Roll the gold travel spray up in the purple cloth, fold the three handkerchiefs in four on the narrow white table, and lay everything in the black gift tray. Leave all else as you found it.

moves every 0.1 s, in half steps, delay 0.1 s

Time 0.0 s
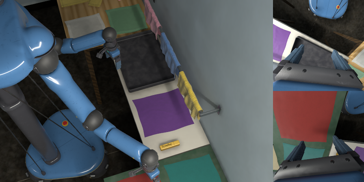C557 R505878374500600500443500582094e441821422 L459858533500600500443500582094e383824537

hold
B501496495
B504486483
B508472468
B511460454
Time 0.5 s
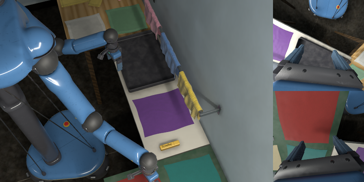C557 R503876364500600499447501585094e443821414 L465858525501600499447501585094e390824532

B513452445
B513448441
B512450443
B511457450
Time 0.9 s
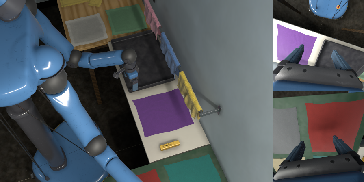C557 R500879328499600500461500592094e446821392 L487858492500600500461500592094e409824515

B509467460
B505479474
L496498510 B502492489
hold
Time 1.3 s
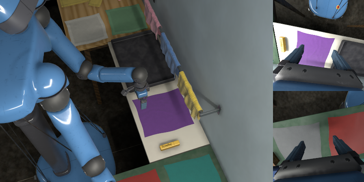C557 R492879303500600501471499596094e445821369 L497858469500600501471499596094e425824497

hold
hold
hold
hold
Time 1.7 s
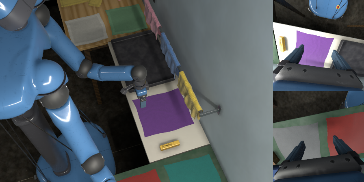C557 R492877306500600500470500596094e445821370 L496858471500600500470500596094e425824498

R516494534503500497500 L501488507503500492496 B500500500
R530482577503500494496 L503478523506500483493
R531476595502500493500 L502474534506500480500
R528474595500500492494 L501472535506500480500
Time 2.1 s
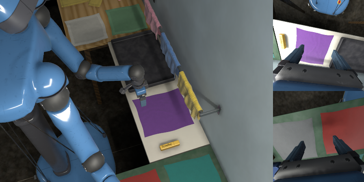C557 R497875318503600501470500596094e444825378 L497854474510599503471500596089e422826499

R530478591503500492500 L501474530506500480494
R533484585504500493500 L504474524506500480492
R533484582504500493500 L505474523507500482500
R530482585504500493496 L505474526509500480497
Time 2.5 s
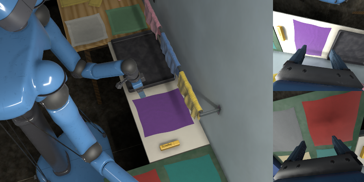C557 R503871336509600502470500596088e441828387 L497849480523597507470500596079e417828501

R530480588503500492500 L502474528507500479500
R530480591503500492500 L501474530506500480496
R528480590504500493500 L501474530506500480500
R528482587504498493496 L502474528506500480496
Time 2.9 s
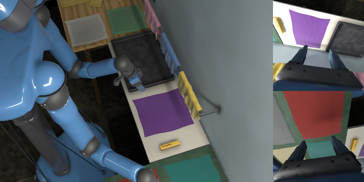C557 R511866358515599505471500596084e438831396 L498842487539591512471500596072e411831503

R529482584503498492500 L505474526506500480500
R529482584503500492497 L505476526506500480497
R529482584 L504474527506498480500
R527482585501500499497 L502474528506498480496
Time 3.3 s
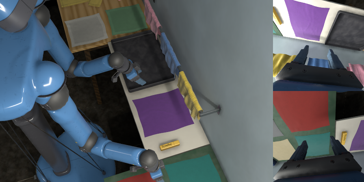C557 R517862377520598506470500595077e436832402 L499837493553583516470500595065e405832506

R527482585501500499500 L502474528507500479500
R526482584503500497497 L502474528509500480496
R526482584 L504474527506500480500
R526482584501500499497 L504474527506500480497
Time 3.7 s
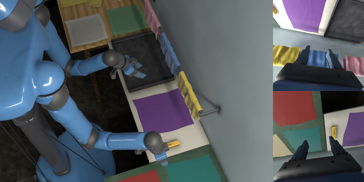C557 R522859393521598507470500596071e438832405 L500832499563575520470500595057e401833507

R526482584 L502474525506500480500
R524482582500498497497 L502474528506500480496
R523484584 L502474528506500480500
R522484577503500497500 L502476525506500480500
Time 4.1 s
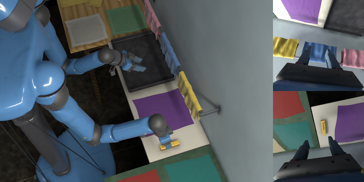C557 R529854414522597506470501595065e443831410 L500825505575562523470500595050e393834510

R512490547 L501486516504500487500
hold
hold
R500500497
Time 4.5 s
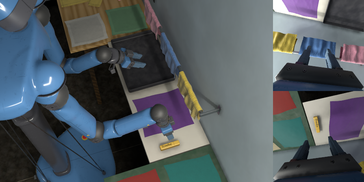C557 R530853420523597507470500595065e445831411 L501823508578557524470500595050e391835511

hold
hold
R500502500 L499502501
R500512500e501514501 L500512500e503514500
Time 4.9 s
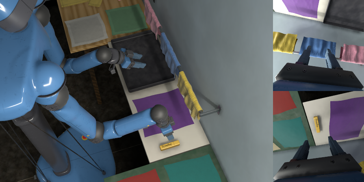C557 R530854420523597508470500595065e445831411 L501824507578557524470500595050e391835511

R500526500e501530501 L500526500e504530499
R500540500e500540500 L500540500e501540499
R500550500e497542500 L500550500e496542501
R500552500e497542500 L500552500e496542501
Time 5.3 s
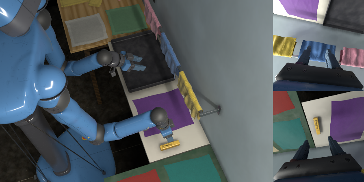C557 R530862420523597508470499595065e444839411 L501832507578557524470500595050e390843511

R500544500e500542500 L500542500e500542500
R500540500e500542500 L500540500e501542499
R500542500e500542500 L500542500e500542500
R500540500e500542500 L500540500e500542500
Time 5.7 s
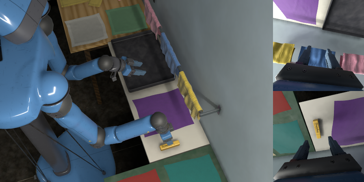C557 R530872420523597508470500595065e444848411 L501843507578557524470500595050e390852511

R500538500e500540500 L500538500e501540499
R500540500e500540500 L500540500e501540499
R499540499e500540500 L499540499e501540499
R497534500e503540500 L497534500e504540499
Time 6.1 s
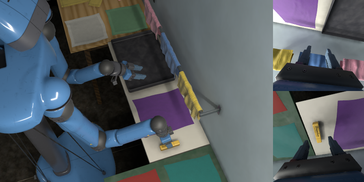C557 R530881420523597508470500595065e444857411 L501852507578557524470500595050e390861511

R499524501e506536500 L499524501e509538497
hold
hold
hold
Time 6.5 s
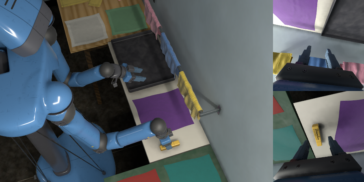C557 R530884420523597508470500595065e445862411 L501854507578557524470500595050e391866511

R499502499
hold
R500502500500500500495
R503514500499500501500
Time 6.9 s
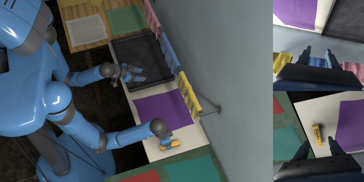C557 R530884420523597508470500595065e445862411 L501854507578557524470500595050e391866511

R507526502499502504490
R510532502499502504500
R508532500499500504490
R508532500499500504500
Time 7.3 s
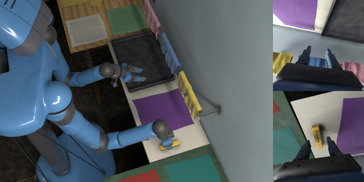C557 R532891420520598506471500596051e446861412 L501855507578557524470500595050e391866511

R508532500499502504495
R508534500499502504500
R507532502497500503500
R504518501499500501500
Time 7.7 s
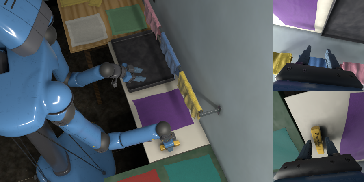C557 R534898420517598505472500596046e447861412 L501855507578557524470500595050e391866511

R501506501
hold
hold
R500498500500500500496
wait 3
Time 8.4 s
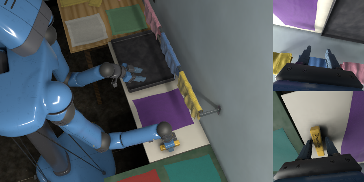C557 R534899421516599505472500596046e447861412 L501855507578557524470500595050e391866511

hold
R499500499500500500496
hold
R500500500500500500496
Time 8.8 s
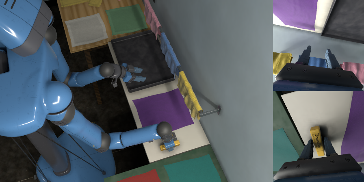C557 R534899421516599505472500596038e447861412 L501855507578557524470500595050e391866511

hold
R500500500500500500496
hold
R500500500500500500496
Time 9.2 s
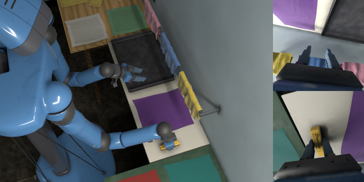C557 R534899421516599505472500596030e447861412 L501855507578557524470500595050e391866511

hold
R500498500500500500496
hold
hold
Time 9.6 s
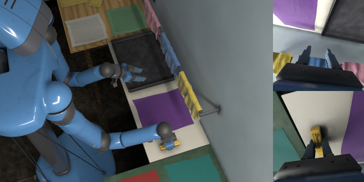C557 R534899421516599505472500596026e447861412 L501855507578557524470500595050e391866511

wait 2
R499484504500496500500
R498468507500492500500
R498462510500492500500
R497466511500492500500
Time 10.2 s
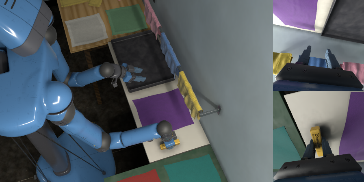C557 R534895422516599505468500595026e449860412 L501855507578557524470500595050e391866511

R497474514500490500500
R498482516500488500500
R500488520499480499500
R498494527499468499500
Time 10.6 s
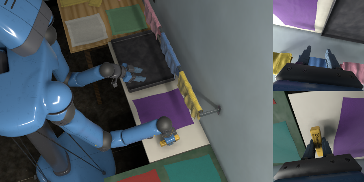C557 R534890425516598507460500592026e450860413 L501855507578557524470500595050e391866511

R498498535500464497500
R498498544500464497500
R499496551500462497500
R501496555500462497500
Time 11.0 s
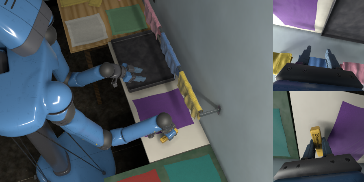C557 R533889432516598510439502579026e450860415 L501855507578557524470500595050e391866511

R501498561499462499500
R501498564499464499500
R502496565501464499500
R502498565501462499500
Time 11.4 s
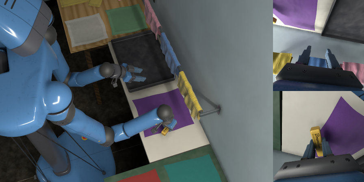C557 R534889447513598514417503556026e454858420 L501855507578557524470500595050e391866511

R503498564500462497500
R501498561500464497500
R502498557500464497500
R503498552500462497500
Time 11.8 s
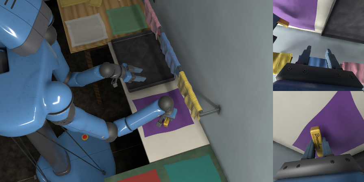C557 R534889461510598517405505530026e457855425 L501855507578557524470500595050e391866511

R505498545500464497500
R504498538500464497500
R504502533500468497500
R504508530499472499500
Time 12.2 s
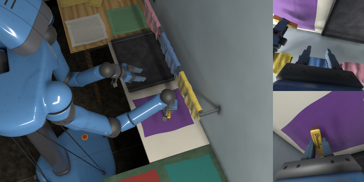C557 R535889471507598519400507502026e461852429 L501855508578557524470500595050e391866511

R504514527499474499500
R505518523500474497500
R504522516500474497500
R503520511497476497500
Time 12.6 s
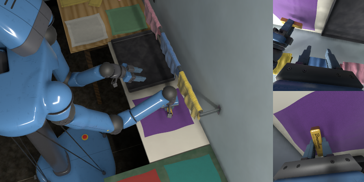C557 R536893476504598520402508481026e463850432 L501855508578557524470500595050e391866511

R500518506499486499500
R500516503
R500516500
R499514499
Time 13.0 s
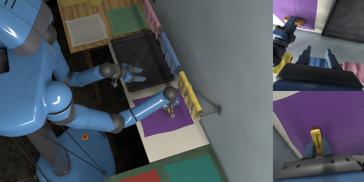C557 R537896477503598519404509473026e463850432 L501855508578557524470500595050e391866511

R499508499
hold
R500500500
hold
hold
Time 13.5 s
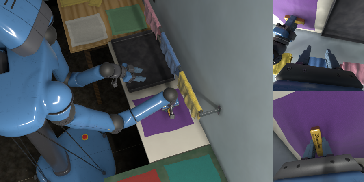C557 R537899477503598519404509473026e463850432 L501855508578557524470500595050e391866511

hold
R500498500500500500518
hold
hold
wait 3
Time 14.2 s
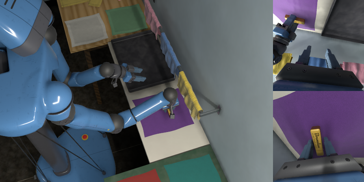C557 R537899477503598519404509473044e463850432 L501855508578557524470500595050e391866511

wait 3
R499494499
R499488499
R497480497
R497470497
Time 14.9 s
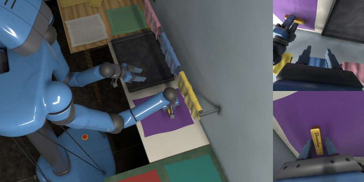C557 R537897477503598519404509473044e463850432 L501855508578557524470500595050e391866511

R497462494
R497458494
R497474497
R499492499
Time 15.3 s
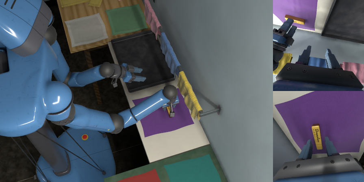C557 R536889476504598519404509473044e464850432 L501855507578557524470500595050e391866511

hold
hold
R510500496504514499500 L513516499499500504500
R521502490509528497497 L525534500498500507497
R524504488509532497500 L531538500498500507500
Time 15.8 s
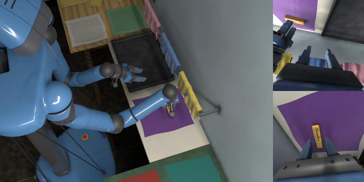C557 R537889475506598521402510480044e463851431 L503857507577559524470500595050e393866511

R523504489509532497500 L533536499497500508500
R523504489509532497500 L533536499497500508500
R524504488510532496500 L533536502497500508496
R524502490510532496500 L534534500497500508500
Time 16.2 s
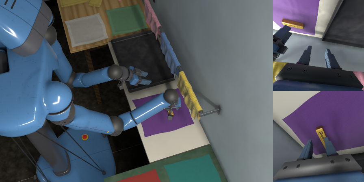C557 R542890473512596525401512502041e463851429 L509865507574563523470500595047e397865510

R524502490509532497500 L535532499497500508500
R524504488509532497500 L534532500498500507500
R523504489510532496497 L535532499498500507497
R523502489510532496500 L535530499497502508500
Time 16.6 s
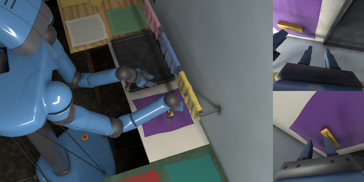C557 R548891470522594528406513531041e462853426 L518873508569569522470499595040e406864509

R523502489509534497500 L537528501497502508500
R523504489510532499500 L538528499497500508500
R523504489509532497497 L538526499497500508496
R524504488509532497500 L538526499498500507500
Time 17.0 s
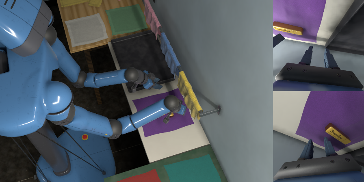C557 R553891468531591528417512554035e461853425 L526880507564574520470500596036e415861508

R523504489510532496500 L541526499497500506500
R523502489510532496500 L541524499496500507500
R523502489509532497500 L541522499497500508497
R524502490509532497500 L544520499498500507500
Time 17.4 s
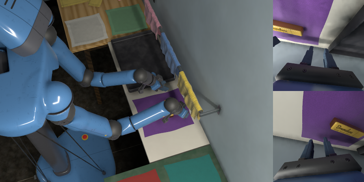C557 R559892465540588525433509574035e461853425 L536886507560578519470500596033e424857507

R524502490510532496497 L545520498498500507500
R523504489510532496500 L545520498497500508500
R523504489509532497495 L548520498497500508497
R523502489509532497500 L548520498498500507500
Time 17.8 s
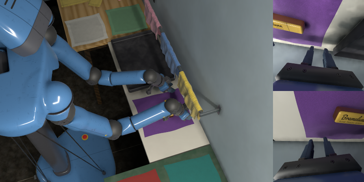C557 R563893463547586521451505587035e461853425 L545890507556581518470500595033e433852507

R521502490509530497500 L545516498497500506500
R513502493506518500500 L527508499
R506498497503506500500
hold
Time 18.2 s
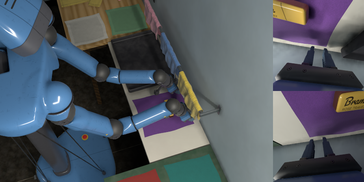C557 R568894461551584516470500595030e462852426 L554894507552584516470500595030e444844506

R497498500
hold
hold
hold
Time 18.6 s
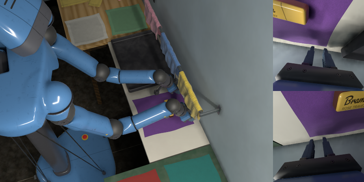C557 R568894461552584516470500595030e462852426 L554894507552584516470500595030e443844506

R504510499 L507510504
R509518497 L511520509
R510520496 L511520509
R506518497 L507516504
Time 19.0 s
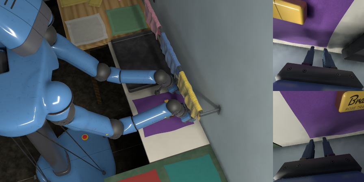C557 R569896461552584516470500595030e463852426 L555897508552584516470500595030e446843507

R501514499 L504512501
R500508500 L500510500
R499506499 L499508499
R499508499
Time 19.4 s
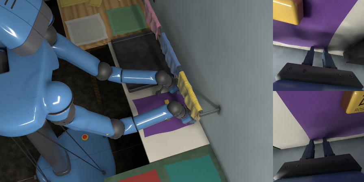C557 R570899461552584516470500595030e464852425 L556899508553583516470500595030e446842507

R500508500 L499510499
L500510500500500503500
hold
hold
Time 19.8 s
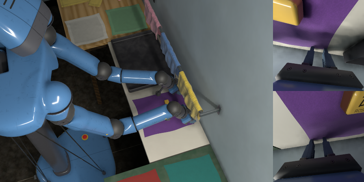C557 R570899461552584516470500595030e463852425 L556899508553583517470500595030e447842507

R500506500 L497506500
R500504500499500501495 L499504499499500501495
hold
R499504501
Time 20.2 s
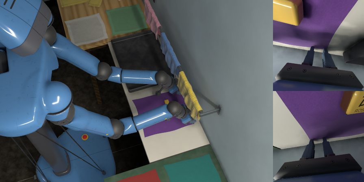C557 R570899461552584516470500595030e463852426 L556899508552584516470500595030e446842507

hold
hold
hold
hold
hold
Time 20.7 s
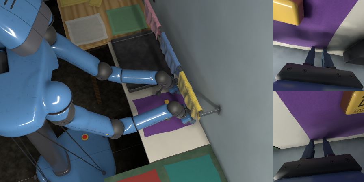C557 R569899461552584516470500595025e463852426 L556899508552584516470500595025e446842507

R500504500500500500495 L499504499500500500495
R500504503 L500504497
R499504504500500500495 L501504496500500503495
R499504504 L502504493
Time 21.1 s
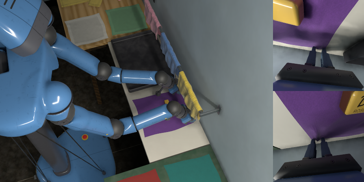C557 R569899461552584516470500595015e463852426 L556899508552584516470500595016e447842506

R497504506500500503495 L502504493500500500495
R497504508 L503504492
R497504508500500500497 L503504492500500500497
R498504507 L502504493
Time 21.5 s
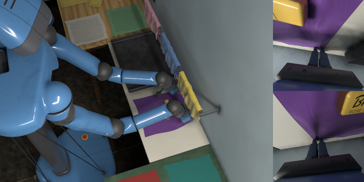C557 R569899462552584516470500595010e463852426 L557899506552584517470500595011e447841506

R499504504500500500497 L500504497499500501497
L500504497
hold
R500504503
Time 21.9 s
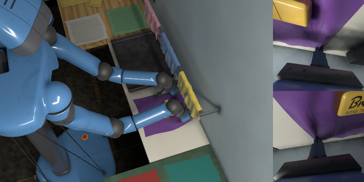C557 R569899463552584516470500595002e463852427 L557899505552584516470500595002e448841505

hold
R499504501501500501505 L500504500501500501505
hold
hold
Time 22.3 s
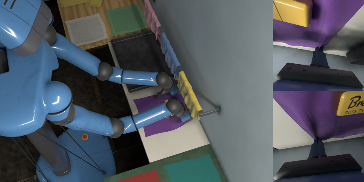C557 R569899463552584516470500595002e463852427 L557899505552584517470500595002e448840505

R500504500499500501500
hold
hold
hold
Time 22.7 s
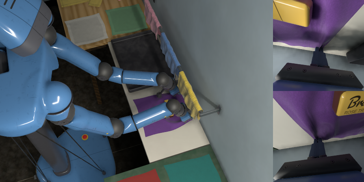C557 R569899463552584516470500595002e463852427 L557899505552584517470500595002e448840505

R496492499 L494492500500500500500
R493480498501500499500 L490480498
R490472498 L487472496500502497500
R487470496 L486472494
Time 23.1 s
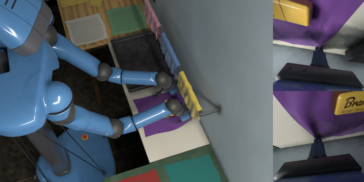C557 R567895463553584516470500595002e462853426 L556895505553583516471500596002e445843505

R485470496 L485474496
R485474496500500497500 L485472496501498499500
R485476496 L483474494
R483474494500500497500 L480474494500500497500
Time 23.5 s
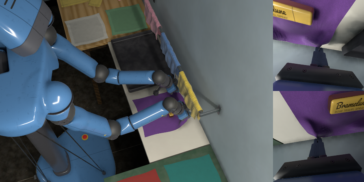C557 R564889462554583516470500595002e459855425 L552889504553583517470500595002e441846505

R477472494 L477474494
R473474493501500499500 L473476493501500496500
R472476491503500497500 L472476491
R470482490501500496500 L470482490501500499500
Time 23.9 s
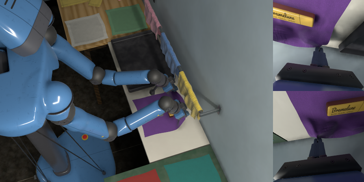C557 R559884460555582517470500595002e454857423 L546884502556581517470500596002e436850505

R466486488 L466486488501500499500
R462490490501500496500 L463488488501500496500
R458492488501500496500 L458492488501500496500
R456494487501500496500 L456494487501500496500
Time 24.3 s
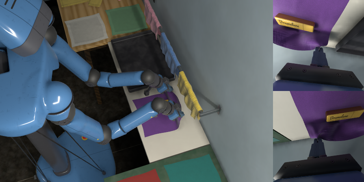C557 R550881458558580518470500595002e446861421 L538881499558580518471500596002e428855504

R472498491 L472498491
R492500497
L503500500500500500500
hold
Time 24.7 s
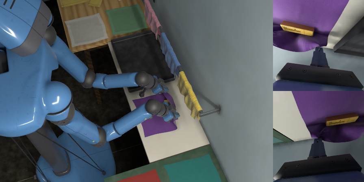C557 R546881457559579518470500595002e442862419 L534881498559579518471500596002e425856504

L500500500
hold
R497498500
L497498500
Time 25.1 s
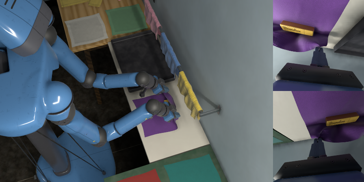C557 R547881457559579518470500595002e442862419 L534881498559579518471500596002e425856504

hold
L500500500
hold
hold
R487504493500500497500 L486506497500500497500
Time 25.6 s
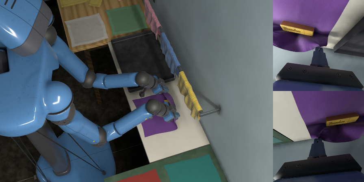C557 R547881457558579518470500595002e442862419 L534881498559579518471500596002e425856504

R476510490 L473512495501500496500
R472514488501500496500 L470514495501500496500
R475514488501500496500 L473514495501500496500
R479516490501500496500 L476516495501500496500
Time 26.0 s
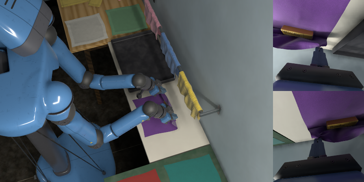C557 R542883455560577519470500595002e435864416 L529883497561577519471500596002e418860505

R482518493501500496500 L482518495501500496500
R483518494501500496500 L485518496501500496500
R485518496501500496500 L485520496
R485520496501500496500 L485520496500500497500
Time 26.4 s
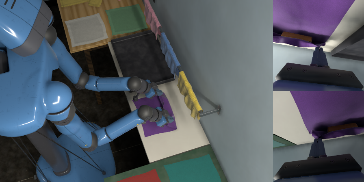C557 R538887453563575520470500595002e428865414 L525887496563575520471500596002e412862505

R487520496 L487520496501500496500
R489522497500500497500 L489520497
R492524497500500497500 L489524497500500497500
R492524497501500496500 L492524497500500497500
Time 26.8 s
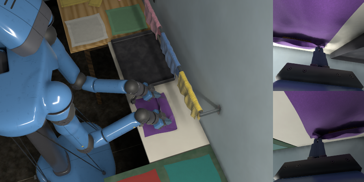C557 R535892452565574520470500595002e424866412 L522892496565573520471500596002e408863506

R494522497 L494522497501500496500
R496514499 L496514499
hold
hold
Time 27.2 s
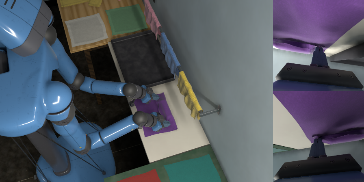C557 R534896452566572521470500595002e422866412 L521896495566572521470500596002e406863506

hold
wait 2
L503498500
L504498501
R503500500
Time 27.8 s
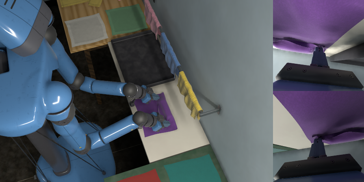C557 R534896452566572521470500595002e422866412 L522896495566572521470500596002e406863506

hold
hold
R497502500 L497502500
R496506499 L496506499
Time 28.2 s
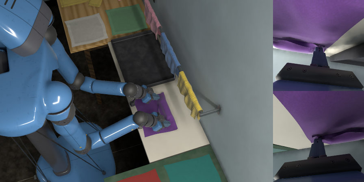C557 R535896452566572521470500595002e422866412 L522896495566572521470500596002e407863506

R496506499 L496506499
R499504499500500500510 L499504499500500500510
R500502497500500500508 L499502501500500500508
R501500496500500500517 L499500504500500500517
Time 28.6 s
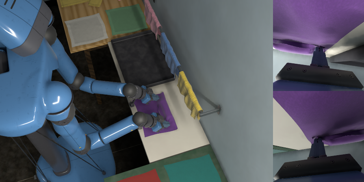C557 R534897451566572521470500595002e421866411 L521897495566572521470500596002e406863506

R502500493 L497500508
R502498493499500499516 L497500508500500500526
R502498493 L498498507
R503500494 L497498506
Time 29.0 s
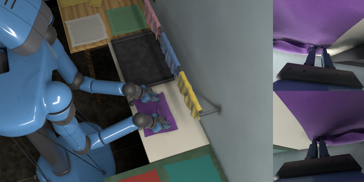C557 R534897450566572520470501595026e421866411 L521897497566572521471500596028e405864507

hold
R499498499
R497494500 L499494501
R497488500 L497488500
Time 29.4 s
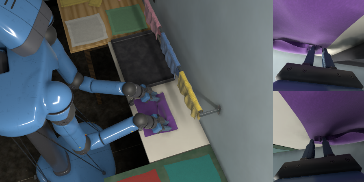C557 R535897449566572520470501595028e421866411 L520897497566572521470500596028e405864507

R496476499 L494476500
R492466497 L492466500
R489458497 L489458497
R489454497 L489454497
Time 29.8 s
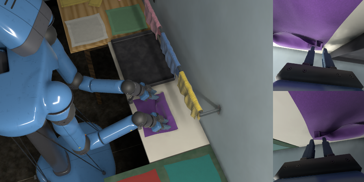C557 R533891449566572520470501595028e421866411 L519891497566572521470500596028e405864507

R492470497 L493470498
L497490500
hold
hold
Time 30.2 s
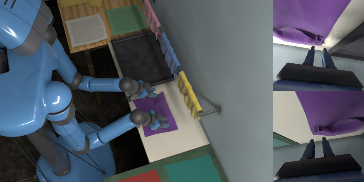C557 R532886449566572520470501595028e421866411 L518886497566572521470500596028e404864507

R503494506491490503503 L493494510500510506500
R504490510482478507505 L484490518501520513500
R503488514479474510500 L480488522501524516500
R503490514477474508507 L481488521501524516500
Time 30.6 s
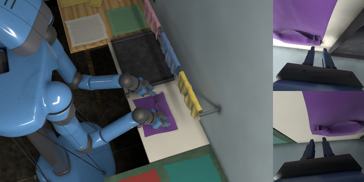C557 R532884451560577520458509590028e426866413 L515884500563577513483497598028e404864509

R503492514479474507500 L481488521501522516500
R503492514479476507510 L481488521501522516500
R503492514477476508500 L481488521500524514500
R501494516477474508512 L481488521500524514500
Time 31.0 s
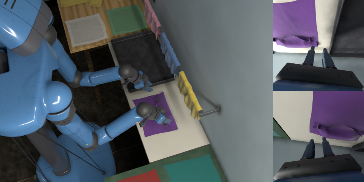C557 R533883454552584517441521578038e434864416 L511882505555583503501496600028e405864511

R501496516479474510500 L481488521501522516500
R503498517479474510503 L481490521501522516500
R503498517483472508500 L481490521501524516500
R501500518487472507503 L481488521501524516500
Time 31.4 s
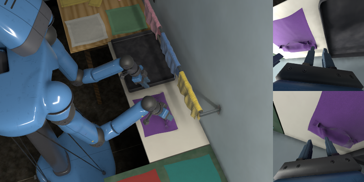C557 R534882457544589514426527562043e440863419 L507880509546589495517496598028e408863512

R501500518489470508500 L478488521501522516500
R501500518487470510500 L480488522501522516500
R501500518489470508500 L481488521501522516500
R500500520489470508505 L483490520503522514500
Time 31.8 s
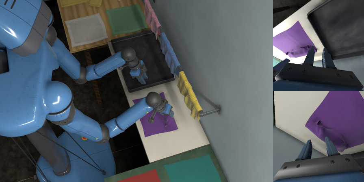C557 R534883462534593514411526538046e447860423 L502877514532594488537499593028e414861515

R498500521489472508500 L489494511501514510500
R500502523489472508503 L497496503500504503500
R501502521489470508500
R500504523487470510503
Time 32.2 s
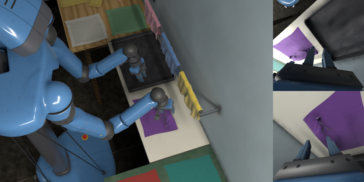C557 R534883466524596512404522515054e453857427 L501876516528595487542500591028e416861516

R500504523487470510500
R500504523489470508500
R500506525489470508500
R500506525489470508505
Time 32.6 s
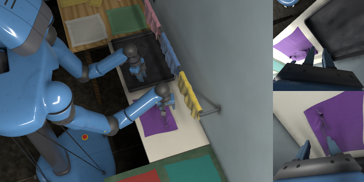C557 R534884471516598508402517493057e457854431 L501876516528595487542500591028e416861516

R500506525489472508500
R498508524489474508500
R498506516493482504500
hold
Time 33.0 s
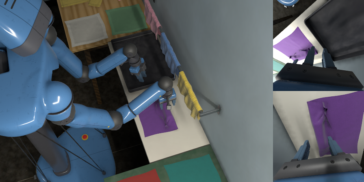C557 R534886477509600502405509470062e462849436 L501876516528595487542500591028e416861516

hold
hold
hold
hold
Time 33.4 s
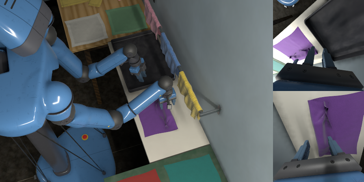C557 R534886477509600502405509470062e462849436 L501876516528595487542500591028e416861516

R499512499500500503500
R497526497499500504497
R497532497497500506500
R497532497498500507500
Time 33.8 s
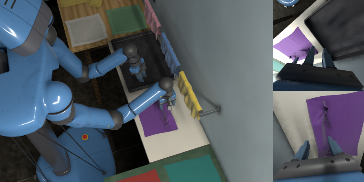C557 R533891476506600501405506470062e463849436 L501876516528595487542500591028e416861516

R497530494500500506500
R497528494499500504500
R499516499
R499504501
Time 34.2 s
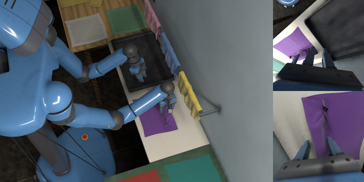C557 R533897475502600500405502470059e463849436 L501876516528595487542500591028e416861516

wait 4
R500500500500500500496
hold
hold
hold
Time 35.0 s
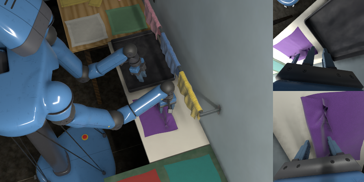C557 R533897475502600500405502470059e463849436 L501876516528595487542500591028e416861516

hold
R500498500500500500496
hold
hold
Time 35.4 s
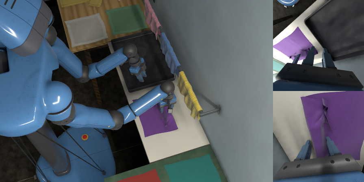C557 R533897475502600500405502470051e463849436 L501876516528595487542500591028e416861516

R499500499500500500496
hold
R500500500500500500496
hold
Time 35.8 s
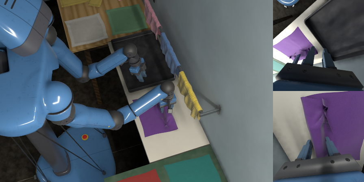C557 R533897475502600500405502470043e463849436 L501876516528595487542500591028e416861516

R500498500500500500496
hold
R500500500500500500496
hold
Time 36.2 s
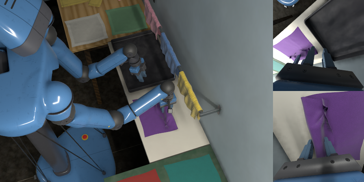C557 R533897475502600500405502470035e463849436 L501876516528595487542500591028e416861516

R500500500500500500496
hold
R499498499500500500497
hold
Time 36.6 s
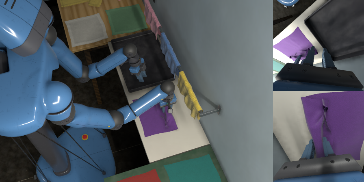C557 R533897475502600500405502470029e463849436 L501876516528595487542500591028e416861516

hold
hold
R500500500500500500496
hold
R499500501500500500496
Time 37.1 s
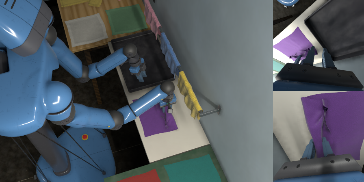C557 R533897475502600500405502470028e463849436 L501876516528595487542500591028e416861516

hold
R500500500
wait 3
R499498499504500487500
R497496500509500475500
R494496500509500469500
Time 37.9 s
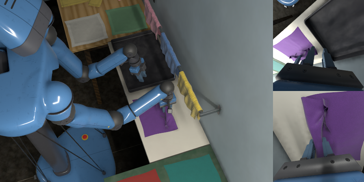C557 R533896475506600502405506470028e461851435 L501876516528595487542500591028e416861516

R494498497510500468500
R496498499510500468500
R496500499509500469500
R496500499510500470500 L500500500
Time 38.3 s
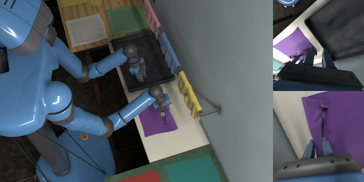C557 R532896475532594510410534472028e445860428 L501876516528595487542500591028e416861516

R496500499510500470500
R499500499509500469500
R497502500509500469500
R496502499510500470500
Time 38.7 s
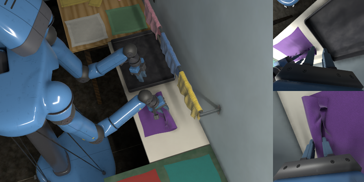C557 R531896475551585515419553474028e436863423 L501876516528595487542500591028e416861516

R496502499510500470500
R496502499510500468500
R496502499510500468500 L500500500
R497502497510500470500
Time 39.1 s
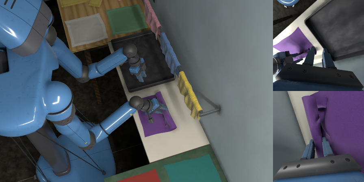C557 R530896474571567522436575480028e423866414 L501876516528595487542500591028e416861516

R499500499509500472500
R499500501505500482500
R499500501
hold
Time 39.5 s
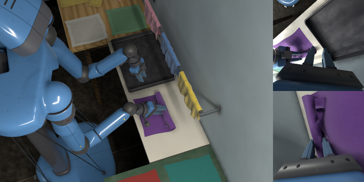C557 R529895474581553525450585484028e419866411 L501876516528595487542500591028e416861516

hold
hold
R500500500501500501510
R500502500501500501504
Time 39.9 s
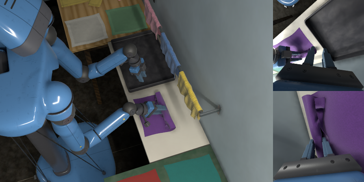C557 R529895474581553525449585484028e418866411 L501876516528595487542500591028e416861516

hold
hold
R499506499
hold
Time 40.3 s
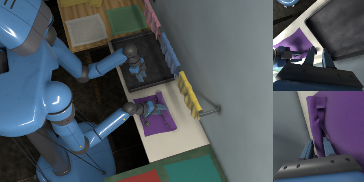C557 R529895474581553525450585485032e418866411 L500876516528595487542500591028e416861516

hold
hold
hold
R496502499
R492500497
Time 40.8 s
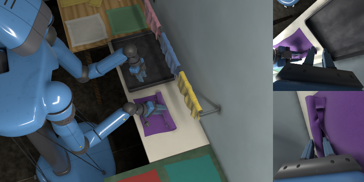C557 R529895474581553525450585485032e418866411 L501876516528595487542500591028e416861516

R487496496
R483492494
R483488494
R487486496499500501506
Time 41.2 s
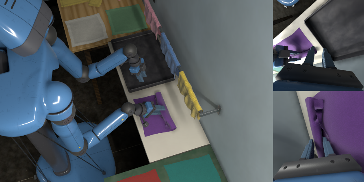C557 R526894473581553525449585484032e416866409 L501876516528595487542500591028e416861516

R492486497496502513500
R493486498491500525511
R494486500491500531500
R497486500490500532516
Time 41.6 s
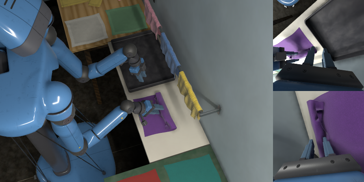C557 R524891473575562523441579482032e418866410 L501876516528595487542500591028e416861516

R499488499490500532500
R499492499490500532500
R500496500491500531500
R500498500491500531504
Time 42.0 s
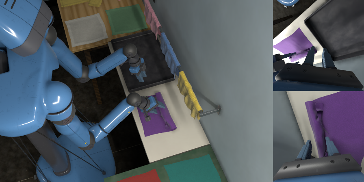C557 R524889473556581517422558476048e430865419 L501876516528595487542500591028e416861516

R501500501490500530500
R504500501490500530500
R507500502491500531500
R507502502491500531504
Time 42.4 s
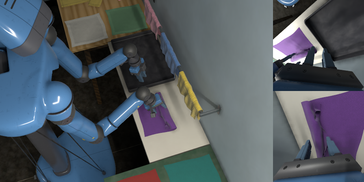C557 R525889473535593511411537472052e443861426 L501876516528595487542500591028e416861516

R508502503490500530500
R511502503490500530500
R511504503491500531500
R511504503491500528500
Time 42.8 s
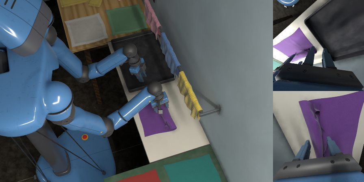C557 R526890473516599505406516471056e452856431 L501876516528595487542500591028e416861516

R506502503494500517500
R501500501497500506503
R499500499500500500500
R499498499
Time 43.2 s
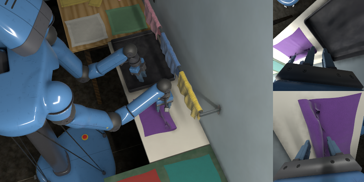C557 R528890474502600500405501470056e460851435 L501876516528595487542500591028e416861516

hold
R500500500500500500503
R500500500500500500503
R500500500500500500503
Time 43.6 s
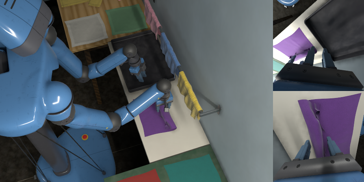C557 R528890474502600500405502470056e460851435 L501876516528595487542500591028e416861516

R500500500500500500503
hold
hold
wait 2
R501510501
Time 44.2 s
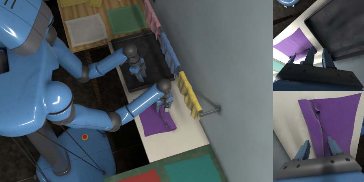C557 R528890474502600500405502470059e460851435 L501876516528595487542500591028e416861516

R504522501
R504526501
R506522500
R503514500
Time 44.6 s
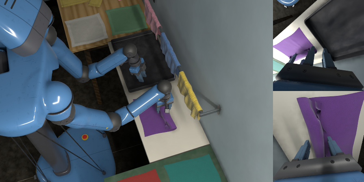C557 R529895474502600500405502470059e460851435 L501876516528595487542500591028e416861516

R501508501
R501504501
hold
hold
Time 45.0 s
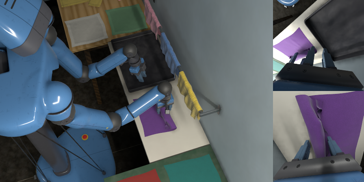C557 R529897474502600500405502470059e460851435 L501876516528595487542500591028e416861516

R499500499500500500496
hold
hold
hold
R500498500500500500496
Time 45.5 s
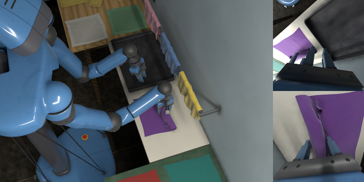C557 R529897474502600500405502470055e460851435 L501876516528595487542500591028e416861516

hold
R500500500500500500496
hold
R500500500500500500496
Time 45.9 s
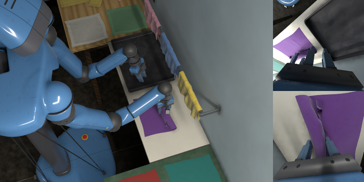C557 R529897474502600500405502470047e460851435 L501876516528595487542500591028e416861516

hold
R500498500500500500497
hold
R499500501500500500496
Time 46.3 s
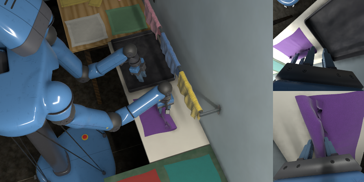C557 R529897474502600500405502470040e460851435 L501876516528595487542500591028e416861516

hold
R500500500500500500496
hold
hold
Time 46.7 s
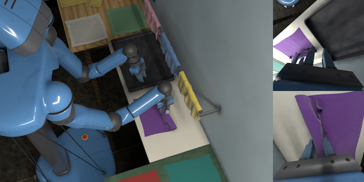C557 R529897474502600500405502470032e460851435 L501876516528595487542500591028e416861516

hold
R499498499500500500496
hold
R500500500500500500496
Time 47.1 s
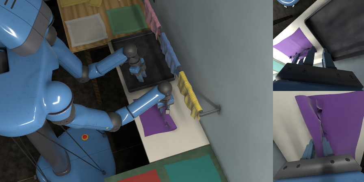C557 R529897474502600500405502470029e460851435 L501876516528595487542500591028e416861516

hold
hold
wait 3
R497498500504500485500
R496496499509500472500
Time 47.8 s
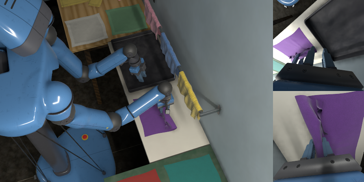C557 R529897474506600501405506470028e458853434 L501876516528595487542500591028e416861516

R494496497510500468500
R496498499510500468500
R496498499510500468500
R496500499509500469500
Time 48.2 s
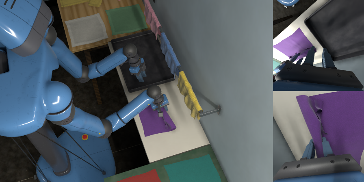C557 R528896474527596508409529472028e448858429 L501876516528595487542500591028e416861516

R497500500509500469500
R497500500510500468500
R496500499510500468500
R496500499510500468500
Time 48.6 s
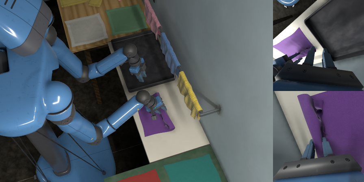C557 R527896474552584516420555475028e433864420 L501876516528595487542500591028e416861516

R496502499510500468500
R496502499510500468500
R497502497509500469500
R499502499509500469500
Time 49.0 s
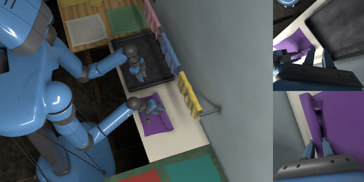C557 R527896473571567521436574480028e421866413 L501876516528595487542500591028e416861516

R497500500510500468500
R496498499510500470500
R497500500506500483500
hold
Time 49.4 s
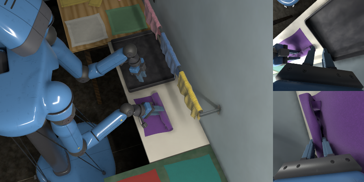C557 R526895473583550525452587485028e415866408 L501876516528595487542500591028e416861516

R500502500500500500500
hold
R500502500500500500510
R500502500500500500505
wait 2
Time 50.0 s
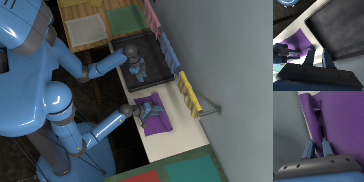C557 R526895473583549525453587485028e415866408 L501876516528595487542500591028e416861516

hold
hold
hold
hold
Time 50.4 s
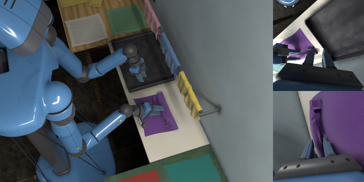C557 R526895473583549526453587485032e415866408 L501876516528595487542500591028e416861516

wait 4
R500492500497500511504
R499480499494500520508
R500472500494500523500
R500474500493500524511
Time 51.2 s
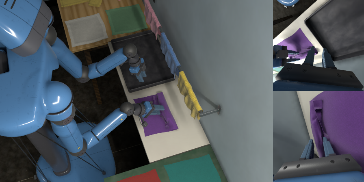C557 R526892473578557524445582483037e418866410 L501876516528595487542500591028e416861516

R500480500491500523500
R500486500491500523503
R501492501493500527500
R504498501490500532503
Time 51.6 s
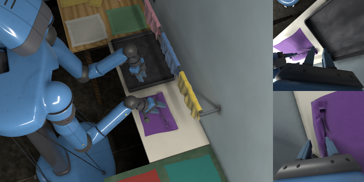C557 R526888473567572520432570479047e426865416 L501876516528595487542500591028e416861516

R508500503488500537500
R513500504488500537504
R515502504490500535500
R518502505490500535503
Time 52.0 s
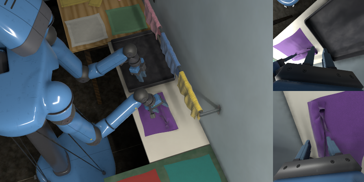C557 R528889474545588514416547474054e440862425 L501876516528595487542500591028e416861516

R523502506488500537500
R524500507488500537503
R525502509488500534500
R525502509490500532500
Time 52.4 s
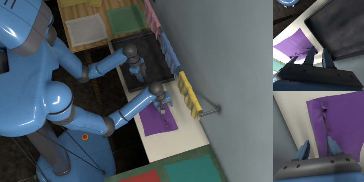C557 R533889475519598506406520471060e458853434 L501876516528595487542500591028e416861516

R515500504494502520500
hold
R499500499500500500500
hold
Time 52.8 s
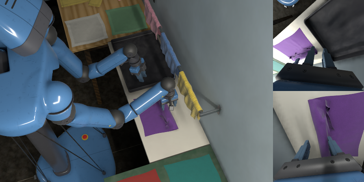C557 R536889476507600502405507471060e464848437 L501876516528595487542500591028e416861516

hold
R493514498499500501500
R486526497499500504500
R485528496
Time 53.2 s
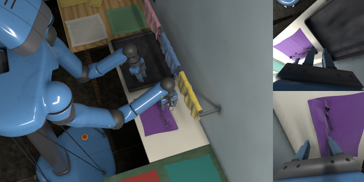C557 R535891476506600501405506471060e464848436 L501876516528595487542500591028e416861516

R487522496500500503503
R490516496499500504500
R493510498499500504500
R497504500
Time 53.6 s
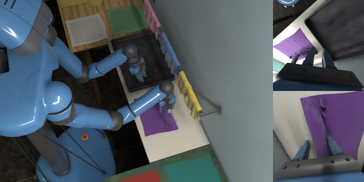C557 R532896475503600500404503471063e462850436 L501876516528595487542500591028e416861516

hold
R499500499500500500496
hold
hold
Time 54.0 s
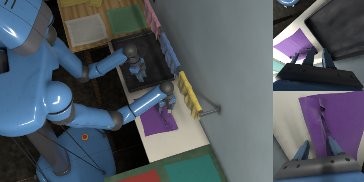C557 R532897475502600500404502471063e462850436 L501876516528595487542500591028e416861516

hold
hold
R500500500500500500496
hold
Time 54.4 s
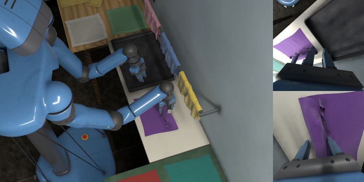C557 R532897475502600500404502471055e462850436 L501876516528595487542500591028e416861516

R500498500500500500497
hold
R500500500500500500496
hold
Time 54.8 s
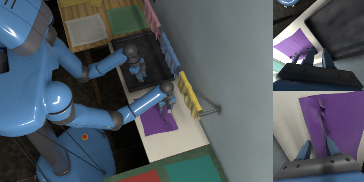C557 R532897475502600500404502471048e462850436 L501876516528595487542500591028e416861516

R500500500500500500496
hold
R500498500500500500497
hold
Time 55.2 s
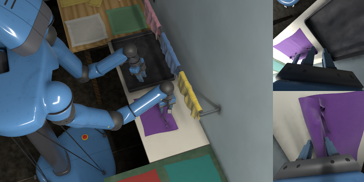C557 R532897475502600500404502471041e462850436 L501876516528595487542500591028e416861516

hold
R499500501500500500496
hold
R499500499500500500496
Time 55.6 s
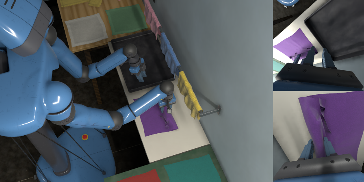C557 R532897475502600500404502471037e462850436 L501876516528595487542500591028e416861516

hold
R500498500500500500497
hold
R500500500500500500496
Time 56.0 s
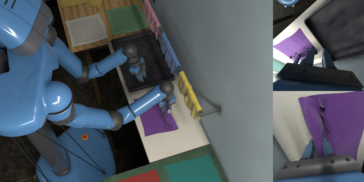C557 R532896475502600500404502471030e462850436 L501876516528595487542500591028e416861516

hold
R500500500500500500496
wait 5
R499500499504500487500
R496498499509500475500
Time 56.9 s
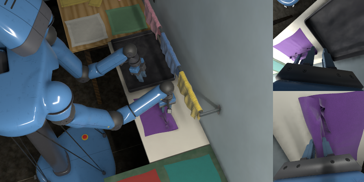C557 R532896475503600501404503471028e460851435 L501876516528595487542500591028e416861516

R493498498509500469500
R493500498509500469500
R494500497509500469500
R496500499510500470500
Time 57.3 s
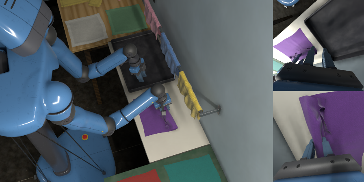C557 R531896475526596508408527472028e448858429 L501876516528595487542500591028e416861516

R496502499510500470500
R494502497509500469500
R494502497509500469500
R496502499509500469500
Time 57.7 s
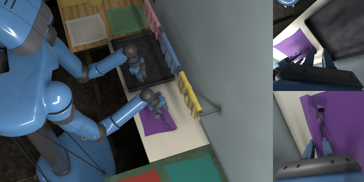C557 R530896474547587514417549474028e436863422 L501876516528595487542500591028e416861516

R496502499509500469500
R496504499509500469500
R496502499510500470500
R496502499509500472500
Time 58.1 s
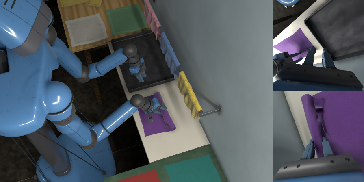C557 R529896474566572520431569478028e425866415 L501876516528595487542500591028e416861516

R499502499507500482500
hold
R500502500500500500500
hold
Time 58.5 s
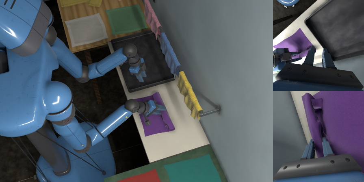C557 R528896474573564523439577481028e421866413 L501876516528595487542500591028e416861516

R500502500500500500510
R500502500500500500505
R497502500500500503509
R496504499497500508500
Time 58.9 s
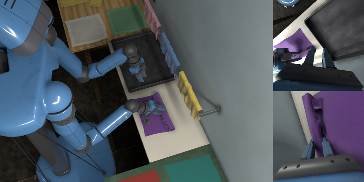C557 R528896474574564522439577481028e421866413 L501876516528595487542500591028e416861516

R494504497496500515512
R490504496494500523500
R483510494491500528507
R482508493490500530500
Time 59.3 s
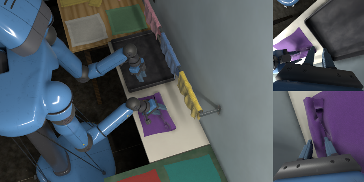C557 R527895474566572520431569479047e425865416 L500876516528595487542500591028e416861516

R479510493490500532507
R479506493488500534500
R479506493488500534500
R480502494491500531500
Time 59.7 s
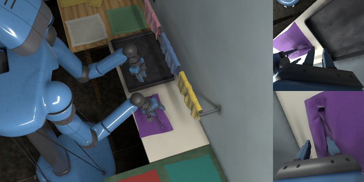C557 R522896472547587514417549474054e432864420 L501876516528595487542500591028e416861516

R483498494493500527500
R490498496496500515500
hold
hold
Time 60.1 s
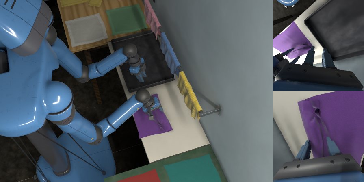C557 R519896471533594510410534472054e436863423 L501876516528595487542500591028e416861516

hold
R501488501497500506503
R501478501497500511504
R504478501496500513500
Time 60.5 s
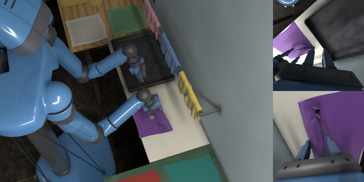C557 R520894471529595509409530472054e439862424 L501876516528595487542500591028e416861516

R506484503494500514506
R508486503494500520500
R513490504494500525500
R520492506491500528500
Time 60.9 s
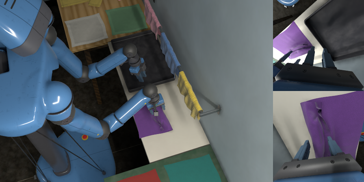C557 R521891472514599505406515471060e449858429 L501876516528595487542500591028e416861516

R523494506491500525500
R513496504496500515500
R503498500499500504503
R499500499500500500500
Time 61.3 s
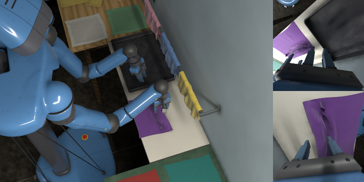C557 R525890473502600500404502470060e457853434 L501876516528595487542500591028e416861516

hold
hold
R500500500500500500503
hold
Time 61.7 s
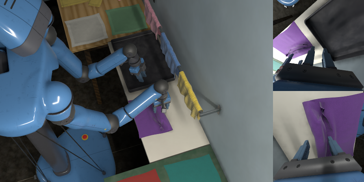C557 R524890473502600500404502470063e457853433 L501876516528595487542500591028e416861516

hold
hold
R499510501
R497522500
R499524499
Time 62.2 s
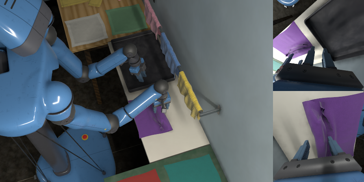C557 R524892473502600500404502470063e457854433 L501876516528595487542500591028e416861516

R500520500
R499514499
R497508500
R500504500
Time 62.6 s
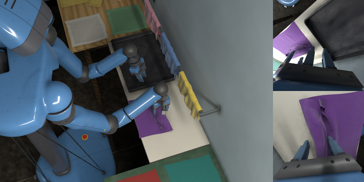C557 R524896473502600500404502470063e456854433 L501876516528595487542500591028e416861516

hold
hold
R500498500500500500496
hold
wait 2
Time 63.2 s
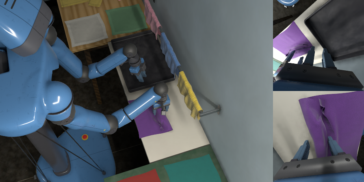C557 R524896473502600500404502470063e456854433 L501876516528595487542500591028e416861516

hold
hold
R500500500500500500496
hold
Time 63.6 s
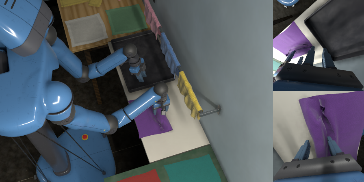C557 R524896473502600500404502470055e456854433 L501876516528595487542500591028e416861516

R499498499500500500496
hold
R500500500500500500496
hold
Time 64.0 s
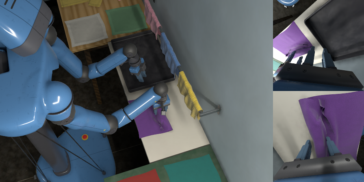C557 R524896473502600500404502470047e456854433 L501876516528595487542500591028e416861516

R500500500500500500496
hold
R499500501500500500496
hold
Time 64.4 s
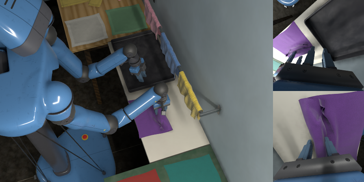C557 R524896473502600500404502470039e456854433 L501876516528595487542500591028e416861516

R500498500500500500496
hold
R500500500500500500497
R499500499
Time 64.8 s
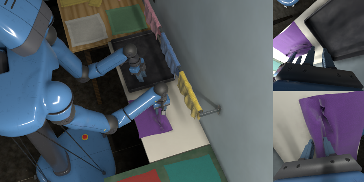C557 R524896473502600500404502470032e456854433 L501876516528595487542500591028e416861516

hold
hold
R500500500500500500496
hold
R500500500500500500496
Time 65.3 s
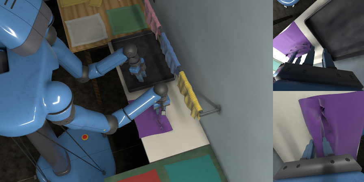C557 R524896473502600500404502470028e456854433 L501876516528595487542500591028e416861516

hold
R500500500500500500496
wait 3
R500498500504500485500
R501498501509500472500
R500498500510500468500
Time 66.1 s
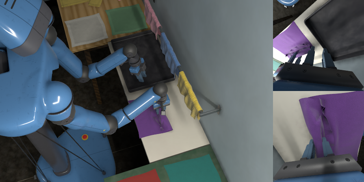C557 R524896473509600502405510471028e451857430 L501876516528595487542500591028e416861516

R501498501510500468500
R503500500510500468500
R503500500510500468500
R503502500509500469500
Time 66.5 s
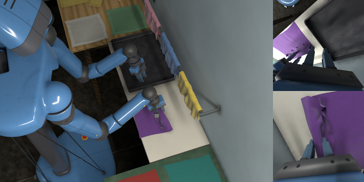C557 R524896473533594510410534472028e439862424 L501876516528595487542500591028e416861516

R501502501509500469500
R501502501510500468500
R503502500510500468500
R504504501510500468500
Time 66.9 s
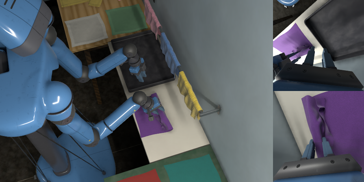C557 R525895473555582516421557476028e428865418 L501876516528595487542500591028e416861516

R504504501510500470510
R500502500507500482504
R500502500
hold
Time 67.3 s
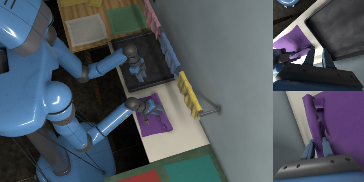C557 R525895473568570521433571480036e422866413 L500876516528595487542500591028e416861516

R500502500499500504500
R496500499496500513500
R489498497493500521504
R486498497493500527500
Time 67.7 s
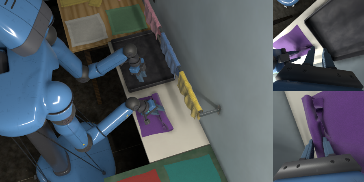C557 R525896473563575519428566478032e425866415 L501876516528595487542500591028e416861516

R485498496491500528510
R483498494490500532500
R480500494490500535506
R479498493490500535500
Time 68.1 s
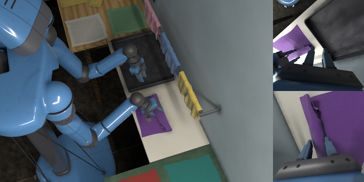C557 R521895472544589513415546474048e433864421 L501876516528595487542500591028e416861516

R479496493488500534506
R479496493488500534500
R482496495490500532500
R489498497493500521500
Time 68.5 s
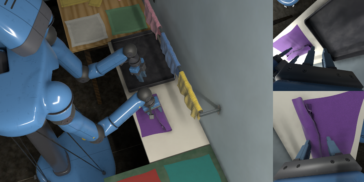C557 R516895470520598506406521471054e442861426 L501876516528595487542500591028e416861516

hold
hold
R500490500500500503503
R500480500500500506504
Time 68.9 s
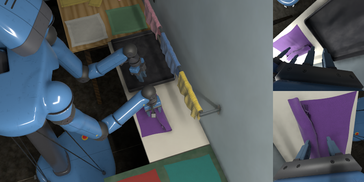C557 R515895470514599503405514471054e443861427 L501876516528595487542500591028e416861516

R503480500498500507500
R504486501497500506506
R511492503498500507500
R517496506497500508500
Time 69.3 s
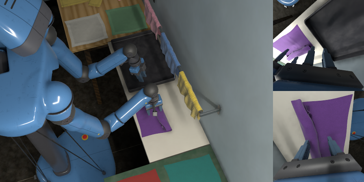C557 R516891470508600502405509471060e448858429 L501876516528595487542500591028e416861516

R527496507497500508500
R532498510497500508500
R521498507
R507498502500500500503
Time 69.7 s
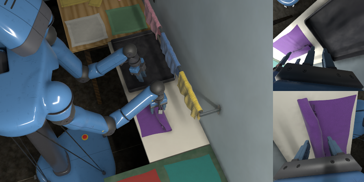C557 R522890472502600500404502471060e455854433 L501876516528595487542500591028e416861516

hold
R499500499500500500500
hold
hold
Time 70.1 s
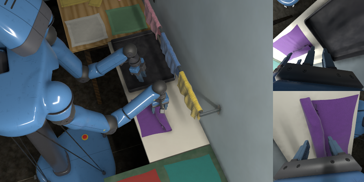C557 R522890472502600500404502470063e455854433 L501876516528595487542500591028e416861516

hold
R500510500
R500520500
R500522500
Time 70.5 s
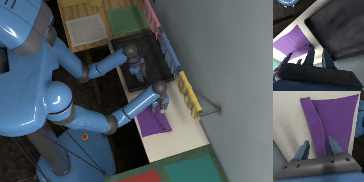C557 R522892472502600500404502470063e455855432 L501876516528595487542500591028e416861516

R501518501
R501514501
R500508500
R500504500
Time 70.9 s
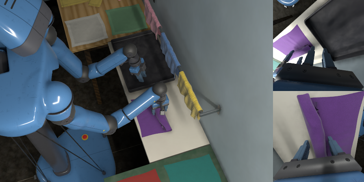C557 R523896472502600500404502470063e455855432 L501876516528595487542500591028e416861516

hold
hold
R500498500500500500496
hold
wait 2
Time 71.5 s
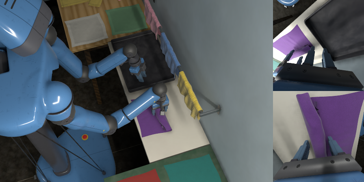C557 R523896472502600500404502470063e455855432 L501876516528595487542500591028e416861516

hold
R500500500500500500496
hold
R500498500500500500497
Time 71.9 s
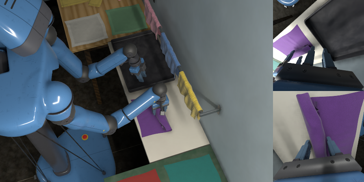C557 R523896472502600500404502470055e455855432 L501876516528595487542500591028e416861516

hold
R500500500500500500496
hold
R500500500500500500496
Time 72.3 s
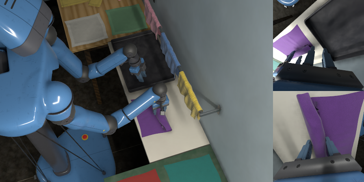C557 R523896472502600500404502470048e455855432 L501876516528595487542500591028e416861516

hold
R499498499500500500497
hold
R500500500
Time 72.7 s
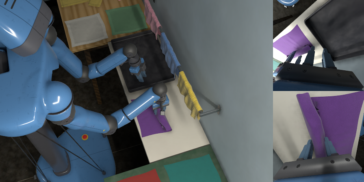C557 R523896472502600500404502470041e455855432 L501876516528595487542500591028e416861516

R500500500500500500496
hold
R500500500500500500496
hold
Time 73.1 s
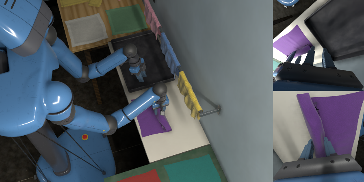C557 R523896472502600500404502470033e455855432 L501876516528595487542500591028e416861516

R500498500500500500497
hold
R499500501500500500496
hold
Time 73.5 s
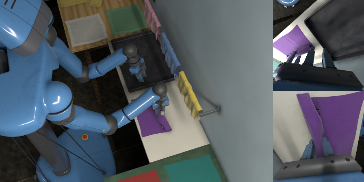C557 R523896472502600500404501470028e455855432 L501876516528595487542500591028e416861516

R499500499500500500496
hold
hold
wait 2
R500500500506500486500
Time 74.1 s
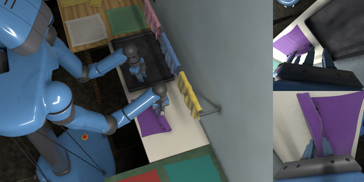C557 R523896472502600500404501470028e455855432 L501876516528595487542500591028e416861516

R500498500509500472500
R497498500510500468500
R497500500510500468500
R499500499510500468500
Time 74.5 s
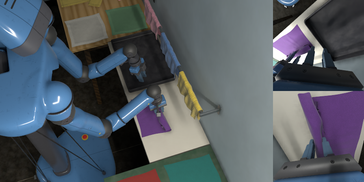C557 R522896472521598506407522471028e444860427 L501876516528595487542500591028e416861516

R500500500510500468500
R500502500510500468500
R500502500510500468500
R500502500510500468500
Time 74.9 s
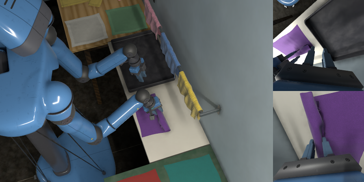C557 R522895472541590513414543473028e434864421 L501876516528595487542500591028e416861516

R500502500509500469500
R500504500509500469500
R500504500509500469510
R500502500506500480504
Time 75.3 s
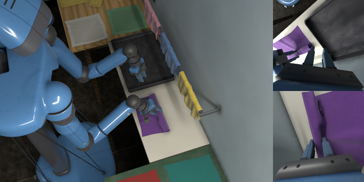C557 R522895472564575519429566478028e421866413 L501876516528595487542500591028e416861516

hold
hold
R500502500500500503500
R494500500497500511500
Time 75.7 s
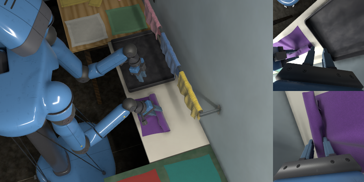C557 R522896472568571520432571479032e420866412 L501876516528595487542500591028e416861516

R489498497494500520504
R487498496493500527500
R485498496491500531510
R482498495490500532500
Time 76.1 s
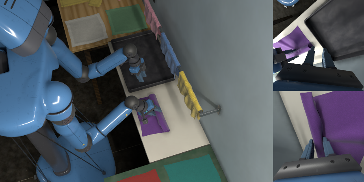C557 R520896471557580518424560477032e424866415 L501876516528595487542500591028e416861516

R480498494488500534509
R479498493488500534500
R479498493490500535506
R479496493488500537500
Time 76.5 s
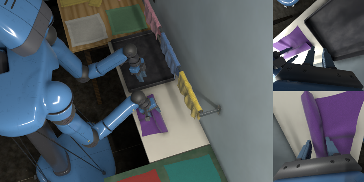C557 R515895470532594510410534472054e435864422 L501876516528595487542500591028e416861516

R482494495488500534500
R489490497494500523500
R496484499497500511504
R501482499497500508500
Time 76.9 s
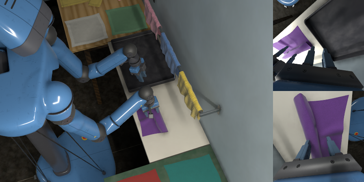C557 R512893469512599504405513471058e442861426 L501876516528595487542500591028e416861516

R504484501498500507500
R510488504498500507500
R518494507497500508504
R530496507497500508500
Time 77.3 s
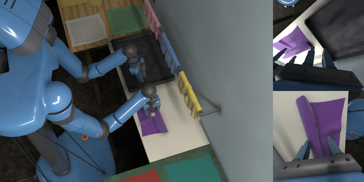C557 R514890470506600502405507471062e447859429 L501876516528595487542500591028e416861516

R534496509496500507500
R523496506499500504500
hold
hold
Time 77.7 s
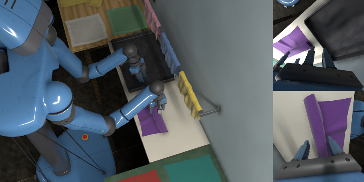C557 R519890471501600500404502470062e453856432 L501876516528595487542500591028e416861516

hold
R499500501
hold
R499502501
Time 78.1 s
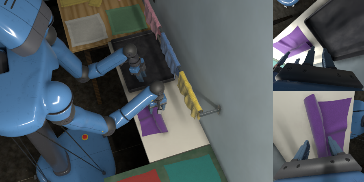C557 R519890471502600500404502470062e453856432 L501876516528595487542500591028e416861516

R499502501
hold
hold
R499510499
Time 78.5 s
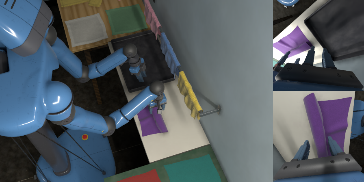C557 R519890471502600500404502470062e453856432 L501876516528595487542500591028e416861516

R497522500
R497524500500500497500
R497520500
R499514499
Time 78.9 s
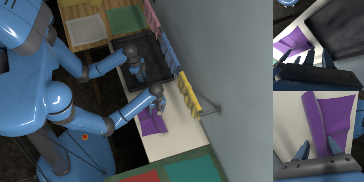C557 R518895471503600500405503470062e451857431 L501876516528595487542500591028e416861516

R499510499
hold
hold
R500498500501500499496
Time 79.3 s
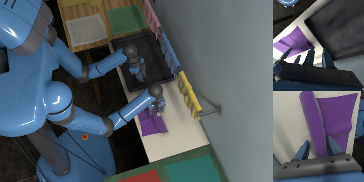C557 R518896471503600501405503470062e450857430 L501876516528595487542500591028e416861516

hold
R500500500500500500500
hold
R500500500500500500496
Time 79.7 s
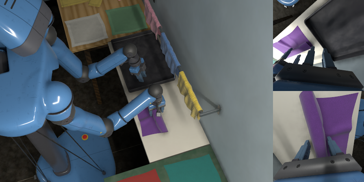C557 R518896471504600501405504470058e450857430 L501876516528595487542500591028e416861516

hold
R499498499500500500496
hold
R500500500500500500496
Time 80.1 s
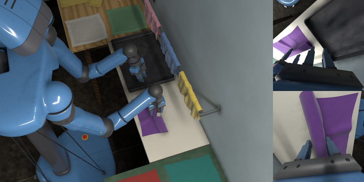C557 R518896471504600501405504470050e450857430 L501876516528595487542500591028e416861516

hold
R500500500500500500496
hold
R499498501500500500496
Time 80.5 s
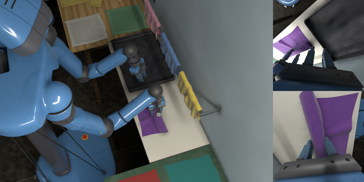C557 R518896471503600501405504470042e450857430 L501876516528595487542500591028e416861516

hold
R500498500500500500496
hold
R500500500500500500497
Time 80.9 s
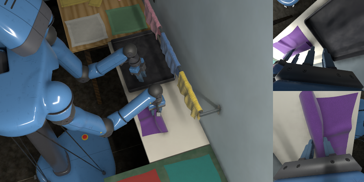C557 R518896471503600501405504470034e450857430 L501876516528595487542500591028e416861516

hold
hold
R500500500500500500496
hold
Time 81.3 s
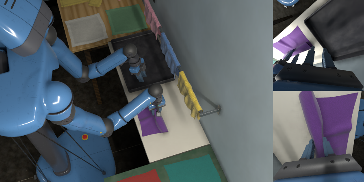C557 R518896471503600501405504470029e450857430 L501876516528595487542500591028e416861516

R499500499500500500496
hold
R500500500
hold
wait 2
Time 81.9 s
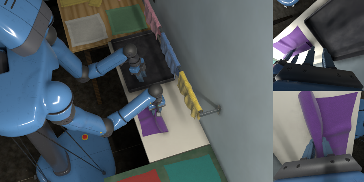C557 R518896471503600501405504470028e450857430 L501876516528595487542500591028e416861516

hold
hold
R500498497
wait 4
R500498500503500489500
R500498500507500476500
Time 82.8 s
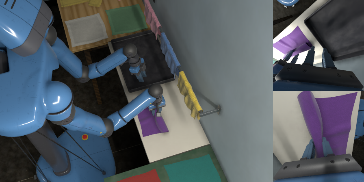C557 R518896471503600501405503470028e450857430 L501876516528595487542500591028e416861516

R497496500509500469500
R496496499510500468500
R499498499510500468500
R499500499509500469500
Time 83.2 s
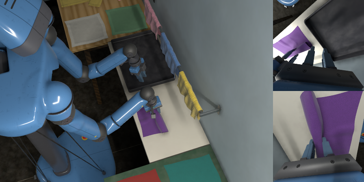C557 R518896471527596508408528472028e437863423 L501876516528595487542500591028e416861516

R497500500509500469500
R497500500510500468500
R499500499510500468500
R499500499510500468500
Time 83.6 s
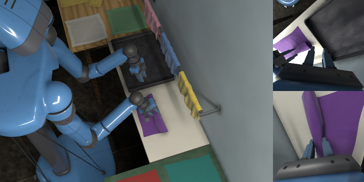C557 R517896471550586515418552475028e424866415 L501876516528595487542500591028e416861516

R500502500510500468500
R499502501509500472510
R499500501506500483504
R500500500
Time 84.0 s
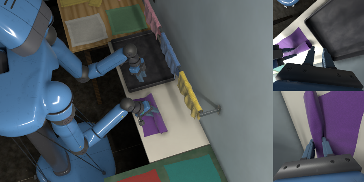C557 R517896470566573520431569479028e417866410 L501876516528595487542500591028e416861516

hold
R500502500500500500496
R500500500500500500497
R499498499499500501500
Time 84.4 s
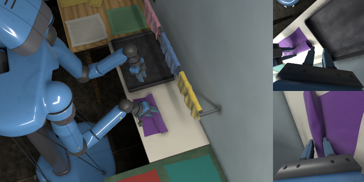C557 R517896471568571521433571479033e416866409 L501876516528595487542500591028e416861516

R494498497497500511500
R492500497493500521505
R489498497491500528500
R482498495491500531511
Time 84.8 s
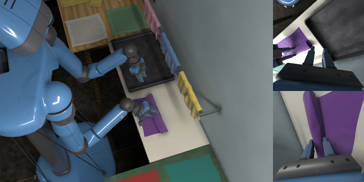C557 R516896470560578518425562477031e420866412 L501876516528595487542500591028e416861516

R480498494490500532500
R480498494488500534506
R479498493490500535500
R479498493490500535506
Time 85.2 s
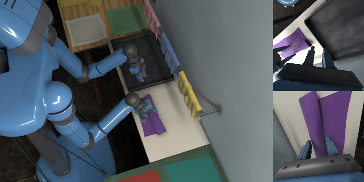C557 R511895469538592511412540473048e428865418 L501876516528595487542500591028e416861516

R480498494490500530500
R482496495491500523500
R489492497496500513500
R497486500500500506504
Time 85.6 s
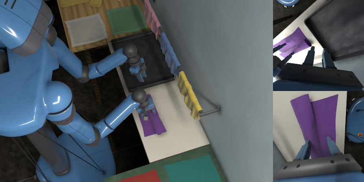C557 R507894468519598505406520471054e434864422 L501876516528595487542500591028e416861516

R501484501500500503500
R504482501500500503500
R510488502497500506500
R518492505497500508504
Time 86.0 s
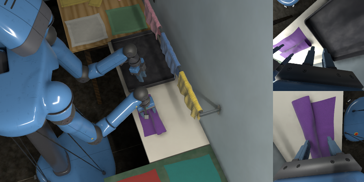C557 R508891468516599505406517471058e438863424 L501876516528595487542500591028e416861516

R528494509497500511500
R532496510497500511500
R520498506
hold
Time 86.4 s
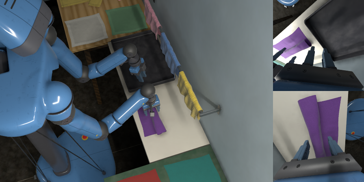C557 R514890470509600503405509470062e446859428 L501876516528595487542500591028e416861516

hold
R500498500
R500502500
R501512501499500501500
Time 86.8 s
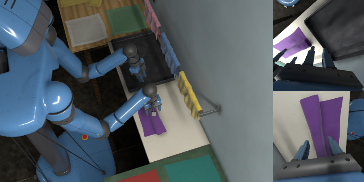C557 R514890469509600503405509470062e446860428 L501876516528595487542500591028e416861516

R503520500499500504500
R503522500499500504500
R500520500499500504500
R500514500499500504500
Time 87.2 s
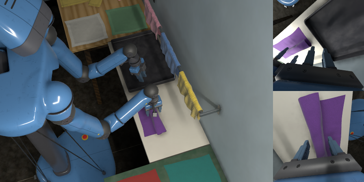C557 R514895470506600501405506470062e446859428 L501876516528595487542500591028e416861516

R500508500499500504500
hold
hold
R500498500500500500496
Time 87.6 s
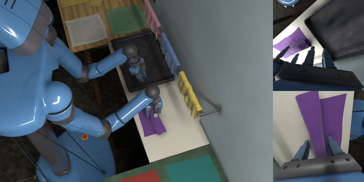C557 R514896470503600501405503470062e447859429 L501876516528595487542500591028e416861516

hold
R500500500
hold
R500500500500500500496
hold
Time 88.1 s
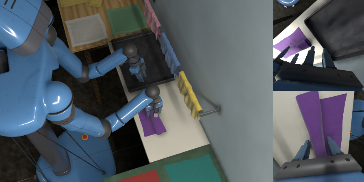C557 R514896470503600501405503470054e447859429 L501876516528595487542500591028e416861516

R500498500500500500496
hold
R500500500500500500496
hold
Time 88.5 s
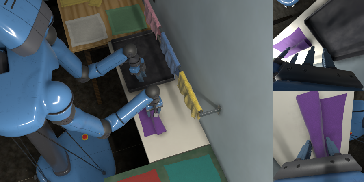C557 R514896470503600501405503470046e447859429 L501876516528595487542500591028e416861516

R500500500500500500496
hold
R500498500500500500496
hold
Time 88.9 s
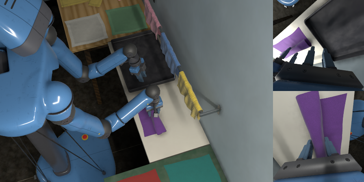C557 R515896470503600501405503470038e447859429 L501876516528595487542500591028e416861516

R500500500500500500496
hold
R499500499500500500497
hold
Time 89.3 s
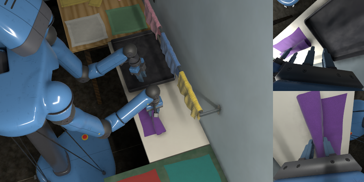C557 R514896470503600501405503470031e447859429 L501876516528595487542500591028e416861516

hold
R500498500500500500496
hold
R500500500500500500496
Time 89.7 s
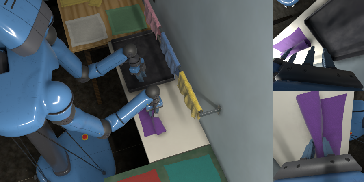C557 R514896470503600501405503470029e447859429 L501876516528595487542500591028e416861516

hold
hold
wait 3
R500498500504500487500
R499496501507500476500
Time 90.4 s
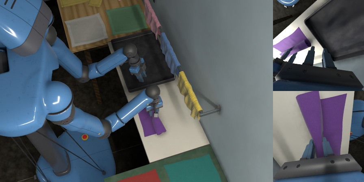C557 R515896470507600502405507470029e446860428 L501876516528595487542500591028e416861516

R497498500509500469500
R499498499510500468500
R499498499510500468500
R500500500510500468500
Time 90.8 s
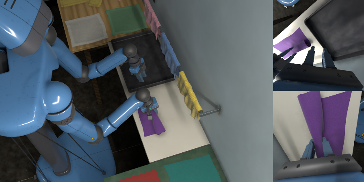C557 R514895470527596508408528471029e437863423 L500876516528595487542500591028e416861516

R500500500509500469500
R499502499509500469500
R499502499510500468500
R499502501510500468500
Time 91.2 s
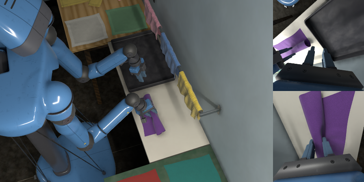C557 R514895469552584515420554475029e422866413 L501876516528595487542500591028e416861516

R500504500510500468500
R500504500510500470510
R500504500506500483504
hold
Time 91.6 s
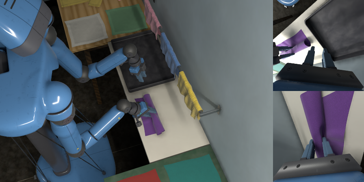C557 R514895469568571521433571479034e413866407 L500876516528595487542500591028e416861516

hold
R499500501
R494500500497500511500
R490498496494500523504
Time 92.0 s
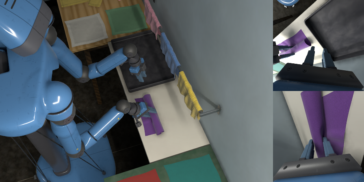C557 R513896469567572520432570479033e413866407 L501876516528595487542500591028e416861516

R487498496491500528500
R485498496490500530510
R482498495490500532500
R479498493488500534506
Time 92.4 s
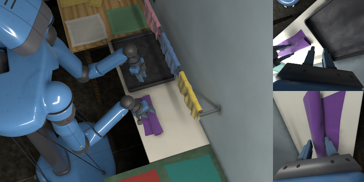C557 R510895468547587514417549474043e421866413 L501876516528595487542500591028e416861516

R479498493488500534500
R479498493491500534506
R480498494491500528500
R483498494493500521500
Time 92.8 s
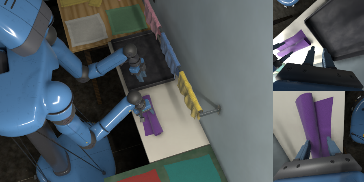C557 R505895467525597507408526471055e429865419 L501876516528595487542500591028e416861516

R489494497
R497486500499500504503
R501482501
R504482501500500503500
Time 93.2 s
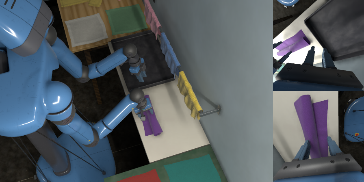C557 R504892467519598506406520471058e432864420 L501876516528595487542500591028e416861516

R510488502498500507500
R518492505496500510504
R528494509496500510500
R532496510498500510500
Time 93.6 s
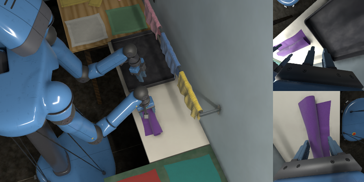C557 R508890468513599503405514470062e439862424 L501876516528595487542500591028e416861516

R520498506498500507500
R506498503
hold
hold
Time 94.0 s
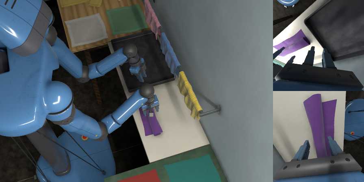C557 R511890469510599503405510470062e443861426 L501876516528595487542500591028e416861516

R500500500
R500502500 L500502500
Re494490497 Le494490500
Re493480496 Le489480500
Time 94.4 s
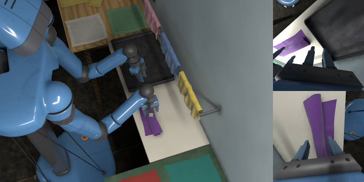C557 R511890469510599503405510470062e442860426 L501876516528595487542500591028e415860516

R500500500e492472494 Le486474500
Re490470493 Le484472498
Re490468493 Le484468498
Re490466493 Le484468498
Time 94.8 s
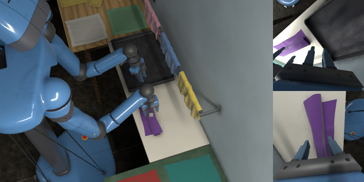C557 R511890469510599503405510470062e441855425 L501876516528595487542500591028e413855516

Re492468494 Le487468498
Re493470496 Le487472498
R500498500e494476497 Le492476500
Re496482499 L500498500e494482500
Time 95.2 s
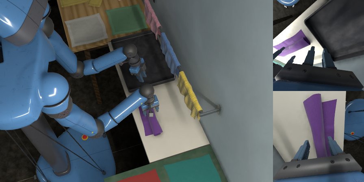C557 R511890469510599503405510470062e439848424 L501876516528595487542500591028e410849515

Le497490500
hold
hold
hold
R497508500500500503500
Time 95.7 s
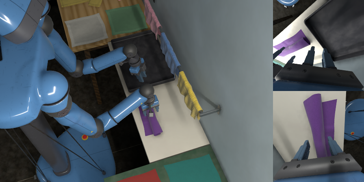C557 R511890469510599503405510470062e439846424 L501876516528595487542500591028e409846515

R497518500497500506500
R500520500498502507500
R500518500498502507500
R500512500498500507500
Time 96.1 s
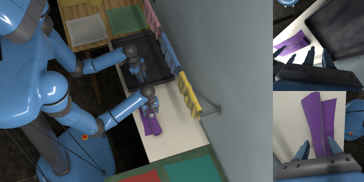C557 R510894469506600502404506471062e441845425 L501876516528595487542500591028e409846515

R500508500498500507500
R499504499499500504500
hold
R500498500
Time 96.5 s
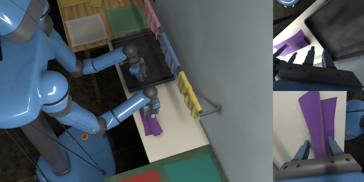C557 R510896468502600501404502471062e442844426 L501876516528595487542500591028e409846515

R500498500500500500496
hold
hold
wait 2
R500498500500500500496
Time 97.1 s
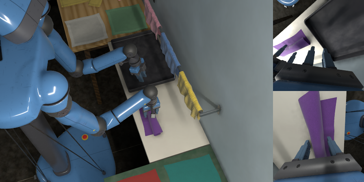C557 R510896468502600500404502471058e442844426 L501876516528595487542500591028e409846515

hold
hold
R500500500500500500496
hold
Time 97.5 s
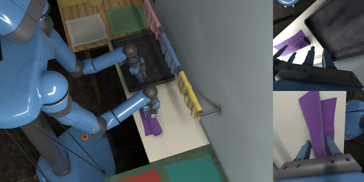C557 R510896469501600500404502471050e442844426 L501876516528595487542500591028e409846515

R500500500500500500496
hold
R500498500500500500496
hold
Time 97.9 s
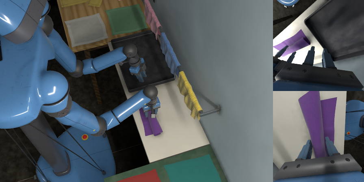C557 R510896469501600500404501471042e442844426 L501876516528595487542500591028e409846515

R500500500500500500496
hold
R500500500500500500496
hold
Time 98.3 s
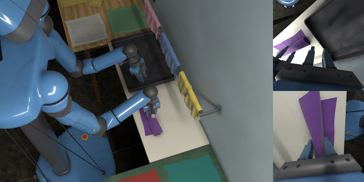C557 R511896469501600500404501471034e442844426 L501876516528595487542500591028e409846515

R500498500500500500496
hold
R500500500501500499496
hold
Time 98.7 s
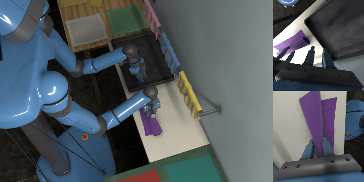C557 R511896469502600501404502471029e442844426 L501876516528595487542500591028e409846515

R499500499500500500500
hold
R500500500500500500496
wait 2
R500498500503500486500
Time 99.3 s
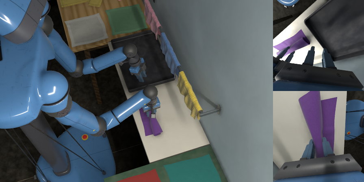C557 R511896469502600501404502471029e442844426 L501876516528595487542500591028e409846515

R500498500507500473500
R497498500510500468500
R497498500510500468500
R499500499510500468500
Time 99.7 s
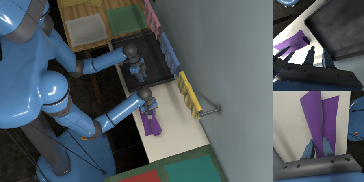C557 R510895469521598506407522472029e431848419 L501876516528595487542500591028e409846515

R500500500510500468500
R500500500510500468500
R500502500510500468500
R500500500510500468500
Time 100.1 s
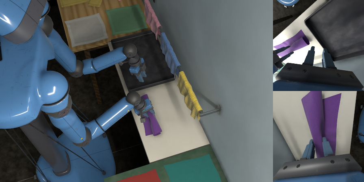C557 R510895468544589513415546474029e419849412 L501876516528595487542500591028e409846515

R500502500509500469500
R501502499509500469500
R500502500510500470510
R500502500507500482504
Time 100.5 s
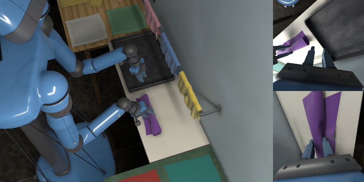C557 R510895468562577519427564478029e413849406 L501876516528595487542500591028e409846515

hold
hold
R500500500499500501500
R496498499496500510500
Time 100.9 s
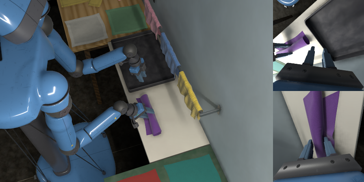C557 R510895468567571521432571480033e410849404 L501876516528595487542500591028e409846515

R490498498493500521504
R486498497491500528500
R483498494491500531510
R482498493490500532500
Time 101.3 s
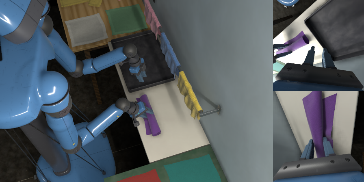C557 R508895468555582517422558476033e415849408 L501876516528595487542500591028e409846515

R480498494488500534514
R479498495490500535500
R479498493490500535506
R479498493490500535500
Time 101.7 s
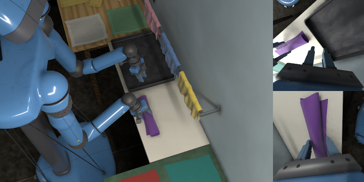C557 R503895466532594510410533473055e422849414 L501876516528595487542500591028e409846515

R482494495490500532500
R492488497493500521500
R499484499497500508503
R500484500
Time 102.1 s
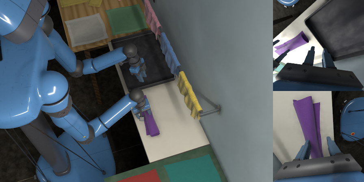C557 R500893465513599504405514471058e429848418 L501876516528595487542500591028e409846515

R503484500499500501500
R508488503497500506500
R518494507497500511504
R530498510497500511500
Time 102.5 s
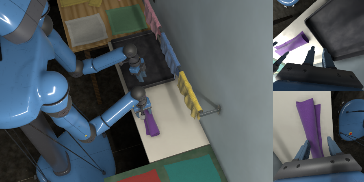C557 R502890466510600503405510471062e433847421 L501876516528595487542500591028e409846515

R534498509497500508500
R521498505497500506500
hold
hold
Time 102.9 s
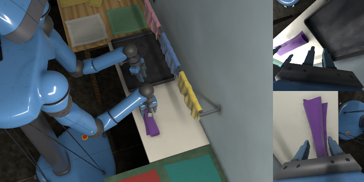C557 R507890468503600501404503471062e439845424 L501876516528595487542500591028e409846515

hold
R499512501
R499524501501500501500
R499524499500500503500
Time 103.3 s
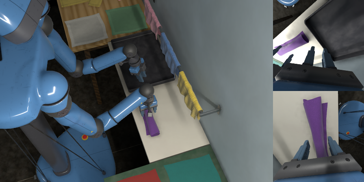C557 R507892468504600501404504471062e439846424 L501876516528595487542500591028e409846515

R499520499
R500514500
R497508500
hold
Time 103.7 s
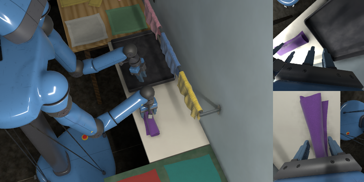C557 R507896467502600501404502471062e439846424 L501876516528595487542500591028e409846515

R500500500
R500500500499500501496
R500500500
hold
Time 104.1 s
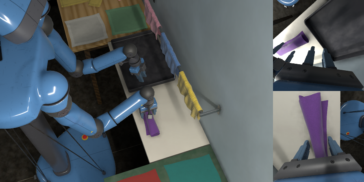C557 R507896467502600500404502471062e439845424 L501876516528595487542500591028e409846515

hold
R500500500501500499496
hold
hold
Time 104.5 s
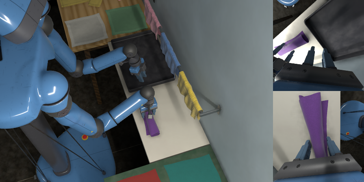C557 R507896467502600500404502471054e439846424 L501876516528595487542500591028e409846515

R500498500500500500496
hold
R500500500500500500496
hold
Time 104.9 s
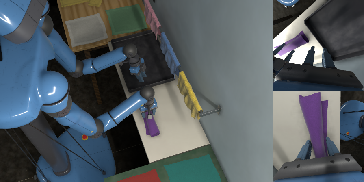C557 R507896467502600500404502471050e439846424 L501876516528595487542500591028e409846515

R500498500500500500496
hold
R500500500500500500496
hold
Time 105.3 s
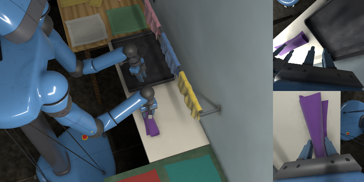C557 R507896467502600500404502471038e439846424 L501876516528595487542500591028e409846515

R499500499500500500496
hold
R500500500500500500497
hold
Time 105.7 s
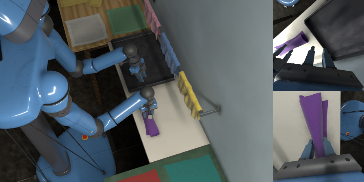C557 R507896467502600500404502471031e439846424 L501876516528595487542500591028e409846515

hold
R500498500500500500496
hold
R500500500500500500496
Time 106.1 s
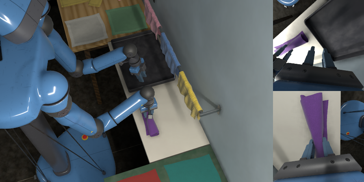C557 R507896467502600500404502471030e439846424 L501876516528595487542500591028e409846515

hold
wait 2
R500498500504500487500
R500498500509500475500
R500498500510500468500
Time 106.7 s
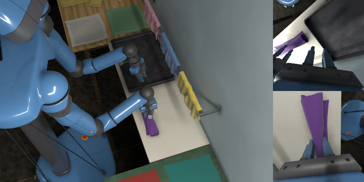C557 R507896467506600502405506471029e437846423 L501876516528595487542500591028e409846515

R500498500510500468500
R503498500510500468500
R503500500510500468500
R503500500510500468500
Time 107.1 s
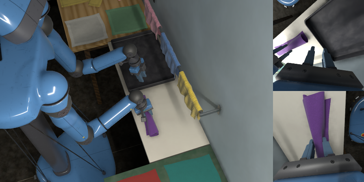C557 R507895467533594510410534472029e422849414 L501876516528595487542500591028e409846515

R501502501510500468500
R501502501509500469500
R503502500509500469500
R504504501510500468500
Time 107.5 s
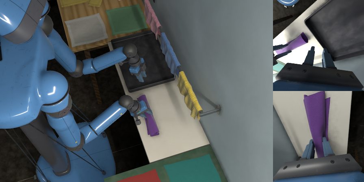C557 R507895468554582517421557476029e413849406 L501876516528595487542500591028e409846515

R503504500510500470510
R500502500505500482504
hold
hold
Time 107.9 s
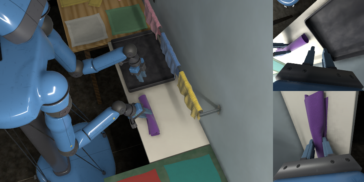C557 R508895468568571521433571479037e409849402 L501876516528595487542500591028e409846515

hold
R496500499497500511500
R490498496494500523504
R486498494491500528500
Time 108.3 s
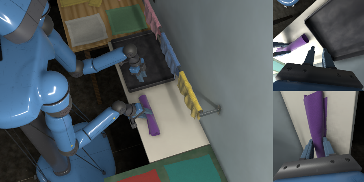C557 R507895468565573520430568478033e409849403 L501876516528595487542500591028e409846515

R485498496490500530510
R482498495490500532500
R480498494490500535506
R479498493490500535500
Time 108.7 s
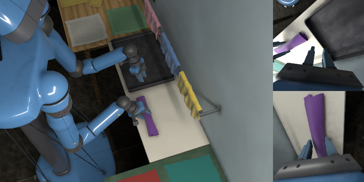C557 R503895466544589513415546474049e416849409 L501876516528595487542500591028e409846515

R477498494488500534506
R479498493488500534500
R483496494490500532500
R489496497494500520500
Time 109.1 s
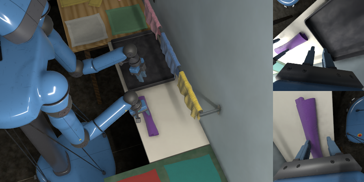C557 R499894465519598506406520471055e425849415 L501876516528595487542500591028e409846515

R496498499498500507500
hold
hold
R500488500
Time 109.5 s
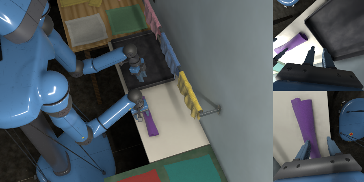C557 R498894465513599504405514471055e426849416 L501876516528595487542500591028e409846515

R501478499500502497500
R503474497
R503474497500500497500
R503472497501500496500
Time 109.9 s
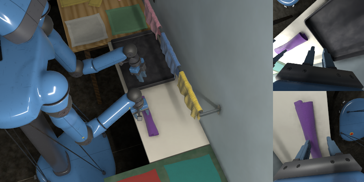C557 R498889464515599504405516471055e426849416 L501876516528595487542500591028e409846515

R504472496501500496497
R504474493503500494500
R507474490504500490500 L500500500500502500505
R509476486503500489500 L500500497503512503500
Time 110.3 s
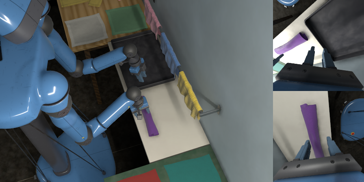C557 R499883463519598506406520472055e425849415 L501876516528595487542500591028e409846515

R512476480503500489500 L500500492507522507509
R516476476504500487500 L500502483508526506500
R519474473504500487500 L502502476508526506514
R520474469502500487500 L502504467508526506500
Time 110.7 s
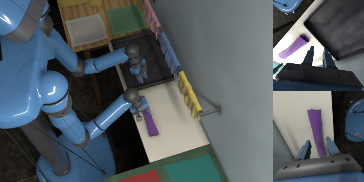C557 R502878459528595509409530472052e422849413 L501877513522597488557498582042e413845515

R525476465502500487497 L503504460508526506504
R527476462503500489500 L505506453507526507500
R529474458504500487500 L505508448508526509505
R530476454504500487500 L505508442508526506500
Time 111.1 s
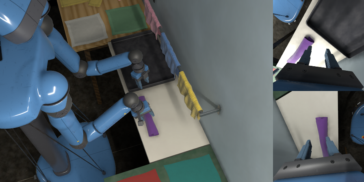C557 R508872450537592511412539473049e420849411 L502878504515598490572496569051e417843511

R532476450503500489500 L505510436508526506504
R536474448503500489500 L505510431508528506500
R539476445504500487497 L505510425507528507505
R540476441503500486500 L508510422507526507500
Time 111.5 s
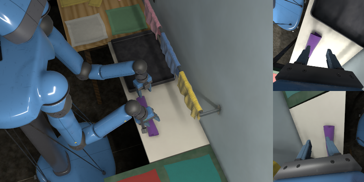C557 R515867439545588514416547474049e420849410 L503880489508600494585496552060e423841505

R542476437502500487500 L508512419508526506504
R543476436503500489500 L507514415508526506500
R540478438503500489500 L507512418506524506500
R526486461502502493500 L504506449503514503500
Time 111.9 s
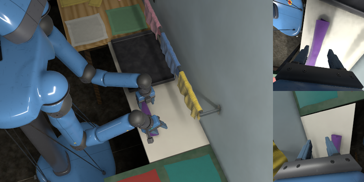C557 R525862425553583517421555475046e423849410 L504883471502600500594498534064e429836496

R507496487500502497500
L499498501
hold
hold
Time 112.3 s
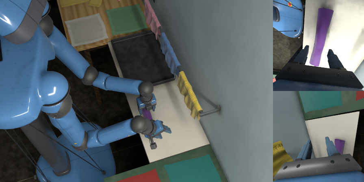C557 R527861422555582517422557476046e423849410 L505884467502600501595498530064e430836495

R501500499
R501500499 L501512499
L503534500
L503546503
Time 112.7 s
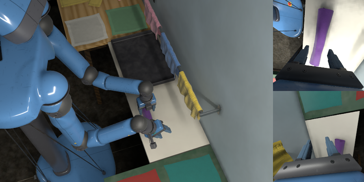C557 R527861422555582517422557476046e424849410 L505886467502600500595498530064e430836495

L501546501500502503500
L501540501500502503497
L501534501
L500526500500500500496
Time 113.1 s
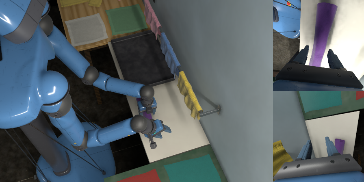C557 R527861422555582517422557476046e424849410 L505896467500600501596500529064e431835495

L500516500
L500508500
hold
L500500500
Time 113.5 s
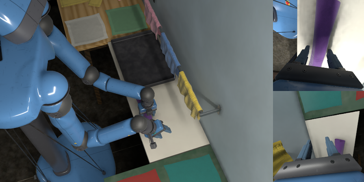C557 R527861422555582517422557476046e424849410 L505899467500600501596500529060e431835495

L500500500499500501496
hold
L500500500500500500496
hold
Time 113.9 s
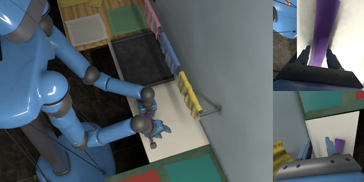C557 R527861422555582517422557476046e424849410 L506899467499600500596501529052e431835495

hold
L497500500500500500496
hold
L500498500500500500496
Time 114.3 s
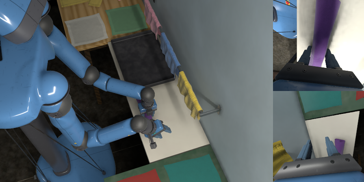C557 R527861422555582517422557476046e424849410 L505899467500600500596500529048e431835495

hold
L500500500500500500497
L500500500
hold
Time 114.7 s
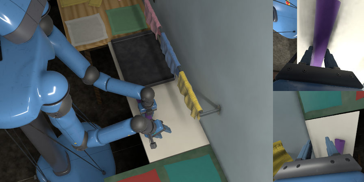C557 R527861422555582517422557476046e424849410 L505899467500600500596500529041e431835495

hold
L500500500500500500496
hold
L500500500500500500496
hold
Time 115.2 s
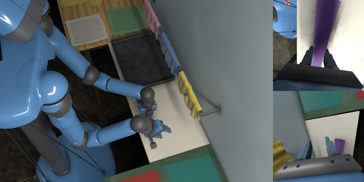C557 R527861422555582517422557476046e424849410 L506899467500600500596500529033e431835495

L499500501500498500497
hold
L500500500500500500500
L500500500500502500496
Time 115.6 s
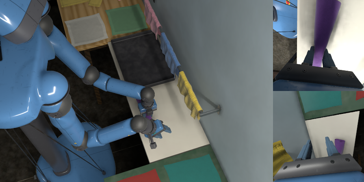C557 R527861422555582517422557476046e424849410 L506899467500600500595500530031e431835495

hold
L500500500500500500496
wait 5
L500502500
hold
hold
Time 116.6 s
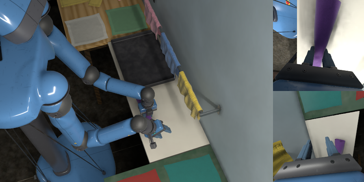C557 R527861422555582517422557476046e424849410 L506899467500600500596500530030e431835495

L497486503
L496472504
L499466504
L499464504
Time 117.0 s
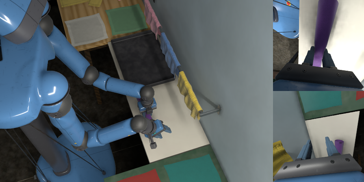C557 R527861422555582517422557476046e424849410 L505894468500600500596500530029e430836496

L499464504
L499464504
L499464504
L499466504
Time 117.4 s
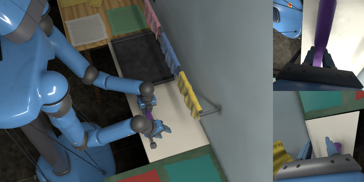C557 R527861422555582517422557476046e424849410 L505886469500600500596500530029e430836496

L497466506
L497468506
L499480501
L500492500
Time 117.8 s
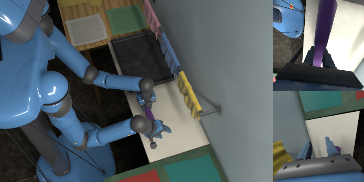C557 R527861422555582517422557476046e424849410 L504880470500600500596500530029e430836496

hold
hold
hold
hold
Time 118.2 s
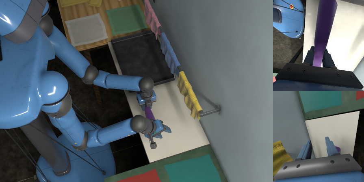C557 R527861422555582517422557476046e424849410 L504880470500600500596500530029e431835496

hold
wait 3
L496492513
L490484527500500497500
L487482535501500496500
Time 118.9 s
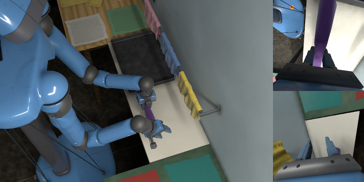C557 R527861422555582517422557476046e424849410 L503879472501600500596499529029e429837498

L487484538
L485486539501500499500
L485490542500500497500
L482496548
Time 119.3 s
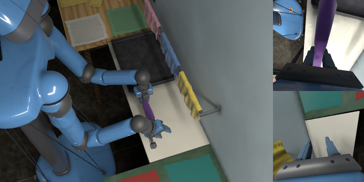C557 R527861422555582517422557476046e424849410 L500876481503600500596497529029e425839502

L479500553501500499500
L475500560
L474498568501500499500
L472500575
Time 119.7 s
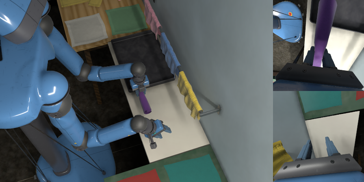C557 R527861422555582517422557476046e424849410 L495876495504600501596496529029e418843507

L471500579501500499500
L468500582
L466500586
L465500587501498499500
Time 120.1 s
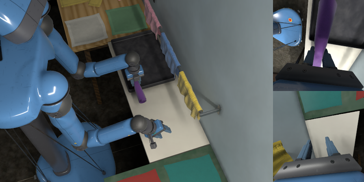C557 R527861422555582517422557476046e424849410 L488876513505600501596495529029e411846513

L465500587
L468500584501500499500
L469500583
L469500580
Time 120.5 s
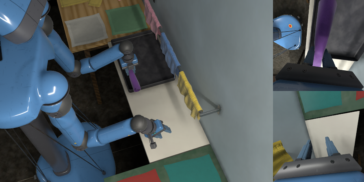C557 R527861422555582517422557476046e424849410 L481876532506600501595494530029e405847517

L471500576501500499500
L474500570
L474500565
L477502556503500500500
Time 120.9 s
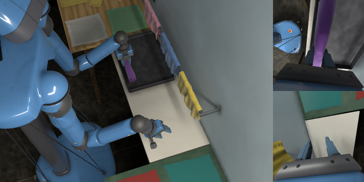C557 R527861422555582517422557476046e424849410 L475876548507600501595493530029e402848520

L481502546
L487502535501500499500
L491502525
L494508517
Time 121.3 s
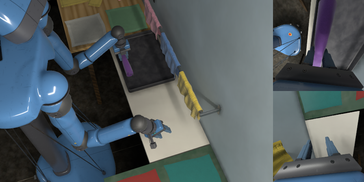C557 R527861422555582517422557476046e424849410 L472877556508600502595492530029e401848521

L496514513499500504500
L496524510498500507500
L497530508498500507500
L499530504499500504500
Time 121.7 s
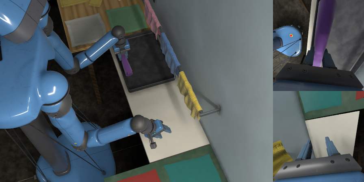C557 R527861422555582517422557476046e424849410 L471882559504600501595496530029e402847522

L500528503499500504500
L501526501
L506522503500500503500
L511518503
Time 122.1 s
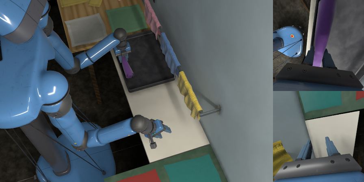C557 R527861422555582517422557476046e424849410 L471889560501600501596499530029e402847522

L515516504
L515516504
L515516504
L517514506500500500500
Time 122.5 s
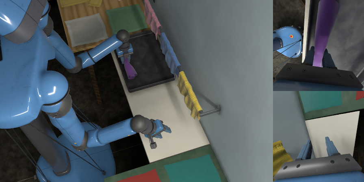C557 R527861422555582517422557476046e424849410 L475892561500600501596499530029e405847523

L515514504499500501500
L513514504
L511512503
L508510503
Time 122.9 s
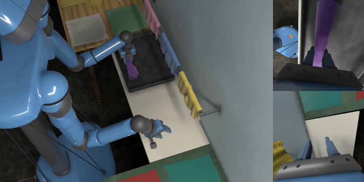C557 R527861422555582517422557476046e424849410 L478896562500600500596500530029e408846525

L507510502
L507508502
L507508502
hold
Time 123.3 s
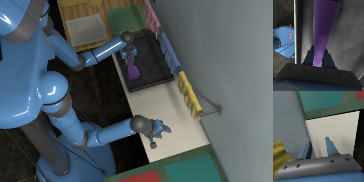C557 R527861422555582517422557476046e424849410 L480898562500600500596500530030e409845525

L501502501
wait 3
L504500501
L508502503
L508502503
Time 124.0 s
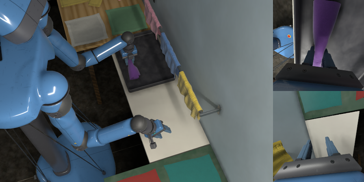C557 R527861422555582517422557476046e424849410 L480898562500600500596500530030e410845526

L507502502
L503504500
L500504500
hold
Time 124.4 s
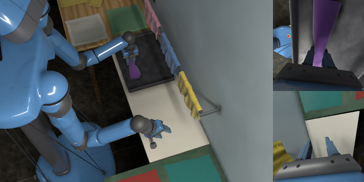C557 R527861422555582517422557476046e424849410 L482898563500600500596500530030e411845526

hold
L500504500
hold
L500504500500500500510
L500504500500500500505
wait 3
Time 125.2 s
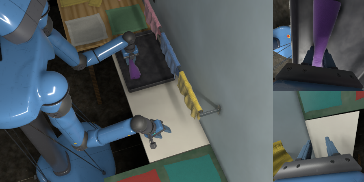C557 R527861422555582517422557476046e424849410 L482899563500600500596500530035e411845526

hold
L497500500500500500518
hold
L500498500
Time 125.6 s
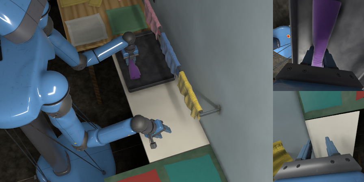C557 R527861422555582517422557476046e424849410 L481899563500600500596500530043e411845526

hold
hold
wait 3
L500498500
L499492499500500497500
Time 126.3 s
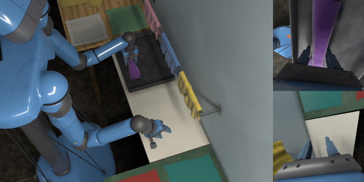C557 R527861422555582517422557476046e424849410 L482899563500600500596500530053e411845526

L499482499501500496500
L499474499501500496500
L500462497501500496500
L499452496501500496500
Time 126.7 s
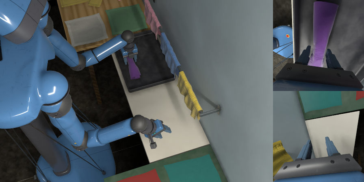C557 R527861422555582517422557476046e424849410 L481893562503600501595497530053e409845525

L499442496501500496500
L499436496501500496500
L499448496501500496500
L500474497
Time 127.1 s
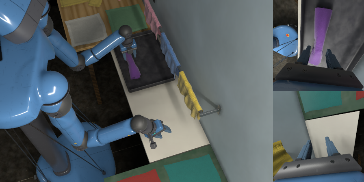C557 R527861422555582517422557476046e424849410 L481880561507600502595493530053e409845525

hold
hold
hold
L507478482502500493500
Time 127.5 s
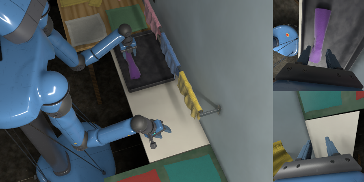C557 R527861422555582517422557476046e424849410 L481880561507600502595493530053e409845525

L513456462504500485497
L515450455506500480500
L516450454506500480500
L518450452506500480500
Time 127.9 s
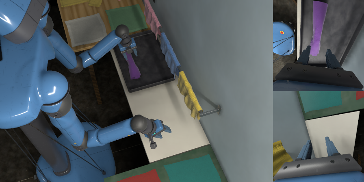C557 R527861422555582517422557476046e424849410 L485869552520598507593479529050e406846521

R500498500500500500497 L520452452505500482500
R501492501501500496497 L523452449505500482500
R503482503503500494497 L525450448506500480500
R506466503502500493500 L523450447506500480500
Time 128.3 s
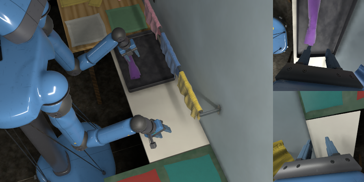C557 R527859422557581517423559477043e423849410 L489858541534593511589464528050e405847518

R507452504502500493500 L525450445505500482497
R510442507503500492500 L528450445505500482500
R514432509503500492500 L529450444506502480500
R514428509503500494500 L528452442506500480500
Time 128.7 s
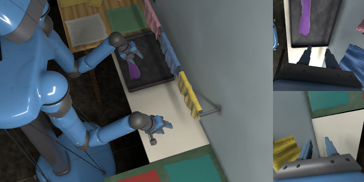C557 R529848423561577518426564478043e427849410 L495848530546588515584452526047e406847515

R515424510503500494500 L529452441505500482500
R518424510503500492500 L532448438504500485500
R518426510503500492500 L533442434504500487500
R520434512502498493500 L538440430503500489497
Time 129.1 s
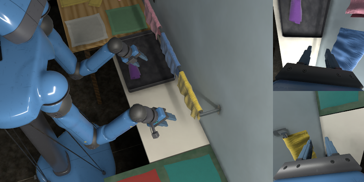C557 R533830426566573520430569479043e441846411 L502835515557580518576440524047e412845510

R520440512502500493500 L542438426503502489500
R520452512502500493500 L545436423503502489500
R520464512502500493500 L546438424503500489500
R521474513503500494500 L549446427503500489500
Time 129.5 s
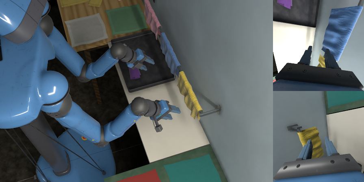C557 R538819428569569521434572480043e450843412 L512822498564574520571433522044e425839501

R524482513501500496497 L549454430503500489500
R525486515501500496500 L549466438503500489500
R527486516 L549478447503500489497
R529488516 L550488454503502492500
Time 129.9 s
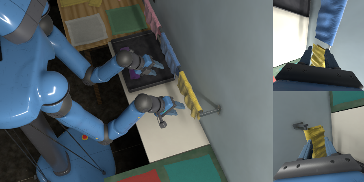C557 R543816432571567522436574481040e455841414 L523814484570568522565427520044e433833492

R532490519500500497500 L553496463500502494500
R534492520501500496500 L557498470500500497500
R535492519 L561500474500500497500
R535494519500500497500 L564500480501500496500
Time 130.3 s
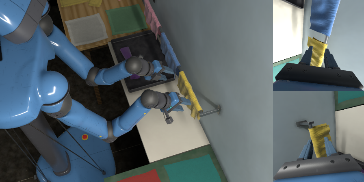C557 R551814436572565522437576481040e460838416 L536813476572566523563425520041e439827488

R534496520500500497500 L562500487
R521498513 L538498493500502497500
hold
L499500501
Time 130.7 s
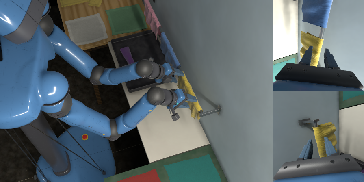C557 R556813438573565522438576481040e463837417 L545813474573564523562423519041e443823487

hold
hold
hold
R513508502500500500497 L508508503500500500497
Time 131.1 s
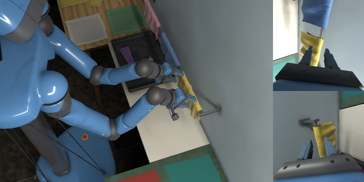C557 R556813438573565522438576481040e462837417 L544813474573564523561423519041e443824487

R523516506 L517514506
R524518507 L520514506
R521516507 L520512506
R518514507501500499497 L515512504500500500497
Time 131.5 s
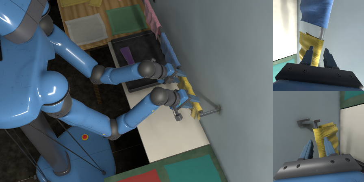C557 R561817440573565522438576481037e463836418 L549816475573564523561423519038e444823488

R515512504 L513510504
R511510503500500500497 L510508504
R510510502 L508506503500500500497
R508508503500500500497 L506504503
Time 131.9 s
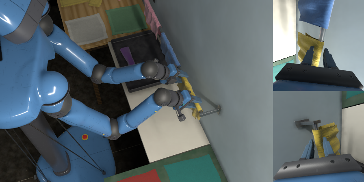C557 R564820441573564522438577481031e463836418 L551819476573564523561423519031e445822488

R504508501 L503502500500500500497
R499506501
R496504499 L500500500500500500497
R496502499
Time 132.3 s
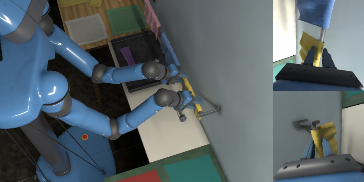C557 R564821441573564522438577481028e463837418 L552819476573564523561423519025e445822489

R496502499 L499500501500500500497
R497502500500500500497
R499500501500500500508 L499500499500500500497
L499498499
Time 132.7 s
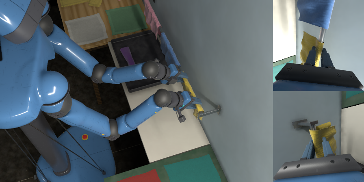C557 R564822441573564522438577481029e462837418 L552819476573564523561423519019e445822489

L500498500500500500497
R499502499
hold
hold
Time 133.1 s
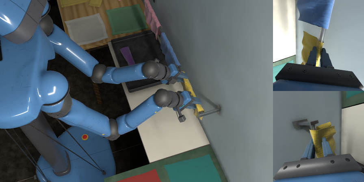C557 R564821441573564522439577481027e462837418 L552819476573564523562423519018e445822489

hold
hold
hold
hold
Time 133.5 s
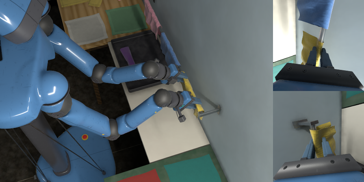C557 R564821441573564522439577481027e462837417 L552819476573564523562423519018e445822489

hold
R494498497
R492496497
R492496497
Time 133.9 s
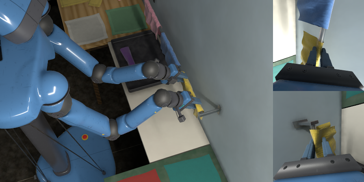C557 R563821440573564522439577482027e462837417 L552819476573564523562423519018e445822489

R492496497
R493496498
R494496500500500500497
hold
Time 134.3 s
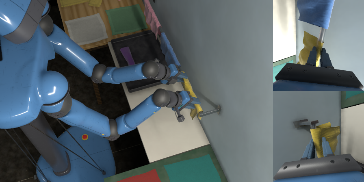C557 R562820440574564522439577482027e462837417 L552819476573564523562423519018e445822489

R499498499
R500498500
R500498500499500501497
R503496500
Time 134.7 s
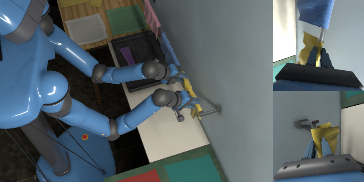C557 R562819440574564522439577481022e462837417 L552819476573564523562423519018e445822489

R503498500500500500497
hold
R500498500500500500497
hold
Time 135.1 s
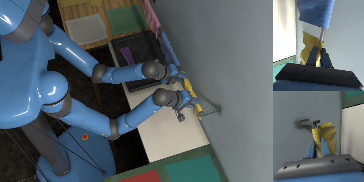C557 R563819440574564522439577481018e463837418 L552819476573564523562423519018e445822489

hold
hold
hold
hold
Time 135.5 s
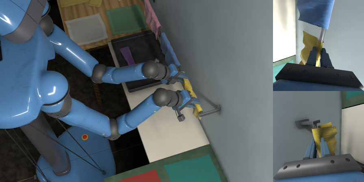C557 R563819440573564522439577481018e463837418 L552819476573564523562423519018e445822489

R497498500 L499498499
L497498500
R496498499 L496498499
R496496499 L496496499
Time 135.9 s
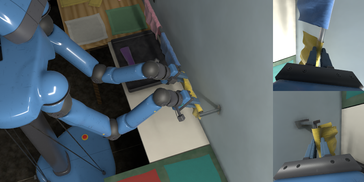C557 R562819440573564522439577481018e463837418 L552819476573564523562423519018e445822489

R496496499 L494496497
R493494498 L493494498
R493494498 L493494498
hold
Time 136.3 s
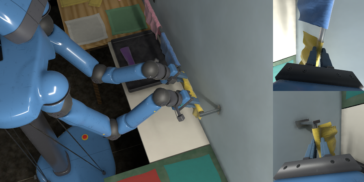C557 R562818440573564522439577481018e463837418 L551818476573564523562424519018e445822488

R494496500 L494496497
R494496500 L494496497
R496496499500500500497 L497498500500500500497
L499498501
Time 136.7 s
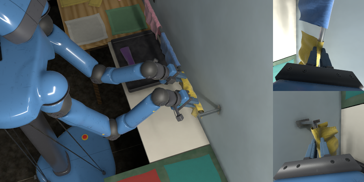C557 R561818440574564522439577481016e462837417 L550818476573564523561423519017e445823488

R499498499 L497498500
R496496499 L496496499
R496496499500500500497 L496496499500500500497
R496496499 L497496500
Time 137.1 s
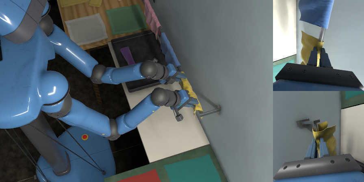C557 R560817440574564522439577481011e462837417 L549817476573564523561423519011e444823488

R497498500500500500497 L497496500500500500497
R497498500 L497496500
R496496499500500500497 L496496499500500500497
R496496499
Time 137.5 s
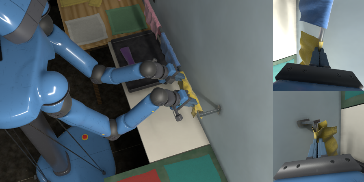C557 R560816439574564522439577481002e462837417 L549816475573564523561423519003e444823488

L497502500
hold
hold
L500504500499500501508
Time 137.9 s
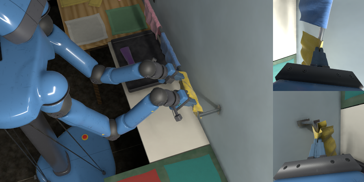C557 R559816439574564522439577481002e462837417 L549816475574564523561423519003e444823488

hold
hold
L500502500501500501500
hold
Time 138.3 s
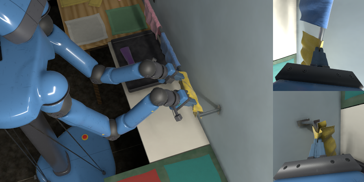C557 R559816439574564522439577481002e462837417 L548816475573564522561423519003e444823488

hold
hold
hold
R500496500 L499498501500500500505
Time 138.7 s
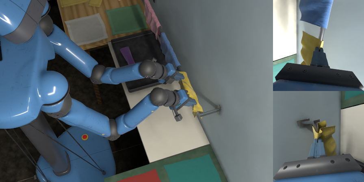C557 R559816439574564522439577481002e462837417 L548816475573564523561423519003e444823488

R496482499501500499500 L497484500501500499500
R493466498501500496500 L494468500501500496500
R492460497501500496500 L492460497500500494500
R489460497501500496500 L487460496501500496500
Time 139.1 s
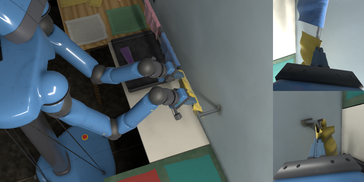C557 R558810439575562523441578482002e464836417 L547810475575562523559422519002e445822487

R487464496501500496500 L487462496503500494500
R487468496501500496500 L487466496503498494500
R487472496502500493500 L486472494500498494500
R485474496502500493500 L485476496500500494500
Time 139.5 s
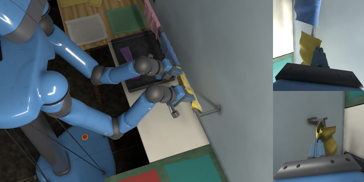C557 R556803438578559524444581483002e466835417 L545803474577559524556419518002e445821485

R483480494501500496500 L483480497503500494500
R482484495501500496500 L482484495503500494500
R479490495501500496500 L479488493501500496500
R475492494503500494500 L473492493501500496500
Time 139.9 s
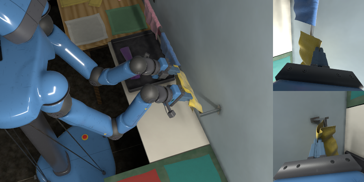C557 R551800437579556524447583484002e465836417 L540799473579556525553417517002e443823484

R469492491503500494500 L469492491503500494500
R463492491500500494500 L466492491502500493500
R462494492500500494500 L462494492
R463496494501500496500 L462494492501500496500
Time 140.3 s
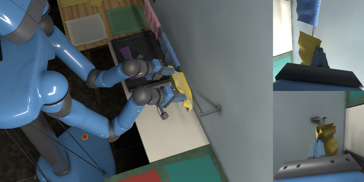C557 R544798435582552525451586485002e460839416 L533798471582552525550415516002e438826483

R466496494501500496500 L465496492503500494500
R469496494501500496500 L470498495503500494500
R477496497503500494500 L477498497501500496500
R486498500501500496500 L484498501501500496500
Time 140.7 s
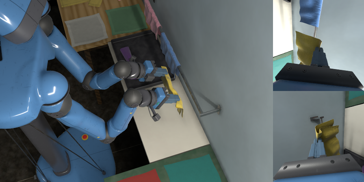C557 R537797434584548526454588486002e454841415 L526797470584548526546412514002e433829482

R493502504 L491504506
R496508507 L496508507499500501500
R497516511500500503500 L498514510
R496522513499498504500 L497520511499500504500
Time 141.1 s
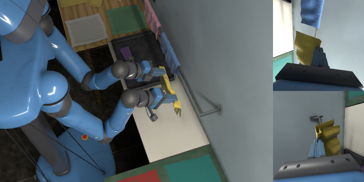C557 R536799435584548525454588486002e452842415 L525799471584548526546412515002e431831484

R497528514 L496528513
R496534515500500503500 L496536515499500504500
R494542517499500504500 L495542518
R494548520499500504500 L494548520500500503500
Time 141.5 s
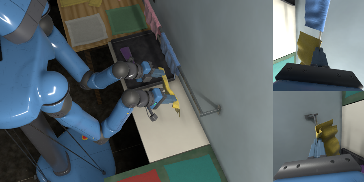C557 R535805438582550526452586485002e448844415 L524806474582551525549414515002e429833486

R494554523 L494554523499500504500
R495560524500500503500 L495560524
R495566527499500504500 L495566524500500503500
R495570527 L495570527499500504500
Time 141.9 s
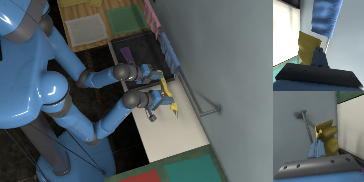C557 R534820444581554525449584484002e435847415 L523820480581553525551415516002e421840494

R494574528499500501500 L495574530
R495578530499500504500 L495578530500500503500
R497582531 L495584532500500503500
R497586534500500503500 L497586534499500504500
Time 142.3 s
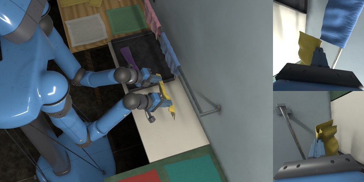C557 R534838451580555524447583484002e424849413 L522838487580555525553417516002e412844501

R497590534499500504500 L498590535499500504500
R498586533 L498586533
R500552520 L500554520499500501500
R498516507 L500516506
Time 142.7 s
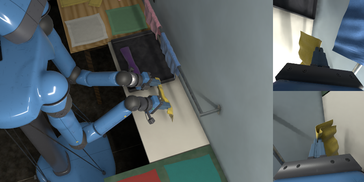C557 R533854457578557524445582483002e420849411 L522854493578557524555418517002e406847505

hold
hold
hold
hold
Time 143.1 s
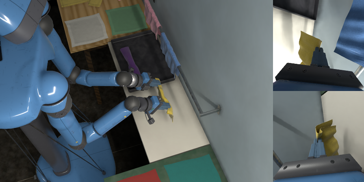C557 R533855457579557524445582483002e420849411 L522855493578558524555418517002e405847505

hold
R500498500
hold
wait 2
R507518502500500503500 L506518503
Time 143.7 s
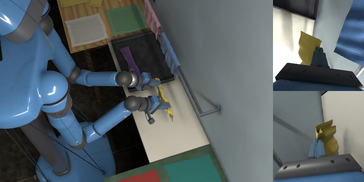C557 R533855457579557524445582483002e420849411 L522855493578558524555418517002e405847505

R515538504 L513538504500500503500
R515544504500500503500 L514544506
R508542503 L511542503500500503500
R504538501499500501500 L504540501499500504500
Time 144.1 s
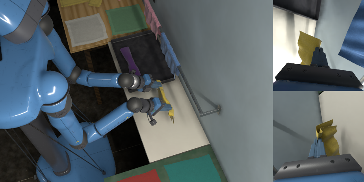C557 R536862458577559524444581483002e421849411 L525863494577559524556419517002e406847505

R500536500497500503500 L501536501
R496534499499500504500 L497532500499500501500
R492532497 L492532497499500501500
R487530496499500501500 L485532496500500503500
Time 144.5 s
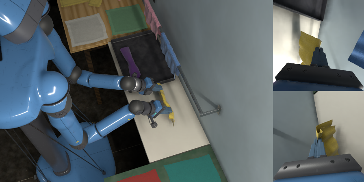C557 R536870458576561523442580482002e420849411 L525871494576561524558420518002e405847506

R480530494499500501500 L477530494500500503500
R476528493500500503500 L476528493
R473526493 L475526491499500501500
R473526493499500501500 L473526493499500504500
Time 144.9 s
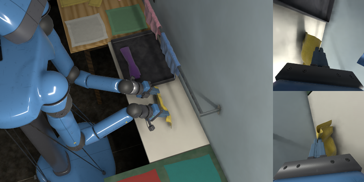C557 R531877457575562523441578482002e415849409 L520877493575562523559421519002e401848507

R473526493 L475526491
R476526493500500503500 L476526493
R476528493 L476526493
R477526494 L476526493499500501500
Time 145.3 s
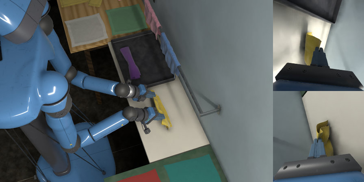C557 R526883455574563523439577482002e410849406 L515883491574563523560422519002e397848508

R476524493 L476526493
R476524493499500501500 L476524493
R476524493 L479522493
R479520493 L477522494500500503500
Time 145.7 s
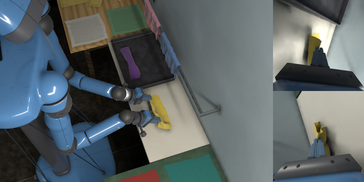C557 R520889453574564522439577481002e405848404 L509889489574564523561423519002e393849509

R480518494 L477520494
R480518494 L480516494
R480514494 L483514494
R480514494 L483514494
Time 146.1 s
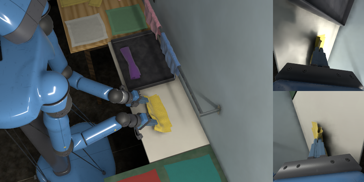C557 R516893452574564522439577481002e402848402 L505893488573564523561424519002e390849510

R483512494 L483512494
R485512496 L483512494
R485512496 L485510496
R485510496 L485510496
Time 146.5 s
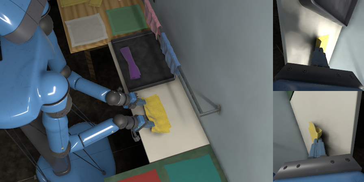C557 R512896451574564522439577481002e399847400 L501896487573564523562424519002e388849511

R487506496 L487508496
R493504498 L492504497
hold
R500500500
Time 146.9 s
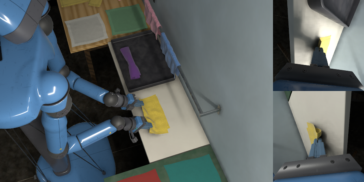C557 R510897450574564522439577481002e398847399 L499897486573564523561424519002e387849512

hold
R500500500501500501506 L501498501500500500510
L500498500500500500506
R499498499
hold
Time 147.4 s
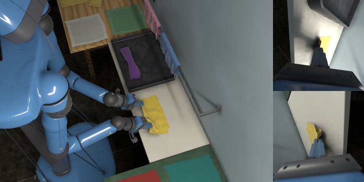C557 R510897450573564523439577482002e398847399 L499897486573565523562424519011e387849512

hold
hold
R500500500499500501508 L500500500500500500508
hold
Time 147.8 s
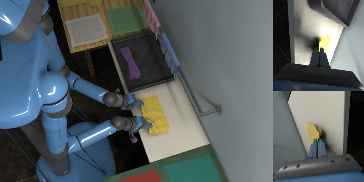C557 R510897450573564523438577482006e398847399 L499897486573565523562424519006e387849512

R501498501 L500498500
hold
R500498500
hold
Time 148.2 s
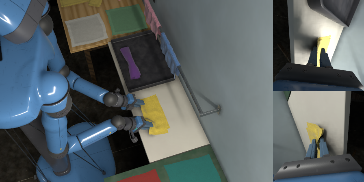C557 R510897450573565522438576481014e398847399 L499897486573565523562424519014e387849512

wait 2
R500498500 L500498500
R496496499 L496496499
R489496497 L489496497
R483496494 L482496495
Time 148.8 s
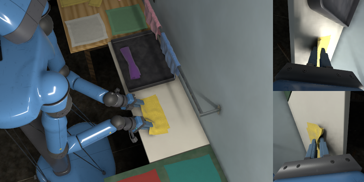C557 R509896450573565522438576481014e397846399 L498896486573565523562424519014e386849512

R479494493 L477494494
R477492494 L477492494
R477492494500500500503 L480492494500500500503
R482488495499500501500 L483488494500500503500
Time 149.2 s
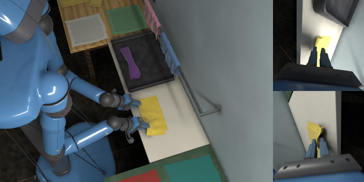C557 R504895448573565522438576481014e393845396 L493895484573565523562424519014e383849514

R485482496499500504504 L485484493498500507504
R487476496498500507500 L486476494497500508500
R489470494497500508506 L489470497498500507500
R489464497497500508500 L490464498498500507500
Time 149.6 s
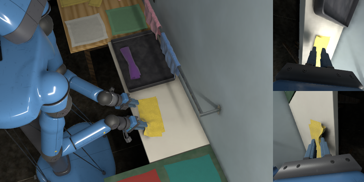C557 R501890447570568521435573480020e391844395 L490890483570568522565427520018e382849514

R490462498498500507500 L490462498497500506500
R493476498 L493476498499500504500
L497494500500500503503
L501498499500500500500
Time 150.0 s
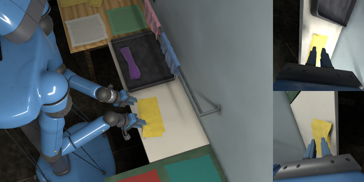C557 R499884447568571521432571480020e391844394 L488885483567571521568430521018e382849514

hold
L500500500
hold
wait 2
R520502489496502513500
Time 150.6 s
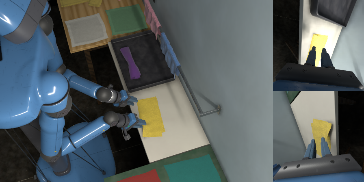C557 R500885447568571521432571480020e391844395 L488885483567571521568430521021e382849514

R540502478494506525500
R547502477494506531500
R543506478492506532500
R538508479491506531500
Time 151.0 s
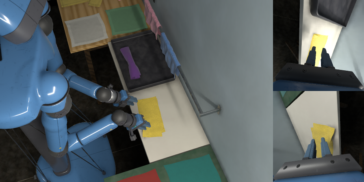C557 R508885443554583515420556480020e405848405 L488885483567571521568430521021e382849514

R533508482493506530500
R529508483493508530500
R527510485493508530500
R524512488493506530500
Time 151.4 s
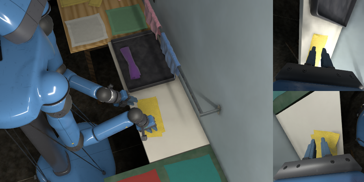C557 R515887439534594508408535482020e422849411 L488885483567571521568430521021e382849514

R520514489494506531503
R516514490494506531500
R513514493494506528500
R507516496494506520500
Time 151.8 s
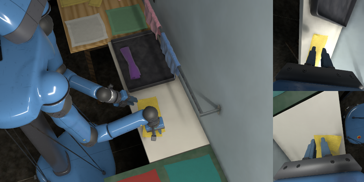C557 R519890436514599503402514484020e435848414 L489885483567571521568430521021e382849514

R506520497496504513500
R503524497498502510500
R503524497500502508500
R501516499
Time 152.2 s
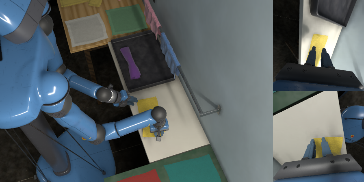C557 R520896436501600500401501487023e443845416 L488885483567571521568430521021e382849514

hold
hold
hold
R499510501
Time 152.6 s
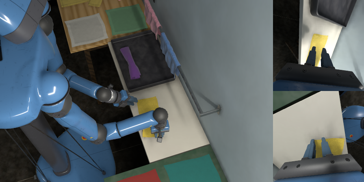C557 R520897435500600500401500488023e443845416 L488885483567571521568430521021e382849514

R497520500
R499518499
R500512500
R500506500
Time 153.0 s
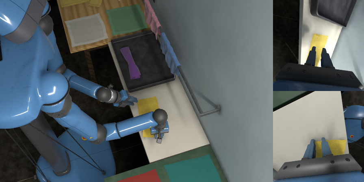C557 R520901435500600500401500488023e443845416 L488885483567571521568430521021e382849514

R500502500500500500497
R500502500500500500495
hold
R500502500500500500497
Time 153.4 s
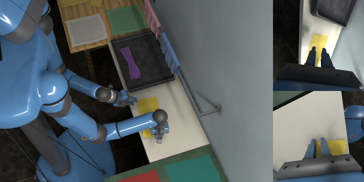C557 R520901436500600500401500488018e443845416 L488885483567571521568430521021e382849514

hold
hold
hold
R500502500499500499496
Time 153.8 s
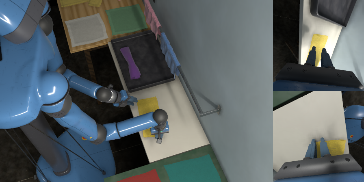C557 R520901436500600500401500488017e443845416 L488885483567571521568430521021e382849514

hold
hold
hold
R500502500500500500497
R500502500500500500497
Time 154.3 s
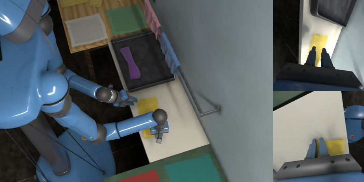C557 R520901436500600500401500488009e443845416 L488885483567571521568430521021e382849514

R501502499500500500497
hold
R500502500500500500497
hold
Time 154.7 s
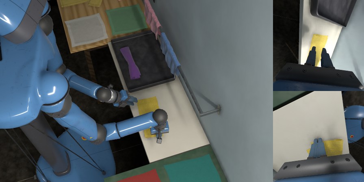C557 R520901435500600500401500487000e443845416 L488885483567571521568430521021e382849514

hold
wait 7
R500494500
R501486499
R506488497
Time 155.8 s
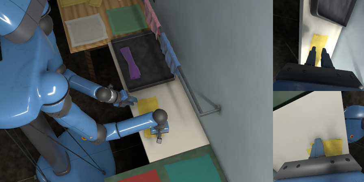C557 R520900435500600500401500487000e443845416 L488885483567571521568430521021e382849514

R511496495
R514500495
R514500497
R507502499
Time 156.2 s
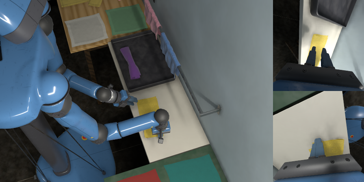C557 R523899434500600500401500488000e445845416 L488885483567571521568430521021e382849514

R501506499
R500508500
R500508500
R501506501500498500500
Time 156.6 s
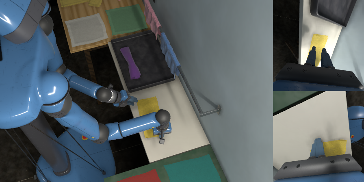C557 R523900434500600500401500488000e446844416 L488885483567571521568430521021e382849514

R501502501500496500500
R503500503500496500500
R504500504500496500500
R507500504500496500500
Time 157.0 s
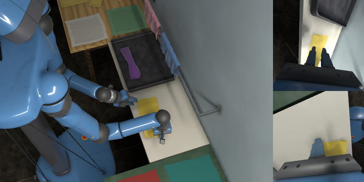C557 R524901435500600500401500485000e446844417 L488885483567571521568430521021e382849514

R507500504500496500500
R508500506500496500500
R510500507500494500500
R511500509
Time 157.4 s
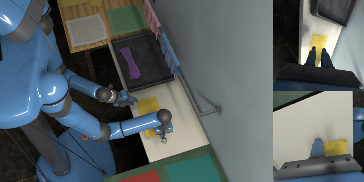C557 R525901436500600500402500482000e448844417 L488885483567571521568430521021e382849514

R511500509500496500500
R513500510500496500500
R513500510500496500500
hold
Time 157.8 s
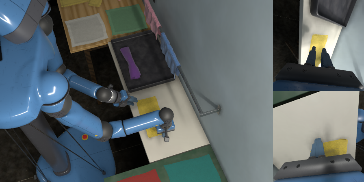C557 R528901438499600500402499478000e452842419 L488885483567571521568430521021e382849514

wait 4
R500502500
hold
hold
R500496500500498500500
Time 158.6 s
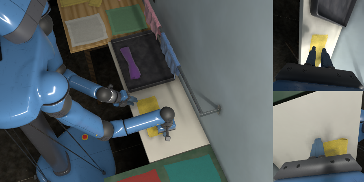C557 R529901438499600500403499478000e452842419 L488885483567571521568430521021e382849514

R500490500
R500486500499498499500
R499486499499496499510
R497488500500492500509
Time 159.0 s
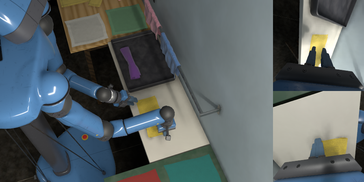C557 R529898438500600499403500476000e451842419 L489885483567571521568430521021e382849514

R497490500500488500516
R494490500500488500500
R492492500500486500514
R487492501500486500500
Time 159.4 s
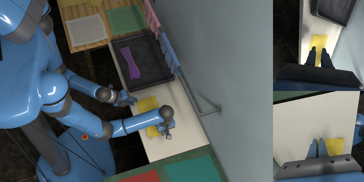C557 R528896438500600499405500468009e451842419 L488885483567571521568430521021e382849514

R487494501500488500500
R493496501500492500500
hold
R500500500
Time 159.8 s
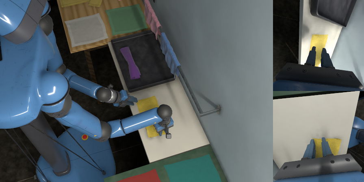C557 R526895439500600499408500461024e449843418 L488885483567571521568430521021e382849514

hold
R500502500500500500497
R501508499500496500500
R504514496500490500500
R504516496500488500500
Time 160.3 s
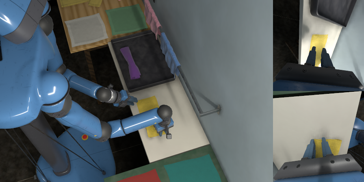C557 R526897438500600499410500457021e449843418 L488885483567571521568430521021e382849514

R503516497500490500500
R501514499
R501510499
R500506500
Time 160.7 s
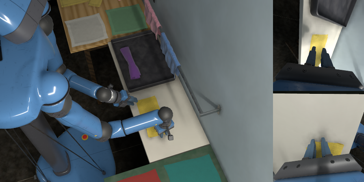C557 R527900438500600499412500453021e449843418 L489885483567571521568430521021e382849514

R500504500
R500504500500500500497
hold
hold
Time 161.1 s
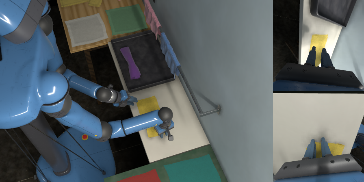C557 R527901438500600499412500453018e450843418 L488885483567571521568430521021e382849514

R500502500500500500497
hold
R500502500500500500497
hold
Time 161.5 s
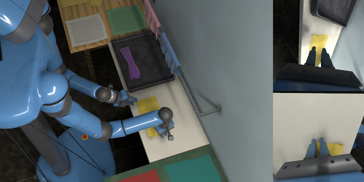C557 R527901438500600500412500453013e450843418 L488885483567571521568430521021e382849514

R500502500500500500497
hold
R500502500500500500497
hold
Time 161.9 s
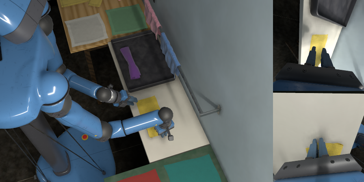C557 R527901438500600500412500453004e450843418 L488885483567571521568430521021e382849514

R499502499500500500497
hold
hold
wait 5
L521502519496500513500
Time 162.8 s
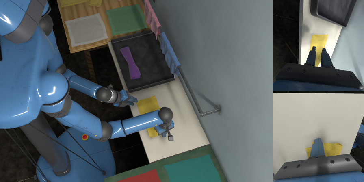C557 R527901438500600500412500453000e450843418 L488885483567571521568430521021e382849514

L541506536491500525500
R500504500 L545508540491500531500
L542508537491500531500
L538510533491500531500
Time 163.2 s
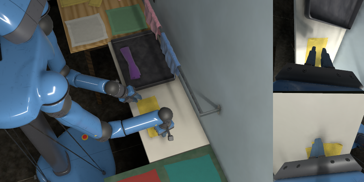C557 R527901438500600500412500453000e450843418 L496886490553583516579445525021e394849509

L535512530491500531503
L531514529491500531500
R500502500 L528514526490500530500
R500494500 L524514522491500528500
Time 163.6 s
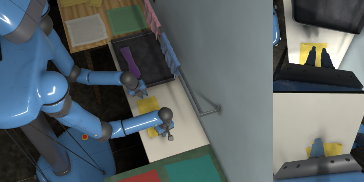C557 R527901438500600500412500453000e450843418 L503889496535593511589464527021e406847508

R500488500 L520516517493500530500
R504490499500506500500 L517516514491498531500
R507496499500514500500 L511516511491498528500
R511498497500518500500 L508518509494500520500
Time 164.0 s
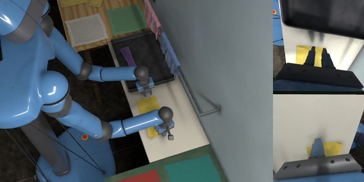C557 R527899438500600500411500455000e450843418 L508892500512599504595487530024e422842508

R513500496500516500500 L506522506497500511500
R511500497500516500500 L504524504497500506500
R509500497500516500500 L503522503499500504500
R504502499 L501518501
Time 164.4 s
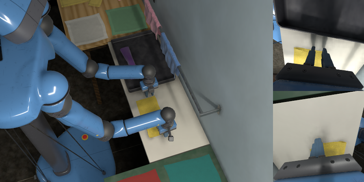C557 R530899437499600500405499468000e453842418 L509898502501600500595499530024e430838509

R501506501 L500514500
R500508500 L500510500500500500500
R500508500 L500506500
hold
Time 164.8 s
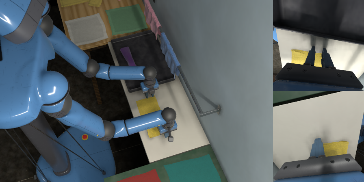C557 R531901437500600500405499470000e453841418 L510901502500600500595500530024e430837509

R499502501500498500500
R501502501500496500500
R503502503500494500500
R503502506
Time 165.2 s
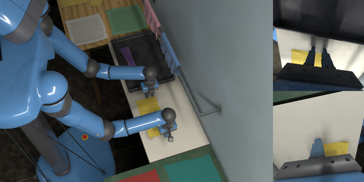C557 R531901437500600500405500468000e453841419 L510901502500600500595500530024e430837509

R504502507500496500500
R506502506500494500500
R507502507500494500500
R508502509500496500500
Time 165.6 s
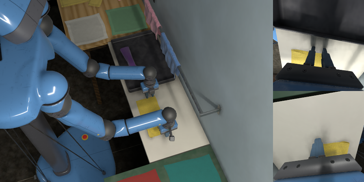C557 R531901438500600500406500465000e455841419 L510901502500600500595500530024e430837509

R508502509500496500500
R508502509500496500500
R510502510500496500500
R508502511499494499500
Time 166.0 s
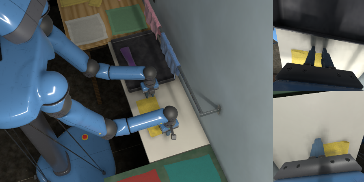C557 R533901440499600500408499462000e457840420 L510901502500600500595500530024e430837509

R508502511
R507502507500498500500
R503502503
R500502500
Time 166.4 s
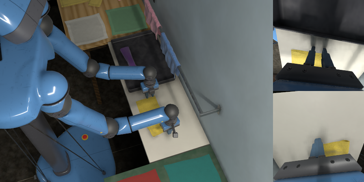C557 R535901442500600499409500459000e458839421 L510901502500600500595500530024e430837509

hold
R500500500500500500510 L499500501
R500488500500500500507 L499488501
R500474497500500500510 L499474501
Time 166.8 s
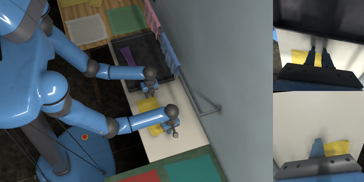C557 R535900442500600499409499459000e458839421 L509900502500600500595500530024e430837509

R500470497 L497466503
R499474499500502500513 L494464506
R497482500500514500500 L488464514501500496500
R497488500500528500503 L484464524503500492500
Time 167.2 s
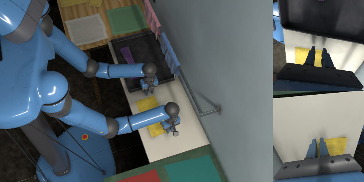C557 R535895442500600500408500461013e458839421 L509893503501600500595499530024e429838509

R497490500500534500500 L478462535503500489500
R496492501500536500500 L471460545503500489500
R494492500500536500500 L462458553503500492500
R493492501500536500505 L461458557504500490500
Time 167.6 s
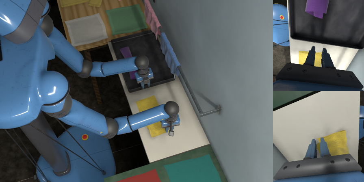C557 R534892442500600500400500490016e457839421 L502883513510599503595490530024e419843512

R493492501500536500500 L461462560504500490500
R493492501500534500503 L461466560504500490500
R493494501500534500500 L465470553504500490500
R491494503500536500503 L470474546504500490500
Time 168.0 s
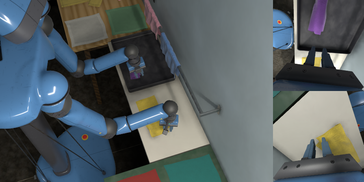C557 R532891442500600500402500517024e456840421 L494875526518598506594481529024e409846515

R491494503500536500500 L477482534503500489500
R490494501500534500503 L486488522503500492500
R489496503500534500500 L493494510503500494500
R487496504500534500503
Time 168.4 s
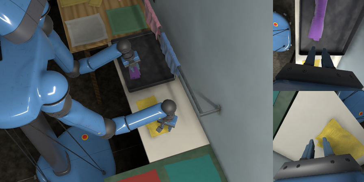C557 R530890443500600500410500543030e454841421 L490872531525597508592474529024e403847516

R487496504500534500500
R487496504500536500500
R486496505500536500500 L500500500
R484496504500534500505
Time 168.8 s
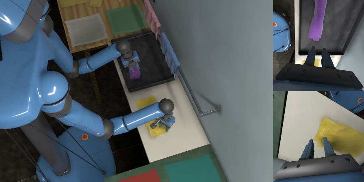C557 R527889444500600500425500566033e452842420 L490872531525597508592474529024e403847516

R483498505500534500500
R483498505500536500503
R483498505500536500500
R482500507501534501503
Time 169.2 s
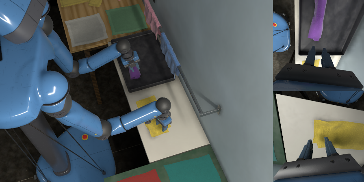C557 R523888445500600500446500584041e449843420 L490872531525597508592474529024e403847516

R482500507501534501500
R482498507500532500500
R489498505500520500500
R496500501
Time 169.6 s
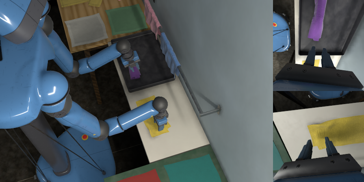C557 R520888446500600500465500594044e446844420 L490872531525597508592474529024e403847516

hold
hold
L519508465499500504500
L538516433497500508500
L541520424497500508500
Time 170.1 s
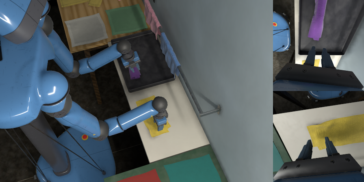C557 R520888446500600500466500594044e446844420 L492873528523597507593475529024e405847515

L538522427497500508500
L536522434496500510500
R500500500 L533522440496500510500
R507502502500502500500 L529526447497500508500
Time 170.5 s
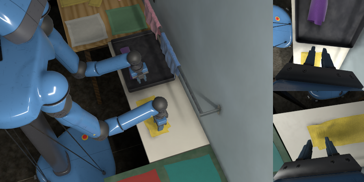C557 R520888446499600500465500594044e446844420 L502879511515599505594484529024e417843511

R517504500 L528528451497500508500
R530510499500502500500 L525528457497500508500
R540516501500504500500 L522528462496500510500
R545518501 L519530471494500508500
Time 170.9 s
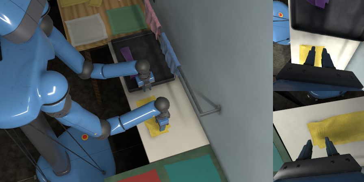C557 R525890446499600500467500594044e451842421 L507885500508600503595492530024e426840508

R551520501 L516532476496500507500
R548520501500502497500 L513536479498500507500
R542520501500504497500 L512538483499500504500
R531520500500504500500 L509536489499500504500
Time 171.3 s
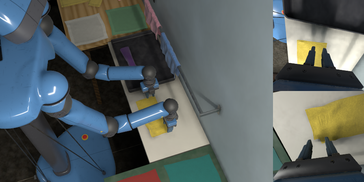C557 R535895446500600500469500595044e460837423 L511893495502600501595498530024e431837506

R520518500 L507532493
R511516500 L504526496499500501500
R503514500 L501516499
R500512500 L500508500
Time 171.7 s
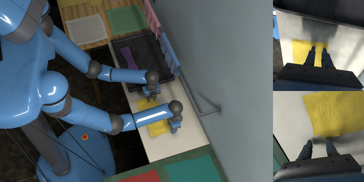C557 R539899446499600500470500595044e463836424 L512899493500600500595500530024e433835505

R497508500 L497506500
R500504500
R501502499
R501502496
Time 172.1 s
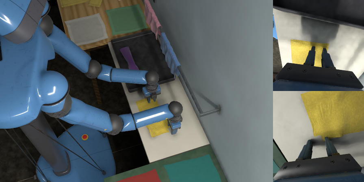C557 R539901446500600500470500595044e463835424 L512900493500600500595500530024e433835505

R501502496
R502502493
R502502490
R503502489
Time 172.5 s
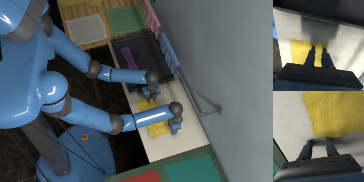C557 R540901445500600500470500595044e464835423 L512900493500600500595500530024e433835505

R503502489
R503502489
R504502487
R504502485
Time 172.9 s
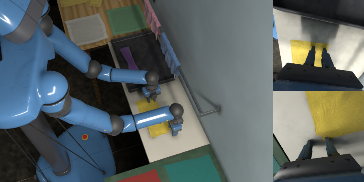C557 R540901443499600500470499595044e464835422 L512900493500600500595500530024e433835505

R504502485
hold
hold
hold
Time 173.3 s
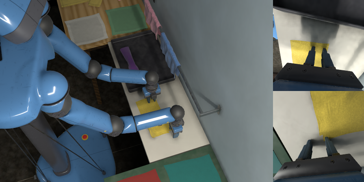C557 R541901441499600501470499595044e464835421 L512900493500600500595500530024e433835505

R500492497 L499490501
R499484499 L497478503
R499480501 L497468506
R497478503 L496462507
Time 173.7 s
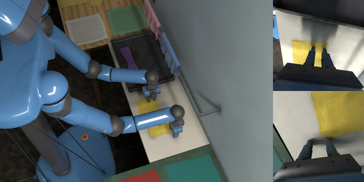C557 R541899441499600500470500595044e464836421 L512898494500600500595500530024e433836506

R491482503 L491456517501500496500
R484488504 L485454528504500490500
R477490505 L477452542504500487500
R469490508500500500497 L471450556503500489500
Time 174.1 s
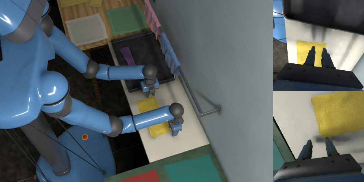C557 R539895441500600500470500595044e461837421 L509888498505600502595495530024e426839508

R463492511500500500497 L468456562503500489500
R457494511 L468464565504500490500
R457494511 L469472566503500492500
R459494509 L469478569503500494500
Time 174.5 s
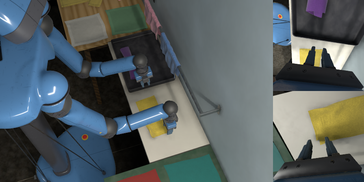C557 R530893444500600500470500595044e453841421 L503878512514599504594486530024e417844512

R460494508 L466484574503500494500
R463496508 L466486580503500494500
R470496507 L463486583503500494500
R477496505 L462486587503500494500
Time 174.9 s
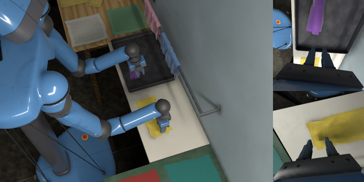C557 R522892445500600500470500595041e447844420 L495875529518598505594481529024e410846517

R487500504 L462488587503500494500
L463488586503500494500
L465490582503500494500
L468492576503500494500
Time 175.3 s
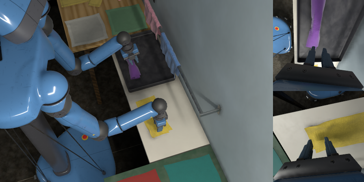C557 R520892446500600500470500595041e445844420 L487872549523597507593476529024e404847520

L471492570503500494500
L474492562503498494500
L478494549503498494500
L485496537503500494500
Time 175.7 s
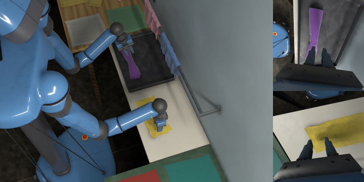C557 R520892446499600500470500595041e445844420 L481870563527596508591471529024e401847522

L491496520
L497498506
hold
hold
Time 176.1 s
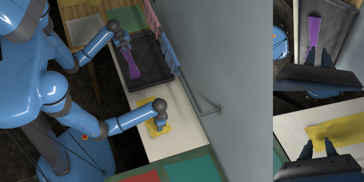C557 R520892446500600500470500595041e445844420 L479870567529595509591469528024e401847523

R504512501
R507524502
R507528502
R507528502
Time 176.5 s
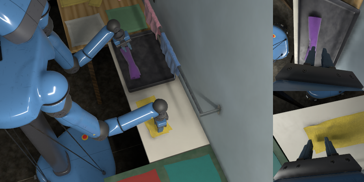C557 R521896446499600500470500595041e446844420 L479870567529595509591469528024e401847523

R503522500
R500514500
R500510500
R500506500
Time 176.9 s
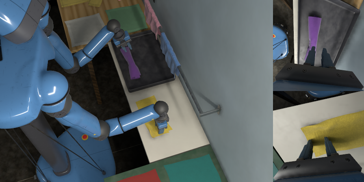C557 R522900447499600500470500595041e447844420 L479870567529595509591469528024e401847523

hold
R499502499500500500495
hold
R499502501
hold
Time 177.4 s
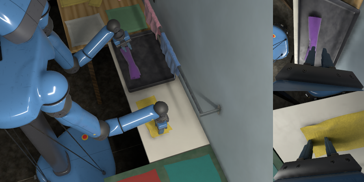C557 R522901447500600500470500595041e446844420 L479870567529595509591469528024e401847523

hold
R500502500500500500497
hold
hold
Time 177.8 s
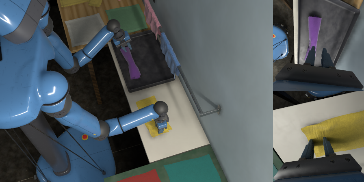C557 R522901447500600500470500595033e446844420 L479870567529595509591469528024e401847523

R500502500501500501497
R499502501501500501496
R497502503500500500495
R497502506
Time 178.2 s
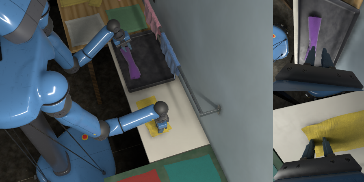C557 R522901447500600500470500595026e446844420 L479870567529595509591469528024e401847523

R497502506500500500495
R497502506
R497502506501500501495
R496502507
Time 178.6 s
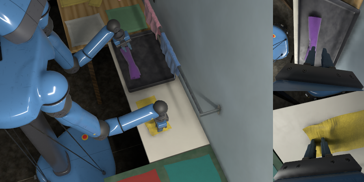C557 R521901448500600500470500595016e446844421 L479870567529595509591469528024e401847523

R497502508500500500495
R497502508
R497502508500500500497
R496502507
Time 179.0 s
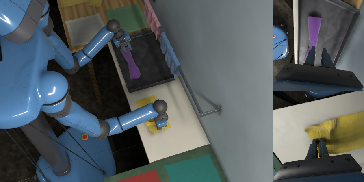C557 R521901449500600500470500595011e446844421 L479870567529595509591469528024e401847523

R497502506501500501497
R499502504
hold
R497502503
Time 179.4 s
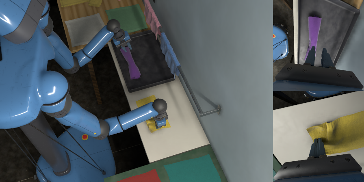C557 R520900450500600500470500595002e446844421 L479870567529595509591469528024e401847523

hold
R499502501
hold
hold
L510504479499500501500
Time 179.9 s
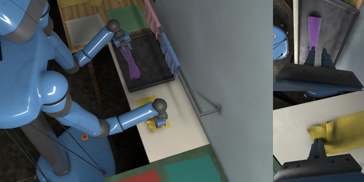C557 R520900451500600500470500595002e446844421 L479870567529595509591469528024e401847523

L519506456497500506500
L523508441497500508500
L528508434497500508500
L531510425498500507500
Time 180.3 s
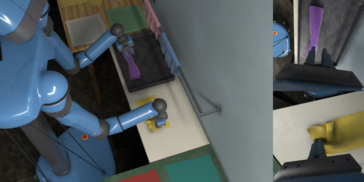C557 R520900451500600500470500595002e446844421 L484872555524597508592475529024e403847521

L534512420498500507500
L535512416497500508500
L537512414496500507500
L538514413497500506500
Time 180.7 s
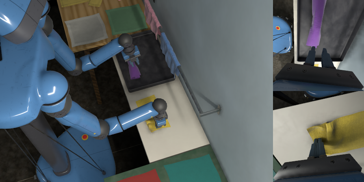C557 R520900451500600500470500595002e446844421 L492874537519598506593480530024e408846518

L535516413497502506500
L535518416496502507500
L535518421497500508500
L534518428497500508500
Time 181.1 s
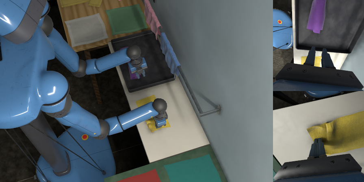C557 R520900451500600500470500595002e446844421 L500878518513599505595486529024e416844513

L531522434496500507500
L531532437497500506500
L531542440497500508500
L530552445497500508500
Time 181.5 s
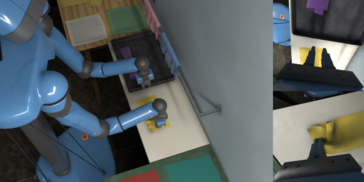C557 R520900451500600500470500595002e446844421 L506885504506600503595493530024e424840509

L529558449496500507500
L523554458496500507500
L516544471497500506500
L507530485499500504500
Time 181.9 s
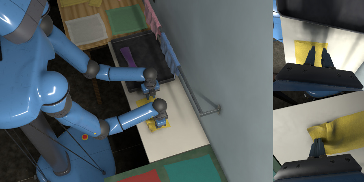C557 R520900451500600500470500595002e446844421 L512897494501600501595499530024e432836506

L503520494
L501512499
L500508500
L500504500
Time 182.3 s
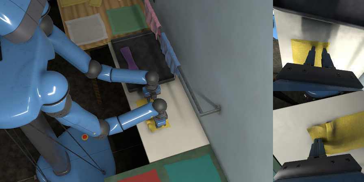C557 R520900451500600500470500595002e446844421 L512900493500600500595500530024e434835505

hold
hold
R500502500500500500510
hold
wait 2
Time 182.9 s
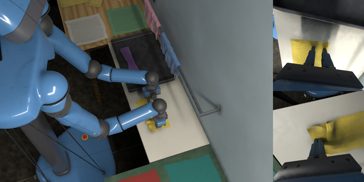C557 R520900451500600500470500595008e446844421 L512900493500600500595500530024e434835505

hold
hold
R499502501501500501506
R498500507508500503500
R497500508513500504506
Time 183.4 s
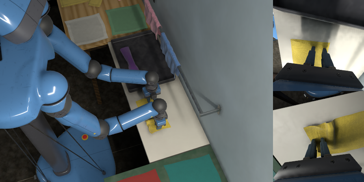C557 R520900451499600502470498595018e446844421 L512900493500600500595500530024e433835505

R497500508513500504500
R498500507510500504500
hold
R500502500
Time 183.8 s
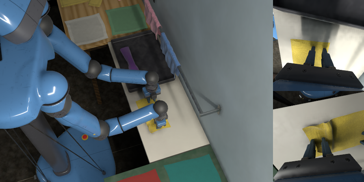C557 R520900453497599509470490595024e447844420 L512900493500600500595500530024e433835505

R501502496
R503502492
R503502489
R503502489
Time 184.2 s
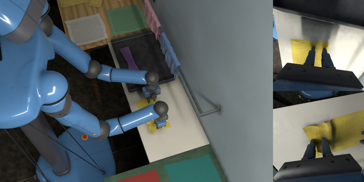C557 R520900452497599510470490595024e447844420 L512900493500600500595500530024e433835505

R503502489
R503502486
R504502485
R504502485
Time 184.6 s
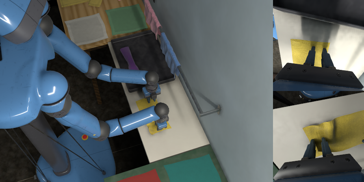C557 R521900450497599510470490595024e447844419 L512900493500600500595500530024e433835505

R504502485
R504502487
R504502487
R504502487
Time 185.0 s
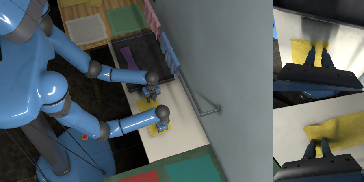C557 R522900446496599510470490595024e447844418 L512900493500600500595500530024e433835505

R503502489
R502502490
R503502492
hold
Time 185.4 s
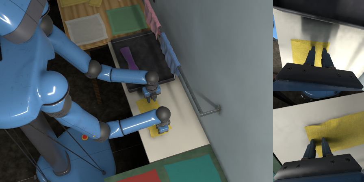C557 R522900444496599510470490595024e447844418 L512900493500600500595500530024e433835505

hold
hold
R501490499499500499506 L499490501
R500480500496500499511 L497478503
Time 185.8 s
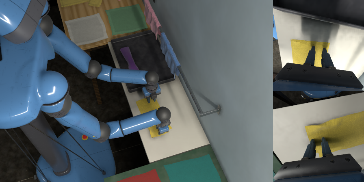C557 R522899444497600509470490595024e447844418 L512900493500600500595500530024e433835505

R499478501496500499500 L497468506
R499480504496500499519 L494462508
R496488510 L490458518502500493500
R494496517497500500512 L484458529504500487500
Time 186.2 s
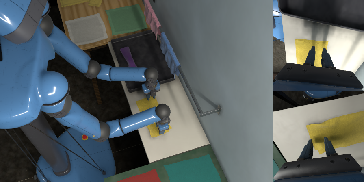C557 R522895445498600506470493595043e447844419 L511892496502600501595498530024e430837506

R488500525496500499500 L474456545504500487500
R487500535497500497508 L468456556504500487500
R484502541499500499500 L464460560504500485500
R482502545497500500508 L462466559504500485504
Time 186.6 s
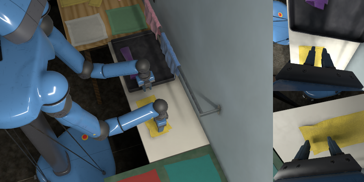C557 R519896452499600504470496595059e446844421 L504882507513599504594486530024e419843510

R482502548497500500500 L464474555506500486500
R482502548497500500509 L463478550506500486507
R482504542499500499500 L461482549506500483500
R485504537499500499508 L458484549506500483503
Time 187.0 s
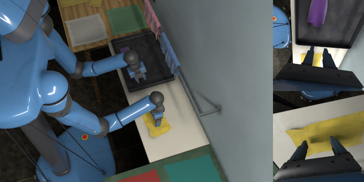C557 R515896462499600502470498595076e445844424 L496877519525596508592474529031e406847513

R488502528497500500500 L455484549506500483500
R493504521497500500500 L456486546506500483503
R497510511 L460490542506500483500
R499512504 L466490536506500483503
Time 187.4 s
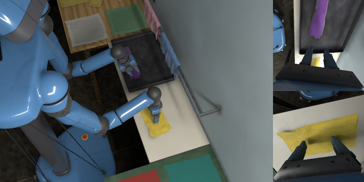C557 R514898467499600500470500596084e445843426 L487874528536593511588462528037e394849514

R499514501 L471490528506500483500
R500516500 L478492521506500483500
L489496511
R500502500 L496500504
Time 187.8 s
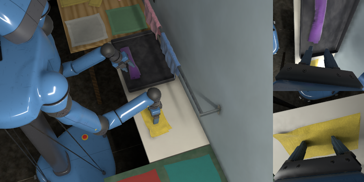C557 R514900467499600500470500596084e445843427 L482872534548587514583450526040e380849512

hold
hold
R500502497500488500500
R501500496500476500500
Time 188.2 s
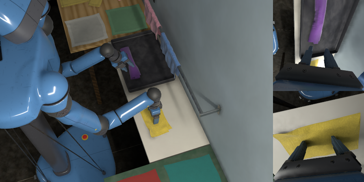C557 R514901467499600500469500595084e445843427 L482872534547587514583450526040e380849512

R500500494500472500500
R500502494500472500500
R502502493500472500500
R502500490500470500500
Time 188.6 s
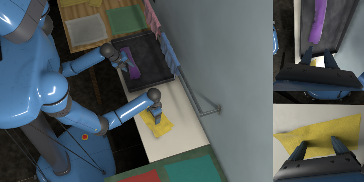C557 R514901466500600500448500585084e445843426 L482872534547587514583450526040e380849512

R502500490500470500500
R502502490500472500500
R500502492500472500500
R500500492500472500500
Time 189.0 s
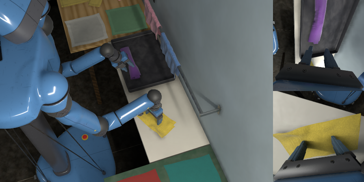C557 R514901464500600500430500572084e445844425 L482872534547587514583450526040e380849512

R502502490500472500500
R503502489500472500500
R503500489500472500500
R502502490500472500500
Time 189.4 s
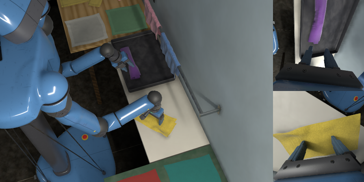C557 R515901462500600500416500555084e444844424 L482872534547587514583450526040e380849512

R502502490500472500500
R500500489500472500500
R502500490500472500500
R503502492500472500500
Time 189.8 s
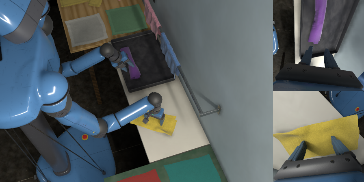C557 R515901459500600500406500535084e444844423 L482872534547587514583450526040e380849512

R502502490500472500500
R502500490500472500500
R502500490500472500500
R503502492500472500500
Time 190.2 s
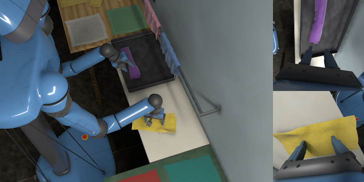C557 R515901457500600500401500514084e444844423 L482872534547587514583450526040e380849512

R502502493500472500500
R502500493500472500500
R502500493500472500500
R500502494500472500500
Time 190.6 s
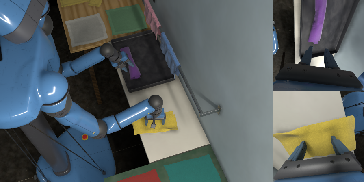C557 R516901456500600500400500492084e443845422 L482872534547587514583450526040e380849512

R499502496500472500500
R500500497500474500500
R500502497500484500500
hold
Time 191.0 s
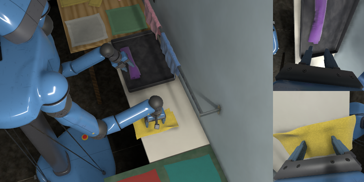C557 R516901455500600500403500475084e443845422 L482872534547587514583450526040e380849512

hold
hold
hold
hold
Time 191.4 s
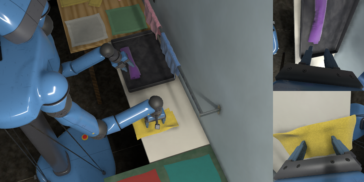C557 R516901455500600500403500475084e443845422 L482872534547587514583450526040e380849512

R499490499500498497497
R497478500500496494500
R497472500502494493496
R496472499503494492500
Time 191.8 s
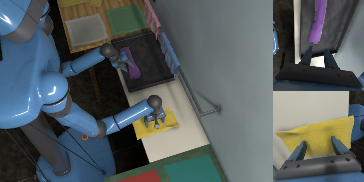C557 R515897455503600501404503472084e441845421 L482872534547587514583451526040e380849512

R492478497504498487500
R487482496505500482495
R483484494506500477500
R479486493507500476496
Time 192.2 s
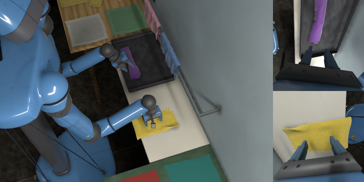C557 R513892454516599505406517471075e432848417 L482872534547587514583451526040e380849512

R472488491509500477500
R468488490507500479497
R468488490506500477500
R466490488506500477497
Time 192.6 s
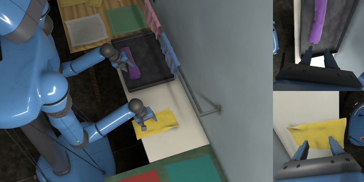C557 R506890452533594510410535472068e417849410 L482872534547587514583451526040e380849512

R466492488507500479500
R466492488507500479497
R466494488506500477500
R468498490507500476500
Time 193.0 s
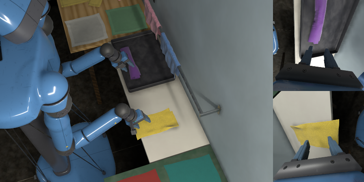C557 R500888450547587514416549474062e405848403 L482872534547587514583451526040e380849512

R469502491509500477500
R468504490507500479497
R466508488506500477500
R465512490507500476500
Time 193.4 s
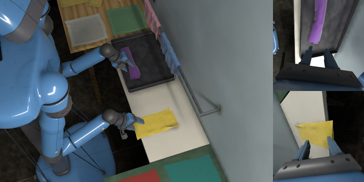C557 R491889447563576519428565478059e389843390 L482872534547587514583451526040e380849512

R468516490507500476500
R472518491507500479497
R479518493507500479500
R487518496506500477500
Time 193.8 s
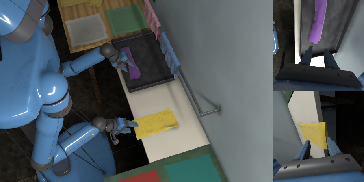C557 R485893445575563523440578482056e384837380 L482872534547587514583450526040e380849512

R493520498505500482500
R497522500504500487500
R500522500504500490500
R500520500504500490500
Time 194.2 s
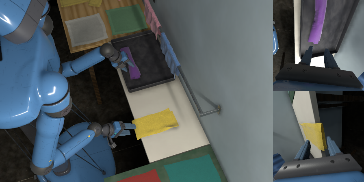C557 R484897445581553525450585484056e385837376 L482872534547587514583451526040e380849512

hold
R500502500
hold
hold
R500504500503502489500
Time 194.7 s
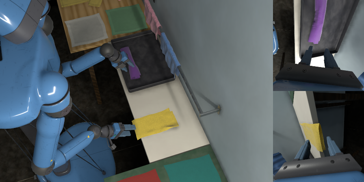C557 R484899445582550526452586485056e386837376 L482872534547587514583451526040e380849512

R500508500507502476497
R501512501509500472500
R503512503509500472500
R503510506509500472500
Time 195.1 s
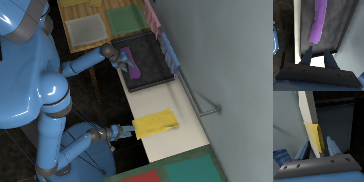C557 R485901445591532527469595491053e392839375 L482872534547587514583451526040e380849512

R501510504507500473500
R503508503507500473500
R504504504509498475500
R508502506507498485500
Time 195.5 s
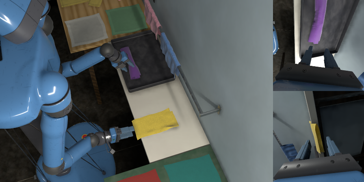C557 R485903446595511529489599497053e398842380 L482872534547587514583451526040e380849512

R514500506
R520498506
R523500506
R521500505
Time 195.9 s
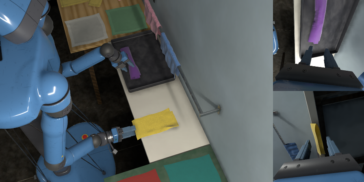C557 R489903447595509530491600498053e397843385 L482872534547587514583450526040e380849512

R515500504500500500495
R507498502
R500494500
R496490499
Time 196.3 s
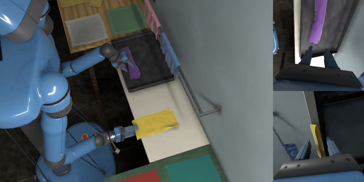C557 R491903448595509530491600498053e396844386 L482872534547587514583451526040e380849512

R494490497
R493490498500500500495
R494490500
R494492497500500500495
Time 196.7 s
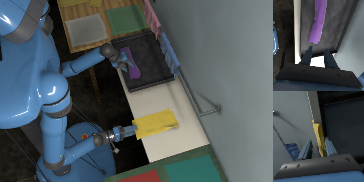C557 R490901448595509530491600498043e396843384 L482872534547587514583450526040e380849512

R494494497
R493494498500500500495
R494494500
R496496499499500499495
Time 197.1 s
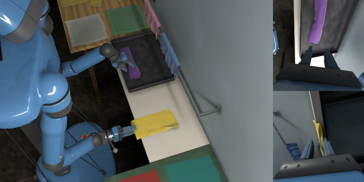C557 R488900447595509530491600498033e395842382 L482872534547587514583450526040e380849512

hold
R500498500500500500496
R504498501
R508500503
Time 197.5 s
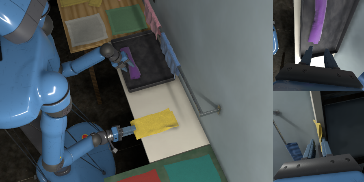C557 R489899447595509530492600498024e395842382 L482872534547587514583451526040e380849512

R511500503500500500496
R511498503
R508498503
hold
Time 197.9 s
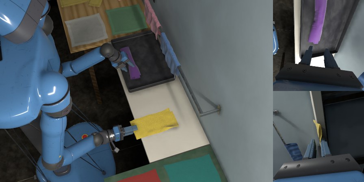C557 R491899448595509530492600497020e395843384 L482872534547587514583451526040e380849512

R500500500
hold
hold
R500500500500500500495
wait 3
R500498500500500500497
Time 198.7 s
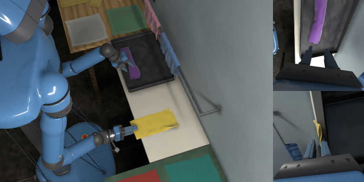C557 R491899448595509530492600498015e395843384 L482872534547587514583451526040e380849512

hold
R500500500500500500496
R500502500
R500504500500500500497
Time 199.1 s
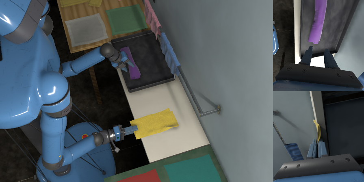C557 R491899448595509530492600498008e395843384 L482872534547587514583450526040e380849512

R501506499
R501506499500500500497
hold
hold
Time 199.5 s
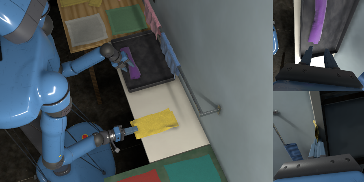C557 R491900448595509530492600498002e395843385 L482872534547587514583451526040e380849512

R499500499500500500505
hold
hold
hold
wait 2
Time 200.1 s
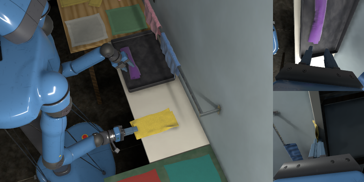C557 R491901447595509530492600498002e395843385 L482872534547587514583451526040e380849512

hold
R504494501497502511500
R507486502493502521500
R507480502491500525500
R508478503493500524500
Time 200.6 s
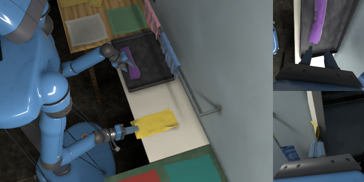C557 R492898448593522528479597493002e391841383 L482872534547587514583451526040e380849512

R510478504494500523500
R511480503494500523500
R511480503493500521500
R511482503493500521500
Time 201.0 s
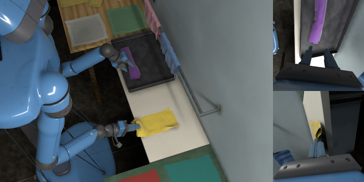C557 R495893448588539526463592489002e388840383 L482872534547587514583450526040e380849512

R511484503493500524500
R513484504491500525500
R514484506491498528500
R515486507491498528500
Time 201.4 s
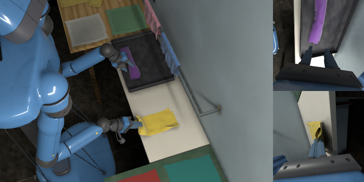C557 R498889449579556524446583484002e388842388 L482872534547587514583450526040e380849512

R515486507491500528500
R518486507491500528500
R518488507491500528500
R520488506491500528500
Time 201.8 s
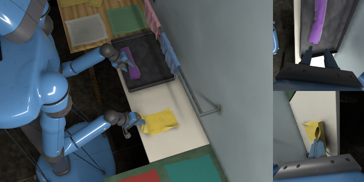C557 R502886451565573520430568479002e396846396 L482872534547587514583450526040e380849512

R520490506491500528500
R521492507491500528500
R523494506491500528500
R524494507491500528500
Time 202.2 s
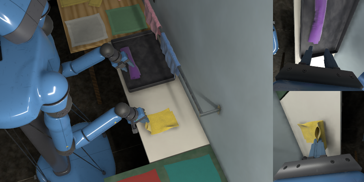C557 R506885452548586515417550475002e410849406 L482872534547587514583450526040e380849512

R524496507491500528500
R525498506491500528500
R527498507491500528500
R528496509491500528500
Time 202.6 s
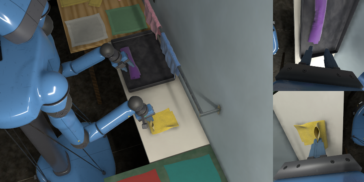C557 R512884454528596509409530472002e426849414 L482872534547587514583450526040e380849512

R530496507491500528500
R531498509491500528500
R531500512491500525500
R532502510493500521500
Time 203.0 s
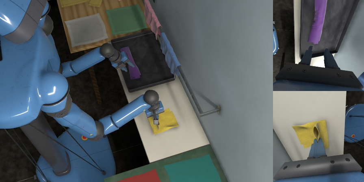C557 R519884456507600502405508471002e444844422 L482872534547587514583450526040e380849512

R535506510496500515500
R537512512496500513500
R537516512496500513500
R535518510497500514500
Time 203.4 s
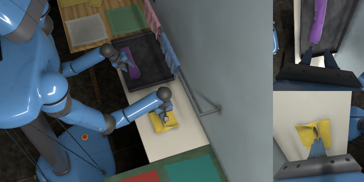C557 R527886459496600498405495470002e457838428 L482872534547587514583450526040e380849512

R532518510496500513500
R530516507496500510500
R527516507498500507500
R524518507500500506500
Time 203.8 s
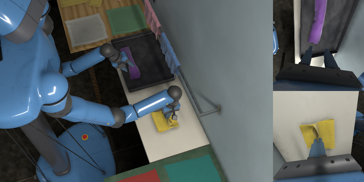C557 R534891461487599496405486471002e468831432 L482872534547587514583451526040e380849512

R520518506497500506500
R518518505497500506500
R517516506498500507500
R513516504
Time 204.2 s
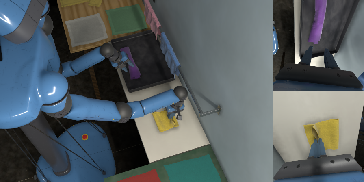C557 R537894462482598494406482471002e474825434 L482872534547587514583450526040e380849512

R508514503499500501500
R507512502499500501500
R504508501
hold
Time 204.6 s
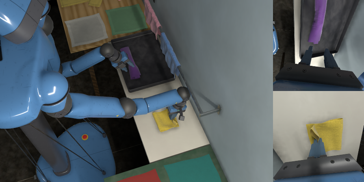C557 R540897462480598493407479471002e480818436 L482872534547587514583450526040e380849512

hold
hold
R500502500500500500512
hold
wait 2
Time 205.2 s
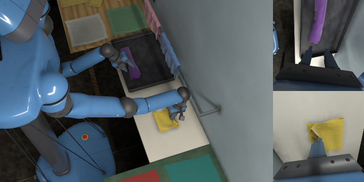C557 R540898462480598494407479471013e480818436 L482872534547587514583451526040e380849512

R500500500500500500508
R500498500
R503498500500500500507
R504498501501500499500
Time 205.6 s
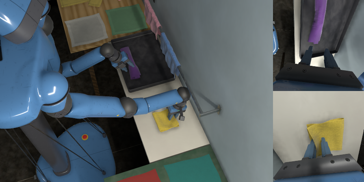C557 R540898462480598493407479471028e481818437 L482872534547587514583451526040e380849512

R507496502501500499508
R507496502
R507496502500500497500
R504492501501500496500
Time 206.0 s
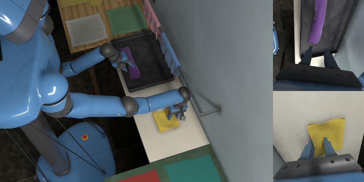C557 R541897463482598494406481471036e481817437 L482872534547587514583451526040e380849512

R500488503502500493505
R499480501503500492500
R496474499503500492503
R497474497503500492500
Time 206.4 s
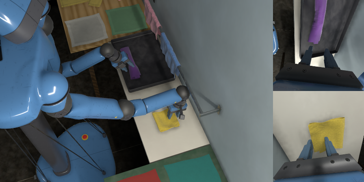C557 R541893463487599496405487471044e476823435 L482872534547587514583451526040e380849512

R497476500502500493505
R493480498503500492500
R485486496503500489505
R475490491504500487500
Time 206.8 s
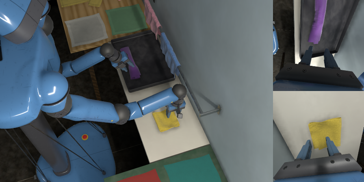C557 R539889462495600498405494471054e469830432 L482872534547587514583451526040e380849512

R465488490504500487506
R463490488504500487500
R469494491504500487500
R480496494503500492500
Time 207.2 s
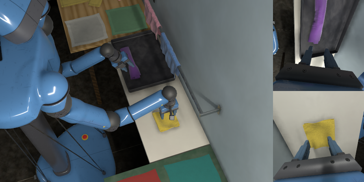C557 R532886460505600502405505471060e457838427 L482872534547587514583450526040e380849512

hold
hold
hold
hold
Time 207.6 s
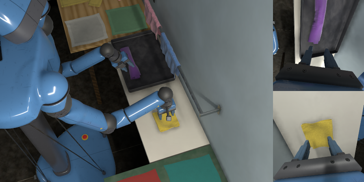C557 R531886460506600502405507471060e455839427 L482872534547587514583451526040e380849512

R499512501499500501495
R499524501499500504500
R500532503497500506500
R501536504497500506500
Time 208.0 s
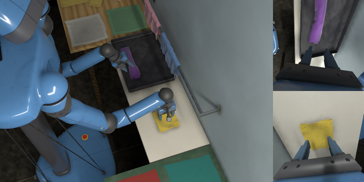C557 R531891460504600501405504470060e456838427 L482872534547587514583450526040e380849512

R501534504500500506500
R499530501500500506495
R500524500
R500518500500500500495
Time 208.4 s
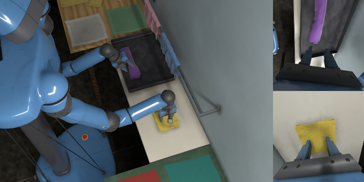C557 R531898461500600500404500470050e459837428 L482872534547587514583451526040e380849512

R500514500
R499510501
R496504504
R489500508500502500497
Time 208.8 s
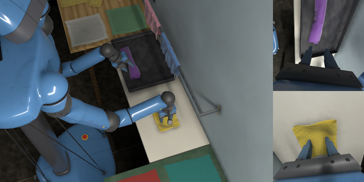C557 R531900461500600500404500471045e458837428 L482872534547587514583451526040e380849512

R477500514
R469500519500502500500
R460500525
R454500530
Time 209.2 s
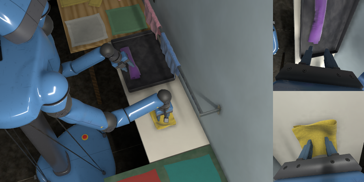C557 R525900465500600500404500472042e454839429 L482872534547587514583451526040e380849512

R450500535500502500500
R446500539
R441500540
R439500540
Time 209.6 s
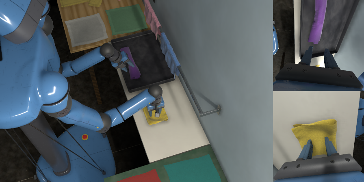C557 R513900474500600500404500473042e446842429 L482872534547587514583451526040e380849512

R440500542500502500500
R440500542
R443500539501502501500
R446502536
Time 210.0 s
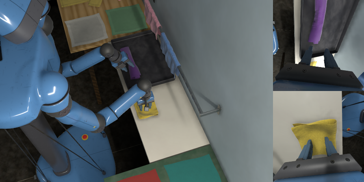C557 R500900483501600500403500474042e440844430 L482872534547587514583451526040e380849512

R451500533
R459500529499502501500
R467500524
R476500518
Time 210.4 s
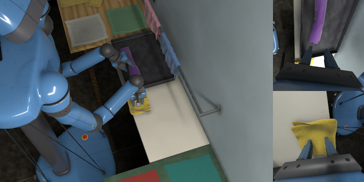C557 R490900489500600499403500475042e436845431 L482872534547587514583450526040e380849512

R487500510
hold
hold
R501490499
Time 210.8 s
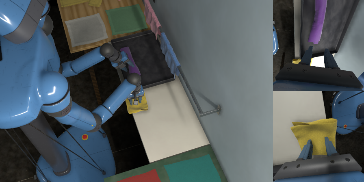C557 R489900491500600499403500475042e436845431 L482872534547587514583451526040e380849512

R501480499
R501474499
R501470496501500499500
R506468492503500492500
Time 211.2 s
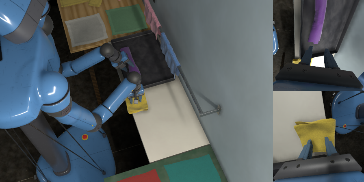C557 R489895490500600500403500475042e436845431 L482872534547587514583451526040e380849512

R512466486504500485500 L499500499501500499500
R520462475505498482500 L499500496502502493500
R527460462505498482500 L497502491503504489500
R536456454506498480500 L493502484502506487500
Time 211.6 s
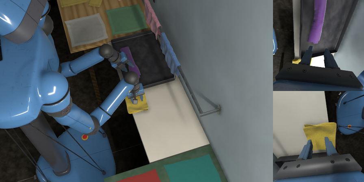C557 R493887485513599504404514475042e432847426 L481873533551584515581446524040e377849511

R540454447506498480500 L490504476502508487500
R546454441505500482500 L488506470504506487500
R549454438505500482500 L488508464504506487503
R549456436505498482500 L486510460502506487500
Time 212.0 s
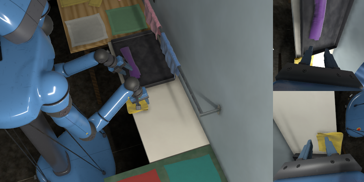C557 R503876472527596508407528475042e429848420 L479874527560579514577438518040e367847511

R549456436505498479500 L486512457502506487500
R549458438505498479500 L487514455503506486500
R546460441505498482500 L487514452503508486500
R542464445505500482500 L487514452502508487500
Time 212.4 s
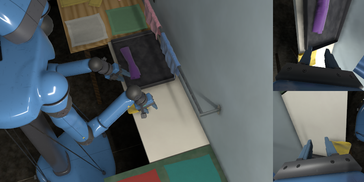C557 R514867458541590513413543475042e427849416 L476877516568572512571431513043e357845515

R537470452506500480500 L488516450502506487500
R530476462505498479500 L489518452502506487500
R522480473505498482500 L492518455502506487500
R512488486503500489500 L495522452503504483500
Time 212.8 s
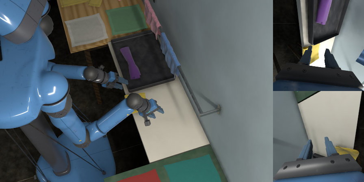C557 R521861449553583517421556476042e424849413 L474881506576565510564424509043e352843522

L498526446505502479500
L501532443503500477500
L502536442502500476500
L502536451502500476500
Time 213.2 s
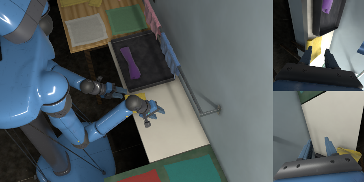C557 R521861449555582517422557476042e423849412 L473888494586551511550414506043e358843531

L503534463502500476500
L503530477502500482500
L502528487500500489500
L502526493500500492500
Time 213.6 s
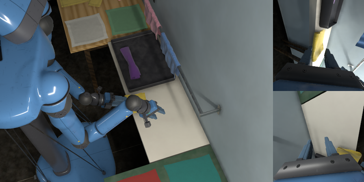C557 R521861449555582517422557476042e423849412 L474895488592538512537407505043e365845531

L501526496500500492500
L503522497502500490500
L503516497502500493500
L501508499501500496500
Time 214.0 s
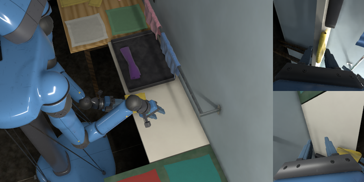C557 R521861449555582517422557476042e423849412 L475900487594532512531405504043e368846530

hold
hold
hold
L510500504
L521500507
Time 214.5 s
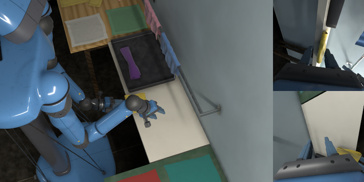C557 R521861449555582517422557476042e423849412 L475900487594531512531405504043e368846529

L523500506
L520498503500500500495
hold
L501498501
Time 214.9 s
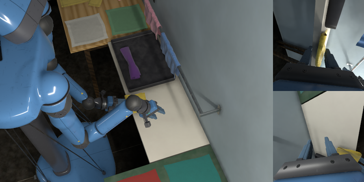C557 R521861449555582517422557476042e423849412 L479900488594531512530405504043e368847526

L499496501500500500495
L499496501500500500495
L500496500500500500495
L499496499500500500495
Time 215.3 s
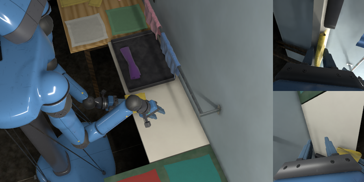C557 R521861449555582517422557476042e423849412 L479900488594531512531405504031e368847527

L499498499500500500495
L499500501500500500496
L500500500500500500495
hold
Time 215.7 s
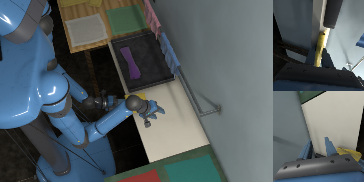C557 R521861449555582517422557476042e423849412 L479899488594531512531405504024e368847527

L500498500500500500495
hold
L499500501500500500495
L497504500
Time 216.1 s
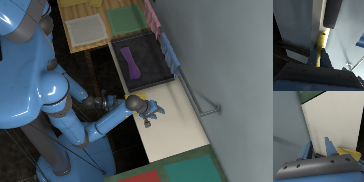C557 R521861449555582517422557476042e423849412 L479899488594531512531405504013e368847527

L497506500500500500496
L499506499
L499506499
hold
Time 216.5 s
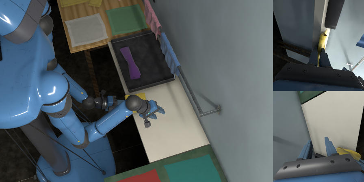C557 R521861449555582517422557476042e423849412 L479900488594531512531405504012e368847527

L497500500
hold
hold
hold
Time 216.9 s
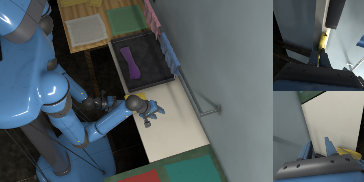C557 R521861449555582517422557476042e423849412 L478901488594531512531405504012e368847527

L503492500499500501500
L503484500499500504500
L504476501500498506500
L504474501
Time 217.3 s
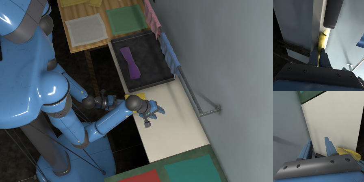C557 R521861449555582517422557476042e423849412 L479898488593534512533406505012e367846527

L506472503500498503500
L506470503499498504500
L508466503500500506500
L508466503500500506500
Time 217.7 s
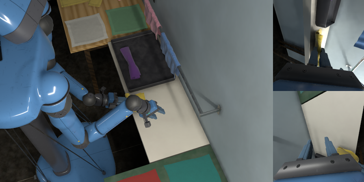C557 R521861449555582517422557476042e423849412 L480892489592536513536407506012e366846528

L510462504499498504500
L511458506499496504500
L515452507500496506500
L521448507500496506500
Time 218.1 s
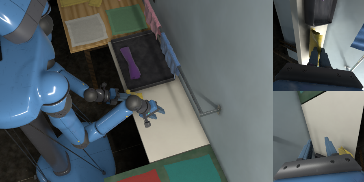C557 R521861449555582517422557476042e423849412 L483882490590540514540409507012e365846527

L524444510500496506500
L524442510499498504500
L524442510499498504500
L525444512500496506500
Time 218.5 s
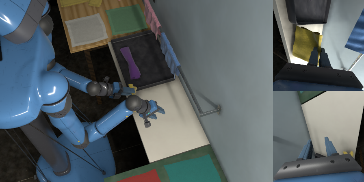C557 R521861449555582517422557476042e423849412 L488869492588544516543410508012e367847523

L524448510500496506500
L520454509498496507500
L515462507498496507500
L513472504
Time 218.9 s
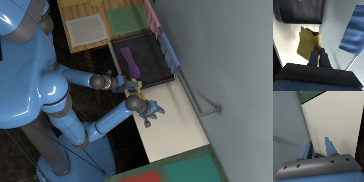C557 R521861449555582517422557476042e423849412 L493860494586548518547412510012e372848520

L506486503500498503500
L501496501
hold
hold
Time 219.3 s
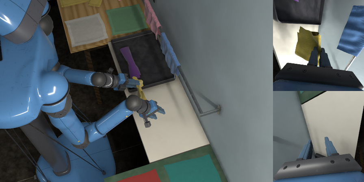C557 R521861449555582517422557476042e423849412 L494857494584550519549413511012e375849518

hold
hold
hold
hold
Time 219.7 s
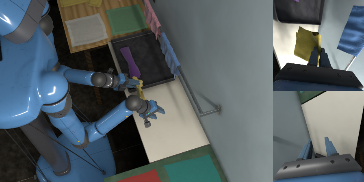C557 R521861449555582517422557476042e423849412 L494857494584550519549413511012e375849518

L500498500
hold
hold
hold
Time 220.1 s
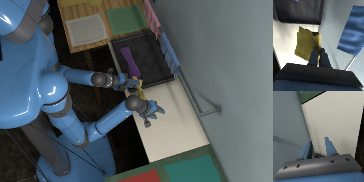C557 R521861449555582517422557476042e423849412 L494857494584550519549413511012e375849518

hold
hold
hold
hold
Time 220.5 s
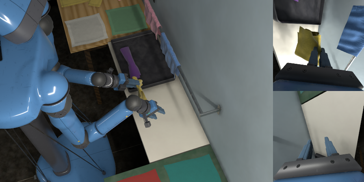C557 R521861449555582517422557476042e423849412 L494857494585550519549413511012e375849518

hold
hold
hold
hold
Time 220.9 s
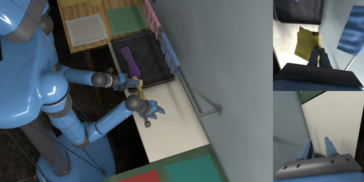C557 R521861449555582517422557476042e423849412 L494857494585550519549413511012e375849518

hold
hold
L503494509
L503488517
L504484521
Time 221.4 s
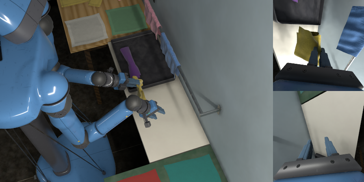C557 R521861449555582517422557476042e423849412 L494856496585550519549413511012e375849517

L505482526500498500500
L507480530
L508484531
L507488533
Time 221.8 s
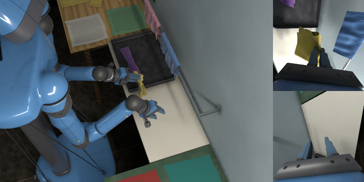C557 R521861449555582517422557476042e423849412 L495853502584550519549414511012e375849517

L505490537500498500500
L502494542
L499498551
L496500562501500499500
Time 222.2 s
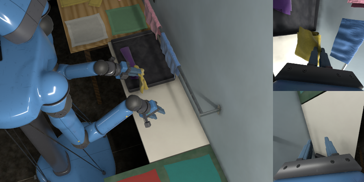C557 R521861449555582517422557476042e423849412 L496851512584550520549414512012e373849515

L496500573
L493500582500498497500
L489500589
L487502596
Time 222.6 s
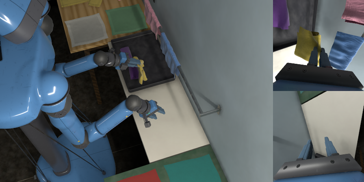C557 R521861449555582517422557476042e423849412 L495851530585549520548413512012e370848511

L487502602
L487502604
L489500606501498499500
L489502606
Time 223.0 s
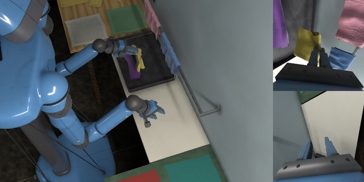C557 R521861449555582517422557476042e423849412 L492852553585548520547412512012e374849507

L490502605
L490502602
L492502597
L496504590501498499500
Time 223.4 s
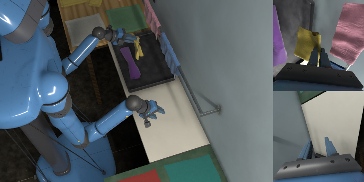C557 R521861449555582517422557476042e423849412 L490852576585548521547412512012e385849512

L499504585
L502502574
L506502564
L513504551
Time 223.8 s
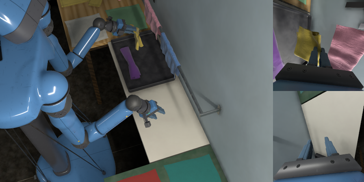C557 R521861449555582517422557476042e423849412 L491853593585547521546412512012e392849521

L518504538501498499500
L526508530
L534512526500500497500
L542518526
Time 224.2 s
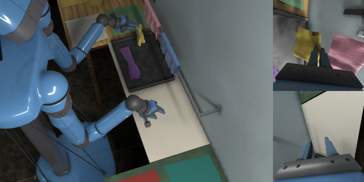C557 R521861449555582517422557476042e423849412 L497855600586546522545411511012e397847527

L548524526
L551528523501500499500
L545530520
L534530515500500497500
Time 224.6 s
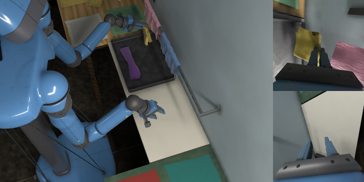C557 R521861449555582517422557476042e423849412 L508861606587545522544411511012e404845534

L524528510
L514526506
L506522503
L503520500500500503500
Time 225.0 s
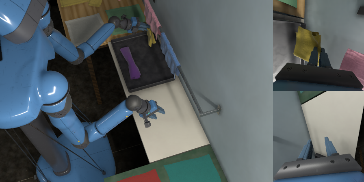C557 R521861449555582517422557476042e423849412 L511867607587544522543410511012e406844536

L503522500499500504500
L501522501
L500520500500500503500
L497522500498500507500
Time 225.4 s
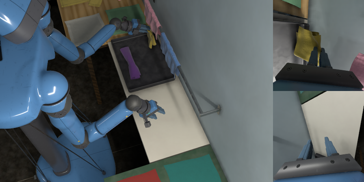C557 R521861449555582517422557476042e423849412 L512872607586547521545411512012e407844536

L494522497497500508500
L492522497498500510500
L489522497498500510500
L486520494497500508500
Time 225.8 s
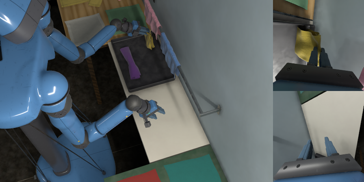C557 R521861449555582517422557476042e423849412 L510877607582553521551415513012e407843536

L483522494497500508500
L482522495500500508500
L480522494498500510500
L483520494497498508500
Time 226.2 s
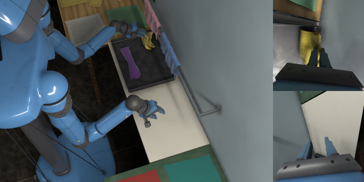C557 R521861449555582517422557476042e423849412 L506882605579559520557419514012e406844535

L485520496497498508500
L483520494498500510500
L482520495497500511500
L482520495497500511500
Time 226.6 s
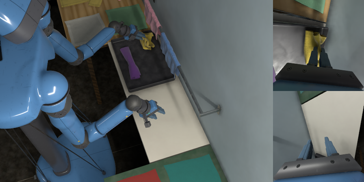C557 R521861449555582517422557476042e423849412 L503887604574564519562424516012e405844534

L480520494497500511500
L482520493497500511500
L483518494497500511500
L483518494497500511500
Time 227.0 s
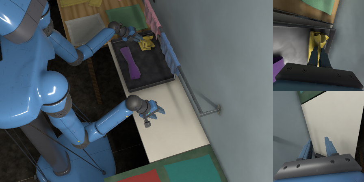C557 R521861449555582517422557476042e423849412 L499891603568571518569429518012e405845534

L483516494497500511500
L485514496497500508500
L487512496498500507500
L487512496498500507500
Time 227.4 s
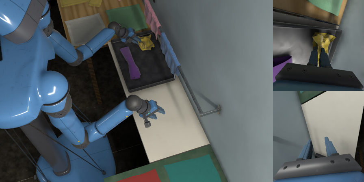C557 R521861449555582517422557476042e423849412 L495894602563576516573435519012e404845534

L487510496497500508500
L487510496497500508500
L490508498498500507500
L492506497498500507500
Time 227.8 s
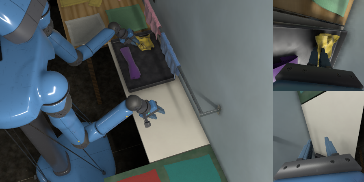C557 R521861449555582517422557476042e423849412 L493897601559580515577440520012e404845534

L494504497498500507500
L496502499
L497502500500500503500
hold
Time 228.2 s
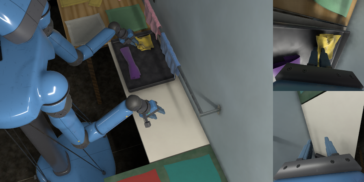C557 R521861449555582517422557476042e423849412 L492897601556582515579442520012e405845534

hold
L501500499500500500510
L500500500500500500508
L500500500
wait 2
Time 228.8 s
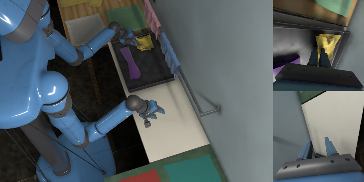C557 R521861449555582517422557476042e423849412 L492897601556582515579442520021e405845534

hold
L499502499499502501507
L501500499
L506498500500500500514
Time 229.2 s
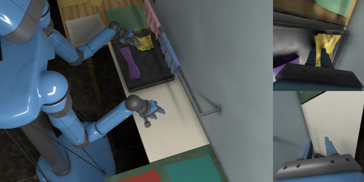C557 R521861449555582517422557476042e423849412 L492897601555582514580443520020e405844534

L507496502
L508494503
L503498500
hold
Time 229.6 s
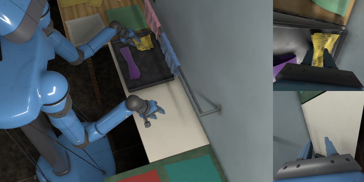C557 R521861449555582517422557476042e423849412 L493896601556582515579443520034e406844535

L499498499
L496494499
L493486498
L489480497
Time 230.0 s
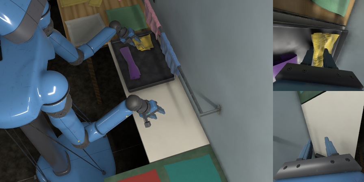C557 R521861449555582517422557476042e423849412 L493895601556582514579443520034e405844534

L483476497
L480474497
L482472495
L480470494
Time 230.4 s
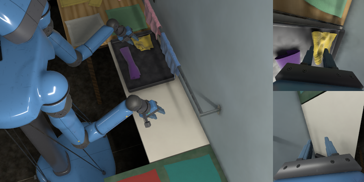C557 R521861449555582517422557476042e423849412 L489889600556582515579442520034e403845532

L476460487
L473452481
L472450480
L475458480
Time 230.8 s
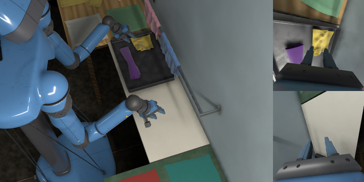C557 R521861449555582517422557476042e423849412 L483879597556582515579442520034e399847529

L485474487
hold
hold
hold
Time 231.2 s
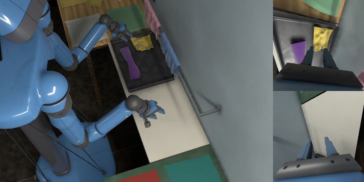C557 R521861449555582517422557476042e423849412 L481876595556582514579443520034e398847528

hold
hold
L502484487500498497500
L505466476500498494500
L505456468502498493500
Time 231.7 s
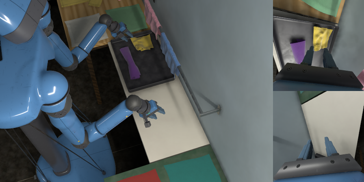C557 R521861449555582517422557476042e423849412 L481874593557581515578441521034e397848526

L505450462503498494503
L506444458501498496500
R499498501 L509442455500498494500
R500490508500500497500 L511440453502498493500
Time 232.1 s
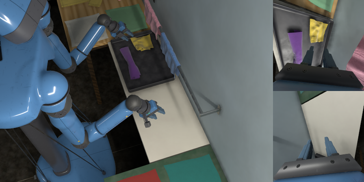C557 R521861449555582517422557476042e423849412 L482864586559579517576438521034e396848523

R498478518502500493500 L509438452502498493504
R497462531503500492500 L511438451502498493500
R495446544502500493500 L513442451500498494500
R496432557503500494500 L518442449501498496500
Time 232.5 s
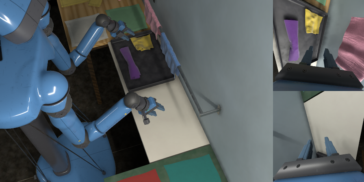C557 R521855454559579518424561477042e426849414 L485849574563575520572434522038e396848521

R498424566503500494500 L523440449501500496500
R499422571502500493500 L530438445
R499420574503500492500 L535436441500500497500
R500420572504500493500 L538434441501500496500
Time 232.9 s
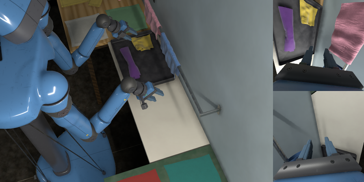C557 R520840467562576518427565478042e434847421 L489837564565573520570432522038e400848522

R502426568503498494497 L540436441
R506440561502498493500 L543442444500500497500
R511452554502500493500 L545448448500500494503
R516462548501500496500 L546458455
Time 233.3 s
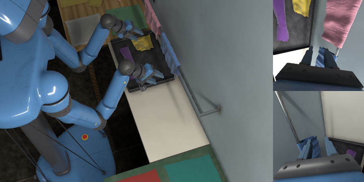C557 R521823483567572520431570479040e445841437 L500822549567571521568430521038e416843522

R525470546 L544468462500502497500
R535476544 L549478470
R539478543 L555484477500500500500
R540480542 L561486482
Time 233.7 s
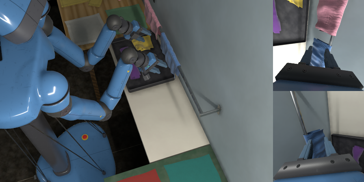C557 R527817493568571520432571479039e452834445 L510815541568570521567428521041e426839520

R538482539 L564488485
R532486530 L555492491499500501500
R525488523 L544494494
R513492513 L523494497
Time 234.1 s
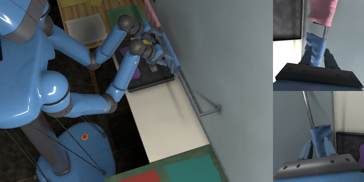C557 R536813501567571520432570479039e457829451 L523813539567571521567429522041e435834520

hold
L497498500
hold
hold
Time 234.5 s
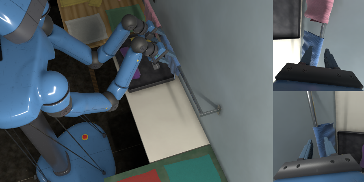C557 R536813502567571521432571479039e458828451 L525813538568571521567429522041e436834520

hold
R507504499498500507497 L507504499500500506497
R513508499496500513500 L516506499497500511500
R517508500496500515500 L518508499496500513500
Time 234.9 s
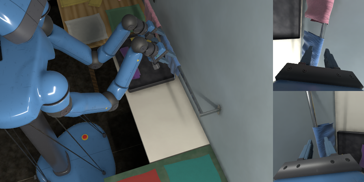C557 R537813502565573520430568479039e460827452 L526813538566573521569431522040e438832520

R516510502497500514500 L517510500496500513497
R514512503497500508500 L516512502
R511512503499500501497 L513512504500500503497
R510514502500500500500 L510514504
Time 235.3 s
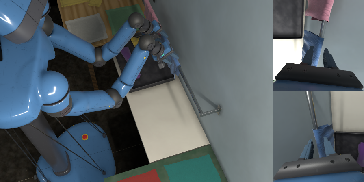C557 R541816503559579518425561477033e463824453 L530816539560578519574437524032e441829520

R508514503500500500497 L508512503
R508512503 L507512502
R506510503 L507508502
R503504500
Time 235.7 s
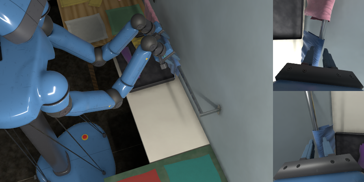C557 R543818503559579518425562477030e463824452 L532819539560578519574437523032e441830520

L500500500500500500497
R499498499500500500497
hold
R500498500500500500497
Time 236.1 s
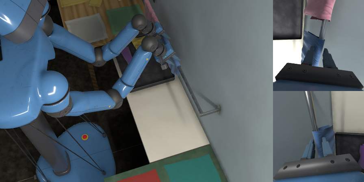C557 R543819503559579518425561477027e463824452 L532819539560578519574437523032e441830520

L500500500500500500497
R500500500500500500497
L500500500500500500497
R499500501500500500497
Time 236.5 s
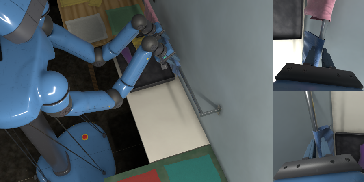C557 R543819503559579518425561477021e463824452 L532819539560578519574437523026e441830520

L497498500500500500497
R499500499500500500497
R499500499 L500500500500500500497
L500500500
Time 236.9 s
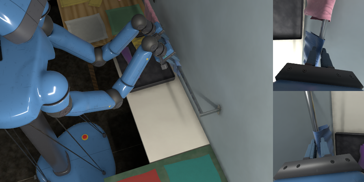C557 R543819503559579518425562477018e463824452 L532819539560578519574437523018e441830520

hold
hold
hold
hold
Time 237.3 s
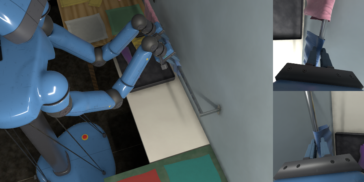C557 R543819503559579518425562477018e463824452 L532819539560578519574437523018e441830520

hold
hold
hold
hold
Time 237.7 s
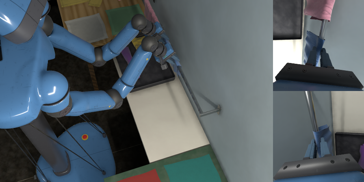C557 R543819503559579518425562477018e463824452 L532819539560578519574437523018e441830520

hold
hold
hold
hold
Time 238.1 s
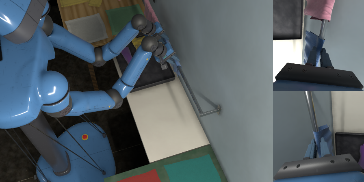C557 R543819503559579518425562477018e463824452 L532819539560578519574437523018e441830520

hold
R497498500
L497498500
R496496499 L496498499
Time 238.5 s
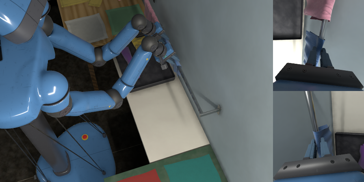C557 R543819503559579518425562477018e463824452 L532819539560578519574437523018e441830520

L496496499
R496494499
L494494497
R494492497
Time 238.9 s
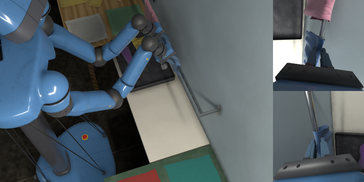C557 R543819503559579518424561477018e463824452 L532819539560578519574437523018e441830520

R493492498 L494494497
L493494498
R496494499 L493494498
R496494499 L496496499500500500497
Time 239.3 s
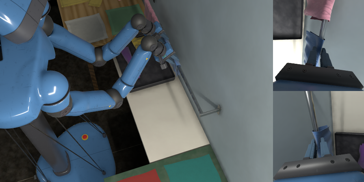C557 R542818503559579518425561477017e463824452 L531818539560578519574437523017e441830520

R497496500500500500497 L497498500
R497498500 L497496500
R499498499
R497496497 L499496499500500500497
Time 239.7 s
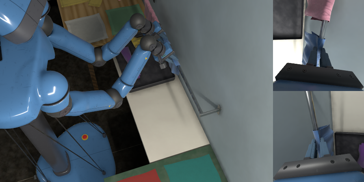C557 R542817503559579518425561477016e463824452 L531817539560578519574437523015e441830520

R496494499500500500497 L496494499
R497496500 L496494499500500500497
R497496500500500500497
R496496499 L499496499500500500497
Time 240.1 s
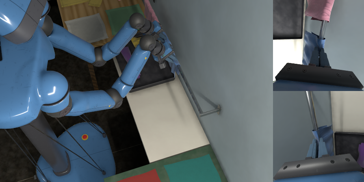C557 R541816503559579518425561477010e463824453 L530816539560578519574437523008e441829520

R496496499500500500497
R499498499
hold
hold
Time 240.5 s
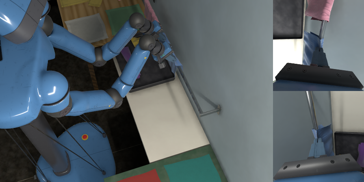C557 R541816503559579518425562477002e463824453 L530816539560578519574437523002e442829520

hold
R500500500500500500508
hold
hold
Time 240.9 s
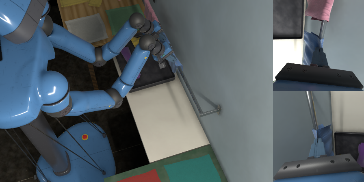C557 R541816503559579518425562477002e463824453 L530816539560578519574437523002e442829520

hold
hold
hold
R499498499500500500505 L497498500499500499497
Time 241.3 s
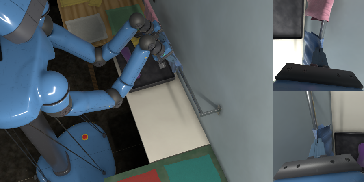C557 R541816503559579518425562477002e463824453 L530816539560578519574437523002e442829520

R496490499501500496500 L494488500500500494500
R493480498504500490500 L493480498504500490500
R489470497504500487500 L490472496504500490505
R487466496503500486500 L487466496503500489500
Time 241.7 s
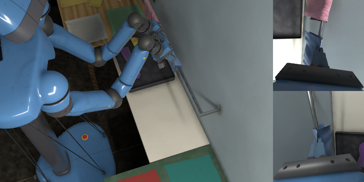C557 R540813502562576519428565478002e462825452 L529813538563575520571433522002e440830520

R487464496504500487500 L487462496503500489500
R489464497504500487500 L487464496503500489500
R487464496503500489500 L487464496503500489500
R485468496503500489500 L485468496504500487500
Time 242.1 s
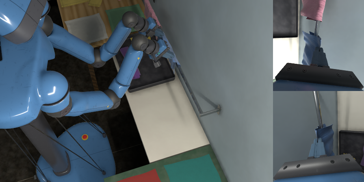C557 R537805502570569522434573480002e460826453 L526805537570568521565427521002e440831519

R483474494504500487500 L483474494504500487500
R483480494504500487500 L482480493503500489500
R479484493503500489500 L479486493503500492500
R476490490502500490500 L475490491503500492500
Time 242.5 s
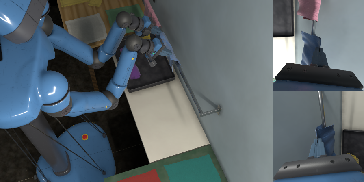C557 R533800500575561523441579482002e456829452 L522800536575561523559421519002e437833518

R470494487503500492500 L470492490503500492500
R465494484503500492500 L465494487503500492500
R462494484503500492500 L462494484503500492500
R463494483503502492500 L463494483503500492500
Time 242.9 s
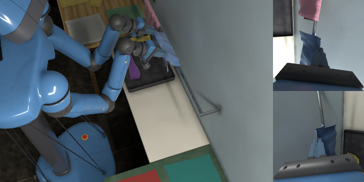C557 R526798497579556525447583484002e451833449 L515798534579556525553417517002e431837516

R466494483503502492500 L466496483503500492500
R472496483503500492500 L471498484503500492500
R479498484503500492500 L479498487503500492500
R489500486502500493500 L489498489502500493500
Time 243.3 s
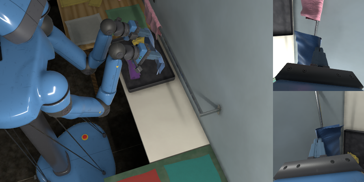C557 R519797493583550526452587486002e445837446 L508797530583550526548413515002e424840514

R499506484 L499504487
R506514483 L507514485
R513524479500500503500 L512526480500500503500
R516534473 L515536472
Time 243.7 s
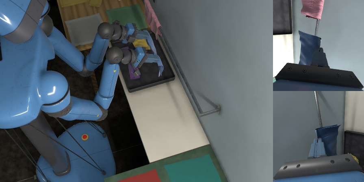C557 R519799490584548526454588486002e443839441 L508799527584548526546412514002e421842512

R517546466500500503500 L517544466499500501500
R519552462497500503500 L520552464500500503500
R523560458497500503500 L522560459500500503500
R525566457500500503500 L523566458497500503500
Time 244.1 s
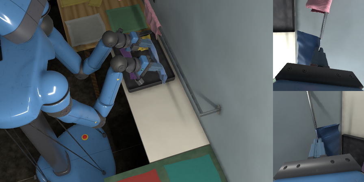C557 R524810482583550525452586485002e439844431 L512810520583550526548413515002e415844509

R525570457500500503500 L526568458
R527570457 L526572455500500503500
R527572457500500503500 L526572455500500503500
R525570457499500504500 L525570457500502503500
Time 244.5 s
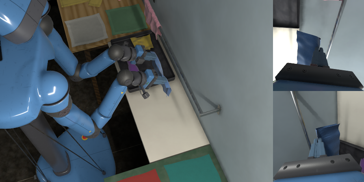C557 R530826473582552525450585485002e432847421 L518826510581552526550415516002e409846507

R523566458 L525566459497502503500
R523562461499500501500 L522562462497500503500
R520556466500500503500 L519554465500500503500
R516548471 L517548469500500503500
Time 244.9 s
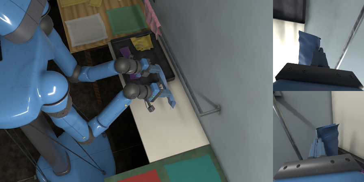C557 R535840464580554525448584484002e427849415 L523840501580554525551416516002e409846506

R513540476497502503500 L515538475
R510528482 L510528482497500503500
R506514489499500501500 L506514492
L501504499
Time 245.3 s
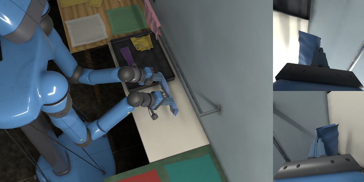C557 R538848459580556524447583484002e425849414 L527848496579556525553417517002e410846505

hold
hold
hold
hold
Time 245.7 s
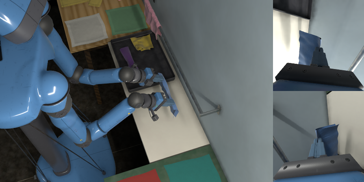C557 R538848459579556524447583483002e425849414 L527848496579556524553417517002e410846505

hold
R499498501
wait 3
R503504500 L500504500
R510526499500500503500 L507526499500500503500
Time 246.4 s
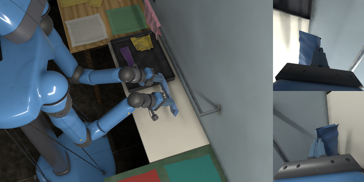C557 R538848459579556524447583483002e426849414 L527848496579556524553417517002e410846505

R516550499 L516550499
R520568497499500504500 L523568497500500503500
R523576497499500504500 L523576497499500504500
R520570497499500504500 L518570499499500504500
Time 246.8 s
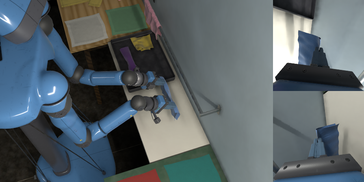C557 R541858458578558524445582483002e426849414 L530858496578558525555418517002e410845505

R511556497499500504500 L511556497499502504500
R499536496 L499536496
R486522494500500503500 L487522496499500501500
R473514493 L473514493
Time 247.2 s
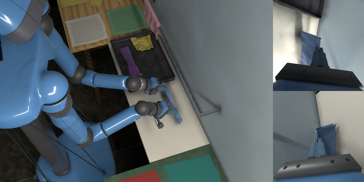C557 R543871458576560523442580482002e425849413 L532872495576560523557420518002e411845505

R466512491 L466510491500500503500
R465510490 L465510490
R465514490499500501500 L466514488
R469516491 L468518490499500501500
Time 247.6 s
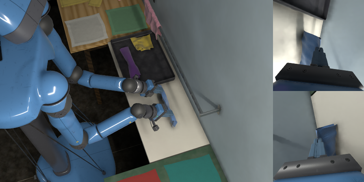C557 R536874456576561523442579482002e418849410 L525875493575561523559421518002e405847506

R472520491500500503500 L470520490
R472524491500500503500 L472524491500500503500
R472526491499500501500 L473526493500500503500
R472528491499500501500 L472528491
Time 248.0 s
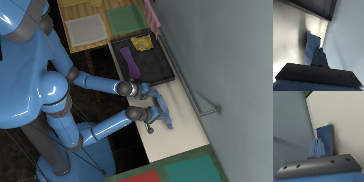C557 R530879454575562523440578482002e412849408 L518880491574563523560422518002e400848507

R473528493500500503500 L472528491499500501500
R476528493500500503500 L473528493499500504500
R475528491 L476526493
R476526493499500501500 L476528493
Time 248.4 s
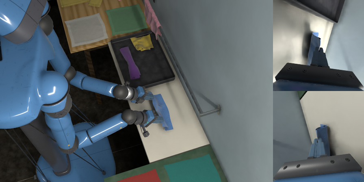C557 R524886452574564523439577482002e407849405 L512886489573564523561423519002e396849508

R476526493 L476528493
R476528493 L476526493
R476526493 L476526493
R477524494 L479526493
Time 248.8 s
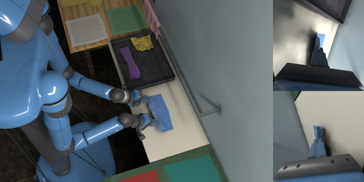C557 R518892450573564522439577481002e403848403 L507892487573564523561423519002e392849509

R480524494 L483522494
R485520496 L485518496
R489514497 L487514496
R494506497 L493508498
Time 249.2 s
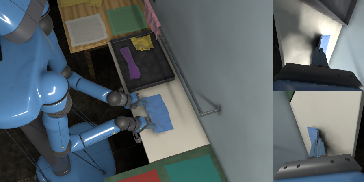C557 R515896449573564522439577481002e400847402 L503897486573564523561423519002e390849510

hold
R500500500
hold
R500500500500500500510 L500500500500500500510
R500500500500500500508 L500500500500500500508
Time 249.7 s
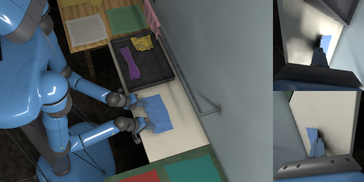C557 R514897449573564522439577481002e400847401 L503897486573564523561423519002e390849510

hold
hold
hold
hold
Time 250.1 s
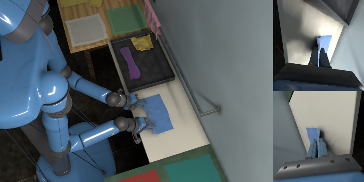C557 R514897449573564522439577481010e400847402 L503897486573564523561423519010e390849510

R500498500500500500509 L500498500500500500509
R501494501 L503494500
R504492501500500500518 L507492502500500500518
R507492502 L508490503
R508492503 L507492502
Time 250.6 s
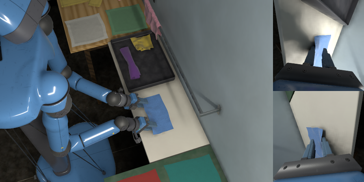C557 R515896449573564522439577481028e400847402 L504896486573564523561423519028e390849510

R506494503 L504496501
R501496501 L500498500
R496494499 L496494499
R490492496 L490492496
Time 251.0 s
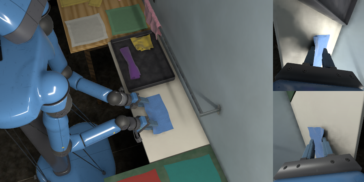C557 R515895449573564522439577481028e401848402 L504895486573564523561423519028e390849510

R485488496 L485488496
R480482494 L480482494
R479480493 L479480493
R479480493 L477482494
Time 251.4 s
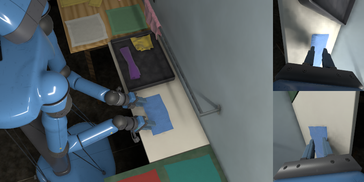C557 R512891448573564522439577481028e397847400 L500891485573564522561423519028e388849511

R480484494 L482484495
R486488497 L487488496
R493494498 L493494498
L497498500
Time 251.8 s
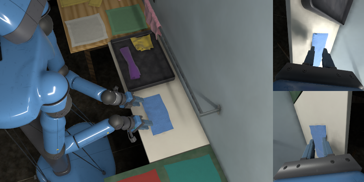C557 R508889447573564522439577481028e394846398 L497889484573564523561423519028e386849512

hold
hold
R503496506507510510504 L494494517500500503503
R504494510511522520509 L487488535499502504505
R507492513512526524500 L482484551497502506500
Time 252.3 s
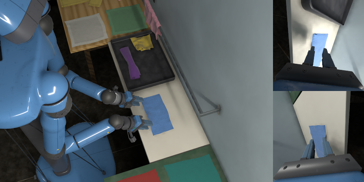C557 R509888448571567521434574487028e397847399 L496888487572565522562424519028e383849514

R507492516514526523510 L479482559498502507507
R507490516514524523500 L476480565498502507500
R508490517512524524504 L474478568498502507500
R510490519512526524500 L474476570500502506500
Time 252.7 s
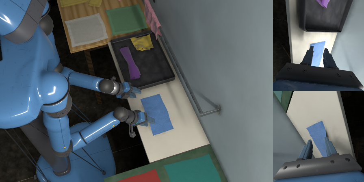C557 R510886451562577515421561508046e406849404 L491884500569569520567428519035e374849516

R508490520514526523505 L474476573499502504505
R508490520514524523500 L475478572497502506500
R510492519511524523504 L476478568498502507500
R508494517511524523500 L478480561500502506500
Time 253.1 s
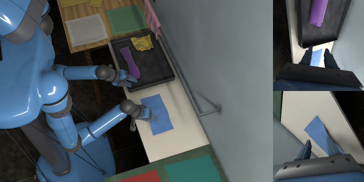C557 R512884455551585513416547528051e414849408 L486879514567572517570431519040e368848515

R508498517514526523504 L479482553500502506504
R508500517510528521500 L484488544498502507500
R507502518504530518504 L488490534500502506500
R508506523501530516500 L493494518500502503500
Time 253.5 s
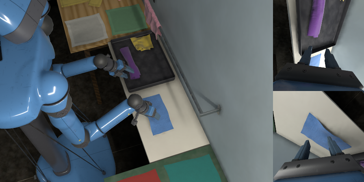C557 R514884459537592510418528551063e426849415 L481875527563576515574435518044e366847511

R510510521501530516505
R510512521503532517500 L500500500
R508514523503532517504
R507516521501530516500
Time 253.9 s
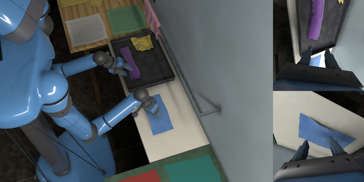C557 R516886464527596504430517570072e435847421 L481875528563576514574436518044e366847510

R508518520501530516504
R508520520503530517500
R507520518503530517504
R505520514503530517500
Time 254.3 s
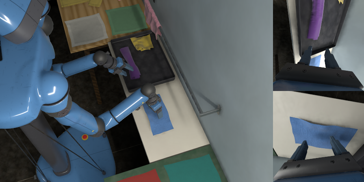C557 R518890468517599500444509583076e442845426 L481875528563576514574436518044e366847510

R505518511503530517504
R503518509504532516500
R503518506503530514500
R500520503501518510500
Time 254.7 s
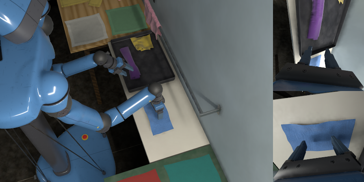C557 R519895471502600500468501595084e450841430 L481875528563576514574436518044e366847510

R500520500
R499520499
R500516500
hold
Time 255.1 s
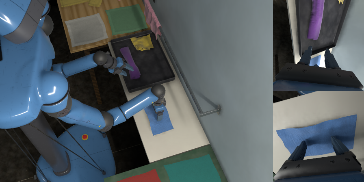C557 R519900471499600500473500596084e451840430 L481875528563576514574436518044e366847510

R500502500
hold
hold
R499498499500486500500
R499498496500474500500
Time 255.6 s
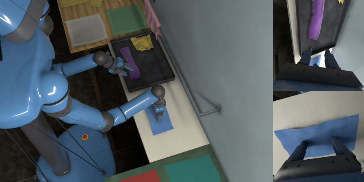C557 R519900471499600500471500596084e451840430 L481875528563576514574436518044e366847510

R497500491500472500500
R499500490500470500500
R499500490500470500500
R499500490500472500500
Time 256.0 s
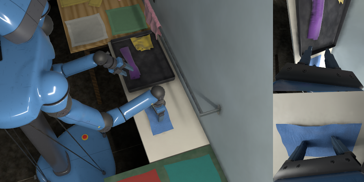C557 R519900470500600500450500587084e450841429 L481875528563576514574436518044e366847510

R497500489500472500500
R497498489500470500500
R497500489500470500500
R496500487500472500500
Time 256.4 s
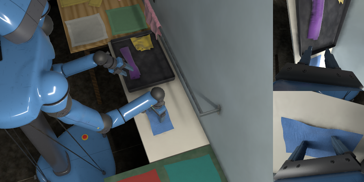C557 R518900467500600500432500573084e449842428 L481875528563576514574436518044e366847510

R496500487500472500500
R497500486499470499500
R497500486499470499500
R497498486500472500500
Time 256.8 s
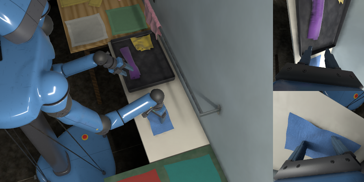C557 R518900465500600500419500559084e448842426 L481875528563576514574436518044e366847510

R497498486500472500500
R496500487500470500500
R497500489500470500500
R499500487500472500500
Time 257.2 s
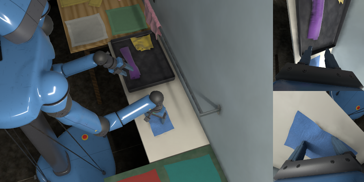C557 R517900461500600500407500536084e446843425 L481875528563576514574436518044e366847510

R497500486500472500500
R496500487500470500500
R497500489500470500500
R499500490500472500500
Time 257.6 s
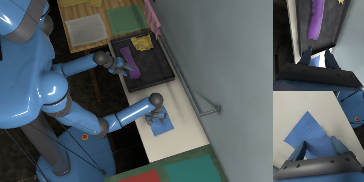C557 R516900458500600500401500514084e444844423 L481875528563576514574436518044e366847510

R497498491500472500500
R497498491500470500500
R497500491500470500500
R499500493500472500500
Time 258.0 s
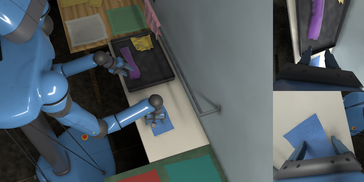C557 R516900456500600500400500491084e443845422 L481875528563576514574436518044e366847510

R499500493500472500500
R500500494500474500500
R500500497500484500500
hold
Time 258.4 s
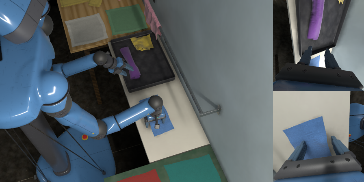C557 R516900455500600500404500472084e443845422 L481875528563576514574436518044e366847510

hold
R497488500500500497497
R496478499500500494496
R496474499502500493500
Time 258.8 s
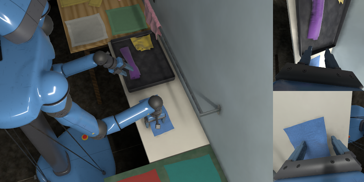C557 R515899455502600500404501471084e442845421 L481875528563576514574436518044e366847510

R496472499503500492497
R492478497504500487500
R487484496506500480497
R483484494507500476500
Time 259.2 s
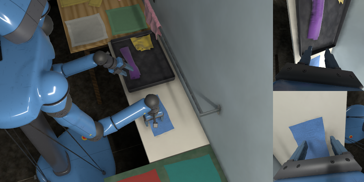C557 R514894455510599503405511471074e435847418 L481875528563576514574436518044e366847510

R479484493507500476497
R473486493507500476500
R469488491507500476497
R468488490507500476500
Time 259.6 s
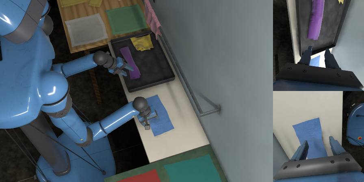C557 R509890453529595508409530472068e420849411 L481875528563576514574436518044e366847510

R466490488509500477497
R465492490509500477500
R465494490507500476497
R468496490507500476500
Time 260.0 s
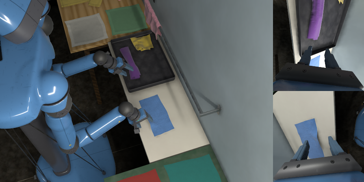C557 R501888451545588514416547474062e404848402 L481875528563576514574436518044e366847510

R470498490507500476500
R469500491507500473500
R468504490507500473496
R466510488509500472500
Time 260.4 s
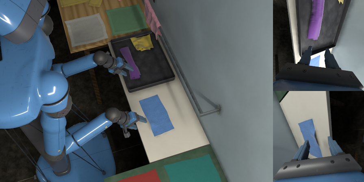C557 R495888449559578518425562477062e393845394 L481875528563576514574436518044e366847510

R466514488509500472500
R468516490509500472500
R470518493509500472496
R477518494509500472500
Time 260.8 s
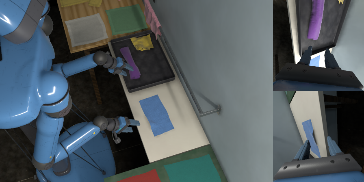C557 R487891446576560523442580482054e384837379 L481875528563576514574436518044e366847510

R486518497509500472500
R494520500510500473500
R500520500509500475500
R503520500509502475500
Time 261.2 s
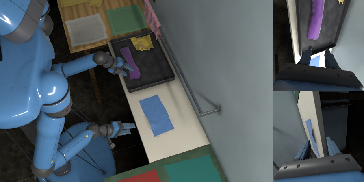C557 R484896445587542527460591488054e388837373 L481875528563576514574436518044e366847510

R503522503509502475500
R504522504509500475500
R506520503509500475497
R504516501509500475500
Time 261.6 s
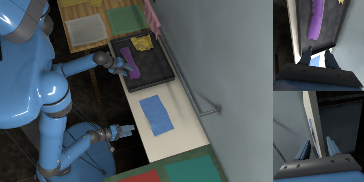C557 R485901446593523528478597493054e395840377 L481875528563576514574436518044e366847510

R501510501507500476500
R499506501503500486500
R500502500501500496500
hold
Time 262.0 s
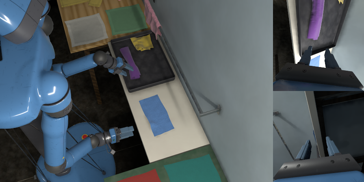C557 R485903446595509529492600497051e399842380 L481875528563576514574436518044e366847510

R500498500
hold
hold
hold
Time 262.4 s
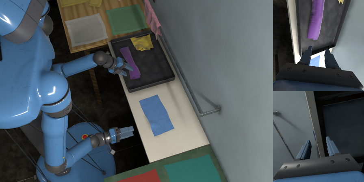C557 R485903446595508529492600498051e399842380 L481875528563576514574436518044e366847510

R500488500497500508500
R499476499494500517500
R497466497494500520500
R499460499494500517503
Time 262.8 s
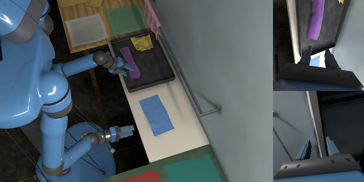C557 R485898446594519529482598495051e395840375 L481875528563576514574436518044e366847510

R499458501494500517500
R499458501495500518500
R499466501495500518500
R500474500495500518505
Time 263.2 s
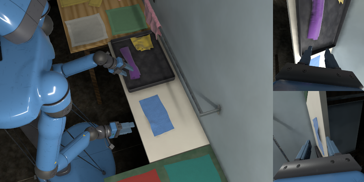C557 R484890446590533527468594491054e389836371 L481875528563576514574436518044e366847510

R504480501501506521500
R507488504507514527500
R511492509509518530500
R518492513512518530504
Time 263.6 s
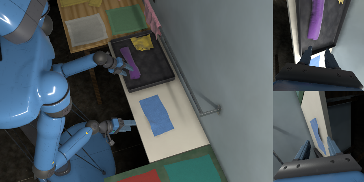C557 R486886447584549522450587498056e389837374 L481875528563576514574436518044e366847510

R525492517512518530500
R529492519512518530500
R531494520511518531500
R532494522511518531504
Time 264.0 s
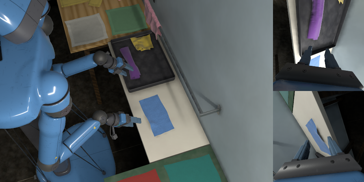C557 R492885451574566516433573514060e392842385 L481875528563576514574436518044e366847510

R535496522511518528500
R535496522511516528500
R532496522512516530500
R531496520512518530504
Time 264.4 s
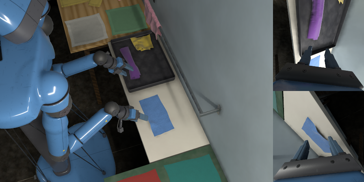C557 R500884456559579514421554529064e403848399 L481875528563576514574436518044e366847510

R529498519509518530500
R525498517508518528500
R521500516507522524500
R520502514504524518504
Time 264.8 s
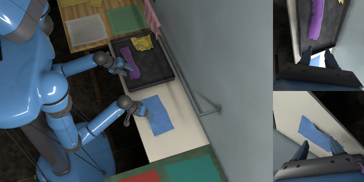C557 R506884460543589512417534545068e416849409 L481875528563576514574436518044e366847510

R520506514503526517500
R520510514501526516500
R520514514501526516500
R517516514501526516504
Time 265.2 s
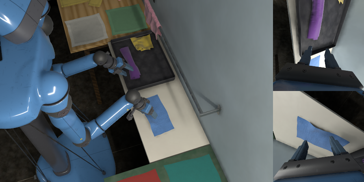C557 R510886463534594506424523561072e426849416 L481875528563576514574436518044e366847510

R517518514501526516500
R517520514503526517500
R515520513503526517500
R515520513501526516504
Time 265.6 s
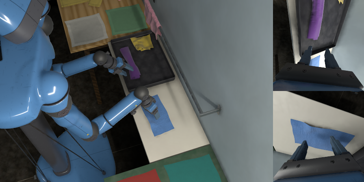C557 R513890466523597502434514574076e433847420 L481875528563576514574436518044e366847510

R514518512501524516500
R514518512503524514500
R513516510501526516500
R510514507503526517504
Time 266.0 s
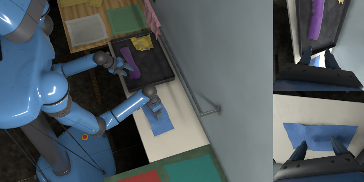C557 R517895469510599499451506587080e444844427 L481875528563576514574436518044e366847510

R507510507504526516500
R506508506503524514500
R503504503500514508500
R501500501500504503500
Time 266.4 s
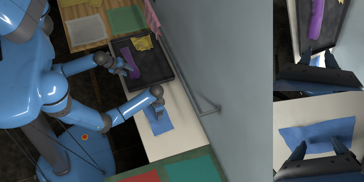C557 R518897470500600500465500594084e450841429 L481875528563576514574436518044e366847510

hold
hold
R499508499
R499518499
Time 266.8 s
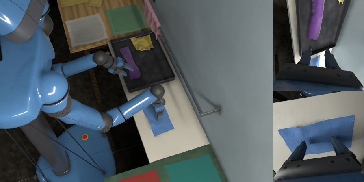C557 R518897470500600500466500594084e450841429 L481875528563576514574436518044e366847510

R500520500
R501516501
R500508500
hold
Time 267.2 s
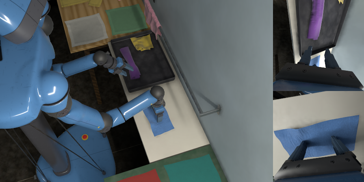C557 R518901470500600500465500594084e450841429 L481875528563576514574436518044e366847510

hold
R500502497500488500500
R497502494500476500500
R497502491500472500500
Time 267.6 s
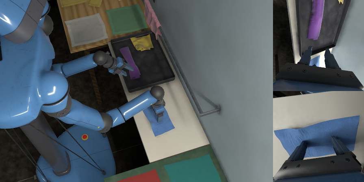C557 R518901470500600500457500590084e449841429 L481875528563576514574436518044e366847510

R497502491500472500500
R499502490500472500500
R497502489499470501500
R497502489499470501500
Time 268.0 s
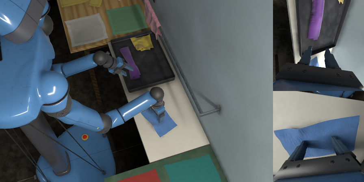C557 R518901468500600500439500579084e449842428 L481875528563576514574436518044e366847510

R497502489500472500500
R496502487500472500500
R496502487500470500500
R496502487500470500500
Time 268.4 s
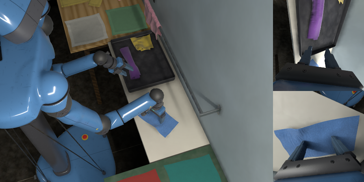C557 R517901465500600500423500564084e447843427 L481875528563576514574436518044e366847510

R497502486500472500500
R497502486500472500500
R497502486499472501500
R496502487499472501500
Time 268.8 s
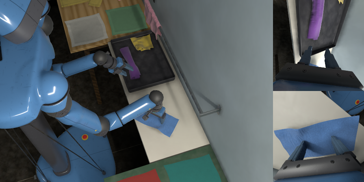C557 R517901463500600500413500549084e446843425 L481875528563576514574436518044e366847510

R496502487500470500500
R497502486500470500500
R497502486500472500500
R496502487500472500500
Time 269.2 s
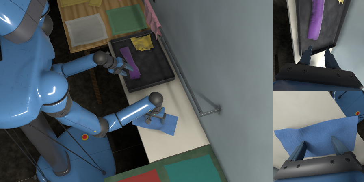C557 R516901460500600500403500526084e445844424 L481875528563576514574436518044e366847510

R496502487500472500500
R497502489500472500500
R497502489500470500500
R499502490500470500500
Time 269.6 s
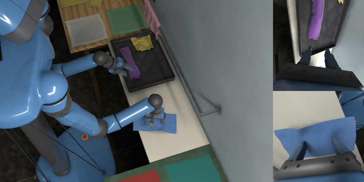C557 R516901458500600500400500508084e444844423 L481875528563576514574436518044e366847510

R497502491499472501500
R497502491497472500500
R497502491500472500500
R497502494500472500500
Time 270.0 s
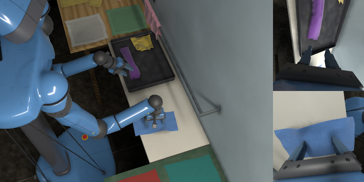C557 R515901456500600500401500483084e443845422 L481875528563576514574436518044e366847510

R499502496500472500500
R500502497500482500500
R499502499
hold
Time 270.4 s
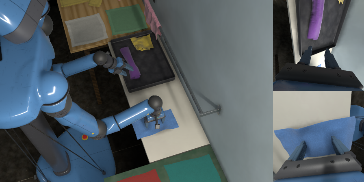C557 R515901455500600500404500471084e443845422 L481875528563576514574436518044e366847510

hold
R499490499500500497497
R497478497503500494500
R499472499503500494496
R499470499502500493500
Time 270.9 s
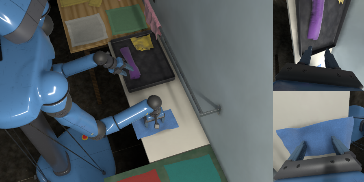C557 R515898455503600501404503471083e441846421 L481875528563576514574436518044e366847510

R494476497503500486497
R489482497507500479500
R483484494507500476497
R479484493507500476500
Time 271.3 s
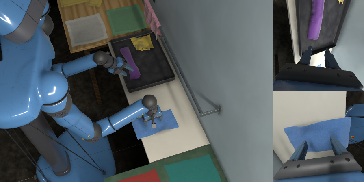C557 R513893454515599505406516471074e431848417 L481875528563576514574436518044e366847510

R473486493507500476497
R469488491507500476500
R468490490507500476497
R466490488507500476500
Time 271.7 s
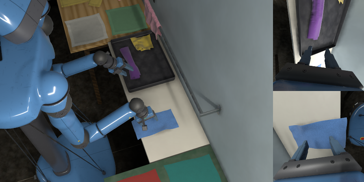C557 R507890452533594510410534472068e416849409 L481875528563576514574436518044e366847510

R465490490507500476497
R465492490507500476500
R468496490509500477497
R470498490507500476495
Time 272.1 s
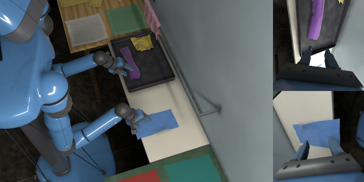C557 R499888450550586515418552475062e400847400 L481875528563576514574436518044e366847510

R469502491509500475500
R468506490507500473500
R466510488509500472500
R465514490509500472496
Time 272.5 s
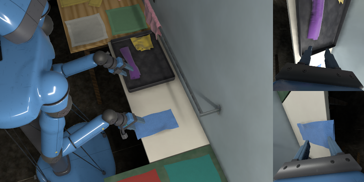C557 R492888448565573520430568479060e388842388 L481875528563576514574436518044e366847510

R468516490509500472500
R472518491509500472500
R477520494509500472500
R486518497509500472497
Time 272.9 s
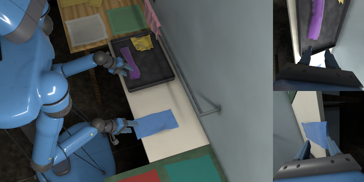C557 R485892445579556524447583483056e385837376 L481875528563576514574436518044e366847510

R494518500510500473500
R499520501509500475500
R501522501509502475500
R504522501509502475500
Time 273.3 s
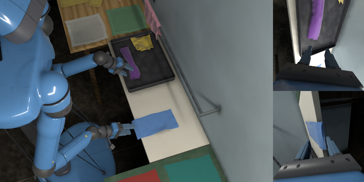C557 R484897445589538527464593489053e390837373 L481875528563576514574436518044e366847510

R506522503509500475500
R503520503509500475500
R503516503507500476500
R501512501506500477500
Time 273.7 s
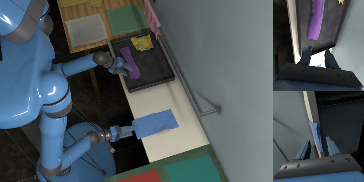C557 R485902446594518529483598495053e397841378 L481875528563576514574436518044e366847510

R501506501504500485500
hold
hold
hold
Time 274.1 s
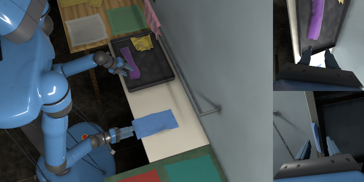C557 R485903446595508529492600498053e399843380 L481875528563576514574436518044e366847510

R507500502
R515500504
R521500507
R524500507
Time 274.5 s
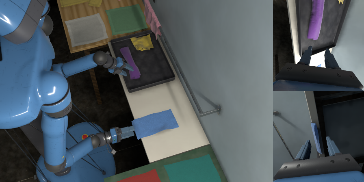C557 R487903447595508529492600498053e398843383 L481875528563576514574436518044e366847510

R520500506
R514500503500500500495
R506496500
R500494500
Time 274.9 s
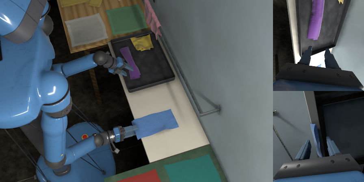C557 R491903448595508529492600498053e397844386 L481875528563576514574436518044e366847510

R494492500
R493490498500500500495
R494490497
R496490499500500500495
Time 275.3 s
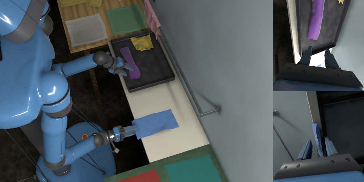C557 R490901448595509529492600498045e396843384 L481875528563576514574436518044e366847510

R493492498
R493494498500500500495
R494494497
R494494497500500500495
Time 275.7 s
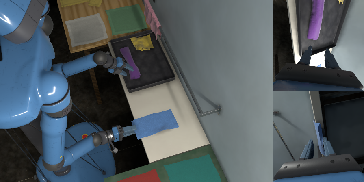C557 R489900447595509529492600497035e396842382 L481875528563576514574436518044e366847510

hold
R497496500500500500495
R501498501
R504500501
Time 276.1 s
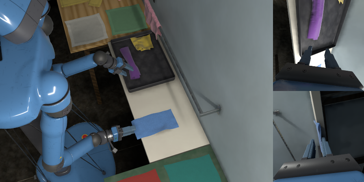C557 R488899447595509529492600497025e396842381 L481875528563576514574436518044e366847510

R508500503
R511500503500500500496
R510500502
R507498502
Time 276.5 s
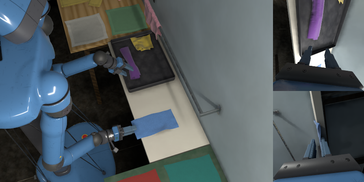C557 R490899448595509529492600497021e395843383 L481875528563576514574436518044e366847510

R504498501
hold
hold
R500500500500500500495
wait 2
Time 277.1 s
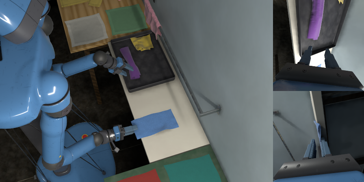C557 R491899448595509529492600498021e395843384 L481875528563576514574436518044e366847510

hold
R500500500500500500496
hold
R500500500500500500497
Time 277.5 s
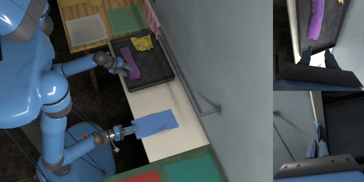C557 R491899448595509529491600498013e395843384 L481875528563576514574436518044e366847510

R500502500
R500504500500500500497
R500506500
R500506500500500500497
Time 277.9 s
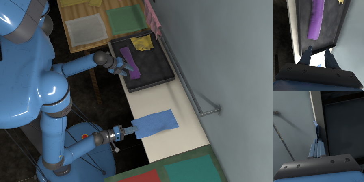C557 R491900448595509529492600498003e395843384 L481875528563576514574436518044e366847510

hold
hold
R500500500500500500505
hold
hold
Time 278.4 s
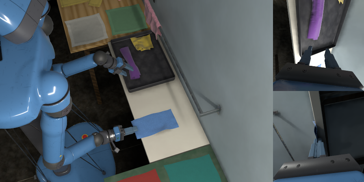C557 R491900448595509529492600498002e396843385 L481875528563576514574436518044e366847510

hold
hold
R503492500497500511500
R506486500493500521500
R508482500493500524500
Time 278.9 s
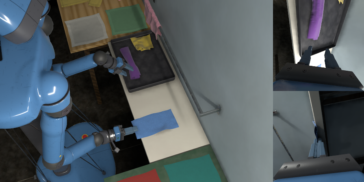C557 R491899448595515529486599496002e393842383 L481875528563576514574436518044e366847510

R510478502493500524500
R510476504493500524500
R510480504493500521500
R511482503493500521500
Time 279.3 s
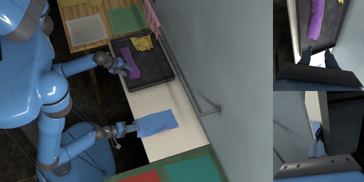C557 R493895448590533527468594491002e388840383 L481875528563576514574436518044e366847510

R511482503493500521500
R511482503494500523500
R513484504491500525500
R514484506491500528500
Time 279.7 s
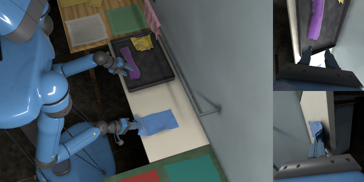C557 R496891449585547526455588487002e387841385 L481875528563576514574436518044e366847510

R514486506491500528500
R515486507491498528500
R518488507491498528500
R518488507491500528500
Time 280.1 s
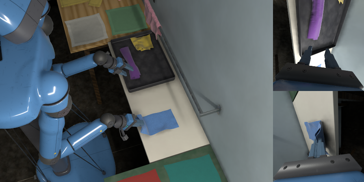C557 R500887450571567522436574480002e393845394 L481875528563576514574436518044e366847510

R520488506491500528500
R520490506491500528500
R521492507491500528500
R523494506491500528500
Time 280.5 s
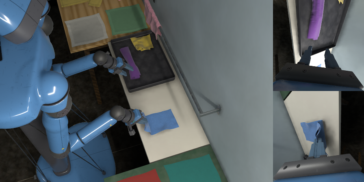C557 R504885452555582517422558476002e405848403 L481875528563576514574436518044e366847510

R523494506490500530500
R524496507490500530500
R525496509491502528500
R527496507491502528500
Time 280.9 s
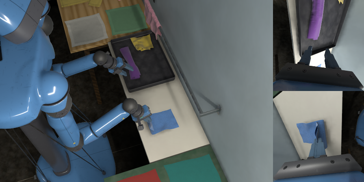C557 R509884453536593511411537473002e422849412 L481875528563576514574436518044e366847510

R527498507491500528500
R530498507491500528500
R531498509491500528500
R530498510493500527500
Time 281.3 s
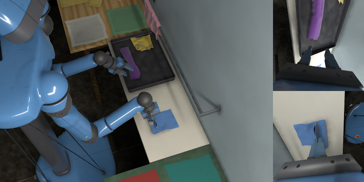C557 R516884455515599504405516471002e440846420 L481875528563576514574436518044e366847510

R532502510494500520500
R535508510494500514500
R537512512494500514500
R537516512497500514500
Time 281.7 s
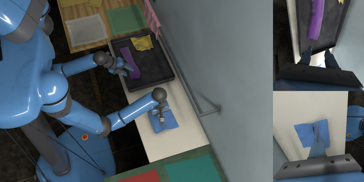C557 R523885458500600499404499471002e454840426 L481875528563576514574436518044e366847510

R535518510497500514500
R532518510496500513500
R528516509497500508500
R525516506498500507500
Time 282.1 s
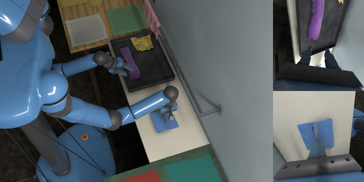C557 R531889460489599496405488471002e465833431 L481875528563576514574436518044e366847510

R523518506497500506500
R521518507497500506500
R520518506498500507500
R515516504500500506500
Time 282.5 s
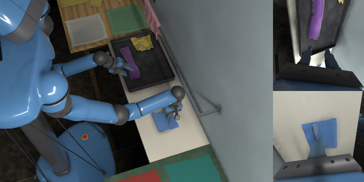C557 R536893461484598495406483471002e474825434 L481875528563576514574436518044e366847510

R511516503500500503500
R508514503499500501500
R507510502499500501500
R504508501
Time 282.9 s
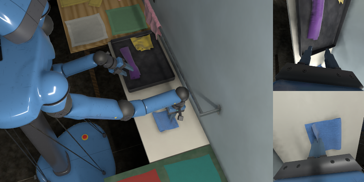C557 R538897462481598494406480471002e478820436 L481875528563576514574436518044e366847510

hold
hold
R500502500500500500500
R500502500500500500512
hold
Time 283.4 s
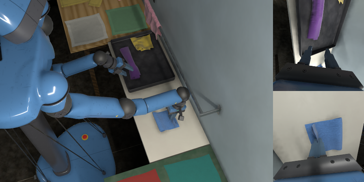C557 R539897462480598494406479471002e479819436 L481875528563576514574436518044e366847510

hold
hold
R500500500500500500507
R503500500
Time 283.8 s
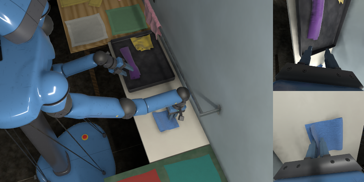C557 R539898462480598494406479471021e479819436 L481875528563576514574436518044e366847510

R504498501501500499507
R506498503
R507498502500500500508
R507496502500500497500
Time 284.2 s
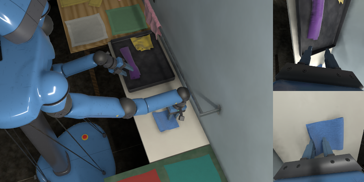C557 R540897463481598494406480471035e481818437 L481875528563576514574436518044e366847510

R506496500
R501492501501500496500
R500484500502500493505
R497480500502500493500
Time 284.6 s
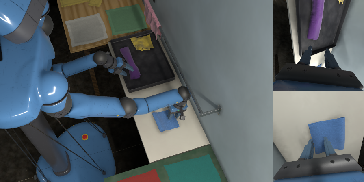C557 R541896463483598495406482471036e479819436 L481875528563576514574436518044e366847510

R497474500503500492503
R497472500503500492500
R497476497503500492500
R492480497504500490500
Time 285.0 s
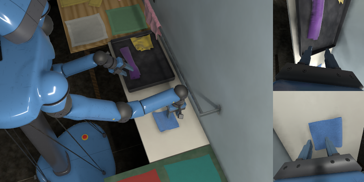C557 R541890463490599497405490471044e472827433 L481875528563576514574436518044e366847510

R483486494503500489504
R473488493503500489500
R466490491504500487500
R468492490504500487500
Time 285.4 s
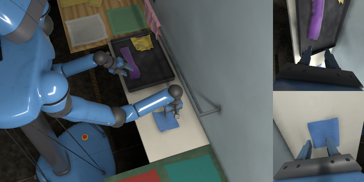C557 R536887461499600500404499471048e462835429 L481875528563576514574436518044e366847510

R473494490504500487500
R483498494
R493500498500500497500
hold
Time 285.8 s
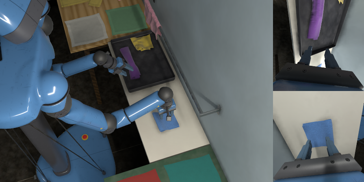C557 R531886460507600502405507471048e455839427 L481875528563576514574435518044e366847510

hold
hold
hold
R501512501500500503500
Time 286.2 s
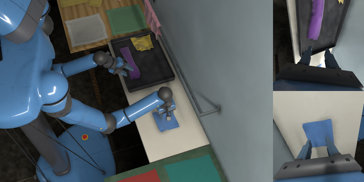C557 R531886460507600502405507471048e455839427 L481875528563576514574436518044e366847510

R503526503499500504497
R503534503497500506500
R503536503498500507500
R503532503500500506500
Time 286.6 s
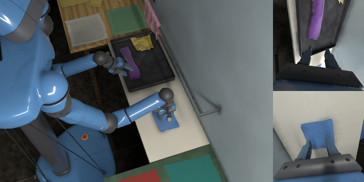C557 R532892460503600500404503471047e457838428 L481875528563576514574436518044e366847510

R501528501499500504500
R499522501
R499516501
R500512500
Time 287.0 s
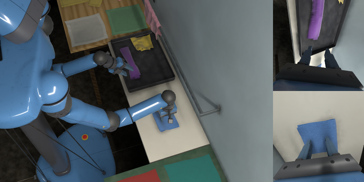C557 R532898461500600500404500471045e459837428 L481875528563576514574436518044e366847510

R500510500
R500508500
R500506500
R500504500500500500497
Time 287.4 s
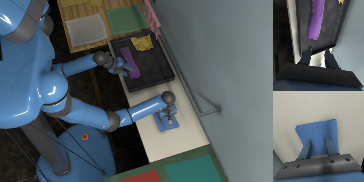C557 R532900461500600500404500471045e459837428 L481875528563576514574436518044e366847510

R500502500500500500496
R500502500500500500509
hold
hold
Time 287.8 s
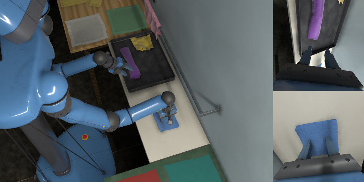C557 R532900461501600500404501471043e459837428 L481875528563576514574435518044e366847510

hold
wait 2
R497502500
R496502501
R490504504
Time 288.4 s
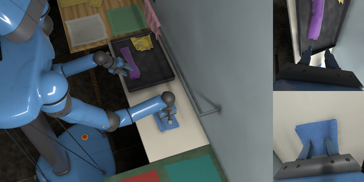C557 R532900461501600500404501471044e459837428 L481875528563576514574436518044e366847510

R484504507
R477502511
R471502517500502503500
R467504521
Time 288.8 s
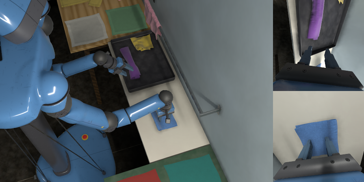C557 R528900463501600500404501471044e457838428 L481875528563576514574436518044e366847510

R461504523
R457502525
R454502528
R451504530
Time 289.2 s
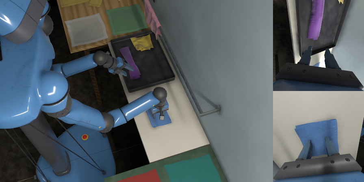C557 R519900469500600500404500472044e450841429 L481875528563576514574436518044e366847510

R449504533
R447504532500502500500
R447502532
R449502533
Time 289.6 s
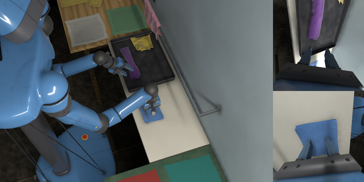C557 R508900476501600500404501473044e443843429 L481875528563576514574436518044e366847510

R449504533500500503500
R450504532
R451502530
R453502529
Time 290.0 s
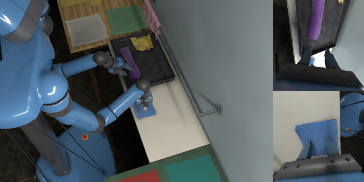C557 R498900483501600500404500473044e439844430 L481875528563576514574436518044e366847510

R457504525501502501500
R463504522
R466502519
R471502517499500501500
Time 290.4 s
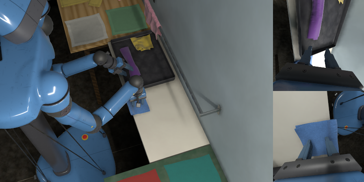C557 R490900488501600500404501474044e436845430 L481875528563576514574436518044e366847510

R479504512
R489504508
hold
hold
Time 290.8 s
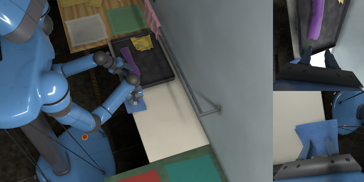C557 R488900490501600500404501474044e435845430 L481875528563576514574436518044e366847510

hold
R499490499500500500500
R499476499501500499500
R501466499501500496500
R501464496500500494500
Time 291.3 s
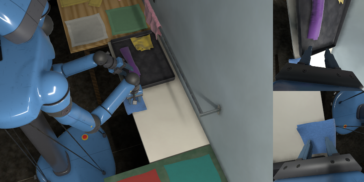C557 R488897490502600500404502474044e434845430 L481875528563576514574436518044e366847510

R506464492503500492500
R512464486504498487500
R519466479503498486500 L497500497500500497500
R526466472503498486500 L496500493501502496500
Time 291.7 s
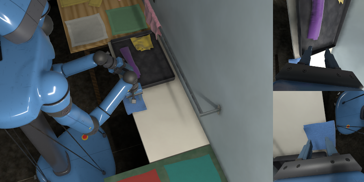C557 R490888487511599503404511473044e432846427 L481875528563576514574435518044e366847510

R529466466504498487500 L496502487502504493500
R532466464504498487500 L495504483502504493500
R533468459503498486500 L490506479500504494500
R535468458504498485500 L489506472500504494500
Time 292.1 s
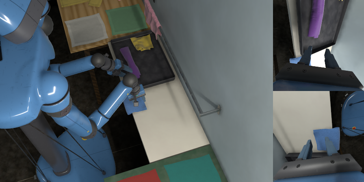C557 R497880479521598506407522472044e430848422 L479876524567573513571432515044e361846511

R536466457504498485500 L489506469502504493500
R540464452503500483500 L488506467502504493500
R545460445505500482500 L486508463502504493500
R549460438505500482500 L486510460502504493500
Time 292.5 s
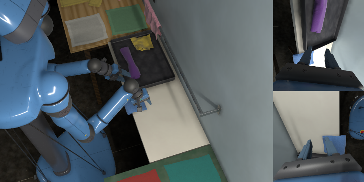C557 R506872468533594510410535472044e428848418 L476877517571569512568428512044e355844514

R550460437505500482500 L488512459500504494500
R549462438506500483500 L491512459500504494500
R545466443506500483500 L492512460502504493500
R539470451505500482500 L492514460502504493500
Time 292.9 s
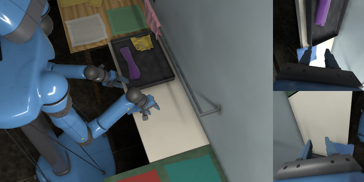C557 R517864455545588515416547474044e427849414 L474880508575565511565424509044e352843521

R529478464505502482500 L494520456502502487500
R517488478504502485500 L496524450503500480500
R509494489503500489500 L498532443502500476500
L499536442502502476500
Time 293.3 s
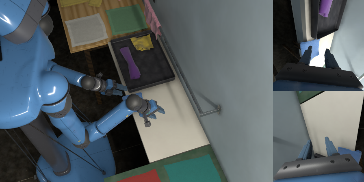C557 R521861449555582517422557476044e423849412 L473886497583554511554416507044e355843529

R500500500 L501536449503500475500
L502534459502500476500
L502532473502500482500
L503528486500500489500
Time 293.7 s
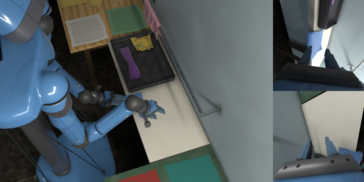C557 R521861449555582517422558476044e423849412 L473894488591539512539408505044e364845532

L503526492500500492500
L500526494502500493500
L499520496502500493500
L500512497500500494500
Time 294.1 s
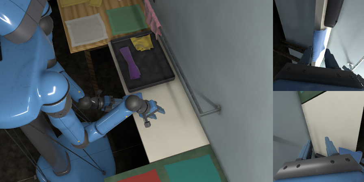C557 R521861449555582517422558476044e423849412 L474899486594533512533406505044e367846530

hold
hold
hold
L507500502
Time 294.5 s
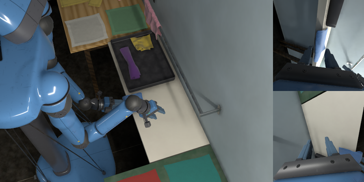C557 R521861449555582517422558476044e423849412 L474900486594532512532405505044e368846530

L515500504
L523500506
L523500506500500500497
L518498505500500500497
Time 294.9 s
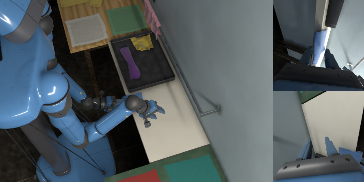C557 R521861449555582517422558476044e423849412 L478900487594532512532405505044e368847527

L511498503500500500495
L506500500
L501498501500500500495
L499496501
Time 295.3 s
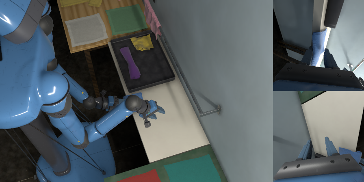C557 R521861449555582517422558476044e423849412 L480900487594532512532405505034e368847526

L499496501500500500495
L499496499
L499496499500500500495
hold
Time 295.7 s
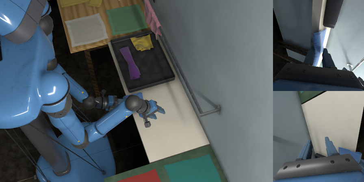C557 R521861449555582517422558476044e423849412 L479899487594532512532405505024e368847527

hold
L500500500500500500495
hold
L500500500500500500495
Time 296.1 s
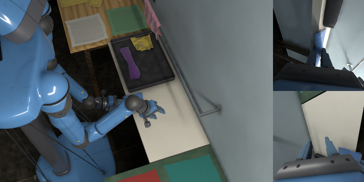C557 R521861449555582517422558476044e423849412 L479899488594532512532405505019e368847527

hold
L499500501500500500496
L497502500
L497504500500500500496
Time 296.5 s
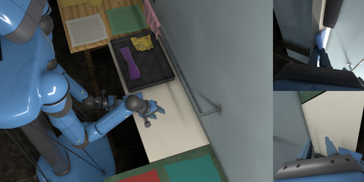C557 R521861449555582517422558476044e423849412 L479899488594532512532405505013e368847527

L497506500
L497506500
hold
hold
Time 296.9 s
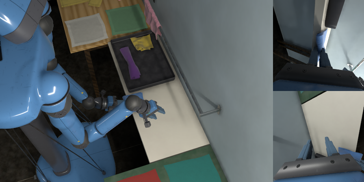C557 R521861449555582517422558476044e423849412 L479900488594532512532405505012e368847527

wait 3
L500492500
L503482500500500503500
L504478501500498506500
L506474503499498504500
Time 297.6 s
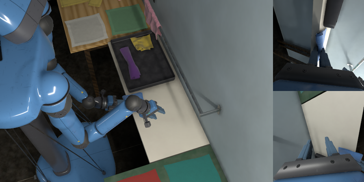C557 R521861449555582517422558476044e423849412 L479898488593534512534406505012e367846527

L506470503499500504500
L506468503499500504500
L506468503500498503500
L507466504501498504500
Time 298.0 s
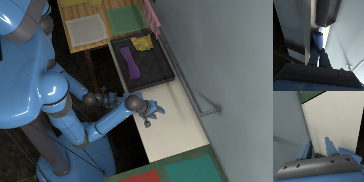C557 R521861449555582517422558476044e423849412 L480891488592537512537407506012e366846528

L510462504499498504500
L511458506499496504500
L514454509500496503500
L518450510500496503500
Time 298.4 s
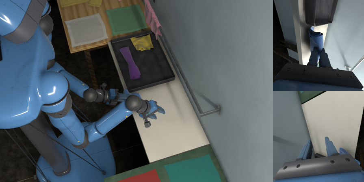C557 R521861449555582517422558476044e423849412 L482884489591540514539408507012e365846527

L521448510500496503500
L524448510500496503500
L527452513500496503500
L528456515500496503500
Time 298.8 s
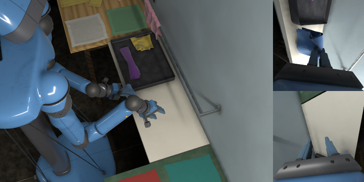C557 R521861449555582517422558476044e423849412 L487871492589543517542409508012e367847523

L529464516500496503500
L531472517500496503500
L534478520
L536482526500498497500
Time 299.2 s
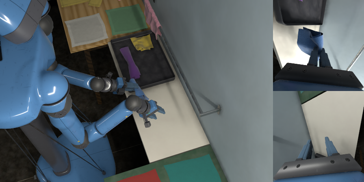C557 R521861449555582517422558476044e423849412 L494864496588545519543410510012e372848519

L543486533
L548488540501498496500
L552488547501498496500
L554490550500498497500
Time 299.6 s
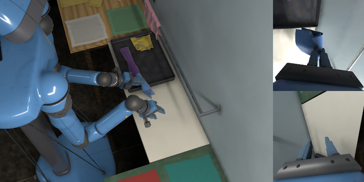C557 R521861449555582517422558476044e423849412 L504861504588542520541409510012e378849515

L553490552500498497500
L550492552501496496500
L545494549501498496500
L540496547501498496500
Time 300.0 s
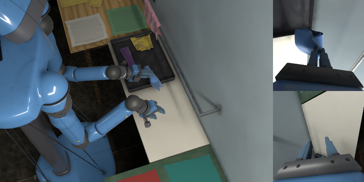C557 R521861449555582517422558476044e423849412 L516860515589540522539408510012e386849513

L535500547
L532502547501500496500
L532504550501500496500
L529506553
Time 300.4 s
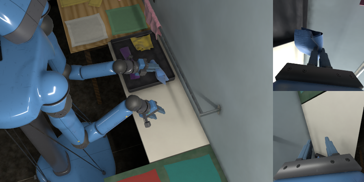C557 R521861449555582517422558476044e423849412 L524860526590537523536407509012e393849513

L526508553500500497500
L525508551501500496500
L522508546501500496500
L519506540501500496500
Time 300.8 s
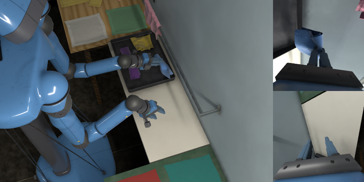C557 R521861449555582517422558476044e423849412 L530861537591534523533406509012e398848514

L515506533
L511504526500498497500
L505502514
L501500504501500499500
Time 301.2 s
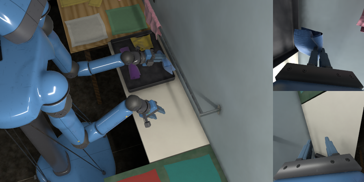C557 R521861449555582517422558476044e423849412 L533863544592532523531405509012e401848516

hold
hold
hold
hold
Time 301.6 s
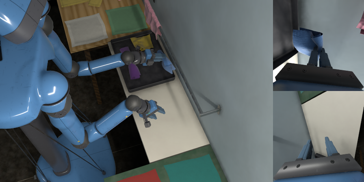C557 R521861449555582517422558476044e423849412 L533863544592532523531405508012e401848516

hold
hold
hold
hold
L503506500500504500500
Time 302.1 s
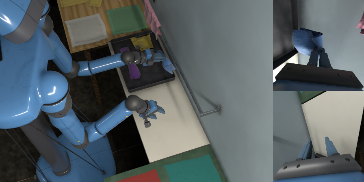C557 R521861449555582517422558476044e423849412 L533863544592532523531405508012e401848516

L504514501500508500500
L504518501500510500500
L504520501500510500500
L504522501500510500500
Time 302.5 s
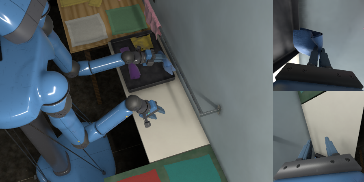C557 R521861449555582517422558476044e423849412 L534866544593532519531405507012e401848516

L501522501500508500500
L499522501
L496522499
L492520497
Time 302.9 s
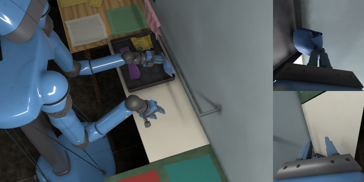C557 R521861449555582517422558476044e423849412 L535871545594532514532405505012e402848517

L487520496
L483516494499500504500
L480514494498500507500
L476514493500500508500
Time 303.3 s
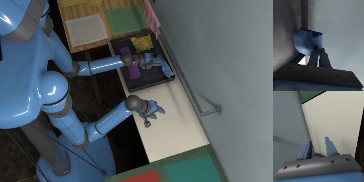C557 R521861449555582517422558476044e423849412 L532875544593534514534406505012e399848516

L472514491498500510500
L472510491498500510500
L472514491498500510500
L472516491498500513500
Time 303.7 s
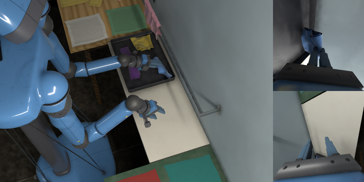C557 R521861449555582517422558476044e423849412 L526878542591540513539408506012e396849515

L472518491497500514500
L472518491498500516500
L472518491498500516500
L476518493497500517500
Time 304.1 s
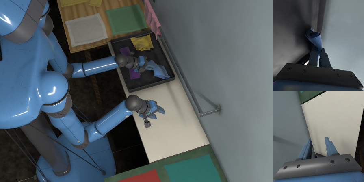C557 R521861449555582517422558476044e423849412 L520882540586549513549413507012e392849514

L483512494497500517500
L492506497
hold
hold
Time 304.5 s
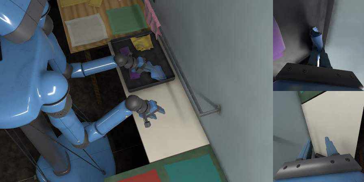C557 R521861449555582517422558476044e423849412 L516885539580558512558419509012e391849514

hold
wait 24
L493504498498500510500
L486510497497500517500
L482514495497500520500
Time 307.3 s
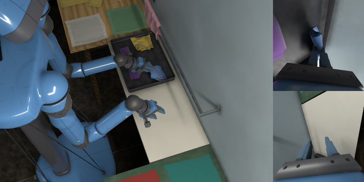C557 R521861449555582517422558476044e423849412 L515885539578562511561421509012e392849514

L479518493497500520500
L479518493497500520500
L480518494497500520500
L483518497497502520500
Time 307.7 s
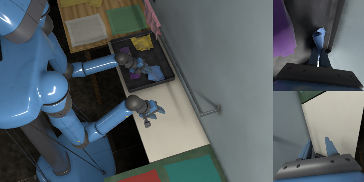C557 R521861449555582517422558476044e423849412 L511889537568573510572432511012e393849514

L486518497498502521500
L486520497498500521500
L486520497497500523500
L489516497495500521500
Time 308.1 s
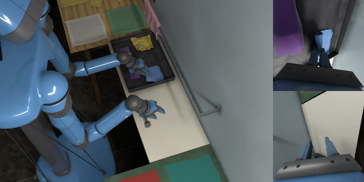C557 R521861449555582517422558476044e423849412 L507894536555583508582444512012e398848515

L492512500497500520500
hold
L497500500
hold
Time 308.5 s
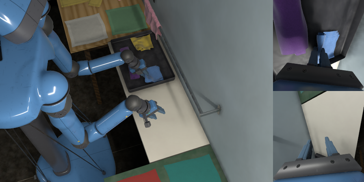C557 R521861449555582517422558476044e423849412 L506896536546589506588454513012e401848516

hold
L500500500500500500510
L501500499499500501508
hold
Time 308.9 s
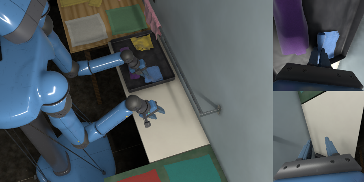C557 R521861449555582517422558476044e423849412 L506896536546589506588454513013e401848516

hold
L500498500500500500504
L501498501
L507496502501500499512
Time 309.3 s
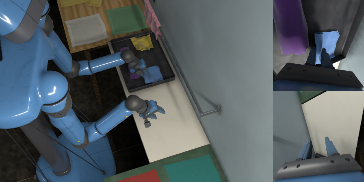C557 R521861449555582517422558476044e423849412 L506896536545589506588454513021e401848516

L508496500
L507496502
hold
L500498500
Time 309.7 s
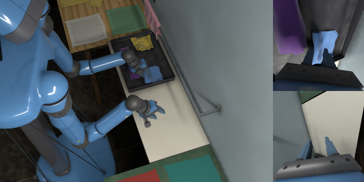C557 R521861449555582517422558476044e423849412 L508895537546589506588454513033e403848516

L497496500
L496492499
L492484497
L489478497
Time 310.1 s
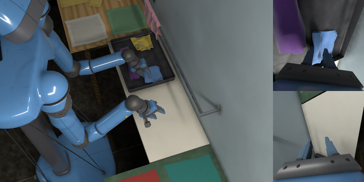C557 R521861449555582517422558476044e423849412 L507894536546589506588454513033e402848516

L487474498
L486472500
L484472498
L483470497
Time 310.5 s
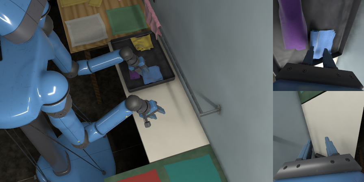C557 R521861449555582517422558476044e423849412 L504888536546589506588454513033e399848516

L482468495500496497500
L480464497502494493504
L480466497502494493500
L483472497502494493500
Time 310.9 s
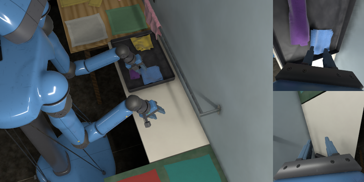C557 R521861449555582517422558476044e423849412 L500882535548587508586451514033e396849515

L492484497500496494500
L499494499500498497500
hold
hold
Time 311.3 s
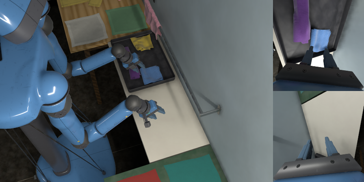C557 R521861449555582517422558476044e423849412 L498878535551585510584448517037e393849514

hold
hold
R495488521500500497500 L496486513501498496500
R491478545501500496497 L493470527502496493500
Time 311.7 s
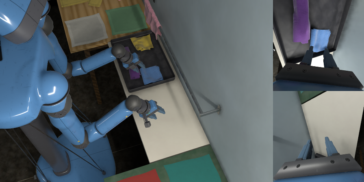C557 R521860451556581517422558476044e423849412 L498876536552585511583447517037e392849514

R486470561503500494500 L491460534502496493500
R486466569503500492500 L490456538503498492500
R485462576503500492500 L488450542502498490500
R483460580503500494500 L488446545502496490500
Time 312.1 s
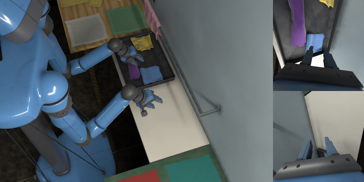C557 R518853466560578518426563477041e426849416 L496867544557581513579441518037e391849515

R483458586503500494500 L488444548503496492500
R485460587502500493500 L488444548503496492500
R485460587502500493500 L489444549503496492500
R486460586503498494500 L488446548503496492500
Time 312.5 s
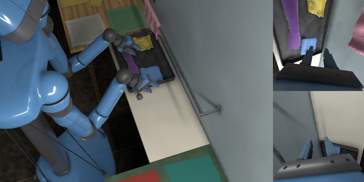C557 R514844485564574519429567478041e432847426 L493854555562577516574436519037e393849517

R486460586503498494497 L491446548502496493500
R486460586503500494500 L494446548502498493500
R486458592503500494500 L494444551503498494500
R487456596501500496500 L496444554501498496500
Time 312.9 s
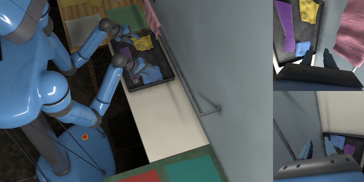C557 R511835504567571520432570479039e437842440 L491842566566573519570432520037e399848521

R487454599501500496500 L501444555500498494500
R489454600503500494500 L501444555502498493500
R490456596503498494500 L501446555503498494500
R490458593501498496500 L502446554503498494500
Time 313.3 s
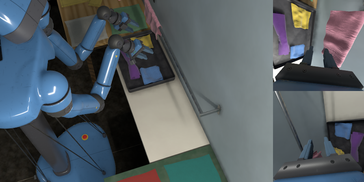C557 R509825526570568521435573480038e440833457 L491830578569570520567428520037e407845530

R492462589501500496500 L505450551503498494500
R496466582503500494497 L508456548501498496500
R499470574503498494500 L511462543502498493500
R502476565501498496500 L511468540
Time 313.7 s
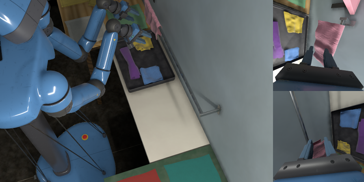C557 R508817545572565522437576481038e441822470 L493820589572566522563425520037e413841539

R505482557501500496500 L514474534501500496500
R508484551 L517478531
R511486548501500499500 L518480530500500497500
R512488547503498497500 L521480530501500496500
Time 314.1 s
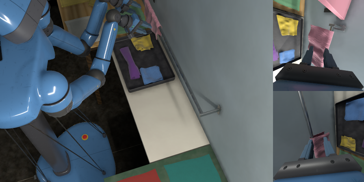C557 R510814557574564522439577481035e442813478 L497815596573565522562424520037e417837546

R514492543 L522484529
R514492537500500497500 L521488524
R512492530500500497500 L517488520501498499500
R507494521 L514490514
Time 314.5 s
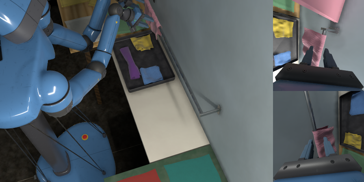C557 R513812565575562523441578482035e443807482 L501812602574564522561423519037e420834549

R504496510501500499500 L507494507500500497500
hold
L499500499
hold
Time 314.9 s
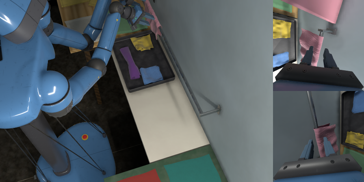C557 R513812567575561523441579482035e444804484 L502811603575563523560422519037e421833550

hold
hold
R507508504503500494500 L510510502504500490500
R515516510504500487500 L520520503507500479497
R520518512504500485500 L524522505507500473500
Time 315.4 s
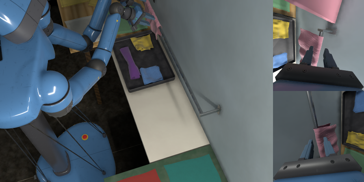C557 R515814568578558524445582483035e443806483 L504814603579556524554417517037e418836547

R522516512504500485497 L523520506509500475500
R521516507 L520516506506500483500
R518514505500500497496 L518512505
R518510505 L518508505
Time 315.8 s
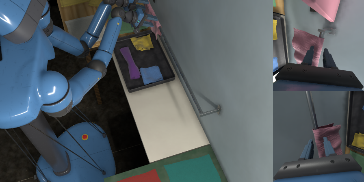C557 R520817570582552525451586485035e444805483 L509818605586545526543411514034e414839543

R515508504 L515506504500500500497
R510504504 L511504503500500500496
R506504503 L507502502
R503500500
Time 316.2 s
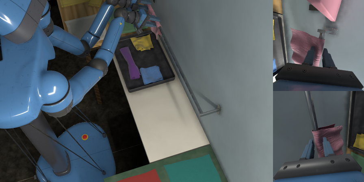C557 R523819571582552525451586485031e446804483 L512819606586545526543411514030e416838544

L500500500
R500498500501500501497 L500500500500500500497
R500500500
L500498500500500500497
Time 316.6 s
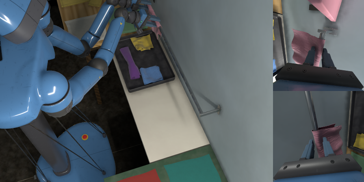C557 R523819571582552525450585485031e446803483 L512819606586545526543411514027e416838544

hold
R499500499500500500497 L500498500500500500497
hold
R500498500500500500497 L499500499500500500497
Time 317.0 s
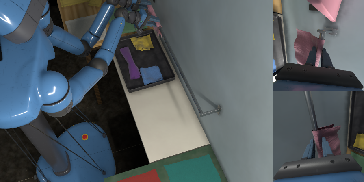C557 R523819571582552525450585485026e446804483 L512819606586545526543411514021e416838544

R500498500
R500500500500500500497 L500500500500500500497
hold
R500498500501500499497
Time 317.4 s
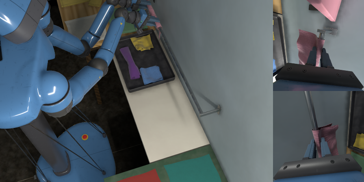C557 R523819571582552525450585485020e446803483 L512819606586545526543411513018e416838544

hold
R500500500500500500497
hold
hold
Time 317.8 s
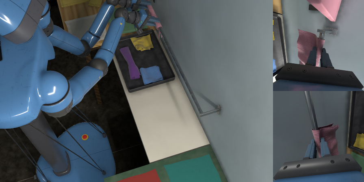C557 R523819571582552525451586485018e446804483 L512819606586545526543411513018e416838544

hold
hold
hold
hold
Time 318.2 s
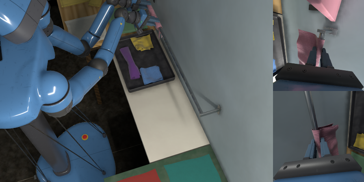C557 R523819571582552525451586485018e446804483 L512819606586545526543411513018e416838544

hold
hold
hold
hold
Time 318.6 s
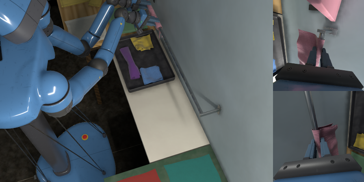C557 R523819571582552525451586485018e446804483 L512819606586545526543410513018e416838544

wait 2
R499498499 L499500499
hold
L496498499
R496496499
L496498499
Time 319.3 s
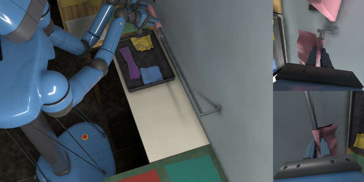C557 R523819571582552525450586485018e446804483 L512819606586545526543410513018e416838544

R494496497 L493498498
L492496497
R493494498 L492496497
R492494497 L492496497
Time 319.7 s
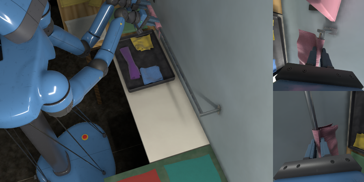C557 R522819571582552525450586485018e445804483 L512819605586545526543411513018e415838544

R492494497 L492496497
R492494497 L492496497
R493496498 L493498498
R497498500500500500497 L497498500500500500497
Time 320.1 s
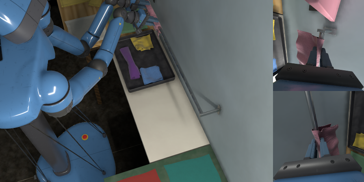C557 R521818570582552525451586485015e445805483 L510818605586545526543411513016e415839543

R500498500 L499498499
R499498499 L499498499
R496496499500500500508 L496498499
R494496497500500500497 L494496497500500500497
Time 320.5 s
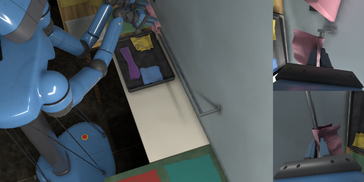C557 R521817570582552525450586485012e445805483 L510818605586545526543411513014e415839543

R494496497 L494496497
R496498499 L496498499500500500497
R497498500500500500508 L496498499
R499498499500500500497 L499498499500500500497
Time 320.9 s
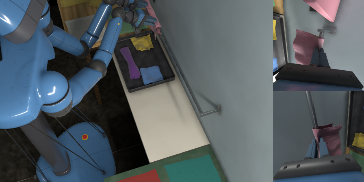C557 R519817570582552525450586485011e444806483 L509817605586545526543411513005e414839543

hold
hold
R500500500500500500497
hold
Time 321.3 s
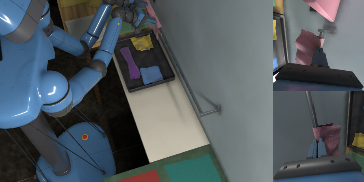C557 R519817570582552525450586485000e444806483 L509817604586545526543411513002e414839543

L500500500500500500508
hold
hold
hold
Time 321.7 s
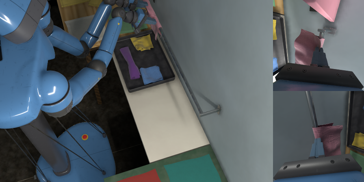C557 R519817570582552525450586485000e444806483 L509817605586545526543411514002e414839543

hold
hold
hold
hold
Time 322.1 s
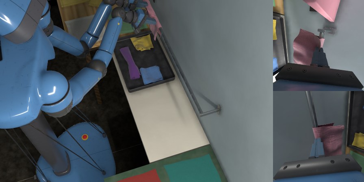C557 R519817570582552525450586485000e444806483 L509817605586545526543411514002e414839543

hold
hold
hold
hold
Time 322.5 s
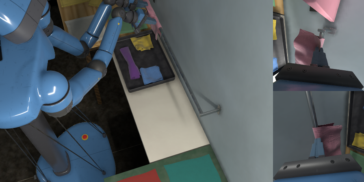C557 R519817570582552525450586485000e444806483 L509817605586545526543411514002e414839543

hold
hold
hold
hold
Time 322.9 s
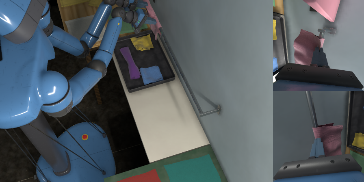C557 R519817570582552525450586485000e444806483 L509817605586545526543411514002e414839543

hold
hold
hold
hold
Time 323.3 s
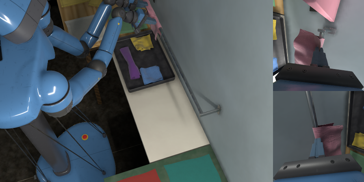C557 R519817570582552525450586485000e444806483 L509817605586545526543411514002e414839543

hold
hold
R494498497502500493508
R489496497504500487514
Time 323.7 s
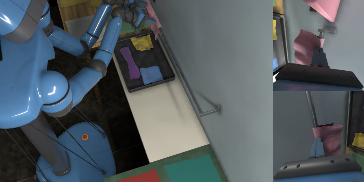C557 R519817570583550525452587486000e444807482 L509817605586545526543411514002e414839543

R487498496504500485500
R490496496504500485519
R492500497504500485500
R494500497506500483506
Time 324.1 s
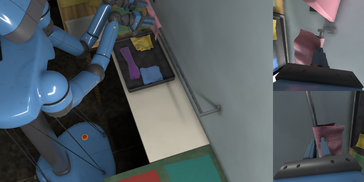C557 R517816569588539527463592489019e440812480 L509817605586545526543411514002e414839543

R497504497506500483500
R499502499505500482505
R497504500505500482500
R497504500506500483506
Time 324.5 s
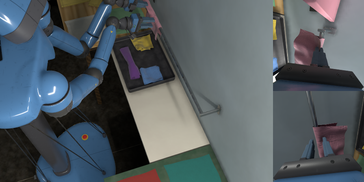C557 R516817569592526528475597492030e438816477 L509817605586545526543411514002e414839543

R499504499506500483500
R499504499506500483500
hold
R497500500501500496500
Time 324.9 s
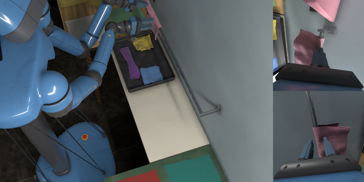C557 R516818569594515529486599496036e437818476 L509817605586545526543411514002e414839543

hold
R500500500
hold
hold
hold
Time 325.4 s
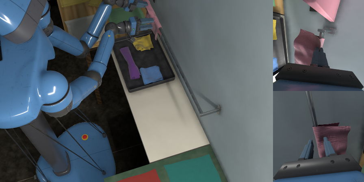C557 R516818569595514529487599496036e437818476 L509817605586545526543411514002e414839543

R507500499500500497500
R514500500501500496497
R517502503503500494500
R517502503503500494500
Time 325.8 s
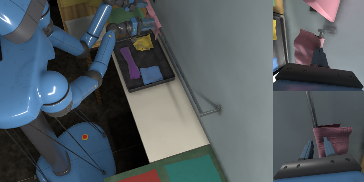C557 R518818569595511529490599497033e438817476 L509817605586545526543411514002e414839543

R517500503
R518500505499500499497
R515500504
R514500503500500500500
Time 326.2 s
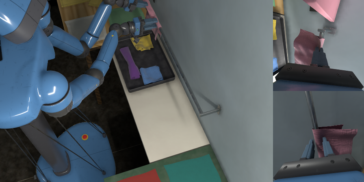C557 R522819570595509529491600497030e440815477 L509817605586545526543411514002e414839543

R511500503
R507500502
hold
R500500500500500500497
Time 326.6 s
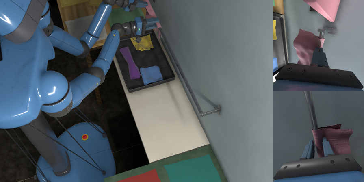C557 R524818571595509529491600498030e441813478 L509817605586545526543411514002e414839543

R500500500
hold
hold
R500500500500500500497
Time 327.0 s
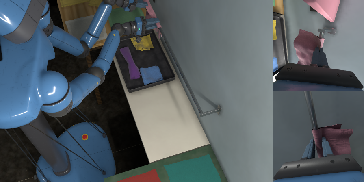C557 R524819571595509529491600498027e441813478 L509817605586545526543411514002e414839543

hold
R500498500500500500497
hold
R499498499500500500497
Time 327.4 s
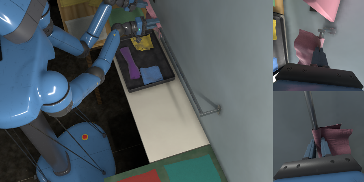C557 R524819571595509529491600498021e441813478 L509817605586545526543411514002e414839543

hold
R500498500500500500497
hold
hold
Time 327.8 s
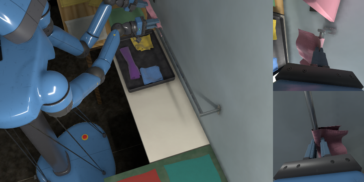C557 R524819571595509529491600497018e441813478 L509817605586545526543411514002e414839543

hold
hold
hold
hold
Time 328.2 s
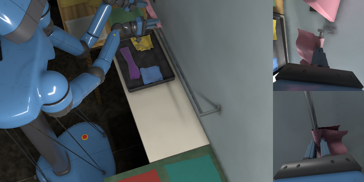C557 R524819571595509529491600497018e441813478 L509817605586545526543411514002e414839543

hold
hold
hold
hold
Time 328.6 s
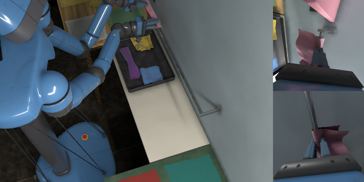C557 R524819571595509529491600497018e441813478 L509817605586545526543411514002e414839543

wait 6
R499498499
hold
R497498500
R496498499 L499498499
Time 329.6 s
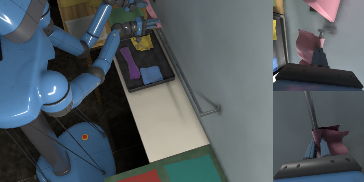C557 R524819571595509529491600497018e441813478 L509817605586545526543411514002e414839543

R496498499
R494498497
R493498498
R492498497
hold
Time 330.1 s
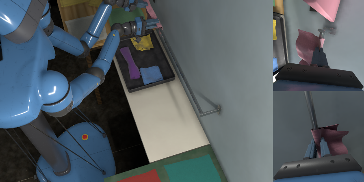C557 R523819571595509529491600497018e441814478 L509817605586545526543411514002e414839543

R492498497
R492498497
R492498497
R492498497
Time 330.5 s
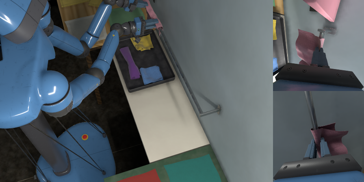C557 R523819570595509529491600497018e440815477 L509817605586545526543411514002e414839543

hold
R493498498
R493498498
R496498499501500499497
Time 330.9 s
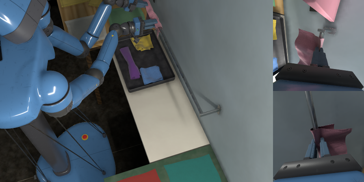C557 R521818570595509529491600497016e440815477 L508817604586545526543411513002e414839543

R497498497
R497500497
R496500499
R496500499
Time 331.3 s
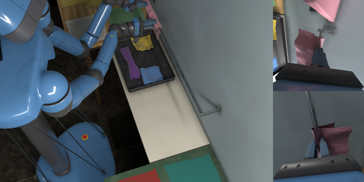C557 R520818570595509529492600498014e439816477 L509817605586545526543411514002e414839543

R494498497500500500497
R494498497
R496500499500500500497
hold
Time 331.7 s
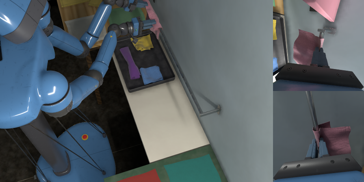C557 R519818569595509529492600498010e439817476 L509817605586545526543411514002e414839543

hold
R500498500
hold
hold
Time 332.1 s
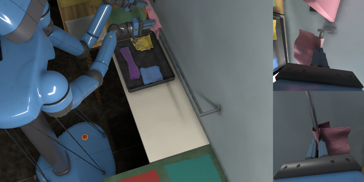C557 R519818569595509529492600498010e439817476 L509817605586545526543411514002e414839543

hold
hold
hold
hold
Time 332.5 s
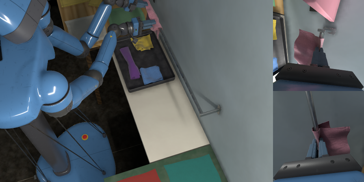C557 R519818569595509529492600498010e439817476 L509817605586545526543411514002e414839543

hold
R497488497496500510497 L496490499499500501505
R494478497494500520500 L493478498500500503500
R492468497494500523500 L492470497500500503500
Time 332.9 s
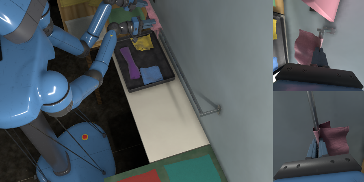C557 R519816569594516529484599496010e439816477 L508815604585546526544411514002e415838544

R490466496493500521500 L490468496499500504500
R489462497493500521500 L489464497499500504500
R489462497494500520500 L489464497499500504500
R492470497496500515500 L487464496
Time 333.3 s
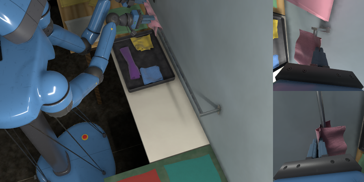C557 R516808568590533528469595491009e440812479 L506807604584548526546412515002e418836548

R496486499497500508500 L487468496500500503500
R499496499 L492480497
hold
hold
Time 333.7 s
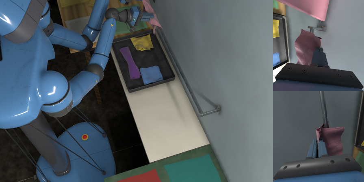C557 R516806568589537528465593489009e440811480 L504803603583549526547413515002e419834550

hold
hold
hold
hold
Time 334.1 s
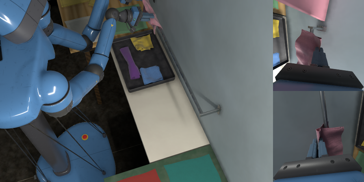C557 R516806568589536527465593489009e440811480 L504803603583549526547413515002e419834549

hold
hold
hold
hold
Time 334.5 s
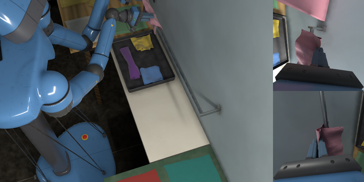C557 R516806568589536527465593489009e440811480 L504803603583549526547413515002e419834549

hold
hold
R492490494499494504500 L493494496500506500500
R483480491497488508500 L486488491500514497500
R479476487497484508500 L480486488500516497500
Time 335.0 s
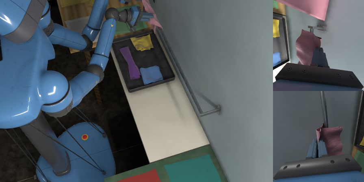C557 R514804567586540531463592487009e440812479 L502802602585549522547413512002e418834551

R475474485497484508500 L479486487500516497500
R473478484496486510500 L478486486500514497500
R473482481496486510500 L476486484501514499500
R471488478 L472492480
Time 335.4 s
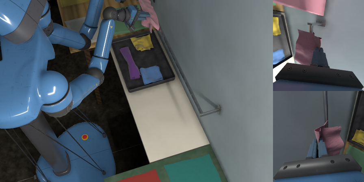C557 R508799564579546540458589479009e440815477 L497799599587547512547412507002e416834553

R468492475 L471494476
R466494471 L466494471
R469494466 L467494468
R476496464 L475496466
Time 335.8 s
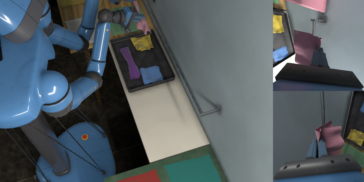C557 R502798558579547540458588479009e438819475 L491798594587547512547412506002e413836551

R488498464 L488498464
R502502462 L502502465499500501500
R512508458499502501500 L512508461499498501500
R519514451497504503500 L518514452500498503500
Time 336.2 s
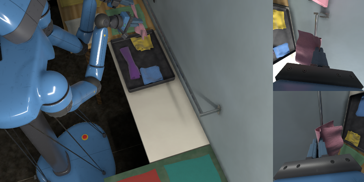C557 R501799549579547540458588479009e436824469 L490799585587548512547412507002e412839546

R522520439499504504500 L519520442500498503500
R524526432500504503500 L522526434500496503500
R526530427499504501497 L526528427
R528532423499504501505 L528532423500498503500
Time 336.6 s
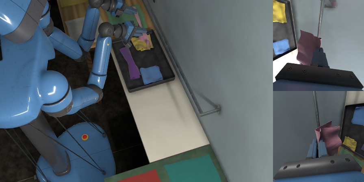C557 R506804535579549537455587479009e438831460 L495804571586550514549413508002e412842535

R529536421499504501500 L529536421500496503500
R531540420499504501505 L531540420499496501500
R531540417499504504505 L529540418499498501500
R529540418 L528540420500498503500
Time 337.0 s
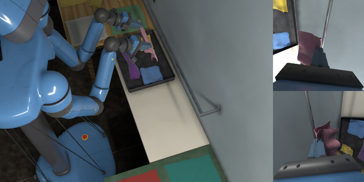C557 R513813517579551535453586480004e438839447 L502813553584551516550414510002e407846523

R529540424499504501505 L528540423500498503500
R528538428499504501505 L528538425499498501500
R526536432499504501500 L526536432499496501500
R526536435499504501500 L525536437500496503500
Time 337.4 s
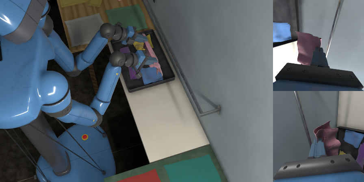C557 R519821500579553532451585480002e436844434 L508822537583553518551415511002e404847516

R526534438499504501500 L525536437
R526536435499504501500 L528536437499498501500
R528538434499504501500 L528538437499498501500
R529540435 L528540437499498501500
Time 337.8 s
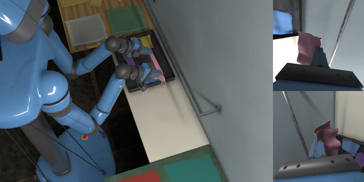C557 R524829488579554530450584481002e434846427 L513829524582554519552416513002e403848513

R531540437500504500500 L529540435499496501500
R529540438501504501500 L528538437
R526540441500504503500 L526538441499498501500
R525538445499504501500 L525536445499498501500
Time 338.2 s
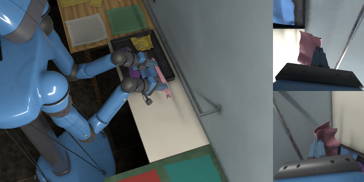C557 R531839472579555528448584482002e429848418 L520839509581555521553416515002e405847509

R525534448 L525534448501498501500
R522530454499504501500 L522532454501496501500
R519528459 L519528459499496501500
R516522468500504500500 L516522468499498501500
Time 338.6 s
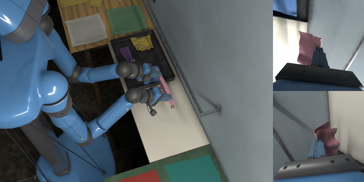C557 R536846462579556526447583483002e426849414 L525846498580556524553417516002e408846506

R512516475500504500500 L512516475499498501500
R506508486 L504508487
L500502497
hold
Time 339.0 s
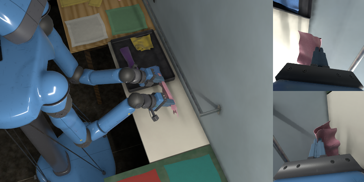C557 R538848458579556524447583484002e425849414 L527848495579556524554417517002e410845504

hold
hold
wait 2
R511514503500500503500 L511514503
R525528506 L525528506500500503500
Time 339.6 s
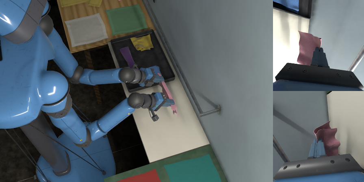C557 R538849458579556524447583484002e426849414 L527849495579556524554417517002e410845504

R535538508499500501500 L535538508
R539544509499500501500 L541542510499500501500
R539548509500500503500 L541546510499500501500
R537548509500500503500 L535546508
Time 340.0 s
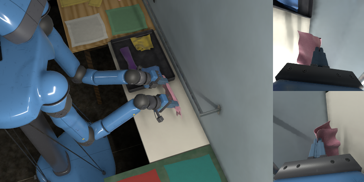C557 R546858460578557524445582483002e431848416 L535858497578558524555418517002e416844504

R527544507 L525544506500500503500
R517540503499500501500 L517540503
R507536499 L507534499499500501500
R499530496500500503500 L499532496499500501500
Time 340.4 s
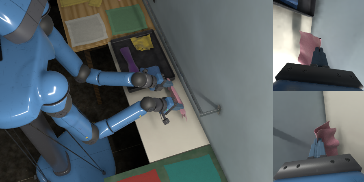C557 R552868461577559524444581483002e434847417 L541867498577559524556419518002e418843504

R493526496 L493528496500500503500
R490524496500500503500 L490524496500500503500
R485522496 L486520494
R480518494499500501500 L480518494499500501500
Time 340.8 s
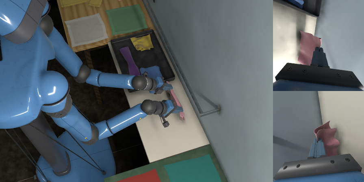C557 R550874460576560524442580483002e432848416 L539873497576560524557420518002e417843504

R473514493 L473516493
R468514490499500501500 L468514490500500503500
R465516490 L466514488
R465516490500500503500 L466516488
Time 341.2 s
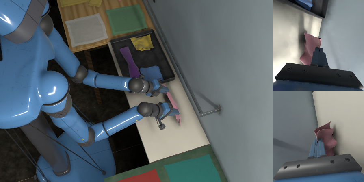C557 R545877459576561523442579482002e427849414 L534877495576561523558421518002e413845504

R468516490 L466518491499500501500
R469518488 L466518491
R468520490499500501500 L468518490500500503500
R468520490 L468520490500500503500
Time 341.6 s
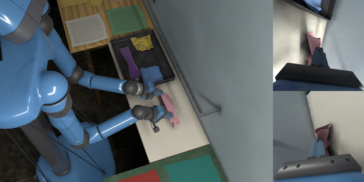C557 R537881456575562523441578482002e419849411 L526881493575562523559422519002e405847506

R468520490500500503500 L469520491499500501500
R468520490 L468520490500500503500
R469520491500500503500 L469520488500500503500
R468520490 L468522490
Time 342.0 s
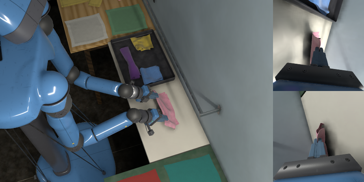C557 R530886454574563523439577482002e413849408 L519886490574564523561423519002e400848507

R468520490499500501500 L468522490499500501500
R466522491 L468522490
R466524491 L468522490
R468524490 L465524490
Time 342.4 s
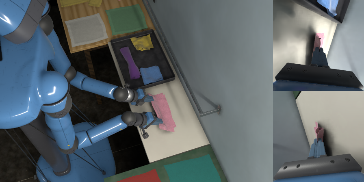C557 R522891452573564523439577481002e406849405 L511891488573564523561424520002e395849508

R468524490 L468524490
R470522490 L472522491
R476518493 L477518494
R482514495 L482512495
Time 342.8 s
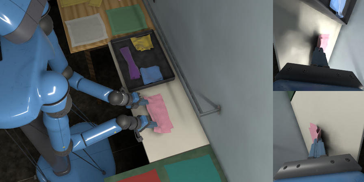C557 R516896450573564523439577481002e401848402 L505896486573564523561423520002e391849510

R492506497 L489506497
hold
hold
R500500500
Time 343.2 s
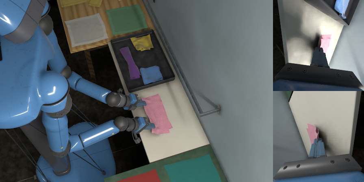C557 R514897449573564523439577481002e400847401 L503897486573564522561424520002e390849510

R500500500500500500510 L500500500500500500510
R500500500500500500508 L500500500500500500508
hold
hold
hold
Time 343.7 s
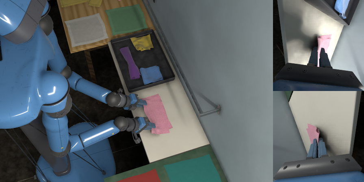C557 R514897449573564523439577481012e400847401 L503897486573564522561424520012e390849510

hold
R500498500500500500509 L501498501500500500509
R501494501 L504494501
R506492503500500500518 L507492502500500500518
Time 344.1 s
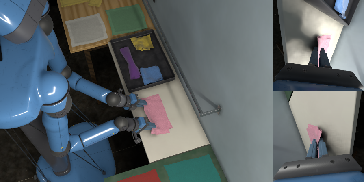C557 R514897449573564523439577481014e400847401 L503897486573564522561424520017e390849510

R508490503 L507490502
R507490502 L507492502
L503496500
R500498500 L497498500
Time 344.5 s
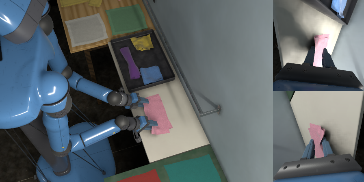C557 R515895450573564523439577481028e401848402 L504895486573565523561424520028e391849510

R496496499 L493494498
R489490497 L489490497
R483486494 L483486494
R479482493 L480482494
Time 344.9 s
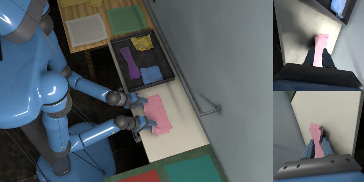C557 R513893449573564523439577481028e399847401 L502893485573565522562424520028e389849510

R477480494 L479480493
R479480495 L479482493
R483486494 L483486494
R490490496 L489490497
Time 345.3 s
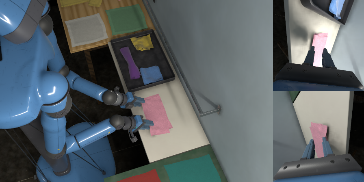C557 R509889448573564523439577481028e395846398 L498889484573565523561424520028e386849512

R496494499
hold
R500500500
hold
R506500500499500504495 L504498501499500504496
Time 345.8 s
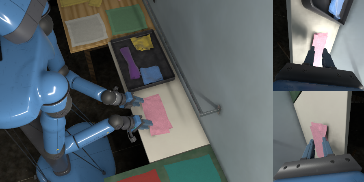C557 R508889447573564523439577481028e394846398 L497889484573565522561424520028e386849512

R520498503494500517500 L515496504494500517500
R534496506491500528500 L528494509493500527495
R545492509491500531500 L539494512491500531500
R551494509491500531495 L544494513491500531495
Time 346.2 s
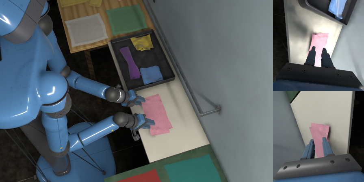C557 R512888448565573520430568479023e402848403 L500888485565573520570432522023e391849510

R552494511491500531500 L544494513490500530500
R549492511490500530495 L544494513490500530495
R545494509490500530500 L539494515491500531500
R541498508491500528496 L535496513491500528496
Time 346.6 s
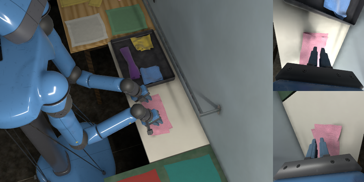C557 R525887451544589514415546474013e428849414 L511887488544589513585454527013e412845504

R540504506493500524500 L532504510493500524500
R535514505494500520500 L530514510494500520500
R531526506494500517500 L530524510494500517500
R530532505494500517497 L528530512496500515497
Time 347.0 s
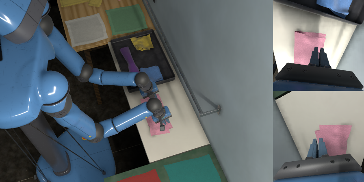C557 R533889452528596509409529472009e444845420 L518889491527596508592472529008e426839504

R528534503494500517500 L525532509496500515500
R524534505494500517497 L523532509494500517500
R518528505496500515500 L518526507494500517500
R513518502496500513500 L511516506496500513500
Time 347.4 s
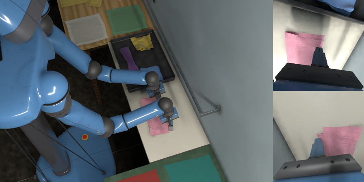C557 R539897453515599504406515471000e456839424 L524896493514599504594485529000e438832504

R506506500498500507500 L504506501498500507500
hold
hold
hold
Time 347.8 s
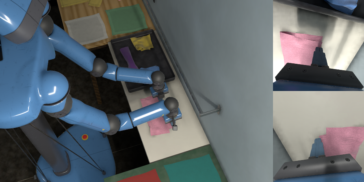C557 R540898453510599503405510471000e459838425 L525898493509600503595490530000e441830504

hold
hold
R501502501
hold
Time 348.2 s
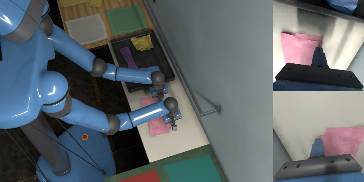C557 R540898453510599503405511471000e459838425 L525898493510599503595490530000e441830504

R500500500
hold
hold
R499502499 L499504501
R499506499 L497508503
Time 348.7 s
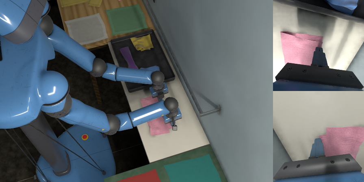C557 R540899453510599503405511471000e459838425 L525898493510599503595490530000e441830504

R497508497 L497508503
R497506497 L497508503
R496506499 L497508503
R497504500 L496506501
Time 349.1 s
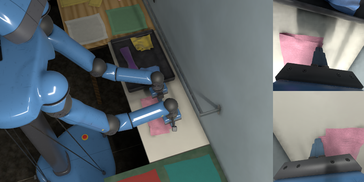C557 R540900453510599503405511471000e459838424 L524900494510599503595490530000e440830504

R497504500 L499504501
R499504499
hold
hold
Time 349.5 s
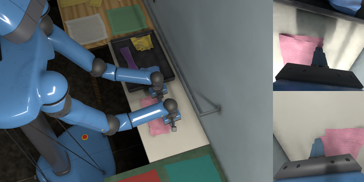C557 R540900453510599504405511471000e458838424 L524900494510599503595490530000e440830504

L499504501
L499502504
L497502508
L497502508
L496502510
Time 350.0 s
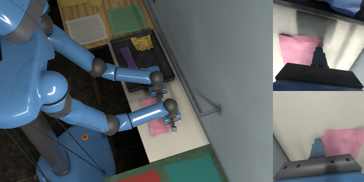C557 R540900453510599504405511471000e458838424 L524900495510599503595490530000e440831505

L496502513
L496502513
L494502511
L494502511
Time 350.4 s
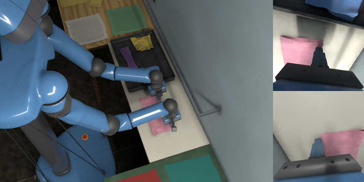C557 R540900453510599504405511471000e458838424 L523900497510599503595490530000e438832506

L494502511
L496502510
L498502507
hold
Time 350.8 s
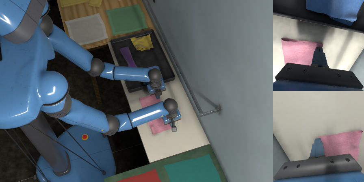C557 R540900453510599504405511471000e458838424 L522900499510599503595490530000e437833507

L500502503
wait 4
R500498500 L500496500
R499492501499500501510 L500490500500500500506
R499484501500500500506 L500484500
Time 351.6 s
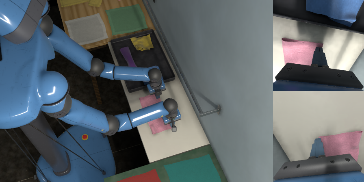C557 R540900452510599503405510471000e459838424 L522900500510599503595490530000e437833507

R500480500500500500507 L500480500500500500507
R500480500 L499478501
R499482501500504500513 L499476501499500499505
R494486506501516501500 L493476504502500493500
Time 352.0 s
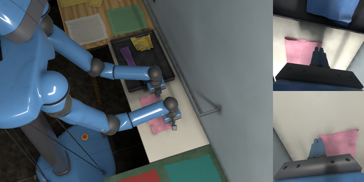C557 R540896453510599503405510471010e458838424 L522895500510599503595490530008e436833507

R491488508500530503510 L489476508503502489504
R484488513500536506500 L481472515504502487500
R476488518500538506509 L473470524504502487504
R471490522501538504500 L464470529504502487500
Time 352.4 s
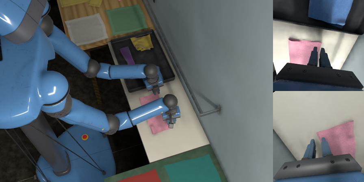C557 R537894455507600502401507493030e458838426 L519889502518598505594481528016e427839508

R467490524501538504509 L461470532504502485504
R466490525500538506500 L460470533504502485500
R466492525500538506510 L457472533504502487504
R466494525501536504500 L460478531504500487500
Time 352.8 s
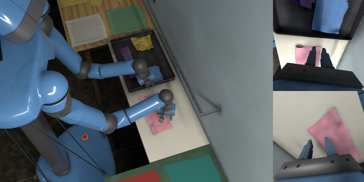C557 R531892460505600500402505519041e455839427 L511883509528596507592471526020e416844510

R469496525501536504509 L463482528504500487503
R474496522500538506500 L463486528504502487500
R480498520500538506505 L464488526504502487504
R483502517500536503500 L463490525503502486500
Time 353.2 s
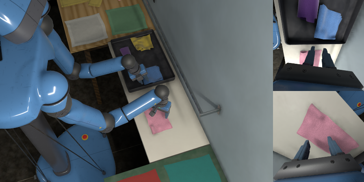C557 R524891466501600500413501550065e453840429 L501879516539592510588460524031e400848512

R484504515501536501504 L460490525503502486503
R487508515500536500500 L457492525504500487500
R487512515500536500505 L459492523504500487503
R488514514500536500500 L461492523503502489500
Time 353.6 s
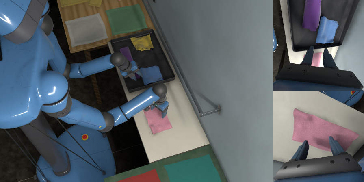C557 R520892469500600499430500572074e451840430 L492877521548587512584450522037e386849513

R490516513500538500505 L463492522503502489504
R491516511501538499500 L467494521503502486500
R491516508501536499505 L470496518503502486503
R493512507500536500500 L474496514504500487500
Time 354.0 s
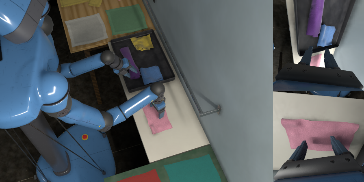C557 R518896472500600500454500589084e450841430 L484875526557581513579442519044e373849512

R496508507500534500500 L481496510504500487500
R499504504500520500500 L491498506
L497500503
hold
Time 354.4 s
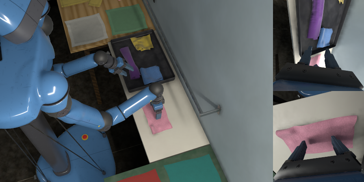C557 R517897473500600500472500596084e450841431 L481874528562577514575436518044e367848511

hold
hold
hold
R499498499
R499498499
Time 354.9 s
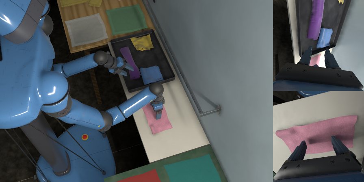C557 R517897473500600500472500596084e450841431 L481875528562577515575436518044e367848511

R499498499
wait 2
R500504500
R501510501
R503512503
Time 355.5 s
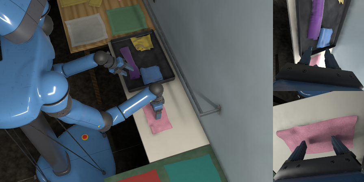C557 R517898473500600500472500596084e450841430 L481875528562577515575436518044e367848511

R503512503
R501512501
R500510500
hold
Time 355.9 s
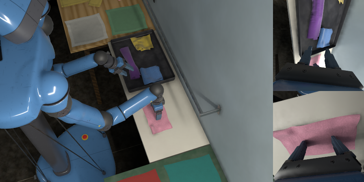C557 R518901473500600500472500596084e450840431 L481875528562577515575436518044e367848511

R500502500
hold
hold
R500502497500488500500
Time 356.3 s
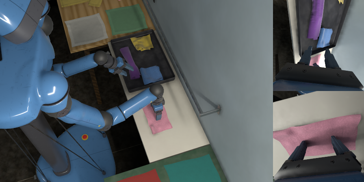C557 R518901473500600500472500596084e450840431 L481875528562577515575436518044e367848511

R503502494500476500500
R503502492500472500500
R503502489500472500500
R504502487500472500500
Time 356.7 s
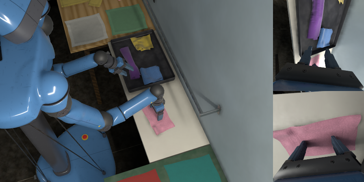C557 R518901472500600500454500589084e450841430 L481875528562577515575436518044e367848511

R504502487500472500500
R504502487500472500500
R504502487500472500500
R504502487500472500500
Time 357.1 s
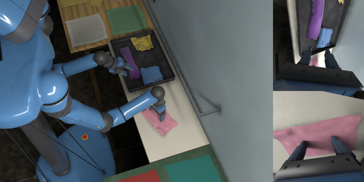C557 R519901469500600500436500577084e450841429 L481875528562577515575436518044e367848511

R504502487500472500500
R506502486500472500500
R504502487500472500500
R504502487499472501500
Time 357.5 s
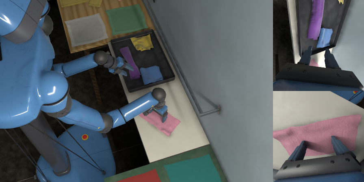C557 R520901466500600500422500562084e450841428 L481875528562577515575436518044e367848511

R504502487499472501500
R504502490500472500500
R503502492500472500500
R502502490500472500500
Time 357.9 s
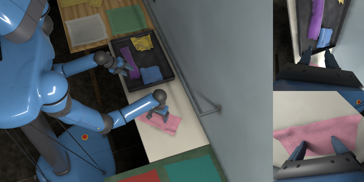C557 R521901464500600500410500544084e451841427 L481875528562577515575436518044e367848511

R500502489500472500500
R500502489500472500500
R500502489500472500500
R500502489500472500500
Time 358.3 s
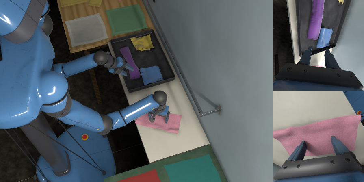C557 R521901462500600500403500525084e450842426 L481875528562577515575436518044e367848511

R499502490500472500500
R499502490500472500500
R499502490500472500500
R497502491499472501500
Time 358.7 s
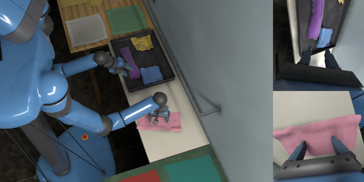C557 R521901460500600501400500504084e449842425 L481875528562577515575436518044e367848511

R496502490497472500500
R496502490500472500500
R494502491500472500500
R493502493500480500500
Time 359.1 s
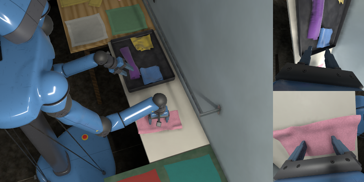C557 R521901458500600500401500483084e448843424 L481875528562577515575436518044e367848511

R489502491500486500500
R485502490500490500500
R482502490500490500500
R483502491500490500500
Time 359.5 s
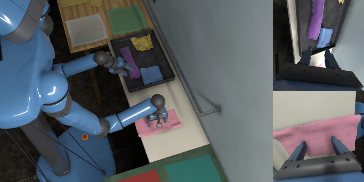C557 R518901456500600500403500474084e445844423 L481875528562577515575436518044e367848511

R486502491500492500500
hold
hold
hold
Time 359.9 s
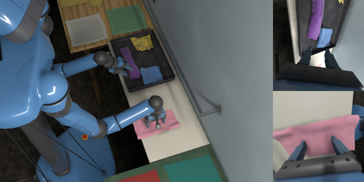C557 R516901455500600500404500471084e444845422 L481875528562577515575436518044e367848511

R499490499500498497497
R497478497500498494500
R497472497502500493496
R496472499503500492496
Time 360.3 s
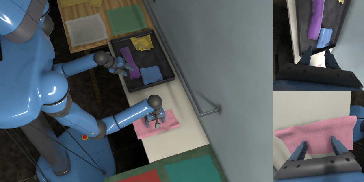C557 R516898455503600500405503470080e442845421 L481875528562577515575436518044e367848511

R493476498506500486500
R489482494506500480497
R485484493506500477500
R476484493507500476497
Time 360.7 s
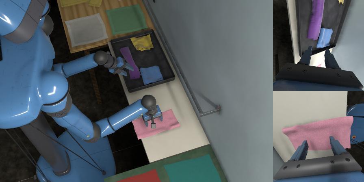C557 R513892454517598505406518471074e432848417 L481875528562577515575436518044e367848511

R472486491507500476500
R469488491507500476497
R468490490507500476500
R465490487509500477497
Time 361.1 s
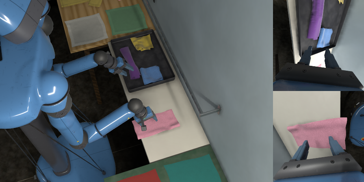C557 R507889452535593510411536472068e416849409 L481875528562577515575436518044e367848511

R463492488509500477500
R465494490507500476497
R466496488507500476500
R468496490507500476500
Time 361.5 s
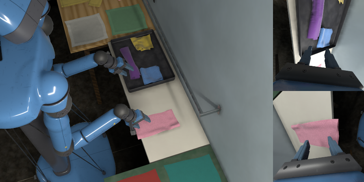C557 R499888449551585516419553475062e400847400 L481875528562577515575436518044e367848511

R469500491509500475500
R468506490509500472496
R466510488509500472500
R465514490509500472500
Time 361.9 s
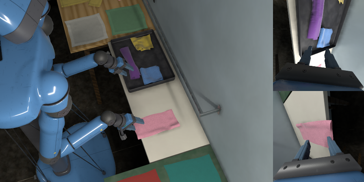C557 R491889447567571521432570479058e387842388 L481875528562577515575436518044e367848511

R468516490509502472500
R472518491509500472496
R479518495509500472500
R486520497509500472500
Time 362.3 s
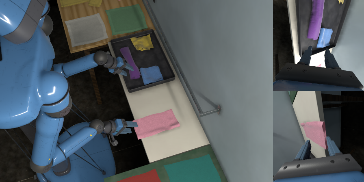C557 R485893445581554524449584484054e385837377 L481875528562577515575436518044e367848511

R493520498509500472500
R500520500509500475500
R504520501509500475500
R503522500509500475500
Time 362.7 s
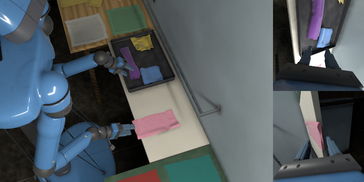C557 R484898445590535528467594490054e389837374 L481875528562577515575436518044e367848511

R501522501509500475500
R503520503507500476497
R504516501507500476500
R503512500507500476497
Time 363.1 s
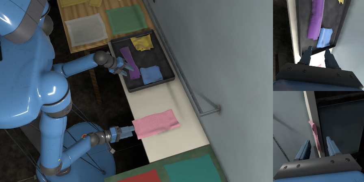C557 R485903445594516529485599495054e395841378 L481875528562577515575436518044e367848511

R501506501504500485500
hold
hold
hold
hold
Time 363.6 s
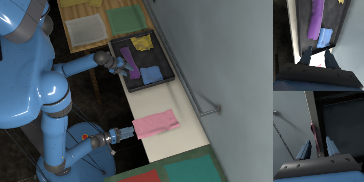C557 R485903446595509530492600497051e398842381 L481875528562577515575436518044e367848511

hold
R506496503500500500497
R513494504
R518494507
R521492507500500500495
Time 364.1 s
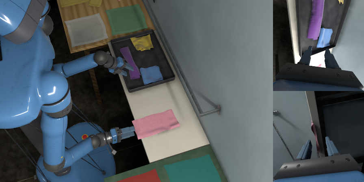C557 R488903446595509530492600497048e396843383 L481875528562577515575436518044e367848511

R518492507
R513492504500500500495
R507492502
R503492500500500500495
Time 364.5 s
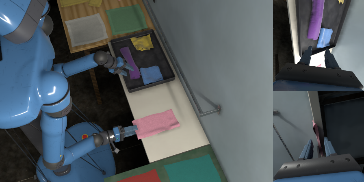C557 R491901448595509530492600497038e395843385 L481875528562577515575436518044e367848511

R500492500
R500492500500500500495
hold
R500496500500500500495
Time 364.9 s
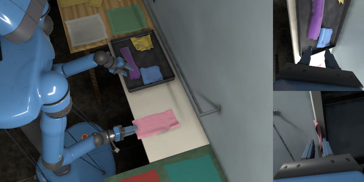C557 R491899448595509530492600497028e394843384 L481875528562577515575436518044e367848511

hold
R500498500500500500495
hold
R500500500500500500495
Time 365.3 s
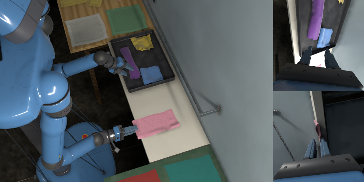C557 R491899448595509530492600497018e394843384 L481875528562577515575436518044e367848511

hold
hold
R500500500500500500496
R500502500
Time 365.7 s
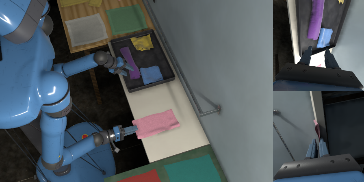C557 R491899447595509530492600497008e394843384 L481875528562577515575436518044e367848511

R500504500500500500497
R500506500
R500506500500500500497
hold
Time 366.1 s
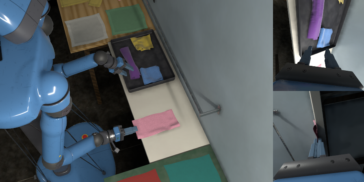C557 R491900448595509530492600497002e395843385 L481875528562577515575436518044e367848511

hold
R500500500500500500505
hold
hold
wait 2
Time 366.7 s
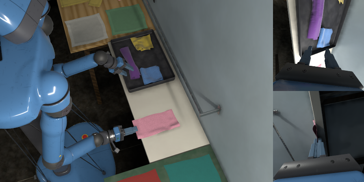C557 R491900448595509530492600497002e395843385 L481875528562577515575436518044e367848511

hold
R504494499497502511500
R508486500494502523500
R508480503493500524500
R508478503493500524500
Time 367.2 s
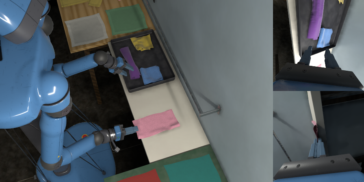C557 R492899447594517528483598495002e393842383 L481875528562577515575436518044e367848511

R508478503493500524500
R508480503493500521500
R511480503494500520500
R513482504493500521500
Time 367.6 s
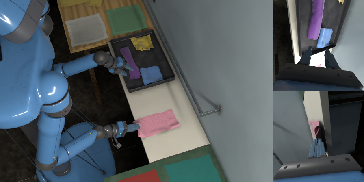C557 R494894448589537527465593489002e387840383 L481875528562577515575436518044e367848511

R513484504493500524500
R513484504493500527500
R514484506491500528500
R515486507491498528500
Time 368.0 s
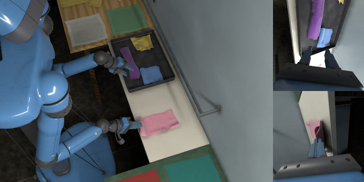C557 R497890449582551525451586486002e387841387 L481875528562577515575436518044e367848511

R517486506491498528500
R518486507491500528500
R518488507491500528500
R520488506491500528500
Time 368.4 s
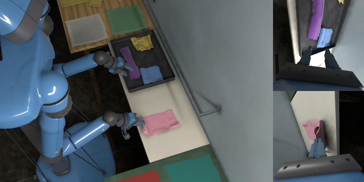C557 R501887450569569521434572480002e393845394 L481875528562577515575436518044e367848511

R520490506491500528500
R521492507491500528500
R523494506491500528500
R524496507491500528500
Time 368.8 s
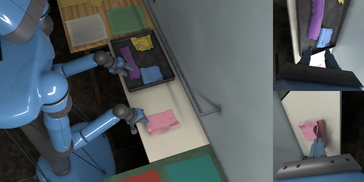C557 R505885452553583516420555476002e406848403 L481875528562577515575436518044e367848511

R524496507491500528500
R527496507490500530500
R527496507490500530500
R528498509491500528500
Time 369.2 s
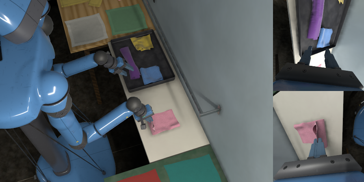C557 R511884454531595509409532472002e427849415 L481875528562577515575436518044e367848511

R530498507491500528500
R531498509491500528500
R532498510491500525500
R532502510494500520500
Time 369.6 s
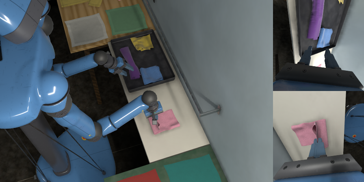C557 R518884456509600503405510471002e444844422 L481875528562577515575436518044e367848511

R535508510496500515500
R538512510496500513500
R537516512496500513500
R535518513497500514500
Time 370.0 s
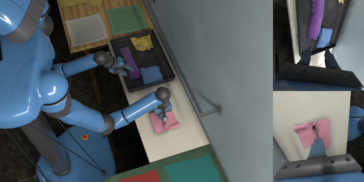C557 R526886458497600499405497470002e457838428 L481875528562577515575436518044e367848511

R532518510496500513500
R530516507497500508500
R527516507498500507500
R524518507498500507500
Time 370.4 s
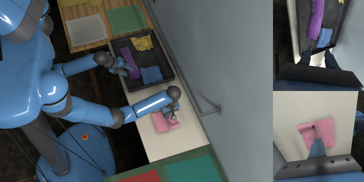C557 R533890460488599496405487471002e468831431 L481875528562577515575436518044e367848511

R523518506497500506500
R520518506497500506500
R515516504497500506500
R513516504499500504500
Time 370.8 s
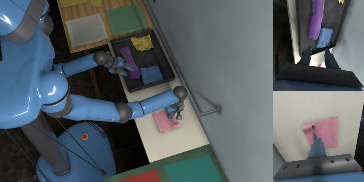C557 R538894462482598494406481471002e476823435 L481875528562577515575436518044e367848511

R508514503
R507510502501500501500
R503508500
R503504500
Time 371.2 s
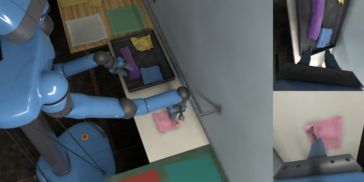C557 R540897462480598494407480471002e480818436 L481875528562577515575436518044e367848511

hold
hold
R499500501499500501512
hold
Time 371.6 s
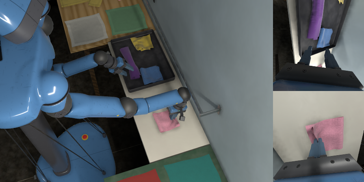C557 R540898462480598494407479471003e481817436 L481875528562577515575436518044e367848511

R500500500
hold
R500498500501500499507
R501498501
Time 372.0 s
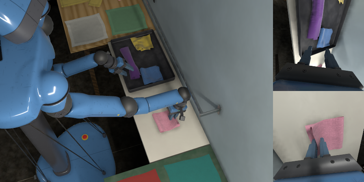C557 R540898462480598494407479471021e481818436 L481875528562577515575436518044e367848511

R503500500499500499507
R507498502
R508496503501500499508
R508496503
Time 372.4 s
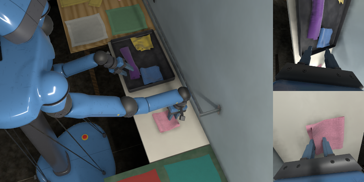C557 R541898463481598493406480471029e482816437 L481875528562577515575436518044e367848511

R504498501501500499500
R504492501501500496500
R500486500502500493505
R499478499503500492500
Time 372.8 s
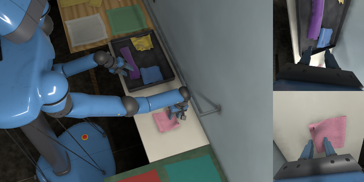C557 R542896463483598495406482471042e480819436 L481875528562577515575436518044e367848511

R497472497503500492500
R497472497503500492500
R496476499503500492500
R490482498502500490500
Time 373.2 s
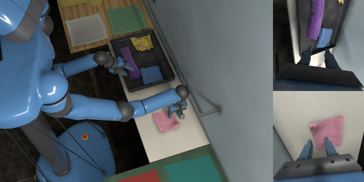C557 R542890463490599497405490471042e473826433 L481875528562577515575436518044e367848511

R483486497503500489503
R473490493504500487500
R465490490504500487500
R465492490504500487500
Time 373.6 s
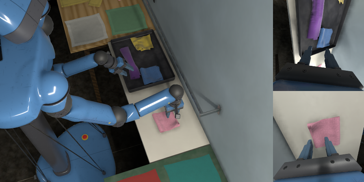C557 R537887462499600500404499470042e463835429 L481875528562577514575436518044e367848511

R472494491504500487500
R485496496
R496498499500500497500
hold
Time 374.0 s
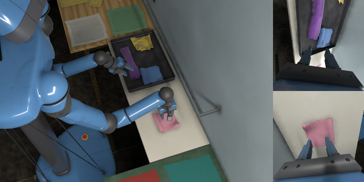C557 R532886460507600502405507470045e456839427 L481874528562577515575436518044e367848511

hold
hold
hold
R499512501500500503500
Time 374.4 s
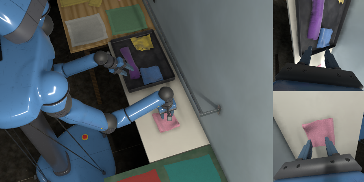C557 R532886460507600502405507470045e456839427 L481875528562577515575436518044e367848511

R499526501499500504500
R499536501497500506500
R499538501498500507500
R499534501498500507500
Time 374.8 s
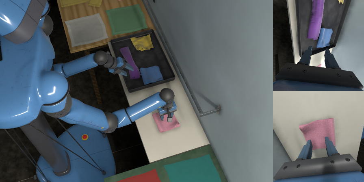C557 R532893460502600501405503470045e457838428 L481875528562577515575436518044e367848511

R500528500499500504500
R500522500
R499516499
R499512499
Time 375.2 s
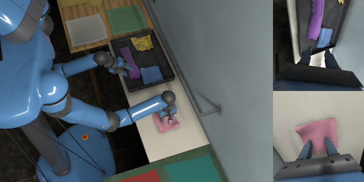C557 R532898460500600500405500470045e459837428 L481875528562577515575436518044e367848511

R500510500
R500508500
R500506500
hold
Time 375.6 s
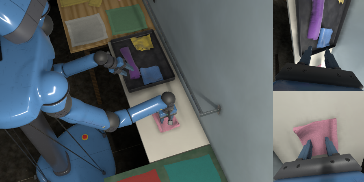C557 R532900460501600500404501470045e459837428 L481875528562577515575436518044e367848511

hold
R499504501
R497504503
R491504506
R486504508
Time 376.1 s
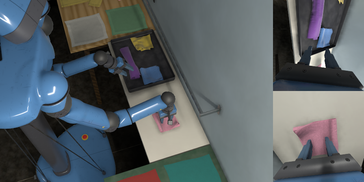C557 R532900461501600500404501470045e458837428 L481875528562577515575436518044e367848511

R479504512500500503500 L500500500
R473504518
R467504521500502500497
R461504523500502500509
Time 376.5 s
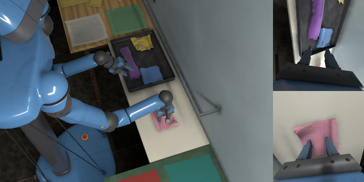C557 R527900464501600500404501471045e455839429 L481875528562577515575436518044e367848511

R456504526
R454504528500500503490
R451504530
R449504533
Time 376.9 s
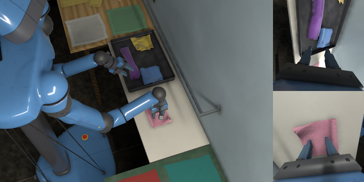C557 R518900470500600500404500472044e449841429 L481875528562577515575436518044e367848511

R449504533
R447504535500500500509
R447504535
R447504532500500503500
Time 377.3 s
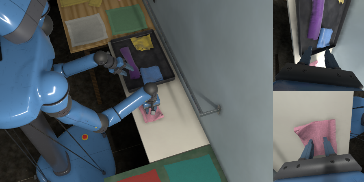C557 R508900477501600500404501472035e442843429 L481875528562577515575436518044e367848511

R450504532
R451504530
R453504529
R457504528
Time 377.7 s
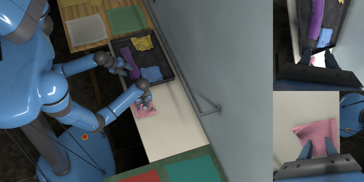C557 R499900483501600500404500472044e439844430 L481875528562577515575436518044e367848511

R461504523
R466504519
R471504517
R479504512
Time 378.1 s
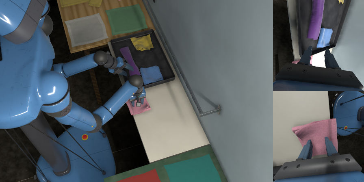C557 R490900489500600500404500472044e436845430 L481875528562577515575436518044e367848511

R487504507
R493504501500502500500
R497504500
hold
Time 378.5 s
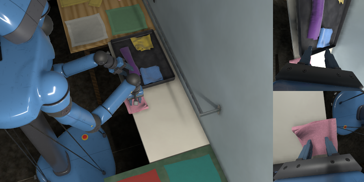C557 R488900490501600500404501473044e435845430 L481875528562577515575436518044e367848511

hold
R499490499
R499476499501500499500
R501466499501500496500
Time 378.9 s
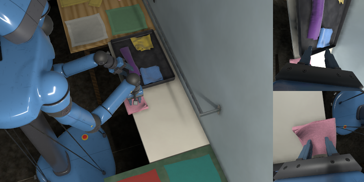C557 R488898490501600501404501473044e435845430 L481875528562577515575436518044e367848511

R501464496500500494500
R506464492503498492500
R512466486504498487500
R517466478503500486500 L499500496500502497500
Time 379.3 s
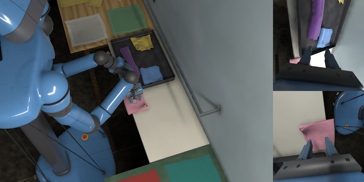C557 R489890488508600503404508472044e433846428 L481875528562577515575436518044e367848511

R523466472503500486500 L496500493502504493500
R529466466504498487500 L495502489502504493500
R533466462504498487500 L492504483502504493500
R533468459503500486500 L490504476502504493500
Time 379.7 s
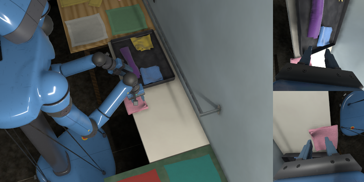C557 R496882481518598506406519471044e431847424 L480875526566574513572432515044e363847511

R533468459504500485500 L489506472500504494500
R536464457506500483500 L489508469500504494500
R539462451505500482500 L488508467502504493500
R545460445503500483500 L486508463502504493500
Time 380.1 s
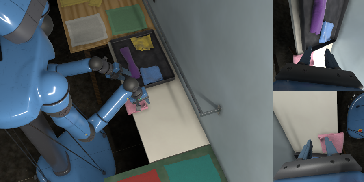C557 R502876473529595509409530472044e429848420 L478876520570571512570429513044e358845512

R549460438504500485500 L486510460500504494500
R550460437506500483500 L489512460500504494500
R550462437505500482500 L489512460502504493500
R545468443505500482500 L491512459502504493500
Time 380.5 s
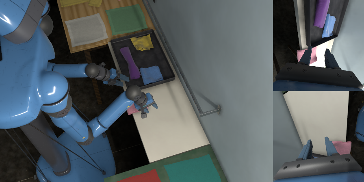C557 R514866458542590513414544474044e427849415 L475879510574567510566425510044e353843519

R539472451505500482500 L494514459502504493500
R527478465505500482500 L495520455502502487500
R517486478504500485500 L496524450502502482500
R509494489503502489500 L497530445503502480500
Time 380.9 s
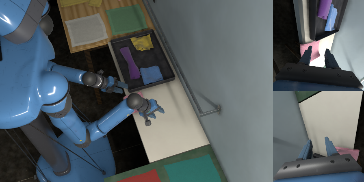C557 R521861449553583517421556475044e424849413 L474883500580559510559419507044e354843527

L499536442502502479500
R500500500500500500500 L501538449502502479500
L501536460500502480500
L502532473500502486500
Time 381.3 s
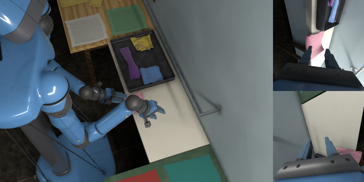C557 R521861449555582517422557476044e423849412 L473892489589545510545411505044e361844532

L504528485502500490500
L503526492500500492500
L502526493499500493500
L500524494502500493500
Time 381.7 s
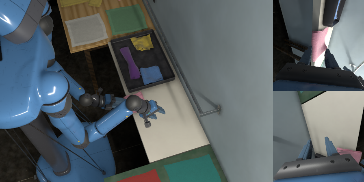C557 R521861449555582517422557476044e423849412 L474898486592539510539408505044e365845531

L501518496502500493500
hold
hold
hold
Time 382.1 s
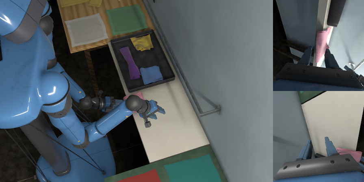C557 R521861449555582517422557476044e423849412 L474900486593536510536407504044e367846530

hold
L507500502501500499500
L514500503501498496500
L520500506500498494500
L520500506500498497497
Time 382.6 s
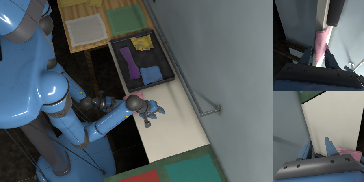C557 R521861449555582517422557476044e423849412 L476900486593534511534406504044e368846528

L517498503500498497500
L511500503501498496495
L506498503
L501496501499500499500
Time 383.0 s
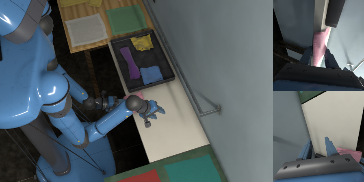C557 R521861449555582517422557476044e423849412 L480900487594532512531405504043e369847526

L497496500499500499495
L497496500
L500496500500500500495
L500496500
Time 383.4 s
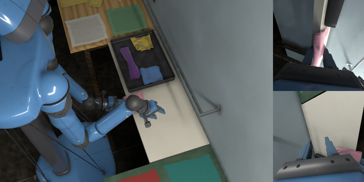C557 R521861449555582517422557476044e423849412 L480899487594531512531405505029e369847526

L500498500500500500495
hold
L500500500500500500495
hold
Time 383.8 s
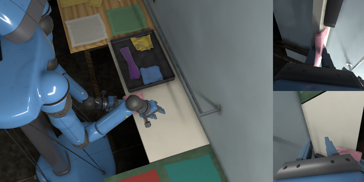C557 R521861449555582517422557476044e423849412 L480899487594531512531405505019e369847526

L497500500500500500495
hold
L500500500500500500496
L500502500
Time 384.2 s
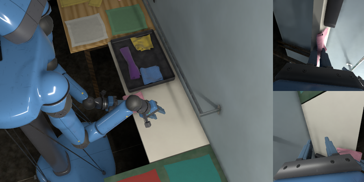C557 R521861449555582517422557476044e423849412 L479899487594531512531405505013e369847527

L497504500500500500496
L496506499
L496506499500500500497
L499502499500500500505
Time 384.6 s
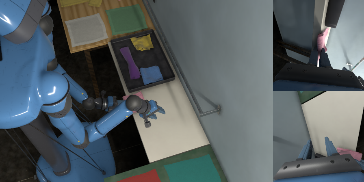C557 R521861449555582517422557476044e423849412 L479900487594531512531405505013e369847527

L500500500
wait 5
L501492501500500503500
L504484501
L504478501499500504500
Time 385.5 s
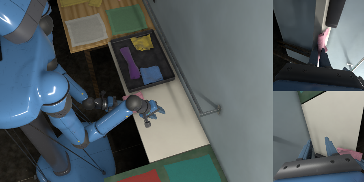C557 R521861449555582517422557476044e423849412 L479899487594532512532405505012e368847527

L504474501500498506500
L506470503
L507468502500500503500
L508468503499500504500
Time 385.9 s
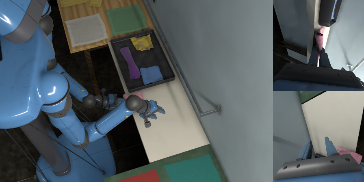C557 R521861449555582517422557476044e423849412 L480894488593535513535406505012e366846527

L508466503500498506500
L510462504
L513458507500498503500
L515452510
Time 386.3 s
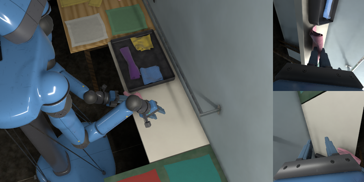C557 R521861449555582517422557476044e423849412 L482886488591538513538408506012e366846527

L518448510500500503500
L521446513499500504500
L522446517499498504500
L524450519500498503500
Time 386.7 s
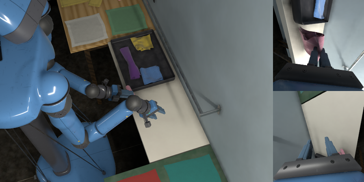C557 R521861449555582517422557476044e423849412 L487874491590541513541409507012e365846524

L527454519500498503500
L527462522
L525472523500500503500
L526480527500500500500
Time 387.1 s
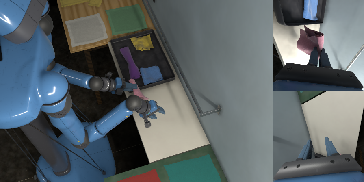C557 R521861449555582517422557476044e423849412 L492865496589543514543410507012e368847520

L528486534
L531488543500500497500
L533488551
L533490560501498496500
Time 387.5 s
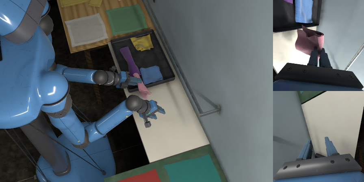C557 R521861449555582517422557476044e423849412 L499862504589543514542409507012e370848516

L533490566
L533490571500500497500
L533492574500500497500
L531494575501500496500
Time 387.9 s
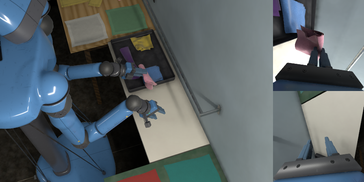C557 R521861449555582517422557476044e423849412 L507860519590540514540408507012e376849513

L530496574
L529496573500498497500
L527498571500498497500
L524500571501500496500
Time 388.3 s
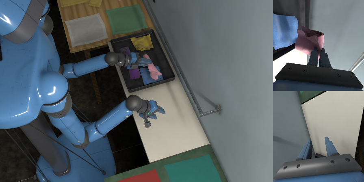C557 R521861449555582517422557476044e423849412 L513859536591538514538408507012e383849512

L523502572
L523508575501500496500
L522512580
L520512581501500499500
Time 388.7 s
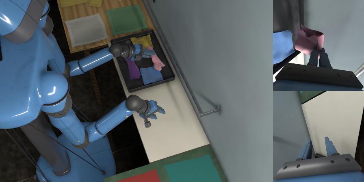C557 R521861449555582517422557476044e423849412 L519860552593535514535406506012e392849516

L520512578500502497500
L519514571501502496500
L515512564501500496500
L511510551
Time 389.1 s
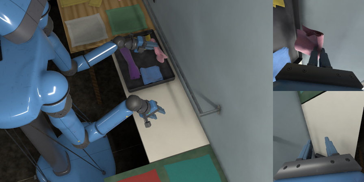C557 R521861449555582517422557476044e423849412 L524863569594533513532405505012e400848522

L509506538500500497500
L504502521
L500500506
hold
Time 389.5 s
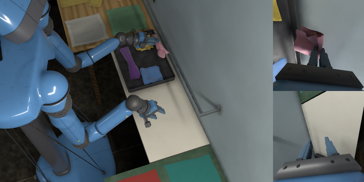C557 R521861449555582517422557476044e423849412 L525865576594531513531405505012e403847524

hold
hold
L500500500
hold
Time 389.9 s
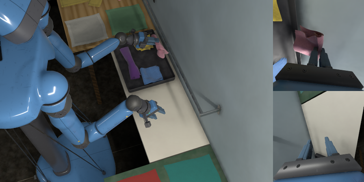C557 R521861449555582517422557476044e423849412 L525865576594531513531405505012e403847524

hold
hold
hold
hold
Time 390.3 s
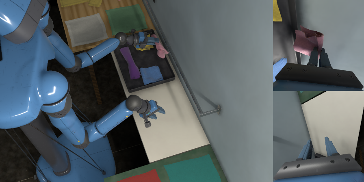C557 R521861449555582517422557476044e423849412 L525865576594531513531405505012e403847524

hold
hold
hold
hold
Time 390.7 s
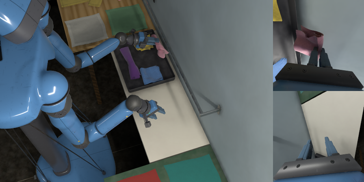C557 R521861449555582517422557476044e423849412 L525865576594531513531405505012e403847524

hold
L500510500
L501520501
L503524500
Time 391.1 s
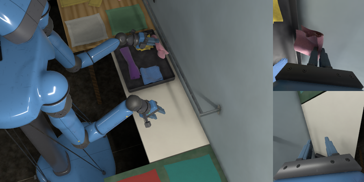C557 R521861449555582517422557476044e423849412 L525866576594531513531405505012e403847524

L501526501
L499524499
L496522499
L492520497
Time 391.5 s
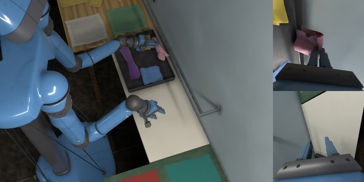C557 R521861449555582517422557476044e423849412 L525872576594531513531405505012e403847525

L486518497
L483516494501500504500
L480514494500500508500
L476512493498500510500
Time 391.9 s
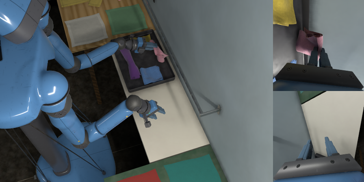C557 R521861449555582517422557476044e423849412 L522876575593534513534406505012e401847523

L473512493497500508500
L472512491498500507500
L472512491500500508500
L473514490498500513500
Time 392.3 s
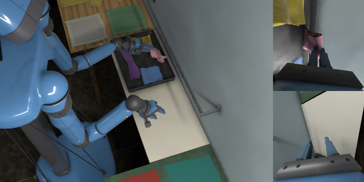C557 R521861449555582517422557476044e423849412 L515879573591540513540409506012e396848520

L475516491498500516500
L475516491497500517500
L473516493497500517500
L476516493497500517500
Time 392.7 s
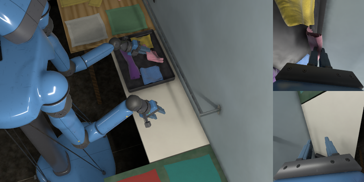C557 R521861449555582517422557476044e423849412 L510883571585551512551414508012e394849519

L476516493497500517500
L479516493497500517500
L480516494498500518497
L480516494497502520500
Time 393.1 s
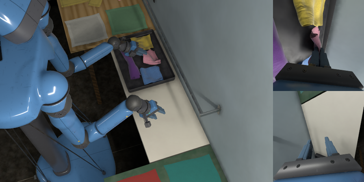C557 R521861449555582517422557476044e423849412 L505886570577563511562422510008e393849518

L480516494497500520500
L483516494497500520505
L486516494497500520505
L487516496497500520500
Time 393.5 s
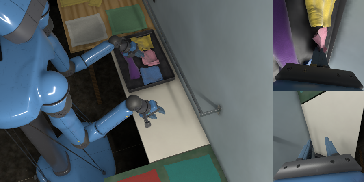C557 R521861449555582517422557476044e423849412 L501890568567574509573432511003e395849519

L487518496497500520500
L487520496498500521500
L489520497498500521500
L492516497495500521500
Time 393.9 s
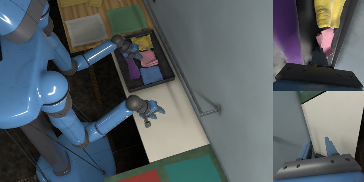C557 R521861449555582517422557476044e423849412 L499894568556582508581443512003e397848520

L493512498497500520500
L496506499498500513500
hold
hold
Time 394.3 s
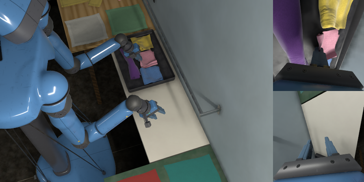C557 R521861449555582517422557476044e423849412 L497896567547588507587453513003e401847522

L499502501500500500510
L500502500500500500508
hold
hold
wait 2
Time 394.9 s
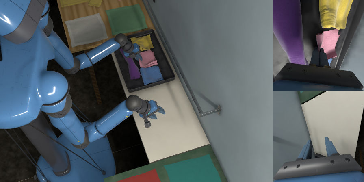C557 R521861449555582517422557476044e423849412 L497896567547588507587453513011e401847522

L500498500500502500509
L504496501
L508494503500500500519
L510492502
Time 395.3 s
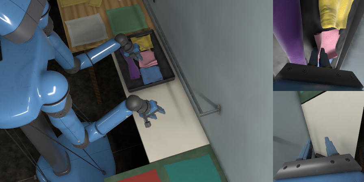C557 R521861449555582517422557476044e423849412 L498896567547588506587453513014e402847523

L510494502
L506496500
hold
L499496499
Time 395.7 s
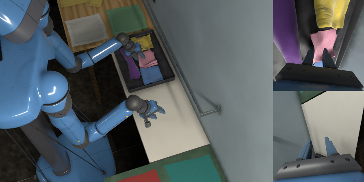C557 R521861449555582517422557476044e423849412 L500895568546588506587453513030e403847523

L496490499
L492484497
L487478498
L484474498
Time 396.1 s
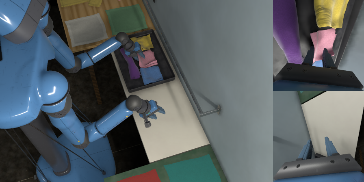C557 R521861449555582517422557476044e423849412 L498892567546588506587453513030e402847523

L484472498
L486472497
L486472500499500501503
L486474505500496503500
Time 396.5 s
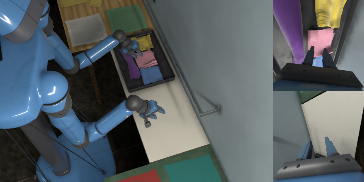C557 R521861449555582517422557476044e423849412 L495886567547588506587453513030e400848522

L484474510500494506504
L481474515498492507500
L480472522498492507500
L483476520500492506500
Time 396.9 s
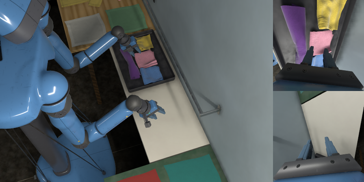C557 R521861449555582517422557476044e423849412 L491880570542590508588457518034e401847523

L487482515499494504500
L493492510499496504500
L499496504500498503503
L500500500500500500500
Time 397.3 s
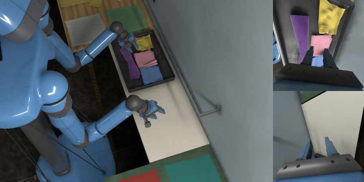C557 R521861449555582517422557476044e423849412 L489877573539592509589460521034e403847525

hold
hold
L499500499500500500503
L499500499500500500503
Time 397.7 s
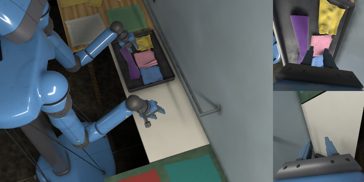C557 R521861449555582517422557476044e423849412 L489877573539591509589460521036e402847524

hold
hold
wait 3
L501500507496486499500
L500502514489474497505
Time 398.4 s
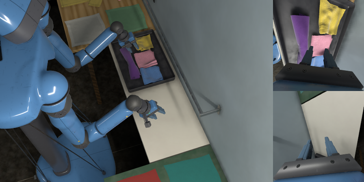C557 R521861449555582517422557476044e423849412 L489877573540591509588459526037e402847525

L500502520487470496500
L500502523487470496507
L501502524487468496500
L500504525489468497503
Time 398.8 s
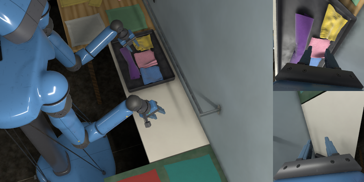C557 R521861449555582517422557476044e423849412 L489878578540591510578461549044e404846526

L498504527489470497500
L500504528487470496503
L500504528487470496500
L500504528489470497503
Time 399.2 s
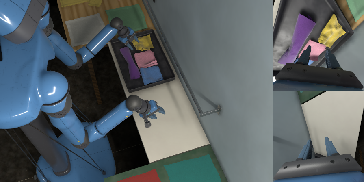C557 R521861449555582517422557476044e423849412 L489879584540591510562464570050e405846529

L500506525489470497500
L501506524490468496503
L503504523489468494500
L503504520487470496500
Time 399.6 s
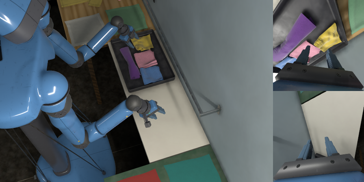C557 R521861449555582517422557476044e423849412 L489880589541591512542470585056e406845531

L501506518489472497500
L503510517490474496504
L504510516489474494500
L504512516489474494500
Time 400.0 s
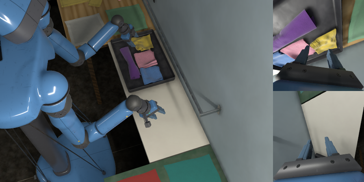C557 R521861449555582517422557476044e423849412 L490882593541590512525476594060e407844533

L504512516490474496500
L505514514490474496504
L505514514489474494500
L505516514489474494500
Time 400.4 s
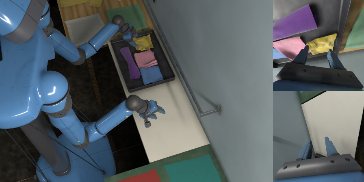C557 R521861449555582517422557476044e423849412 L491886597542590513502485599064e409843535

L505514514490474496500
L504512513490474496504
L504512510489474494500
L503510509489474494500
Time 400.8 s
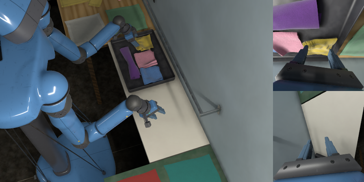C557 R521861449555582517422557476044e423849412 L492889600543589514481493598068e410843536

L503508509490474496500
L503506506490476496500
L501504501494486497500
L500500500499496499503
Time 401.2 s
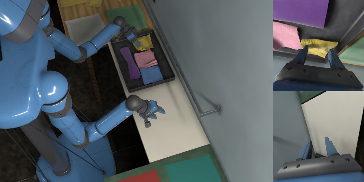C557 R521861449555582517422557476044e423849412 L493890601543589515465500594068e410843537

hold
L500500500500500500500
hold
hold
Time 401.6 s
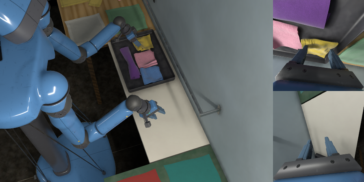C557 R521861449555582517422557476044e423849412 L493891601543589515465501594071e410843537

hold
L500506500
L499512501
L500518503
L501520501
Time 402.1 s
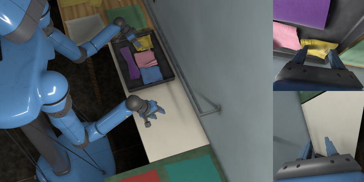C557 R521861449555582517422557476044e423849412 L493893601543589515465501594071e410842537

L501518501
L501516501500500500497
L500512500500500500509
L499510499
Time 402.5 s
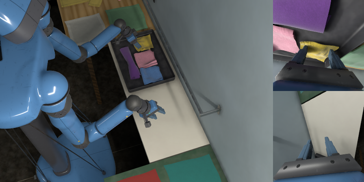C557 R521861449555582517422557476044e423849412 L493897601543589515465501594071e410842537

L499508499
L497506500
hold
L500506500
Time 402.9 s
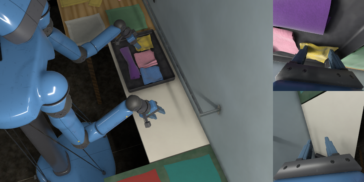C557 R521861449555582517422557476044e423849412 L493897601543589516465500594070e410842537

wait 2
L496504499
L496502499
L494502497
L492502497
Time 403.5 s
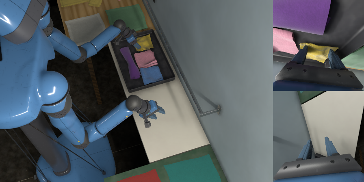C557 R521861449555582517422557476044e423849412 L493897601543589515465500594070e410843537

L489502497
L487502496
L487502496
L487502496
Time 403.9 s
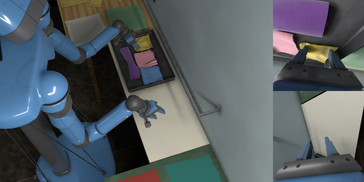C557 R521861449555582517422557476044e423849412 L490897601543589515465500594070e408843535

L489502494
L489502494
L489502497
L490502498
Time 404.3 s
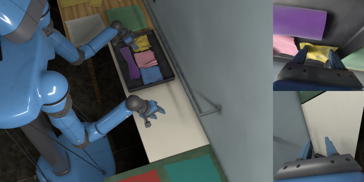C557 R521861449555582517422557476044e423849412 L488897600543589515465500594070e406844534

L492502497
L494502497
L496502499
hold
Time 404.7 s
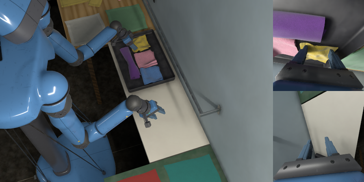C557 R521861449555582517422557476044e423849412 L487897599543589515465500594070e405845533

hold
hold
L500490500500500500497
L501476501
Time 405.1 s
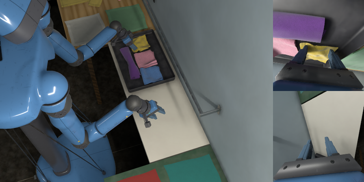C557 R521861449555582517422557476044e423849412 L487897599543589515465500594070e405845533

L504470501500500500496
L507472502
L510482504
L517488509500502500495
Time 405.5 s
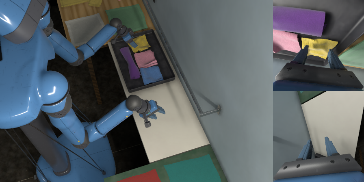C557 R521861449555582517422557476044e423849412 L488891600543589515465500594066e406844534

L524492513
L531494515500502500495
L537496517500504500500
L538496519500504500495
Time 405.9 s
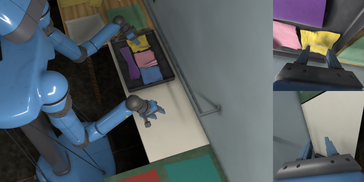C557 R521861449555582517422557476044e423849412 L493890602543589515467500594056e410842537

L536496520
L536496520500502500495
L534496517500504500500
L531498515
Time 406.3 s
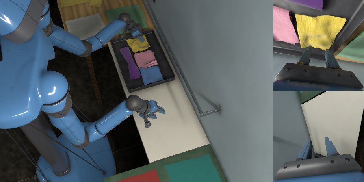C557 R521861449555582517422557476044e423849412 L502889607543589513469501595046e417838543

L525504512
L521510510
L520518509
L518522507500500500497
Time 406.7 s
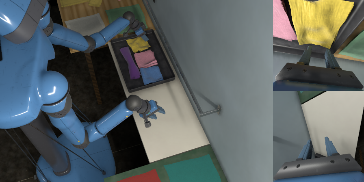C557 R521861449555582517422557476044e423849412 L508892610543589513470501595046e424833548

L514522506
L511516506
L506508503
hold
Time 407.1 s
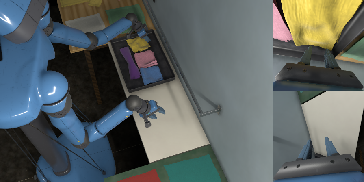C557 R521861449555582517422557476044e423849412 L511896611543589513470501595043e427830550

hold
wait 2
L499504499500502500500
L497506500501506499500
L497508500501506499500
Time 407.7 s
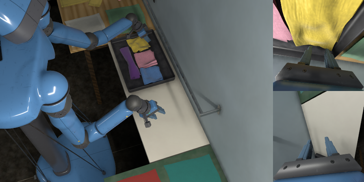C557 R521861449555582517422557476044e423849412 L510896611543589513471500596043e426830550

L497508500500506500500
L497506500500506500500
L497506500500506500500
hold
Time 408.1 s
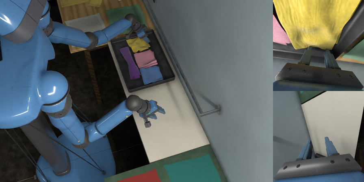C557 R521861449555582517422557476044e423849412 L510898611545589511476500597043e426830551

hold
hold
L497502497499496501500
L494502497499490501500
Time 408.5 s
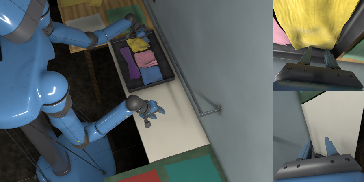C557 R521861449555582517422557476044e423849412 L510898611544589511476500597043e426830551

L492502497500490500500
L490502496500490500500
L490502496500488500500
L490502496500488500500
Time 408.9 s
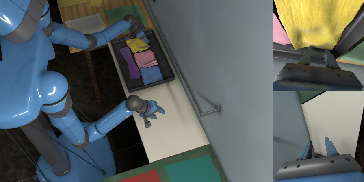C557 R521861449555582517422557476044e423849412 L508898610544589515467500595043e424832548

L492502497500490500500
L492504497500490500500
L492502497499488501500
L493502498499490501500
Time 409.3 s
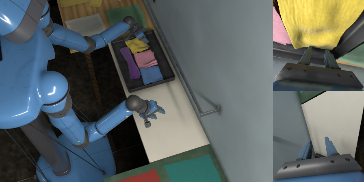C557 R521861449555582517422557476044e423849412 L506898610543589518461500592043e423834547

L497504500500494500500
hold
hold
L499494499
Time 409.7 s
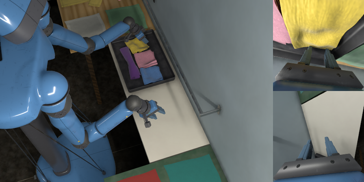C557 R521861449555582517422557476044e423849412 L506898610542589519457501590043e422835546

L499484499
L500476500
L497474500501502501500
L496478499503514506500
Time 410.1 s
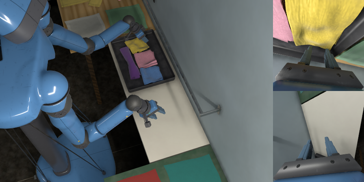C557 R521861449555582517422557476044e423849412 L505894609541589519458500591043e421835545

L493482498507528510500
L487486498508536511500
L483488497508536511500
L480488494508536511500
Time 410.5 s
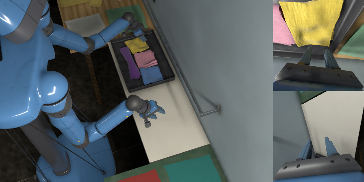C557 R521861449555582517422557476044e423849412 L503891609539591515478493597043e422835546

L476488493507536513500
L473488493507534513500
L473490493508534511500
L473494493508536511500
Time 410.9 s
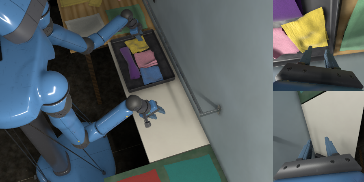C557 R521861449555582517422557476044e423849412 L497888607533594511509486599043e420836546

L473494493508536511500
L473496493507534513500
L476498493507534513500
L479500493505536511500
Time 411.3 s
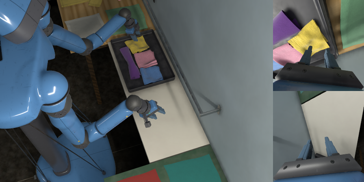C557 R521861449555582517422557476044e423849412 L492887606527596508537482591043e419836545

L479502493504536510497
L479502493504534510500
L479504493504534510497
L477506494503536509500
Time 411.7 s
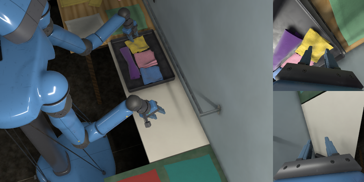C557 R521861449555582517422557476044e423849412 L487888604521598505562483577040e418837545

L477506494501536510500
L480506494503534511500
L482506495504534510500
L483506494504536510500
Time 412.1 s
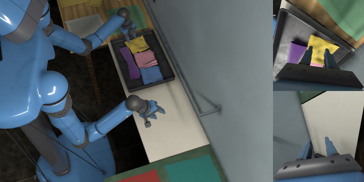C557 R521861449555582517422557476044e423849412 L482889603514599502581487557040e417837545

L485506496504536510500
L487504496504536510500
L492502497503532509500
L496500499503520506500
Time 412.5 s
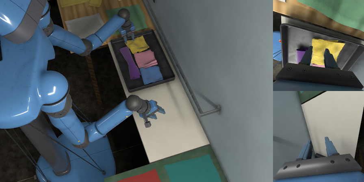C557 R521861449555582517422557476044e423849412 L480890602508600502594492533040e418837545

L499500499
hold
hold
L496506499499496501497
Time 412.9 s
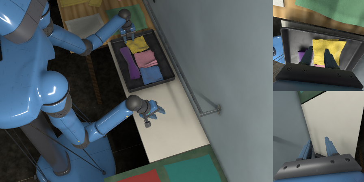C557 R521861449555582517422557476044e423849412 L479891602507600502595493530040e418837545

L492512500499492501495
L489518500499490501500
L489520497500490503500
L492518497500490503500
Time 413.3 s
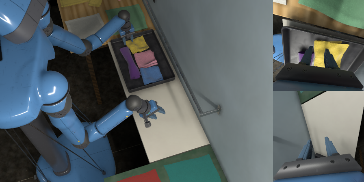C557 R521861449555582517422557476044e423849412 L477894602505600502593495536035e417837544

L493516498499492501497
L496514499
L499512499500498500500
L500510500
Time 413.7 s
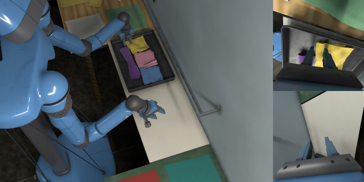C557 R521861449555582517422557476044e423849412 L476897601504600501592496540032e417838544

L500508500
L500506500
L500504500
hold
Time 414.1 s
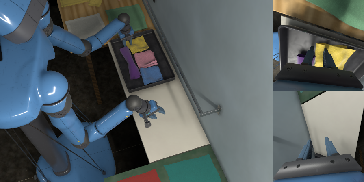C557 R521861449555582517422557476044e423849412 L476899601504600501592496540032e417837544

hold
L500502500
L500502500500500500496
hold
L500502500500500500495
L501502501
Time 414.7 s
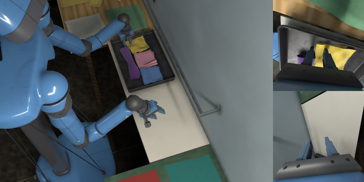C557 R521861449555582517422557476044e423849412 L476899601504600502592495540032e417837544

L504500501
L504502501499500501495
L504502501
L504500501500500500495
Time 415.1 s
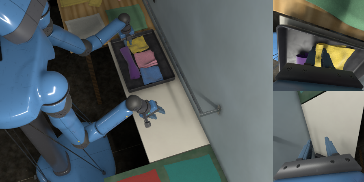C557 R521861449555582517422557476044e423849412 L477899602504600501592496540023e418837545

L506502503
L506502503500500500495
L504502501
L504502501500500500496
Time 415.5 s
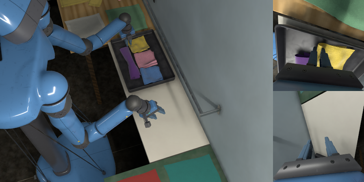C557 R521861449555582517422557476044e423849412 L478899602504600501592496540014e419836546

L504502501
L503504503500500500497
L503504503
L501506501499500501497
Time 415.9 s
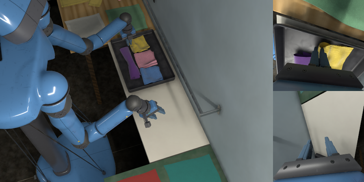C557 R521861449555582517422557476044e423849412 L479898602504600502592495540007e419836546

hold
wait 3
L499508501500500500505
hold
hold
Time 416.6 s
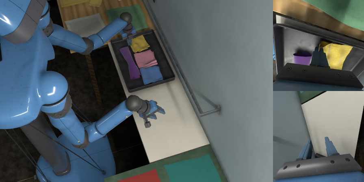C557 R521861449555582517422557476044e423849412 L480898602504600502592495540004e420835546

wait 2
L501498501501502496500
L504488501503502492500
L506480503504502490500
L507470502504504490500
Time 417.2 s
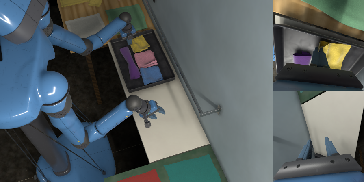C557 R521861449555582517422557476044e423849412 L480897603508600503592491539003e418837545

L508466500503504489500
L508466500504502487500
L511464503507504485500
L517462506507504482500
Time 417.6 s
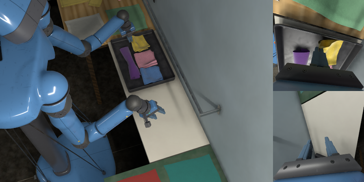C557 R521861449555582517422557476044e423849412 L482890603516599506592483536003e416838543

L521460507507504479500
L525458506506504477500
L527456507507504479500
L528458509507506479500
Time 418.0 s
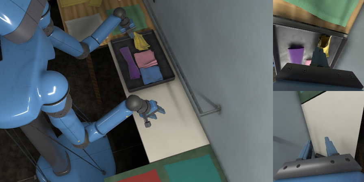C557 R521861449555582517422557476044e423849412 L487880605533594511588465532003e413840542

L531466509507506479500
L531472509507504479500
L532476510506502477500
L535480510506502477500
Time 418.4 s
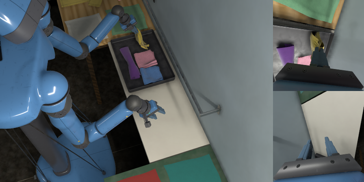C557 R521861449555582517422557476044e423849412 L493874606546588514584452526003e412840542

L538484510507504476500
L541486510507504476500
L539486512506502477500
L539486512506502477500
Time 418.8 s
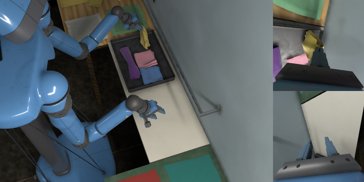C557 R521861449555582517422557476044e423849412 L503869609563576517573435521003e412840542

L537488512507502479500
L535490510507502479500
L528492509506502477500
L520494506505502479500
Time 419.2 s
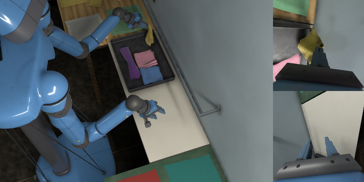C557 R521861449555582517422557476044e423849412 L511867612574564519562423517003e413840542

L508496503504502487500
L501498501
hold
hold
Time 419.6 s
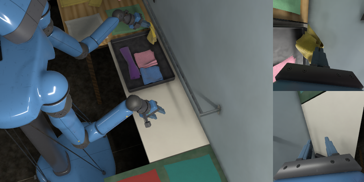C557 R521861449555582517422557476044e423849412 L513867612579558520556418514003e412840542

hold
hold
hold
hold
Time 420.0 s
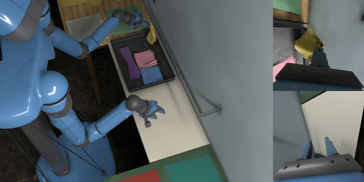C557 R521861449555582517422557476044e423849412 L513867612579558520556418514003e412840542

hold
hold
hold
hold
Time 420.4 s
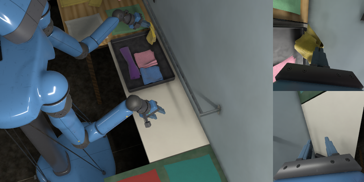C557 R521861449555582517422557476044e423849412 L513867612579558520556418514003e412840542

hold
hold
hold
L500496497510500502500
L500494497518500505500
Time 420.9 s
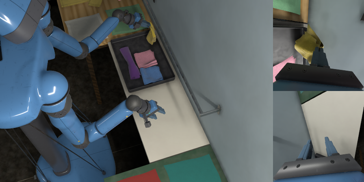C557 R521861449555582517422557476044e423849412 L513866612579558522556418512003e412840541

L500494497521500505500
L500492497521500505500
L500492497523500506500
L500492497523500506500
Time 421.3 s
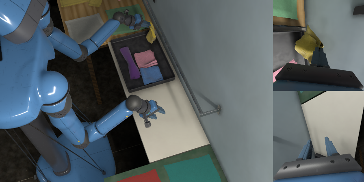C557 R521861449555582517422557476044e423849412 L513865612577557530559419500003e411842539

L499494499521500505500
L499494499521500505500
L499498499514500503500
hold
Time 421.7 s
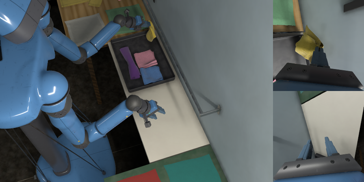C557 R521861449555582517422557476044e423849412 L513864611574554539563423487003e410843535

hold
hold
hold
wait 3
L509502492499500499500
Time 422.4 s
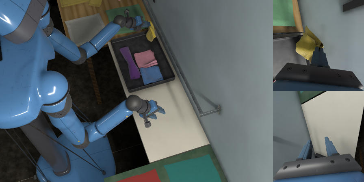C557 R521861449555582517422557476044e423849412 L512864611575554539562423487003e410843535

L516506485499502496500
L520508480497502494500
L522508479497502494500
L519508482499502496500
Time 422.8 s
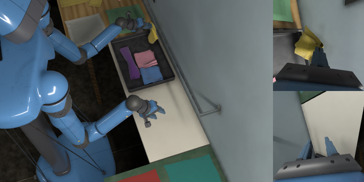C557 R521861449555582517422557476044e423849412 L517866607577552537560421488003e411843534

L513510487499502496500
L502512493496500496500
L493514496494500497500
L486516497494500497500
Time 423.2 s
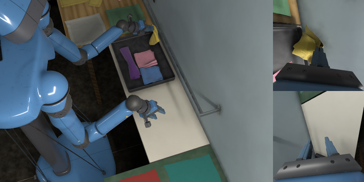C557 R521861449555582517422557476044e423849412 L518868605578551536557419490003e410843534

L483518497496500499500
L479518495494500500500
L479518495494500500500
L477518497493500501500
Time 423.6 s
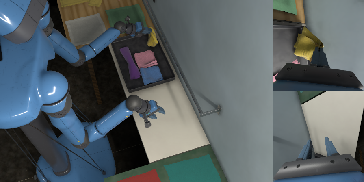C557 R521861449555582517422557476044e423849412 L513873605579552533557418493003e407844532

L476518498490498504500
L475516497490498507500
L473516498491498508500
L472518500490498507500
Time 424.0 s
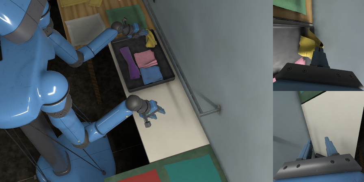C557 R521861449555582517422557476044e423849412 L508877604576558531561420500003e405845531

L472516500490498507500
L472518500491500508500
L470520498490500510500
L469520500490498510500
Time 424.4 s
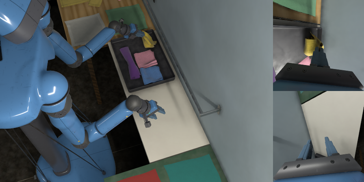C557 R521861449555582517422557476044e423849412 L501881604572564526565424506003e403846531

L470518501490498510500
L475516500490498510500
L480512500490498510500
L489506500
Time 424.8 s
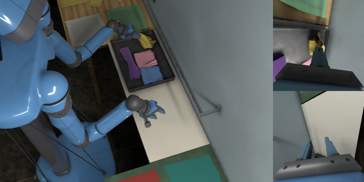C557 R521861449555582517422557476044e423849412 L496884604567571522570430513003e403846532

hold
hold
hold
L492502500496500504500
L482508498493500507500
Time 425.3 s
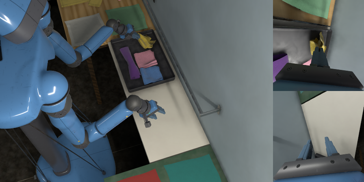C557 R521861449555582517422557476044e423849412 L495885604566572522571431514003e403845532

L477510497491500506500
L475512497491500506500
L473512498491500508500
L473512498491500508500
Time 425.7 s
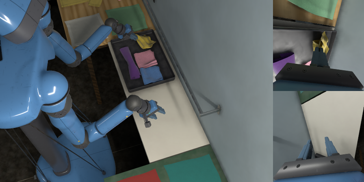C557 R521861449555582517422557476044e423849412 L491887604563576518574435517003e402846533

L476512498494500508500
L477512497497500508500
L479512498498500510500
L479510498498500510500
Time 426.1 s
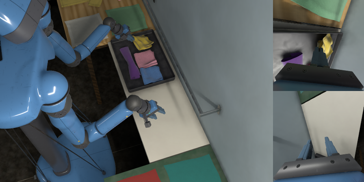C557 R521861449555582517422557476044e423849412 L485890603557581514579441520003e401846533

L482510498497500508500
L483510497497500508500
L483510497498500507500
L483512497498500507500
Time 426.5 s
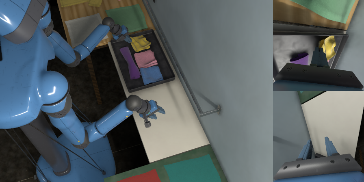C557 R521861449555582517422557476044e423849412 L480892603551585512582447521003e401846532

L485512496498500507500
L486510497500500506500
L487508498500500506500
L490506498497500506500
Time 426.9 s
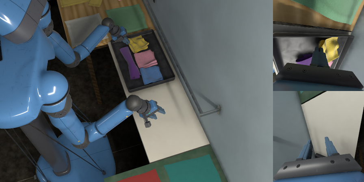C557 R521861449555582517422557476044e423849412 L477895602547587512585451522003e400846532

L496504499
hold
hold
hold
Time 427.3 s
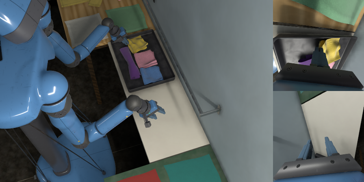C557 R521861449555582517422557476044e423849412 L476896602546588511585453522003e400846532

L500500500500500500510
L500500500500500500508
hold
hold
L500498500500500500504
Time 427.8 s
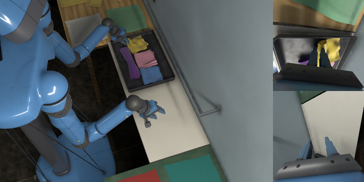C557 R521861449555582517422557476044e423849412 L476896602546588511585453522011e400846532

L504496501
L507494502500500500513
L510496502
L507496502
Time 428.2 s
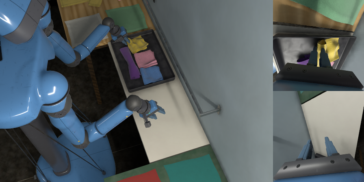C557 R521861449555582517422557476044e423849412 L478895602546588511585453522024e401846533

hold
L497496500501500501500
L496488499500500503500
L493480498497500506500
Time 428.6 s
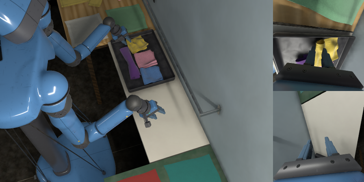C557 R521861449555582517422557476044e423849412 L478894602545589511586454522024e402845533

L490472498498500507500
L492470497500500506503
L493476498499500504500
L499484499497500508506
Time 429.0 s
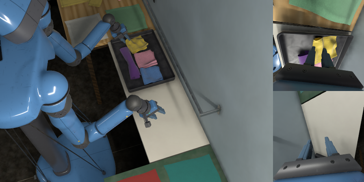C557 R521861449555582517422557476044e423849412 L476888602541591510588458523024e402845534

L506494500496498515500
L517500500495498518507
L528502500495498518500
L535502499495496518504
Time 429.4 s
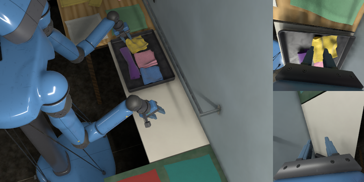C557 R521861449555582517422557476044e423849412 L479887602529595508592470525033e409842539

L538502499494496517500
L540500501494498517503
L538500502494498520500
L534500500495498518504
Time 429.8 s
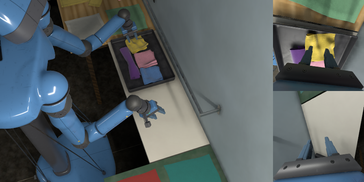C557 R521861449555582517422557476044e423849412 L487888602517598504594483528040e417838544

L525500498495498518500
L516498499497498514500
L507498499
hold
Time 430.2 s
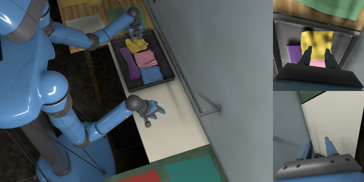C557 R521861449555582517422557476044e423849412 L492888602505600502595495530044e428830549

hold
hold
L493504496499500501495
L486510491
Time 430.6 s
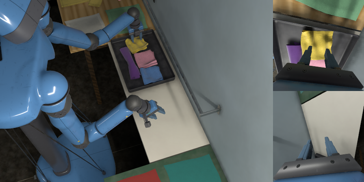C557 R521861449555582517422557476044e423849412 L492888601505600502595495530044e428830549

L482512487500500503500
L480514486499500504500
L482516487497500503495
L486516491499500501500
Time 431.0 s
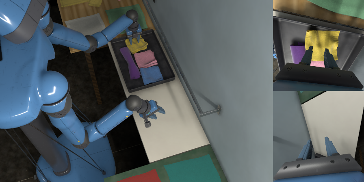C557 R521861449555582517422557476044e423849412 L488891599502600500595498530034e426832547

L489518494501500501495
L494520497
L497522497500500500495
L499520499
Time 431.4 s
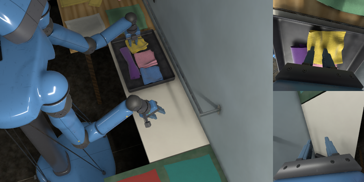C557 R521861449555582517422557476044e423849412 L486896598502600501595498530024e424834545

L497518500500500500495
L497514500
L497508500500500500495
L499502499
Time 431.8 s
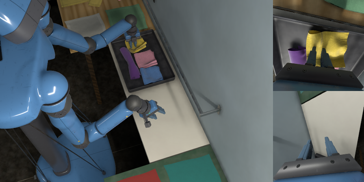C557 R521861449555582517422557476044e423849412 L485899598502600501595498530014e424834546

L500500500500500500496
hold
L500500500500500500497
hold
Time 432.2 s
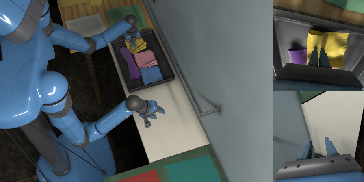C557 R521861449555582517422557476044e423849412 L485899597502600501595498530005e424834546

L504500501500500500497
L508500503
L511500503
L511500503
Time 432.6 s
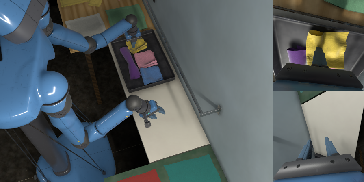C557 R521861449555582517422557476044e423849412 L487899598502600501595498530000e425833546

L514500503
L515500504
L515500504
L514500503
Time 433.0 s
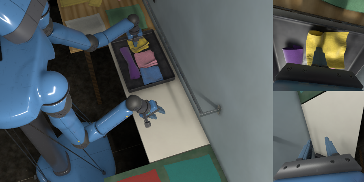C557 R521861449555582517422557476044e423849412 L490899599502600500595498530000e428831548

L514500503
L511502503
L508500503
L507500502
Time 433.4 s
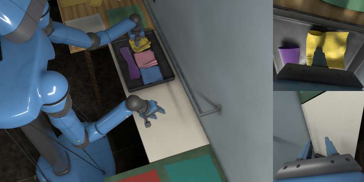C557 R521861449555582517422557476044e423849412 L492899599502600501595498530000e430828549

hold
hold
hold
hold
L500488500500500500508
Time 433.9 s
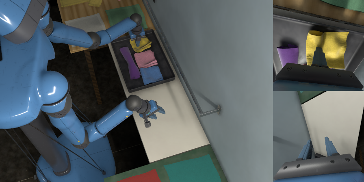C557 R521861449555582517422557476044e423849412 L493899599502600501595498530000e431828550

L500476500500500500512
L497472500
L496474499500500500519
L493482498
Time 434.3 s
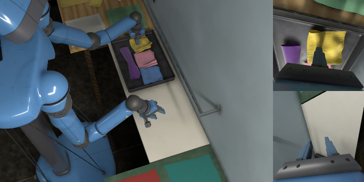C557 R521861449555582517422557476044e423849412 L493894599502600501595498530011e430829549

L490492496499500499516
L487496496500500497500
L485496496501500499508
L486498497501500499500
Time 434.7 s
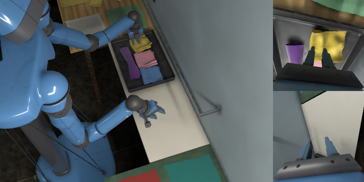C557 R521861449555582517422557476044e423849412 L490893599503600501595497530033e427831548

L489500497500500497500
hold
hold
hold
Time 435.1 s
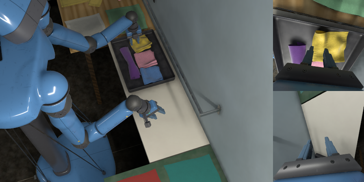C557 R521861449555582517422557476044e423849412 L489892598504600501595496530034e425833546

L492502497500496500497
L486506494500494500496
L485508493500494503500
L487508496500494503500
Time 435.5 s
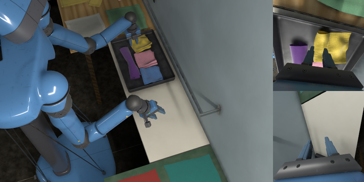C557 R521861449555582517422557476044e423849412 L486894597504600501594496533030e423835545

L492512497
L496516499500498500500
L500516500
L500516500
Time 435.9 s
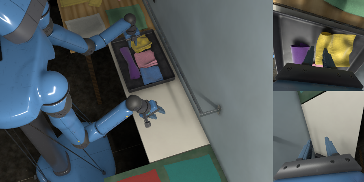C557 R521861449555582517422557476044e423849412 L485897597503600501594497535030e422835544

L500514500
L500512500
hold
hold
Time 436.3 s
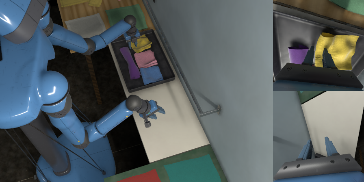C557 R521861449555582517422557476044e423849412 L485899597503600501594497535030e423835545

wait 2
L501500499500500500495
L503500500
L504500501
L504500501
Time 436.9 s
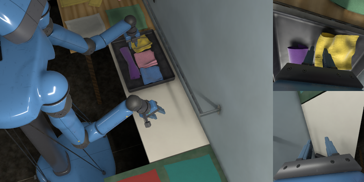C557 R521861449555582517422557476044e423849412 L486899597503600501594497535030e423835545

L504500501500500500495
L504500501
L504500501500500500495
L506500503
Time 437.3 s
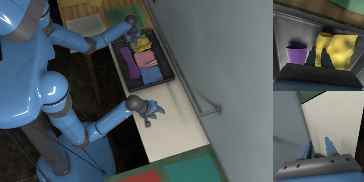C557 R521861449555582517422557476044e423849412 L487899597503600501594497535017e424834545

L506500503500500500495
L504498501
L504498501500500500497
hold
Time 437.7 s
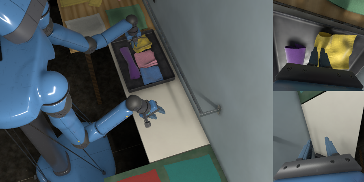C557 R521861449555582517422557476044e423849412 L488899598503600501594497535008e425833546

L503498500500500500497
hold
hold
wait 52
L500490500500500500508
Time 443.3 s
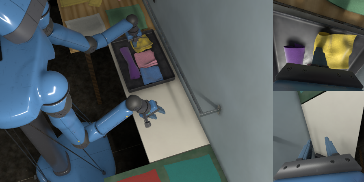C557 R521861449555582517422557476044e423849412 L488899598503600501594497535000e425833546

L500480500500500497514
L500478500
L500482500500500500524
L501488501
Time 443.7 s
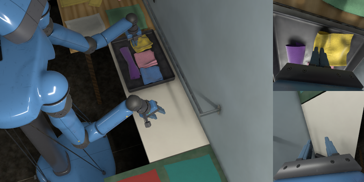C557 R521861449555582517422557476044e423849412 L488895598504600501594495535021e425833546

L500494500500500500510
L500496500
L500498500500500500510
hold
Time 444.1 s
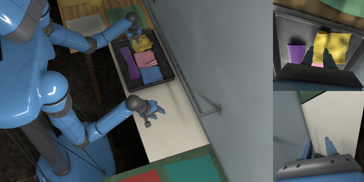C557 R521861449555582517422557476044e423849412 L489894598504600501594496535041e425833546

L500498500500500500510
hold
hold
hold
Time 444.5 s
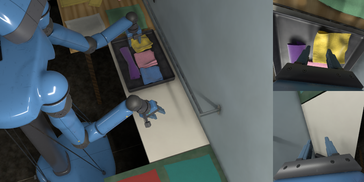C557 R521861449555582517422557476044e423849412 L489894598504600501594496535054e425833546

L500506500
L500514500
L500520500
L500522500
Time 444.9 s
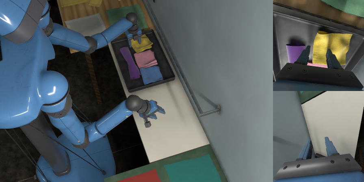C557 R521861449555582517422557476044e423849412 L489896598504600501594496535054e425833546

L499518499
L500512500
hold
L500500500500500500495
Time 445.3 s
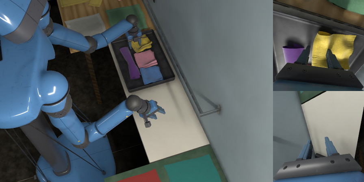C557 R521861449555582517422557476044e423849412 L489899598504600501594496535054e425833546

L500500500
hold
L504500501
L506500503500500500495
L506500503
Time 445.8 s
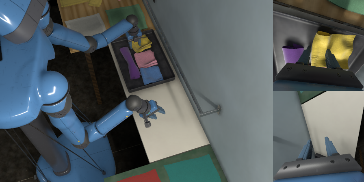C557 R521861449555582517422557476044e423849412 L489899598504600501594495535044e426832547

L506500503500500500495
L507500502
L507500502500500500495
L504500501
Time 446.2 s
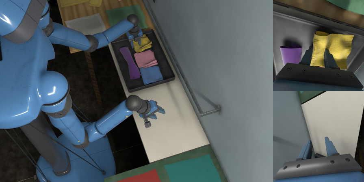C557 R521861449555582517422557476044e423849412 L490899599504600501594495535039e427832547

L503500500500500500497
hold
hold
hold
L501500501500500500496
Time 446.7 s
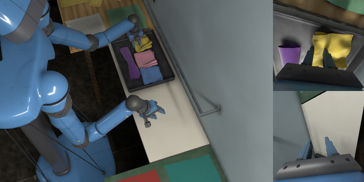C557 R521861449555582517422557476044e423849412 L491899599505600501594495535032e427831548

hold
L503500500500500500495
L504500501
L504500501500500500495
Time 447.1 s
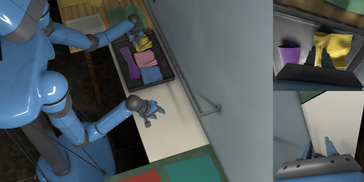C557 R521861449555582517422557476044e423849412 L492899599504600501594495535023e428830548

L504500501
L504500501500500500496
hold
L501500501500500500496
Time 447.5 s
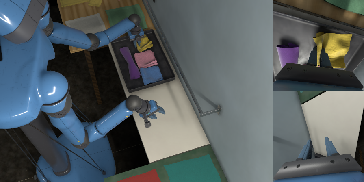C557 R521861449555582517422557476044e423849412 L493899599504600501594495535015e429830548

L504500501
L504500501500500500496
hold
L501500501
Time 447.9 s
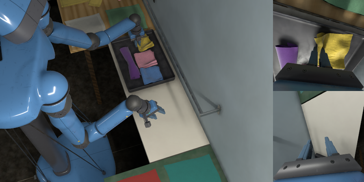C557 R521861449555582517422557476044e423849412 L493899600504600501594496535012e429829549

hold
hold
L500498500
hold
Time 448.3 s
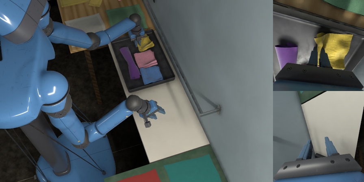C557 R521861449555582517422557476044e423849412 L493899600504600501594496535012e429829549

hold
hold
L503490500503500494500
L504480501504500487500
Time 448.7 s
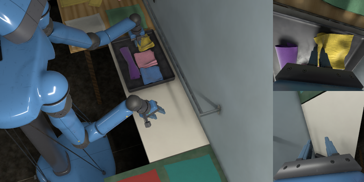C557 R521861449555582517422557476044e423849412 L494898600506600502593494535012e429830548

L503474500504500487500
L503470500504500487500
L504468501506500486500
L507466502506500486500
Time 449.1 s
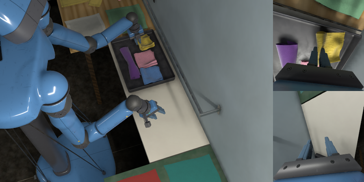C557 R521861449555582517422557476044e423849412 L495892600516598506592483535012e424834545

L508466503506502480500
L508466503509502475500
L513464504510500473500
L515462504509500472500
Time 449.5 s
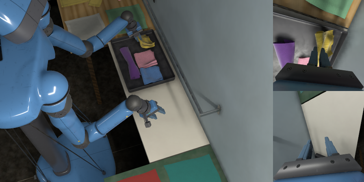C557 R521861449555582517422557476044e423849412 L497884601533594512588465532012e418838541

L517464506509502472500
L518466507512502472500
L523468509512500472500
L521474507509500472500
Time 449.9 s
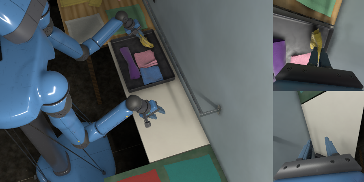C557 R521861449555582517422557476044e423849412 L501876602552583519578445528012e412841538

L524478507509502472500
L525480509510504470500
L528482509512502469500
L528484509509502469500
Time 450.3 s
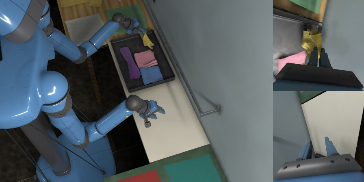C557 R521861449555582517422557476044e423849412 L507872604570568523564427522012e409843536

L530484510509502469500
L528486509512502469500
L523490506510502470500
L515490504509502472500
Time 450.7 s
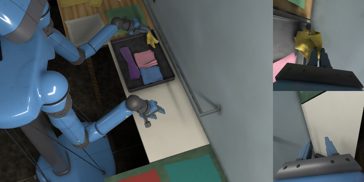C557 R521861449555582517422557476044e423849412 L513869606584548526546412515012e407844534

L508494503506502483500
L501498501502500493500
hold
L500500500500500500500
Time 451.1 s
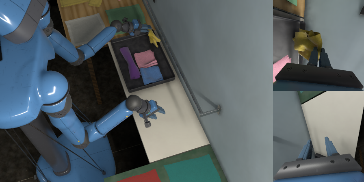C557 R521861449555582517422557476044e423849412 L514869607587540527538409513012e406844534

hold
hold
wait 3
L504502501501500496500
L510508504502500493500
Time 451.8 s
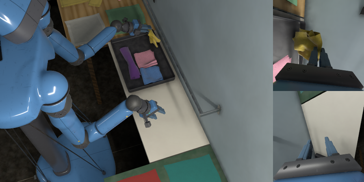C557 R521861449555582517422557476044e423849412 L514869607588539527537408512012e406844534

L511512506503500492500
L508514506503500492500
L500516503
L494518500
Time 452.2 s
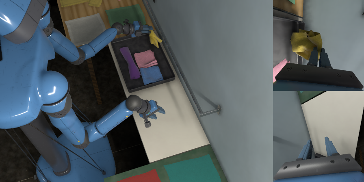C557 R521861449555582517422557476044e423849412 L516872608590534527532406511012e407844535

L489520497
L486518497
L482516495500500503500
L480514494500500506500
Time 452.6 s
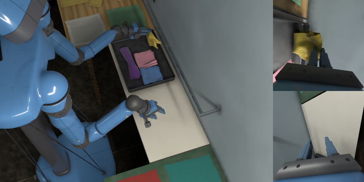C557 R521861449555582517422557476044e423849412 L514876607590535527533406511012e406844534

L476512493498500507500
L473512493497500508500
L472512491497500508500
L472512491498500507500
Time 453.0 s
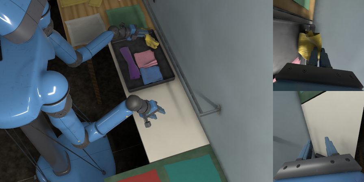C557 R521861449555582517422557476044e423849412 L507879605587541527539409512012e402846531

L472512491497500508500
L473514493496500513500
L473514493496500515500
L476514493496500515500
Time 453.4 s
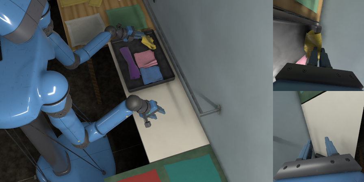C557 R521861449555582517422557476044e423849412 L502882604584548526546412514012e400847529

L476516493494500514500
L476516493494500514500
L479516493496500515500
L479516493495500518500
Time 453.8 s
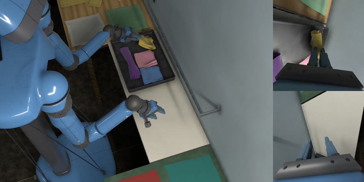C557 R521861449555582517422557476044e423849412 L496886602577559524556419518012e398847528

L480514494494500520500
L480514494494500520500
L483516494493500518500
L483516494493500518500
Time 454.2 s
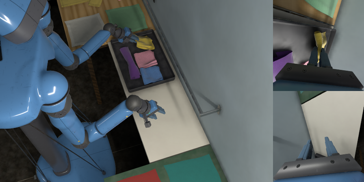C557 R521861449555582517422557476044e423849412 L492889601567571521568430522012e399847529

L485516496494500520500
L485516496494500520500
L486518494494500520500
L486518494494500520500
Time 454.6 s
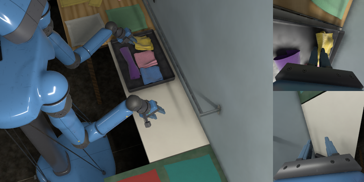C557 R521861449555582517422557476044e423849412 L488893600556581517577441525012e401846531

L487516496494500520500
L490510498494500520500
L496506499496500513500
hold
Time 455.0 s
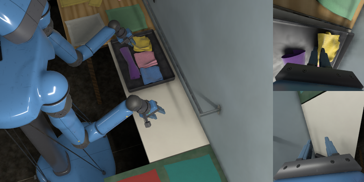C557 R521861449555582517422557476044e423849412 L486896599545588514584452527012e404845533

hold
hold
L503488500503500494500
L507478502504500490500
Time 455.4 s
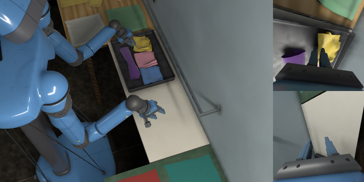C557 R521861449555582517422557476044e423849412 L487895599546588514583452527012e404845533

L511472503503500489500
L515466504503500489500
L515464504504500487500
L514460503504502487500
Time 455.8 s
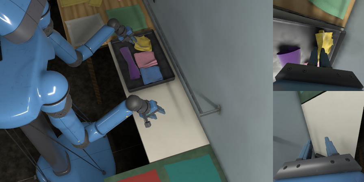C557 R521861449555582517422557476044e423849412 L490888600554583517579444525012e403845532

L516456502504502485500
L518450502506504480500
L520444500505504479500
L521438499505504479500
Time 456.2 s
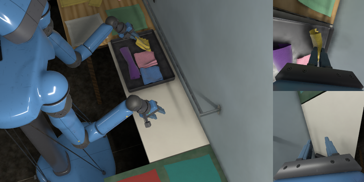C557 R521861449555582517422557476044e423849412 L494877600565574518571433521012e402846531

L523438497505506479500
L523442495506506477500
L521452493507504479500
L519466488506504480500
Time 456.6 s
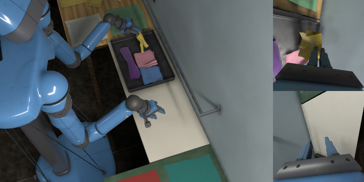C557 R521861449555582517422557476044e423849412 L499865599576562519560421515012e401846531

L519476479504504485500
L520484469502504490500
L525488457500504492500
L528490442502504493500
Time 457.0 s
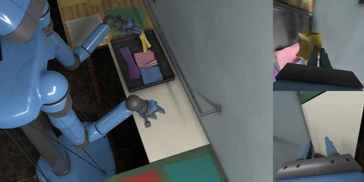C557 R521861449555582517422557476044e423849412 L503860592582554517553416512012e400847527

L531492428502504493500
L534490417502504493500
L535492410502504493500
L537492406500504492500
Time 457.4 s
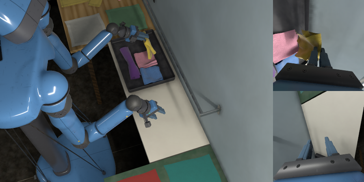C557 R521861449555582517422557476044e423849412 L511859575585550516549413509012e397848521

L537494403500504492500
L537494400502506493500
L537496400502506493500
L538496404502504493500
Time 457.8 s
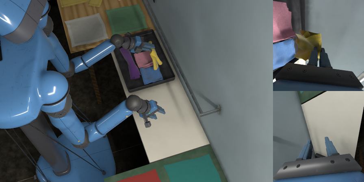C557 R521861449555582517422557476044e423849412 L519858553589545513544410507012e394849516

L537498411502504493500
L534498417500504494500
L535502421500504494500
L535506424500504494500
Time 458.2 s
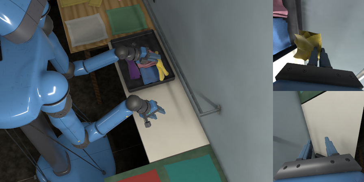C557 R521861449555582517422557476044e423849412 L526857536591541512540409506012e395849515

L538508424
L539512423500502497500
L539516423501502496500
L538518427500502494500
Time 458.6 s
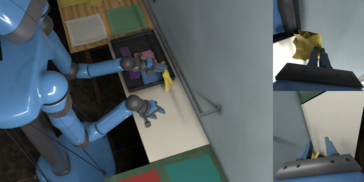C557 R521861449555582517422557476044e423849412 L536860517592538510537407504012e402848512

L535518433
L531518442500502497500
L525512454500504497500
L517508463500504497500
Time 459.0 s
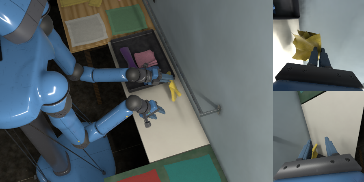C557 R521861449555582517422557476044e423849412 L543864504593535509535406504012e409846509

L510506479
hold
hold
L499498501
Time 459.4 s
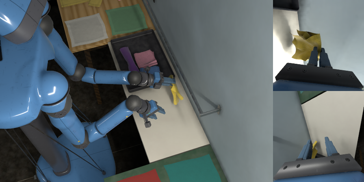C557 R521861449555582517422557476044e423849412 L544865501594534508534406504012e410846509

hold
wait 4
L504508499500500497500
L507520499501500496500
L506526497501500496500
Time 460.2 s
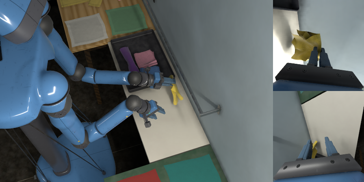C557 R521861449555582517422557476044e423849412 L545867501594533508532405503012e411846509

L504526496499500496500
L499524496
L490522496
L482522495
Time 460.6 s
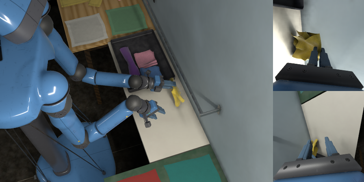C557 R521861449555582517422557476044e423849412 L545873500595531508531405504012e410846508

L477518494
L476514493500500503500
L476514493501500507500
L473512493500500508500
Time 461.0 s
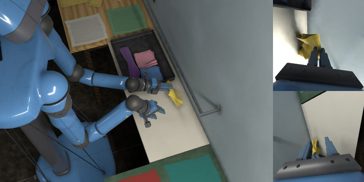C557 R521861449555582517422557476044e423849412 L540876499594533508532405504012e407847509

L470510490498500510500
L469512491498500510500
L469510491500500508500
L472514491500500511500
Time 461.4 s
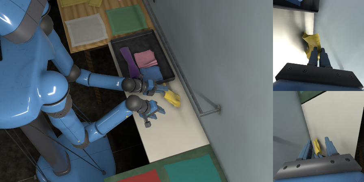C557 R521861449555582517422557476044e423849412 L534879497592539508539408504012e403848509

L472516491498500516500
L472516491497500517500
L472518491500500517500
L475518491500500517500
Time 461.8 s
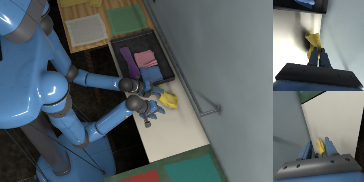C557 R521861449555582517422557476044e423849412 L526883495586551508551414505012e398848509

L475518491497500517500
L475518491498500518500
L476518493498500518500
L476516493498500518500
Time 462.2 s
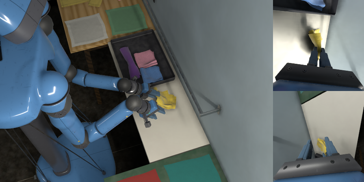C557 R521861449555582517422557476044e423849412 L521887493578562507562422506012e398848509

L476518493498500521500
L476518493498500521500
L476516493498500518500
L476518493498500518500
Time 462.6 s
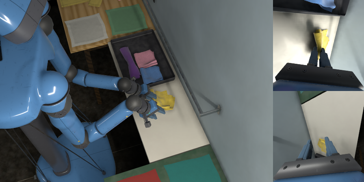C557 R521861449555582517422557476044e423849412 L516890491569572506572431507012e398848509

L476520493498500518500
L476520493498500518500
L476520493498500518500
L479518493498500518500
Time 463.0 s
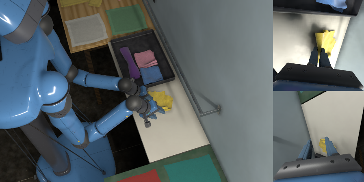C557 R521861449555582517422557476044e423849412 L510895489557582505582443508012e400848509

L485512496498500516500
L492506497498500510500
hold
hold
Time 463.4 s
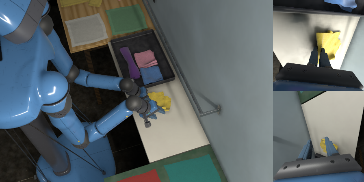C557 R521861449555582517422557476044e423849412 L508897489550586504586450508012e402848508

hold
R508510520504498507495
R516522543508498517500
R523528558511498520500
R527532568511498520500
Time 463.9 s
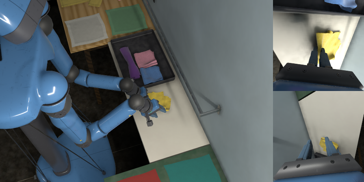C557 R523863453549585520418553477044e428849414 L508897489550586504586450508012e402848508

R530536574511498520500
R530538577512498519495
R529540575512496519500
R526540570512496519495
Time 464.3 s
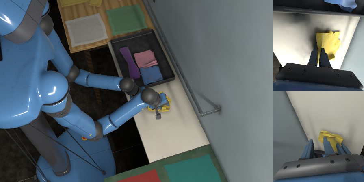C557 R530873472534589529411541480034e444844423 L508897489550586504586450508012e402848508

R522536563512498519500
R518536555510498519495
R513534548508498514500
R511532540508496511495
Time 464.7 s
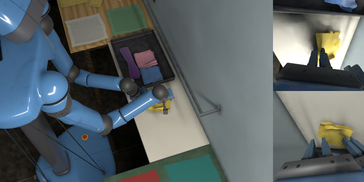C557 R535881485520591537406529481024e453840428 L508897489550586504586450508012e402848508

R509532535507496510500
R508534534507496510495
R507534533507496510500
R507532530507498510496
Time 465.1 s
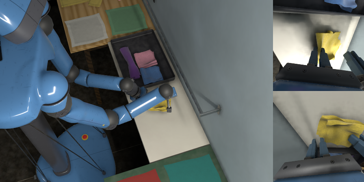C557 R537889493512590542405522479014e460835432 L508897489550586504586450508012e402848508

R505528526507498510500
R504526521505496511497
R504520518505496511500
R503514514506496509497
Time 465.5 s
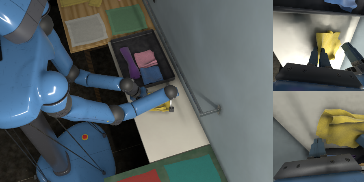C557 R538895498504589546404516478002e466831435 L508897489550586504586450508012e402848508

R501508507
R501502501501500501500
hold
R499498499
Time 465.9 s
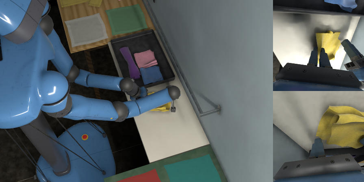C557 R539897500499587549403512477000e470828436 L508897489550586504586450508012e402848508

hold
hold
R501502499
R500506497
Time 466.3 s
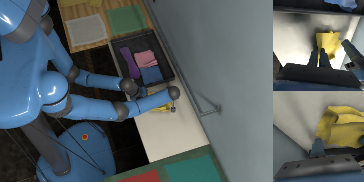C557 R539897500499587549403512477000e470828436 L508897489550586504586450508012e402848508

R501506496
R500508494
R500506494
R501506496
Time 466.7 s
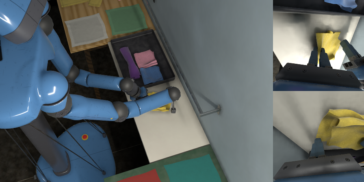C557 R539899499499587549403512477000e470828436 L508897489550586504586450508012e402848508

hold
hold
hold
R497504503
R496504504
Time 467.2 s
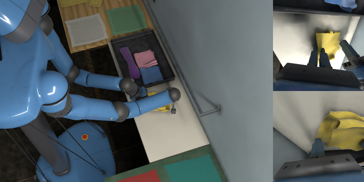C557 R539899499499587549403512477000e470827436 L508897489550586504586450508012e402848508

R494502508
R493502510
R493502513
R493502513
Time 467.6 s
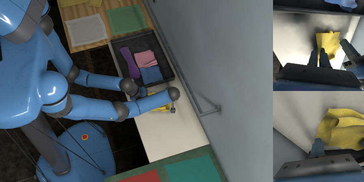C557 R538899500500587549403512477000e470828437 L508897489550586504586450508012e402848508

R493502510
R493502510
R493502513
R494502511
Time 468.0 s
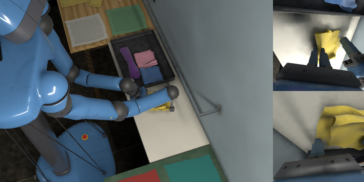C557 R537899503500587549403512477000e469828438 L508897489550586504586450508012e402848508

R494502508
R494502506
hold
hold
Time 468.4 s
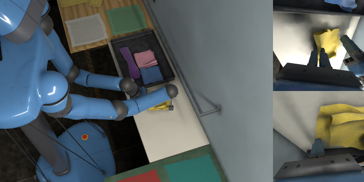C557 R536899504500587549403512477000e469828438 L508897489550586504586450508012e402848508

R499502501
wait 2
R499502496 L501500496
R500502489 L502500490
R502502484 L502500484
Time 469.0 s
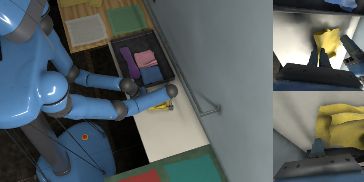C557 R536899504500587549403512477000e468828438 L508897488550586504586450508012e402848508

R502502482 L503500480
R502502479 L505498479
R503502477 L503500480
R505502479 L505500479
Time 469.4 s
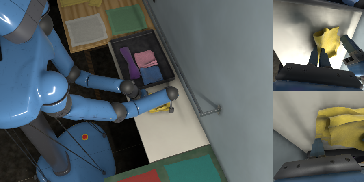C557 R537899499500587549403512477000e468830435 L509897484550586504586450508012e404847506

R505502479 L505498479
R503502480 L503498480
R502502482 L502500482
R502502484 L503500486
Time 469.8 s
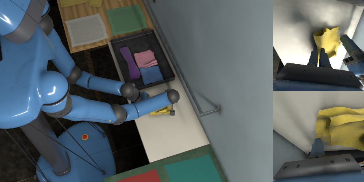C557 R538899495500587549403512477000e467831433 L510897480550586504586450508012e405847505

R502502487 L502500490
hold
hold
hold
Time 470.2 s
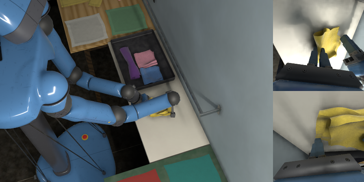C557 R538899493499587549403512477000e467831432 L510897478550586504586450508012e406847505

L500500500500500500508
hold
L501500499500500500510
L501500499500500500508
hold
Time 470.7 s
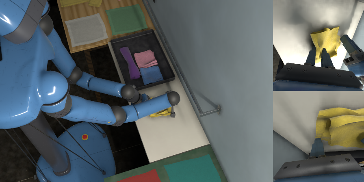C557 R538899493499587549403512477000e467831432 L510897478550586504586450508022e406847504

hold
L501498501
L501498501500500500503
L504498501500500500507
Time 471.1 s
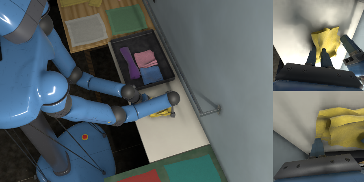C557 R538899493499587549403512477000e467831432 L510897478550586504586450508020e406846504

L506496500
L506496500500500500510
L504498501
L503498500
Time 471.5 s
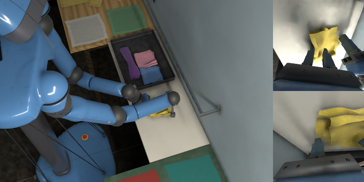C557 R538899493499587549403512477000e467831432 L511896478550586504586450508030e407846504

hold
L500500500
hold
L500498500
L497496500
L494492500
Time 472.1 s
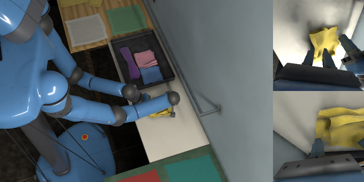C557 R538899493499587549403512477000e467831432 L511896478550586504586450508030e407846504

L493486498
L490482498
L489482497
L490482498
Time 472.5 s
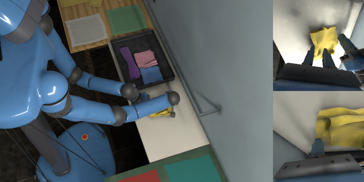C557 R538899493499587549403512477000e467831432 L509893478550586504586450508030e405847505

L490482498
L492484500
L494488500
L496492501497492500503
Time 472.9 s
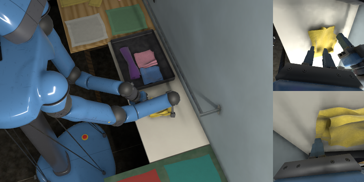C557 R538899493499587549403512477000e467831432 L507889478550586504586450508030e404847505

L497494503492480500500
L497496503487472498505
L500498503484470498500
L499498504484472498504
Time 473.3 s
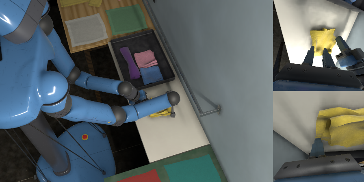C557 R538899493499587549403512477000e467831432 L507888478550586506583450525035e404847505

L500498506486472497500
L498498507486470497500
L497498506486470497500
L499498504484470498505
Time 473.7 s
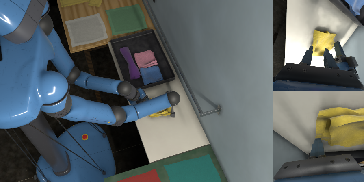C557 R538899493499587549403512477000e467831432 L506887479550586507574453549038e403847505

L499498504484470498500
L498498507487470498500
L498498507487472498500
L499498504486472497505
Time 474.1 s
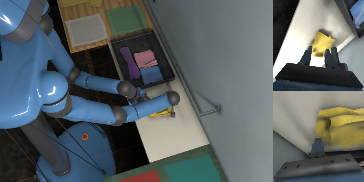C557 R538899493499587549403512477000e467831432 L506887480550586509561458567043e403847505

L499500504486470497500
L499500504484470498500
L501500504483468497500
L501502504485468496504
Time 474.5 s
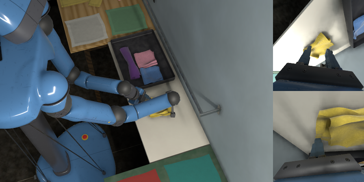C557 R538899493499587549403512477000e467831432 L505887481549587511543465583048e403847505

L501506504485468496500
L503508506485468496500
L504508507485468496500
L503508506483468497504
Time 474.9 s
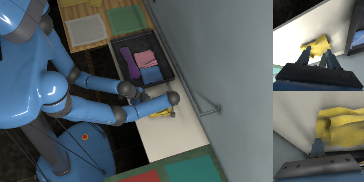C557 R538899493499587549403512477000e467831432 L506888483549586513517477596052e404847505

L503510506483466497500
L504510504485466496500
L504508504485468496500
L501506504483468494504
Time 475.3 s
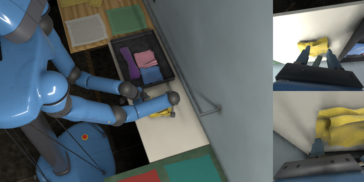C557 R538899493499587549403512477000e467831432 L507891484548586514491489599056e405847505

L501504504483468494500
L501504501489476497500
L503502500494488500500
L500500500
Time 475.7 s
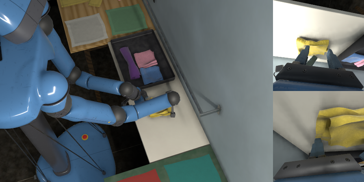C557 R538899493500587549403512477000e467831432 L507892484548586515470500596060e405847505

hold
hold
L500504500500490500495
L500510500500480500500
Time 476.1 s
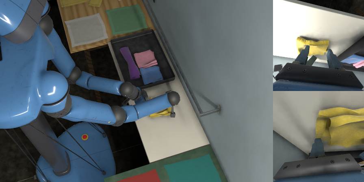C557 R538899493500587549403512477000e467831432 L507892485547587516467500594060e405847505

L500512500500478500500
L500512503500478500500
L500514503500478500500
L499514501500480500495
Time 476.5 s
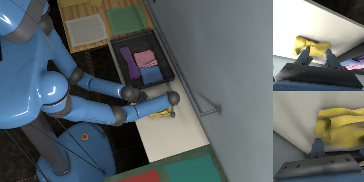C557 R538899493499587549403512477000e467831432 L507895485544587524451500587055e408846503

L500512500500488500500
L500512500500496500495
L500512500
L500512500500500500495
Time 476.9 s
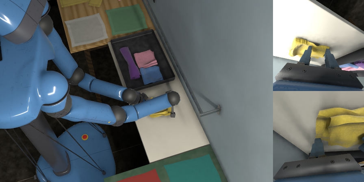C557 R538899493499587549403512477000e467831432 L507898485542587527446500584045e409845502

L500510500
L500506500500500500495
L500504500
L500504500500500500497
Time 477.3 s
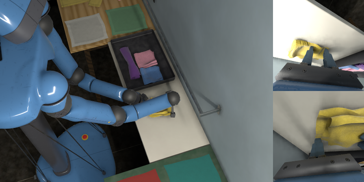C557 R538899493500587549403512477000e467831432 L507899485543586527446500584035e409845502

hold
hold
R499502501
R496502504
R494502508
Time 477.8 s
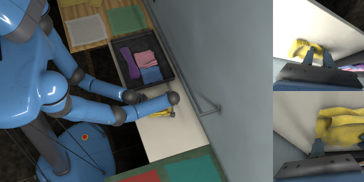C557 R538899493500587549403512477000e467831432 L507899485543586527446500584032e409845502

R493502510 L499504501500500500503
R493502510
R493502510
R493502510
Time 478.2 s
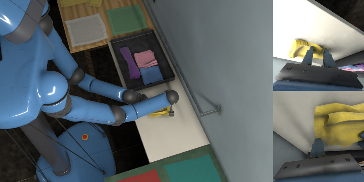C557 R536899495500587549403512477000e466832433 L507899485543586527446500584035e409845502

R493502510 L499504501499500501497
R493502510
R493502510
R493502507 L499504501501500501496
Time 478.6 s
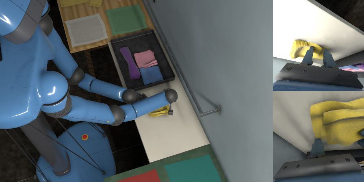C557 R535899497500587549403512477000e465832434 L507899485543586527446500584035e409845502

R494502506 L499504501501500501490
L500504500500500500503
hold
hold
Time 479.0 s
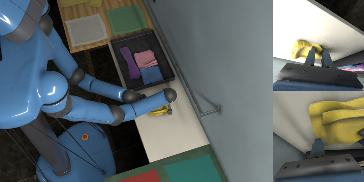C557 R534899498500587549403512477000e465832434 L507899485543586527446500584033e409845502

hold
hold
R500492500 L499496501
R500484500 L499488501
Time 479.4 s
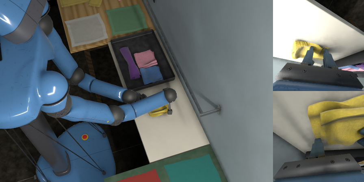C557 R534898498499587548403512477000e464832434 L507898485543586527446500584034e409845502

R501476499 L500480500
R500470494 L500474500500500500503
R503466480497502497500 L500474500
R503466463496502493500 L500478500
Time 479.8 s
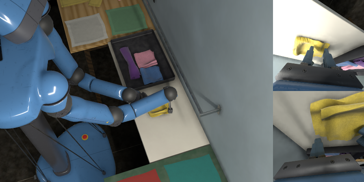C557 R535892496501588548403513478000e463834432 L507894485542586527446500584034e409845502

R504464441494502491500 L503482503
R504460421496502493500 L507484504
R506458408496502493500 L514486509
R504460404493502493500 L520488512
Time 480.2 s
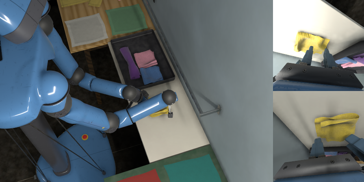C557 R536883479507589545404518479000e457839425 L509890486542586527446500584037e411845502

R506464408493502493500 L522490514
R505470417496502493500 L524494516
R505478436496502493500 L524498516499500501500
R502486459494502494500 L528500517497498503500
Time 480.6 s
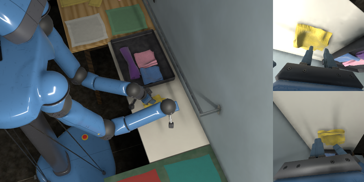C557 R536877461513590541405523480000e453841419 L514889489542587527446500584037e415844502

R500492480496502496500 L532502522497498503500
L534504523499498504500
L535504525499496504500
L536502523497496503503
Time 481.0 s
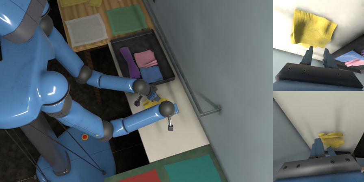C557 R536876459515591539405524480000e452842418 L521889494539588526445500583037e420842502

L534504520496498504500
R500500500 L531504517496498504500
L525502515497498503500
L518500513500498503500
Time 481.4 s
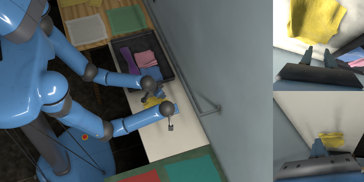C557 R537876459515591539405524480000e452842418 L529891498536590524443500582040e430837502

L510500507500498503500
hold
hold
hold
R499500501499510504500 L496490501501506499500
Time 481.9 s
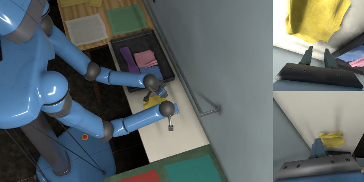C557 R537876459515591539405524480000e452842418 L530891499534591525442500581040e432836502

R499500501497522508510 L493482504504514499500
R496500501497524511507 L490476507506516500500
R496500501497524511500 L487470507504514501500
R494500503496526510500 L486470508504514501500
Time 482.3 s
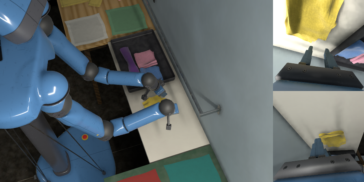C557 R536876459515592536402519492000e453842419 L529887500537590524449498586040e429837503

R494500503497524508505 L486472508506514500500
R494500503498524510500 L486476508504514499500
R496500501497524511505 L483482511504516501500
R496500501496524510500 L483488511510522502500
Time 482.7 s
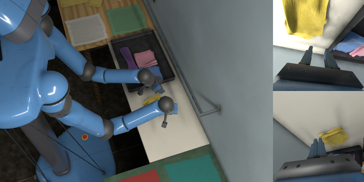C557 R535876460514594531401510513008e453841420 L525881502539589523460494591040e424840505

R496502504497524508500 L481492512516526502500
R494502506497524508500 L477492514516528502500
R493500504497526511504 L474492514517528503500
R494500503497526511500 L471494517517528503500
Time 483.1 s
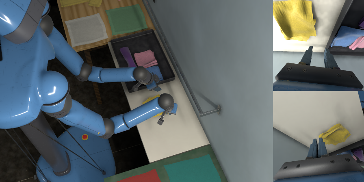C557 R534877461512596526405504531012e454841422 L520879505543587524479484596040e417843506

R494500503496524510500 L470496518516530502500
R494502506497524508500 L467496521516530502500
R494502506498524510504 L466494519517528503500
R494502506497524508500 L464494521517528503500
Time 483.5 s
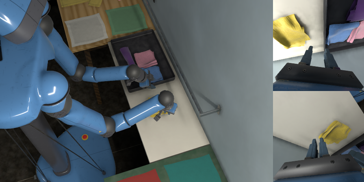C557 R533877462509597521413498549016e455840423 L513878509547585524502472596040e408846509

R494502506497526506500 L463496522518528502500
R494502506497526503500 L463496522518528502500
R493502507497526503503 L463496522516528502500
R493502510499526504500 L463496522516528502500
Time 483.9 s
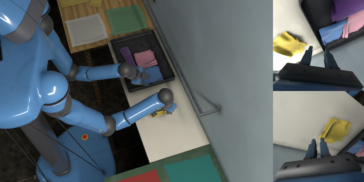C557 R532877463509598517424496565019e454840425 L505876514551582525523459588040e397848511

R493502510497524506500 L460496522517528503503
R493504510497524506500 L462496521517528503500
R494504511497526503503 L463498522516528502500
R493504513497526503500 L464498521517530503500
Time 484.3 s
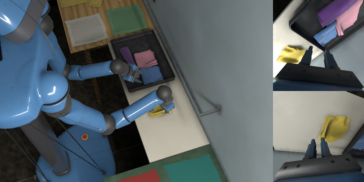C557 R530878465508599514439494579022e454840426 L497876519555580523542450576043e386849513

R490504513497526506500 L464498521517530503500
R491504511497526506500 L467498521516528502500
R493504513497526503504 L470498518516528502500
R493504513497526503500 L471498517518528502500
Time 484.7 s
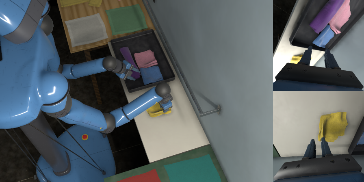C557 R528879468507599510456495590026e454839428 L489875524558579520558442557043e376849513

R493504513499526504500 L473498515518528502500
R491504511497524506500 L476498512517528503500
R490506513497524506503 L480498511517530503500
R493506513499526504500 L483498511516530502500
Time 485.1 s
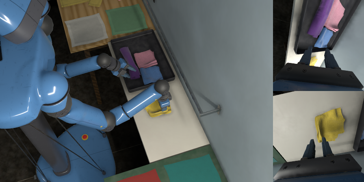C557 R527880470506600506475496597029e455839430 L483875527561577518570437535043e369848512

R493506513497526503500 L486500508516526502500
R493506513497526503500 L493498504510516502500
R494506511499526504503
R496506510497526506500 L500500500
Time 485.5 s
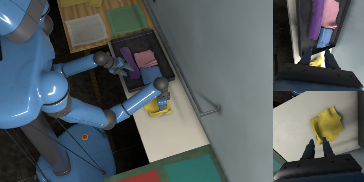C557 R525882473504600503495497600032e455838432 L481875528563577514574436518043e367848511

R493506510497526506500
R493506510497526503500
R494506508497526503500
R494504508500526503500
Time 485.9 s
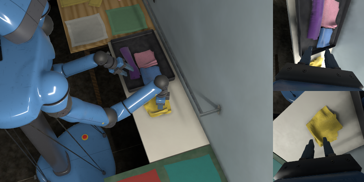C557 R524884475501600500515500599032e456837434 L481875528563577514574436518043e367848511

R496506507501526501503
R494508506500526500500
R494508506500528500504
R496510507500528500500
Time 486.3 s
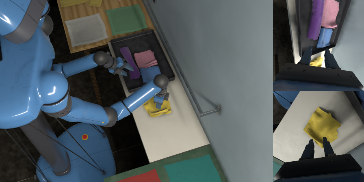C557 R523885477500600500535500594036e456837434 L481875528563577514574436518043e367848511

R494510508500528500500
R493510507500528500500
R494510506500528500500
R496510507500528500500
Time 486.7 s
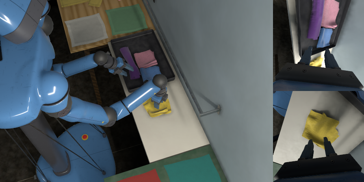C557 R522887478500600500553500585036e455837435 L481875528563577514574436518043e367848511

R496510507500528500500
R496510504500526500500
R496510504500526500503
R496510504500528500500
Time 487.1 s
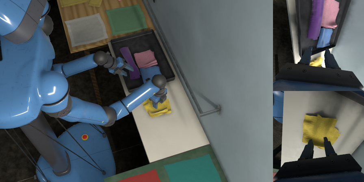C557 R520890480500600500571500570036e454837435 L481875528563577514574436518043e367848511

R496510504500528500500
R496508504500528500500
R497508506500528500500
R497508506500528500500
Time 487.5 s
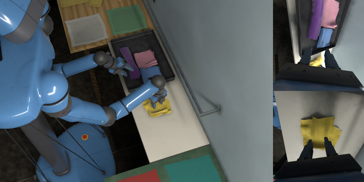C557 R520892481500600500585500553039e454837436 L481875528563577514574436518043e367848511

R497506503501528499500
R497504503501528499500
R499504501500526500500
R499502501
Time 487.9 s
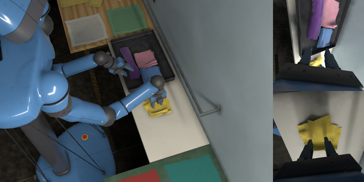C557 R519894482500600500594500533039e454837436 L481875528563577514574436518043e367848511

R500500500500504500500
hold
hold
R499504499
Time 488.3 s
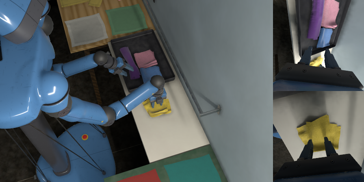C557 R519894482500600500596500529039e454837436 L481875528563577514574436518043e367848511

R497510500
R499516501
R500518500
R500518500
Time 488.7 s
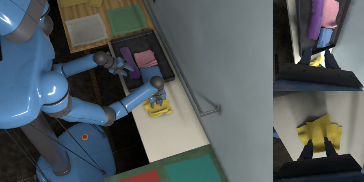C557 R519896482500600500596500529039e454838436 L481875528563577514574436518043e367848511

R500518500
R499514501
R499510501
R500506500
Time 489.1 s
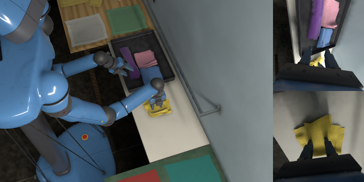C557 R519900482500600500596500529039e454838436 L481875528563577514574436518043e367848511

hold
hold
R500502497500486500500
R500502494500472500500
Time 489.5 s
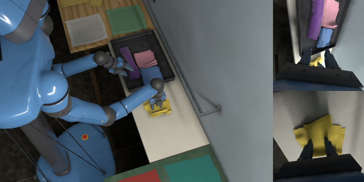C557 R519900482500600500595500531039e454838436 L481875528563577514574436518043e367847511

R499502493500466500500
R499502493500466500500
R500502492499466501500
R500502492499466501500
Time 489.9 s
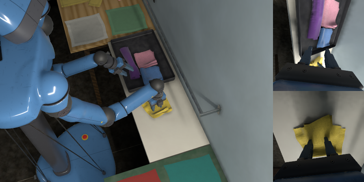C557 R519900481500600500586499551039e453838435 L481875528563577514574436518043e367847511

R499502490500468500500
R500502489500468500500
R500502489500466500500
R500502489500466500500
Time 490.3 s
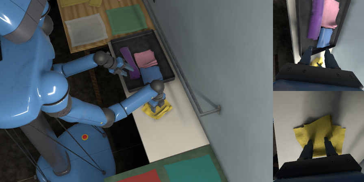C557 R519900479500600500569500573039e453839434 L481875528563577514574436518043e367847511

R499502487500466500500
R499502487499466501500
R499502487499466501500
R499502487500468500500
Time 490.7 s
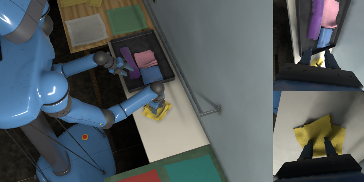C557 R519900476500600500548500588039e452839432 L481875528563577514574436518043e367848511

R499502487500468500500
R499502487500466500500
R500502489500466500500
R500502489499466501500
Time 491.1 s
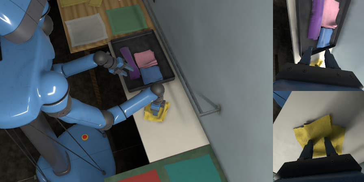C557 R519900474500600501528499596039e451840431 L481875528563577514574436518043e367847511

R500502486499468501500
R499502487500468500500
R499502490500466500500
R499502490500466500500
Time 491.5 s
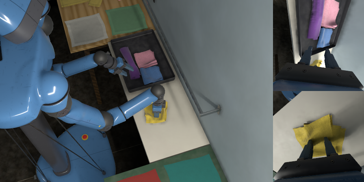C557 R519900472500600500500500600039e450841430 L481875528563577514574436518043e367848511

R499502487499466499500
R499502487499466499500
R499502487500466500500
R499502487499466501500
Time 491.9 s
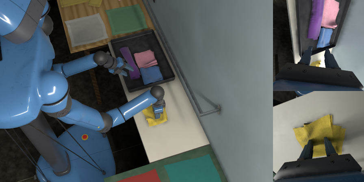C557 R519900469500600500474500597039e449841429 L481875528563577514574436518043e367848511

R499502487499466501500
R500502489500466500500
R497502489500466500500
R497502489500464500500
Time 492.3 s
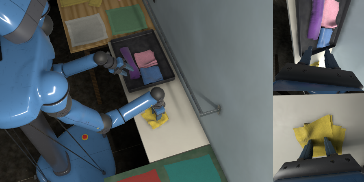C557 R519900467500600500450500587039e449842428 L481875528563577514574436518043e367848511

R499502487500464500500
R499502487500466500500
R499502487499466501500
R499502487497466500500
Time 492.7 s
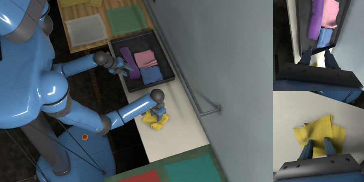C557 R518900465500600501429499570039e448842426 L481875528563577514574436518043e367848511

R499502487499466499500
R496502487500466500500
R496502487500466500500
R497502489500466500500
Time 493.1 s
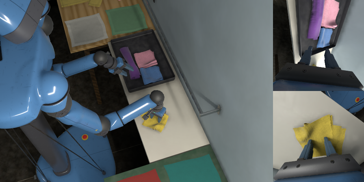C557 R518900462500600500415500552039e447843425 L481875528563577514574436518043e367848511

R497502489500464500500
R496502487500464500500
R496502487500466500500
R495502489500466500500
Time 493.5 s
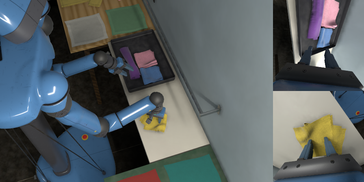C557 R517900460500600501403500525039e445844424 L481875528563577514574436518043e367848511

R493502490497466500500
R493502490497466500500
R493502490500464500500
R493502490500464500500
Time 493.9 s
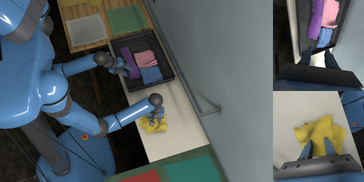C557 R516900458500600500400500499039e444844423 L481875528563577514574436518043e367848511

R492502491500466500500
R489502491500468500500
R486502491500480500500
R483502491500492500500
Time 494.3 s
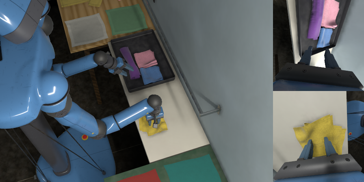C557 R514900456500600500403500477039e442845422 L481875528563577514574436518043e367848511

R478502488
R472502488500498500500
R468502487
R466502485499498501500
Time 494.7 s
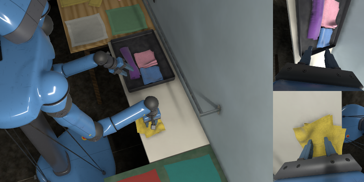C557 R509900454500600500404500473039e436847419 L481875528563577514574436518043e367848511

R468502487
R470502490500498500500
R476502493
R482502493500498500500
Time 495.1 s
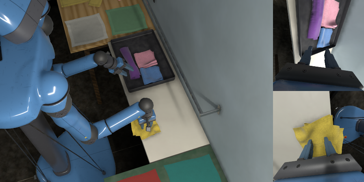C557 R502900451500600500404500471039e430848416 L481875528563577514574436518043e367848511

hold
R496502499
hold
hold
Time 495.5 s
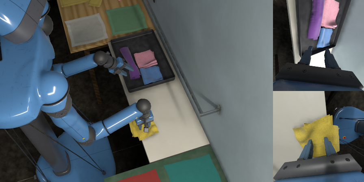C557 R500900451500600500404500470039e429848416 L481875528563577514574436518043e367847511

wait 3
R497502500
R496502499
R496500499
R496490499501500499500
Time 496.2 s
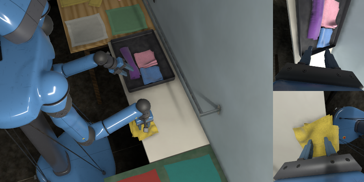C557 R500900450500600500404500470039e428848415 L481875528563577514574436518043e367848511

R497478500503500494500
R499470499502500493500
R499466499502500493500
R497472500504500485500
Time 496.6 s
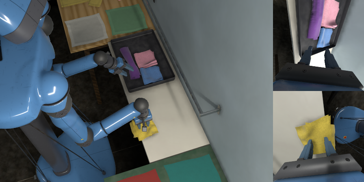C557 R499894450505600501405505470039e426849414 L481875528563577514574436518043e367848511

R493478498507500476500
R489482494509500472500
R486482494510500470500
R480484494510500470500
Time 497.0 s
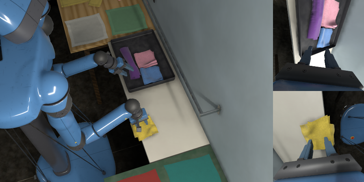C557 R497890450525597508408526471039e414849408 L481875528563577514574436518043e367848511

R479486493509502472500
R479488493509502472500
R479490493509500472500
R479494493509500472500
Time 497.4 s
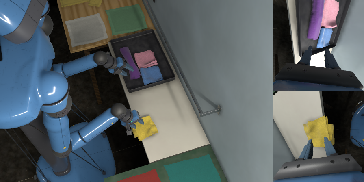C557 R493887448543589513414545474039e402848401 L481875528563577514574436518043e367848511

R480496494507500470500
R482500493509500469500
R482502493510500468497
R479506493510500468500
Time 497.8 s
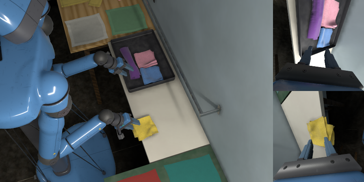C557 R488887446564574519429567478039e387841387 L481875528563577514574436518043e367848511

R477508494510500468500
R479510493510500468500
R482512493510500468500
R487512496510500468500
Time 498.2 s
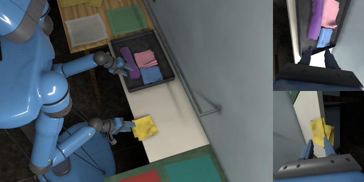C557 R484889445580554524448584484036e384835374 L481875528563577514574436518043e367848511

R492512497510500468500
R497514500509500469500
R500514503510500470500
R503516503510500470500
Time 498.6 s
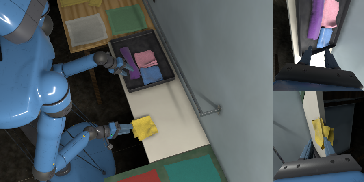C557 R482893445590533528469595490036e391836370 L481875528563577514574436518043e367848511

R501518501509500472500
R501514501509500472500
R501510501509500475500
R501504501506500486500
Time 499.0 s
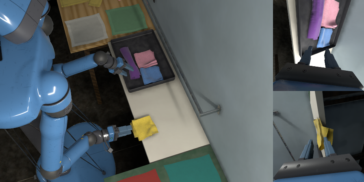C557 R483896445595511530489599497036e397839373 L481875528563577514574436518043e367848511

R501500501
hold
hold
R501504499500500500503
R501510499500500500507
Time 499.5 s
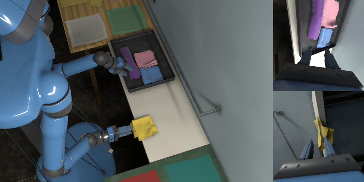C557 R483896445595509530491600498036e397840374 L481875528563577514574436518043e367848511

R503514500
R504516501500500500510
R504512501
R504508501
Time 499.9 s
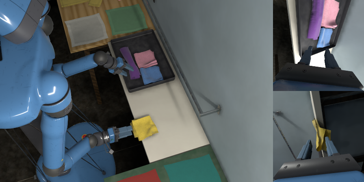C557 R483900445595509530491600498046e398841377 L481875528563577514574436518043e367848511

R507504502
R511502503
R513500504
R514498506
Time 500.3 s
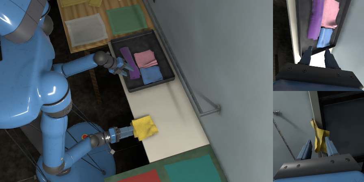C557 R485900446595509530491600498046e396842380 L481875528563577514574436518043e367848511

R517498506
R515500504
R511500503
R507500502500500500495
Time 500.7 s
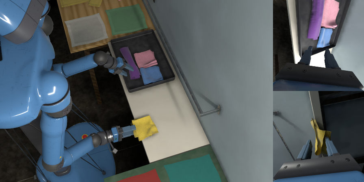C557 R489900447595509530491600498046e395842383 L481875528563577514574436518043e367848511

hold
R500496500
R500494500
R499494499
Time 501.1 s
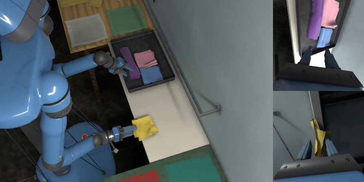C557 R489900447595509530491600498043e395842383 L481875528563577514574436518043e367848511

R499492499500500500495
R499492501
R499494501500500500495
hold
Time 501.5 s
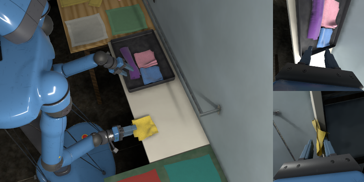C557 R489898447595509530491600498031e394842382 L481875528563577514574436518043e367848511

R503498500500500500495
R506500500
R507500502
R506500503
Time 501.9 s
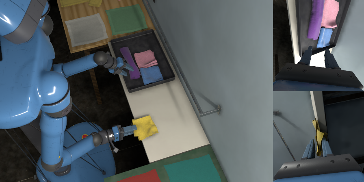C557 R490898447595509530491600498026e394842383 L481875528563577514574436518043e367848511

R504500501
hold
R500500500500500500497
R500500500500500500497
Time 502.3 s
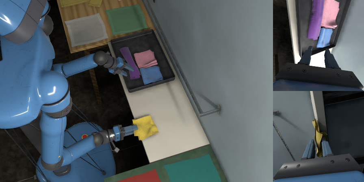C557 R491898447595509530491600498026e394842383 L481875528563577514574436518043e367848511

R500500500500500500497
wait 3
R500500500500500500504
R497500500500500500507
hold
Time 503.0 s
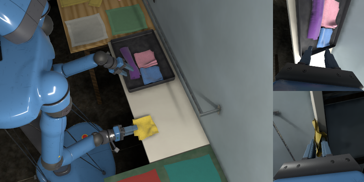C557 R490898447595509530491600498024e394842383 L481875528563577514574436518043e367848511

R496500499
R494500497
R493498498
R492498497
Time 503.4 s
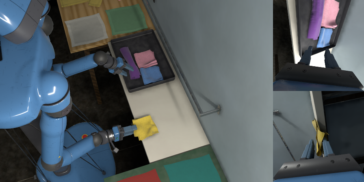C557 R489898447595509530491600498030e394842382 L481875528563577514574436518043e367848511

R490498496
R492496497
R494496500
R497498500
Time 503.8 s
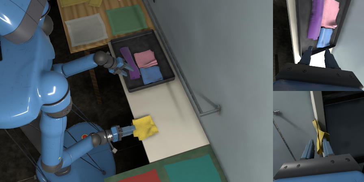C557 R488898446595509530491600498030e395841380 L481875528563577514574436518043e367848511

hold
hold
R500496500
R500494500
R500492497
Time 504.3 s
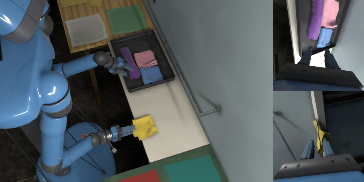C557 R487897446595509530491600498030e394841380 L481875528563577514574436518043e367848511

R500490497
R501488499
R503490500
R503492500
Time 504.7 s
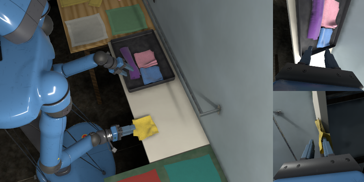C557 R488895446595509530491600498030e393841379 L481875528563577514574436518043e367848511

R504490501500500500497
R507492502
R508494503
R510496504
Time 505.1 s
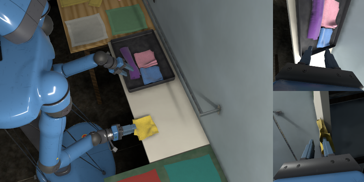C557 R489893446595509530491600498027e392841380 L481875528563577514574436518043e367848511

R511500503
R510502502
R508500503
R507500502
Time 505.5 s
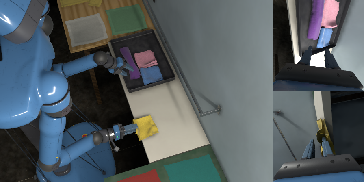C557 R491894447595509530491600498027e392841382 L481875528563577514574436518043e367848511

R507500502
hold
hold
hold
R497500500
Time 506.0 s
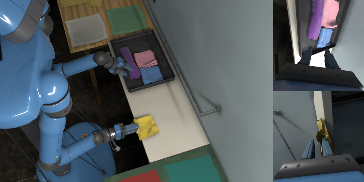C557 R492894447595509530491600498027e391842383 L481875528563577514574436518043e367848511

R497502500500500500503
R497502500
R497500500
R496500499
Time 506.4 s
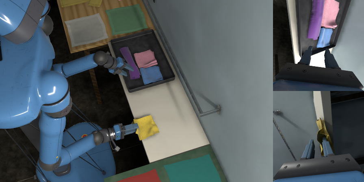C557 R492894447595509530491600498030e392841383 L481875528563577514574436518043e367848511

R494500497
R492500497
R492500497
R492500497
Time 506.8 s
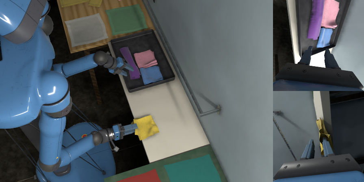C557 R490894447595509530491600498030e392841382 L481875528563577514574436518043e367848511

R492498497
R493498498
R496500499
hold
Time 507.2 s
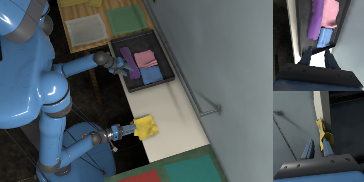C557 R489894446595509529491600498030e392841380 L481875528563577514574436518043e367848511

hold
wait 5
R500498500
R503496500
R504494499
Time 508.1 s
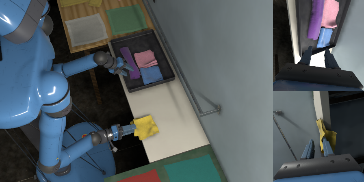C557 R489894446595509530491600498030e392840380 L481875528563577514574436518043e367848511

R506494500
R507498502
R508500503501500499497
R511500503500500500497
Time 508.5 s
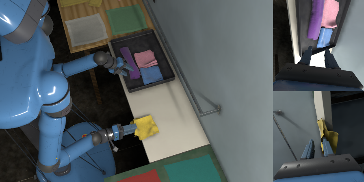C557 R490893446595509529491600498030e391841381 L481875528563577514574436518043e367848511

R511500503
R511500503
R511502503
R510500502
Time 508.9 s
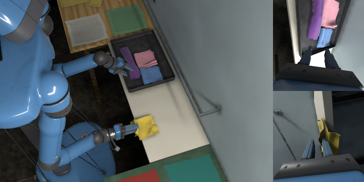C557 R493893447595509530491600498027e391842384 L481875528563577514574436518043e367848511

R507500502
hold
hold
R500500500
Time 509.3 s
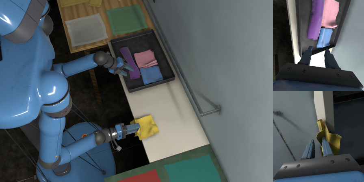C557 R494893447595509529491600498027e391842385 L481875528563577514574436518043e367848511

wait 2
R501500499496500510500
R503500500493500521500
R503500500493500524500
R503500500493500524503
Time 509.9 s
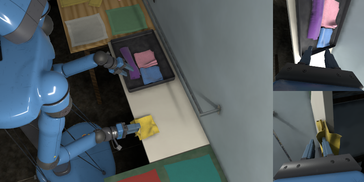C557 R495894447593522529479598494027e388841384 L481875528563577514574436518043e367848511

R504500501493500524503
R504500501493500524500
R504500501493500524500
R503502503493500524500
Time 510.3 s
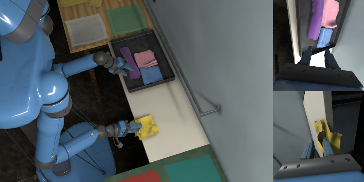C557 R495893448588540527462592489030e386840385 L481875528563577514574436518043e367848511

R504502501493500524500
R504504501491500525500
R503506503491500525503
R503506503493500527500
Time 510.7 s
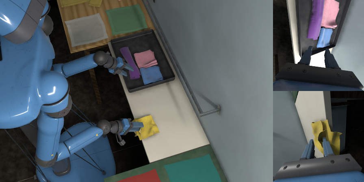C557 R496894448579557524445582483030e388842388 L481875528563577514574436518043e367848511

R506504503493500527500
R506506503491498525504
R504504501491498525500
R503502500493500527500
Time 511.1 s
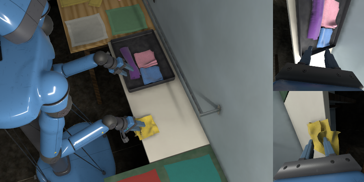C557 R497895448565573520430568478034e392844394 L481875528563577514574436518043e367848511

R501502501494500520500
hold
hold
hold
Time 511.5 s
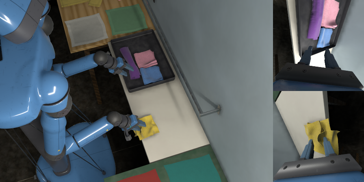C557 R498896449559579518425562477034e395846396 L481875528563577514574436518043e367848511

hold
R496502499500500500495
R494506497
R493508498
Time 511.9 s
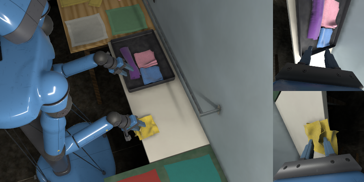C557 R497896448559579518425562477034e394845396 L481875528563577514574436518043e367848511

R492508497
R492508497
R494506497500500500495
R496506499
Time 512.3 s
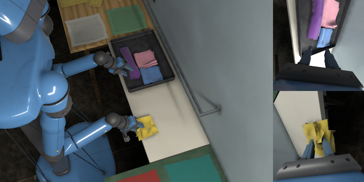C557 R495898448559579518425562477024e393845395 L481875528563577514574436518043e367847511

R497504500500500500495
hold
R500500500500500500495
hold
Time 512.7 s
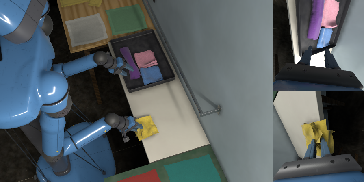C557 R495898448559579518425561477014e393845395 L481875528563577514574436518043e367848511

R501500501500500500496
hold
R501500499500500500497
hold
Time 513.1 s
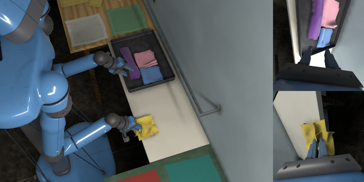C557 R495898448559579518425561476004e393845395 L481875528563577514574436518043e367848511

R500500500500500500497
hold
hold
hold
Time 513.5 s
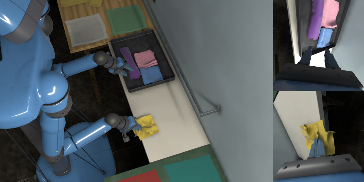C557 R495898448559579518425562477002e393845395 L481875528563577514574436518043e367847511

hold
R503494500499500504505
R504486501498500507500
R508480503497500508500
R508476503497500508500
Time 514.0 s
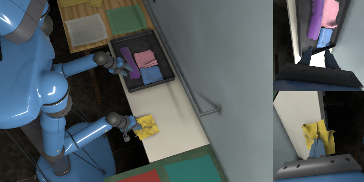C557 R496896448556581518423559476002e395846396 L481875528563577514574436518043e367848511

R510474504497500508500
R511476503496500510500
R514476503496500513500
R515478504497502514500
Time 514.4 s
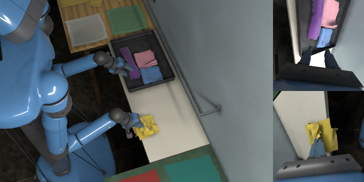C557 R498891449550585515419552474002e401847400 L481875528563577514574436518043e367848511

R517478506496500515500
R520478506496500515500
R524480507496500515500
R524482507496500515500
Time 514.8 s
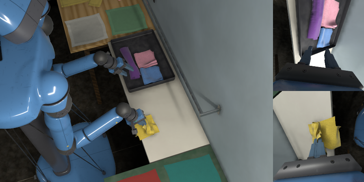C557 R501886450541590513414543474002e408849405 L481875528563577514574436518043e367848511

R524484507496500515500
R525488509494500514500
R525490509494500514500
R527492507496500515500
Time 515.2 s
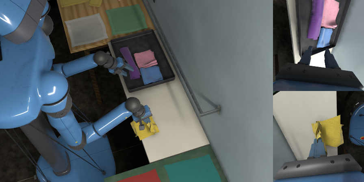C557 R508883452529595509409531472002e423849413 L481875528563577514574436518043e367848511

R527492507496500515500
R528494509496500515500
R530494510496500515500
R530494510496500515500
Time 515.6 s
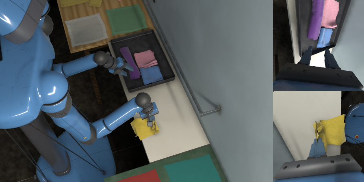C557 R514881454518598506406519471002e436847419 L481875528563577514574436518043e367848511

R531496509494500514500
R531498509494500514500
R532502510496500513500
R535508510496500513500
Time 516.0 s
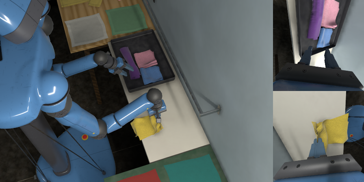C557 R521881456506600502405507470002e448843424 L481875528563577514574436518043e367847511

R537514512496500513500
R537516512496500513500
R537518512497500511500
R535520510497500511500
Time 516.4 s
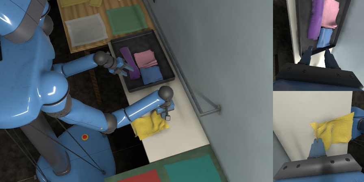C557 R529884458496600498405496470002e460836428 L481875528563577514574436518043e367847511

R531518509497500508500
R528518509499500504500
R525520509
R525520509500500503500
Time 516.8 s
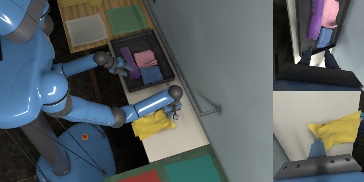C557 R536889460490599497405490471002e469830432 L481875528563577514574436518043e367848511

R525516509
R525514506
R525514506
R525514509501500496500
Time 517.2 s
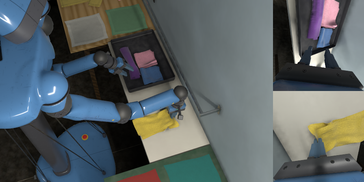C557 R542893462489599497405488471002e476824434 L481875528563577514574436518043e367848511

R525512509502500493500
R524510507502500493500
R520508506503500494500
R514506506503500494500
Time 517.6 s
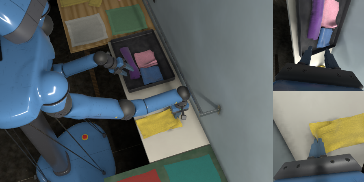C557 R547896464493600498405493470002e479820435 L481875528563577514574436518043e367847511

hold
hold
R500498500
hold
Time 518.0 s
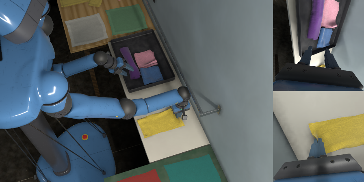C557 R548896464495600499405495470002e479820436 L481875528563577514574436518043e367848511

hold
R504504501
R508506503500500497500
R510506502
R507506502500500497512
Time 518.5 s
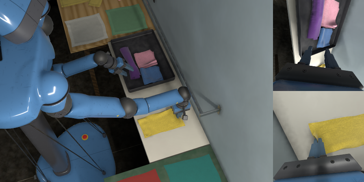C557 R550897465496600499405496470002e481818436 L481875528563577514574436518043e367848511

hold
hold
hold
hold
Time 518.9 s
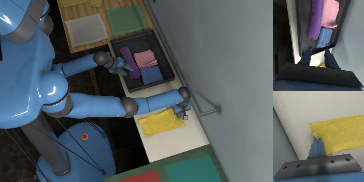C557 R550898465497600499405497470014e481817436 L481875528563577514574436518043e367848511

R500500500
R500500500500500500507
R501498501501500499500
R504498501501500499506
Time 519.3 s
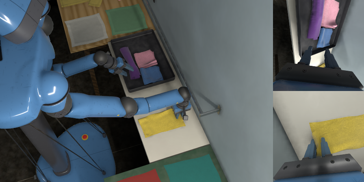C557 R550898465497600499405497470021e481818436 L481875528563577514574436518043e367848511

R507498502500500497500
R508496503500500497507
R506496503501500496500
R506494503501500496503
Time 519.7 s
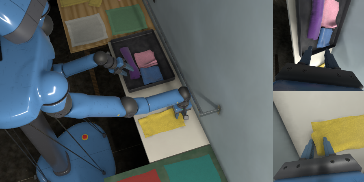C557 R552897465499600499405499470034e481817436 L481875528563577514574436518043e367847511

R503490500501500496500
R500484500503500494504
R496480499503500494500
R496474499502500493503
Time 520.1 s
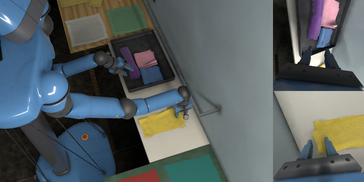C557 R552895466503600501405503470041e477822435 L481875528563577514574436518043e367848511

R496474499502500493500
R494476497503500492500
R490478496503500489500
R483480494504500485500
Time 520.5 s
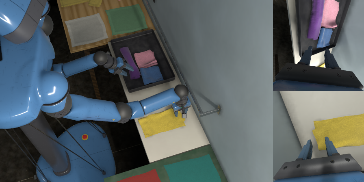C557 R551889465510600503405510471044e471828432 L481875528563577514574436518043e367848511

R473480490506500483500
R462480484506500483500
R454480484506500483500
R449482482506500483500
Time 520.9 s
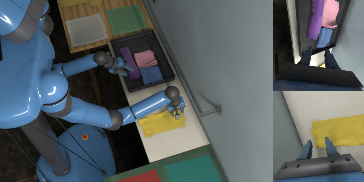C557 R544884463522597507407523471044e456839427 L481875528563577514574436518043e367848511

R447484479506500483500
R444486479504500485500
R444490479503500483500
R445496481505500482500
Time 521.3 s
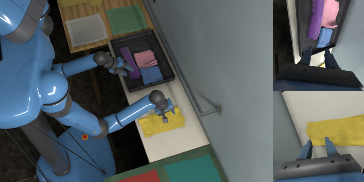C557 R534881459533594511410535472044e443845421 L481875528563577514574436518043e367848511

R444500482506500483500
R442502481506500486500
R438504479504500487500
R435506479503500486500
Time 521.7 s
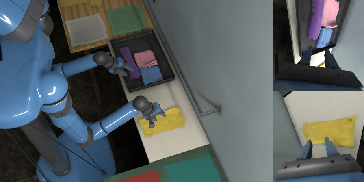C557 R519881454546588514416548474044e420849411 L481875528563577514574436518043e367848511

R434506478504500485500
R435506479506500486500
R439506481506500486500
R447506482504500485500
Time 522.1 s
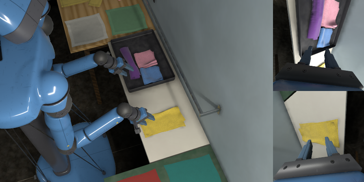C557 R505882449556581517422558476044e401847401 L481875528563577514574436518043e367848511

R455504485504500485500
R466504488504500487500
R483502494
R496500499500500497500
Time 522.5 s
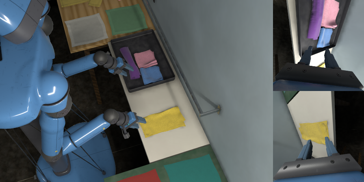C557 R496883446563575520429566478044e390844394 L481875528563577514574436518043e367848511

hold
hold
hold
hold
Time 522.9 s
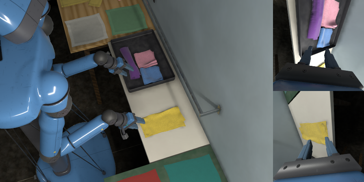C557 R496883446564574520429567478044e390844393 L481875528563577514574436518043e367848511

R515500504500500506495
R534500509497500511500
R548500512496500513500
R554500515496500513500
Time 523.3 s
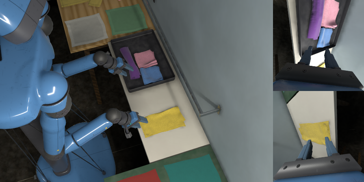C557 R502883448559578519425562477039e398847399 L481875528563577514574436518043e367848511

R559498515496500513495
R562496515496500513500
R562496515497500511495
R563498516497500511500
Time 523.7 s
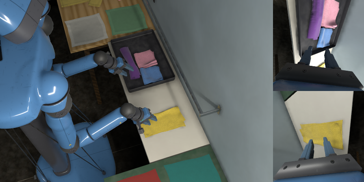C557 R514883451552584516420555475029e411849407 L481875528563577514574436518043e367848511

R563500516496500513495
R562500518496500513500
R562502518497500511495
R563508516496500510500
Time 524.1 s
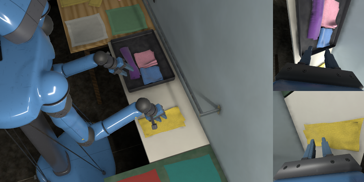C557 R530883455543589514415545474019e433848417 L481875528563577514574436518043e367848511

R569516517496500510495
R573520518497502511500
R572524519497502511496
R569528519497500511500
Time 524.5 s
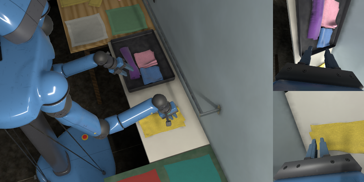C557 R546888459535593511411537473010e451842423 L481875528563577515574436518043e367847511

R562526518496500510497
R552522513496500510500
R538518510497500511497
R523510506498500510500
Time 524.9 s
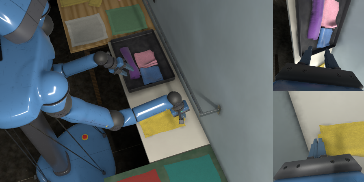C557 R558893463527596508408528472000e467832429 L481875528563577514574436518043e367847511

R510504502
hold
hold
hold
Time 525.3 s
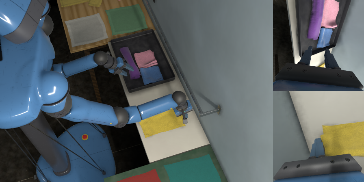C557 R559894463525597508408526472000e470830430 L481875528563577514574436518043e367848511

hold
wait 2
R500506500
R499512499
R499516499
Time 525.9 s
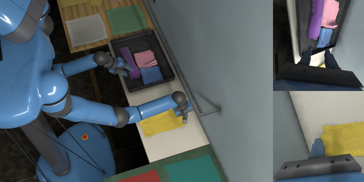C557 R559895463525596508408526472000e470830430 L481875528563577514574436518043e367848511

R497518500
R497518500
R500516500
R500510500
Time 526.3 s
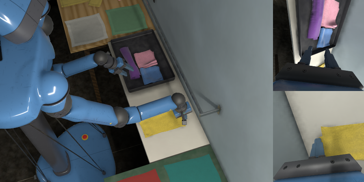C557 R559899463525596508408526472000e470829430 L481875528563577514574436518043e367848511

R500506500
R500504500
R500504500
hold
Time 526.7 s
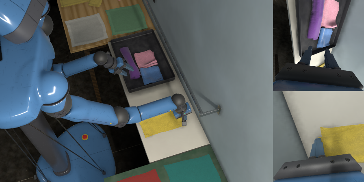C557 R559900463525596508408526472000e471829430 L481875528563577514574436518043e367847511

hold
hold
R501504496
R502504493
R503504489
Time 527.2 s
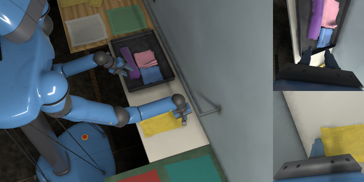C557 R559900462525596508408526472000e471829430 L481875528563577514574436518043e367847511

R503504486
R503504486
R503504486499500501500
R503504483
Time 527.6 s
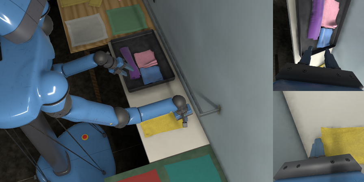C557 R560900460525596508408526472000e471829429 L481875528563577514574436518043e367847511

R503504483
R503504486
R503504489
R502504490
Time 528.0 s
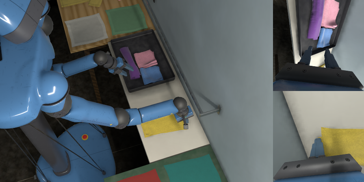C557 R561900457525597508408526472000e471829428 L481875528563577514574436518043e367847511

R502504490
hold
hold
hold
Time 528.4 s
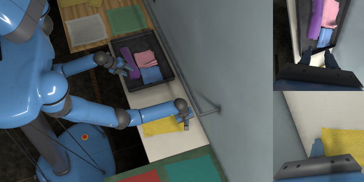C557 R561900456525597508408526472000e472829427 L481875528563577514574436518043e367847511

R499492499
R499482499
R501476499
R500478500500502500510
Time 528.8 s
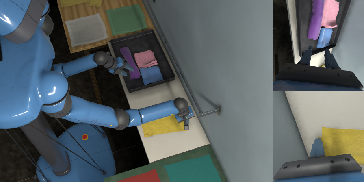C557 R561897456525597507408526472000e471830427 L481875528563577514575436518043e367848511

R500488500503514500506
R500496500507528502507
R501500499508534500500
R500500497508536500500
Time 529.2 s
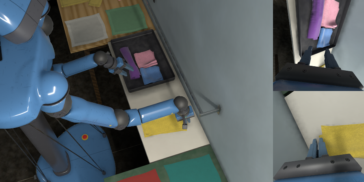C557 R561895456526596507404527489010e470830427 L481875528563577514574436518043e367848511

R499502496507534502500
R500500497507534502506
R500500497508534500500
R500500494508534500500
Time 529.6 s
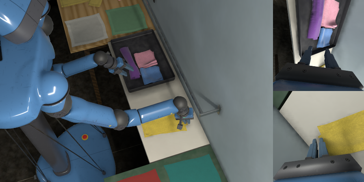C557 R561896455527596506405526517010e470831427 L481875528563577514574436518043e367848511

R500500494507534502500
R501500496507534502504
R500500494508534500500
R502500493508536500500
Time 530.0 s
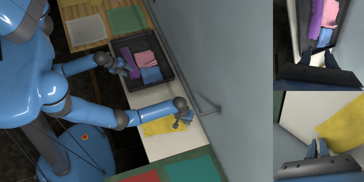C557 R561896454528596504413523543014e469831427 L481875528563577514574436518043e367848511

R502502493507536502500
R500500494507534502505
R500500494508534500500
R500502494508534500500
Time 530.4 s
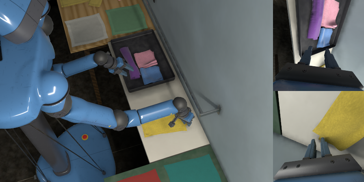C557 R561896452528596503427519566019e469831426 L481875528563577514574436518043e367848511

R500502494508534500500
R500500494508534503504
R502500493508534503500
R500500494508534500503
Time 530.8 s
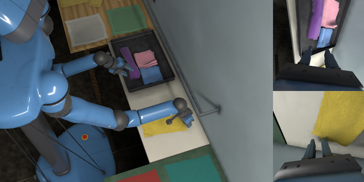C557 R562896451527596502447514584023e470831426 L481875528563577514574436518043e367847511

R500502494508534500500
R500500494507534502500
R501500496507534502500
R500500497507534502504
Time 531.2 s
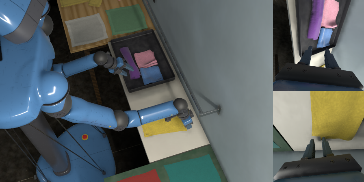C557 R562897450527596500471508596026e470830426 L481875528563577514574436518043e367848511

R500500497507534502500
R499500499508534500503
R499500499508534500500
R499500499507532502500
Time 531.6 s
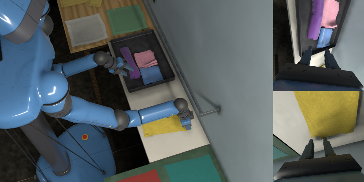C557 R562897449526596499498502600033e470830426 L481875528563577514574436518043e367848511

R500498500504518501500
hold
R500500500500500500500
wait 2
R499504499500502500500
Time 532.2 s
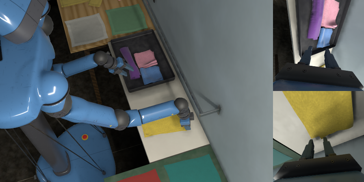C557 R562897449526597498506500600033e471830427 L481875528563577514574436518043e367848511

R499510499500504500500
R499512501500504500500
R499510501500504500500
R500508500
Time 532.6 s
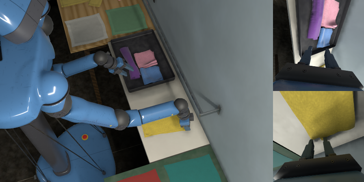C557 R561899449525597498509500600033e471829427 L481875528563577514574436518043e367848511

R500504500
R500502500500500500497
R499504499
hold
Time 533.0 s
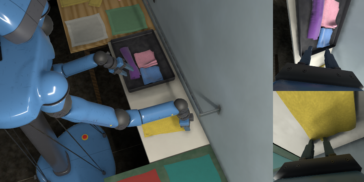C557 R561900449526597498509500600033e471829427 L481875528563577514574436518043e367847511

R499504499500500500509
hold
hold
hold
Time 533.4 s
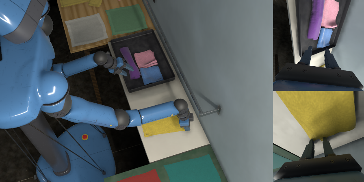C557 R561900449526597498509500600032e471829427 L481875528563577514574436518043e367847511

hold
R500504500
hold
hold
R500504500500500500496
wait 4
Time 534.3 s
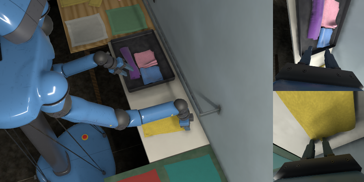C557 R562900449526597498509499600028e471829427 L481875528563577514574436518043e367848511

hold
R500504497499504501496
R500504494499508501500
R500504494499510499497
R500502492499512499500
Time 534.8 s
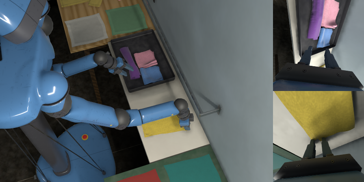C557 R562900449525597497513500599021e472829427 L481875528563577514574436518043e367848511

R500504492500514500496
R502504493500514500500
R502504493499516501497
R500504492499518501500
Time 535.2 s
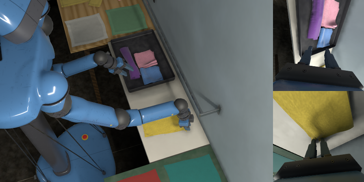C557 R562900448526597494523500597015e472828427 L481875528563577514574436518043e367847511

R500504492500520500500
R500504492500524500500
R500504494500520500500
hold
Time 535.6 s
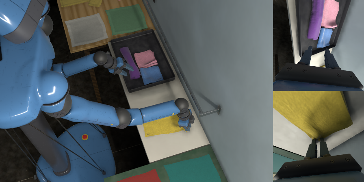C557 R562900446524597490538500592015e473827428 L481875528563577514574436518043e367847511

R500504497
hold
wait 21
R500492497
R500482497
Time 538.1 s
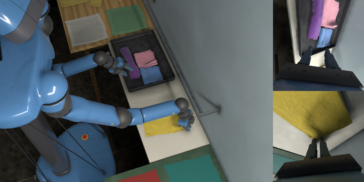C557 R562900446524597490540500592015e473828428 L481875528563577514574436518043e367848511

R500476500
R499476501499498501505
R497482500496486501500
R497488500496472501509
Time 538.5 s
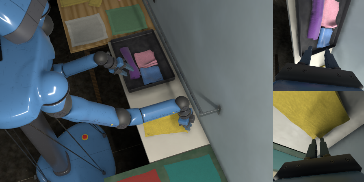C557 R562895446524597490538500592015e472828428 L481875528563577514574436518043e367848511

R494492500494464503500
R493492501494464503507
R491492503494464503500
R486492503494464503505
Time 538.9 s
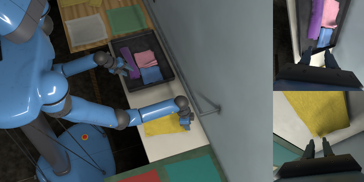C557 R561893446524597492513505599028e470830427 L481875528563577514574436518043e367848511

R484494504494464503500
R484494504494464503504
R482494504494466503500
R480494505494466503505
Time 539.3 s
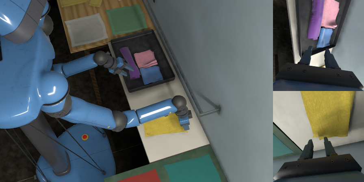C557 R557891447524597494485509598037e466833426 L481875528563577514574436518043e367848511

R479496504494464503500
R477496505494464503505
R477494505494464503500
R476496504494466503504
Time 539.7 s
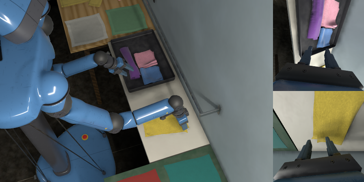C557 R552890448524597497458513590047e462836425 L481875528563577514574436518043e367848511

R477496505494466503500
R476496507494464503505
R474496505494464503500
R474498505494464503505
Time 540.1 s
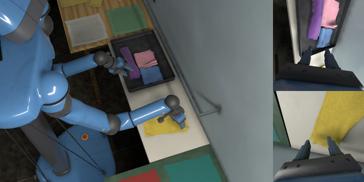C557 R547889449522597499435516574056e458838424 L481875528563577514574436518043e367848511

R476498507496464504500
R477496505496466504504
R476496504494466503500
R477498505494464503505
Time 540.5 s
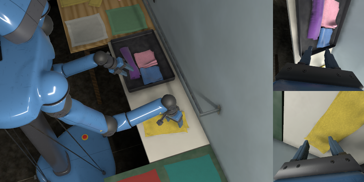C557 R542889450520598501419516556065e456840424 L481875528563577514574436518043e367848511

R480498505494464503500
R479498504494466503504
R482498504494466503500
R484498504494464503505
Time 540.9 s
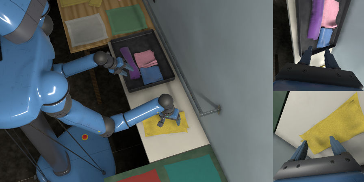C557 R537889452517598502405516528074e452841423 L481875528563577514574436518043e367848511

R484498504494464503500
R486498503494464503505
R489498503494464503500
R491498503496468501500
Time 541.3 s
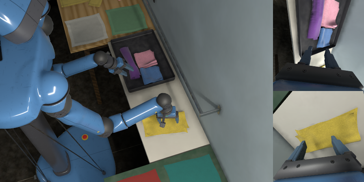C557 R534888452515599502401515504084e451842423 L481875528563577514574436518043e367848511

R496500501499482501500
R499500499499494501500
hold
hold
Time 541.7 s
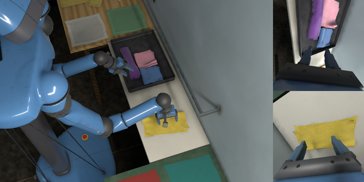C557 R533888453514599502402514488084e451842423 L481875528563577514574436518043e367848511

R497508503500502503500
R494518503498502507500
R491526503500502508500
R490528504500502508500
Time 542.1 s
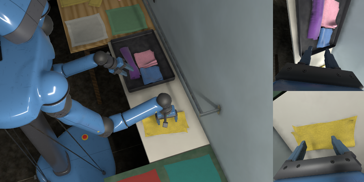C557 R532891453510599501401510488084e452841424 L481875528563577514574436518043e367848511

R490530504498502510500
R491528503498500510500
R493524501500500508500
R494520500500502508500
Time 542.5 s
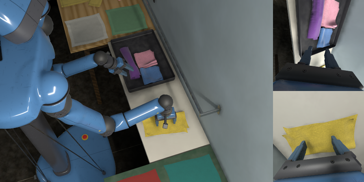C557 R530897454503600500401503489084e454840424 L481875528563577514574436518043e367848511

R497514500
R500510500
R500506500
R500504500
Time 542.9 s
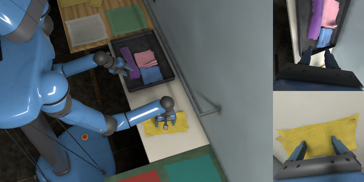C557 R530900454500600500400500490084e455840425 L481875528563577514574436518043e367848511

hold
hold
hold
R496502501500498500500
R490502501500494500500
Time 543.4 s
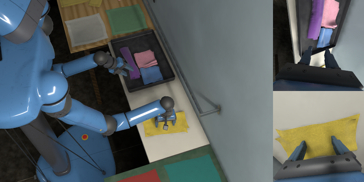C557 R530901454500600500401500490084e455840425 L481875528563577514574436518043e367847511

R484502501500492500500
R482502501500494500500
R480502503500494500500
R477502503500494500500
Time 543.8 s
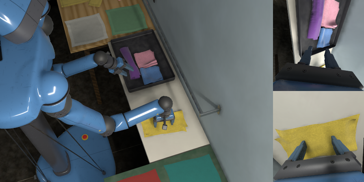C557 R527901454500600500401500486084e453841424 L481875528563577514574436518043e367848511

R477502503500492500500
R477502503500492500500
R477502503500494500500
R477502503500494500500
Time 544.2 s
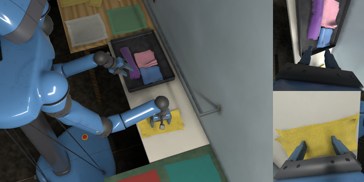C557 R523901455500600500402500480084e449842423 L481875528563577514574436518043e367848511

R479502501500494500500
R482502501500494500500
R484502501500492500500
R486502503500492500500
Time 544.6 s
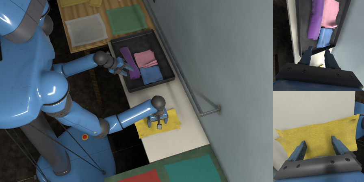C557 R518901455500600500403500475084e445844422 L481875528563577514574436518043e367848511

R490502501500494500500
R492502500500494500500
hold
hold
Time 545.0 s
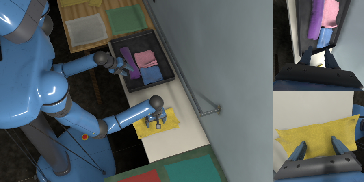C557 R516901455500600500404500471084e444845422 L481875528563577514574436518043e367848511

hold
R499490499500500497497
R497478497503500494500
R496470499503500494496
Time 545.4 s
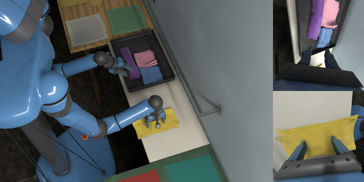C557 R516899455501600500404501471084e443845422 L481875528563577514574436518043e367848511

R496470499503500492500
R493476498504500485500
R487482496506500480493
R483484494506500477500
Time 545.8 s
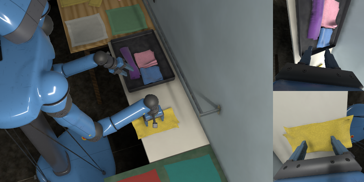C557 R514893455513599504405513471074e435847418 L481875528563577514574436518043e367848511

R477486491507500476497
R472486491507500476500
R469486491507500476497
R468488490507500476500
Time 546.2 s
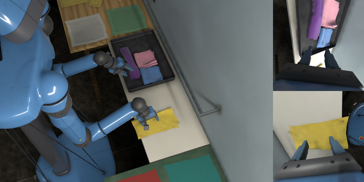C557 R508890453531595510409532472068e420849412 L481875528563577514574436518043e367848511

R465490487507500476497
R463492488507500476500
R465494490507500476497
R468496490507500476500
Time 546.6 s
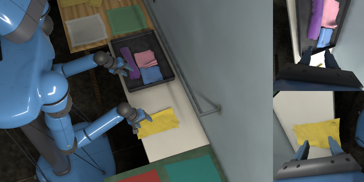C557 R501888450546588514416548474062e408849405 L481875528563577514574436518043e367848511

R468498490507500476500
R468502490509500475500
R468506490510500473496
R468510490509500472500
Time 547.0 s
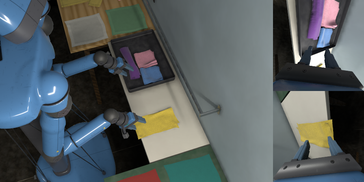C557 R493888448563575520428566479058e390843391 L481875528563577514574436518043e367848511

R465514490509500472500
R468516490509500472500
R472518491509500472496
R477518494509500472500
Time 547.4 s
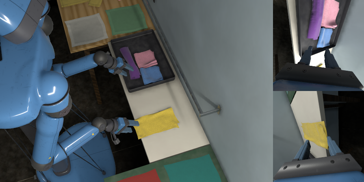C557 R487891446576560523442580483054e384839382 L481875528563577514574436518043e367848511

R486518497509500472500
R493520498507500473500
R500520500509500475500
R504520501509500475500
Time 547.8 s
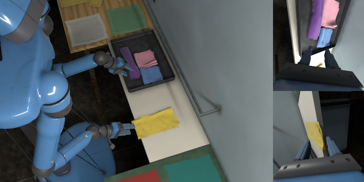C557 R484896445588540527462592488054e388837374 L481875528563577514574436518043e367848511

R504524501509500475500
R503522500509502475500
R501520501509502475500
R503516503509500475500
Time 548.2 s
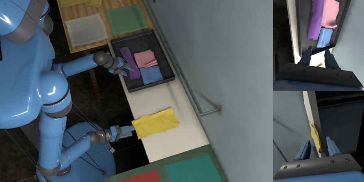C557 R485902445594520529481598494054e395840377 L481875528563577514574436518043e367848511

R501512501507500476500
hold
R501500501501500496500
R500500500
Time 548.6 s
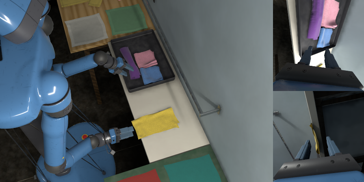C557 R485903446595508529492600498054e398842380 L481875528563577514574436518043e367847511

hold
hold
R507496502500500500495
R515494504
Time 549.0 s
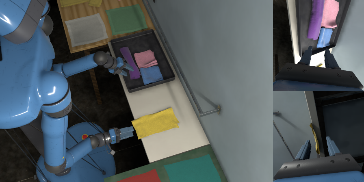C557 R485903446595508529492600498054e398842381 L481875528563577514574436518043e367848511

R521494507
R521492507500500500495
R517492506
R513492504500500500495
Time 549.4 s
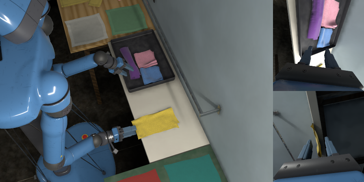C557 R490902447595508529492600498044e396843384 L481875528563577514574436518043e367848511

R508492503
R504494501500500500495
R500494500
R500494500500500500495
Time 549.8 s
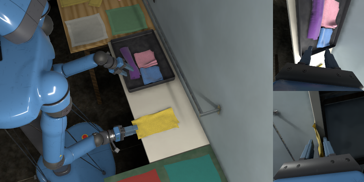C557 R491900448595508529492600498034e395843385 L481875528563577514574436518043e367848511

R501494499
R501496499500500500495
R500498500
R500500500500500500496
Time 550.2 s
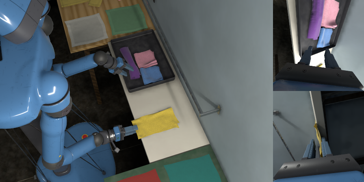C557 R491899448595508530492600498024e395843384 L481875528563577514574436518043e367848511

R500500500
R500500500500500500495
hold
hold
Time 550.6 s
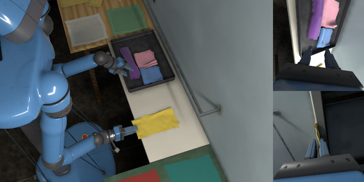C557 R491899448595508530492600498015e395843385 L481875528563577514574436518043e367848511

R500500500500500500496
R500502500
R500504500500500500497
R500504500
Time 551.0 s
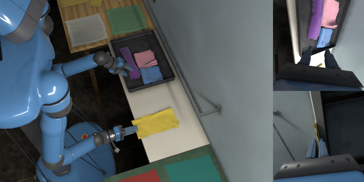C557 R491900448595508530492600498005e395843385 L481875528563577514574436518043e367848511

R500504500500500500497
hold
hold
hold
hold
R500500500500500500505
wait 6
R503494500497500511500
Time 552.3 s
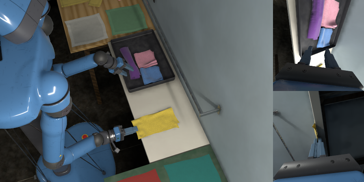C557 R491900448595508530492600498002e395843385 L481875528563577514574436518043e367848511

R507486502493500521500
R508480503491500525500
R508478503491500525500
R508476503494500523500
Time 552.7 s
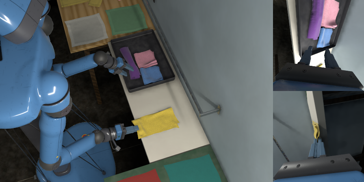C557 R493897448593524528477597493002e390841383 L481875528563577514574436518043e367848511

R508478503493500521500
R511480503493500521500
R511482503493500521500
R511482503494500523500
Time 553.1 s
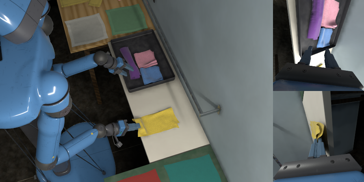C557 R495892449587541527461591488002e387840384 L481875528563577514574436518043e367848511

R513484504491500525500
R514486506491500528500
R515486507491500528500
R517486509491498528500
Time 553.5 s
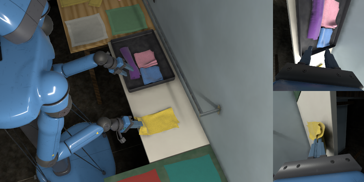C557 R498889449578558523444581484002e389843390 L481875528563577514574436518043e367848511

R518486507491498528500
R518488507491500528500
R521488507491500528500
R521490507491500528500
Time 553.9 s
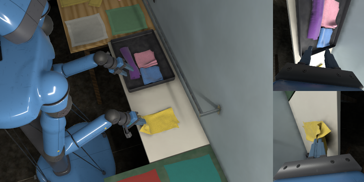C557 R502886451564575520429567478002e399847399 L481875528563577514574436518043e367848511

R521492507491500528500
R524494507491500528500
R524496507490500530500
R524496507490500530500
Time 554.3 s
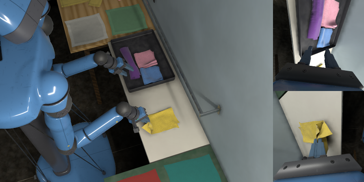C557 R507884453546588515416548474002e414849408 L481875528563577514574436518043e367848511

R525496509491500528500
R528496509491500528500
R530498510491500528500
R530498510491502528500
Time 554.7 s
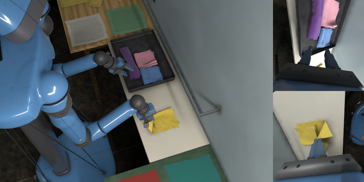C557 R513884455526596508408527471002e432848417 L481875528563577514574436518043e367848511

R530498510491500528500
R532498510491500525500
R535502510494500520500
R537506512496500515500
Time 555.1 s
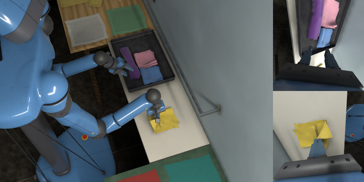C557 R520884457506600502405506471002e448843424 L481875528563577514574436518043e367847511

R537512512497500514500
R537516512496500513500
R537518512496500513500
R534518512496500513500
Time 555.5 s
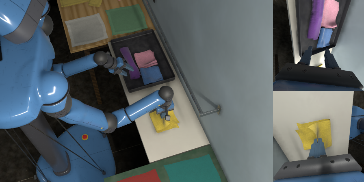C557 R527886460496600499405495471002e458838428 L481875528563577514574436518043e367848511

R530516510496500510500
R525516509498500507500
R524518507498500507500
R524518507497500506500
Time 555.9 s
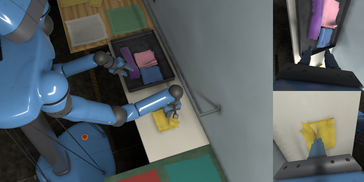C557 R535891462486599496405486471002e471828433 L481875528563577514574436518043e367848511

R520518506497500506500
R515518504500500506500
R513516504500500503500
R508514503499500501500
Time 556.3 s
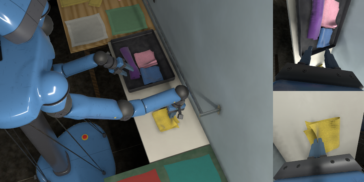C557 R539895463482598495406481471002e478820436 L481875528563577514574436518043e367848511

R506510503499500501500
R504506501
R503504500
hold
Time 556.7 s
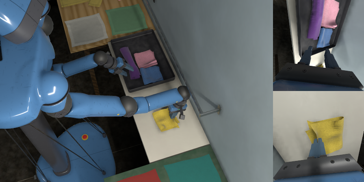C557 R540897464481598494406480471002e481817437 L481875528563577514574436518043e367847511

hold
hold
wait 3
R501500501
R504500504500500503512
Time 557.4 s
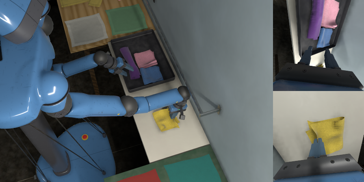C557 R541898464481598494406480471002e481817437 L481875528563577514574436518043e367848511

hold
R501500501500500500500
hold
hold
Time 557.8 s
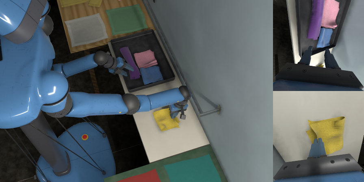C557 R541898464480598494407479471012e483814438 L481875528563577514574436518043e367848511

hold
R500498500500500500507
hold
R504498501501500499507
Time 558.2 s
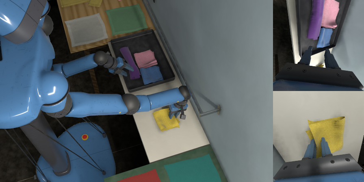C557 R541898464480598494407479471021e483814438 L481875528563577514574436518043e367848511

R507498502
R507496502500500497508
R507496502
R504496501500500497500
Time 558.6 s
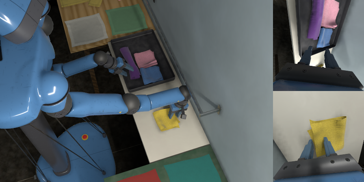C557 R543897465482598494406481471036e484813439 L481875528563577514574436518043e367848511

R504490501501500496500
R500484500502500493505
R497476500503500492500
R496474499503500492503
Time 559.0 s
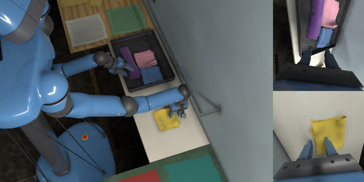C557 R543894465486599495406485471041e481817437 L481875528563577514575436518043e367848511

R499474499503500492500
R496478499503500492500
R487482496504500490500
R479486493503500489500
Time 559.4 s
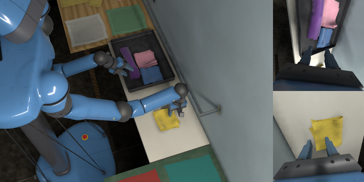C557 R542889465494600498405494471044e472827434 L481875528563577514575436518043e367848511

R469488488504500487500
R463490485504500487500
R463492485504500487500
R472494488503500489500
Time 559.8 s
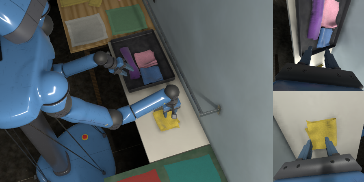C557 R534886462504600502405504471044e459837429 L481875528563577514574436518043e367848511

R486496494502500493500
R496500499
hold
hold
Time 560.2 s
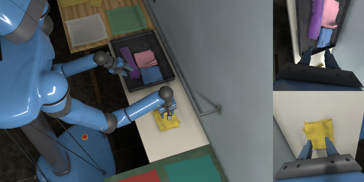C557 R532886461507600502405508471044e456839427 L481875528563577514574436518043e367848511

hold
hold
R499508501500500503500
R499520501499500504500
R499530499499500504500
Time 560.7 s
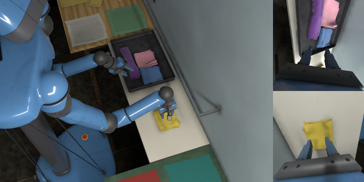C557 R532887461506600502405506471044e457838427 L481875528563577514574436518043e367848511

R499534499499500504500
R499534499499500504500
R499532499499500504500
R499528499499500504500
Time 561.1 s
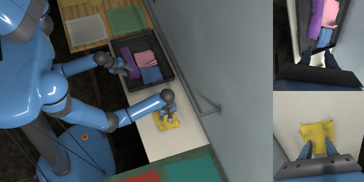C557 R532895461502600501404502470044e458838428 L481875528563577514574436518043e367848511

R499522501
R499516501
R500512500
R500508500
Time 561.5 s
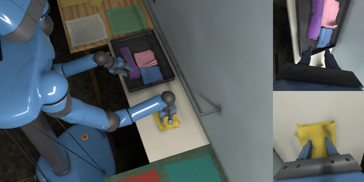C557 R532900461501600500404501470044e459837428 L481875528563577514574436518043e367848511

R500504500
hold
hold
hold
R493502504
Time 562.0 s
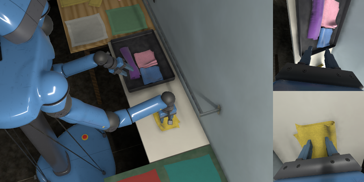C557 R532900461501600500404501470044e459837428 L481875528563577514574436518043e367847511

R484502510
R477502514
R473502518
R471502519
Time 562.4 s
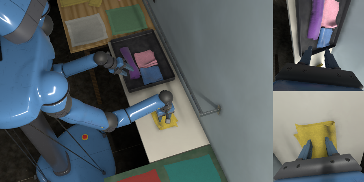C557 R528900463501600500404501471044e455839429 L481875528563577514574436518043e367847511

R467502521
R466502522500500503500
R464502524
R463502525
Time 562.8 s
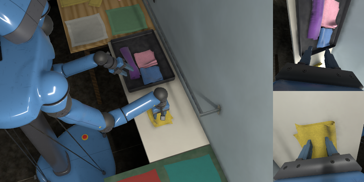C557 R522900468500600500404500471044e452840429 L481875528563577514574436518043e367848511

R460502525
R460502525
R459502526
R459502526
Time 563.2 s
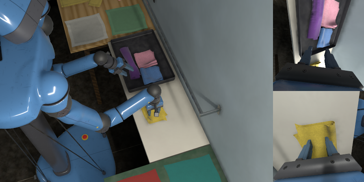C557 R512900474500600500404500471044e446842429 L481875528563577514574436518043e367848511

R459502526
R459502526
R460502528
R461502526
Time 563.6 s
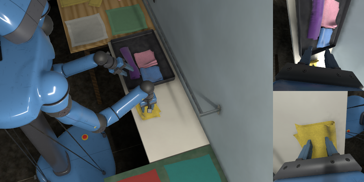C557 R504900480500600500404500471044e442844430 L481875528563577514574436518043e367848511

R461502523
R463502522
R464502524
R467502521
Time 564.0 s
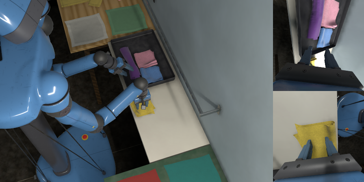C557 R496900485500600500404500471044e438845430 L481875528563577514574436518043e367848511

R470502518
R473502518
R477502517
R481502512
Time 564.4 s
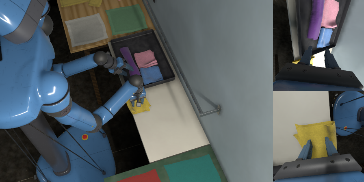C557 R490900489500600500404500471044e436845430 L481875528563577514574436518043e367848511

R484502510
R487502507
R493502504
R496502501
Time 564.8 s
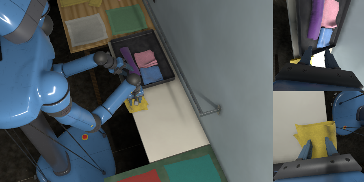C557 R488900490500600500404500471044e435845431 L481875528563577514574436518043e367848511

hold
hold
hold
R500488500501502499500
R500476500501502496500
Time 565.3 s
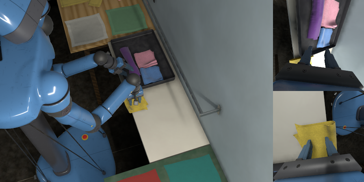C557 R488899491501600500404501471044e435845430 L481875528563577514574436518043e367848511

R501466499501502496500
R503462494501502496500
R507464490503500492500
R512466486503500489500
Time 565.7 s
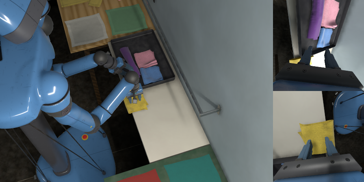C557 R488892490504600502404505472044e434846430 L481875528563577514574436518043e367848511

R517466478503500486500 L497500497500502497500
R523466472504500485500 L496500493500504494500
R529466466503498486500 L495502489502504493500
R532466464503498486500 L493504482502504493500
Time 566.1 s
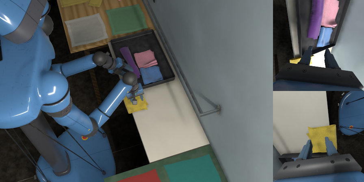C557 R494884484516599505406517472044e431847425 L480875527566574513573433516043e364847510

R532468461504500487500 L492506477502504493500
R533468459506500486500 L490506473502504493500
R539464457504498485500 L489506469502504493500
R540464452503500483500 L486506466500504494500
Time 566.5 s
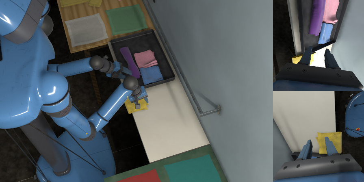C557 R500878476525596509408527472044e429848421 L479876522569571512570430513043e360846511

R545460445505500482500 L486508463500504494500
R549460438505500482500 L488510462502504493500
R549460436505500482500 L488512459502504493500
R550462437505500482500 L489512460500504494500
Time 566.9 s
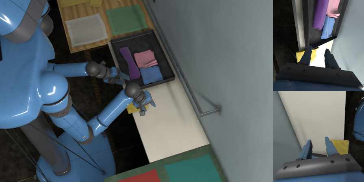C557 R512868461540591513413542473044e427849416 L475879512573567511566426510043e353844517

R545466443506500483500 L492512460500504494500
R539470451506500483500 L492514460502504493500
R529478464505502482500 L494520453502502487500
R517488478503502483500 L495526449503502483500
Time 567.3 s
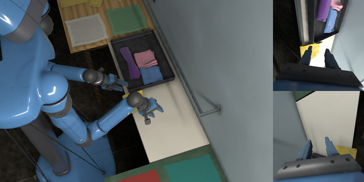C557 R520862451550585516418552475044e426849414 L474881505577563510563423508043e352843522

R509494489502500490500 L498530443503502480500
L499536442502502479500
L501536449502502479500
L502534462502502479500
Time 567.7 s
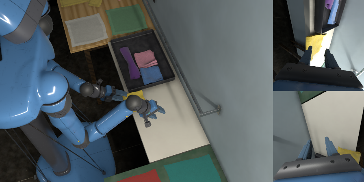C557 R521860449555582517422557476044e424849412 L473890491587549510548413505043e360844531

L503532475502500484500
L502528484499500490500
L500526492499500493500
L503526494502500493500
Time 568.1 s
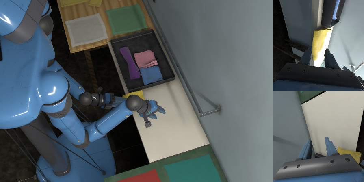C557 R521861449555582517422557476044e424849412 L474896487591541510540409505043e364845531

L501522496502500493500
L500516497500500494500
L501508499
L500502500501500499500
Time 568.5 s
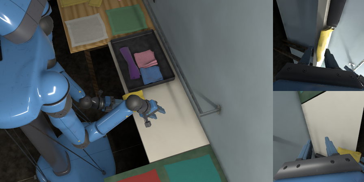C557 R521861449555582517422557476044e424849412 L474900486593536510536407504043e367846530

hold
hold
L507500502499500499500
L514500506500500497500
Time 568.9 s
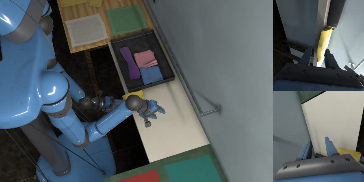C557 R521861449555582517422557476044e424849412 L474900486593536510535407504043e367846530

L518498510501498496500
L520500509500498494500
L517500506500498494500
L510498504501498496495
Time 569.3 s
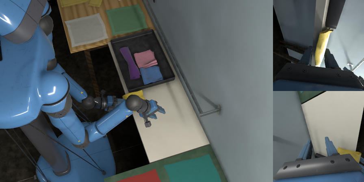C557 R521861449555582517422557476044e424849412 L479900488594532511531405504043e368847527

L506496503
L501496501
L499496501
L497496500500500500495
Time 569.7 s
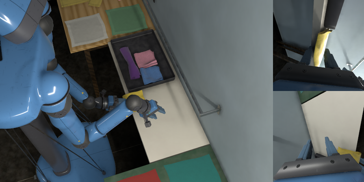C557 R521861449555582517422557476044e424849412 L479900488594531512531405504038e368847526

L499496499500500500495
L500496500500500500495
L499498501500500500495
L499500501500500500495
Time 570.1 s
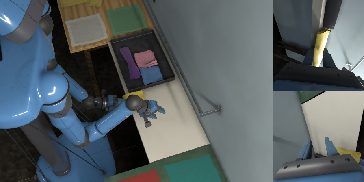C557 R521861449555582517422557476044e424849412 L479899488594531512531405504028e368847527

L500500500500500500496
L500500500500500500495
hold
L499500499500500500495
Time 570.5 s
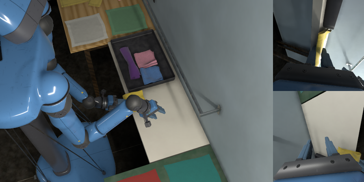C557 R521861449555582517422557476044e424849412 L479899488594531512531405504021e368847527

hold
L500500500500500500495
L500502500
L497504500500500500497
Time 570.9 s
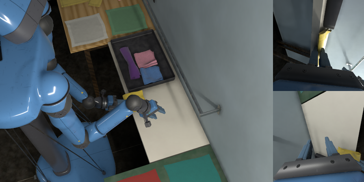C557 R521861449555582517422557476044e424849412 L479899488594531512531405504011e368847527

L497506500
L497506500500500500497
hold
hold
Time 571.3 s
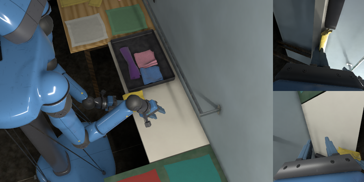C557 R521861449555582517422557476044e424849412 L479900488594530512530405504004e368847527

hold
hold
L497502500500500500505
hold
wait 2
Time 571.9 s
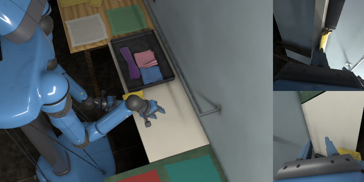C557 R521861449555582517422557476044e424849412 L479900488595530512530405504004e368847527

hold
L500502500
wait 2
L501492501500500503500
L503482500500500506500
L507472499500500506500
L508468500499498504500
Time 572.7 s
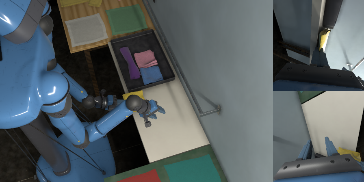C557 R521861449555582517422557476044e424849412 L479897488594533512533406504004e367846527

L508466500499498504500
L508468500
L508472500500500503500
L506478500499498504500
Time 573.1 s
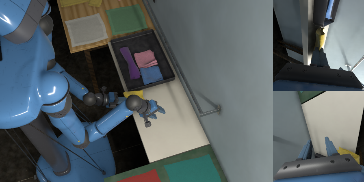C557 R521861449555582517422557476044e424849412 L481890488593536512535407505004e366846527

hold
hold
hold
L507484504500500503500
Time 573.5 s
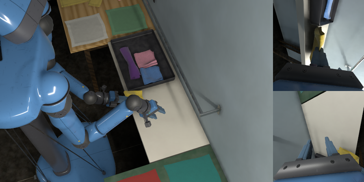C557 R521861449555582517422557476044e424849412 L481889488592537513537407506004e366846527

L515468510
L521456513500500503500
L525450515500498503500
L528446515500498503500
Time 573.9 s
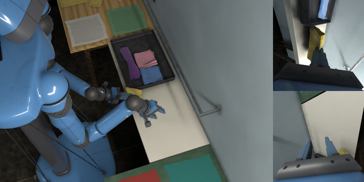C557 R521861449555582517422557476044e424849412 L486880491591540513539408506004e365846525

L529444516500498503500
L527446516499498504500
L524450516
L520458512500500503500
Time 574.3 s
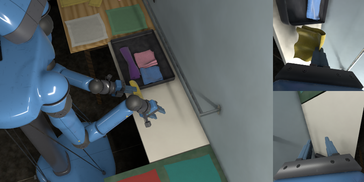C557 R521861449555582517422557476044e424849412 L492868494590542514541409507004e367847521

L514470509500500503500
L507484504
hold
hold
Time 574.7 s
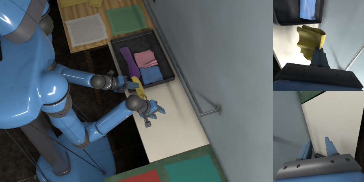C557 R521861449555582517422557476044e424849412 L494864495589543514543410507004e369848520

L500500500
hold
hold
hold
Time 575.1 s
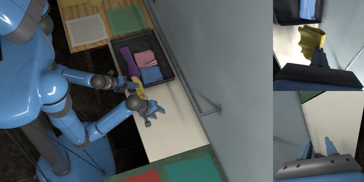C557 R521861449555582517422557476044e424849412 L494864496589543514543410507004e369848520

L500500500
hold
hold
hold
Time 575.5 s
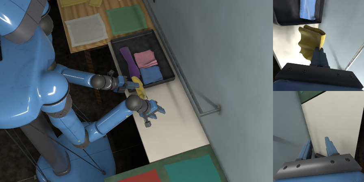C557 R521861449555582517422557476044e424849412 L494864496589543514543410507004e369848520

hold
hold
hold
hold
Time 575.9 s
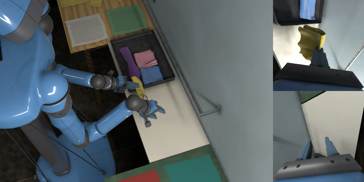C557 R521861449555582517422557476044e424849412 L494864496589543514543410507004e369848520

hold
hold
hold
hold
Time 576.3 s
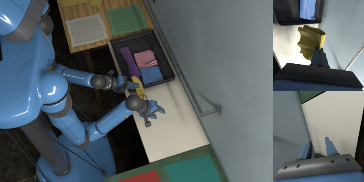C557 R521861449555582517422557476044e424849412 L494864496589543514543410507004e369848520

hold
L504494510
L508488520
L510484527
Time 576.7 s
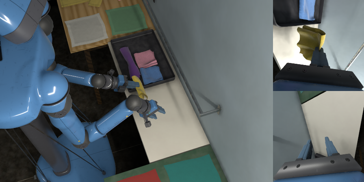C557 R521861449555582517422557476044e424849412 L495863498589543514543410507004e369848519

L511482531
L514482534
L514484537501498499500
L512486538
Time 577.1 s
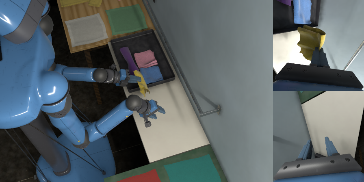C557 R521861449555582517422557476044e424849412 L498859505589543514542410507004e369848517

L512490541500500497500
L512494544
L512498547
L512498550501500499500
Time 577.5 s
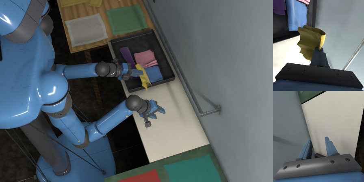C557 R521861449555582517422557476044e424849412 L501858515590542514541409507004e370848514

L513498554500500497500
L512498558
L512500561501498499500
L512500564
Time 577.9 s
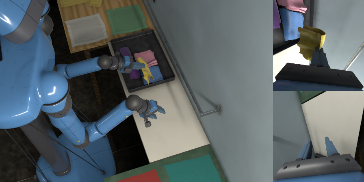C557 R521861449555582517422557476044e424849412 L503858528590540514540409507004e372848511

L510498565500500497500
L512498567500500497500
L512500567
L512500567501500499500
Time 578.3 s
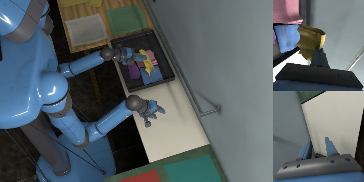C557 R521861449555582517422557476044e424849412 L506858542591539514538408507004e378849510

L510500565500500497500
L509498564
L509498564501498499500
L509500564
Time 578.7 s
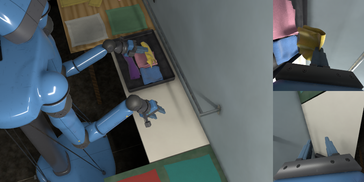C557 R521861449555582517422557476044e424849412 L509857557592537515537407506004e385849512

L509502564500500497500
L509502567
L509502569500500497500
L509502572
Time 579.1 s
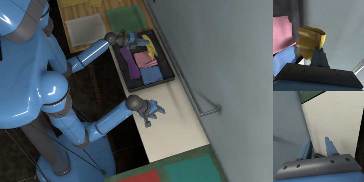C557 R521861449555582517422557476044e424849412 L511858572592535514535407506004e392849518

L509502572501500499500
L507504571503500497500
L508506568500500497500
L508506565500500497500
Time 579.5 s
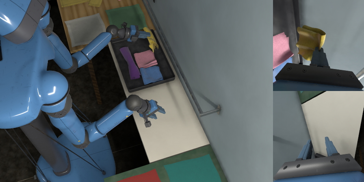C557 R521861449555582517422557476044e424849412 L513859587593533514533406506004e399847526

L506506561
L505506554500500497500
L505506548
L504506538501500499500
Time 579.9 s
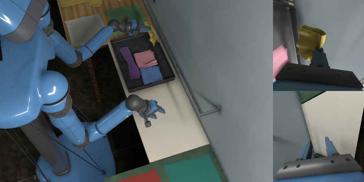C557 R521861449555582517422557476044e424849412 L514861600594532514531405505004e404845533

L505506528501500499500
L504510521
L503512517
L503514514
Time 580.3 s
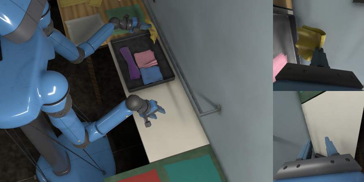C557 R521861449555582517422557476044e424849412 L515863605594531514531405505004e407843537

L503514511
L503514509
L500510506
L500506503
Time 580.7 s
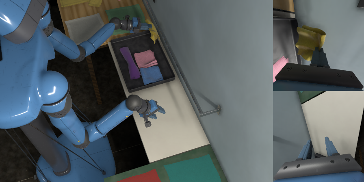C557 R521861449555582517422557476044e424849412 L516866607594531514531405505004e408842539

hold
L500498500
hold
hold
hold
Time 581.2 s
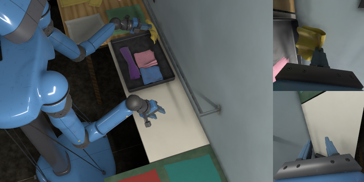C557 R521861449555582517422557476044e424849412 L516866607594531514531405505004e408842539

hold
hold
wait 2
L496504499
L490510496
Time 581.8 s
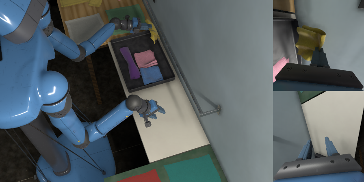C557 R521861449555582517422557476044e424849412 L516866607594531514531405505004e408842539

L486514494
L485514496
L485514496
L485514496
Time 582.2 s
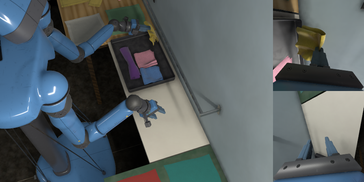C557 R521861449555582517422557476044e424849412 L513869606594531514531405505004e406843537

L483514494499500501500
L482516493499500504500
L480514494500500506500
L482512495498500507500
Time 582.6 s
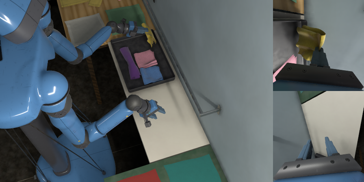C557 R521861449555582517422557476044e424849412 L509873605593533514533406505004e403845535

L482514495497500508500
L482514495498500510500
L482512493500500508500
L482512493500500508500
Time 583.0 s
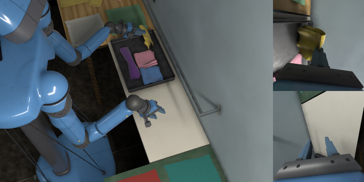C557 R521861449555582517422557476044e424849412 L505876604591539513539408506004e402845534

L479516493498500513500
L477520491497502514500
L477522494497500514500
L477522494498500516500
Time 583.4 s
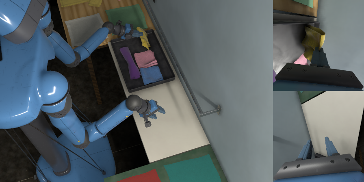C557 R521861449555582517422557476044e424849412 L501879602588546512546411507004e400846532

L480518494498500516500
L486514494497500514500
L493508496
L497502500500500503500
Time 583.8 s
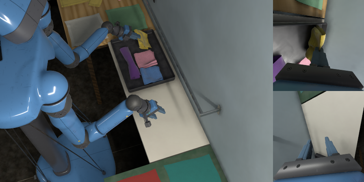C557 R521861449555582517422557476044e424849412 L496883601582557512556418509004e400846531

hold
hold
hold
L494506497500500508500
L487514496497500517500
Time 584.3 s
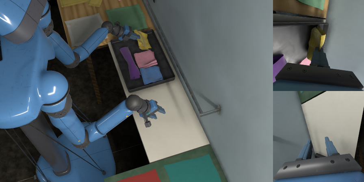C557 R521861449555582517422557476044e424849412 L496884601581558512557418509004e400846531

L485518496497500520500
L483520494497500520500
L480522494497500520500
L480522494497500520500
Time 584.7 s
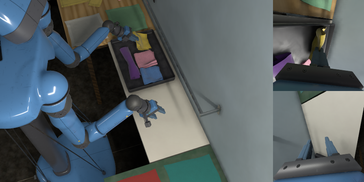C557 R521861449555582517422557476044e424849412 L492888600571569510569428511004e400846532

L483522494497500520500
L485522496497500520500
L485520496498500521500
L486520494497500523500
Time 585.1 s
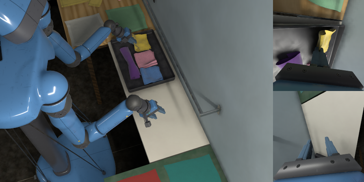C557 R521861449555582517422557476044e424849412 L489893599560580509579439512004e402845533

L490516496495500521500
L493510498497500520500
L496504499498500513500
hold
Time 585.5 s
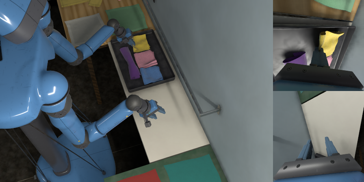C557 R521861449555582517422557476044e424849412 L487896598547588507587452513004e405844535

hold
hold
L499502501500500500510
L499502501500500500508
L500500500
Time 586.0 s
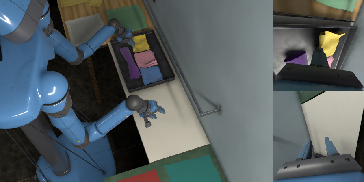C557 R521861449555582517422557476044e424849412 L486896598547588507587453513004e405844535

hold
hold
hold
L503498500500500500509
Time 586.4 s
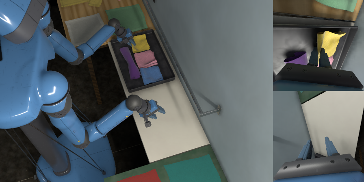C557 R521861449555582517422557476044e424849412 L486896598547588507587453513012e405844535

L507496502
L510494502500500500518
L510494502
L507496502
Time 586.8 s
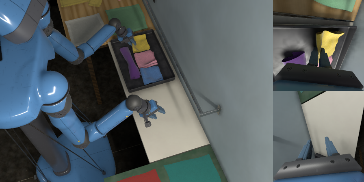C557 R521861449555582517422557476044e424849412 L488895598547588507587453513015e407844536

L503498500
L499496499
L497492500
L494488500
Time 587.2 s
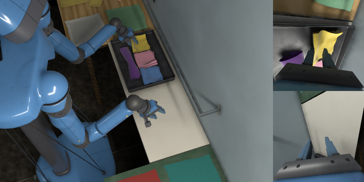C557 R521861449555582517422557476044e424849412 L489895599547588507587453513030e407844536

L490482498
L487476498
L486472500
L484470498
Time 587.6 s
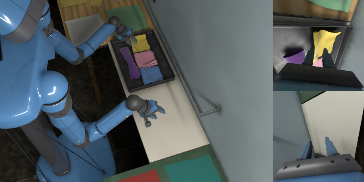C557 R521861449555582517422557476044e424849412 L487891598547588507587453513030e406844535

L485472496
L483472494500500500504
L480472491500500497500
L478472488501498496507
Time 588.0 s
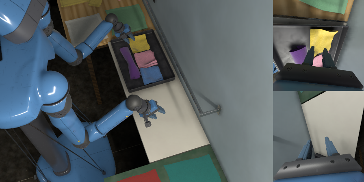C557 R521861449555582517422557476044e424849412 L483884597547588507587452513030e403845533

L473470484501498496500
L471468481500498494504
L468468478500498494500
L468468478500498494503
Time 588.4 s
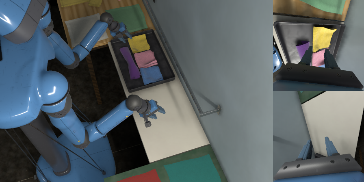C557 R521861449555582517422557476044e424849412 L477878594550586508585449514041e399847530

L468468478500498494500
L468472478501498496503
L472474480501498496500
L478478483500498494503
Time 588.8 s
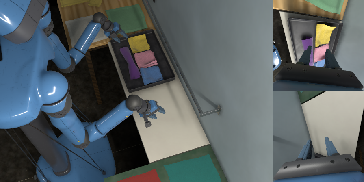C557 R521861449555582517422557476044e424849412 L469871589554584510582445515047e392849522

L482484487500498494500
L489490491
L494496497
hold
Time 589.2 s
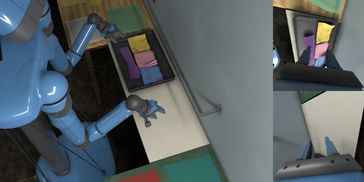C557 R521861449555582517422557476044e424849412 L466867586556582511580443516050e390849520

L500498500
hold
R494496497501500499508 L496496499500500497508
R487492496 L490488496
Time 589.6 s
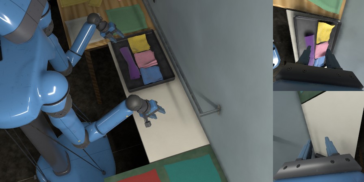C557 R521860449555582517422558476044e423849412 L466867586557582511580442516050e390849519

R480488491501500496516 L483480491501498496515
R476484490 L480476488
R472482488501500496521 L476472487500500497507
R469482488501500496500 L475470488501500496500
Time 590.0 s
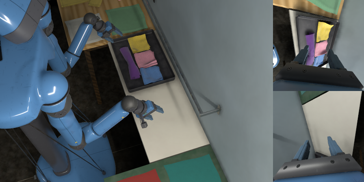C557 R516857447557580518423560477069e418849410 L461862584559580512579440517072e388849517

R469480488501500496508 L475470488501500496508
R469480488 L475470485500500497500
R470482490500500497509 L476470487500498497507
R473484490501500496500 L479472490501498496500
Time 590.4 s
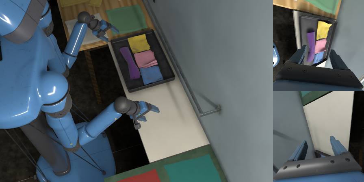C557 R509853444559578519425562477086e412849407 L456855581561578513577438517087e386849514

R477488491501500496508 L480478491501500496508
R482488493 L486484491500500497500
R489492494500500497500 L492488494500500497500
hold
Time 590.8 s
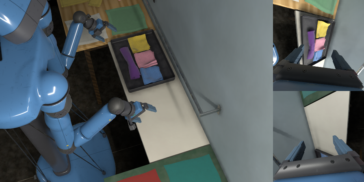C557 R505850443562576519427564478094e407849406 L452851579563577514575436516094e385849512

R500500500
hold
hold
hold
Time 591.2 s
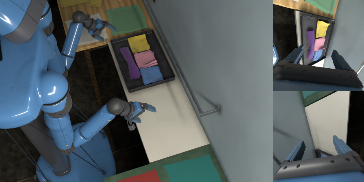C557 R505850443562576519427565477094e407849405 L452851579563576514575436516094e385849512

hold
hold
hold
hold
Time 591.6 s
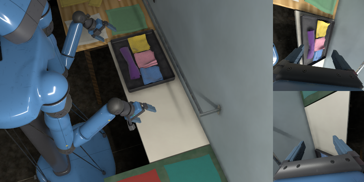C557 R505850443562576519427565477094e407849405 L452851579563576514575436516094e385849512

hold
hold
hold
hold
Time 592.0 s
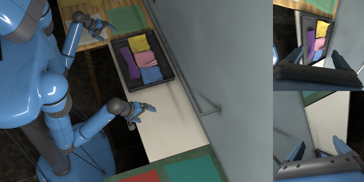C557 R505850443562576519427565477094e407849405 L452851579563576514575436516094e385849512

done
